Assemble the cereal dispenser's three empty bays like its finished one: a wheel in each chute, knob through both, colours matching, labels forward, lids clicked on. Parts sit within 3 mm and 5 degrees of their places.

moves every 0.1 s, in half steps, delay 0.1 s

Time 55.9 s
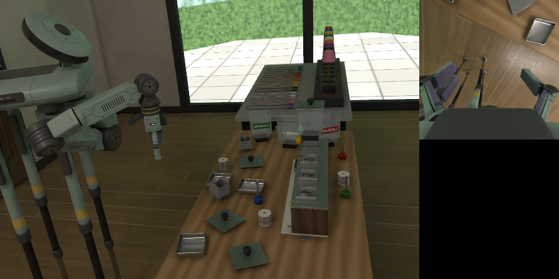C523 R440642570500600500513500401120e359607539

hold
R500494500
R500480500e500482500
R500464500e500464500
R500458500e500454500
R500464500e500460500
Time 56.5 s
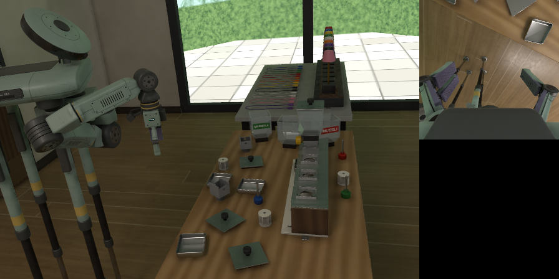C523 R440637570500600500513500401120e359604539

R500478500e500476500
hold
hold
hold
Re507512491
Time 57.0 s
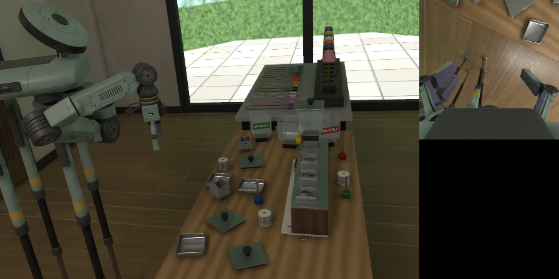C523 R440633570500600500513500401120e359598539

Re519530483
Re526546476
Re525540480
hold
hold
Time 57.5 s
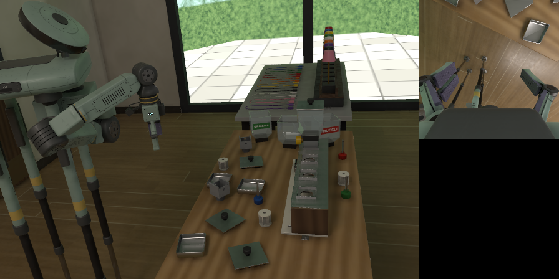C523 R440633570500600500513500401120e364606535

hold
hold
B501500499
B507498490
B517494476
B530490458
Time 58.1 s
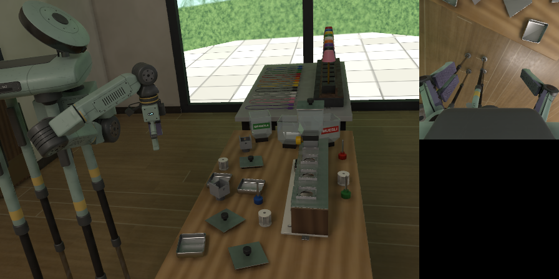C523 R441633568500600500512500401120e364606535

B540486444
B547484435
B550482430
B550482430
B546483434
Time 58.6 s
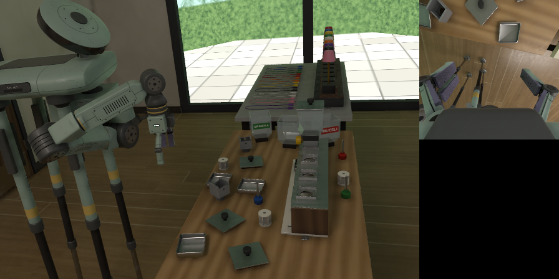C523 R451633538500600500490500400120e369606523

B540486443
B532489454
B521493470
hold
hold
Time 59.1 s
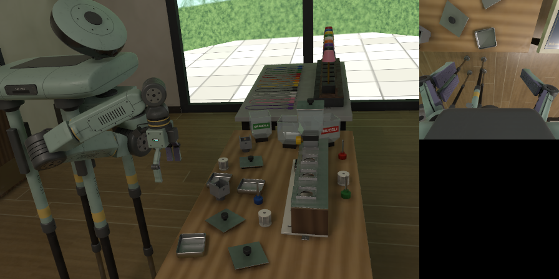C523 R455633513500600500474500403120e371606511

hold
hold
hold
hold
hold
R516506525500514500460
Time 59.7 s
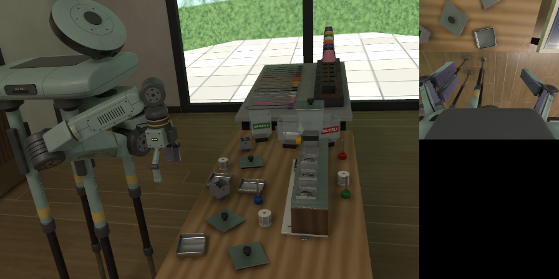C523 R454633514500600500474500403120e371606511

R532512550500526500460
R546520573500534500460e528452504
R552528582500538500460e540448501
R557534590500542500460e559466484
R559536592502544498460e578486470
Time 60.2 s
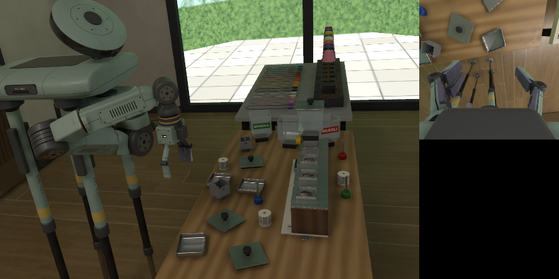C523 R463637527499600499454499411099e377597511

R559538592502544498460e593504459
R557540592502544498460e609518454
R557540590502544498460e614510465
R559542590502546500468e624508473
R559544590500546500500e635516478
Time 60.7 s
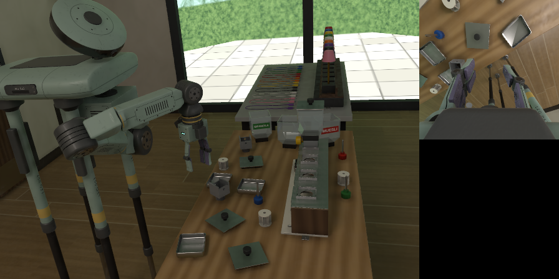C523 R477647550500600500424500436053e401597503

R557544588500546498500e639528486
R557546588502546498500e638526500
R555548588502546498500e633522512
R555550588502546498500e632526522
R555552588500546498500e625516535
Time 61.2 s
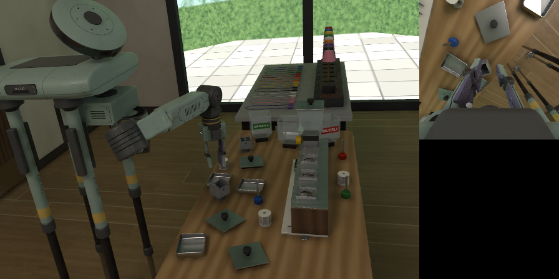C523 R491659573499600500404499471030e436601502

R554554582500542498500e615520540
R554558582502542498500e612530546
R552564580502542498500e602530549
R548568573502540498500
R539572561500534498500
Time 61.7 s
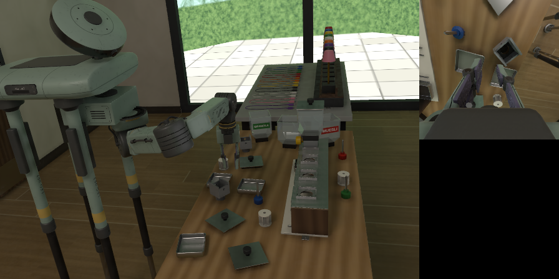C523 R504673594499600500400499509030e466607513

R529570544500528498500
R518562523502518498500
R509552509502510498500
R502528502
R500510500
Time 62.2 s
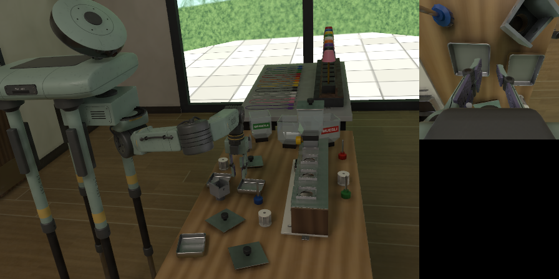C523 R510690604500600500405500530030e479612521

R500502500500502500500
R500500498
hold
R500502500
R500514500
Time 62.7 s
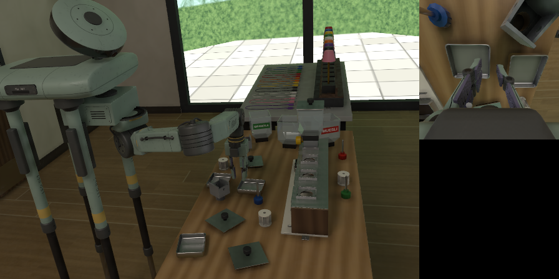C523 R510691604500600500405500531030e479612521

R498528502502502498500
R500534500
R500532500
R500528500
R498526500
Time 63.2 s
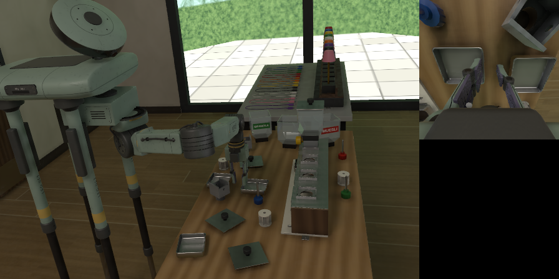C523 R510697604501600501405501532030e480615521

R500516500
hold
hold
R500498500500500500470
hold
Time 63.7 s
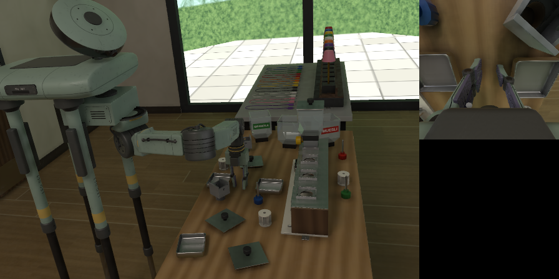C523 R510701605501600501405501532030e481617521

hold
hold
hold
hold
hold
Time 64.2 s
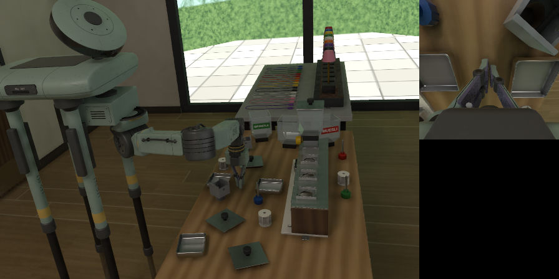C523 R510701605501600501405500532000e481617521

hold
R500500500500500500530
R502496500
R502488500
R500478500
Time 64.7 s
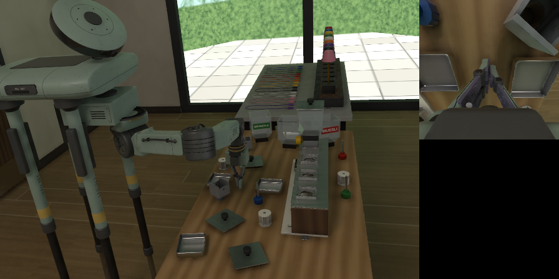C523 R510700605501600501405500532003e481617521

R500468500
R500464500
R500476500
hold
hold
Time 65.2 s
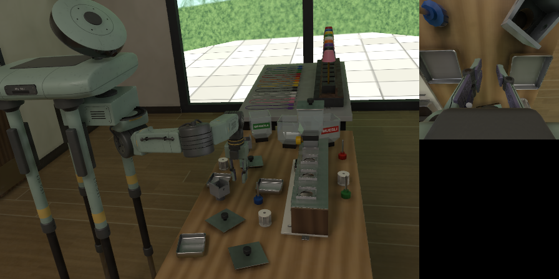C523 R510693605501600501405501532030e479613521

hold
hold
R526488494498498500500
R553476488
R573478485500498500500
R577490486500496500500
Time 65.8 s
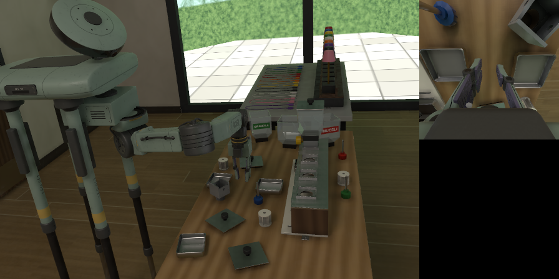C523 R515691603501600500405501531030e480613522

R559512490
R534528493500498500500
R514524497
hold
hold
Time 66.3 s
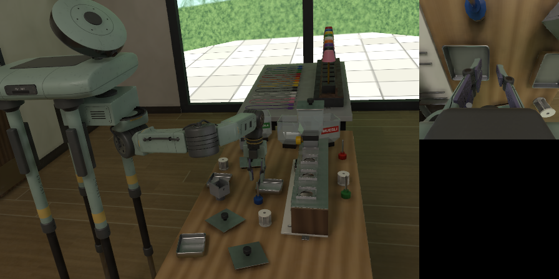C523 R528694601500600500404500529030e483616524

hold
hold
R500516500
R500532500
R500538500
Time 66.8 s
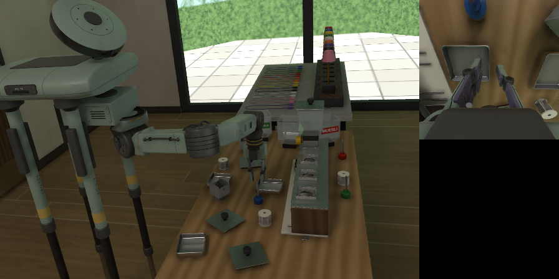C523 R528695601500600500404500529030e483616524

R500530500
R500516500
hold
R500502500
R500500500500500500470
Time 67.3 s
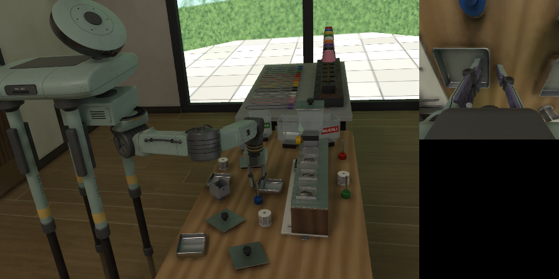C523 R528701601500600500404500529030e484619525

hold
hold
hold
hold
hold
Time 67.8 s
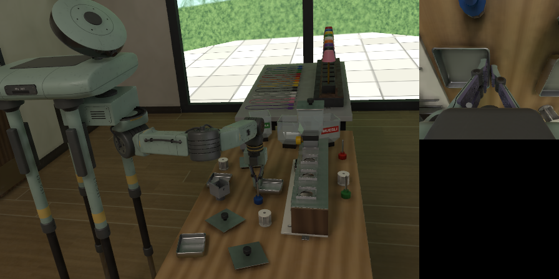C523 R528701601500600500404500529003e484619525

hold
hold
hold
hold
R508478495500498500500
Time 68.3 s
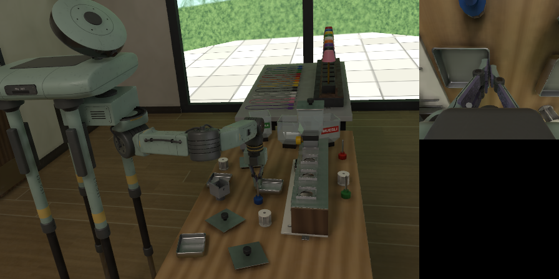C523 R528701601500600500404500529002e484619525

R517458485
R531460460500496500500
R535480435500494500500
R524496422500494500500
R506502423
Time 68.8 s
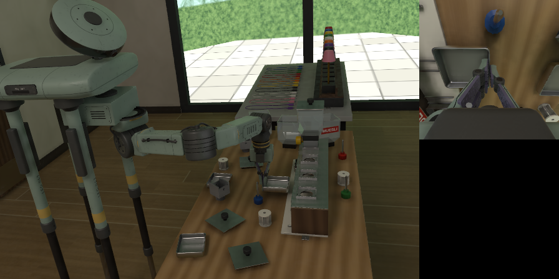C523 R534694592500600500403500526002e481617522

R497504432
R496504446
R498502470
hold
hold
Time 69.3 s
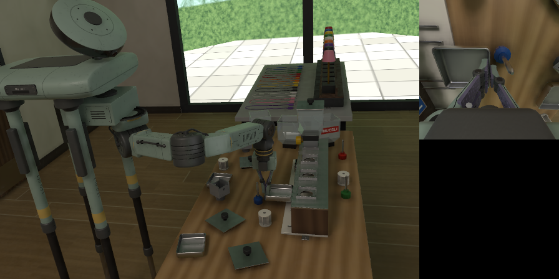C523 R534695579500600500403500525002e473618514

R500500500
hold
R512502495
R531504490500502498500
R549504486
R557502486
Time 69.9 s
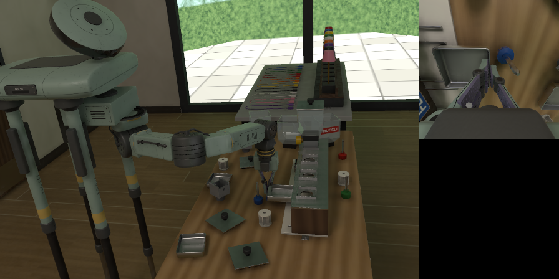C523 R537696578500600500403500526002e474618515

R555502486
R545502487
R531504490
R518506495
R508508497
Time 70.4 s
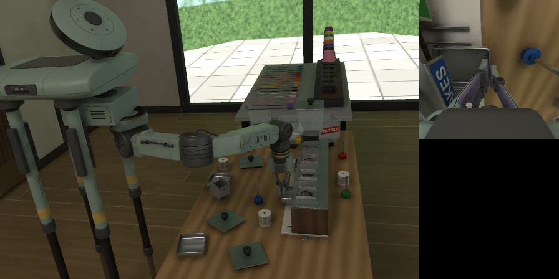C523 R549696574500600500403500526002e479621519

R502508500
R500506500
hold
hold
hold
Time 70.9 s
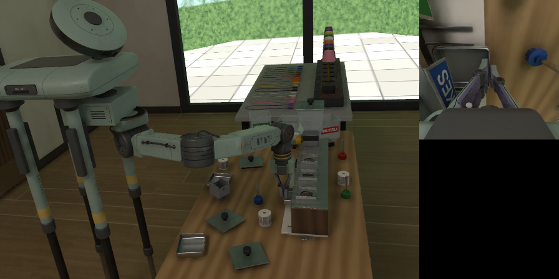C523 R550698574501600500403501526002e479622519

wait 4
R500500500500500500510
R500500500498500498509
R506500498495500486500
R512498497492500475500
R516498495491500467500
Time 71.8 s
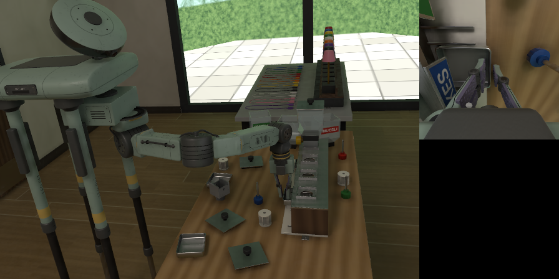C523 R551698574507600498404507526015e479621519

R516496495491500467500
R516498495491500467500
R516500497492500471500
R514500497495500480500
R512500497497500488500
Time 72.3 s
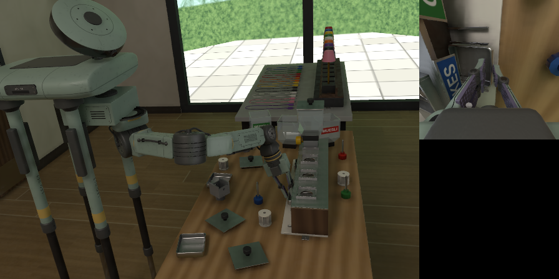C523 R555698573534594491410535524015e474617515

R508500497
hold
hold
R492472501
R479444508502502500500
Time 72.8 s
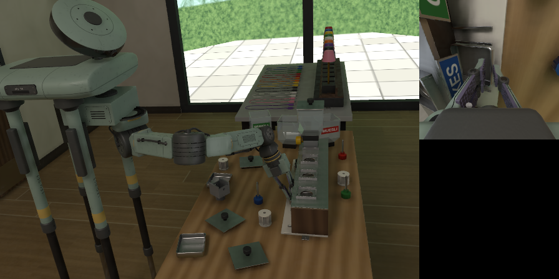C523 R555697573537592490411538524015e474617515

R460424523508516501500
R445422538514532505515
R434434553519544509500
R425450568521552508500
R419464576521556510500
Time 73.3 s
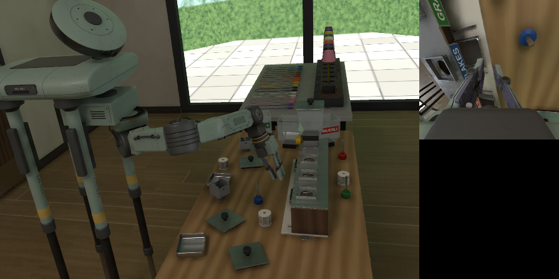C523 R543680581532594492418532548024e469608515

R418476580521558510500
R416482584521562512500e530494526
R416490584519562513500e542524525
R416498582517562513500e547526533
R418506584515564513500
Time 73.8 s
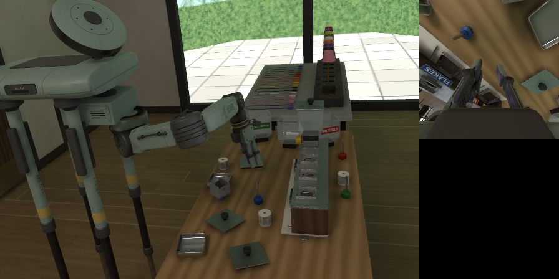C523 R522674601520598495453514587030e475605520

R418512584515564515500
R418520584513562515500
R424530580511560513500
R428542578509558513500
R442554560507550512500
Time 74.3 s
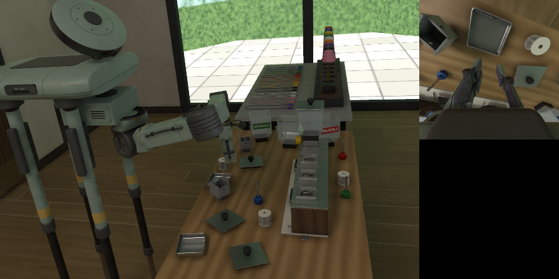C523 R501679622507600498505502600030e486605533

R457562543505540510500
R476562524505528508500
R491550511502516504500
R498530502
hold
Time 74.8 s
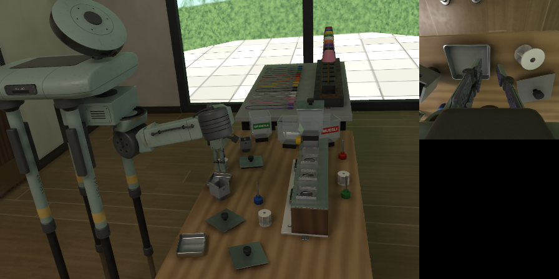C523 R493693630500600499531500595030e494610542

hold
hold
hold
R502516500500498500500
R502530502
R500536502500498502500
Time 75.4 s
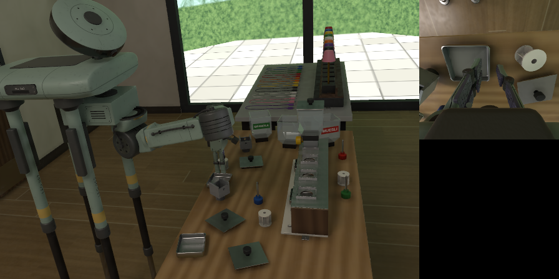C523 R493695630501600500530500595030e494611542

R500530500
R500518500
hold
hold
R500498500500500500470
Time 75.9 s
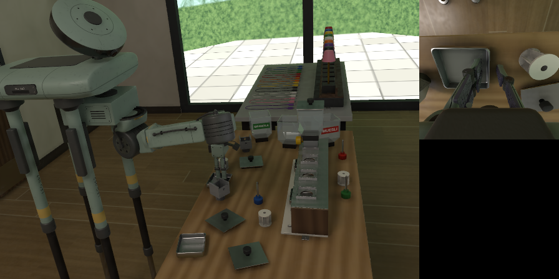C523 R494701630500600500530500596030e496615543

hold
hold
hold
hold
hold
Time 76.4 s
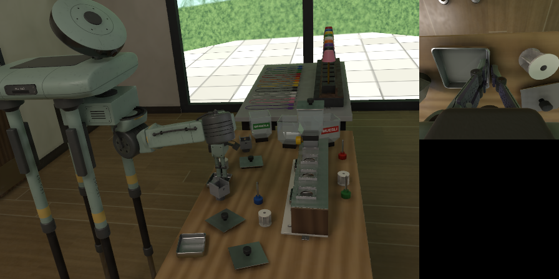C523 R494701630500600500530500596004e496615543

hold
hold
hold
hold
hold
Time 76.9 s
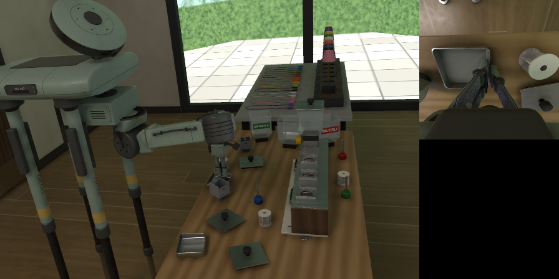C523 R494701630500600500530500596002e496615543

hold
R500472500500496500500
R502440498500488500500
R514412493500472498500e481468481
R527408488500458500500
R551416478500442502500
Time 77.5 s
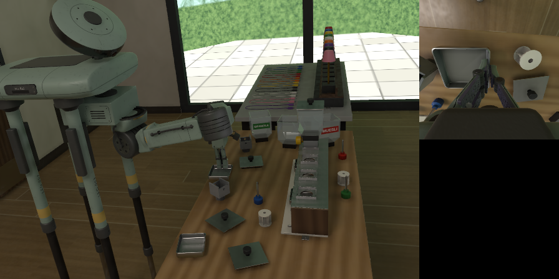C523 R495688629501600500517500599002e493610541

R572434469498430502500
R589462459498420500500
R597488457498416498500
R601512456500416498500
R599526457500418500500
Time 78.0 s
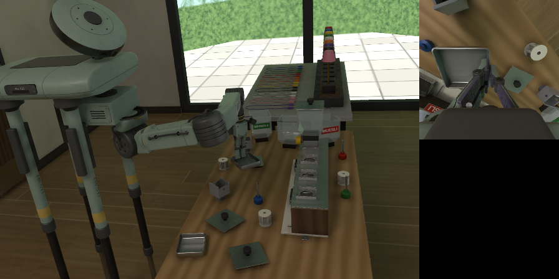C523 R516677621500600500453500588002e490611535

R595540457500422500500
R589548459498424498500
R576554466498434496500
R560554473500446498500
R541550481500460498500
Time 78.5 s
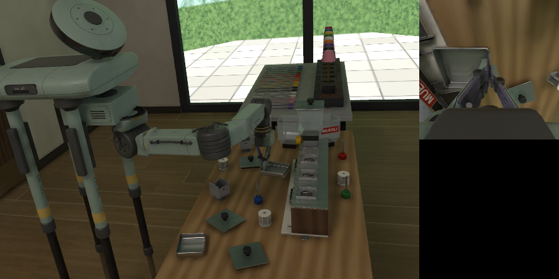C523 R538688611500600500409500542002e492622533

R523546490500472498500
R510528497500486498500
hold
hold
hold
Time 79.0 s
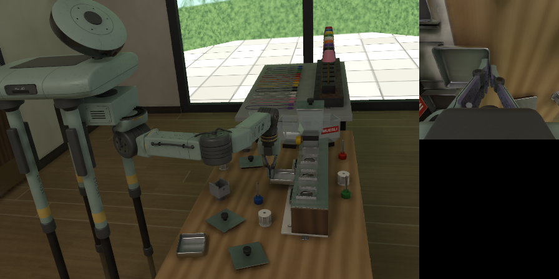C523 R542695609500600500404500526002e493628534

R519502493498498498500
R541504487
R555504484498498498500
R557502484
R549502486
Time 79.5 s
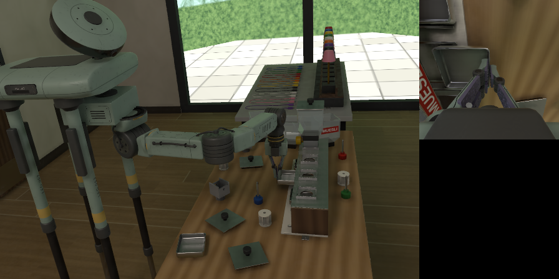C523 R551696606500600499403501525002e494628536

R537504489
R523506492
R514508497
R504508500
R500506500
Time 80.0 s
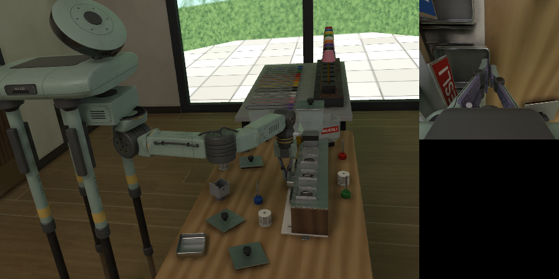C523 R558698604501600498403501525002e496629539

R500502500
hold
hold
R500500500500500500510
R500500500500500500509
hold
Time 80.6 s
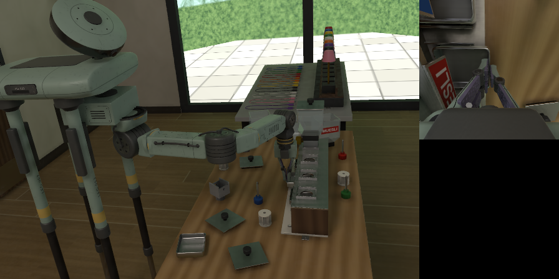C523 R558698604501600498403501525005e496630539

R498502500
R502500500499500492500
R510498497497500480500
R514496495492500471500
R516498495489500467500e489492483
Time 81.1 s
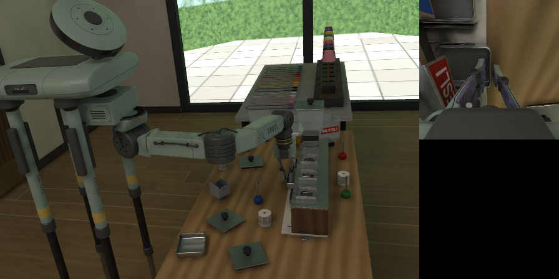C523 R559698604507600498403508525015e495629538

R516498495489500467500e491492487
R516500497492500471500e491488489
R516500495494500474500e493486492
R514500495497500482500e496494494
R510498497e500498500
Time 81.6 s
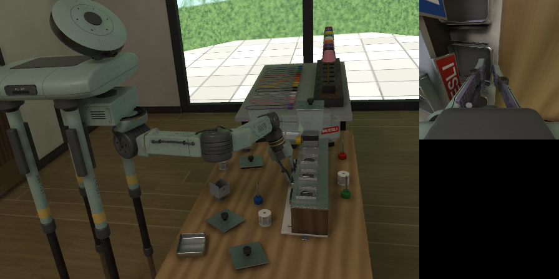C523 R563698603533594490409535523015e493626535

R506500500e500500500
Re502500504
hold
hold
R492476503500500498500
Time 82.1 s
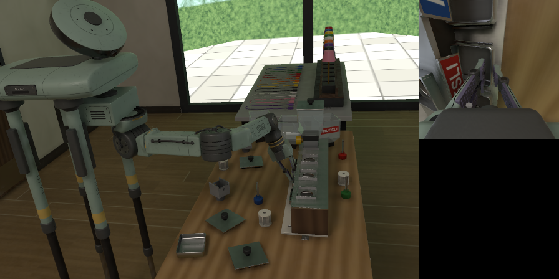C523 R564698603537592490410538523015e493625535

R478450504500502500500
R450436500504508504500
R425438494509516507540
R409452487511522511540
R400462483511524513540
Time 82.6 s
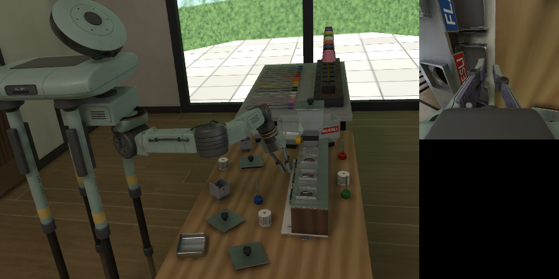C523 R555687603535593490411536529015e489619531

R396470480511524515540e458496453
R392472478513526517540e454496453
R392478478511528517540e455496455
R390482478511528517537
R390484478509528517500
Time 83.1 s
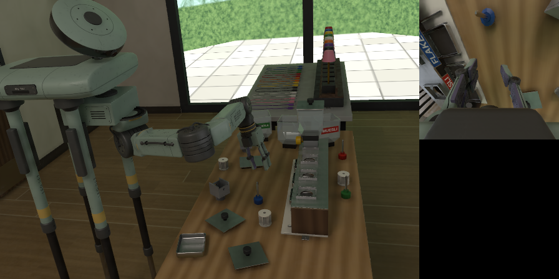C523 R529678597522597494417522551052e478616519

R390488478509528517500
R392492478507528518500
R394498478507526518500
R402506481507522518500
R419516484505520516500
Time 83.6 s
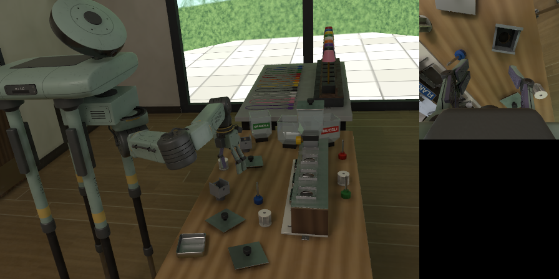C523 R502675592508600498430508571080e464615509

R449530490503514510500
R476538496500508506500
R492528499
hold
hold
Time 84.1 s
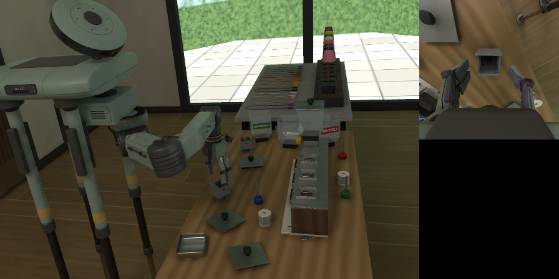C523 R490682589501600499437501578080e458618504

hold
R500514500502500502500
R500528498
R500534498
R500530500
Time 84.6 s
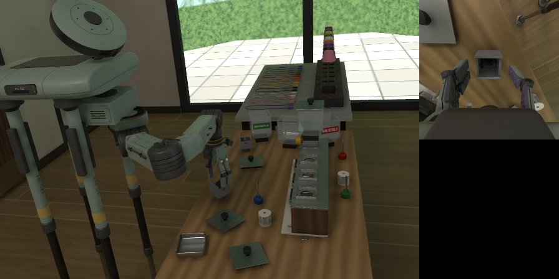C523 R490686589500600500437500578080e458620504

R500526500
R500524500
hold
hold
R500500500
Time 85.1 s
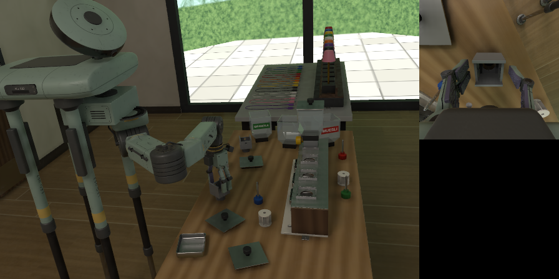C523 R490691589500600500437500578080e459623504

R500500500500500500465
hold
hold
hold
hold
hold
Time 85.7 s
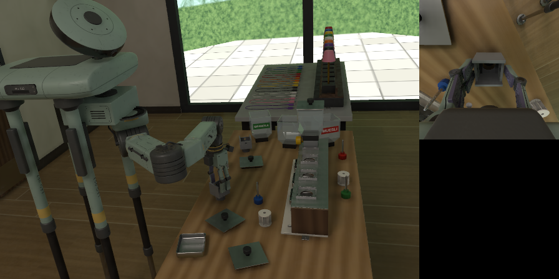C523 R490691589500600500437500578058e459623504

hold
hold
hold
hold
hold
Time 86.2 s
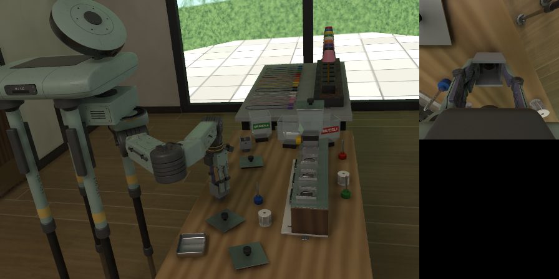C523 R490691589500600500437500578055e459623504

hold
R502472500
R506442496500498500500
R523420484500492500500e486474497
R542416469500488502500e484480495
R561420457502484502500
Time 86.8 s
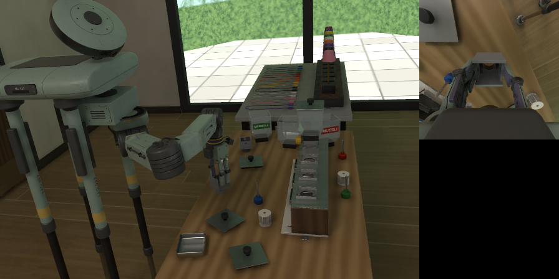C523 R491681588500600500435500576055e457619504

R572428448502482502500
R578438444502480500500
R580448442500480500500
R584452440500480500500
R586458439502480500500e511468513
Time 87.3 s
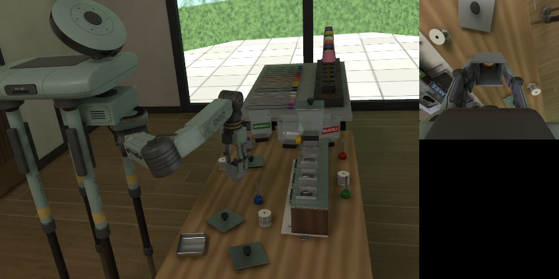C523 R509664575498600503424497565055e455616503

R590460437502480500500e513464515
R588464439500480498500
R590470439502480498500
R592476437502480498500
R589482435500480500500e540486529
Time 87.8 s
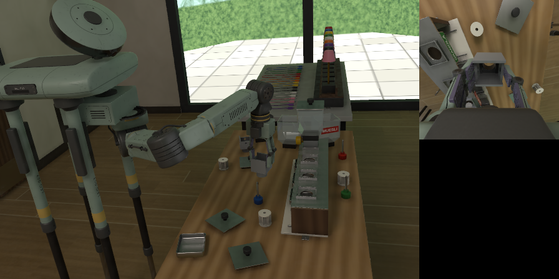C523 R532653560497600505414495550055e461611507

R589486435500480500500e541474535
R593494435500480498500e547484539
R590504437502480496500
R578522446500482498500
R563538457500486498500
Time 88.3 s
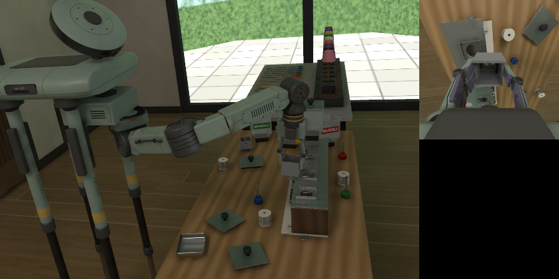C523 R555651543496600506406494534055e472609516

R540548475500490498500
R517548489
R506532496498498498500
hold
hold
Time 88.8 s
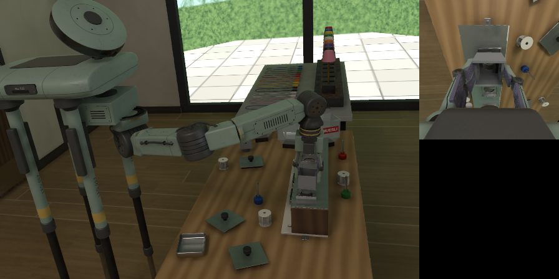C523 R564660537496600506404495527055e478615520

hold
R498502502
R496508502
R496510502
R498512502
R500512502
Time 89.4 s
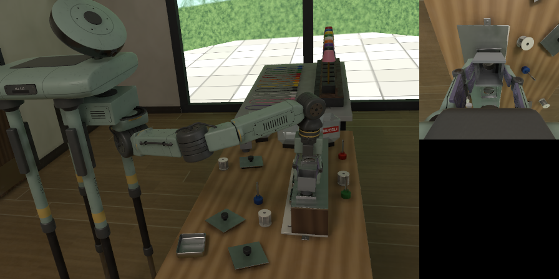C523 R564662537496600506404495526055e478616519

R500512502
R500512502
R498512502
R498512502
R498510502
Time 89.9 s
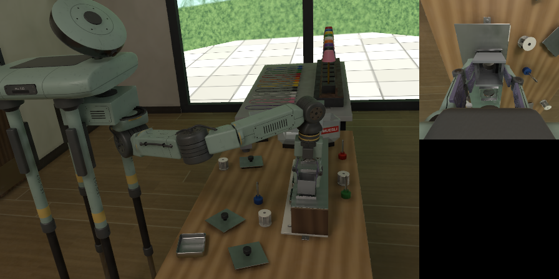C523 R564665538496600506404495526055e478617518

hold
R500502500
R502500498
hold
R502502498
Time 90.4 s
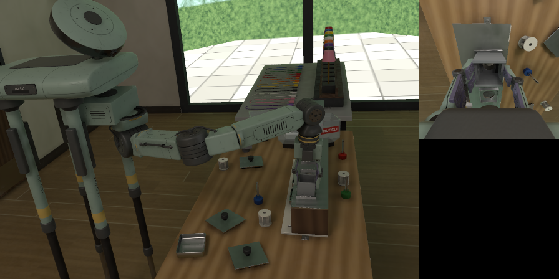C523 R564666538496600506404495526055e478618518

R500506498
R498508500498500498500
R498510504494500496500
R498510506492498495500
R498508504494498496500
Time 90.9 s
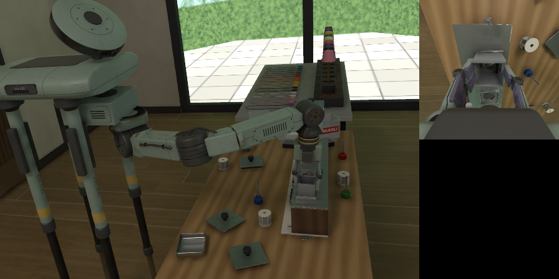C523 R563668538498600504404497527055e477618518

R498504502496500498500
hold
hold
R500502500502500500517
hold
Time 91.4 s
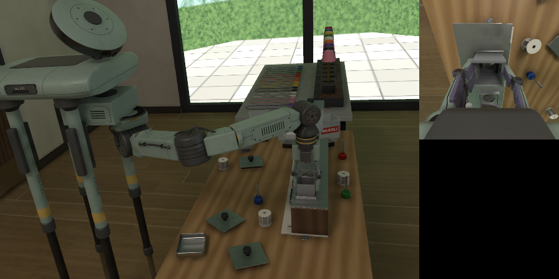C523 R563669539500600500403499526055e476618517

R500502500500500500500
hold
hold
hold
R500470500
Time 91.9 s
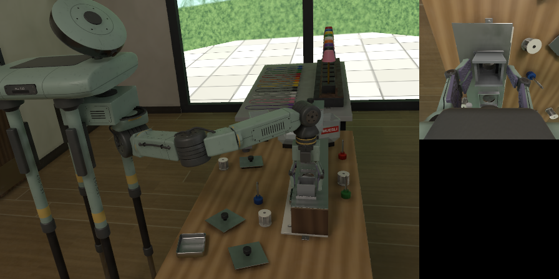C523 R563669539500600501403499526072e476618517

R494442498502502498500
R469428492511506491500
R439440485523514484497
R414460478531518480500
R402480477534520477500
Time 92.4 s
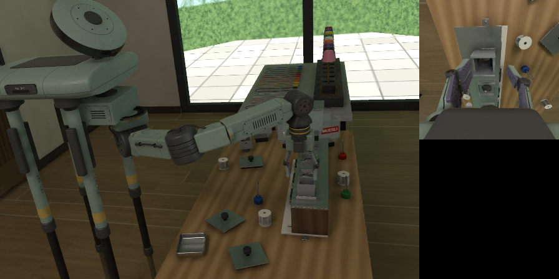C523 R557657537506600508405503531071e468614511

R396502480539522479500
R396518482543522479500
R403542487545520481500
R415560492543518481500
R436580503539516485500
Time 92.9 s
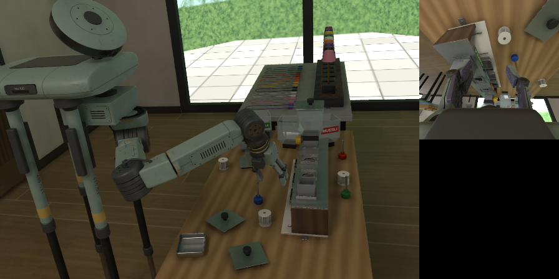C523 R532658532528589536413508549069e430631494

R459590509533514487500
R479592516527510492500
R495582516522506494500
R505566516512504497500
R507550514506502498500
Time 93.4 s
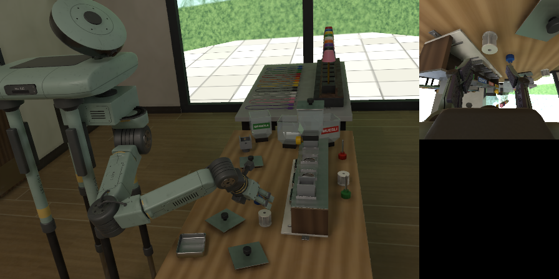C523 R523680534542572555420501560069e410659497

R505528508
R502510502
hold
hold
R504516506498500500500
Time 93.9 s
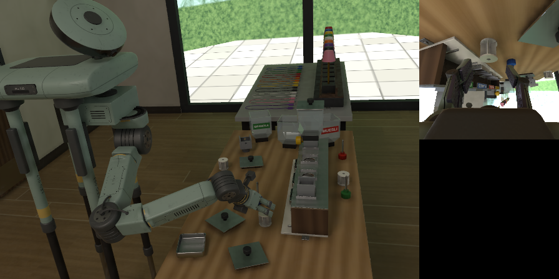C523 R524686536543570556420500561069e409664499

R511534509
R513540513
R509538511
R507532510
R507528508
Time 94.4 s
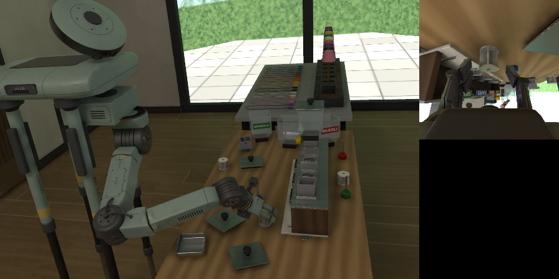C523 R526694538543571556420501561069e410667500

R504518506
R502506502
hold
R500498500500502500461
R500500500
hold
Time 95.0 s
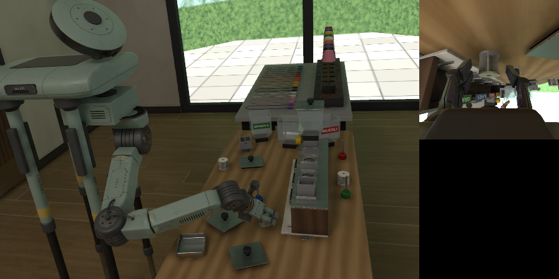C523 R527697539543571556421501561069e411669500

hold
hold
hold
hold
hold
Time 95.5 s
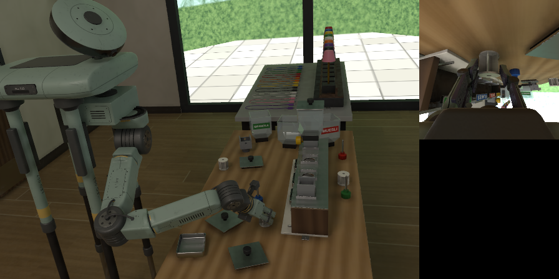C523 R526697539544571556421501561043e411669500

hold
hold
hold
hold
R500478500492496497500
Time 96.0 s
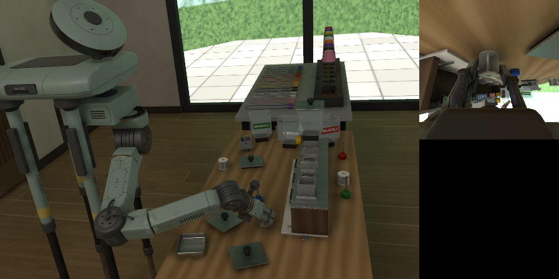C523 R526697539544571556421501561042e411669500

R500458502481490489500
R498458506458480475500
R499476512439470466500
R497486514427464465500e491464489
R497490516421460468500
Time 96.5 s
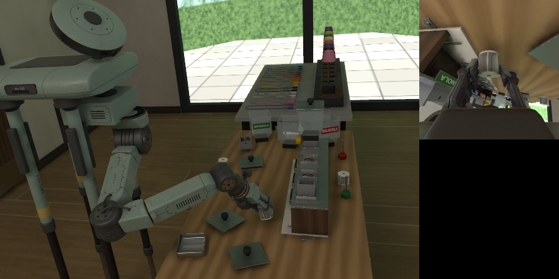C523 R526690541550578538416533542042e410662498

R497494514422460476500
R497496516420460482500
R497498516421460488500
R497502516419458494500
R497504514418458500500
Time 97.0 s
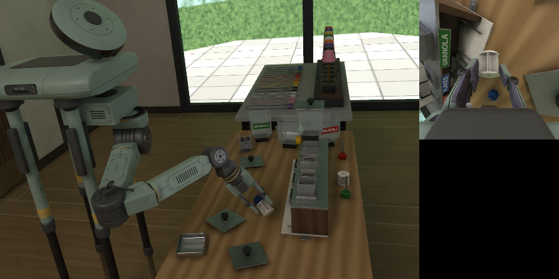C523 R525689545558581500421556476042e414648494

R497510512418462506500e594424501
R497516510417462512500e613424514
R499524508419466518500e624432523
R500532504439476517500
R500538502461484513500
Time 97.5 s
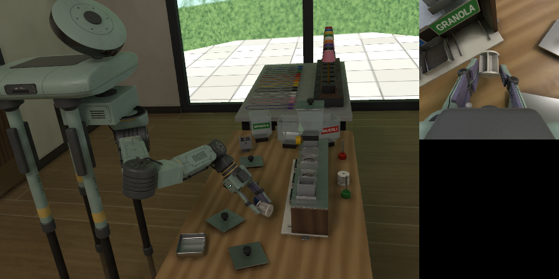C523 R525693548558573463436513424042e438628496

R500524498482492507500
R498510498494498502500
R498502500
hold
hold
R500506500
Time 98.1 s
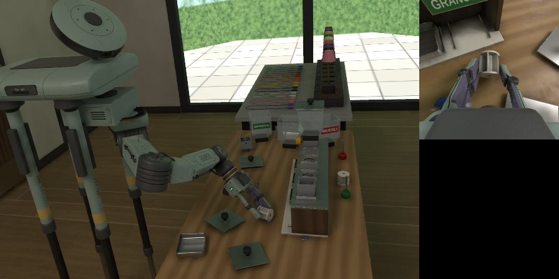C523 R525697548557570457439501420042e448626499

R500510500
R500512500
R500510500
R500508500
hold
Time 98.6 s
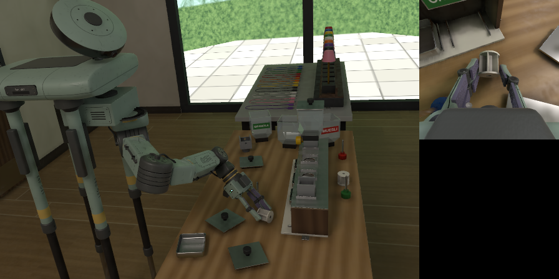C523 R525700548557570457439501420042e448627499

R500500500
hold
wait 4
R500500500500500500516
hold
hold
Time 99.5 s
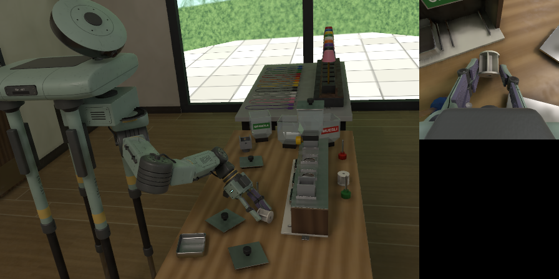C523 R525700548557570457439501420045e448627499

hold
hold
hold
hold
hold
R489474509
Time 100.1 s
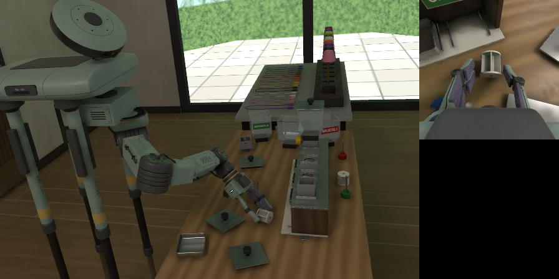C523 R525700548557570457439501420058e448627499

R481448513504504500500
R487446509526524500500
R500464498552550500505
R510478493564566501500e473556486
R511482491564572503500e485564491
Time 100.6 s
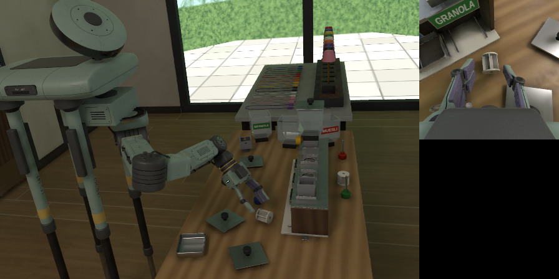C523 R522691549550577461427513433059e444626498

R509484489557574506500
R509486489553576508500
R511486489547578513500
R513488489545582517500
R513488487540584521500e527488508
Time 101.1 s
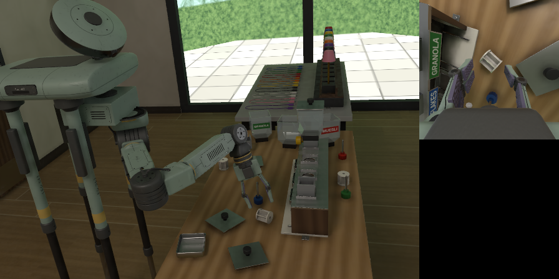C523 R525686547525595481403526504063e444639497

R513492487534580524500e527480508
R509506491522562520500
R506524496513540513500
R502522498506520506500
hold
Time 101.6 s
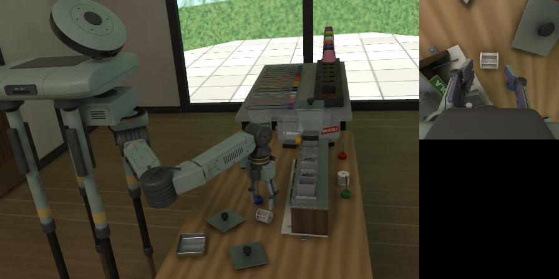C523 R528687544501600499422501562063e450639499

hold
hold
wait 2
R502500500
hold
hold
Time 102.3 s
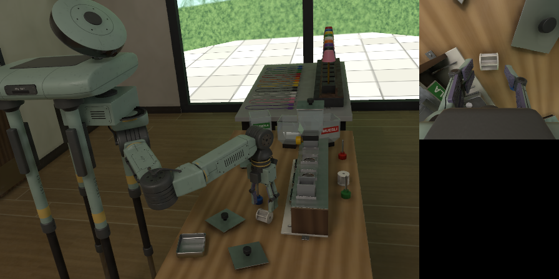C523 R528688544500600500424500565064e450640499

hold
R500514500498494500500
R500526502498490500500
R500532502
R500526500
R498516500
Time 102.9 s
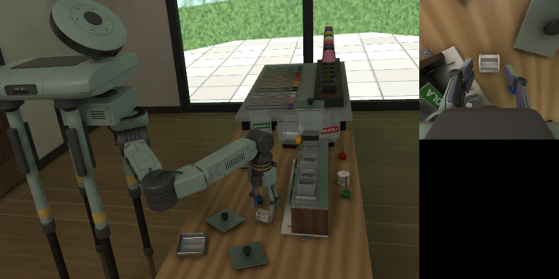C523 R528692544500600499421501561064e450641500

hold
hold
R500500500500500500466
hold
hold
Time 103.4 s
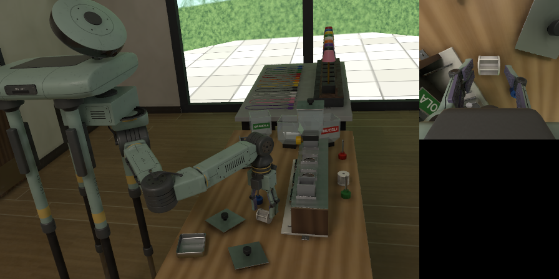C523 R528694544500600499421501561063e450642500

hold
hold
hold
hold
hold
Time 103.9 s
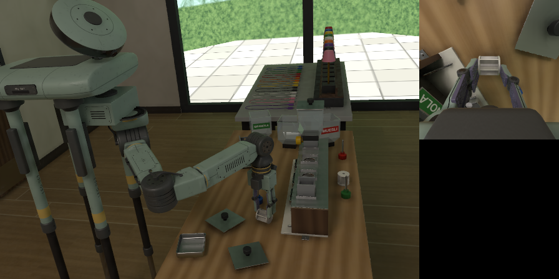C523 R528694544500600499421501561043e450642499

hold
hold
R502472500
R502444498500498500500
R504418498500494500500e508440499
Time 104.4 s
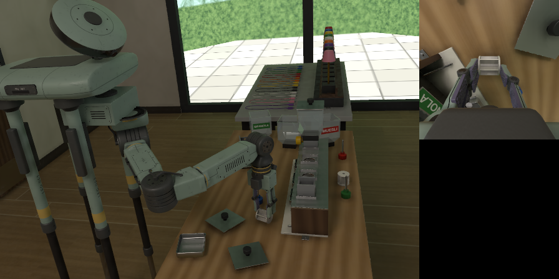C523 R528693544500600499421501561043e450641499

R510406497500490500500e508418503
R520400499500488500500e517416511
R532398496500486500500e521410518
R544406495500482502500e528422524
R553410490500480500500e537422533
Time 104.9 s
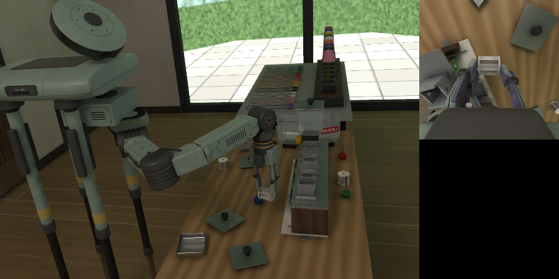C523 R532669544500600499416501554043e453623501

R566424491500480500500e543436539
R577430488500478498500e556448546
R587446485500476500500
R589466483500478498500
R583492486500480498500
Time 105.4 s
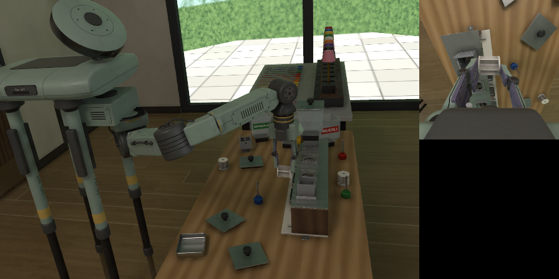C523 R549649541500600500407500537043e466608512

R569516489498484498500
R540536493498490498500
R516542495
R502532498
hold
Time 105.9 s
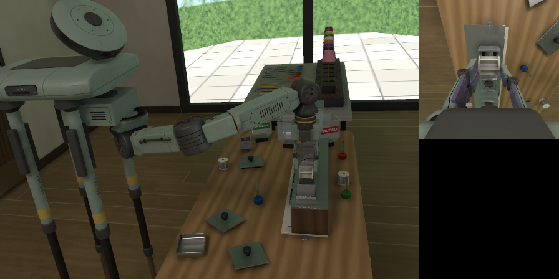C523 R563653539500600500403500526043e477611520

hold
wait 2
R500500498
R500502498
R498506498
R498510500
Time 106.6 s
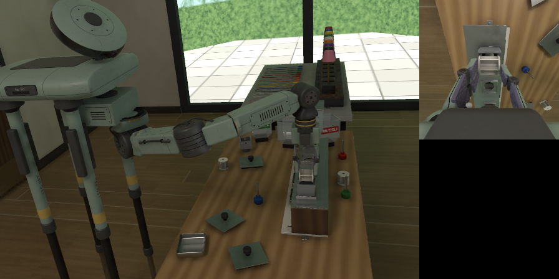C523 R563655539501600500403501526043e477612519

R500512500
R500512500
R500512500
R500512500
R500512500
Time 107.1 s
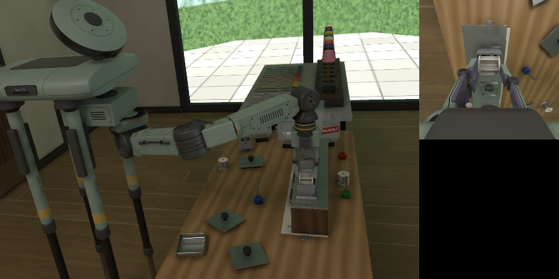C523 R563658539501600500403501526043e476613519

R500512500
R500512500
R500512500
R500512498
R500512498
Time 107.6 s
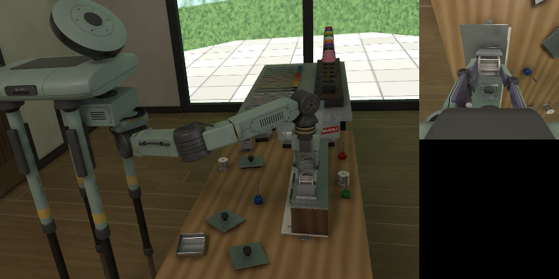C523 R563661539501600500403501526043e476615518

R500512500
R500512500
R500512500
R500512500
R500508500
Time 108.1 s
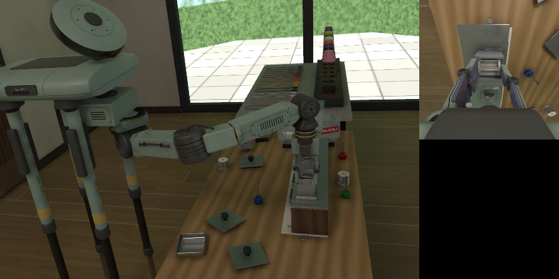C523 R563664539501600500403501526043e476616517

hold
hold
R500502500500498500514
hold
hold
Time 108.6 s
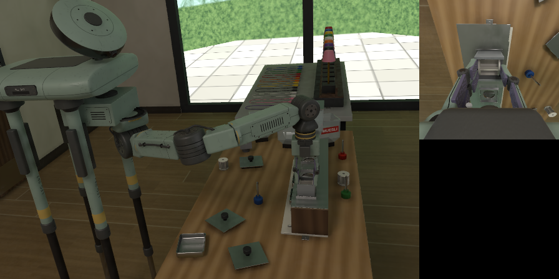C523 R563665539501600500403501526045e476617517

hold
hold
hold
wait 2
R498472500500498500500
R490446499500490500472
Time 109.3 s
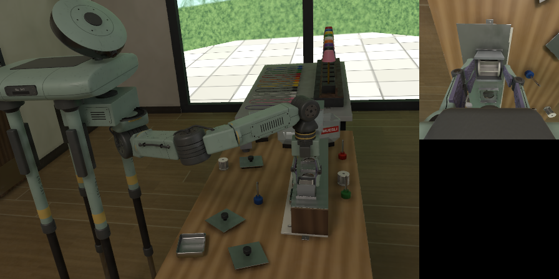C523 R563665539501600500403501525057e476617517

R462436497500476500500
R427448491500462500500
R403470489500454500500
R395490488500450502500
R391508490500450502500
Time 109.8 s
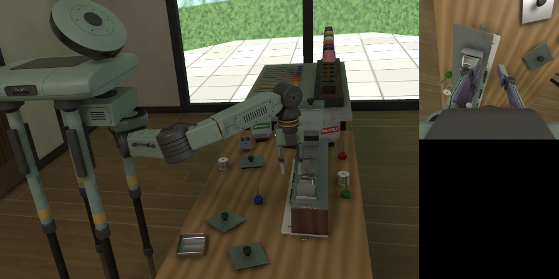C523 R548653537501600500400501497030e465611511

R391516490500448502500e400494455
R391520488500448502500e399494461
R391524488500446504500e401508465
R393530490500446504500
R395532490500446502500e400518477
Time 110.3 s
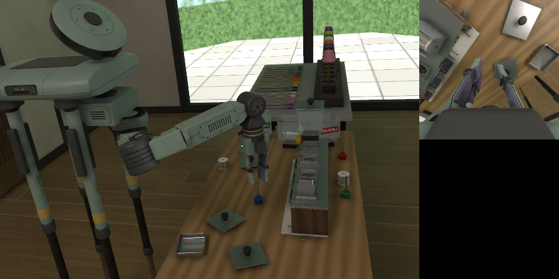C523 R520657534501600499412501453029e441612499

R395536490502448502500e395506486
R393540490502446502500e393516490
R395542490500446502500
R397546490500448502500
R403550491500450502500
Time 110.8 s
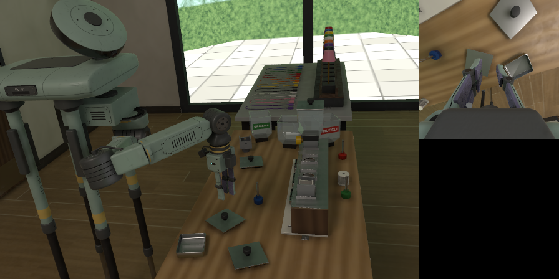C523 R493667531501600499443500418029e414617495

R405556491500452502500
R407562491500452502500
R417562492500456502500
R433566493500462502500
R454566495500470502500
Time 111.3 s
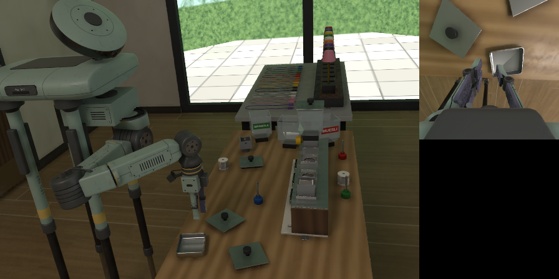C523 R470682528501600500481500402029e388632498

R474560498500480502500
R490548499500490502500
R498528500500496500500
hold
hold
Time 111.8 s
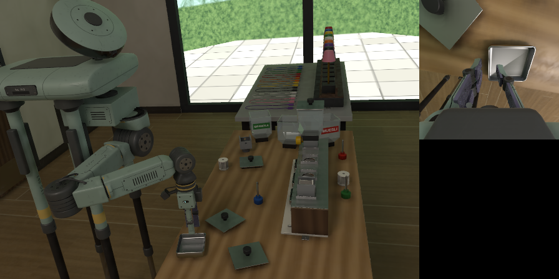C523 R466694528500600500494500400029e379641501

hold
R500516500500502502500
R500530502500504502500
R500536502
R500528502
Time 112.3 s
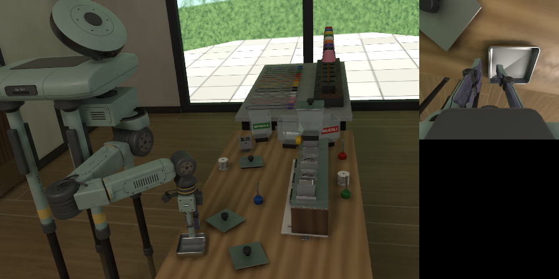C523 R465698528499600500492500400029e380642501

R500516500
R500506500
hold
R500500500500500500470
hold
hold
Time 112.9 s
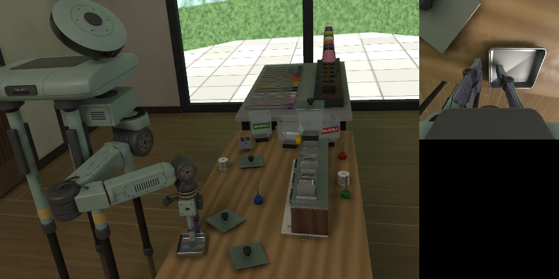C523 R465701528499600500492500400029e379644502

hold
hold
hold
hold
hold
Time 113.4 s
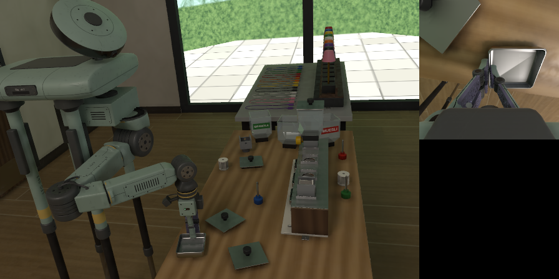C523 R466701528499600500492500400003e379644502

hold
hold
hold
hold
R502472500500516500500
R506446502500536500500
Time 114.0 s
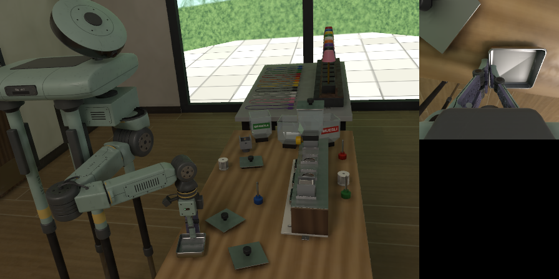C523 R466701528499600500492500400002e379644502

R519438507498566500500
R531446510498590500500e543474479
R541460513500602500500
R545470515500606498500
R547478515500606498500
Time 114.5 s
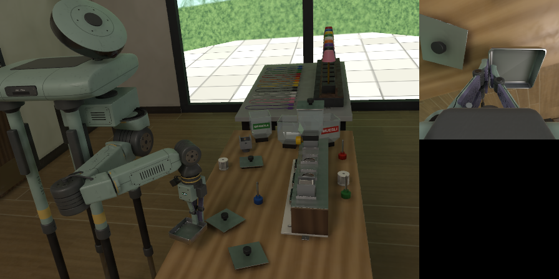C523 R471688530499600500437500423002e388637498

R547484517500606500500
R547488517500606500500
R547492517498606500500
R547494517498606498500e558480492
R549496514500608498500
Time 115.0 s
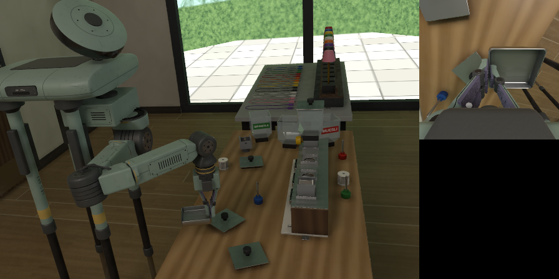C523 R483684534499600500400499505002e403629494

R547498515500608498500
R547500515500608500500
R545500517500604500500
R547502517500606500500
R547502517500608498500
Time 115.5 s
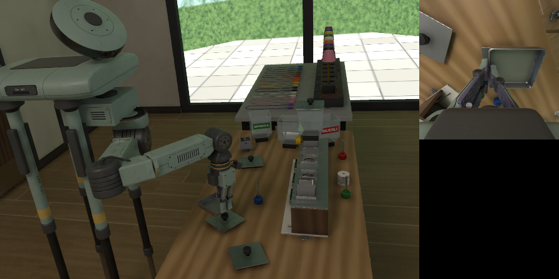C523 R495684538499600500445500584002e417624494

R547504517500608498500
R547506517500606498500e551488506
R547508517500608500500e555492508
R547510517500606500500
R549510516500606498500
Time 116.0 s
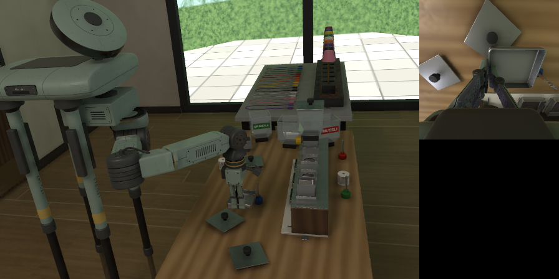C523 R507685543499600499536501593002e431619495

R549512516500606498500
R549514516500606498500
R547520515500606498500
R547526515500606498500
R537532511500590498500e539512511
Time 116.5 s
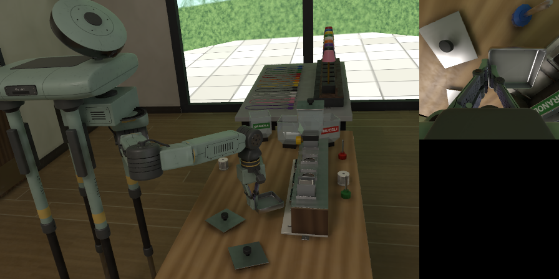C523 R520689547499600499597501526002e445616499

R525532510500572498500
R512522505500544498500
hold
R500500500500502500500
hold
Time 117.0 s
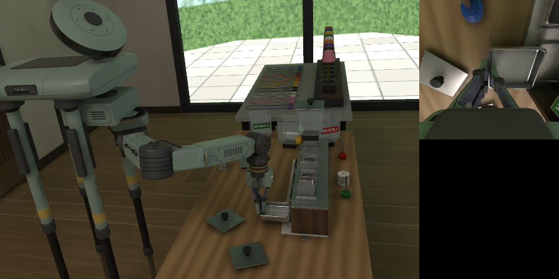C523 R526695549500600499597500474002e451618501

R502500500
R520502495500502498500
R541504491
R555506486
R557504484
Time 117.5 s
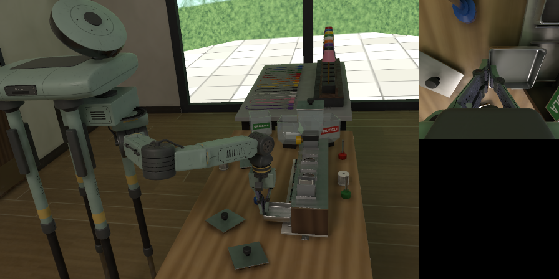C523 R530696548500600499596500473002e454619502

R549502486
R537502489498500498500
R523506492
R512508497
R504508500
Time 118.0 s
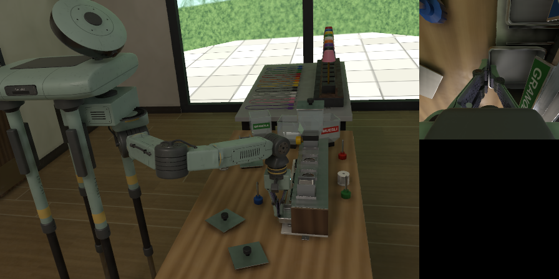C523 R541697545500600499596500473002e461621506

R502506500
hold
hold
hold
R500502500500500500510
R500502500500500498509
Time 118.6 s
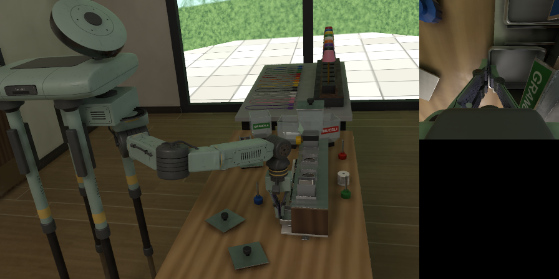C523 R542698545500600499596499473002e462622506

R506500498497500488500
R512496495492500477500
R516494495490500469500
R516496495489500465500
R516498495491500467500
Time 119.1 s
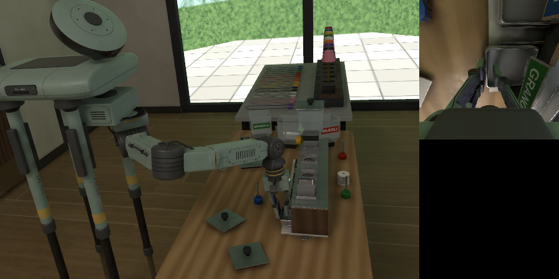C523 R544698544514599494595485473015e458621504

R516500495494500470500
R516500497494500478500
R512500497497500486500
hold
R502500500
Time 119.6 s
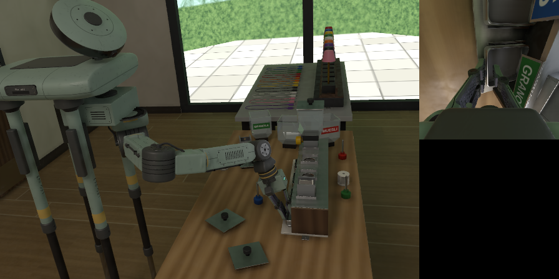C523 R547698543536593489589463475015e452621501

hold
R502500500
R500496500
R492472503
R481444511496492500500
R473430538486462507500
R471432566475430514500
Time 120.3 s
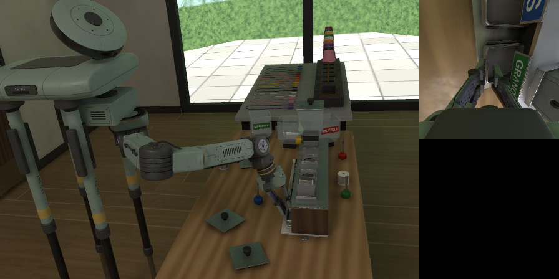C523 R546692544536592489590462477015e450618501

R475448592469412518500
R478462608469404520500
R481474616469402520500
R483482616471400518540e569506537
R483484618471396518540e573520537
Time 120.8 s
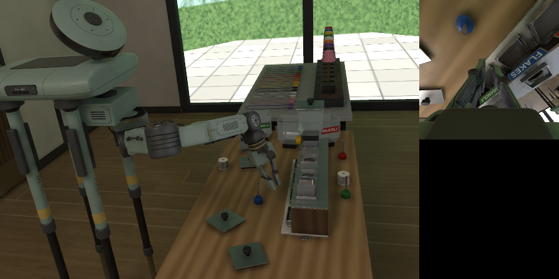C523 R539680567531595491583478551015e459605509

R484490613473396518540
R486490613475394518540
R486492613475394516540
R487494615477390516540
R487496615479390516537
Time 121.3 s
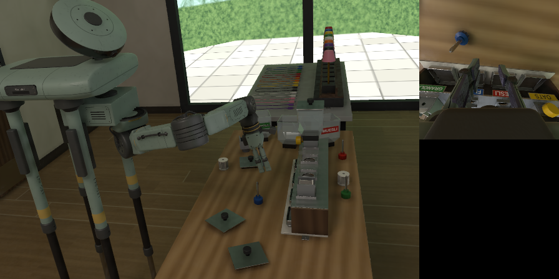C523 R535677596524597493508506599043e477606522

R486496613479390516500
R486496613481390515500
R488498611483390515500
R488500611487392515500
R488500611489392513500
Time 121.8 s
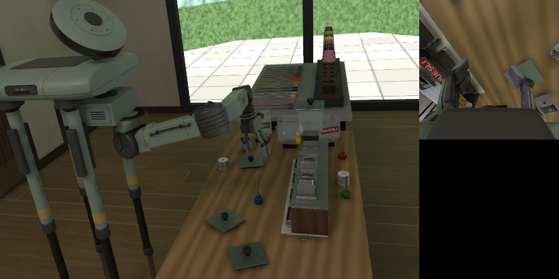C523 R531676625516599494421516559080e493608543

R488500611489390511500
R489502615491388511500
R489504617491388511500
R489504617493392511500
R489504615495394510500
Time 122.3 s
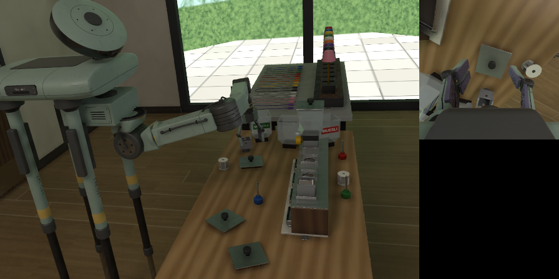C523 R528676655509600497406507466080e504613568

R489506615499396508500
R488508613499398508500
R492508603500408506500
R493510589500418506500
R494520561502436504500
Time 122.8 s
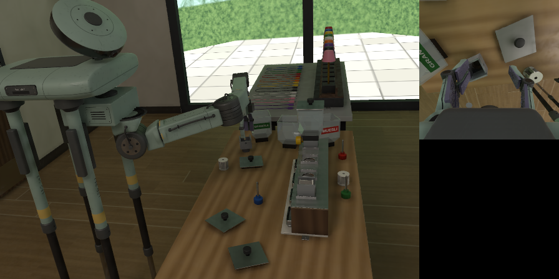C523 R525678683502600498467499406080e505619596

R499528534502456502500
R503520512502480500500
hold
R500500500
hold
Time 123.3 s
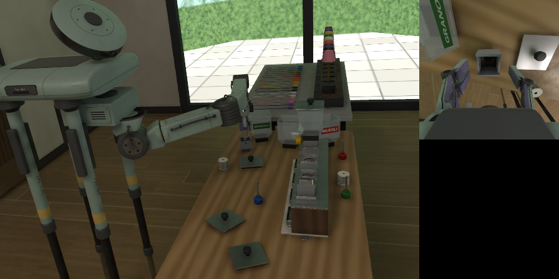C523 R524682692500600499501499400080e504623604

R500502500
R500514500502498500500
R498528502
R498534500
R500530500
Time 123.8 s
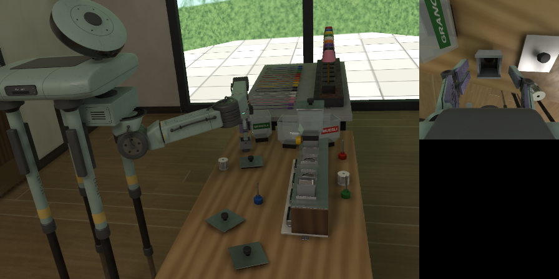C523 R524686692500600501501501400080e505625604

R502526500
R500524500
R500514500
hold
hold
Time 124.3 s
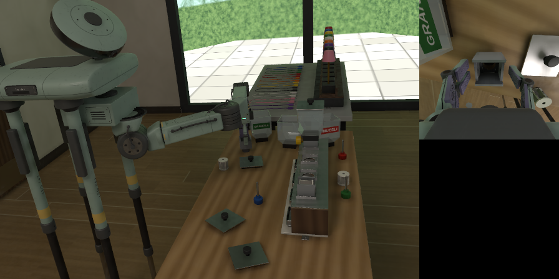C523 R524691692500600500501500400080e505628604

R500500500500500500465
hold
hold
hold
hold
hold
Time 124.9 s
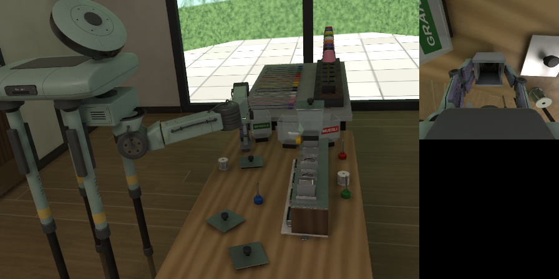C523 R524691692500600500501500400059e505628604

hold
hold
hold
hold
R500470500500506500500
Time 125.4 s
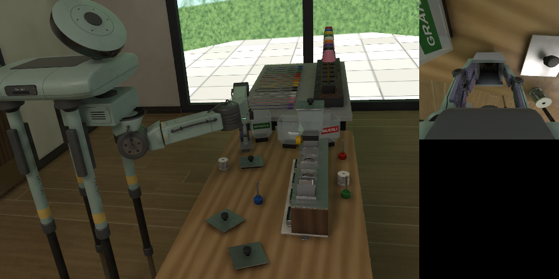C523 R524691692500600500501500400055e505628604

R502438496500516500500
R507410481500542502500
R515406461500568502500
R524412440500586502500
R528420424500596502500
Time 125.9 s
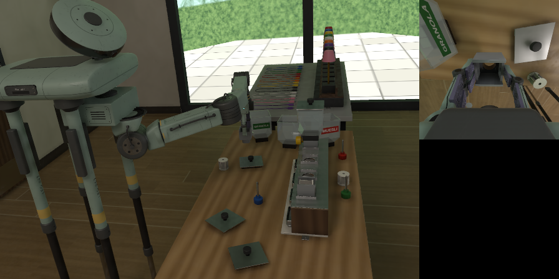C523 R525676689500600501474501403055e505620600

R531432411500602502500
R535442407500606504500
R537452403500608504500
R539458399500612504500e488472421
R537466401498610504500
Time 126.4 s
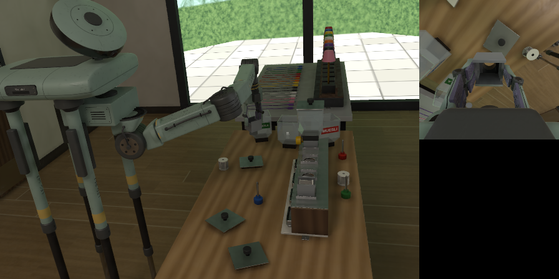C523 R534659667499600502408500460055e504609581

R537470401498610504500
R539474401498612504500
R539476399498614504500
R539480401498612504500
R539482399498612504500
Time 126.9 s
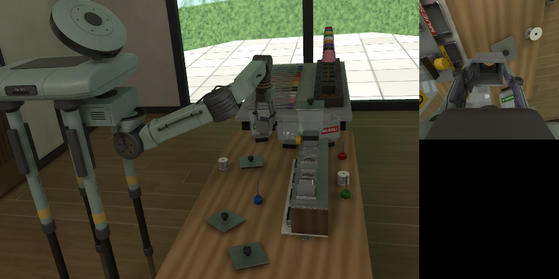C523 R544651641498600503416497554055e499602563

R537486399498612504500e480502443
R537488401498610504500e482506449
R539492399498612506500
R539492399498610506500
R540496395498614506500
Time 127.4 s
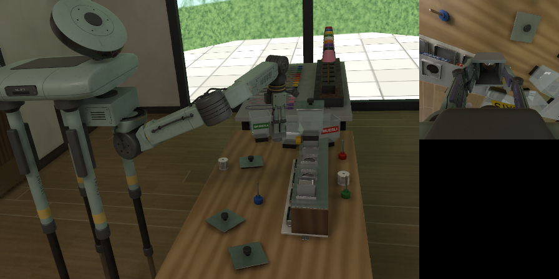C523 R553648616497600504499496600055e493600549

R540500395498612506500e485508465
R540506395496610506500e490516469
R540510393496610506500e492512475
R540516393496608506500
R538524397496606506500
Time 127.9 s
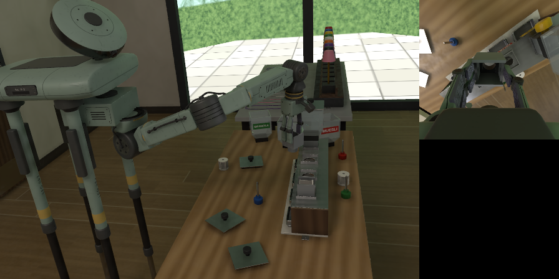C523 R564648589496600506583500556055e489600540

R534534413496594506500
R529544428496584504500
R517548457498560502500
R506546479498538502500
R502530494498518502500
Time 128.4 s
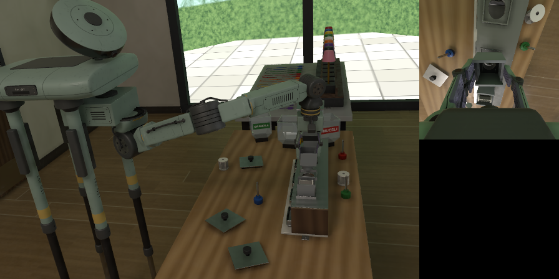C523 R572657568496600507598505481055e488604537

hold
hold
hold
R500502500
R498506502
R498508502
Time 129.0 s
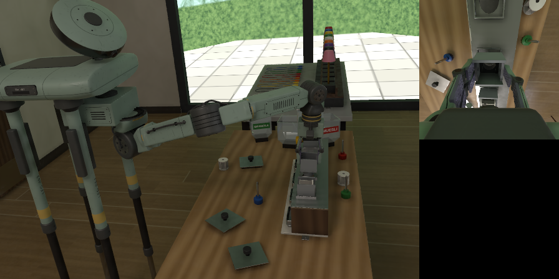C523 R572661568496600506596506474055e489605537

R498510500
R500512498
R500512500
R498512502
R498510504
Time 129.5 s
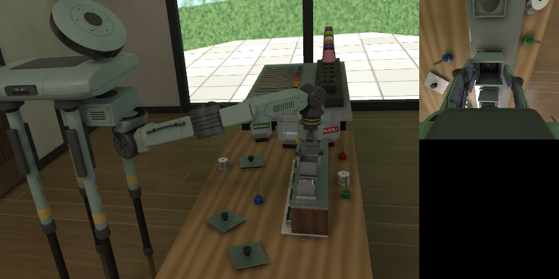C523 R572664568496600506596506474055e489606536

R498510502
R500508502
R500504500
R502500498
R502498496
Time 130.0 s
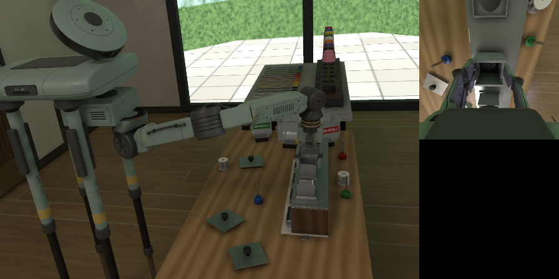C523 R572666568496600506596506474055e489607536

R502500498
R500504500
R500508500498500498500
R498510502496500496500
R498514504492500497500
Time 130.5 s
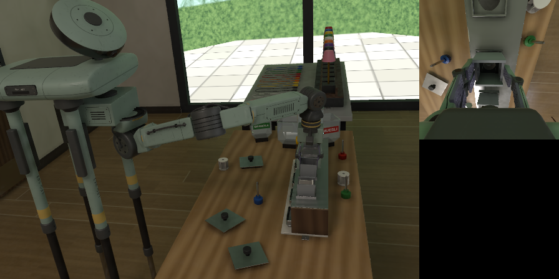C523 R572666568497600506596505474055e489607535

R502502500500500502500
R504502496502500504500
hold
hold
R502502498
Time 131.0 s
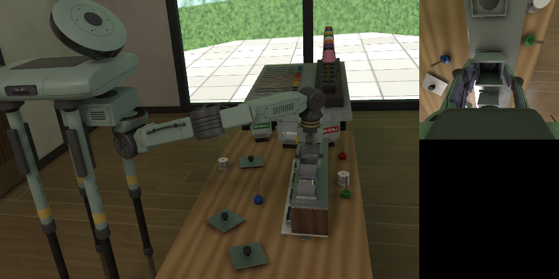C523 R572667568497600505596504473055e488607535

hold
R502502498496500498500
R502502498490500495500
R502500498485500493500
R502500498
R500500502
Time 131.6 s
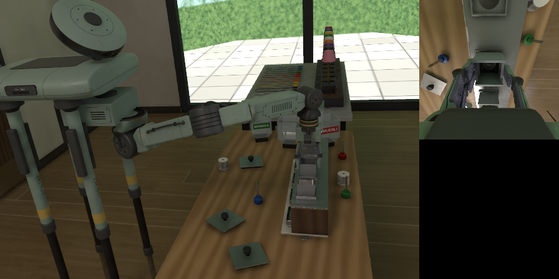C523 R572667568499600500596501473055e488605536

hold
R500502500
R500506500
R500510500
R502516500
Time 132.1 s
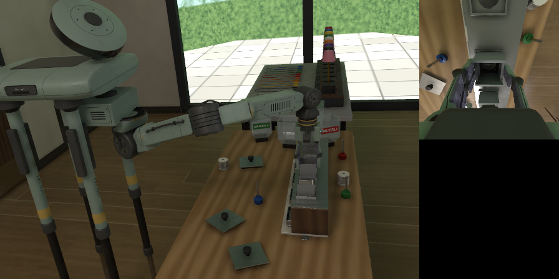C523 R572667569500600498596499473055e488604536

R500500500
hold
hold
hold
hold
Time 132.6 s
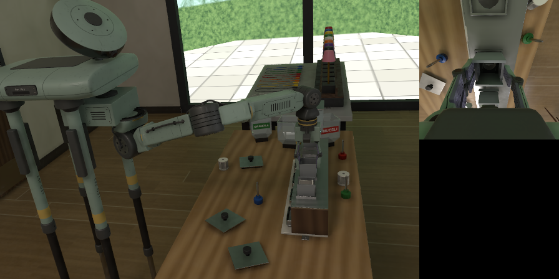C523 R572667569500600498596499473055e488604536

hold
hold
R500498500502500502500
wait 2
R500502500
R500506500
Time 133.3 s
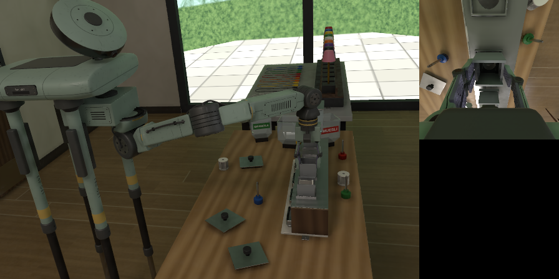C523 R572666569500600499596500473055e488605536

R500510500
R500514500
R500500500
hold
R502500500
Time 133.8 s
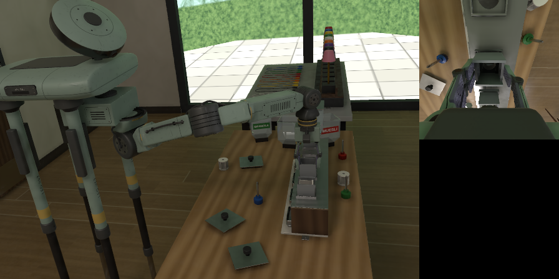C523 R572667569500600500596500473055e487605535

hold
hold
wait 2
R498502500
R498502502
R500502502
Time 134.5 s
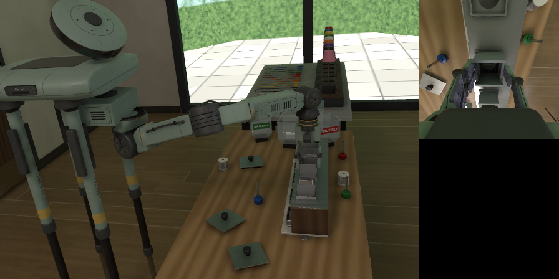C523 R572667569500600499596500473055e488605536

hold
R504500500
R502498498
hold
R500498496
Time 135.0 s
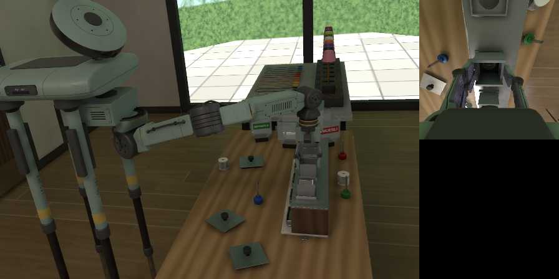C523 R572667569499600499596501474055e488605536

R498500498
hold
R500500502
hold
hold
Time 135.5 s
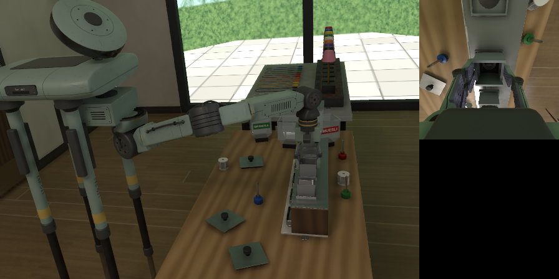C523 R572667569500600499596500473055e488605536

R500502500
R500506498
R500512498
R500512500
R500508500
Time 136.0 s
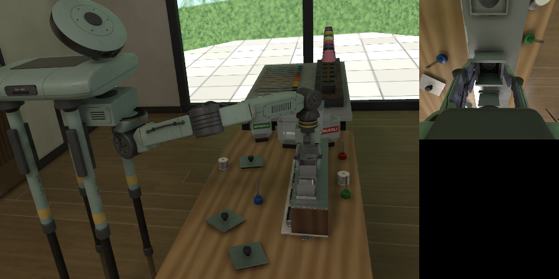C523 R572669569499600499596500473055e488605536

hold
hold
R500500500500500500517
hold
hold
hold
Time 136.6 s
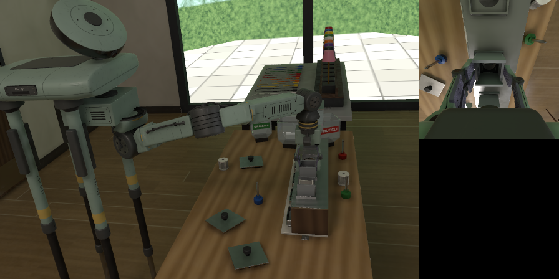C523 R572669569499600499596500473059e488606535

hold
hold
hold
hold
R500472500
R496442504502498502500
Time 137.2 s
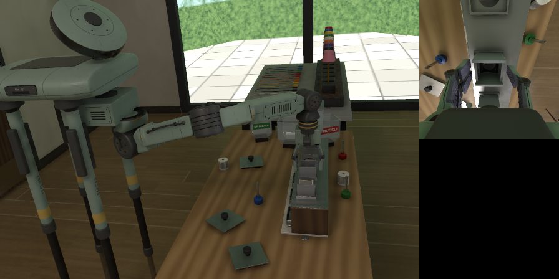C523 R571669569499600499596500473072e488606535

R480424524506490506500
R459430547513482509497
R441452567517476511500
R430476577519474511500
R422496584521474510500
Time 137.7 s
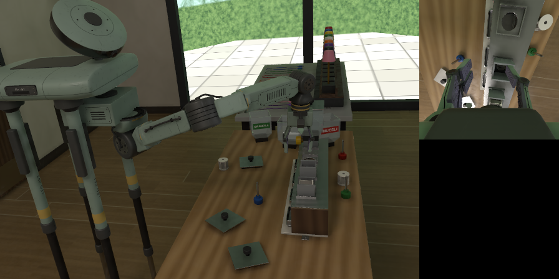C523 R562653579493599508599508487069e486600536

R420506586523474512500
R420514586523472512500
R422520586525472510500
R424522584525472508500
R422526584527474508500
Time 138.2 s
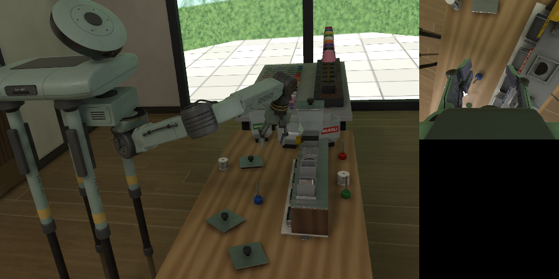C523 R542656600481595524598516513069e483602531

R424530582527474508500
R424534584529474506500
R424538584528474504500e513560491
R426540580526476504500e514566493
R428544580528478504500
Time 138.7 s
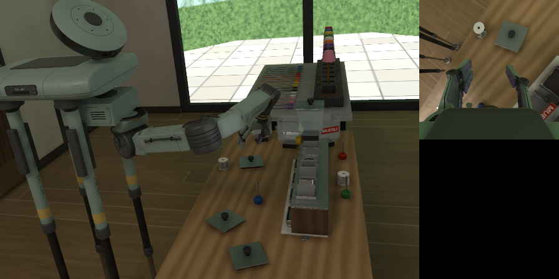C523 R523664621470587539591515538069e484613527

R430548577528478502500
R431554575526480502500
R437558571524482500500
R446562560522484500500
R457562547518488501500
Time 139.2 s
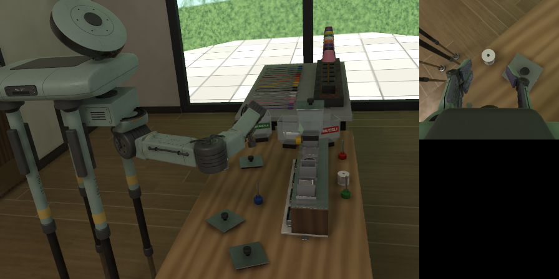C523 R505677640460577550582506557069e488630528

R470558532514492501500
R483546519508496499500
R493528509
hold
R500502500
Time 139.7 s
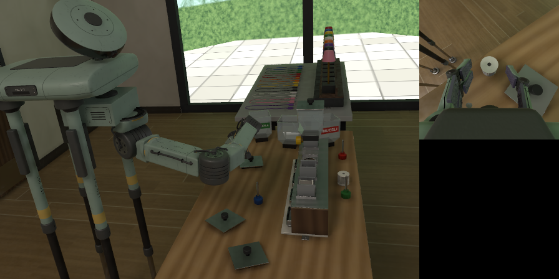C523 R500688646457572555579501561069e490642530

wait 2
R496502504502500500500
R493506511
R491514511502500502500
R493520509
R495526508
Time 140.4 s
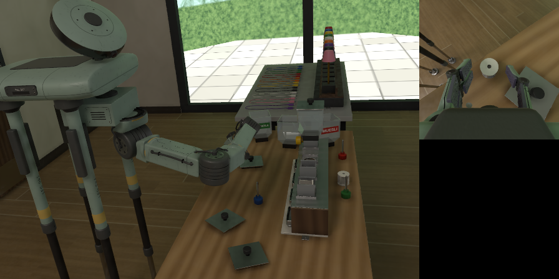C523 R498690648457571555579500561069e490643530

R495528508e500520504
R493528509
R495524508
R496514504
R500506502
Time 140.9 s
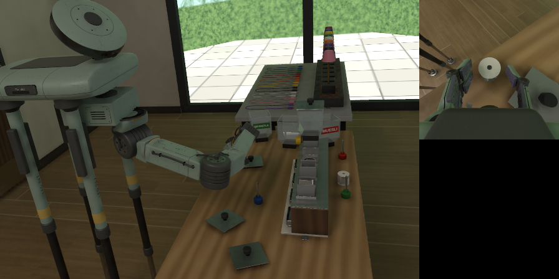C523 R497696650457571555579501561069e490647532

hold
R500500500500500500461
hold
hold
hold
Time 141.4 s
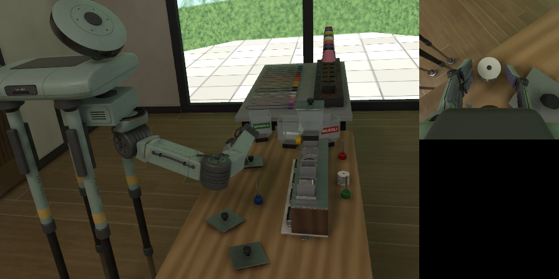C523 R496697650457571556579501561065e490647532

hold
hold
hold
hold
hold
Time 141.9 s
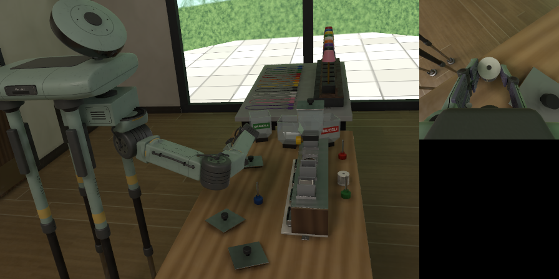C523 R496697650457571556579501561043e490647532

hold
hold
hold
R502474498500500494500
R507450489497498486500
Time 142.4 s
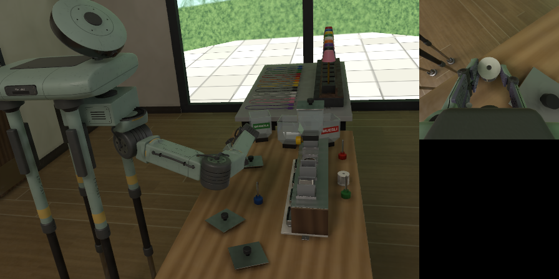C523 R496697650457571556579500561042e490647532

R525446464493494464500
R544460439490488447500
R554476422485486437500e463422457
R556486420479484435500e461428461
R558494419475482436500e462428469
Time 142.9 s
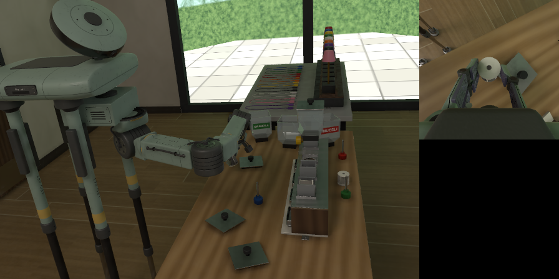C523 R506687637485587547569475568042e486631524

R556498422473482440500
R556502422469480440500
R554502422466480442500
R556504422460482443500
R554508420458482445500
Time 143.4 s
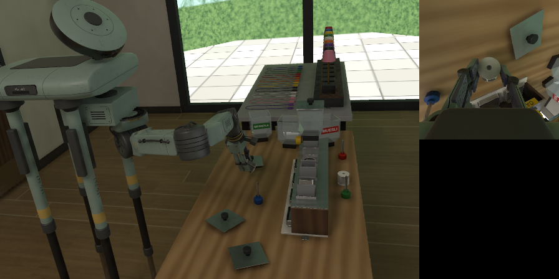C523 R520686617528593524538466586042e476614518

R556512420454482447500e490482499
R554516420452486453500e502512496
R551524428455490459500
R544530439459490465500
R525538462472494476500
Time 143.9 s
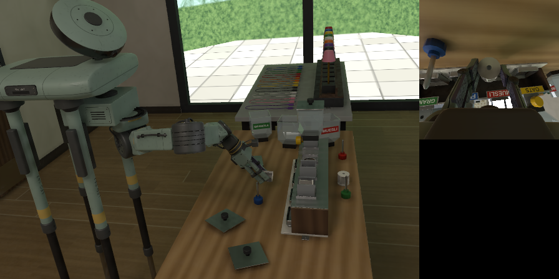C523 R534691597564577497516491598042e474610518

R511542481483498487500
R502530496494500494500
hold
hold
hold
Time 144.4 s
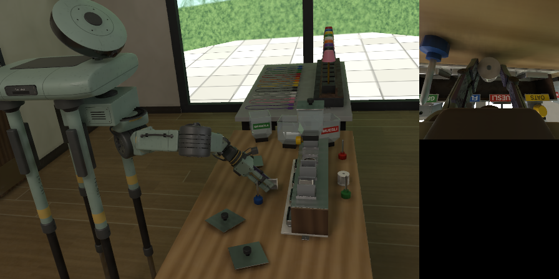C523 R537697594571570491513500599042e478614520

R500502500
R500506500
R500510500
R500512500
R500512500
R500510500
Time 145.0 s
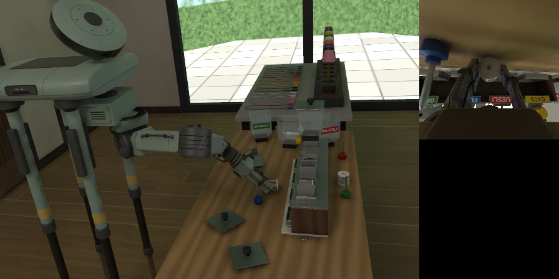C523 R537699594570570490513500599042e478616520

hold
R500500500
hold
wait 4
R500500500500500500516
hold
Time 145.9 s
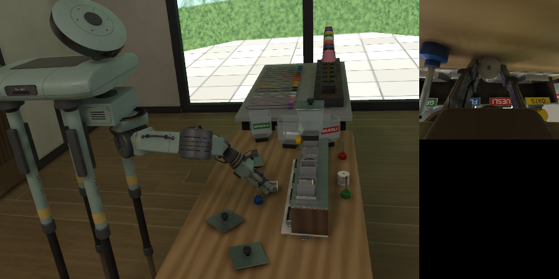C523 R537700594570570491513500599042e479617520

hold
hold
hold
hold
hold
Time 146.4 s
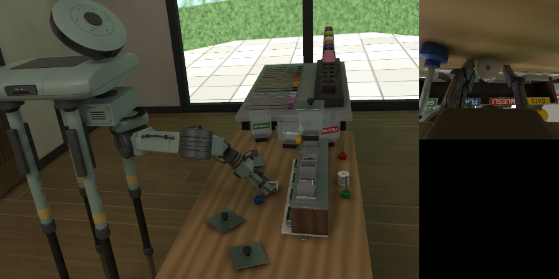C523 R537700594570570491513500599059e479617520

hold
R488474501
R478450504502504502500
R484448501521524512500
R498464498544548525505e476504480
R510476497555564532500
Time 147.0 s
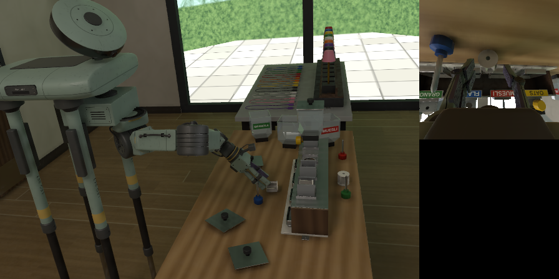C523 R534692594568573490519496598059e476613518

R514480499551568534500
R516482499547572535500
R514484497541574535500
R514486497535576536500
R516486497531578536500
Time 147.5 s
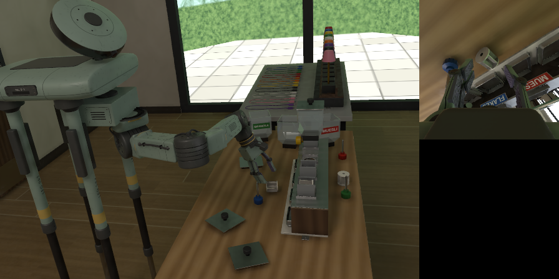C523 R537687593537593494575474560064e476620516

R518488497523580536500
R518492497517578537500
R512508499510560529500
R506524498505538518500
R502522498501518508500
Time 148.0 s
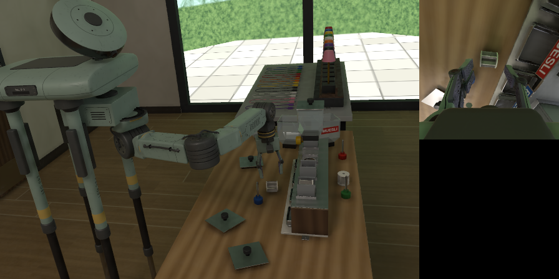C523 R541685593504600499600496496064e483624522

hold
hold
hold
R502514500
R502528502502500498500
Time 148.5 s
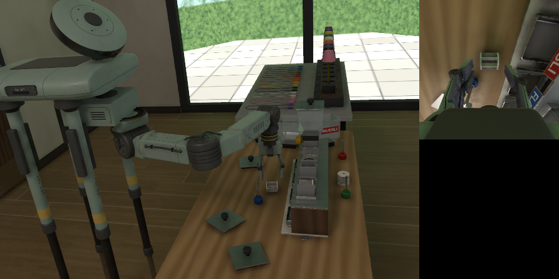C523 R541688593500600499599500488064e484625523

R500534502
R500528500
R500514500
hold
R500500500
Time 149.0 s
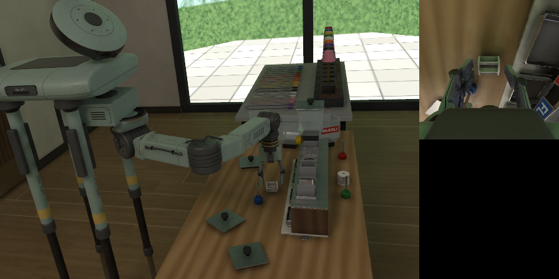C523 R541694593501600500599499488064e484628523

R500500500500500500466
hold
hold
hold
hold
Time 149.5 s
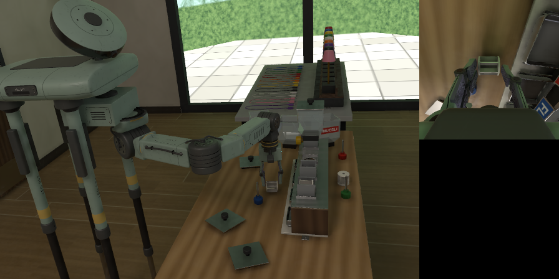C523 R541694593501600500599499488046e484628523

hold
hold
hold
hold
hold
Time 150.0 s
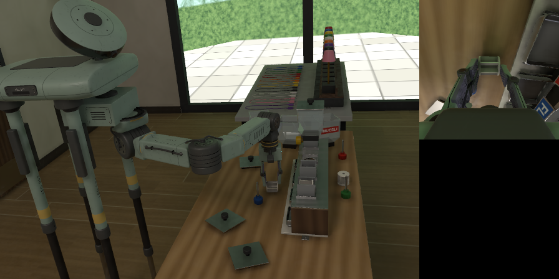C523 R541694593501600500599499488043e484628523

R500474500
R500444498500502500500
R504414496
R509402491500504502500
R521396486500504500500
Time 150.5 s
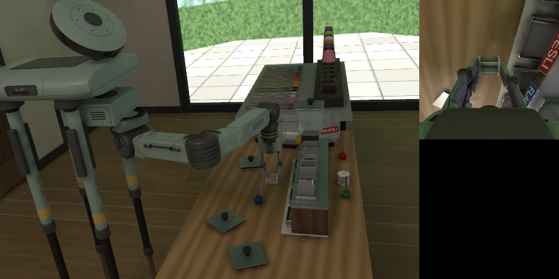C523 R542681592501600500599499487043e483623523

R527400480498506500500
R538402471498506500500
R545412463500506500500
R557424454500508500500
R564436449500508500500
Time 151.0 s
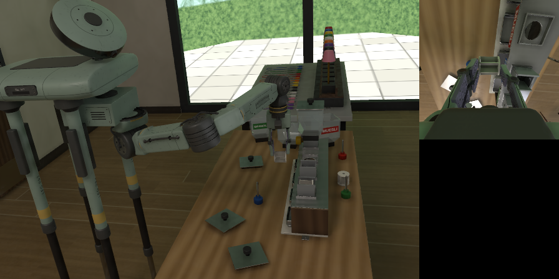C523 R551657585500600500598500482043e483611526

R570450445498508498500
R574466440498508498500
R568492443498508498500
R559516454
R536536471498504498500
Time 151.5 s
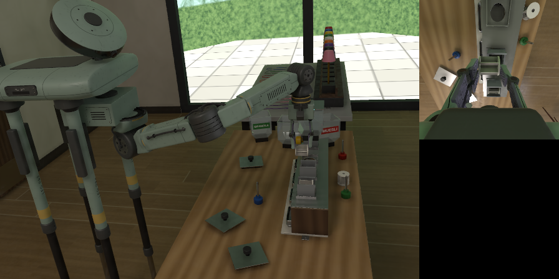C523 R568648571500600500597500475043e488607534

R515542489
R502532498
hold
hold
hold
hold
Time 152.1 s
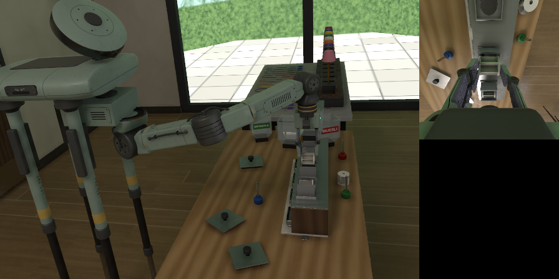C523 R572654569501600499596499474043e489610535

hold
R500502500
R500506498
R500510498
R500512500
R500512502
R500512500
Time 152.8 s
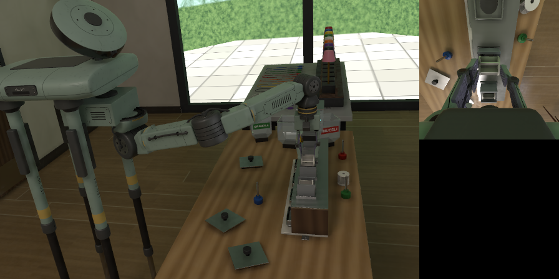C523 R572656569501600499596499474043e489611534

R500512500
R500512500
R500512500
R500512500
R500512500
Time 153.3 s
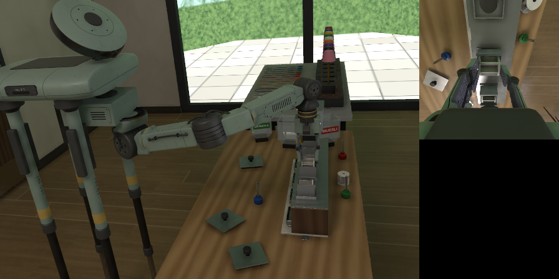C523 R572659569501600499596499474043e489613534

R500512500
R500512500
R500512500
R500512500e502514496
R500512500
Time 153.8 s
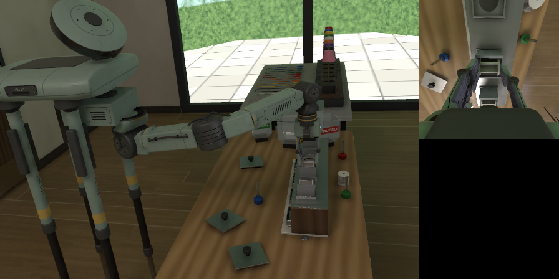C523 R572663569501600499596499474043e489614533

R500512500
R500508500
hold
hold
R500500500500500500515
hold
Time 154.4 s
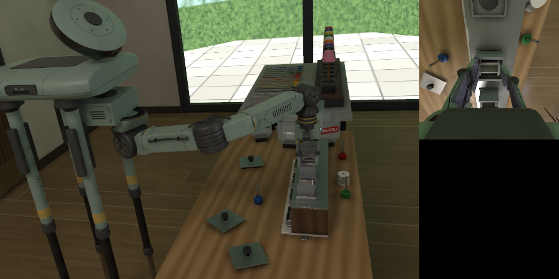C523 R572665569501600499596499474043e490616532

hold
hold
hold
hold
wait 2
R496474498504498500500
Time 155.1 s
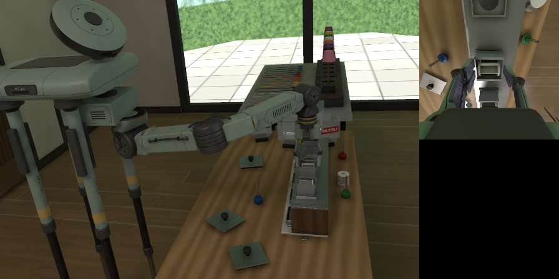C523 R572665569501600499596499474058e490616532

R486450497510496501482
R455444491522488502500
R423462488536482503500
R400486483546478503500
R393500484550476500500
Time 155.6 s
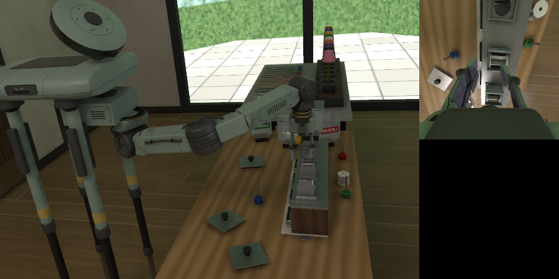C523 R563655568499599513598503481042e483615525

R393516486550476500500
R397528490550476498500
R404544497550478496500
R412556501548480496500e419626464
R434564509538484495500
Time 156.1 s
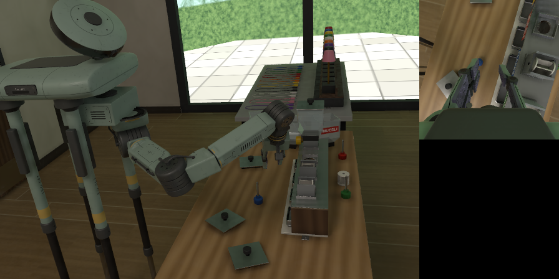C523 R537660564494585553600505503040e459636504

R459566515528488496500
R477562518518492499500
R489550515510496499500
R497530510
hold
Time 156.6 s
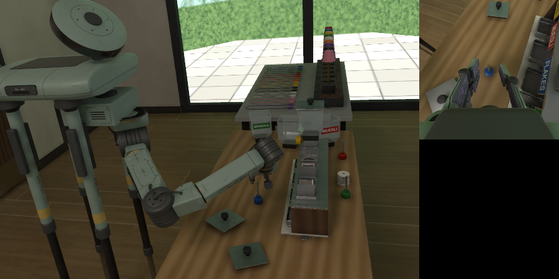C523 R527675567491571570599500513040e449658502

hold
hold
R498518506500500502500
R497536512
R497544516500498502500
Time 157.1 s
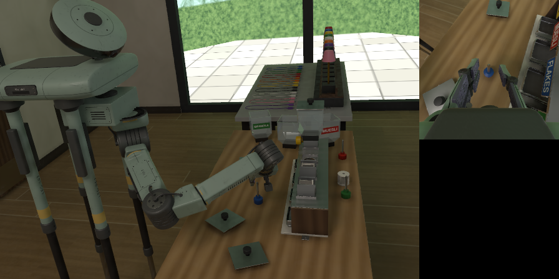C523 R527677568491571570599500513040e448659502

R497540514
R497536514
R499534514
R499532512
R499528512
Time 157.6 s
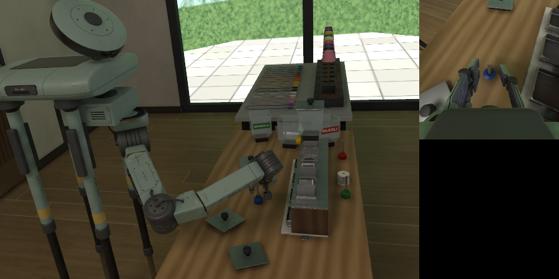C523 R526688572490571570599501514040e448664504

R498516506
hold
hold
R500500500500500500467
hold
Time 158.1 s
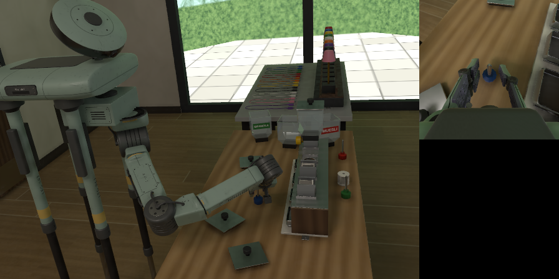C523 R526691573490571570599501514040e447666504

hold
hold
hold
hold
hold
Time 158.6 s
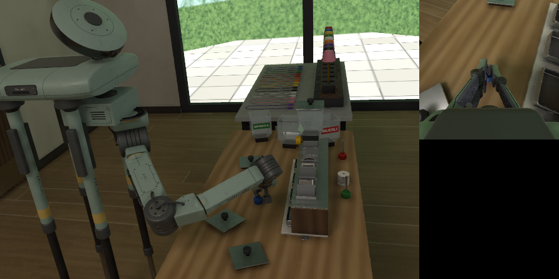C523 R526691573490571570599501514007e447666504

hold
R500500500500500500497
hold
hold
hold
hold
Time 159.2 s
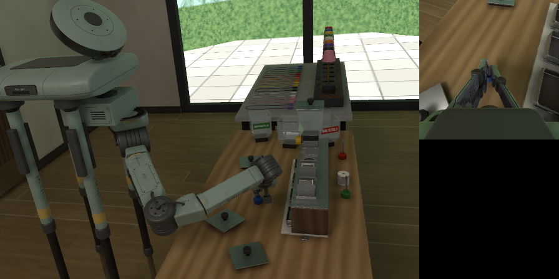C523 R526691573490571570599501514007e447666504

R500478500497492492500
R500460500497478482500e518484501
R500464502495450466500e533486508
R502484506496426452500
R503494508498410444500
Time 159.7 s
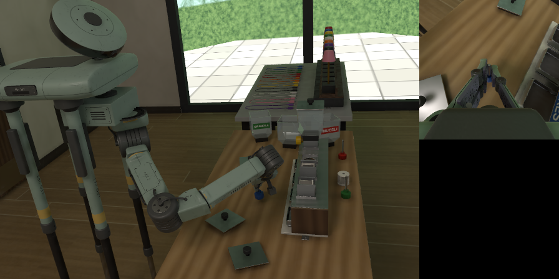C523 R526686573486574565592485537007e451664505

R503498508500406446500e545472513
R502498506502406450500e541454507
R502500506504406452500e536444503
R503502508507404455500e539444507
R503502508509402459500e539448511
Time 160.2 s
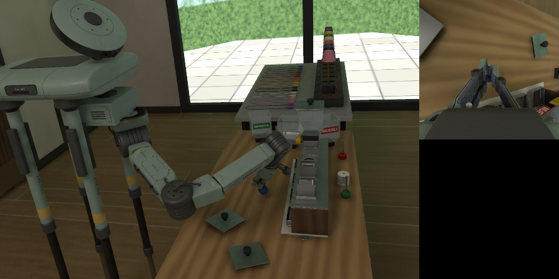C523 R526685575474583550521455587007e462655507

R503502508513400463500e541440515
R502504506516402467500e533440514
R502504506518400471500e538436519
R502506506518398473500e540446525
R502506506520398476500
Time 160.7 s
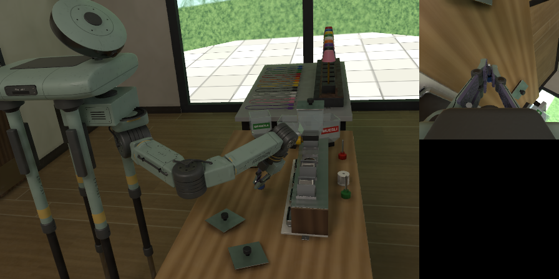C523 R527686577462587532436451559007e471640511

R502504506523398482500
R502508506527396486500e539434535
R502508506527394490500e537412537
R502504502528398494500e533428540
R502508504532398498500e535462541
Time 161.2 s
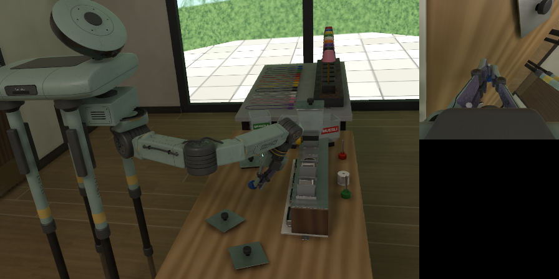C523 R528688579453588512413457474007e481628520

R504512502534398503500e533466544
R502510504535400507500e534466548
R500512504535398511500e532474548
R500512502535400513500e529480546
R500516502537404517500e527488544
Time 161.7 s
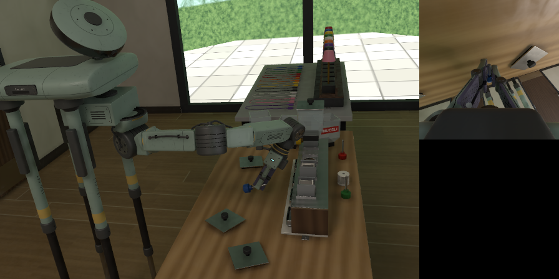C523 R528691579446584492473474407007e489619531

R502518502538406521500e527500542
R500526500530428520500e522516530
R500532500521452514500e515526517
R500524500511476507500e509522507
hold
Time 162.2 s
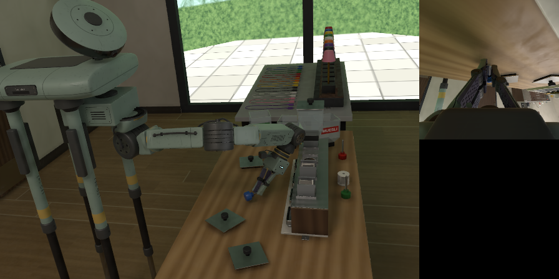C523 R528697580443579478536500407007e495621540

R500500500
hold
hold
R500504500
R500508500
R500512500
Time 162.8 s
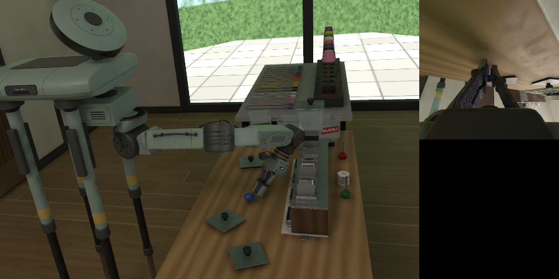C523 R528698580443579477538500407007e495622540

R500510500
R500506500
hold
hold
R500502500500500500519
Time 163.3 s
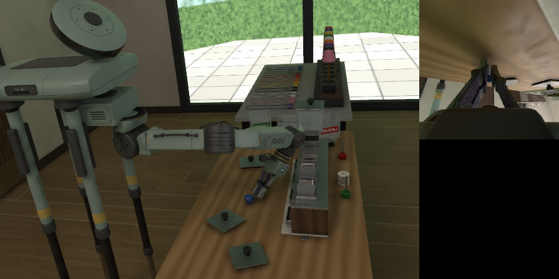C523 R528700580443579477538500407007e496623540

hold
hold
hold
hold
hold
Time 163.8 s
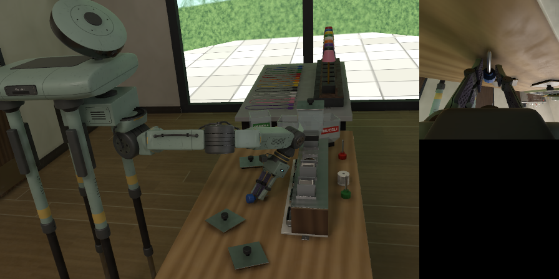C523 R528700580443579477538500407026e496623540

hold
hold
R510476503
R514452505502500498500
R500442500508500479500
R477450490515500461530
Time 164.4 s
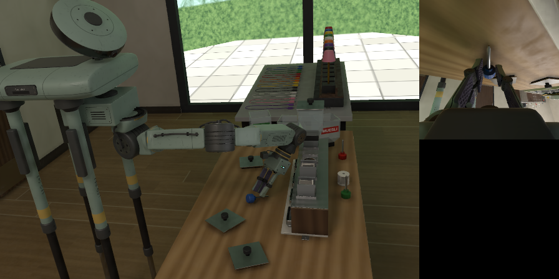C523 R530695580444579478538501407026e496621541

R458462481518500449500
R452478481520500448500e392460394
R461502485515500463500e413504412
R477522492510500479500
R490522497
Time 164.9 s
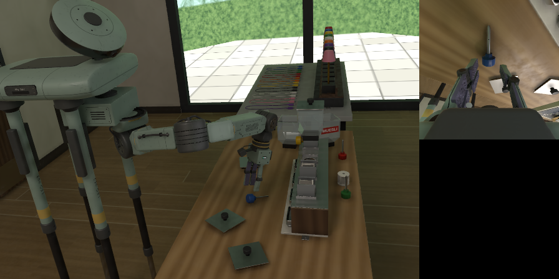C523 R521688576478597490538499407049e475611518

hold
hold
hold
R498516500500502500500
R494530498
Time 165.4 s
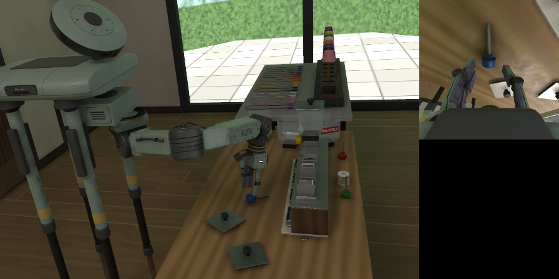C523 R520690576481598492538500407056e472613515

R492534499500502502500
R494530498
R494528498
R494526498
R496514498
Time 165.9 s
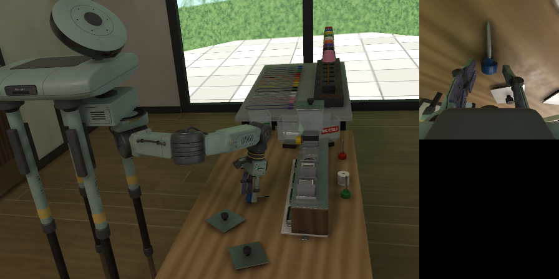C523 R518698576480598492537500407056e473617514

hold
hold
R500500500500500498464
hold
hold
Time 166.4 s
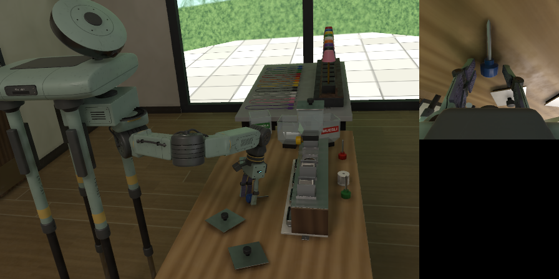C523 R518700576480598492537500407055e473618514

hold
hold
hold
hold
hold
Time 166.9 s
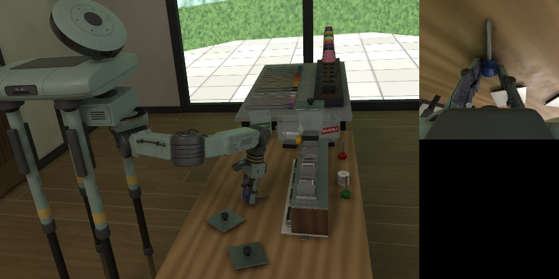C523 R518700575481598492537500407034e472617514

hold
hold
R502470500500504500500
R506438502498510498500
R520410504497526490500
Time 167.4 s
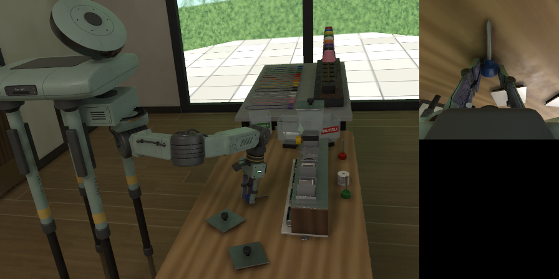C523 R518699576480598493536500407034e472617514

R537402507497542484500
R553404508501554480500
R567410509501560480500e501480508
R573432505503556482500e511498509
R574454500503548484500
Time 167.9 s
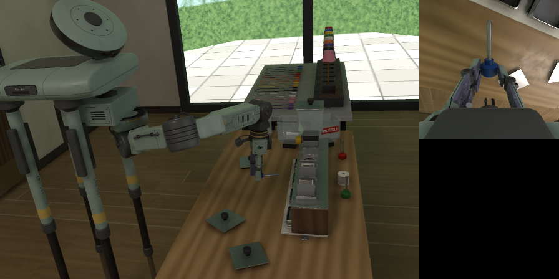C523 R528675577492600497499497400034e469606516

R566484495503532488500
R552504492502518494500
R530512494
R512504497500502498500
hold
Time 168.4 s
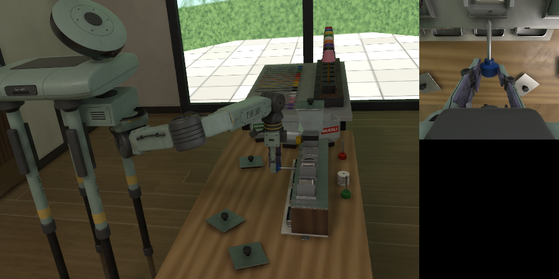C523 R543670576499600500473500404034e474607519

hold
hold
hold
R502500500500498502500
R506500498
R510500497
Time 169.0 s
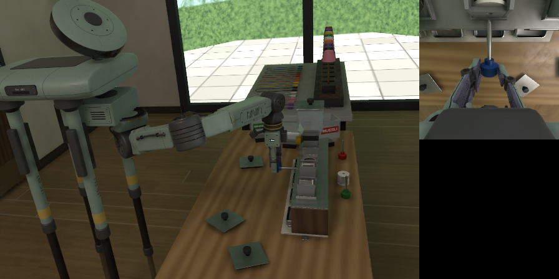C523 R543670576500600500474500404034e474607519

R512500497
R512500497
R512500495
R512500495
R512500497
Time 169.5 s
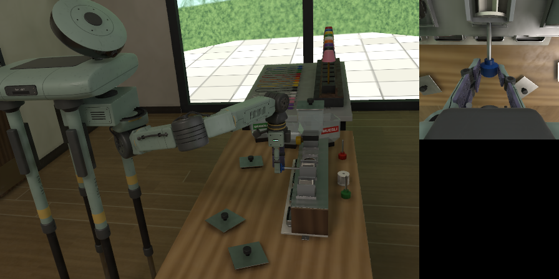C523 R546670576499600500474500403034e475607520

R512500497
R512500497
R512500497
R512500497
R512500495
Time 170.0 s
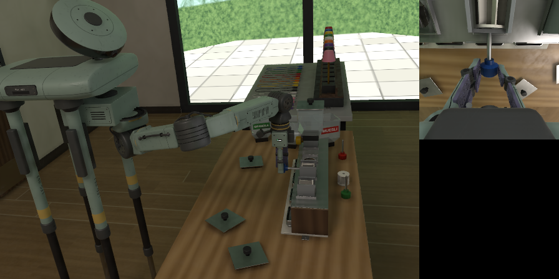C523 R549670575499600500474500403034e477608521

R512500495
R512500497
R512500497
R512500497
R512500497
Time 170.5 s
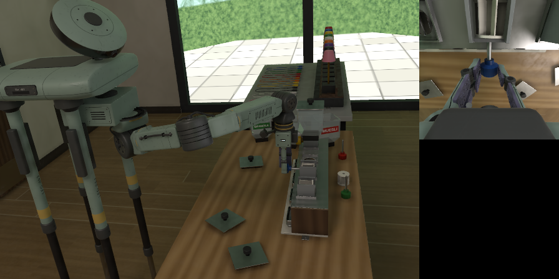C523 R552670574499600500474500403034e478609522

R512500497
R512500497
R512500495
R512500497
R512500497
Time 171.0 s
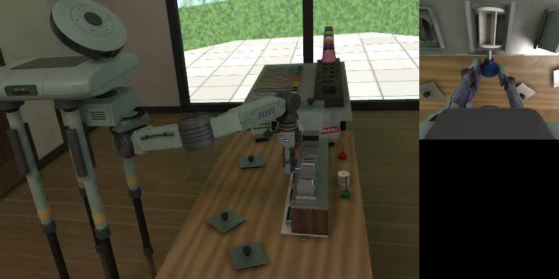C523 R555670573499600500474500403034e480609524

R512500497
R512500495
R510500497
R512500497
R510500497
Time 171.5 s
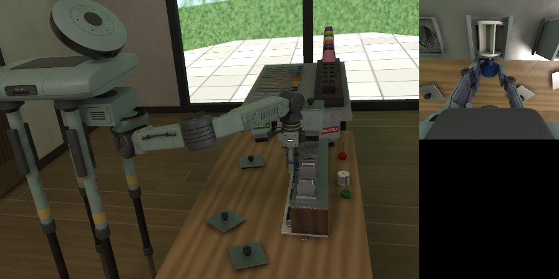C523 R558670572499600500474500403034e482610525

hold
R502500500
hold
hold
R500500500500500500516
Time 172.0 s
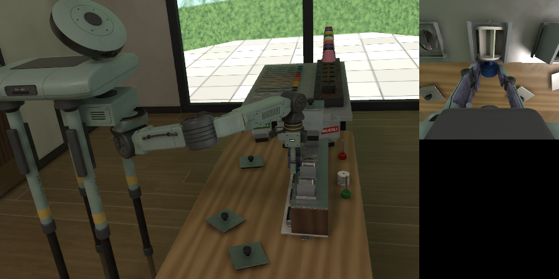C523 R559670572499600500474499403034e482610526

hold
hold
hold
hold
hold
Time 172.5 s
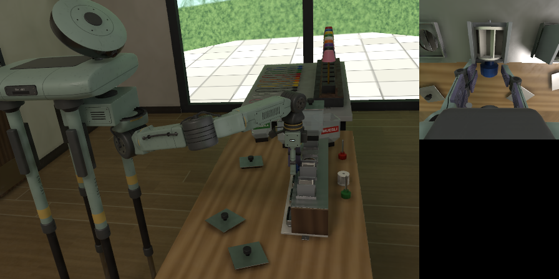C523 R559670572499600500474500403050e482610526

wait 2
R494472502
R488444501
R485420483
R487416461500500502490
R493424434
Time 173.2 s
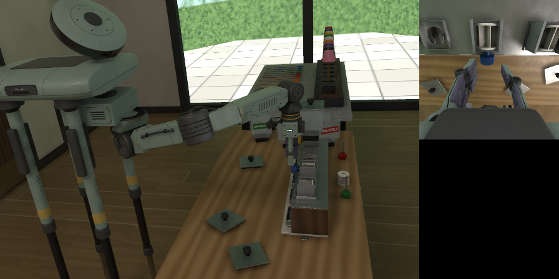C523 R557659570499600500474499403050e480606525

R496438420
R500458416
R502478422500500500500
R502504440
R501522462
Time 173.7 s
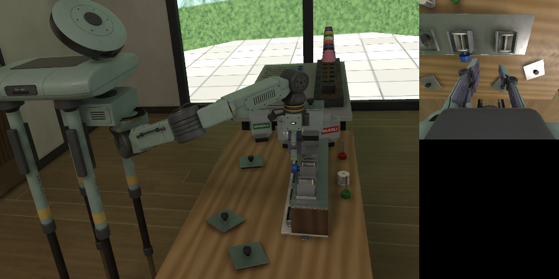C523 R557647551498600500474500403040e474601522

R501520482
hold
hold
hold
B501502500
B505506500
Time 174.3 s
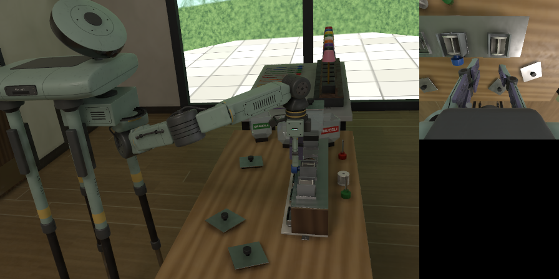C523 R557650547498600500474500403040e473603520

B510513500
B515520500
B520527500
B524533500
B528537501
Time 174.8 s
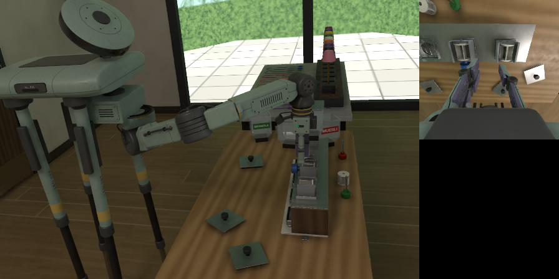C523 R564650553499600500474500403040e480603525

B530540501
B532542500
B531542500
B531542500
B530541501
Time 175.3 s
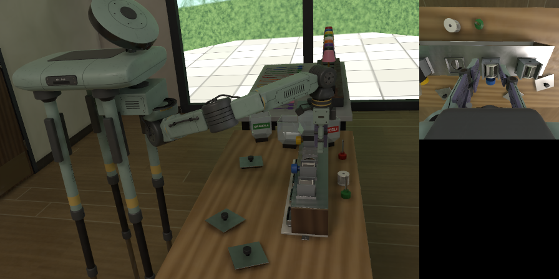C523 R584650569498600500474500403040e500603541

B528537500
B525533500
B521527500
B515521501
B511515500
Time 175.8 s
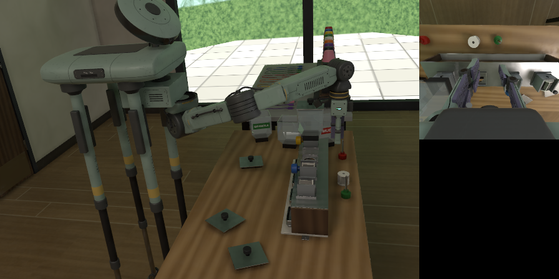C523 R602650584498600500474499403040e518603556

hold
hold
hold
hold
hold
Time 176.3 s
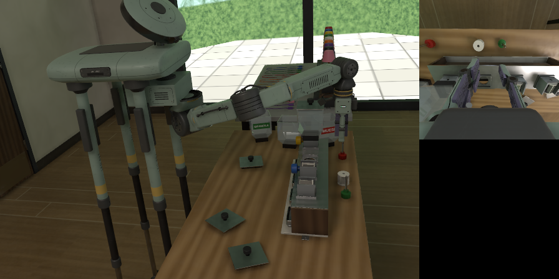C523 R606649586498600500474500403040e522603559

hold
hold
R500490494506542500500
R499484486512582501500
R500488476516604503500
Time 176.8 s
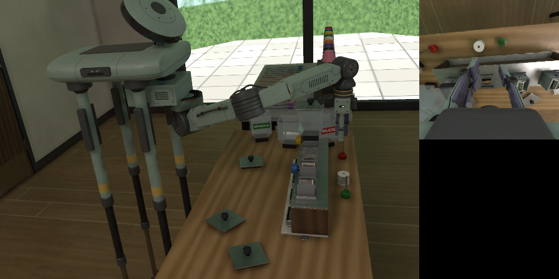C523 R606649586499600503457502410040e522603558

R500502474519604507500
R500512474519604509500
R500514476517604513500
R498514476517602517500e483502487
R498516476519604519500e483500487
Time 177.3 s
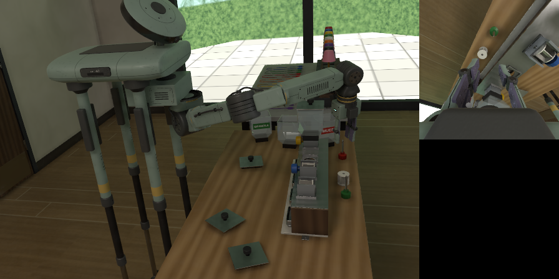C523 R606650579501598518402504480040e517603555

R498518476520602523500e485500489
R500518478520602525500
R501518480520600529500
R500520478520600533500
R499522480523598534500
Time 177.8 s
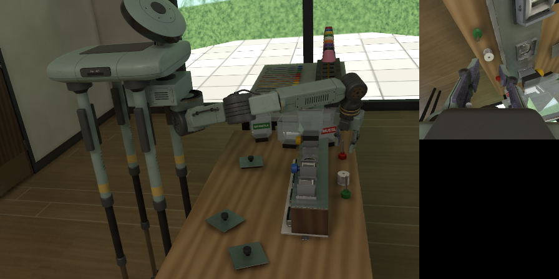C523 R606654574503594534425479563040e514604552

R501522480523596536500
R499522480523596540500
R501522480523594544500
R499522482522592547500e502502498
R499524482524592550500
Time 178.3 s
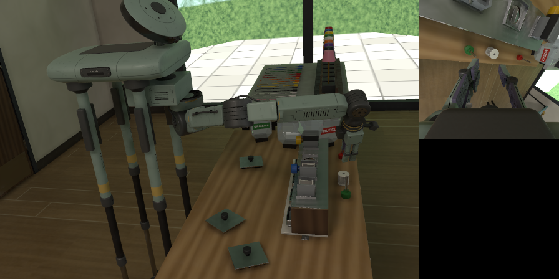C523 R606660569506587549507451587040e512607550

R499524482524590554500
R501526482524586556500
R501528484524582556500
R499530486524582558500
R499534488527580562500
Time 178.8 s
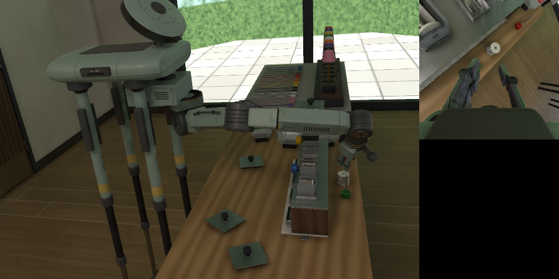C523 R606667564507579561583461539040e514610549

R501536492525574562500
R502542500520558551500
R503540508513538533500
R500526506505518516500
hold
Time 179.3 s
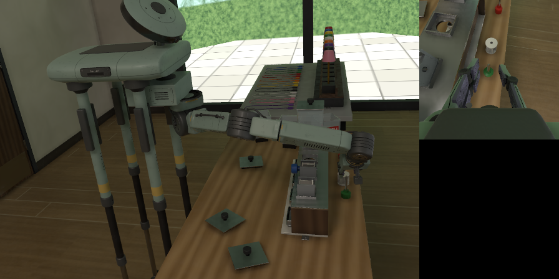C523 R606676564509571570599500488040e516617549

R500500500500500500500
hold
R500502502
R501516508
R501534514e502506500
R501544516
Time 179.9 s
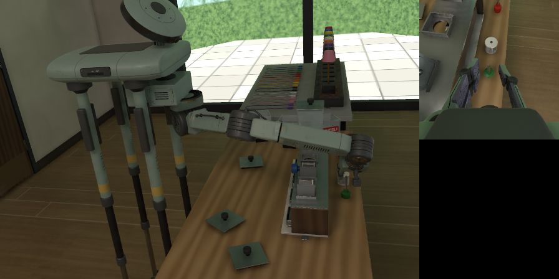C523 R606679565509571570599500487040e516618549

R503540516
R501536514
R501536514
R501532512
R503528512
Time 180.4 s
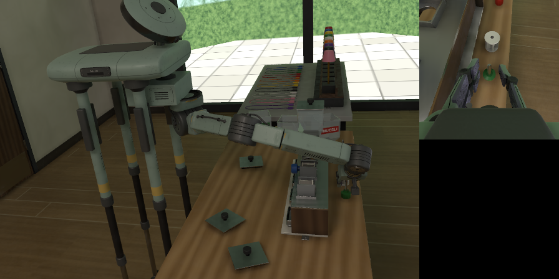C523 R606689569509571570599500487040e517621548

R501516508
R500506502
hold
R500500500500500500467
hold
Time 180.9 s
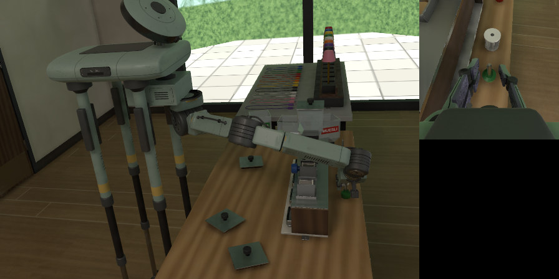C523 R606691570509571570599500487040e517623548

hold
hold
hold
hold
hold
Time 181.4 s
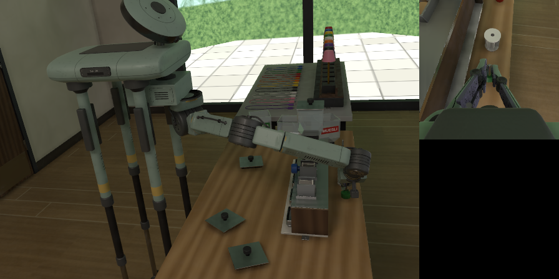C523 R606692570509571570599500487007e517623548

hold
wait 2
R500468500498500500500
R500444500
R500450500498500500500
R498482498
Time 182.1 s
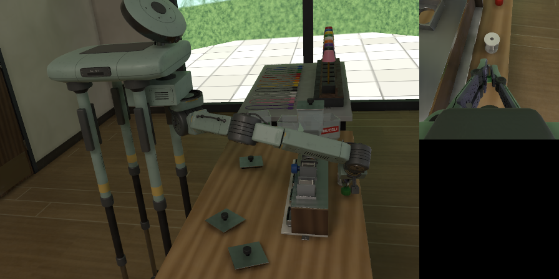C523 R607686570509571569599500487007e516619548

hold
R500500500
hold
Re496514494
Re489528489
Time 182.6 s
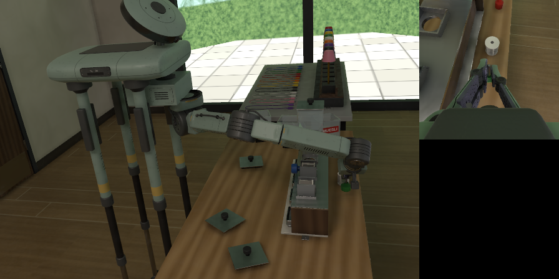C523 R606684570509572569599500487007e516618549

Re487542485
Re491544487
Re489552487
Re493548490
R500500500
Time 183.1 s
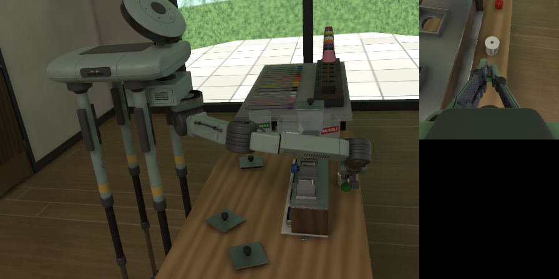C523 R606684570509572569599500487007e513628545

Re496534496
hold
hold
hold
hold
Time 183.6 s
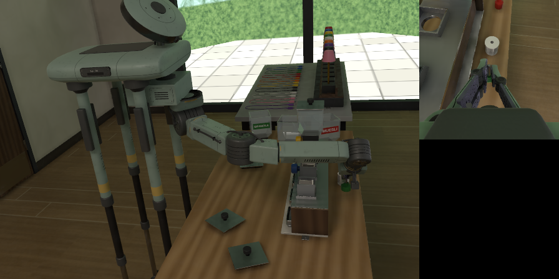C523 R606684570509572569599500487007e512634544

R498470500496500502500
R496438498490500505500
R490408499484502505500
R480402497479502508500
R468396496475502512500
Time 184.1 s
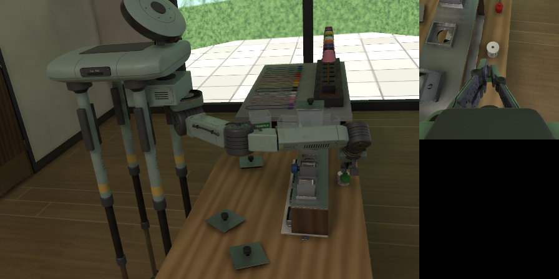C523 R605671570507577563599502486007e512627545

R456402495473502512500
R439408492467502514500
R425420492463504515500
R411436491461504515500e438430501
R401456489459504515500e435466489
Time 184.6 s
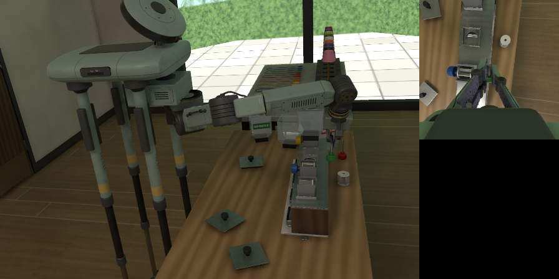C523 R590647568499592538598509481007e503602546

R395478488457504515500e435486483
R389494488453506516500e431478489
R389514488453506516500e433486489
R395532488455506515500e437486495
R403552487459506513500e447500490
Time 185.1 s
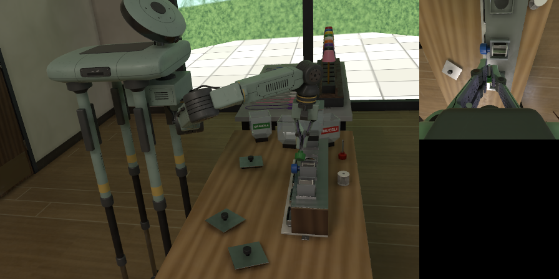C523 R563645565489599499596511473007e484595543

R409564489459506511500e459510489
R417574490461504509500e471510492
R427584491461504509500e484502497
R439592492465504509500
R452596496468504506500
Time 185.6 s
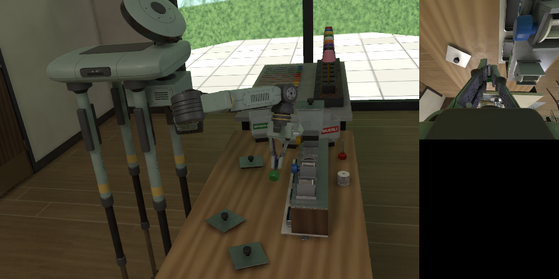C523 R541663562481592465593506465007e474595541

R462600497472502504500
R472602496476502504500
R482594497480502503500
R490582499486502503500
R494570500490500501500
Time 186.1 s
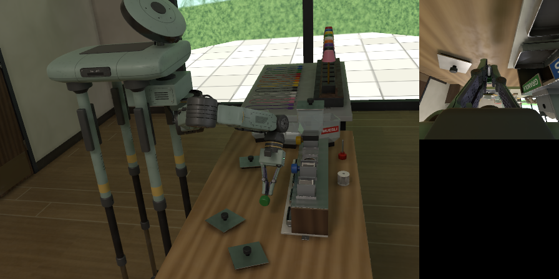C523 R534688560476581446592502462007e484600541

R498556500
R500530500498500500500
R500510500
hold
hold
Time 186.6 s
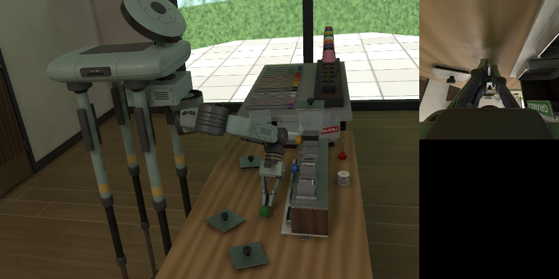C523 R533698560476579443592501462007e491606540

R500502502
R500506500
R500510500
R500512500
R500512500
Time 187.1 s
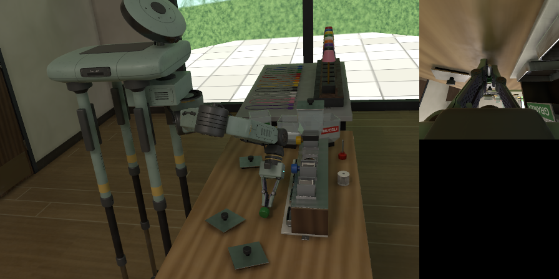C523 R533699560476579443592501462007e491607540

hold
R500500500
hold
hold
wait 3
R500500500500500500519
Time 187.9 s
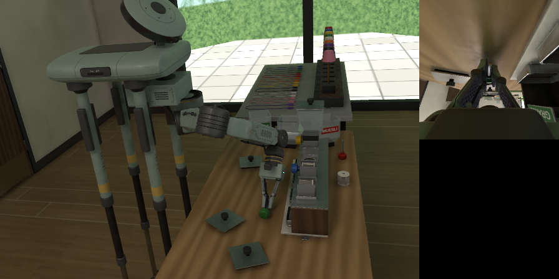C523 R533700560476579443592501462007e492608540

hold
hold
hold
hold
hold
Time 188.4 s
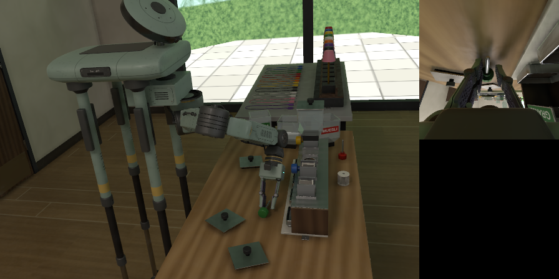C523 R533700560476579443592501462026e492608540

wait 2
R505476508
R507454514502500498500
R498446504519502491500
R487456485537504483530e364496476
R480470467548504476500e322524473
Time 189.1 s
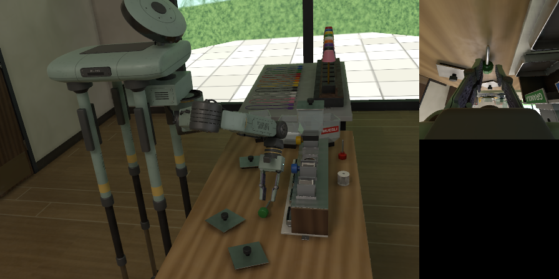C523 R533692562479584450592500461026e487603540

R477480462552504474500e316542486
R477484458552506474500e330554501
R477492458550506476500e356562511
R484510469537504483500
R491526483523502490500
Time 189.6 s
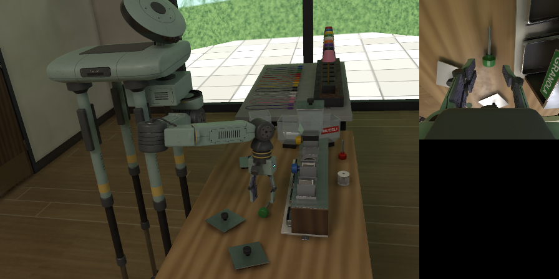C523 R528687552497600493590499457056e444614537

R498522496
hold
R500500500500500500500
hold
hold
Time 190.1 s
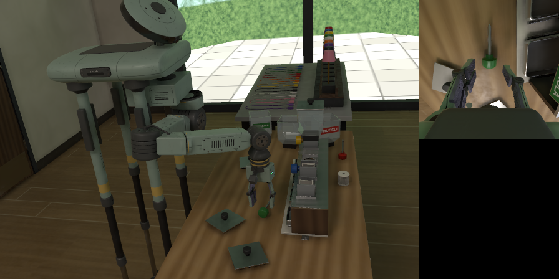C523 R527691550500600500590500456056e438620537

R500516500
R500530500498500500500
R500536498
R500532500
R500530500
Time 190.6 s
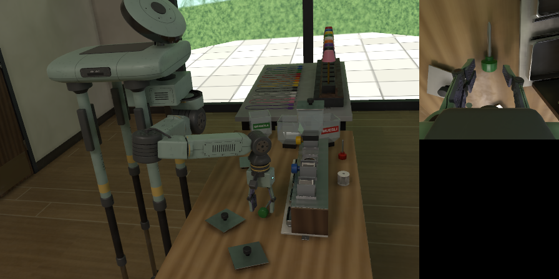C523 R527696550500600499590500456056e439622537

R500526500
hold
hold
R500500500
R500500500500500500464
hold
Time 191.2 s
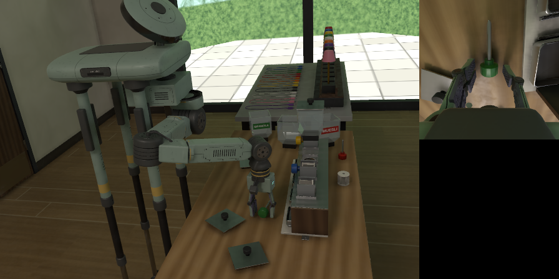C523 R527700550500600499590500456056e439624536

hold
hold
hold
hold
hold
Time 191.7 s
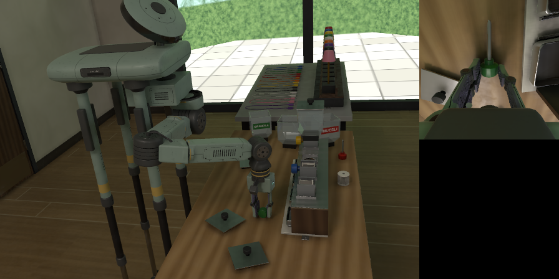C523 R527700550500600499590500456035e439624536

hold
hold
hold
hold
hold
R500476500500490500500
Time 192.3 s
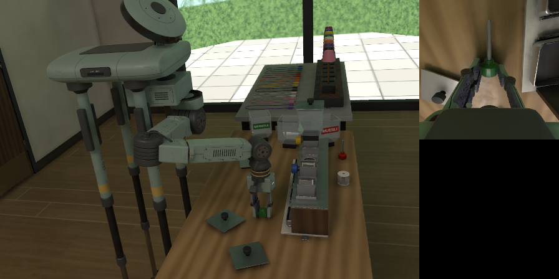C523 R527700550500600499590500456034e439624536

R500454500500474500500
R498450500500440500500
R498460500500410500500e494492504
R500468500500394502500e498502500
R500470500500392502500
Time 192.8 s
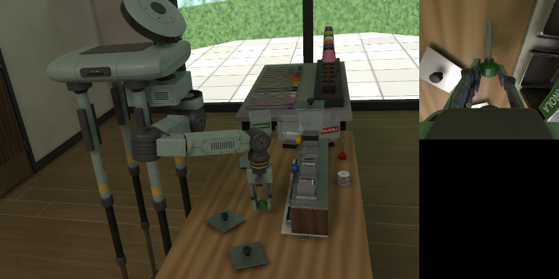C523 R527692550500600499600500493034e438621537

R500474500500394502500
R500474500502390500500
R500476500502392500500
R500476498500390500500
R500480498500394502500
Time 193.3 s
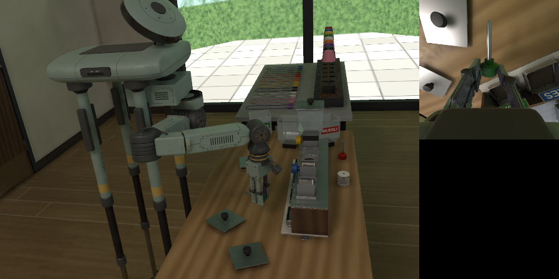C523 R527685550500600500563500578034e437621537

R500478498500392502500
R500478500500392500500e502514498
R500478500500392500500e504516498
R500480498500390500500e504514498
R502480498500390500500e506512498
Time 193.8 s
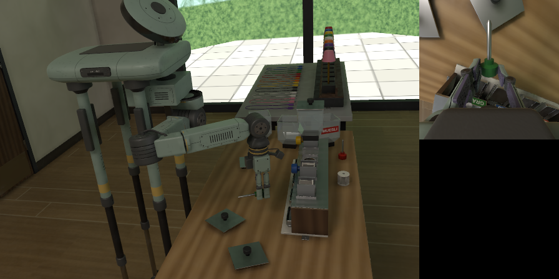C523 R527679550500600500473500596034e438624537

R502480498500390500500e506516496
R502480500500390502500
R504480498500390502500e508486499
R504482498500392502500e504474502
R504480498500392500500e504484502
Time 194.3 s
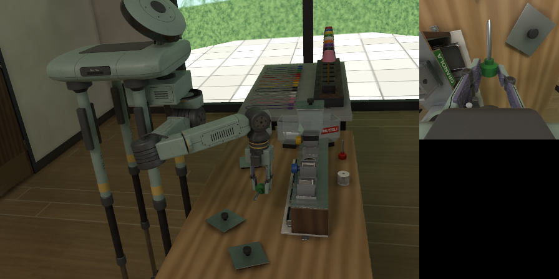C523 R527674550500600500406500533034e439626536

R506478498500390500500e502484500
R508484495500390500500e508478501
R512484495500390500500
R514490495500394500500e516504495
R520496495500396500500e518488497
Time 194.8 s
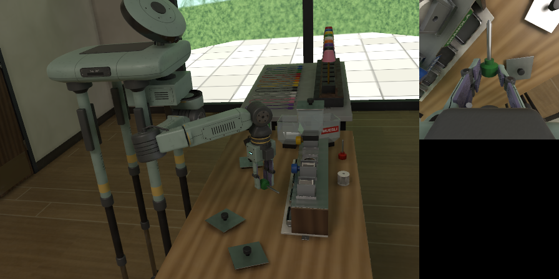C523 R529669549500600500419500441034e441621536

R525504492500412502500e524488494
R527510492500436500500e528500494
R519508493500466500500e518506495
R508504497e508506497
Re502500500
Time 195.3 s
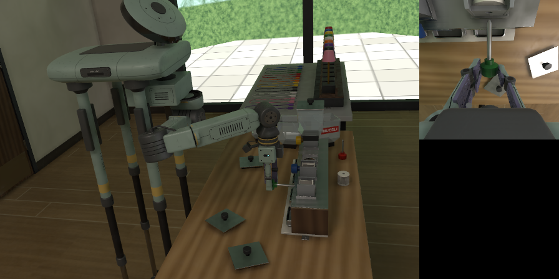C523 R535670547499600500473500404034e446621535

hold
R500500500500500500500
R500500498
R502500496
R506500496
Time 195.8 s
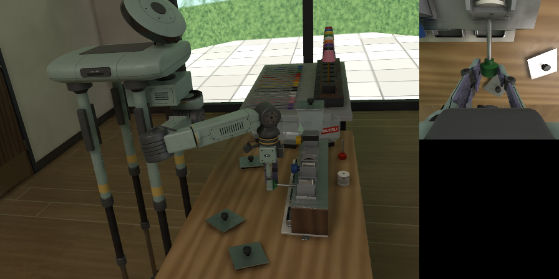C523 R535670547500600500473500404034e446621535

R510500497
R512500497
R512500497
R512500497
R512500497
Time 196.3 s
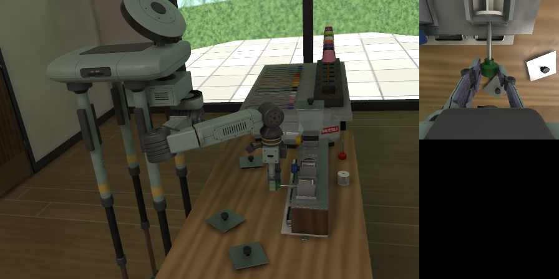C523 R537670546499600500473500404034e449621534

R512500497
R512500497
R512500495
R512500495
R512500497
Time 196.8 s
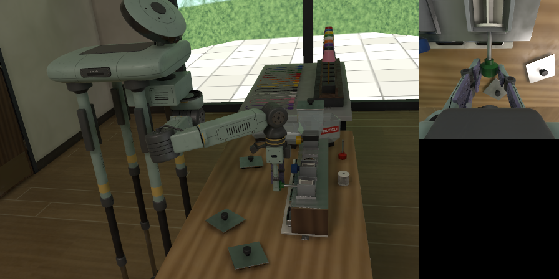C523 R540670545500600500473500404034e452621534

R512500497
R512500497
R512500497
R512500497
R512500495
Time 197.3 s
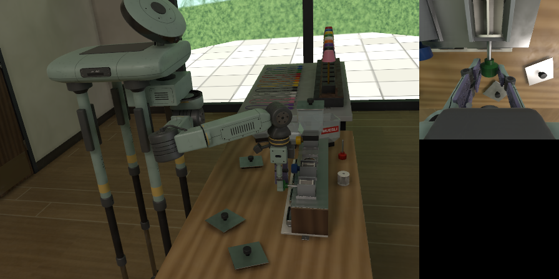C523 R544670544499600500473500404034e455621534

R512500495
R512500497
R512500497
R512500497
R512500497
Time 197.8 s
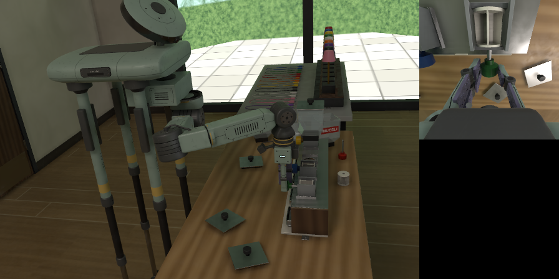C523 R547670543499600500473500404034e458621533

R512500497
R510500495
R510500497
R512500497
R514500497
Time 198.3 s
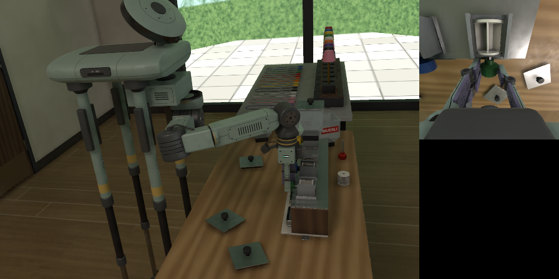C523 R549670543500600500473500404034e460620533

R510500497
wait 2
R500500500
hold
R500500500500500500516
hold
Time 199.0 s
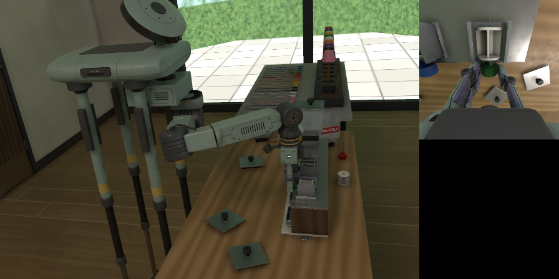C523 R551670542500600500473500404034e462620533

hold
hold
hold
hold
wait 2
R492470503
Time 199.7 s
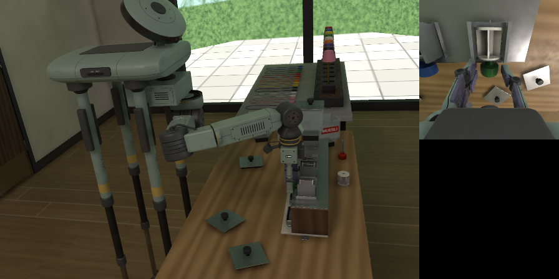C523 R551670542500600500473500404050e462620533

R484440505
R479412518500506500500
R478404534500512500530
R480410560500516500500
R484422579500516500500
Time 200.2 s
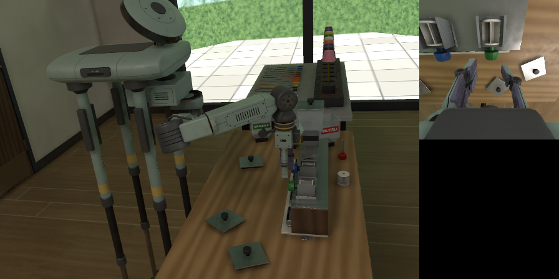C523 R547655546500600499470499405050e460613535

R489440595502518500500
R494452605502520502500
R498466608502520502500e525448518
R502472614500522502500e532442522
R506478614502522500500e540452521
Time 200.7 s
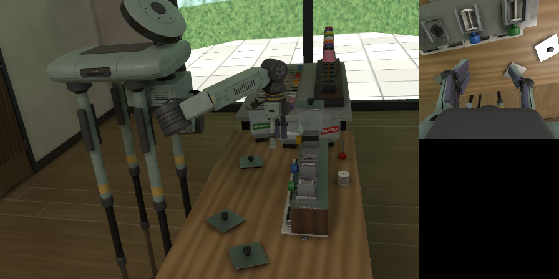C523 R544639570500600499455499411080e462600539

R511484616502522500500e561478511
R514488613502520500500e579498506
R517492615502522500500e591502509
R519496617502522500500e602502516
R521500617502522500500e608504524
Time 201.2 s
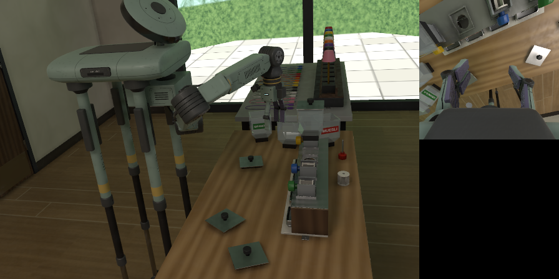C523 R547635599500600499438499421080e479593543

R525502614502522500500e611502534
R528504610502524500500e611506542
R530506612502524500500e614510552
R530508612502522500500e607506560
R532510610500522498500e599504569
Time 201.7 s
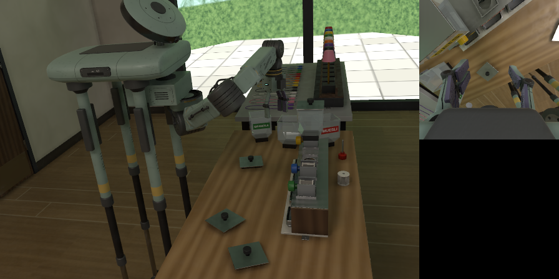C523 R553636628499600499424499436080e507594553

R536512612500524498500e596506577
R538516609502522498500e592516579
R540516605502522498500e582518582
R542520605502522498500e571508589
R544522603502522500500
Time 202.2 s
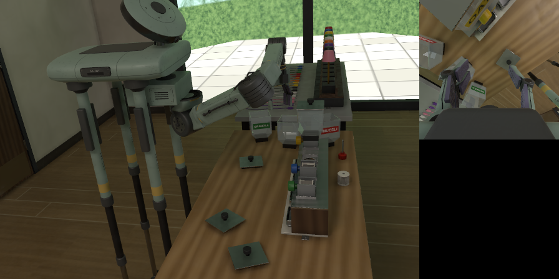C523 R561639657500600499412499452080e532596574

R548524605502522500500
R548528601502522498500e555528594
R549532599500522498500e553538596
R551536596500522498500
R555540596502520498500
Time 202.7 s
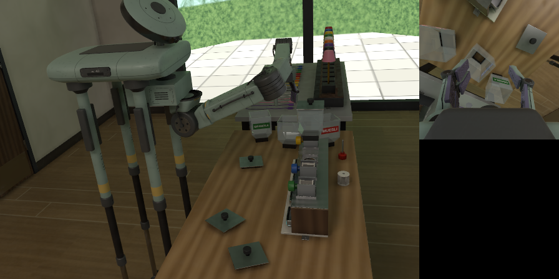C523 R572646683499600499405499470080e546600599

R555546592502520498500
R557554586502520498500
R554560580502520496500
R554570574502518496500
R549580565500518498500
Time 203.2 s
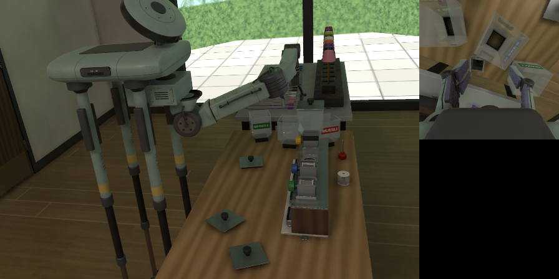C523 R585658707499600500401499487080e552607624

R539586545500516498500
R526582528502512498500
R515550509502506498500
R508520501
hold
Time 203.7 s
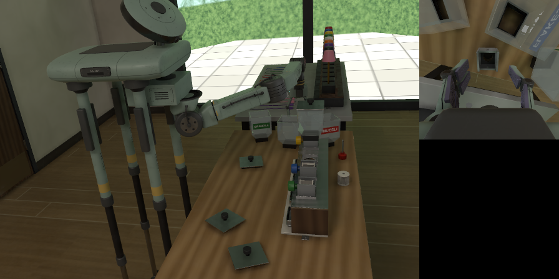C523 R593676718499600499400499499080e553617637

hold
hold
R500504500
R498512502e496484502
R496520502e492468507
R500522500e489460509
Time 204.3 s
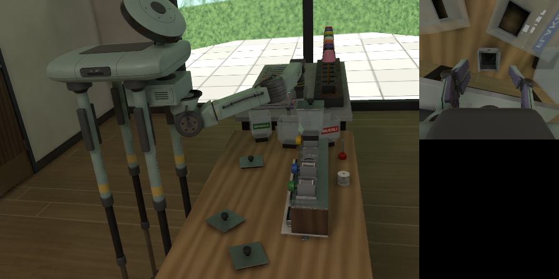C523 R593678718500600500400500499080e553616638

R502520498500502500500e488466507
R504512498e492480505
Re496490502
R502502500
hold
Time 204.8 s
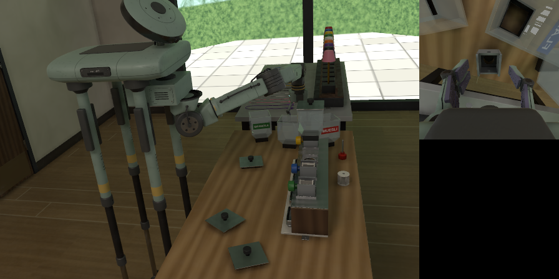C523 R593682718500600500400500500080e551609639

hold
R500514502502502500500
R500528502
R500536502
R500532502
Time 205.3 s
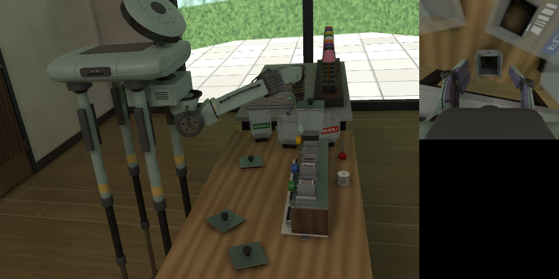C523 R594685718500600500400500501080e551611639

R500526500
R500524498
R500516500
hold
hold
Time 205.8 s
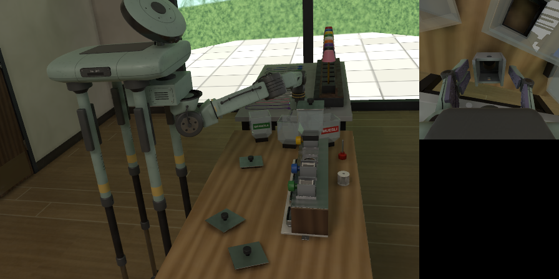C523 R594691719500600500400500501080e552614639

R500498500500500500465
hold
hold
hold
hold
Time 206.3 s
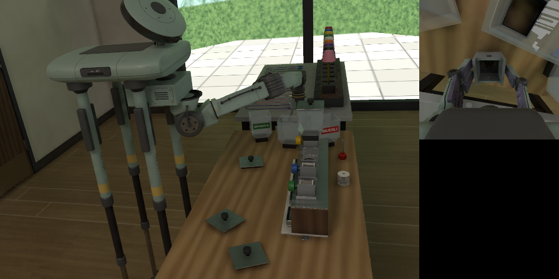C523 R594691719500600500400500501062e552614640

hold
hold
hold
hold
hold
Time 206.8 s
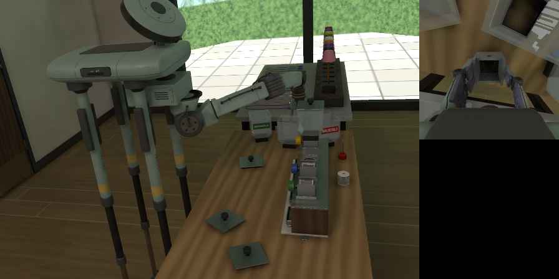C523 R594691719500600500400500501055e552614640

R500470500
R500438500
R496408500
R490398501
R482390503
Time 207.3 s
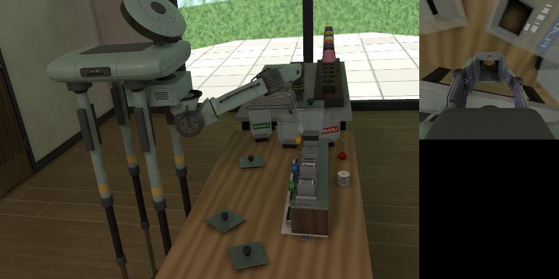C523 R593677719500600501400500501055e551609639

R472394504e487466493
R458396505e493478488
R446404502e493478486
R430414499e495480480
R415426494e492474473
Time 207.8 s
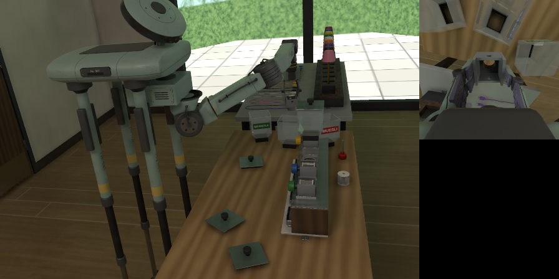C523 R583651719500600501400500501055e548600637

R403450485e497484462
R400470475e501494456
R399492463e502498444
R400510453e508510439
R407526443e513530435
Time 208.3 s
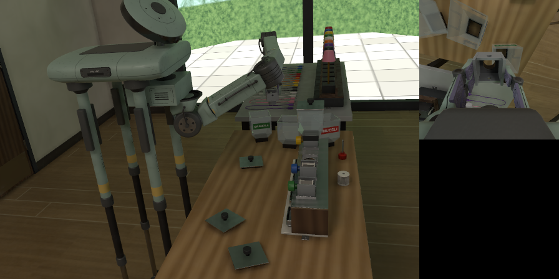C523 R558642713501600501400501501055e547596626

R417538434
R426548427
R434556425
R446564424
R456572425
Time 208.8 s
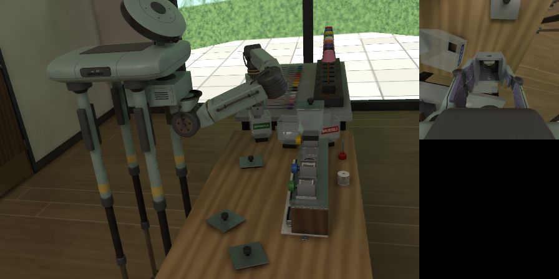C523 R539653695501600501400501501055e549601608

R469572438
R478574451
R488564469
R495552482
R498530494
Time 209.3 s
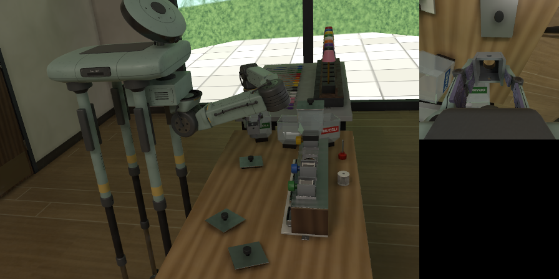C523 R533670682500600500400500501055e548609593

R500512498
hold
hold
hold
B503495500
B508486500
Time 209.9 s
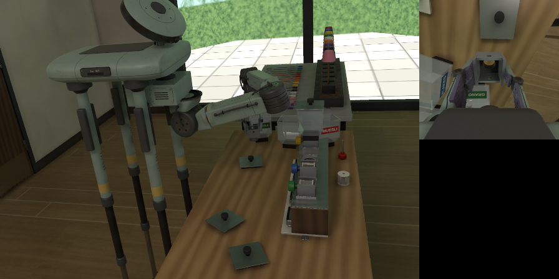C523 R533673682500600500400500501055e548610593

B515476500
B520469500
B522465499
B522464499
B521465500
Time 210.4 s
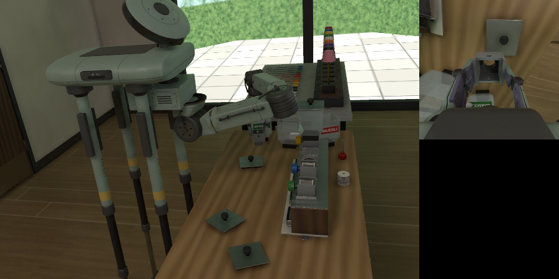C523 R538673666500600500400500501055e552610579

B518471500
B513480500
B506490500
hold
hold
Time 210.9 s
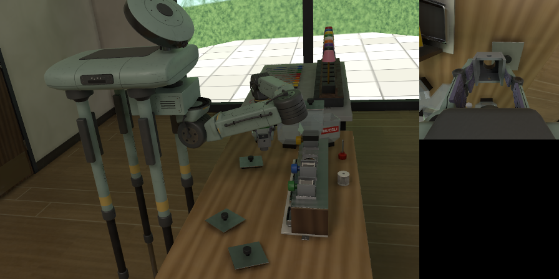C523 R542673653500600501400500501055e556610564

hold
hold
hold
hold
R497480484500490500500
R495462462500478500500
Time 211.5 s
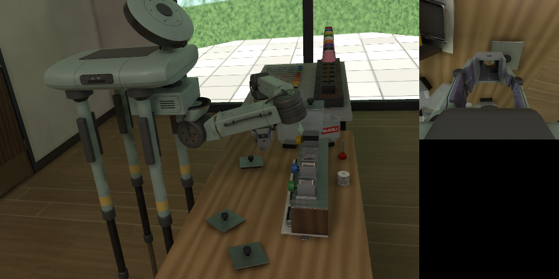C523 R542673654500600500400500501055e556610565

R495454436502468502500
R500458418502462502500
R507464405502456502500
R517468402500452500500
R527472402500448500500e435518409
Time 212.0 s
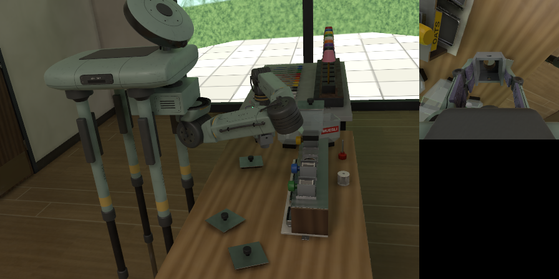C523 R542663638499600503404500473055e548613547

R537474407500448502500e425494415
R549476410502446502500e427490429
R558480415502446500500e434490445
R570484421502446498500e443484458
R577488428502448498500e460488473
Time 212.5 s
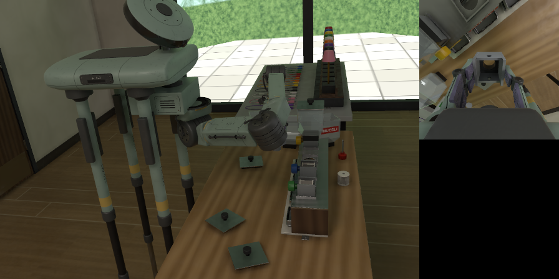C523 R552656614497600504426501433055e531615526

R584492440502450498500e477486488
R584500450502452498500e492492497
R581508462502458498500e508504505
R570518475502466498500
R547530486502476498500
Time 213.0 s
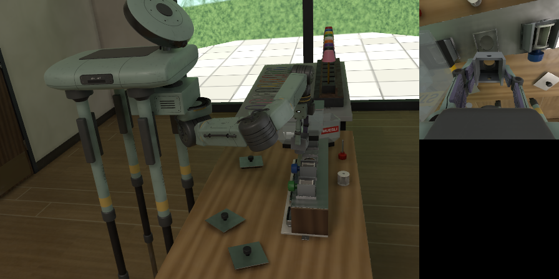C523 R573655599496600506461503408055e526613523

R526536496500484498500
R510526501500492498500
hold
hold
hold
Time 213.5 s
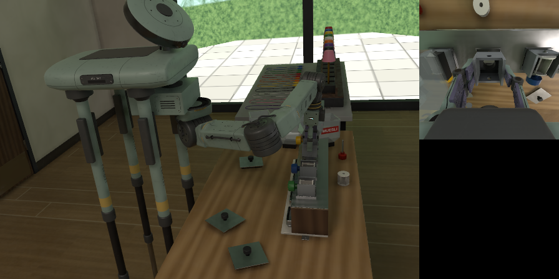C523 R580661597496600506473504404055e528618524

hold
hold
R498500502
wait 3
R502500500
R504504502
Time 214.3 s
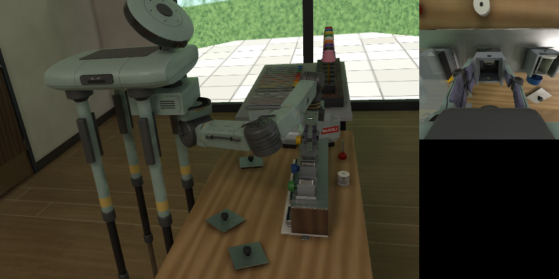C523 R580661598496600506473504404055e528618524

R504508504
R502512502
R500512500
R498512500
R498510502
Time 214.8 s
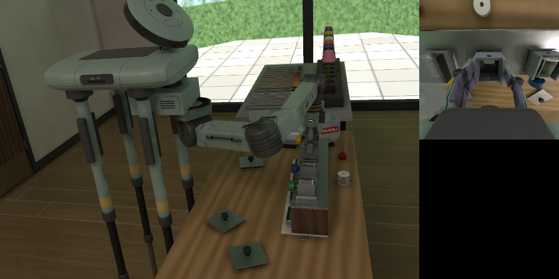C523 R580663598496600506473504404055e529619524

R498512504
R498512504
R500508502
hold
R502500498
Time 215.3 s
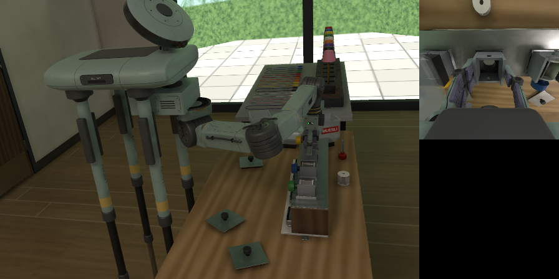C523 R580666599496600505473504404055e529620524

hold
R502502498
R502504498
R500508500498500498500
R498510502496500496500
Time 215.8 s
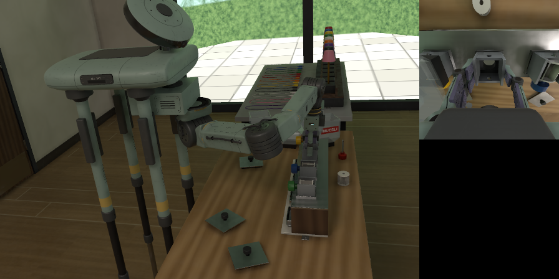C523 R580667598496600506473504404055e529621524

R498510504492500495500
R498508504492500497500
R498506504494500496500
R498504502
hold
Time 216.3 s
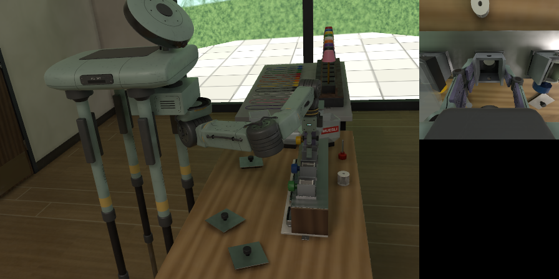C523 R580669599500600500473500404055e530619525

hold
R500500500500500500517
hold
hold
hold
hold
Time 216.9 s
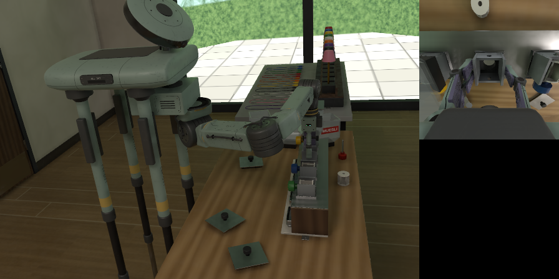C523 R580669599500600500473500404066e530619525

hold
hold
hold
R504472500
R514446497
R549446486
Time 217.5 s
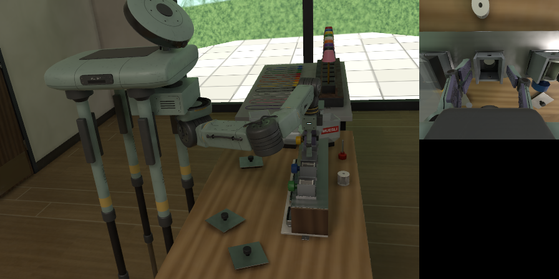C523 R580665599500600500473500404072e530618525

R584468476
R606486470
R608492470502502502500
R596506471517522509500
R576524472533546518497
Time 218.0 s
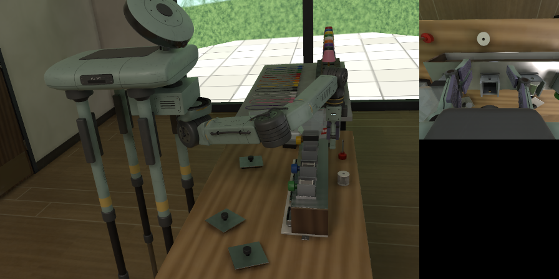C523 R602658593498600502471501404072e537615532

R556542476542560527500
R537548481540558529500
R517534491525538518500
R506514498511516507500
hold
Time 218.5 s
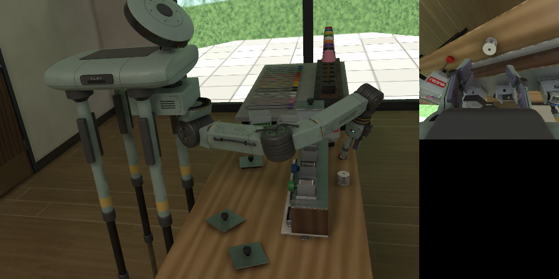C523 R613667589485593534434516427069e541628533

hold
hold
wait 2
R500504500502502502500
R498520502509508509500e502506500
R494546506518520523500e500514498
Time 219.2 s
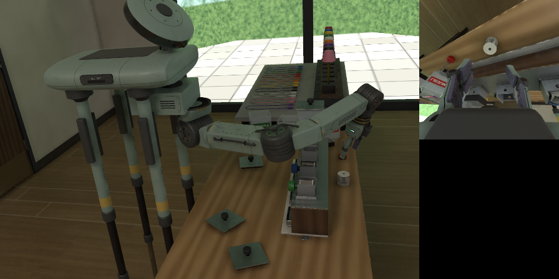C523 R613667589485593534433516427069e541628533

R495568508527534538500
R500576506531544544500
R506572504529546542500e504522502
R508552499520536533500e502494502
R508526495511524519500e504490502
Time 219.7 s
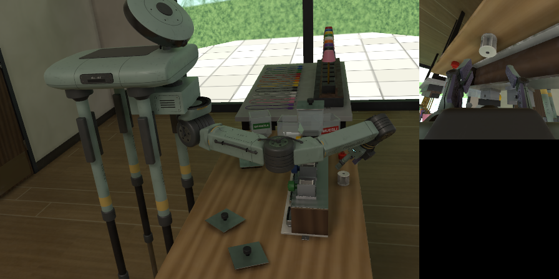C523 R613683591473576559412506452069e541637533

R502510500
hold
hold
hold
R502516504
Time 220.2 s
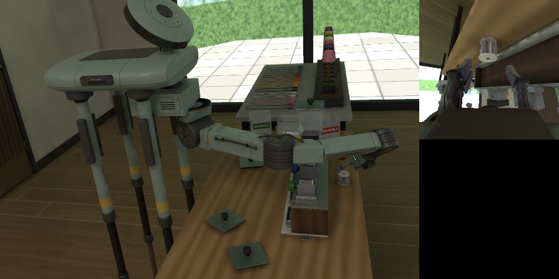C523 R613686590473571566407500462069e541636533

R503534510
R499542514
R497536514
R495532512
R495528510
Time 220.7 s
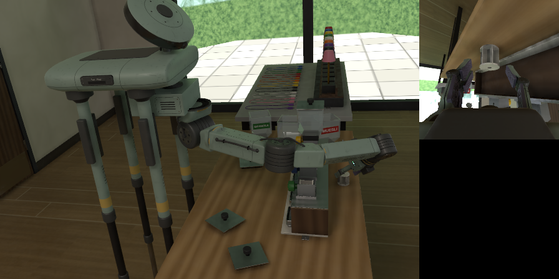C523 R613693592473571565408500462069e542640534

R496516504
hold
R500500500
R500500502500500500461
hold
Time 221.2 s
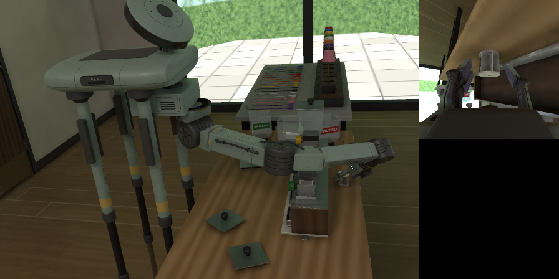C523 R613697594473571565407500462069e542642534

hold
hold
hold
hold
hold
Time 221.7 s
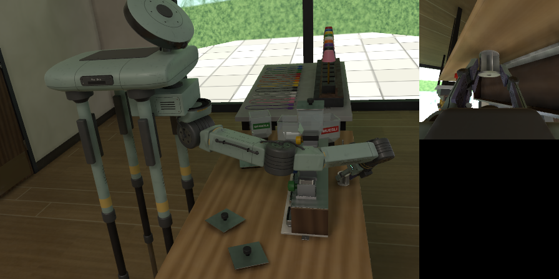C523 R613697594473571565408500462043e542642534

hold
hold
hold
hold
hold
R500470498498500498500
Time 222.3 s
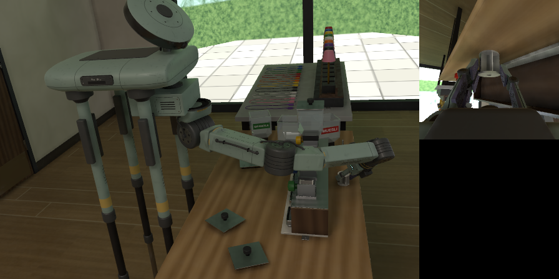C523 R613697594473571565408500462043e542642534

R500438498496500498500
R496408498492500497500
R492398497488500495500
R485394493481500493500
R477392490479500494500e475408488
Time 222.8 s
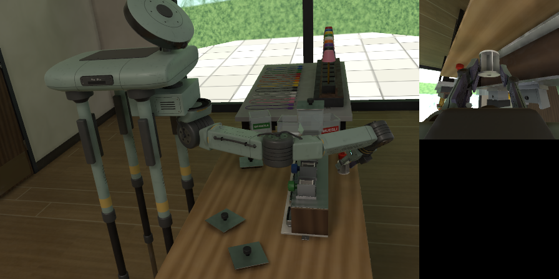C523 R612681593475575561407501462043e540632532

R465394489477498492500
R457400487473498490500
R445406486469500488500
R435414489467500488500e441418486
R421424492465500487500e440444480
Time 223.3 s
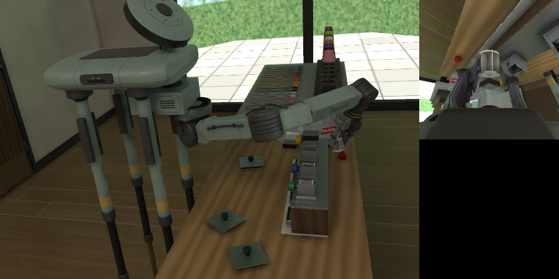C523 R603655590483589543408500462043e530608528

R411438497461498487500e450474478
R404454503459500485500e456480481
R397468514457500485500e465478489
R397488524455500483500e474466502
R398504536455500483500e493468515
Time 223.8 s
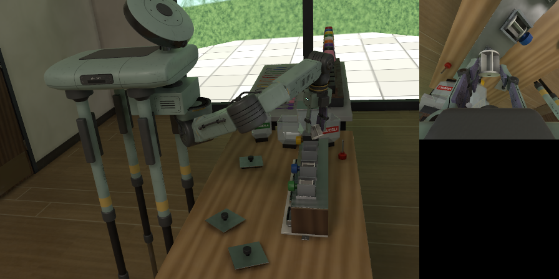C523 R580640590497599510407501462043e517597524

R407524543457500485500e522480526
R416540550457500485500e547480543
R426558554459500487500e571482563
R436570557461500487500e590488582
R448580552465500487500e605508594
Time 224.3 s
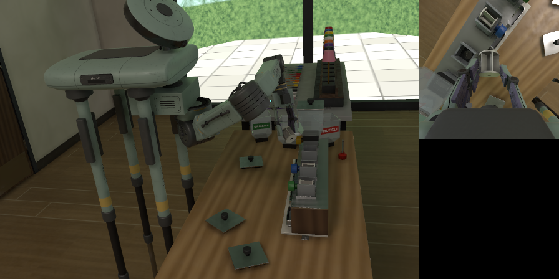C523 R557647601512595470407500462043e523590532

R457588547469500486500e601508611
R467594543473500488500e587506620
R475600536473500490500
R482604527477500492500
R486606521481500493500
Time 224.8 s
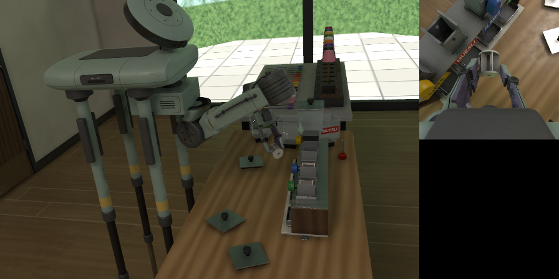C523 R546670612523580445407500462043e547591562

R491598515485500493500
R495584508490498495500e536546574
R498568504494498496500e524534548
R500556502e516532531
R500532500500500500500
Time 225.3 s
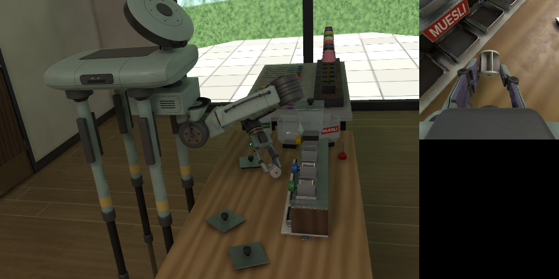C523 R544694615527570435408500462043e559603585

hold
hold
hold
R500500500
R500504500
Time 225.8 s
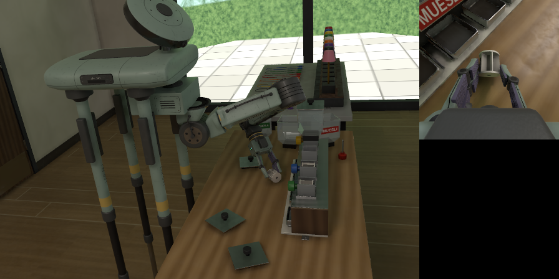C523 R544698615527570435408500462043e560606586

R500510500
R500512500
R500510500
hold
R500500500
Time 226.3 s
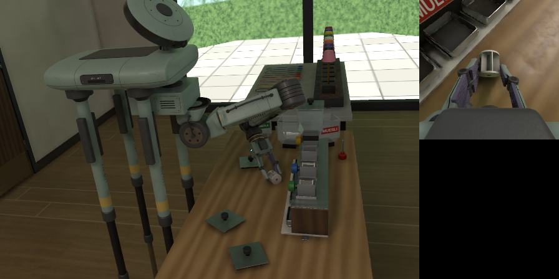C523 R544700615527570434408500462043e560607587

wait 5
R500500502500500500516
hold
hold
hold
hold
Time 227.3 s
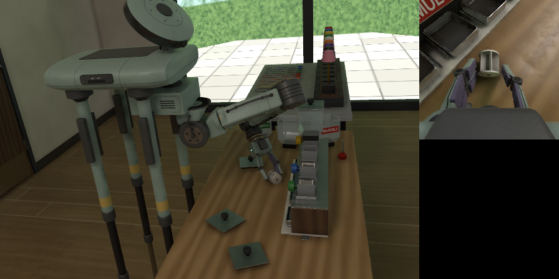C523 R544700615527570435408500462056e560607587

hold
hold
R495474512
R492450521500496504500
R495448514506476526500
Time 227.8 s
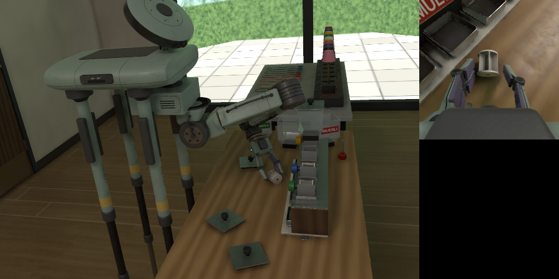C523 R544698616527571435408500462059e560606587

R500464500514454549505
R505474490519438561500
R505480488520432559500
R507484487522428553500
R507486485524424548500
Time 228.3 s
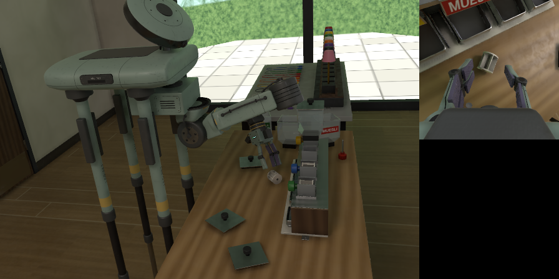C523 R544688617520586453435476428064e553600565

R509486483527422544500e436546368
R507486485529420538500e433562379
R507488485530416532500
R507492483532420526500
R507508487525438518500
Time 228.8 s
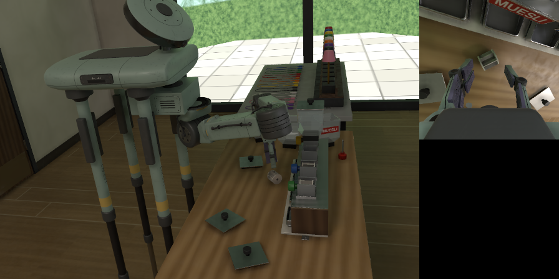C523 R545685613507599485505485401064e537612533

R504524494517460509500
R502522498506480504500
hold
R500500500
R498500502500500500500
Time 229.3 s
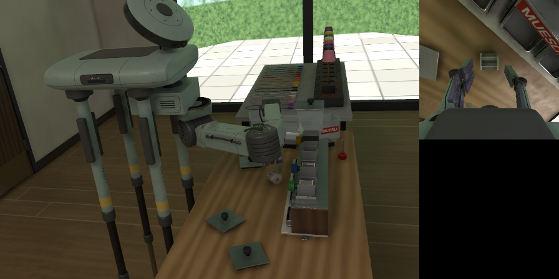C523 R547688611500600500538500407064e529623523

R500502500
R500514500500498500500
R500528498
R500534500500498500500
R500528500
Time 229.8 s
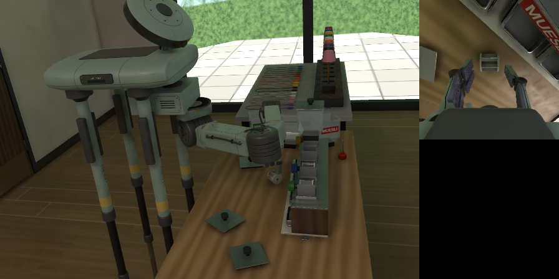C523 R546690611500600500538500408064e529624523

R500516500
hold
hold
R500500500500500500466
hold
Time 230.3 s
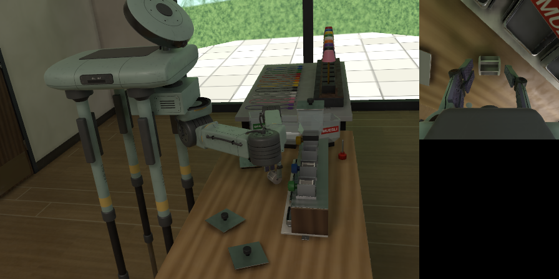C523 R546694611500600500539500408064e529626523

hold
hold
hold
hold
hold
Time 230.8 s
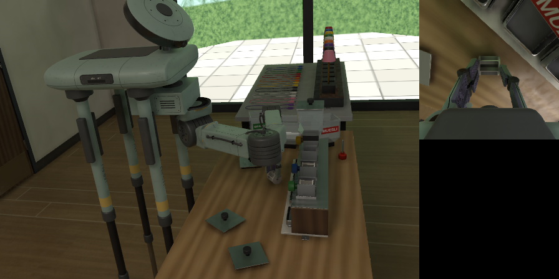C523 R546694611500600500539500408043e529626523

hold
hold
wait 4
R502500498
hold
hold
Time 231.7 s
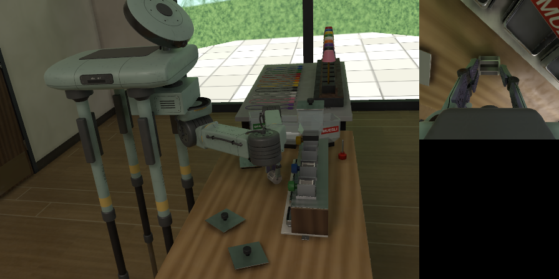C523 R547694611500600500539500408043e529626523

hold
R498478500
R498456500
R500442500
R500444500
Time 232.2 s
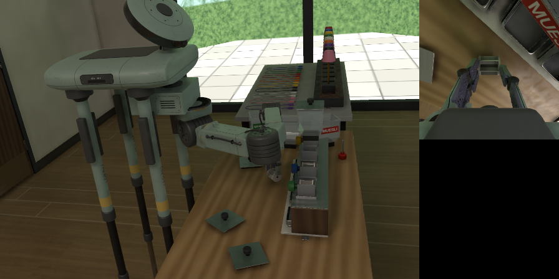C523 R546690611500600500539500408043e528624523

R500454500
R500468500
R502484500
hold
hold
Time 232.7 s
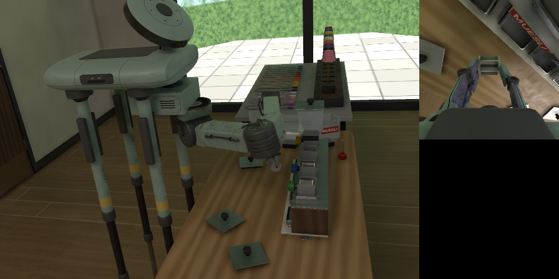C523 R547680611500600500539500408043e528619523

hold
B499502500
B495509500
B489518500
B483528500
B479534501
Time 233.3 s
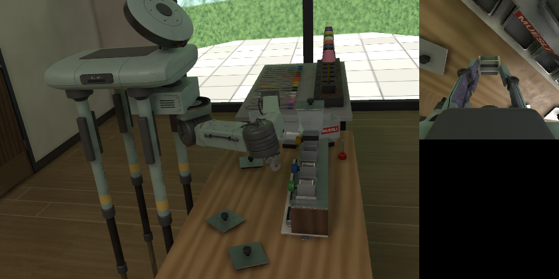C523 R546680614500600500539500408043e526619526

B477537501
B478535500
B480532500
R500500500 B485526500
B491516500
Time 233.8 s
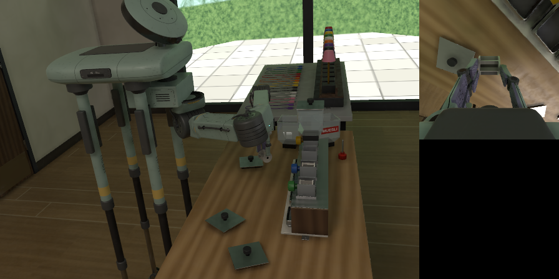C523 R540680635500600500539500408043e521619546

hold
hold
hold
hold
hold
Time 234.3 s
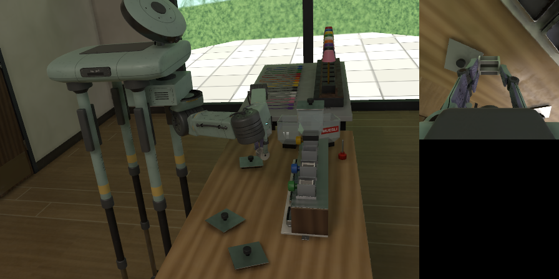C523 R538680639500600500539500408043e520619551

hold
R500496498500506500500
R500472494500532500500
R499448486500564500500
R500438472500588500500
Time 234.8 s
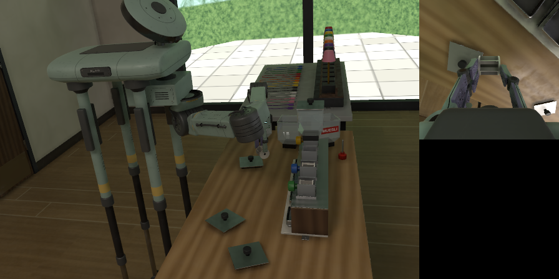C523 R538676638500600500525500403043e519618550

R499442464500602500500
R503450458500608500500
R505456456500610502500
R509464455500608502500e449480482
R509468457500606500500e451482486
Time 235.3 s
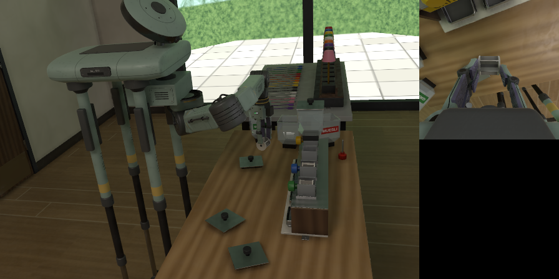C523 R539663628500600500439500421043e504604546

R513472457500608500500e461496485
R515472457498610500500e461486491
R517476459498610500500e473500490
R519478460498608500500e471488494
R523478460500610500500e479500494
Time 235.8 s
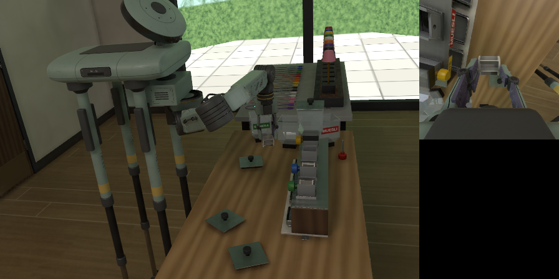C523 R543656618500600500400500505043e494602543

R525480462500610500500e478488498
R528482466500608498500e488500497
R530482466498608500500e490486503
R534484467498610500500e498496500
R536486469500610500500e498484506
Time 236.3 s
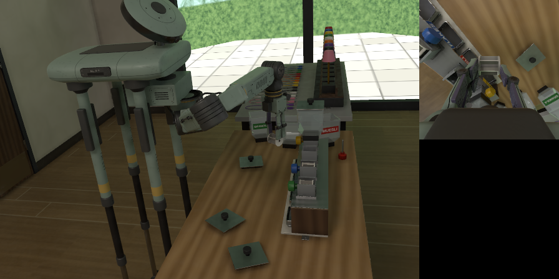C523 R550651608499600500447500585043e490600542

R536488475500608498500e506496504
R538488475498608498500e510496505
R544490477500610500500e520504504
R547492478500606500500e521494508
R549494482500610500500e527498510
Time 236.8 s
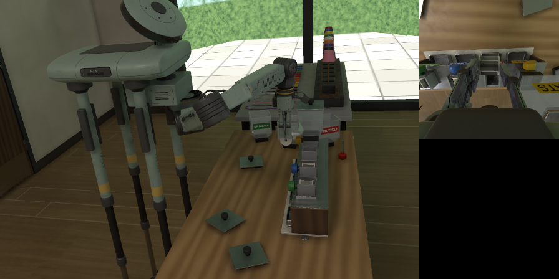C523 R560648602500600500540500592043e492599543

R549494486498608498500e527494512
R553498490498610498500e535504511
R556502492500608498500e537500515
R554512496500608500500e541512513
R550520498500602500500e535504515
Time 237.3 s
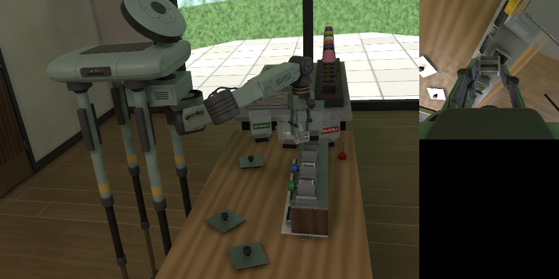C523 R574647599500600500598500521043e500599546

R534534501500576500500e523504510
R514538501500542498500e506504502
R502528500500518498500
hold
hold
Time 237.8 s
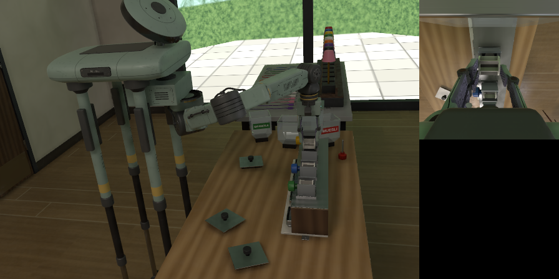C523 R579655599500600500596500473043e505600548

R500498500500500500500
hold
R500500500
R500502502
R500506502
R500510500
R500512500
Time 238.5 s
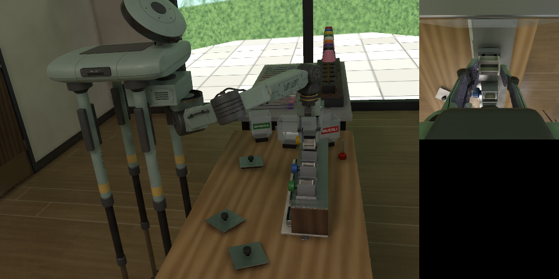C523 R580655599500600500596500473043e505600548

R500512500
R500512500
R500512500
R500512500
R500512500
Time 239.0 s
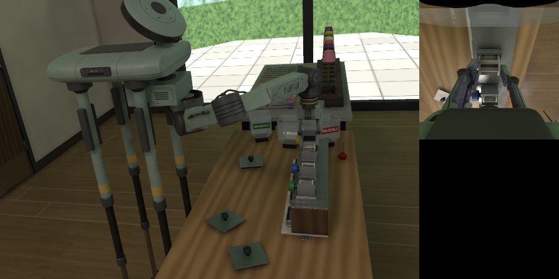C523 R580659599500600500596500473043e505602548

R500512500
R500512500
R500512500
R500512500
R500512500
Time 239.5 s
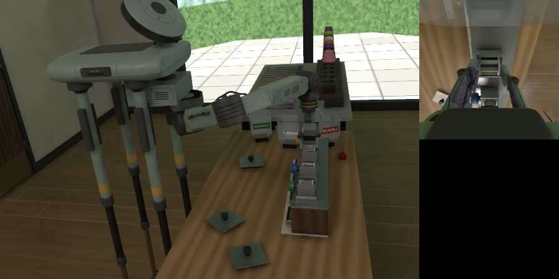C523 R580662599500600500596500473043e506603547

R500512498
R500512500
R500512500
hold
hold
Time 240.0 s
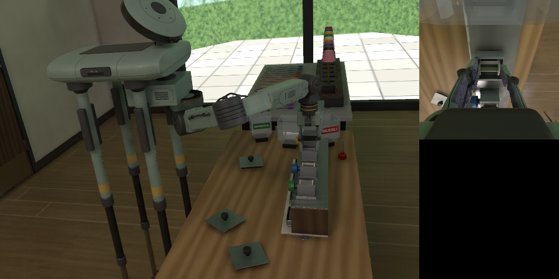C523 R580665599500600500596500473043e506604547

hold
R500500500500500500514
hold
hold
hold
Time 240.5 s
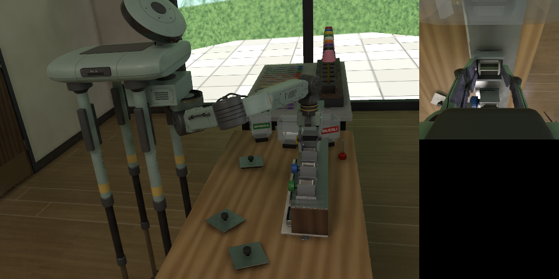C523 R580665599500600500596500473054e506604547

hold
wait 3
R510478497
R525458492
R559460484
R588478475
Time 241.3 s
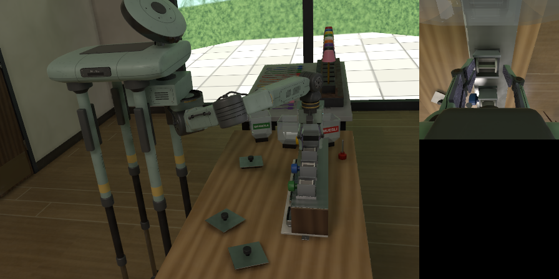C523 R582661598500600500596500473057e507603548

R606490470
R605492476502500498500
R597498511516498495500
R586510552532494494482
R571520585543492491500
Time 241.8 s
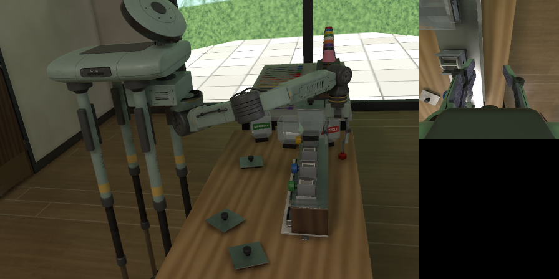C523 R606657595500600505596501473057e523606558

R555524598545492489500
R544526603547492488500e531574508
R538526599545492489500e525576506
R523520566531496492500
R508506525
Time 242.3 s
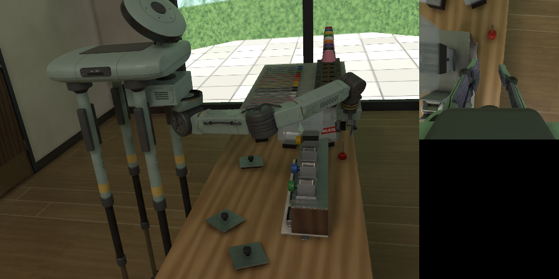C523 R620663618505590542598503481039e533622562

R500498504
hold
R500504502
R505512516506498500500
R514532547520494495500e508534505
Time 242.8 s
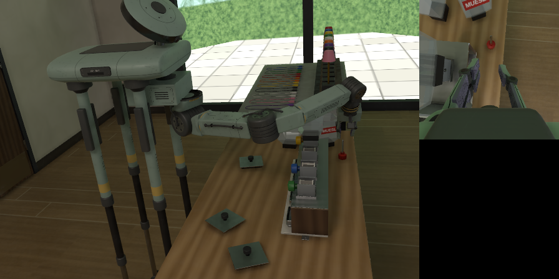C523 R621664622507588547598502482039e533625562

R522556581533492491500e515558511
R525564594539494491500e513568513
R520552581533498491500
R512528547520500495500
hold
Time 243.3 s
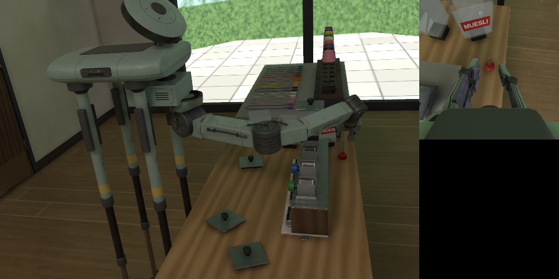C523 R625676639508573567599501487039e536638565

hold
R500500500
hold
R500510504
R501526512
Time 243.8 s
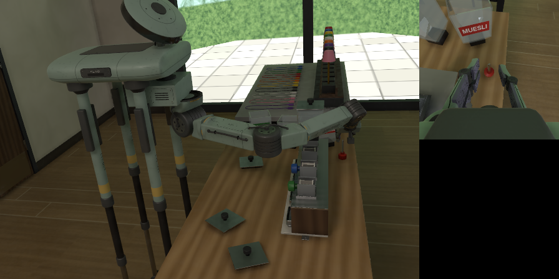C523 R626677641509571570599500487039e536640565

R501540518
R503542518
R503540516
R501538514
R503534514
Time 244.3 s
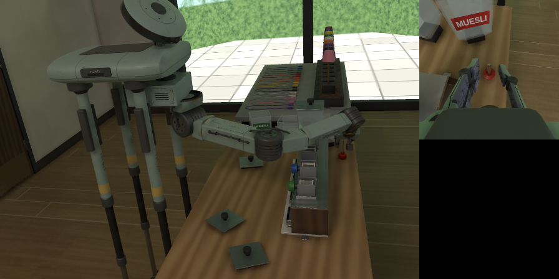C523 R626686645509571570599500487039e537644567

R503530512
R501522508
R500512504
hold
hold
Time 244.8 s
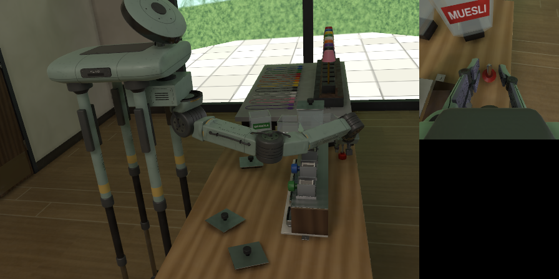C523 R627692648509571570599500487039e538647569

R500500500500500500468
hold
hold
hold
hold
hold
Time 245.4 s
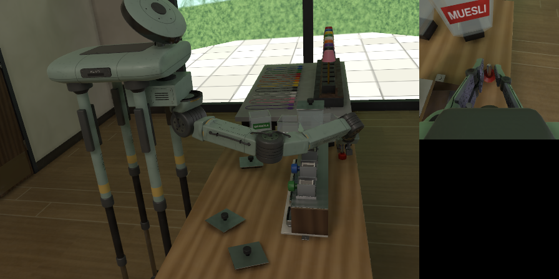C523 R627692648509571570599500487017e538647569

hold
hold
hold
R500500500500500500497
hold
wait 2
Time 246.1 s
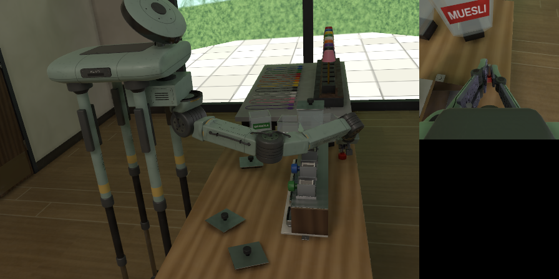C523 R627692648509571570599500487007e538647569

hold
R500470496500494494500
R499440488497486488500
R497418462494468470500
R491424432491450457500
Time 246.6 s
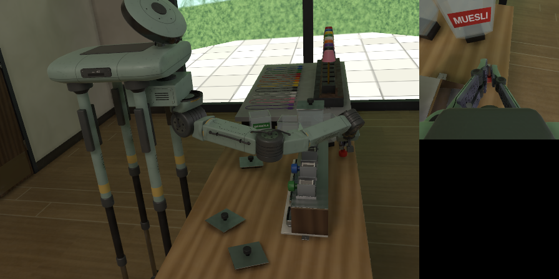C523 R627686647509571570600496491007e538645568

R487434409490438447500
R482442399490430441500
R478450399491426438500
R472454398491422436500
R466456398491416432500
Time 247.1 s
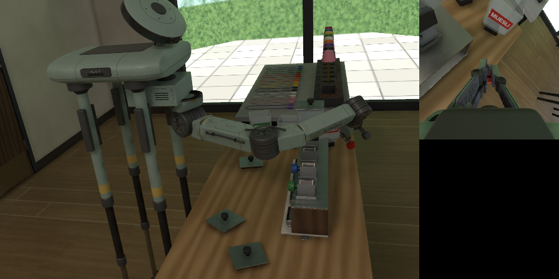C523 R623670625506573568578454542007e533639562

R461460403491416432500
R453462407493412430500
R443464412493412430500
R434468425495410430500
R427470435495410432500
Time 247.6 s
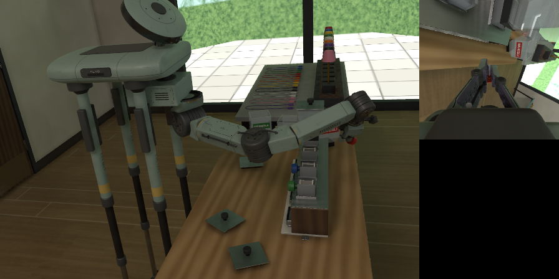C523 R613659600501575566493434575007e526638554

R416474450497408432500e441498458
R405478469499410434500e426486451
R393486490499410436500e416488450
R388496510500416442500e413504456
R390508530500426450500
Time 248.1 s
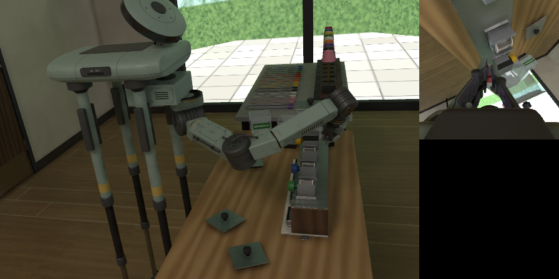C523 R590653589496578563413467536007e509637542

R395518546503436458500e426534473
R400530558504454470500e432528479
R407538565503472482500e433530483
R415548571502486494500e443544490
R423556570
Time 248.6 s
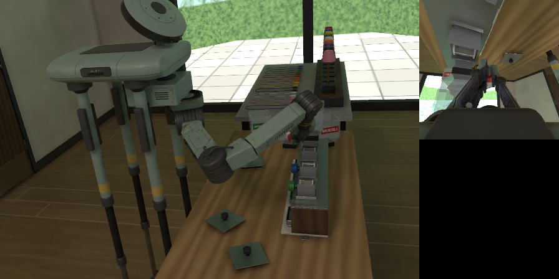C523 R564658600493579561401500490007e489644535

R431570569
R440576563
R450590556
R461596547
R474592532
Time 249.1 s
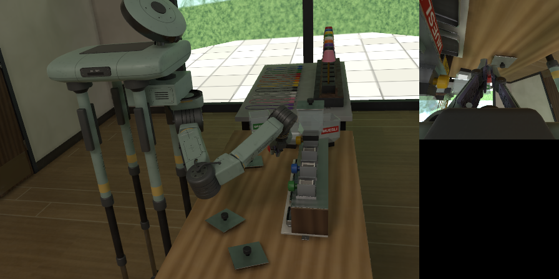C523 R547676616492579561401500487007e479658536

R483586519
R493574509
R498558504
R500534502
hold
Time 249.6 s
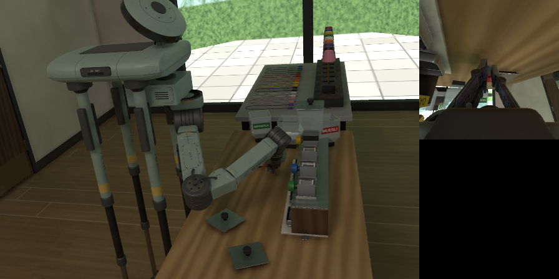C523 R543697621492579561401500487007e473669539

R500500498
hold
hold
R500504500
R500508500
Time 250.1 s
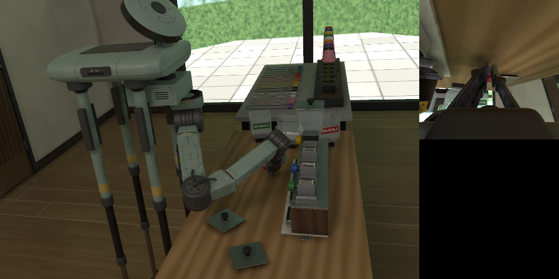C523 R543698621492579561401500487007e472670539

R500512500
R500512502
hold
R500500500
hold
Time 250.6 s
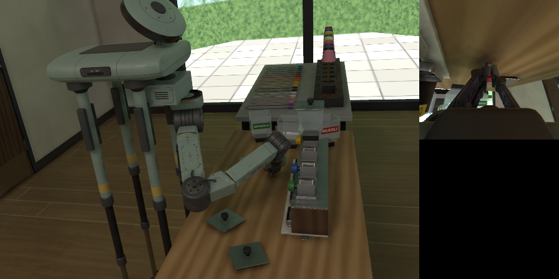C523 R543700621492579561401500487007e472671540

hold
hold
hold
hold
R500500500500500498519
hold
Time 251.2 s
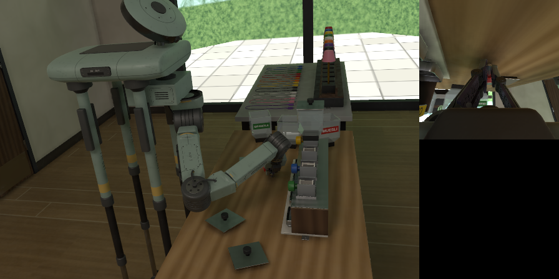C523 R543700621492579561401500487007e472671539

hold
hold
hold
hold
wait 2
R501474490
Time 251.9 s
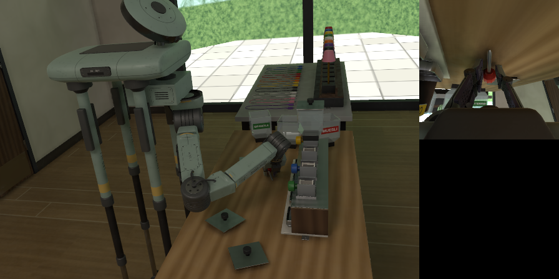C523 R543700621493579561401500487026e471671539

R503450484496500500500
R500444500478500498500
R496452524458500497530
R493464545445502494500
R494478551447502494500
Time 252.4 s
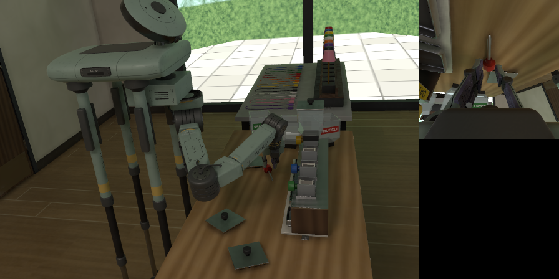C523 R543689622494590544401500488027e479659536

R495504540462502495500
R498522526478500498500
R499520510
hold
hold
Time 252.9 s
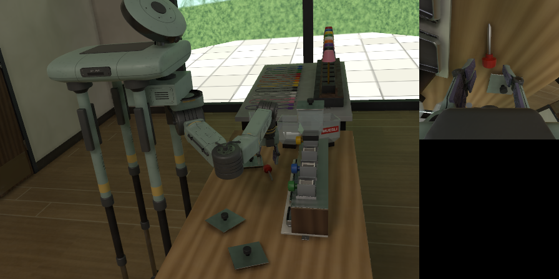C523 R542690630498598520401500488056e500642539

hold
R500516504
R500530506
R499536508500498500500
R498532506
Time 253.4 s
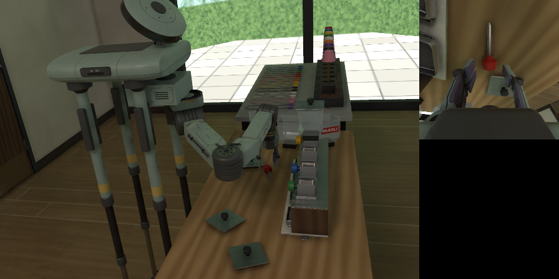C523 R542694631497598521401500488056e500644539

R498528506
R498524506
R500516504
hold
hold
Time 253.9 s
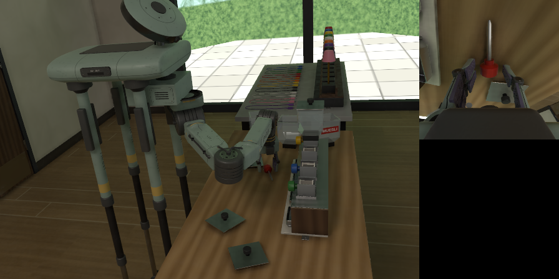C523 R542700632497598521401500487056e501647540

R500498500500500498464
hold
hold
hold
hold
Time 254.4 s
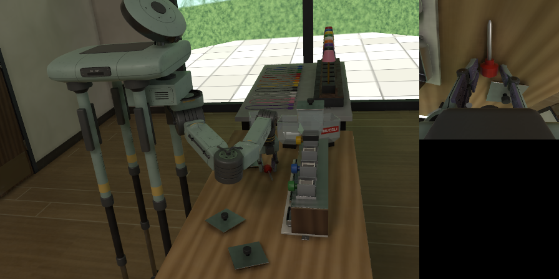C523 R542700632498598521401501487041e501647540

hold
hold
hold
hold
hold
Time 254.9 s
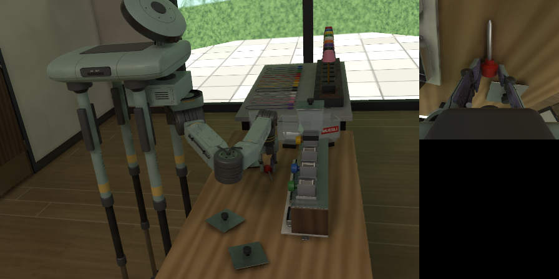C523 R542700632498598521401501487034e501647540

R500476498500498500500
R500450496498492498500e508478501
R499428484494468494500e506464496
R500420468491442491500
R502418450487424487500
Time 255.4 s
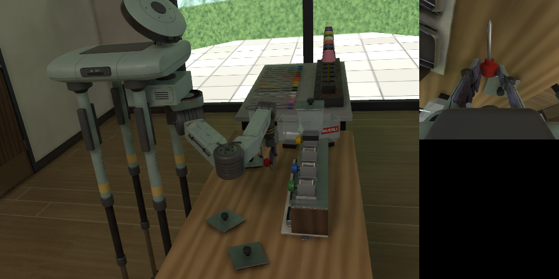C523 R542689630498598518404503473034e502643539

R504422442485416487500
R507430435485410489500e479454494
R513438431485412493500e469438490
R521456436486422495500e469426494
R528472444488436497500e478442498
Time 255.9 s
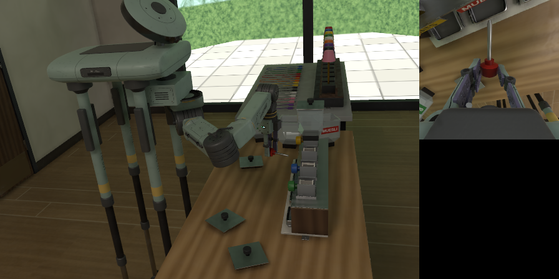C523 R544671614500600505448504414034e496630537

R533494461492456499500e496480500
R534506475496476498500e510506503
R521510490498490498500e510508503
R510504497
hold
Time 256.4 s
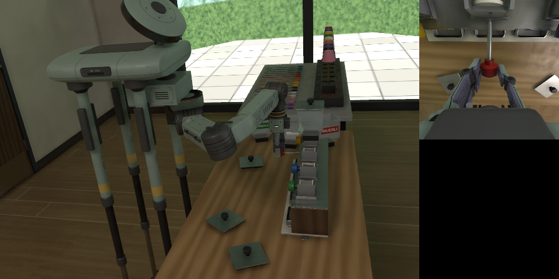C523 R551670607500600500474500403034e495624537

hold
R500500500500500502500
R502500502
R504498502500500504500
R508498499
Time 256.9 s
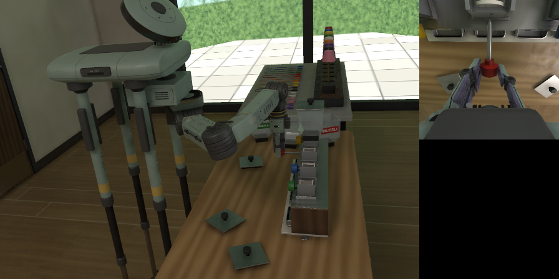C523 R551670607499600500474500403034e496624537

R510500495
R512500495
R512500495
R512500497
R512500497
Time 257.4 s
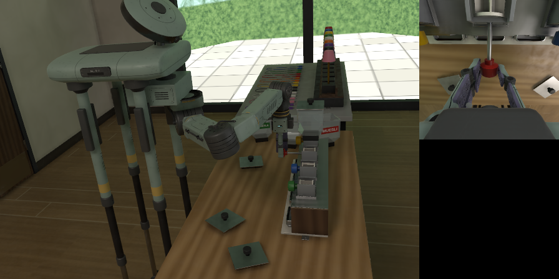C523 R554670606498600500474500403034e497624538

R512500497
R512500497
R512500497
R512500497
R512500497
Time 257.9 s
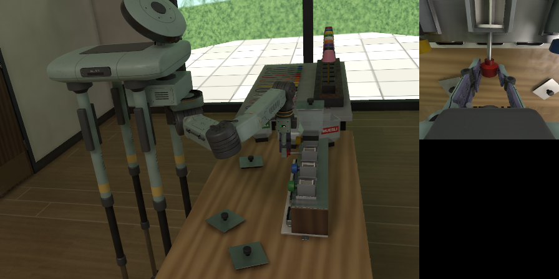C523 R557670605498600500474500403034e499624538

R512500495
R512500495
R512500495
R512500497
R512500497
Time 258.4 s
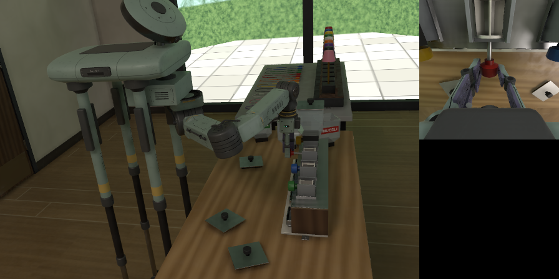C523 R560670604498600500474500403034e500624539

R512500497
R512500497
R510500497
R510500497
R512500497
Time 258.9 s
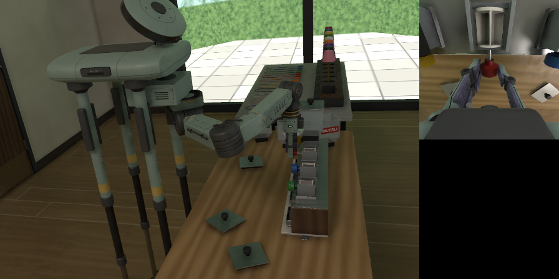C523 R563670604498600500474500403034e502624540

R512500497
R512500495
R512500495
R512500497
R512500497
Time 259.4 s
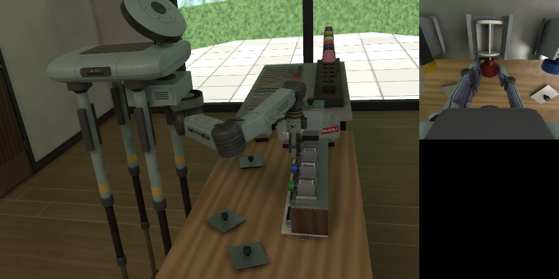C523 R566670603498600500474500403034e503624540

R510500497
hold
R502500500
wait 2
R500500500500500500516
hold
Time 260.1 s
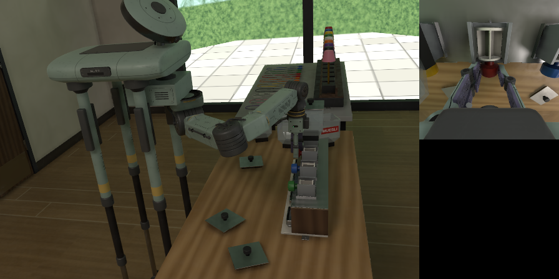C523 R568670602498600500474500403034e504624541

hold
hold
hold
hold
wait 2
R475494508e480468496
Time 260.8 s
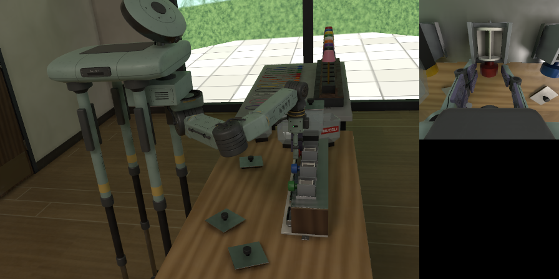C523 R568670602498600500474500403050e504624541

R445488516500502500500e461454491
R418482526500510500500e451460488
R410480537500520500540
R416476552500534500540
R425472570500546500540
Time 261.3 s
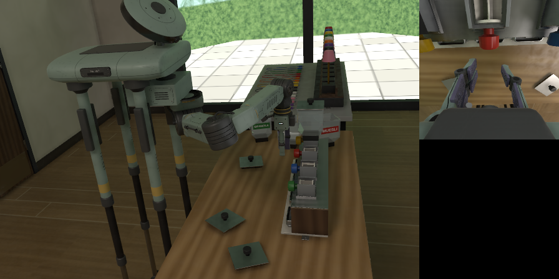C523 R553667607499600500468500405050e496616539

R444470588500554502540
R471472596500558502540
R496474603502564502540e580452554
R516474605502568500540e601476563
R536476602502570500534e608492570
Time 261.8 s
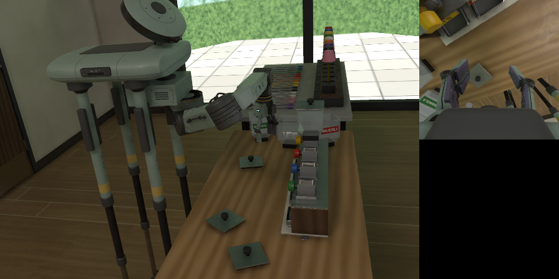C523 R542660629499600500428499431086e504602547

R549478597500570500500e602496577
R561480592500570500500e596506579
R566484583500568500500e582506578
R574486577502568498500e572510577
R580488574500568498500e562506576
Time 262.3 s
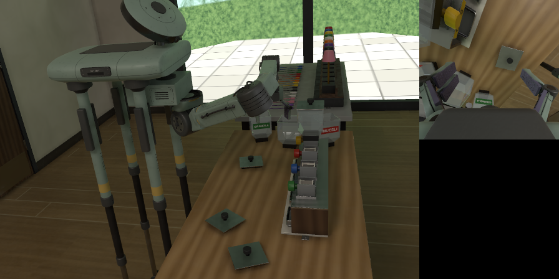C523 R554655653498600499401498485120e529601567

R583490568500568498500e550496577
R581492560500564498500
R557494538502542498500
R523498514502516498500
R504500500
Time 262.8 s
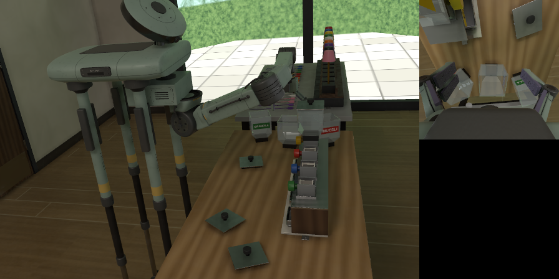C523 R573652669498600500408499538120e541600585

hold
hold
hold
R502500500
R510502505500506500500
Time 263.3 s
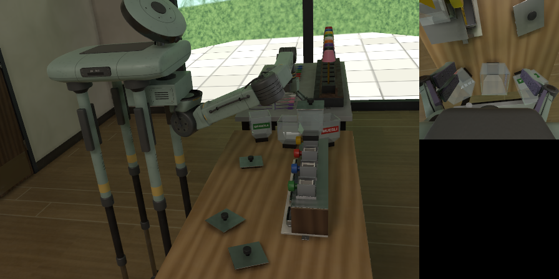C523 R573652669499600500408499539120e541600585

R523506512500514502500
R540510523502522504500
R556516530502532504500
R571520535502540504500
R579526538502548504500
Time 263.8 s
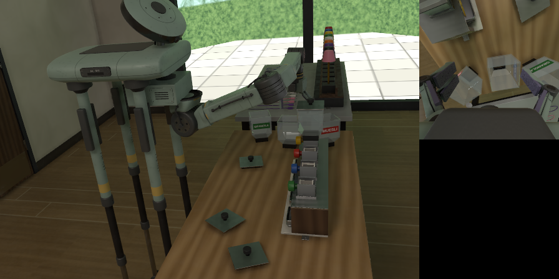C523 R583655674497600502417496556120e544601591

R585532542500552502500
R589536539498556500500
R585536536498556500500
R580534530498554498500
R574530525496550494500e511512569
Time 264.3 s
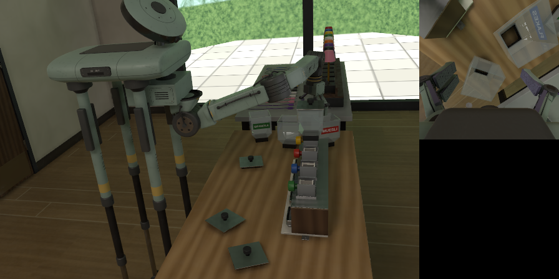C523 R604663684494600503452495587120e551607610

R564524519495544492500e509506564
R551516516495538492500e504506552
R539514511498528494500e503508540
R527510508498518494500
R512504503500508496500
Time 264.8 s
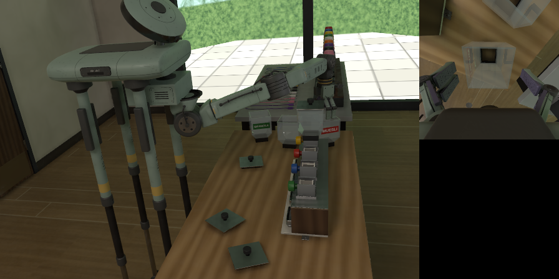C523 R618668689499600500483500599120e553610625

hold
hold
hold
R500514498498498500500
R500528496498496500500
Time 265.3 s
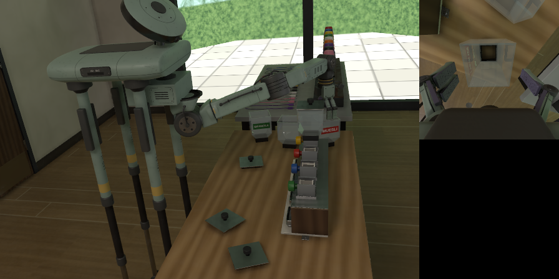C523 R619669689500600500485500599120e553610626

R498536496
R500532498
R500528500
R500524500
R500514500
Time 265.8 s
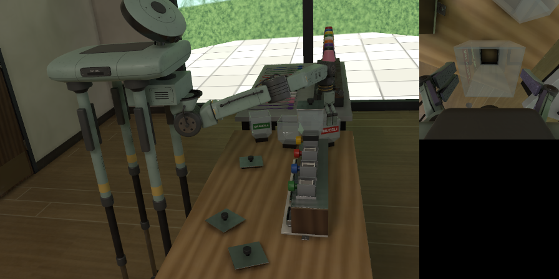C523 R618677688500600499483501599120e554613625

hold
hold
R500500500500500500475
hold
hold
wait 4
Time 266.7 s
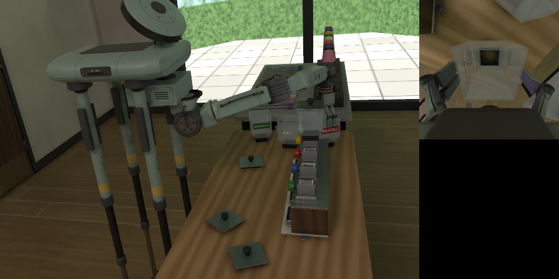C523 R618678688500600499483501599111e554614625

hold
hold
hold
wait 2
R500472500500502500500
R502444494500508500500
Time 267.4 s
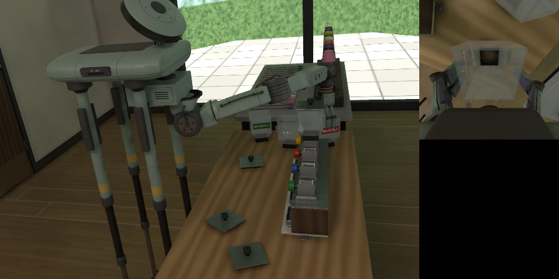C523 R618678688500600499483501599100e554614625

R506420473502522500500
R512420445502536500500
R516428423502544502500
R518438412500546502500
R519446406500548502500
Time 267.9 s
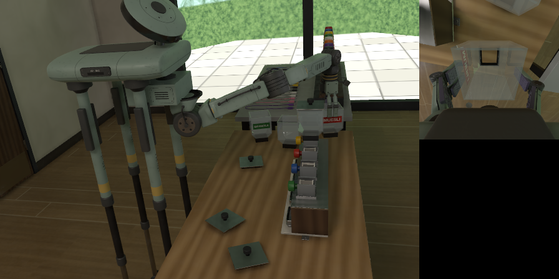C523 R621659676500600501510499599100e552606620

R517454404500548502500
R516458398502552502500
R514460399502554502500
R514462397500554502500
R512464395500554502500
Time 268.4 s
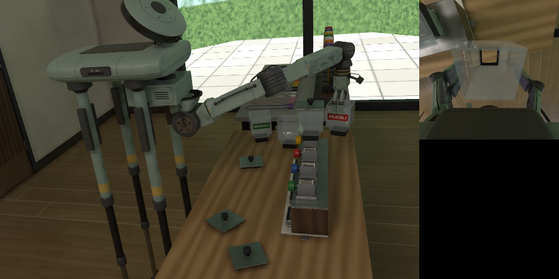C523 R626648651499600502553499585100e548600607

R510466395500556502500
R508466393500556502500
R504470395500556504500
R502472396500556504500
R496472396498554504500
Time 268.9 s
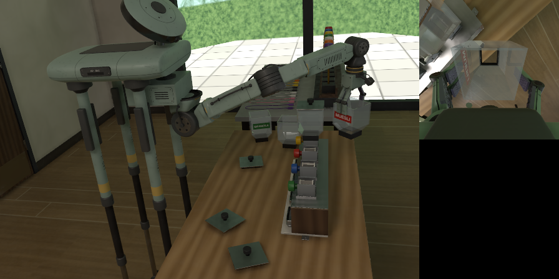C523 R628640624498600504587500549100e545597598

R492472394498554502500
R482474393500554502500
R472476396500556504500
R453480409500552504500
R434486427498550504500e434472419
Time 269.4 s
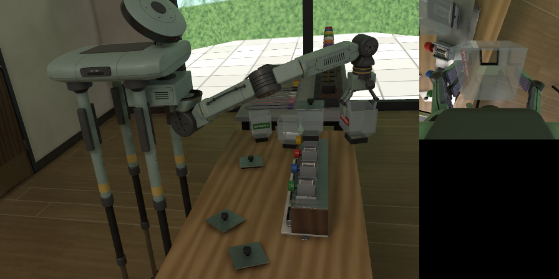C523 R624634598497600505600503503100e539594587

R411492457498542504500e418482402
R397498490500532504500e416500400
R395504516e423514409
R398506526502504502500e432522425
R404506529502500502500e441526438
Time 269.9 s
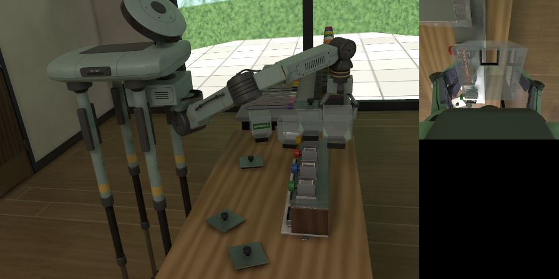C523 R601633592497600505597504475100e520591564

R416504524e449514456
R429504521e456504469
R443504518
R469502510
hold
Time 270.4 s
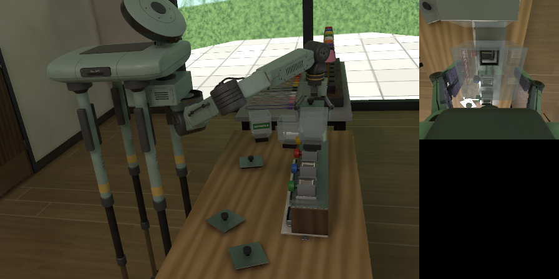C523 R582635596497600505597504474100e506594552

R498498502
R500498502
hold
R500504500
R500508500
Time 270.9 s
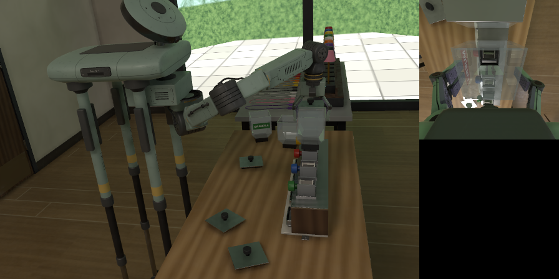C523 R581635597496600506597505475100e505593552

R500512500
R500510502
R498506506
R495502508
R495500508
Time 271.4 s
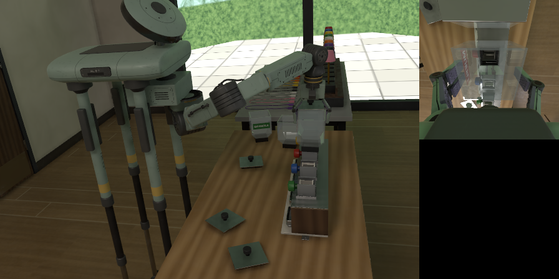C523 R581637597497600506597505475100e505594551

R496502506
R498506504
R498508504498500498500
R500498500500500500500
R502500498500500500500
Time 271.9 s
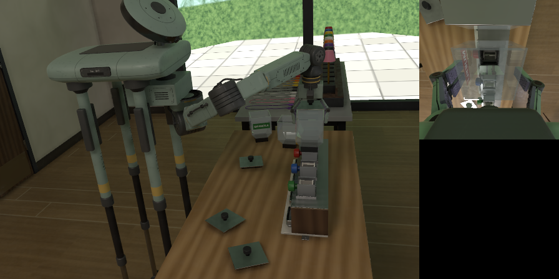C523 R580638599498600504597503475100e505594551

R504500498
hold
hold
hold
R500494500498500498500
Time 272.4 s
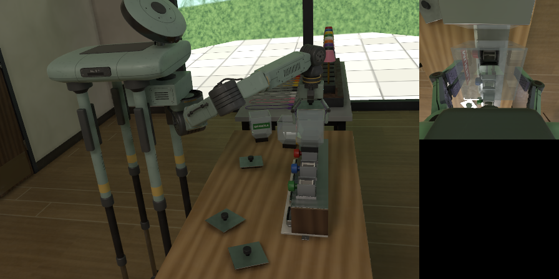C523 R580638598498600504597503475100e505594551

R498490502496500498500
R493490513487500493500e502494504
R486494523479498490500e504498504
R487496519483498491500e504500504
hold
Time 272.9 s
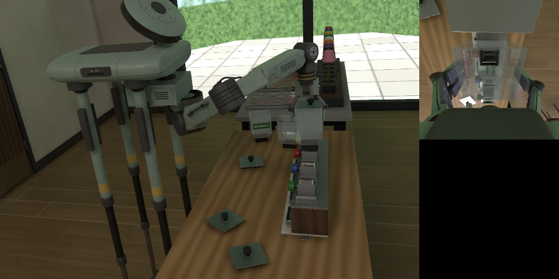C523 R579636601503600494597495475100e505593552

hold
hold
hold
R500504502
R498508504500502500500
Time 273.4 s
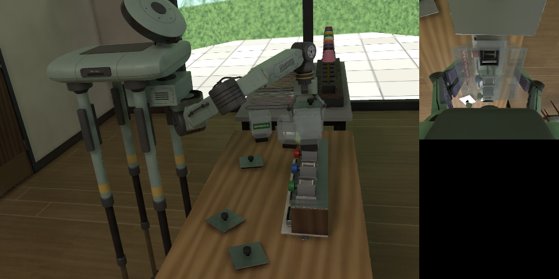C523 R578636601504600493597495475100e505593552

R500508502
R504502496
R505498490
R503500492
R502504496
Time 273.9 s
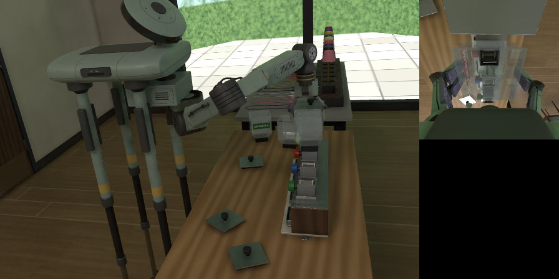C523 R579638601503600493597495475100e506593552

R502506496500500500500
R504510496504500502500
R500500500500500500500
R498500504500500500500
hold
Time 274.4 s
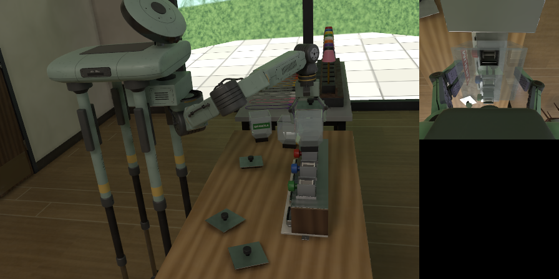C523 R579638600502600494597497475100e506594552

R500500500502500500500
hold
hold
R498494502502500502500
R498490500504500500500
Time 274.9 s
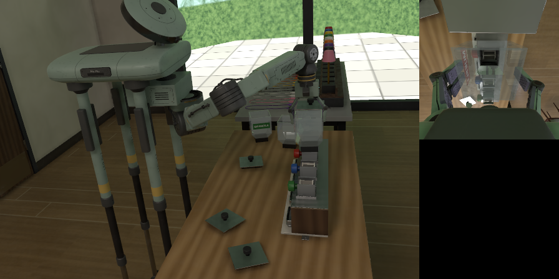C523 R579638601502600495597497475100e506594552

R493488490512500495500
R487490481518500493500
R489494483516500495500
hold
hold
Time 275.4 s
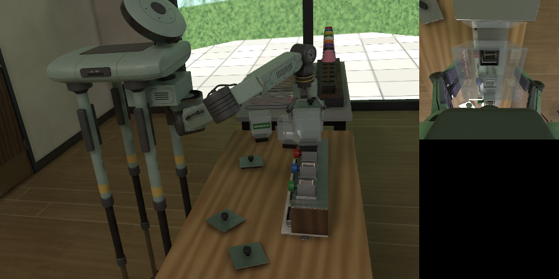C523 R577636598505600506597496474100e500597547

hold
hold
R500502498
R500506496
R502508494
R504506498
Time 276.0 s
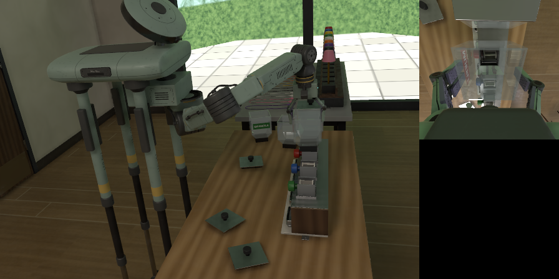C523 R577637598505600505597496474100e500598547

R508502503
R510498505
R508498505
R504504504
R502508502498500498500
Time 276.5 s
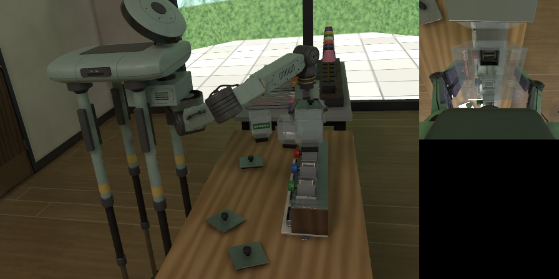C523 R579637598504600505597497474100e502598548

R502508502496500500500
R504508504494500504500
R504508504494500506500
R504506504494500504500
hold
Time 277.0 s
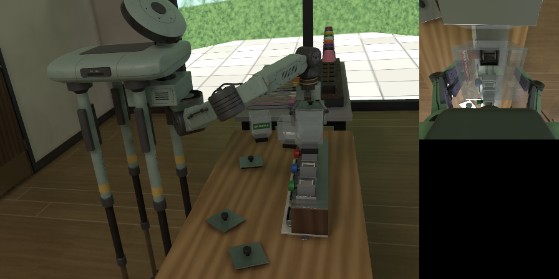C523 R580640599501600502597500474100e505597550

hold
R500502500
hold
R500502500498500500516
hold
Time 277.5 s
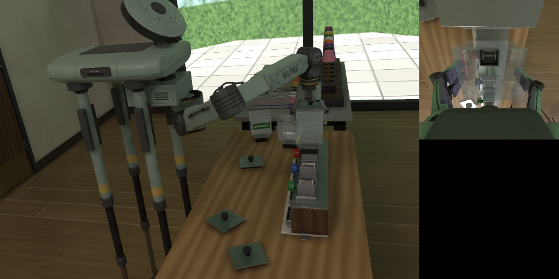C523 R580640599500600500597500474100e506597550

hold
hold
hold
hold
hold
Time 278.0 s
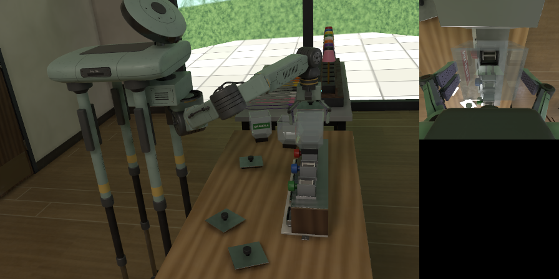C523 R580640599500600500597500474116e506596550

hold
R500472500
R498442504500498500500
R491420519500490500500
R481418536500482500460
R469434563500476500460e510474523
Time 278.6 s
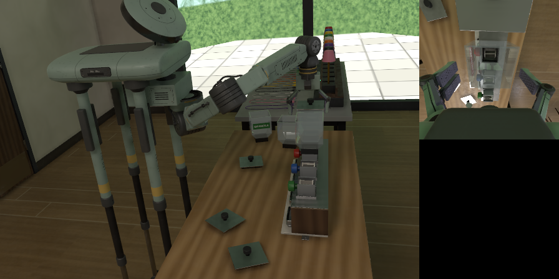C523 R579628601500600500598500478116e506592553

R458456583500474500460e516482521
R453484596500472502460
R451502596500470502460
R451518596500470502460
R453528594502470500462
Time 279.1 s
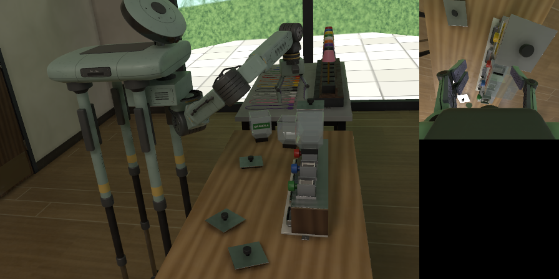C523 R567621623500600499600500503083e509587558

R453540594502470500500e548524519
R456548587502470500500e562542519
R460558583500470502500e560538524
R462566577500470502500e548524526
R463576573502472502500e544524527
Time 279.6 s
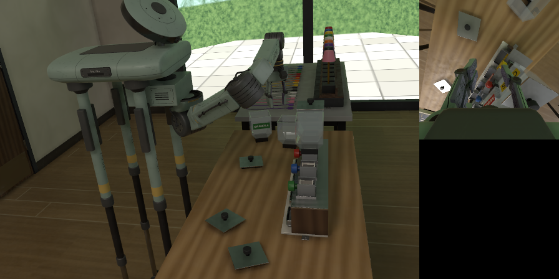C523 R556633645500600499596500529049e521592564

R467584565502472500500e544528525
R472590556502474500500e542532525
R476594548500476500500e540534523
R481600538500480500500e538540521
R486600529502482500500
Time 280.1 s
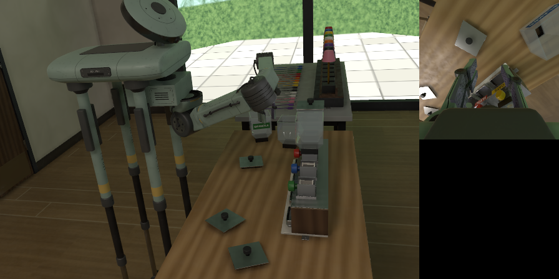C523 R548656660500600499586501550049e532599571

R490594521502484500500
R493584513502488500500
R496570506500492500500
R498554502500494500500
R500532500
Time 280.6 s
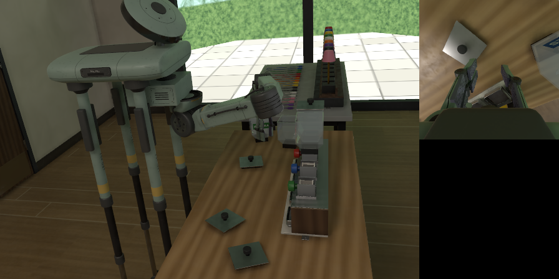C523 R546678664500600499580501559049e538608575

hold
hold
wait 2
B499499500
B492494500
B480485500
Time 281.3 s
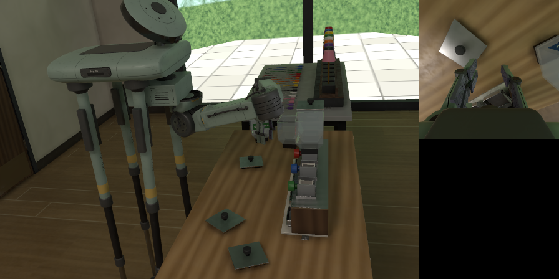C523 R546680664500600499580500560049e539610575

B468476500
B463472500
B466475501
B477483501
hold
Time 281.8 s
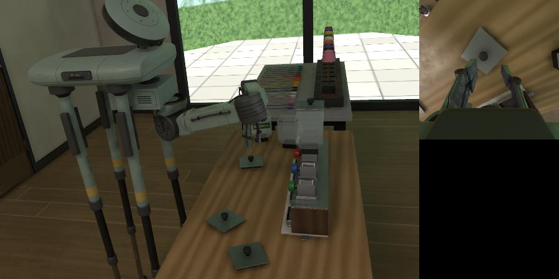C523 R529680657500600499580500560049e522610568

hold
hold
hold
hold
hold
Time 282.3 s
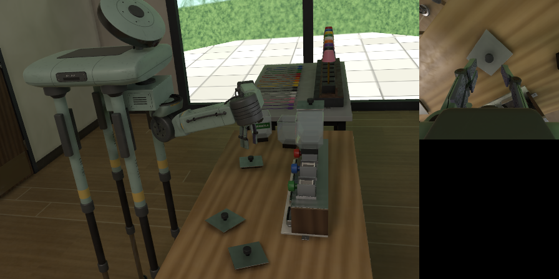C523 R527680657500600499580500560049e520610567

R500522500
R498542500
R498552500
R500544500
R500528500
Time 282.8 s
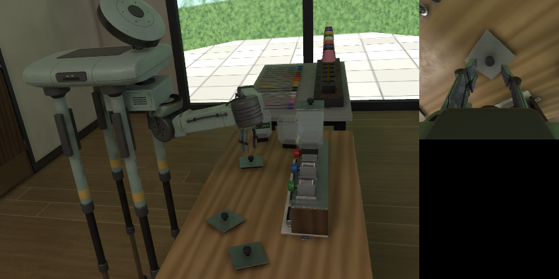C523 R526687657500600499580501561049e521612568

R500510500
hold
R500500500
R500502500
R500514500
R500526500502500500500
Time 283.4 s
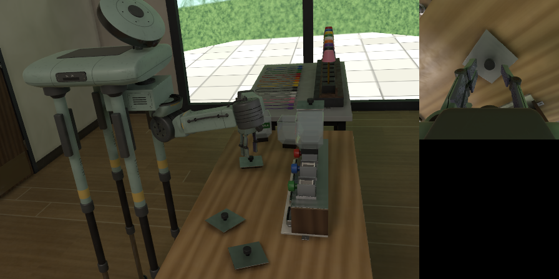C523 R526691657500600499580500560049e522614568

R502532502
R500530500
R500528500
R500522500
R500512500
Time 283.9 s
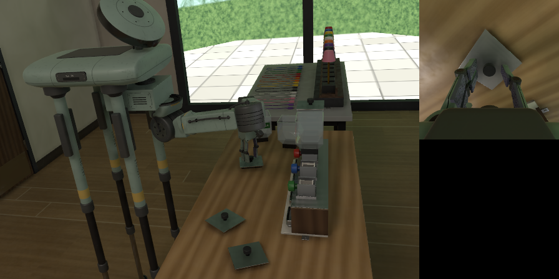C523 R526698657500600500580500560049e523618568

hold
hold
R500500500500500500460
R500500500500500500460
R500500500500500500460
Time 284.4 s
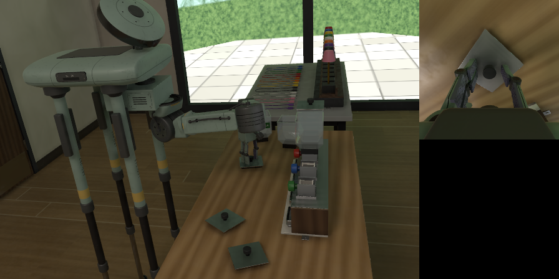C523 R526699657500600500580500560049e523619569

R500500500500500500460
R500500500500500500465
hold
hold
hold
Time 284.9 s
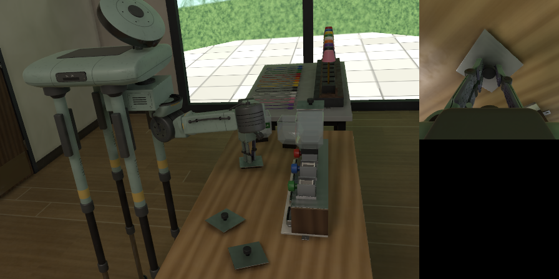C523 R526699657500600500580500560024e523619569

hold
hold
R500470500
R502438500
R504412498500502500500
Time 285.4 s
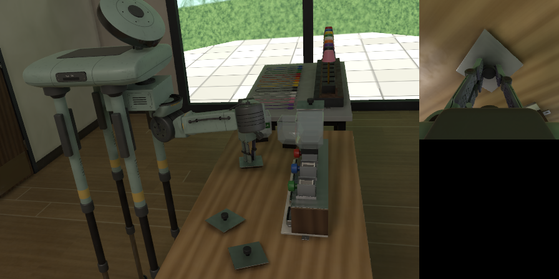C523 R526698657500600500580500560024e523618568

R506400496e481460491
R507392491500504500500e477458488
R511390487e475456488
R515390483500504500500e473456488
R520394478498504500500e475462488
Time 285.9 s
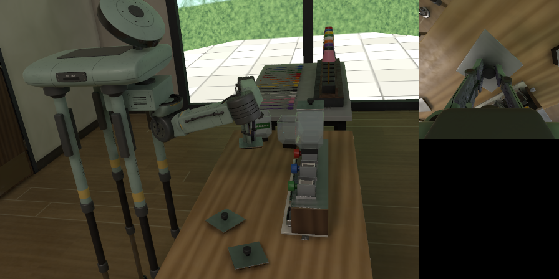C523 R528672655501600500581499559024e517607565

R526396472498506500500
R530398468500506502500
R535404461500506502500
R541410457500506500500
R546416450500506498500
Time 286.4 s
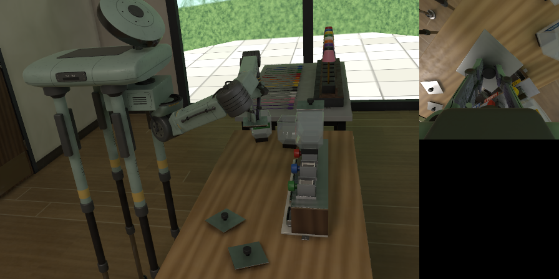C523 R535646648500600501584500555024e510598562

R552420442500506500500e481486489
R557430436498508500500e485492491
R563438431498508500500
R567448427498508498500
R569458425500506498500
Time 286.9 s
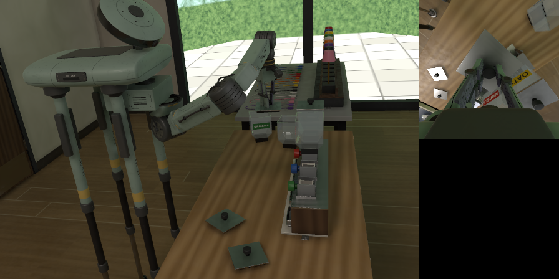C523 R548626633499600501587500550024e505594559

R570470423500506498500
R572480420500508500500
R572490418498508500500
R572500420498508498500
R567512427498506498500
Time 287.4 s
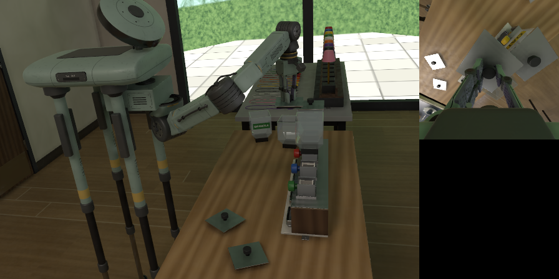C523 R566618613499600501590500544024e505594558

R558522438500506498500
R541530457
R526532472498504498500
R513522487e504516494
hold
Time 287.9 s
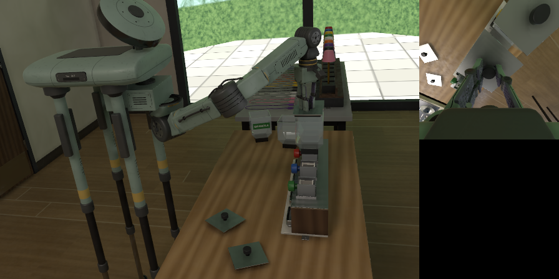C523 R579624599500600501592500540024e507597558

hold
hold
R500500502
hold
R500500502
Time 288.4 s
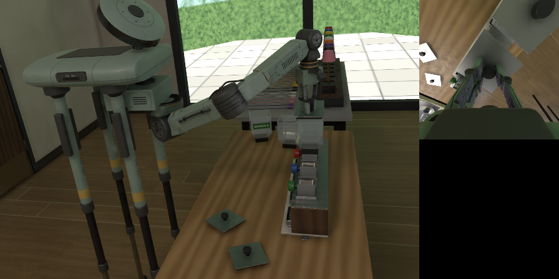C523 R580625599500600500592500540024e507598558

R500500502
hold
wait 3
R500500498498498498500
R500504498496498498500
R500508498498498498500
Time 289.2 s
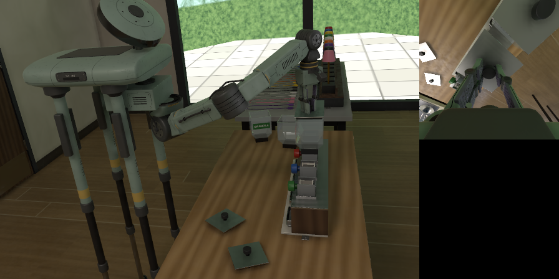C523 R580625599501600499591500541024e507598558

R500510500
R500510500
R500512500
R500510498
R500506498
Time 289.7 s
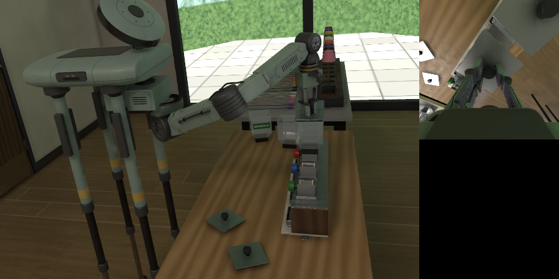C523 R580628599501600499591499541024e507599557

hold
hold
R500504500
R500508500
R500510500
R500512500
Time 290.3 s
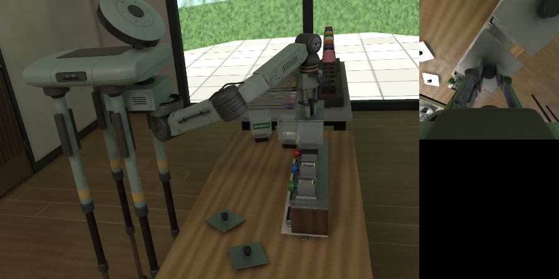C523 R580628599501600499591499541024e507600556

R502516500
R502518500
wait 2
R500522500
R500526500
hold
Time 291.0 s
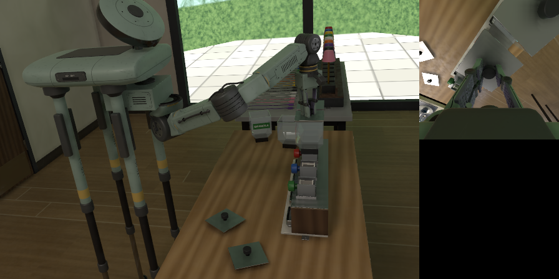C523 R580628599502600499591499541024e507600556

hold
hold
hold
R502514498
R502504500500500502526
R500502500
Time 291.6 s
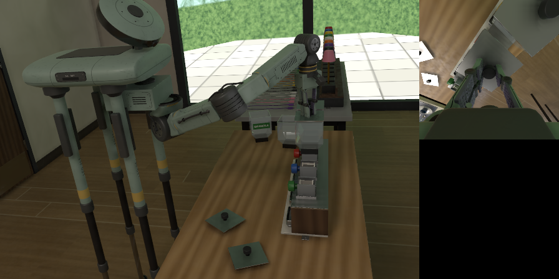C523 R580629599502600499591499541024e507600556

hold
hold
hold
hold
hold
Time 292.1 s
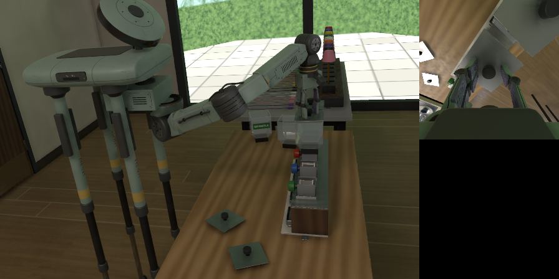C523 R580629599501600499591499541050e507600556

hold
hold
hold
R502500498
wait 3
R488494527
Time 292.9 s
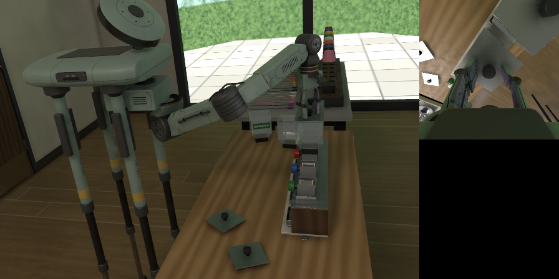C523 R580629599501600499591499541050e507600556

R474490558500496500500
R462482583498480500500
R457480593498458500540
R451478602500436502540
R449478602500420502540e531504534
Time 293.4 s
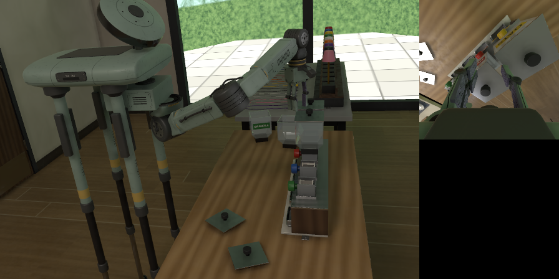C523 R572625616502600498581499558052e508597560

R452476604500406504540
R458476603500400504540
R466478609500394502540e533484562
R474480610500392502540e533482570
R484484609500392502500
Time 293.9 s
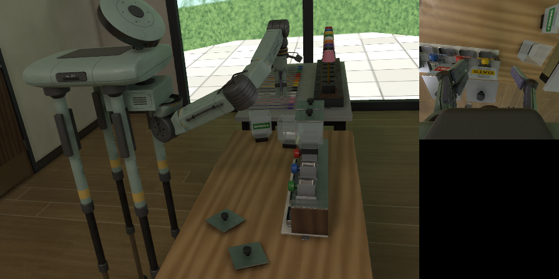C523 R561619643501600499508501600093e517596572

R496490613502390502500
R512502613502392502500
R524512610500400502500
R536528604500412500500e523504597
R543542597502424500500e517506587
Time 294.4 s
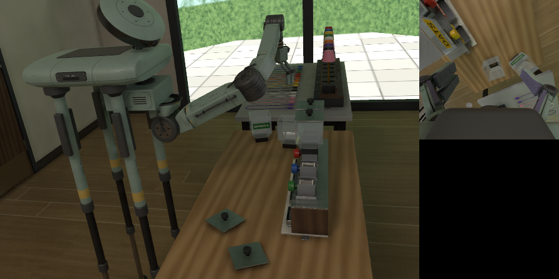C523 R562619672499600499424500565119e527597596

R550558578502450498500
R551576568502472498500
R548592553
R541602541
R534608528
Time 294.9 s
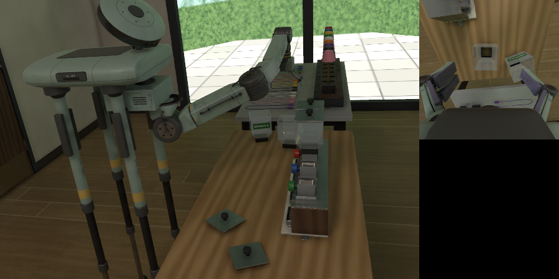C523 R573637690499600499407500537119e532603615

R527612518
R519606511
R510592505
R504576502
R502558500
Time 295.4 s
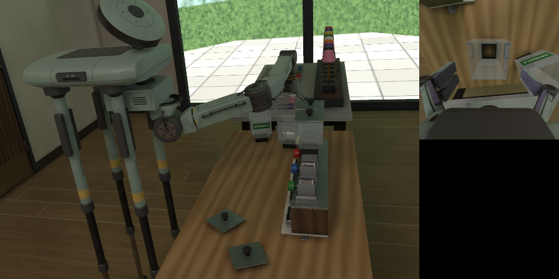C523 R578663695500600500408500538119e535616617

R500534500
hold
hold
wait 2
R500514500500498500500
R500530500
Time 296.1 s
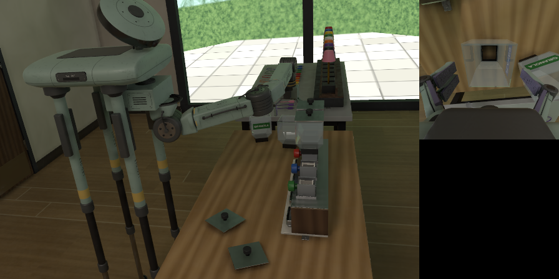C523 R578668695500600500408500538119e536620616

R500536498
R500532498
R500528500
R500524502
R500514500
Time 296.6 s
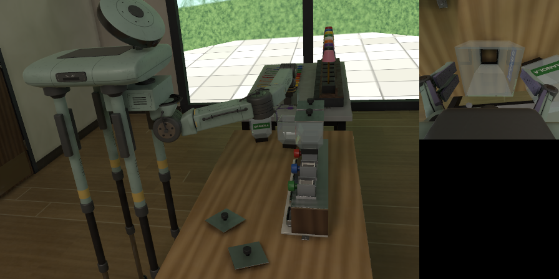C523 R578676694500600500407500538119e537624615

hold
hold
R500500500500500500476
hold
hold
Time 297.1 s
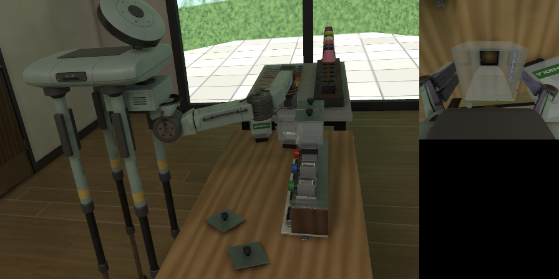C523 R578678694500600500407500538119e537625614

hold
hold
hold
hold
hold
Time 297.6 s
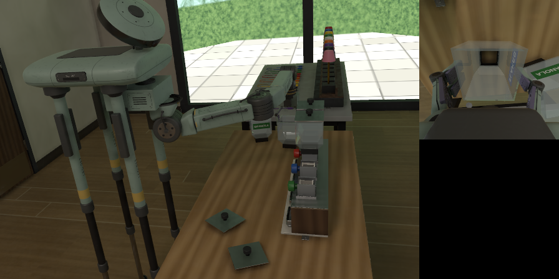C523 R578678694500600500407500538100e537625614

R500500500500500500495
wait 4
R500472500
R496442496
R477418482
R457418463500498500500
R442428444502498502500e489472427
R435436433502496502500e482464415
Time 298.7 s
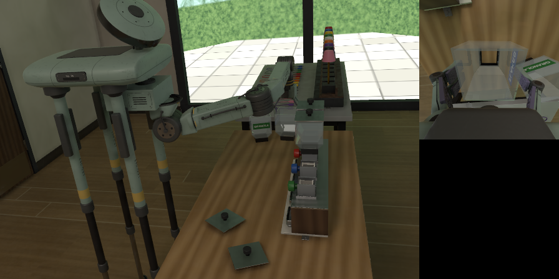C523 R574665691501600500407501537100e536618610

R430450423e473454408
R428456419500498502500e467458408
R432462417500498504500e465474408
R435468413500498504500
R439468408500498504500
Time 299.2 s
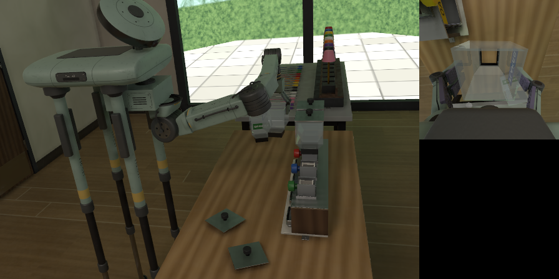C523 R557652672500600502406500535100e529609587

R439470406500496502500
R443472404
R446474400500498502500e433490407
R452476397502498504500e421482410
R456476397502496504500e419492414
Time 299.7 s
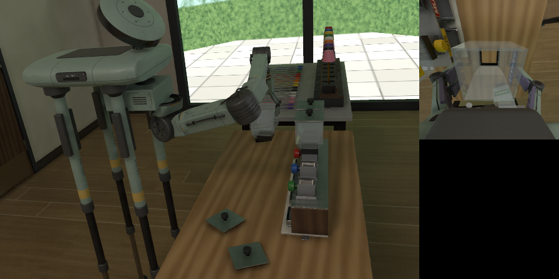C523 R543644648500600502406499533100e516607563

R462478397e420502422
R468478392500498502500e404492423
R474480392500498502500e401490433
R478480389500496502500e393484440
R486482391e406498451
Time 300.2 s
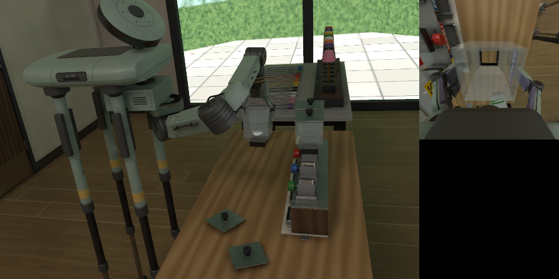C523 R534639621498600504405497530100e493605543

R494482390502498502500e409496461
R504484389502498502500e418496470
R514486389e424484482
R526488392500498500500e443482490
R541488399500498500500e474492496
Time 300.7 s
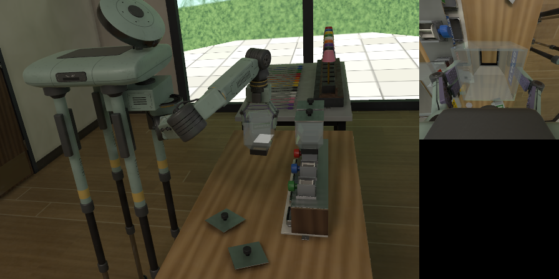C523 R533635593497600506404495528100e471603533

R562492413500498500500
R581500430
R599504451
R606506464498498498500
R600508472
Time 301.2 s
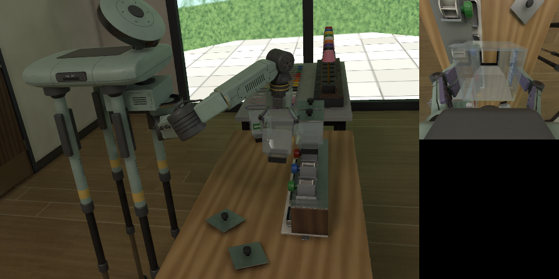C523 R550634572496600507404494527100e475603534

R589508477
R575506480
R561504487
R538502495
hold
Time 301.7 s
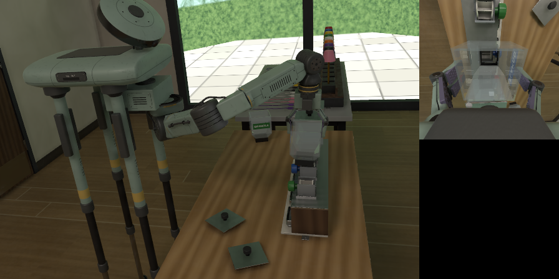C523 R571635566496600507404494526100e491604541

hold
hold
hold
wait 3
R502500502
R502506502
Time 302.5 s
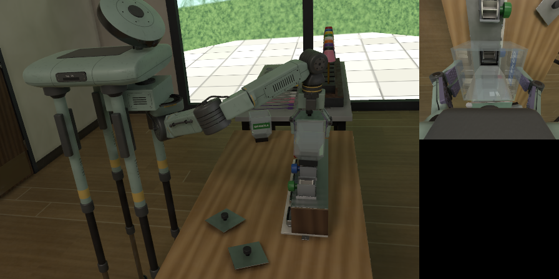C523 R573635566497600506404495526100e492604542

R500510500
R498510500
R496506504
R497502508
R495500508
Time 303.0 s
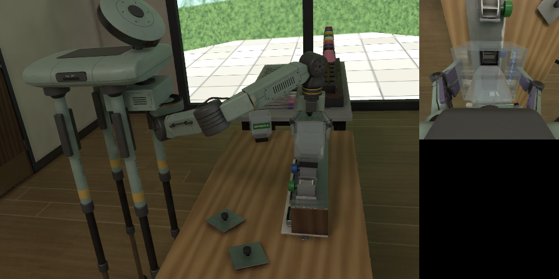C523 R573638567497600506404495526100e492605542

R496502504
R498506502
R498508504498502498500
R498508506494502496500
R496506506492500495500
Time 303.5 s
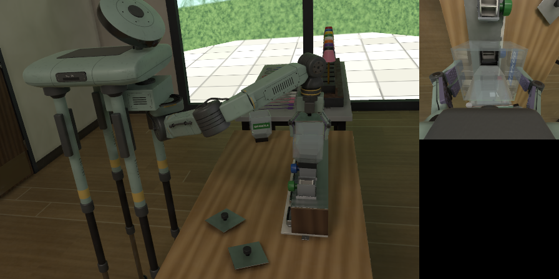C523 R572639568497600505404496526100e491605541

R496506504496500496500
R498504502498500498500
hold
hold
R500502500500500500516
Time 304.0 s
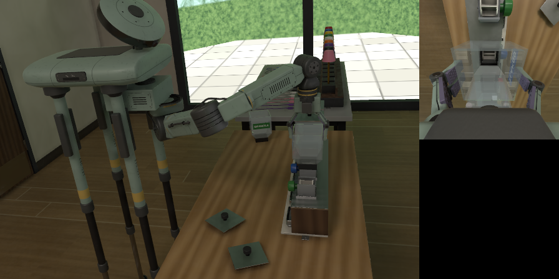C523 R571640569500600500404500527100e490605541

hold
hold
hold
hold
hold
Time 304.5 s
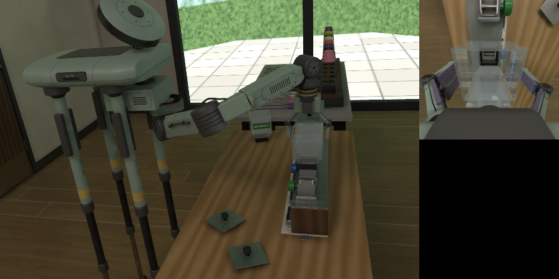C523 R571640569500600500404500527116e490605540

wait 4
R500498498
hold
hold
hold
R500472500
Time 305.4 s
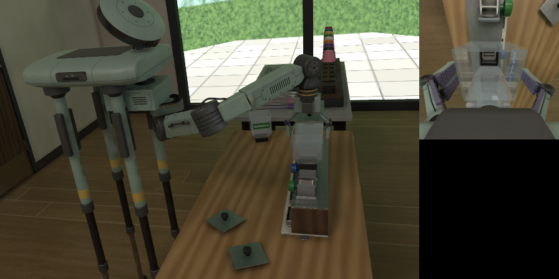C523 R571640568500600500404500527116e490605540

R496442500
R478420496
R457422489500502500460
R428442481500504500460
R406466475500504500460
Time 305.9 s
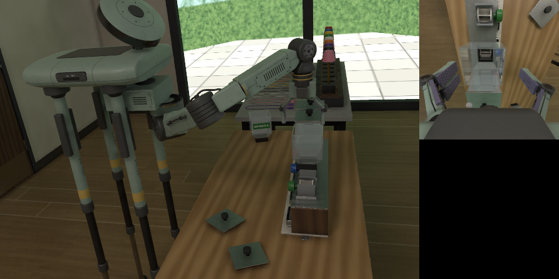C523 R566625567500600500404500527114e487599542

R394492472500504500460
R394508472500504502460
R396522474500504502460e397516468
R396532474500504502462e384500481
R396542474500504502500e381504487
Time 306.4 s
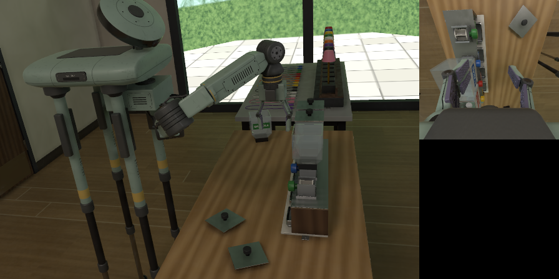C523 R540625560501600500405501531074e464599533

R400548475502504502500e389522488
R406556477502504502500e391524496
R410562477500504502500e388516506
R416568478500504502500e398526508
R420576480e404540507
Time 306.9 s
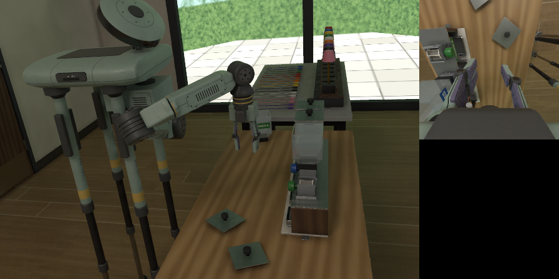C523 R515638554501600499406501534050e434602531

R428584481502504502500e407526519
R437586483e415524522
R443592484500504500500e429538519
R453596487
R461602491500502500500
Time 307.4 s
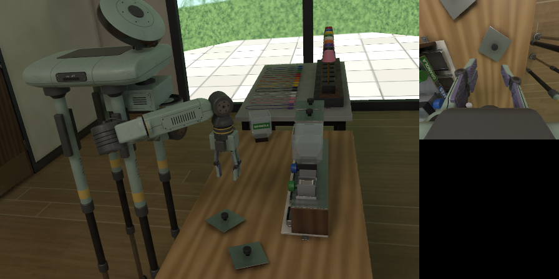C523 R498661549500600500407500537049e411611535

R471600494500502502500
R482596495
R490584497500502500500
R494568498
R496554500
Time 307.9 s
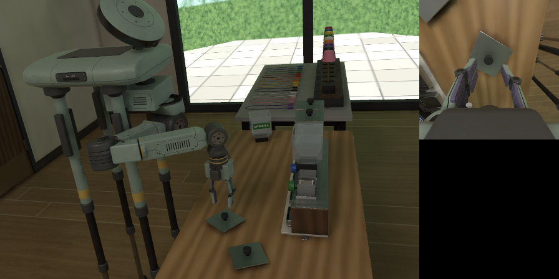C523 R493685547500600501408500538049e403624536

R500530500
hold
hold
hold
hold
R502514500498500500500
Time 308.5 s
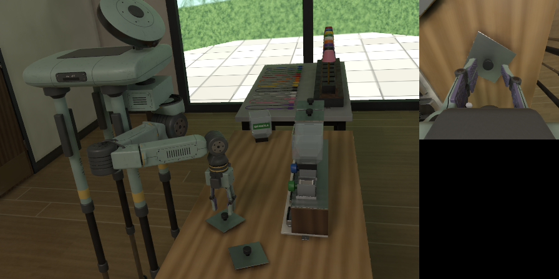C523 R492690548500600500408500538050e403628536

R506528500
R506532500
R502530500
R498526500
R500522500
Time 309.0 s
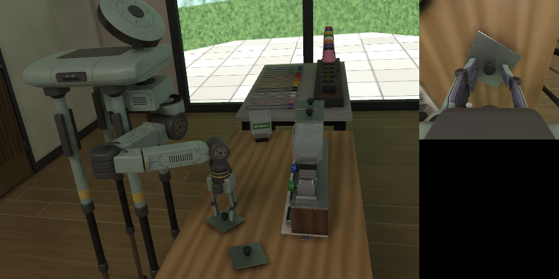C523 R493697548500600500408500538050e404630535

R500514500
hold
hold
R500500498500502500460
R500500498500502500460
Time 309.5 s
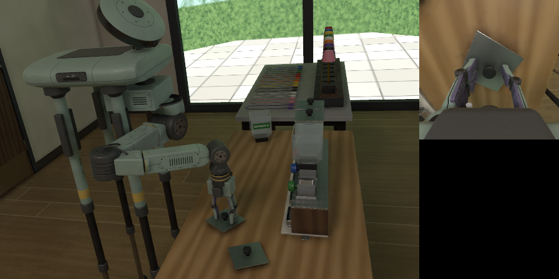C523 R493699548500600500408500538049e404632535

R500500500500500500460
R500500500500500500460
R500500500500500500466
hold
hold
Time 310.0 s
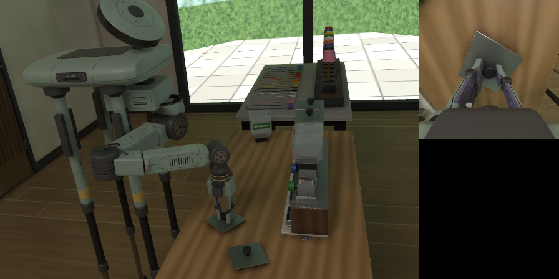C523 R493699547500600500408500539024e404632535

hold
hold
hold
R500470500500498500500
R502440500
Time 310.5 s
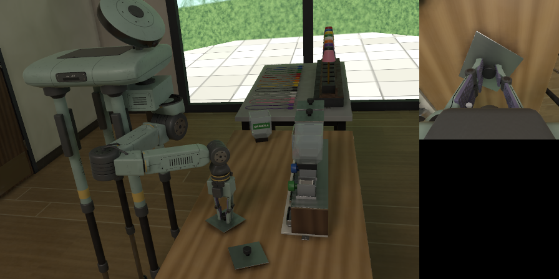C523 R493699547500600500408500539024e404632535

R504412498500496500500
R510400495500494500500
R516396493500492500500
R521392492500490500500
R529396490500490500500
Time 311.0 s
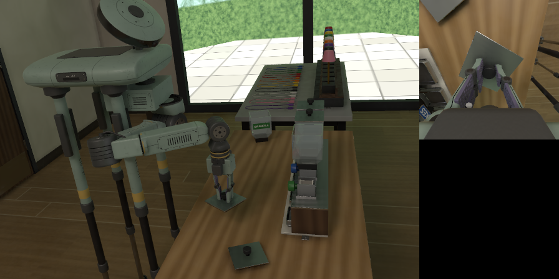C523 R495676546501600499406501534024e405621535

R537396487500490500500
R547402486500488500500
R553404488500486500500
R559408488500486500500
R565412489500486500500
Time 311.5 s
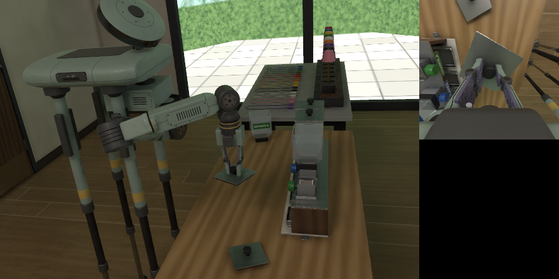C523 R506650543500600500403501524024e417609533

R572418493500484500500
R578422498500484500500
R583428504498484500500
R587432508498484500500
R587442514498484500500
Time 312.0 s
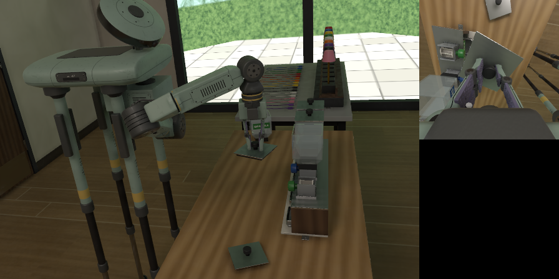C523 R526629543500600500401500510023e439598532

R590446519500484498500
R592452529500482498500
R593458537500482498500
R592468545498484500500
R588476552498484498500
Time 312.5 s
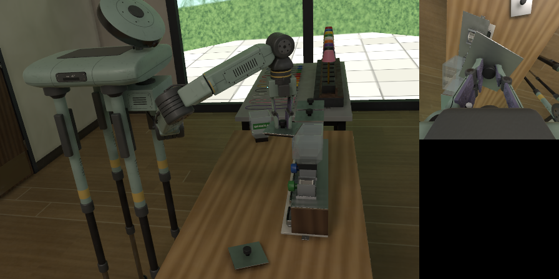C523 R549617550500600500400500495023e465591537

R587488562498484498500
R577504566500484498500
R565524561500486500500
R548540549500490500500
R526548530500492498500
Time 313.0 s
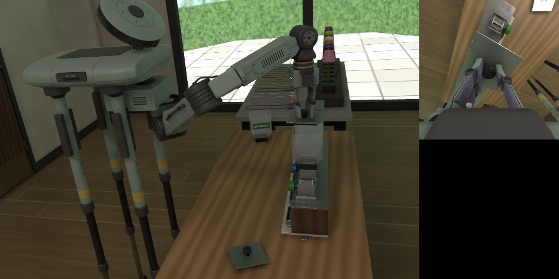C523 R569617566499600499402499482023e486590547

R511544515
R502528506
hold
R500500500500498500500
hold
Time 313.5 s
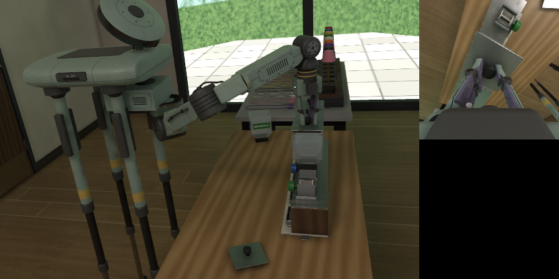C523 R571625569500600499402500479023e489594546

hold
hold
R500500500502502502500
R500502500
R500506500
R500508500
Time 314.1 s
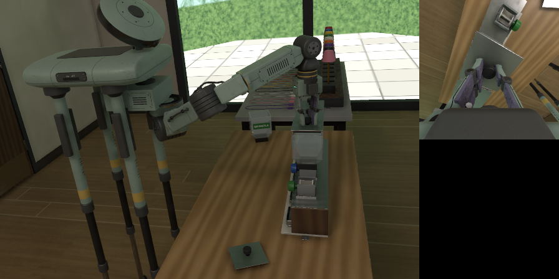C523 R571625569500600500402500479023e490594546

R500510500
R500512500
R500512500502500500500
R500510500
R500506500
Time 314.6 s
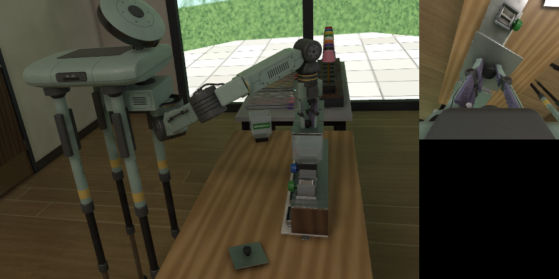C523 R571628569500600500402500479023e489595545

hold
R500504500
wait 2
R500508500
R500512500
R500516500
R500522500e496502496
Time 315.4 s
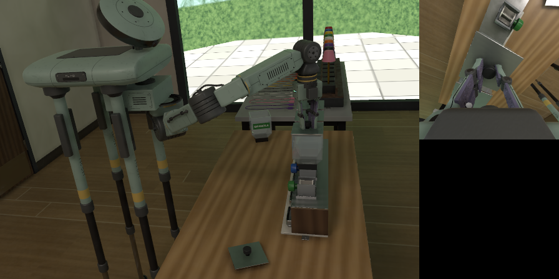C523 R571628569500600501402500479023e489596545

R500526500
R500528498
R502530498
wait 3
R500516500
R500506500500500502526
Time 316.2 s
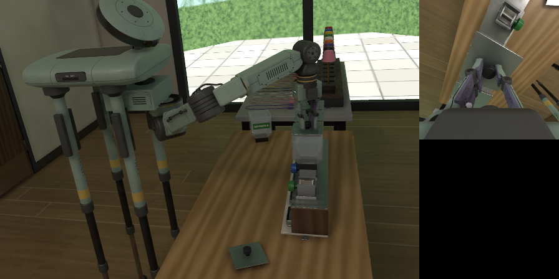C523 R571629569501600501402501479023e489595545

R500504500
hold
hold
hold
hold
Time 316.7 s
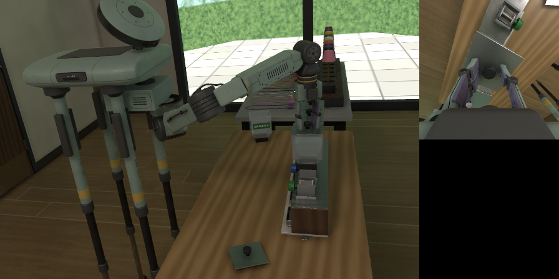C523 R571629569500600501402500479046e488595545

hold
hold
R500472500
R498446506500498500500
R495434535500488500500
R489446567500480500540
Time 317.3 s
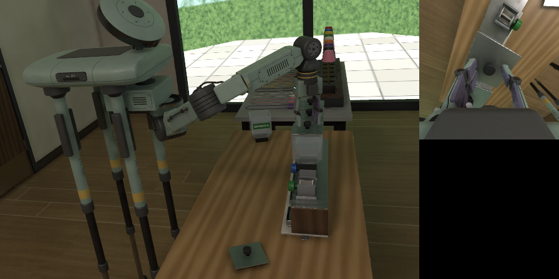C523 R571624569500600501402500479050e489593546

R485468593500476500540
R484488604498476500540
R484502609500474500540
R484508611500474500540
R482514610500474500540
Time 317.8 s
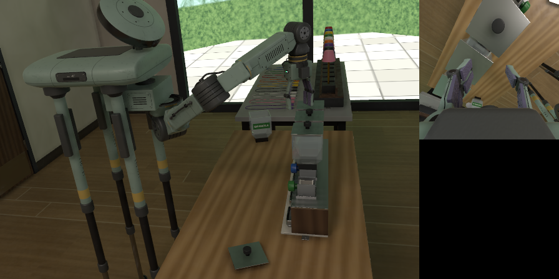C523 R568616592500600500408500460072e493588552

R482516608500474500539
R482518608502474502500
R484522605502474502500e535498534
R484524607502474500500e547512537
R484524607500474500500e557528538
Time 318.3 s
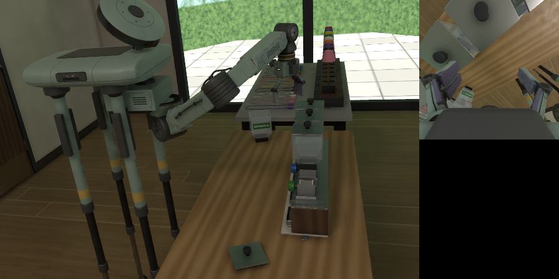C523 R563621619500600500420500440116e502588560

R484526607502472500500
R486528603500472500500
R484530605500472500500
R482530608502472500500
R484532605502472500500
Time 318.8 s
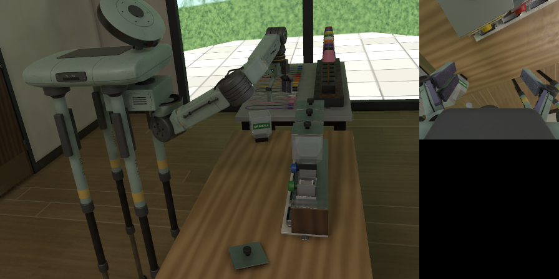C523 R558627647500600499437499422120e515592572

R484532602502474500500
R484534604502474500500
R484536605500474500500
R486538601500474498500
R486540601502474498500
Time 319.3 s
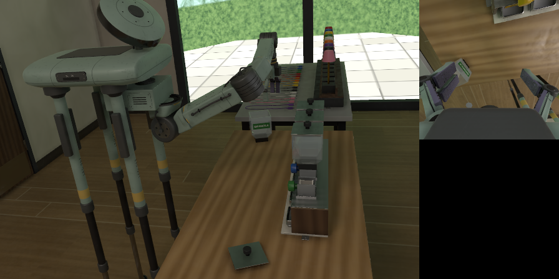C523 R554636674499600500458499409120e525595591

R484542602502474500500
R483542600502474500500
R485546597502476500500
R485548595502476498500
R485554593500476498500
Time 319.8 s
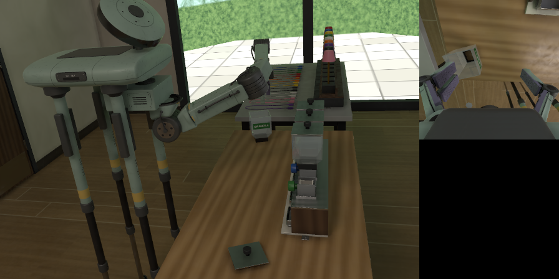C523 R549647699500600500479500402120e531601612

R486556587500478498500
R489562573502480500500
R492560555502482500500
R496558532502488500500
R499546514502494500500
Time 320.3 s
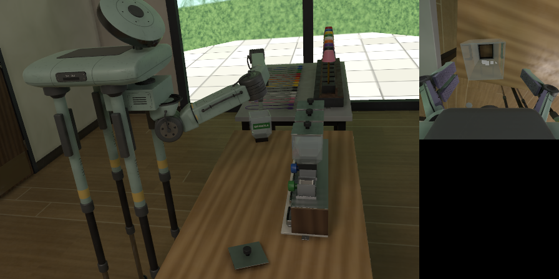C523 R546662720500600499499499400120e532610631

R500530502
hold
hold
hold
R502514500
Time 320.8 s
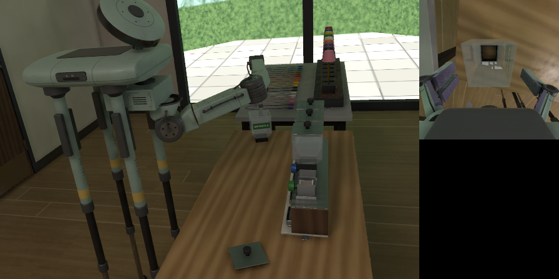C523 R546668722500600500502500400120e533613632

R502530500
R500538500
R500532498
R500528500
R500524500
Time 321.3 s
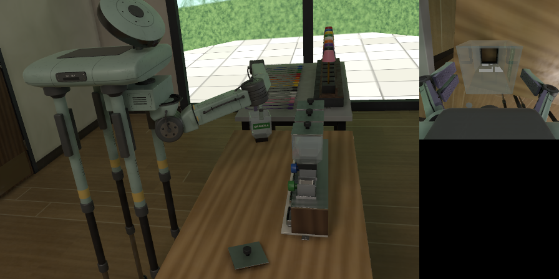C523 R546675722500600500501500400120e534616632

R500514500
hold
hold
R500500500500498498475
hold
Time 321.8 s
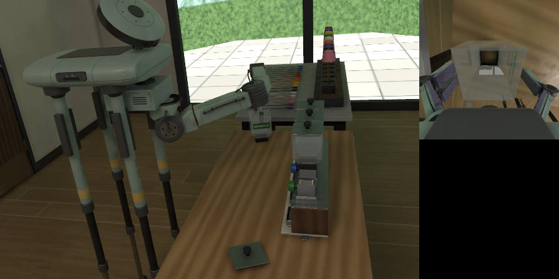C523 R546678722500600500501500400120e534618632

R500500500500500500500
hold
hold
hold
hold
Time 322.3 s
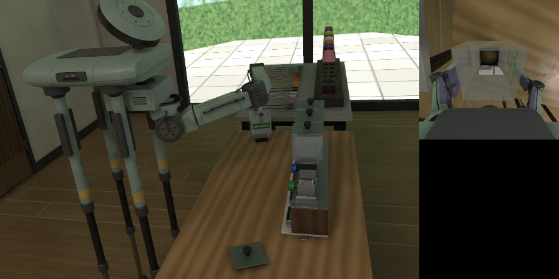C523 R546678722500600500502500400100e534617632

hold
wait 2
R497476492500504500500
R496456478500510500500
R492448444500520500500
R485460413500526500500
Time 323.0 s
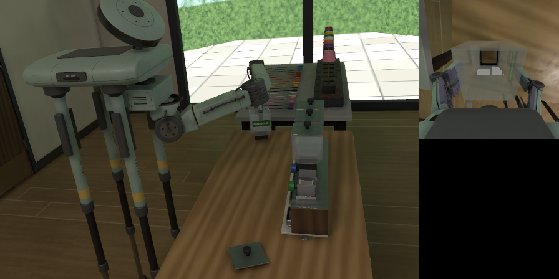C523 R545672719500600500497500400100e534615630

R484468395500530502500
R482470393500530502500
R482470391500530502500
R482472391500530502500e476472393
R484472389500532502500e468472390
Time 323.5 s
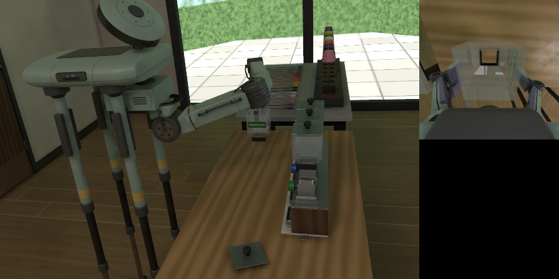C523 R541664692501600501472501404100e533608604

R484472389500532502500e460476391
R484474391500532504500e454480397
R484474389500534504500e448486398
R484474389500534502500e442490398
R484474391500534502500e435490405
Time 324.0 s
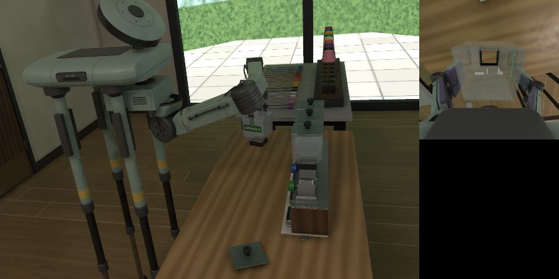C523 R537658664500600503445502416100e522603576

R486474389498534502500
R486474389498534504500
R488476391500534504500
R488474389500534502500
R488474391500534502500
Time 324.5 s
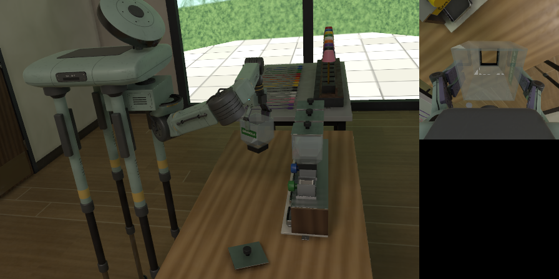C523 R534652636499600503423501436100e504601553

R488474391500534502500
R490476390500534504500
R492476390498532504500
R492476390498534502500
R492476390500534502500
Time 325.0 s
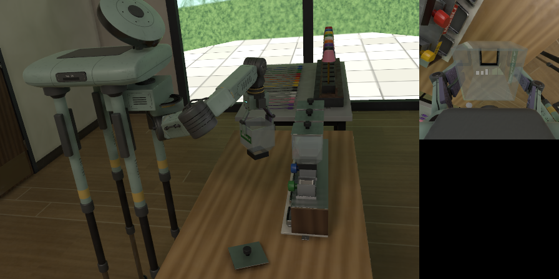C523 R532645608498600504408499462100e481604537

R494474388500534502500e418504474
R496476388500532502500e422500482
R498476390498532502500
R500476388498532502500
R502476390498530502500e452496496
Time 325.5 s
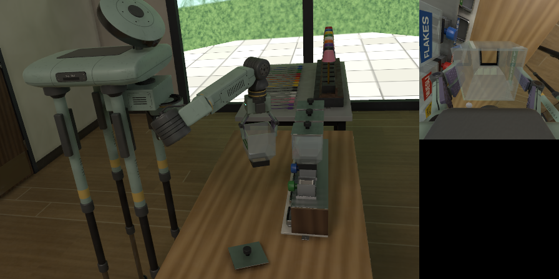C523 R530639580497600505400498490100e461605530

R504478387500530502500e448472506
R510478389500530502500e461464511
R518478390498530502500
R537484401498528502500
R558492413498526502500
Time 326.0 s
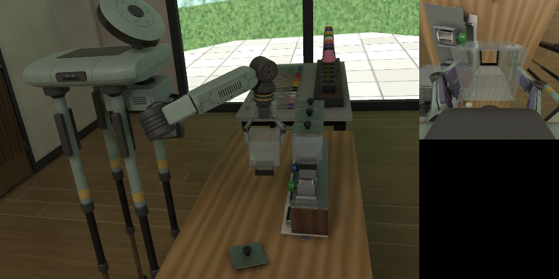C523 R533634552497600506402496517100e451601531

R584498438498516500500
R599504459
R600506474
R589506479
R577504482
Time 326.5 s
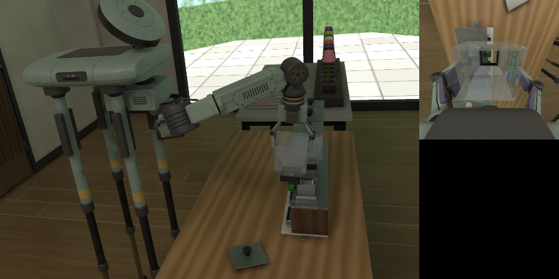C523 R554634538496600506404495527100e468601533

R563504485
R538504493
hold
hold
hold
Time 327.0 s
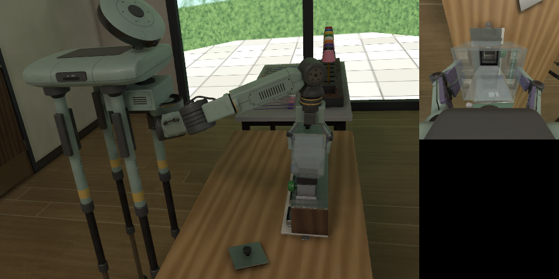C523 R565635536497600506404495526100e481602537

hold
hold
R502498502
hold
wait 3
R498504502
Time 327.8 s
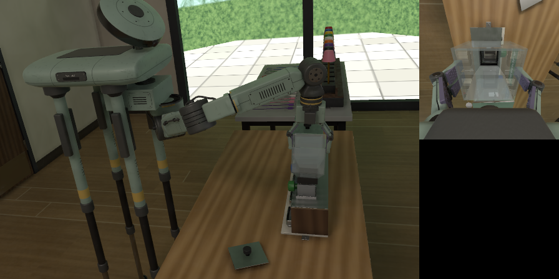C523 R565635536497600506404495526100e481601538

R498508502
R498510500
R498510500500502500500
R496506504
R495500508
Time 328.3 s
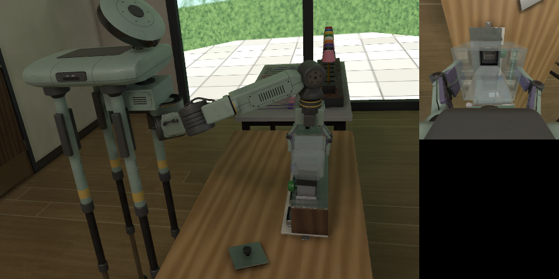C523 R565638536497600506404496527100e480602537

R495498508
R496502504
R498506502500500500500
R498508504498500498500
R498508506494500496500
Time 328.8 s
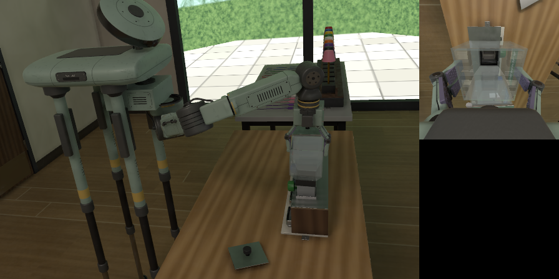C523 R564638537497600504404496527100e479602536

R498508506494500496500
R498506504494500496500
R498504502
hold
hold
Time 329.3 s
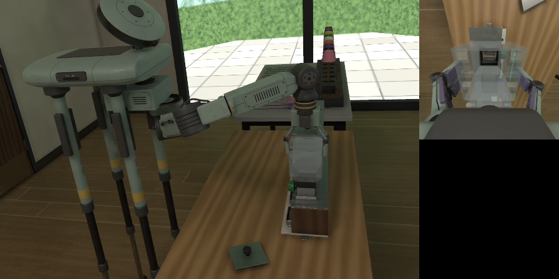C523 R563640539500600500404500527100e476602535

hold
R500502500500500500516
hold
hold
hold
hold
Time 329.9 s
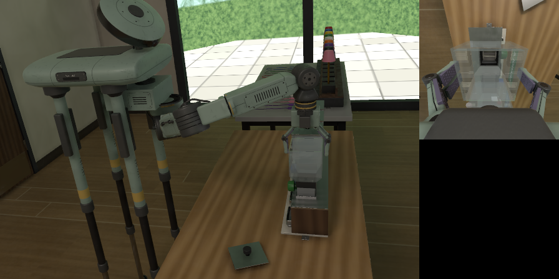C523 R563640539500600500404500527114e476602535

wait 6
R498500498
hold
hold
hold
R502470500
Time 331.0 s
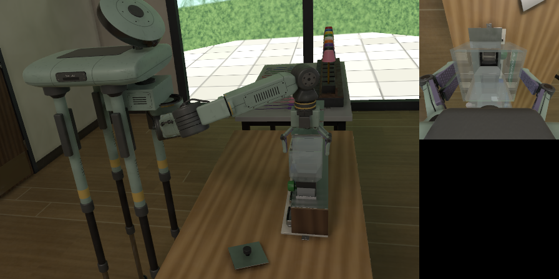C523 R563640538500600500404500527116e476602535

R498440498
R483418489
R464418475500502500460
R439442456500504500460
R420472444500504500460
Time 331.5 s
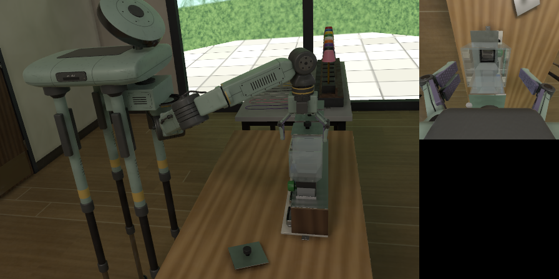C523 R560626536500600500404500528116e475596538

R411500436500504500460
R411518436500504502460
R413536438500506502460
R417544442500504500462
R420556444500504500500
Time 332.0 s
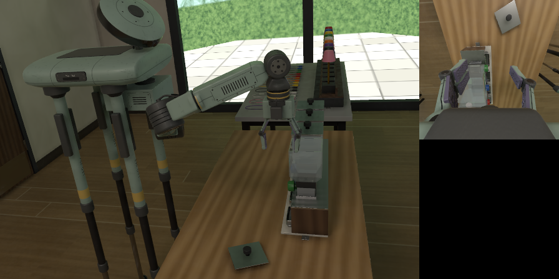C523 R539626521500600500405500531079e455598532

R426564447500504502500
R432574453500504502500
R438580454500504500500e435538495
R443588458500504500500
R449590464500504500500
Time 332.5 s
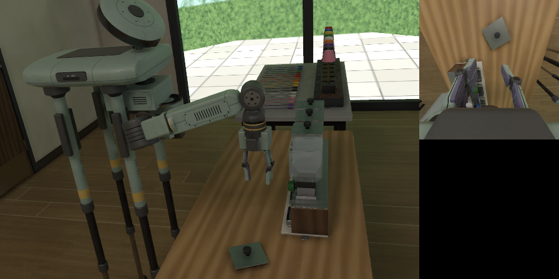C523 R520643507500600500406500535050e436608529

R458596471500504500500
R464600475
R470606480500502502500
R479606486500502500500
R487594491500502500500
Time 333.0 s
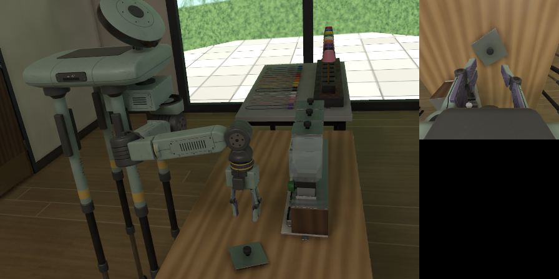C523 R509669500500600500407500537050e425620528

R494584494500502500500
R496568498
R498554500
R500530500
hold
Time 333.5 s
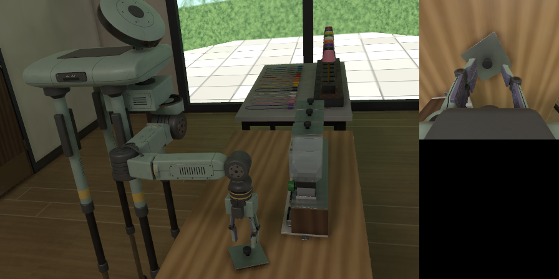C523 R508689498500600500408500538050e422630528

hold
hold
R504514500
R508528499
R508534501
R504528502
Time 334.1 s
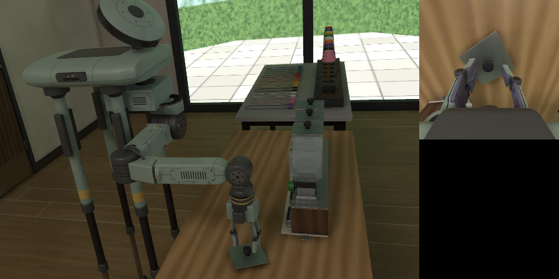C523 R508693498500600500408500538050e423633527

R500526500498500498500
R500524500
R500514500
hold
hold
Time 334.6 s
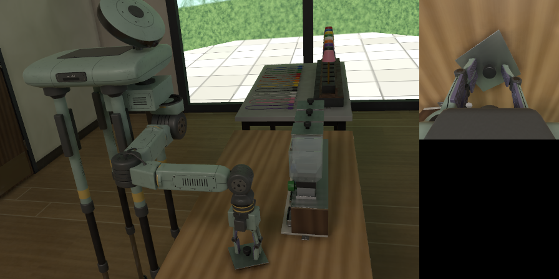C523 R509699498501600499408501538050e423636527

R498500500500502500460
R500500500500500500460
R500500500500500500460
R500500500500500500460
R500500500500500500464
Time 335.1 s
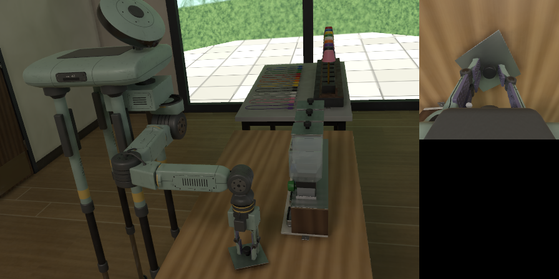C523 R509699498501600499408501539032e423636527

hold
hold
hold
hold
hold
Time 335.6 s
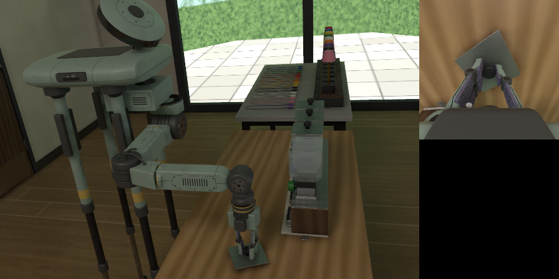C523 R509699498501600499408501539024e423636527

hold
hold
R500472500500502500500
R502440504500504500500
R507410518500508500500
R512402531500510500500
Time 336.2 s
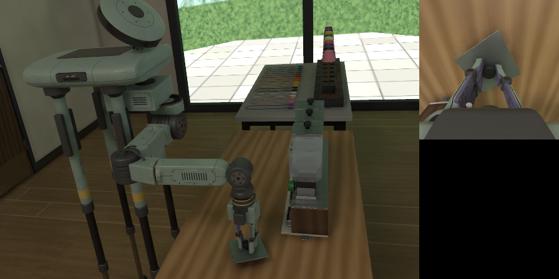C523 R509692499501600499409501540024e423633527

R519398543500512500500
R522402551502514502500
R524406556502514502500
R526408558500514500500e522456502
R529408560500516500500
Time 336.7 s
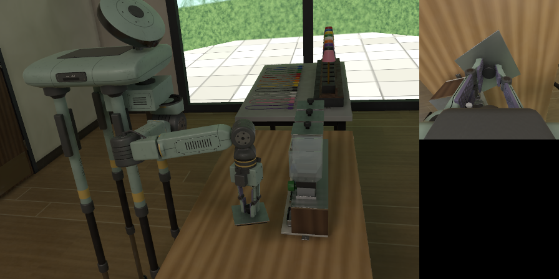C523 R514667511500600499414501551024e425619528

R531412562500518500500
R533412564502518500500
R533414566502516500500
R535416566500516500500
R539416567500516500500
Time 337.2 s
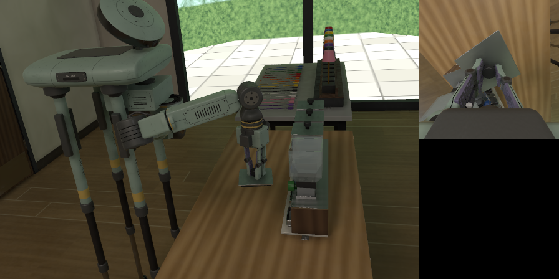C523 R522644527500600499422501563024e433606530

R543418567500516500500
R547420565502516500500e559458514
R558428558500516500500e575472510
R569442543500514500500e583478512
R585472514500508500500
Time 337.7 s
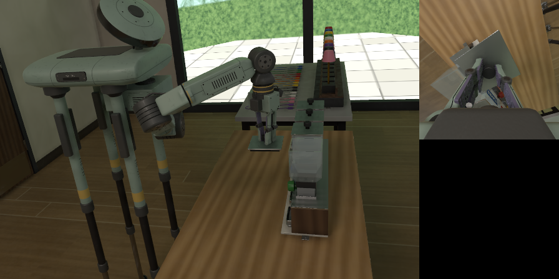C523 R534624544500600499432501573024e448594534

R597498487
R596514473
R588514471
R574510476
R559510480
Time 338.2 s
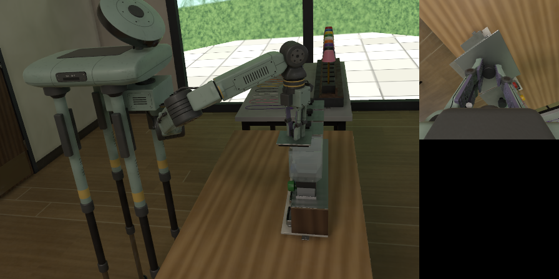C523 R557624541499600500434499575024e471593538

R535508487
hold
hold
hold
hold
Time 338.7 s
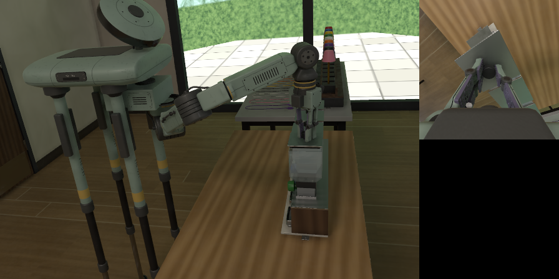C523 R563625539500600499434501575024e478595540

R500500496
R498502496
R500506496
R500510498
R500510500
R500510500
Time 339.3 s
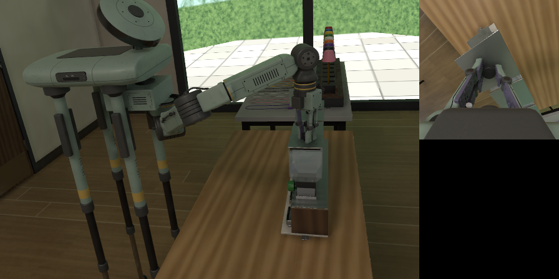C523 R563626538500600499434501575024e478595539

R500510500
R500512500
R500508500
R500504500
R500500500
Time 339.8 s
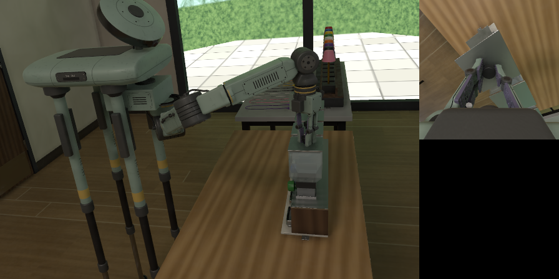C523 R563628538500600499434501575024e477596538

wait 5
R500504500
R500510500
R500514498
R500520498
R500524498
R502528498
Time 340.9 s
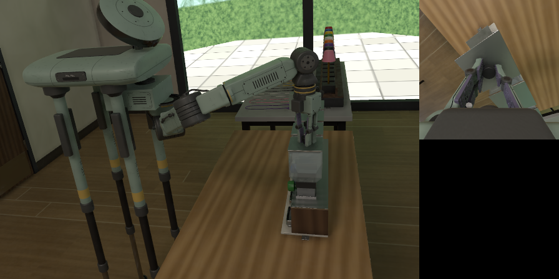C523 R563628538501600499434501575024e477596538

hold
hold
R500532498
R500536498
hold
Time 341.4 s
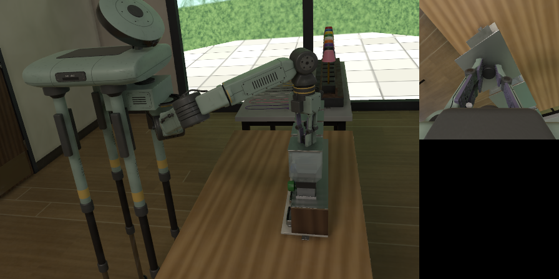C523 R563629539501600499434502575024e477597538

hold
R502516496
R500504496500502502526
R500502498
R500500498
hold
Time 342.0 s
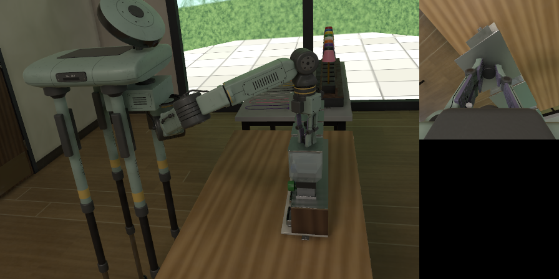C523 R563629538501600499434501575023e477597538

hold
hold
hold
hold
hold
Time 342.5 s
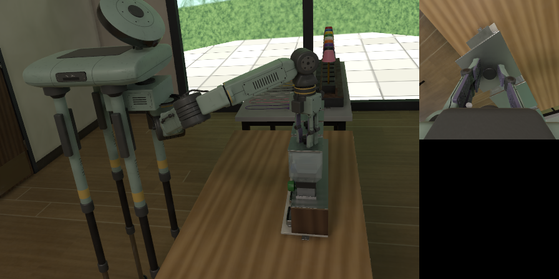C523 R563629538501600499434501575039e477596538

hold
hold
hold
R500474500
R494450504
R474442522
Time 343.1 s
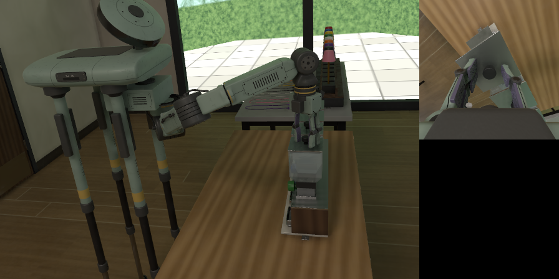C523 R563627538500600499434501575050e478596539

R449452542500500500540
R432470555502500500540
R423484564502500502540
R421498566502500502540
R419504568502500502540
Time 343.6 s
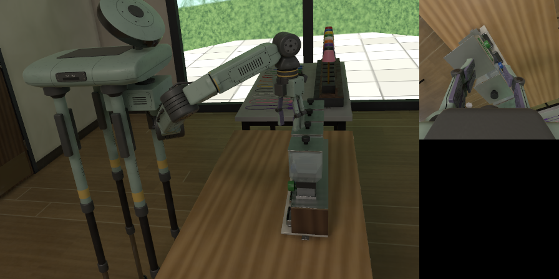C523 R550617549501600499434501575062e467590539

R417508568502500502540e437508487
R421512566502500502540e445514486
R423518564e455524483
R425522564e457524485
R432526555
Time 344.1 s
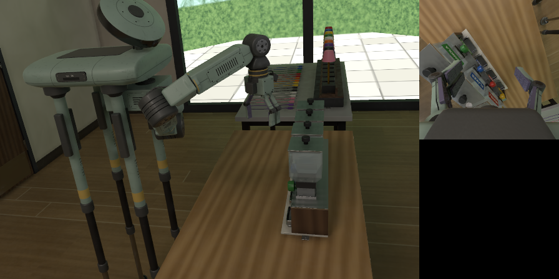C523 R530619565501600499434501575106e451591535

R443530548
R460532535
R474532524
R487522511
hold
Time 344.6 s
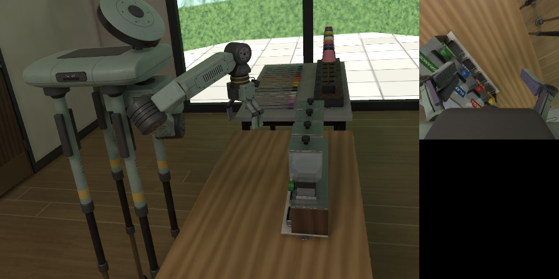C523 R517626576501600499434501575119e443595533

hold
hold
hold
hold
hold
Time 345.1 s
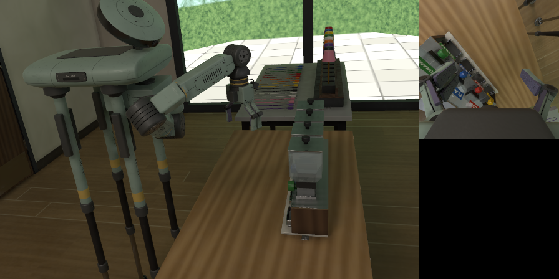C523 R516627576500600500434500575119e443596533

hold
hold
hold
hold
hold
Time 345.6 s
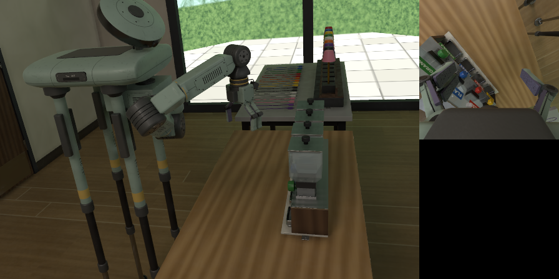C523 R516627576500600500434500575119e443596533

done
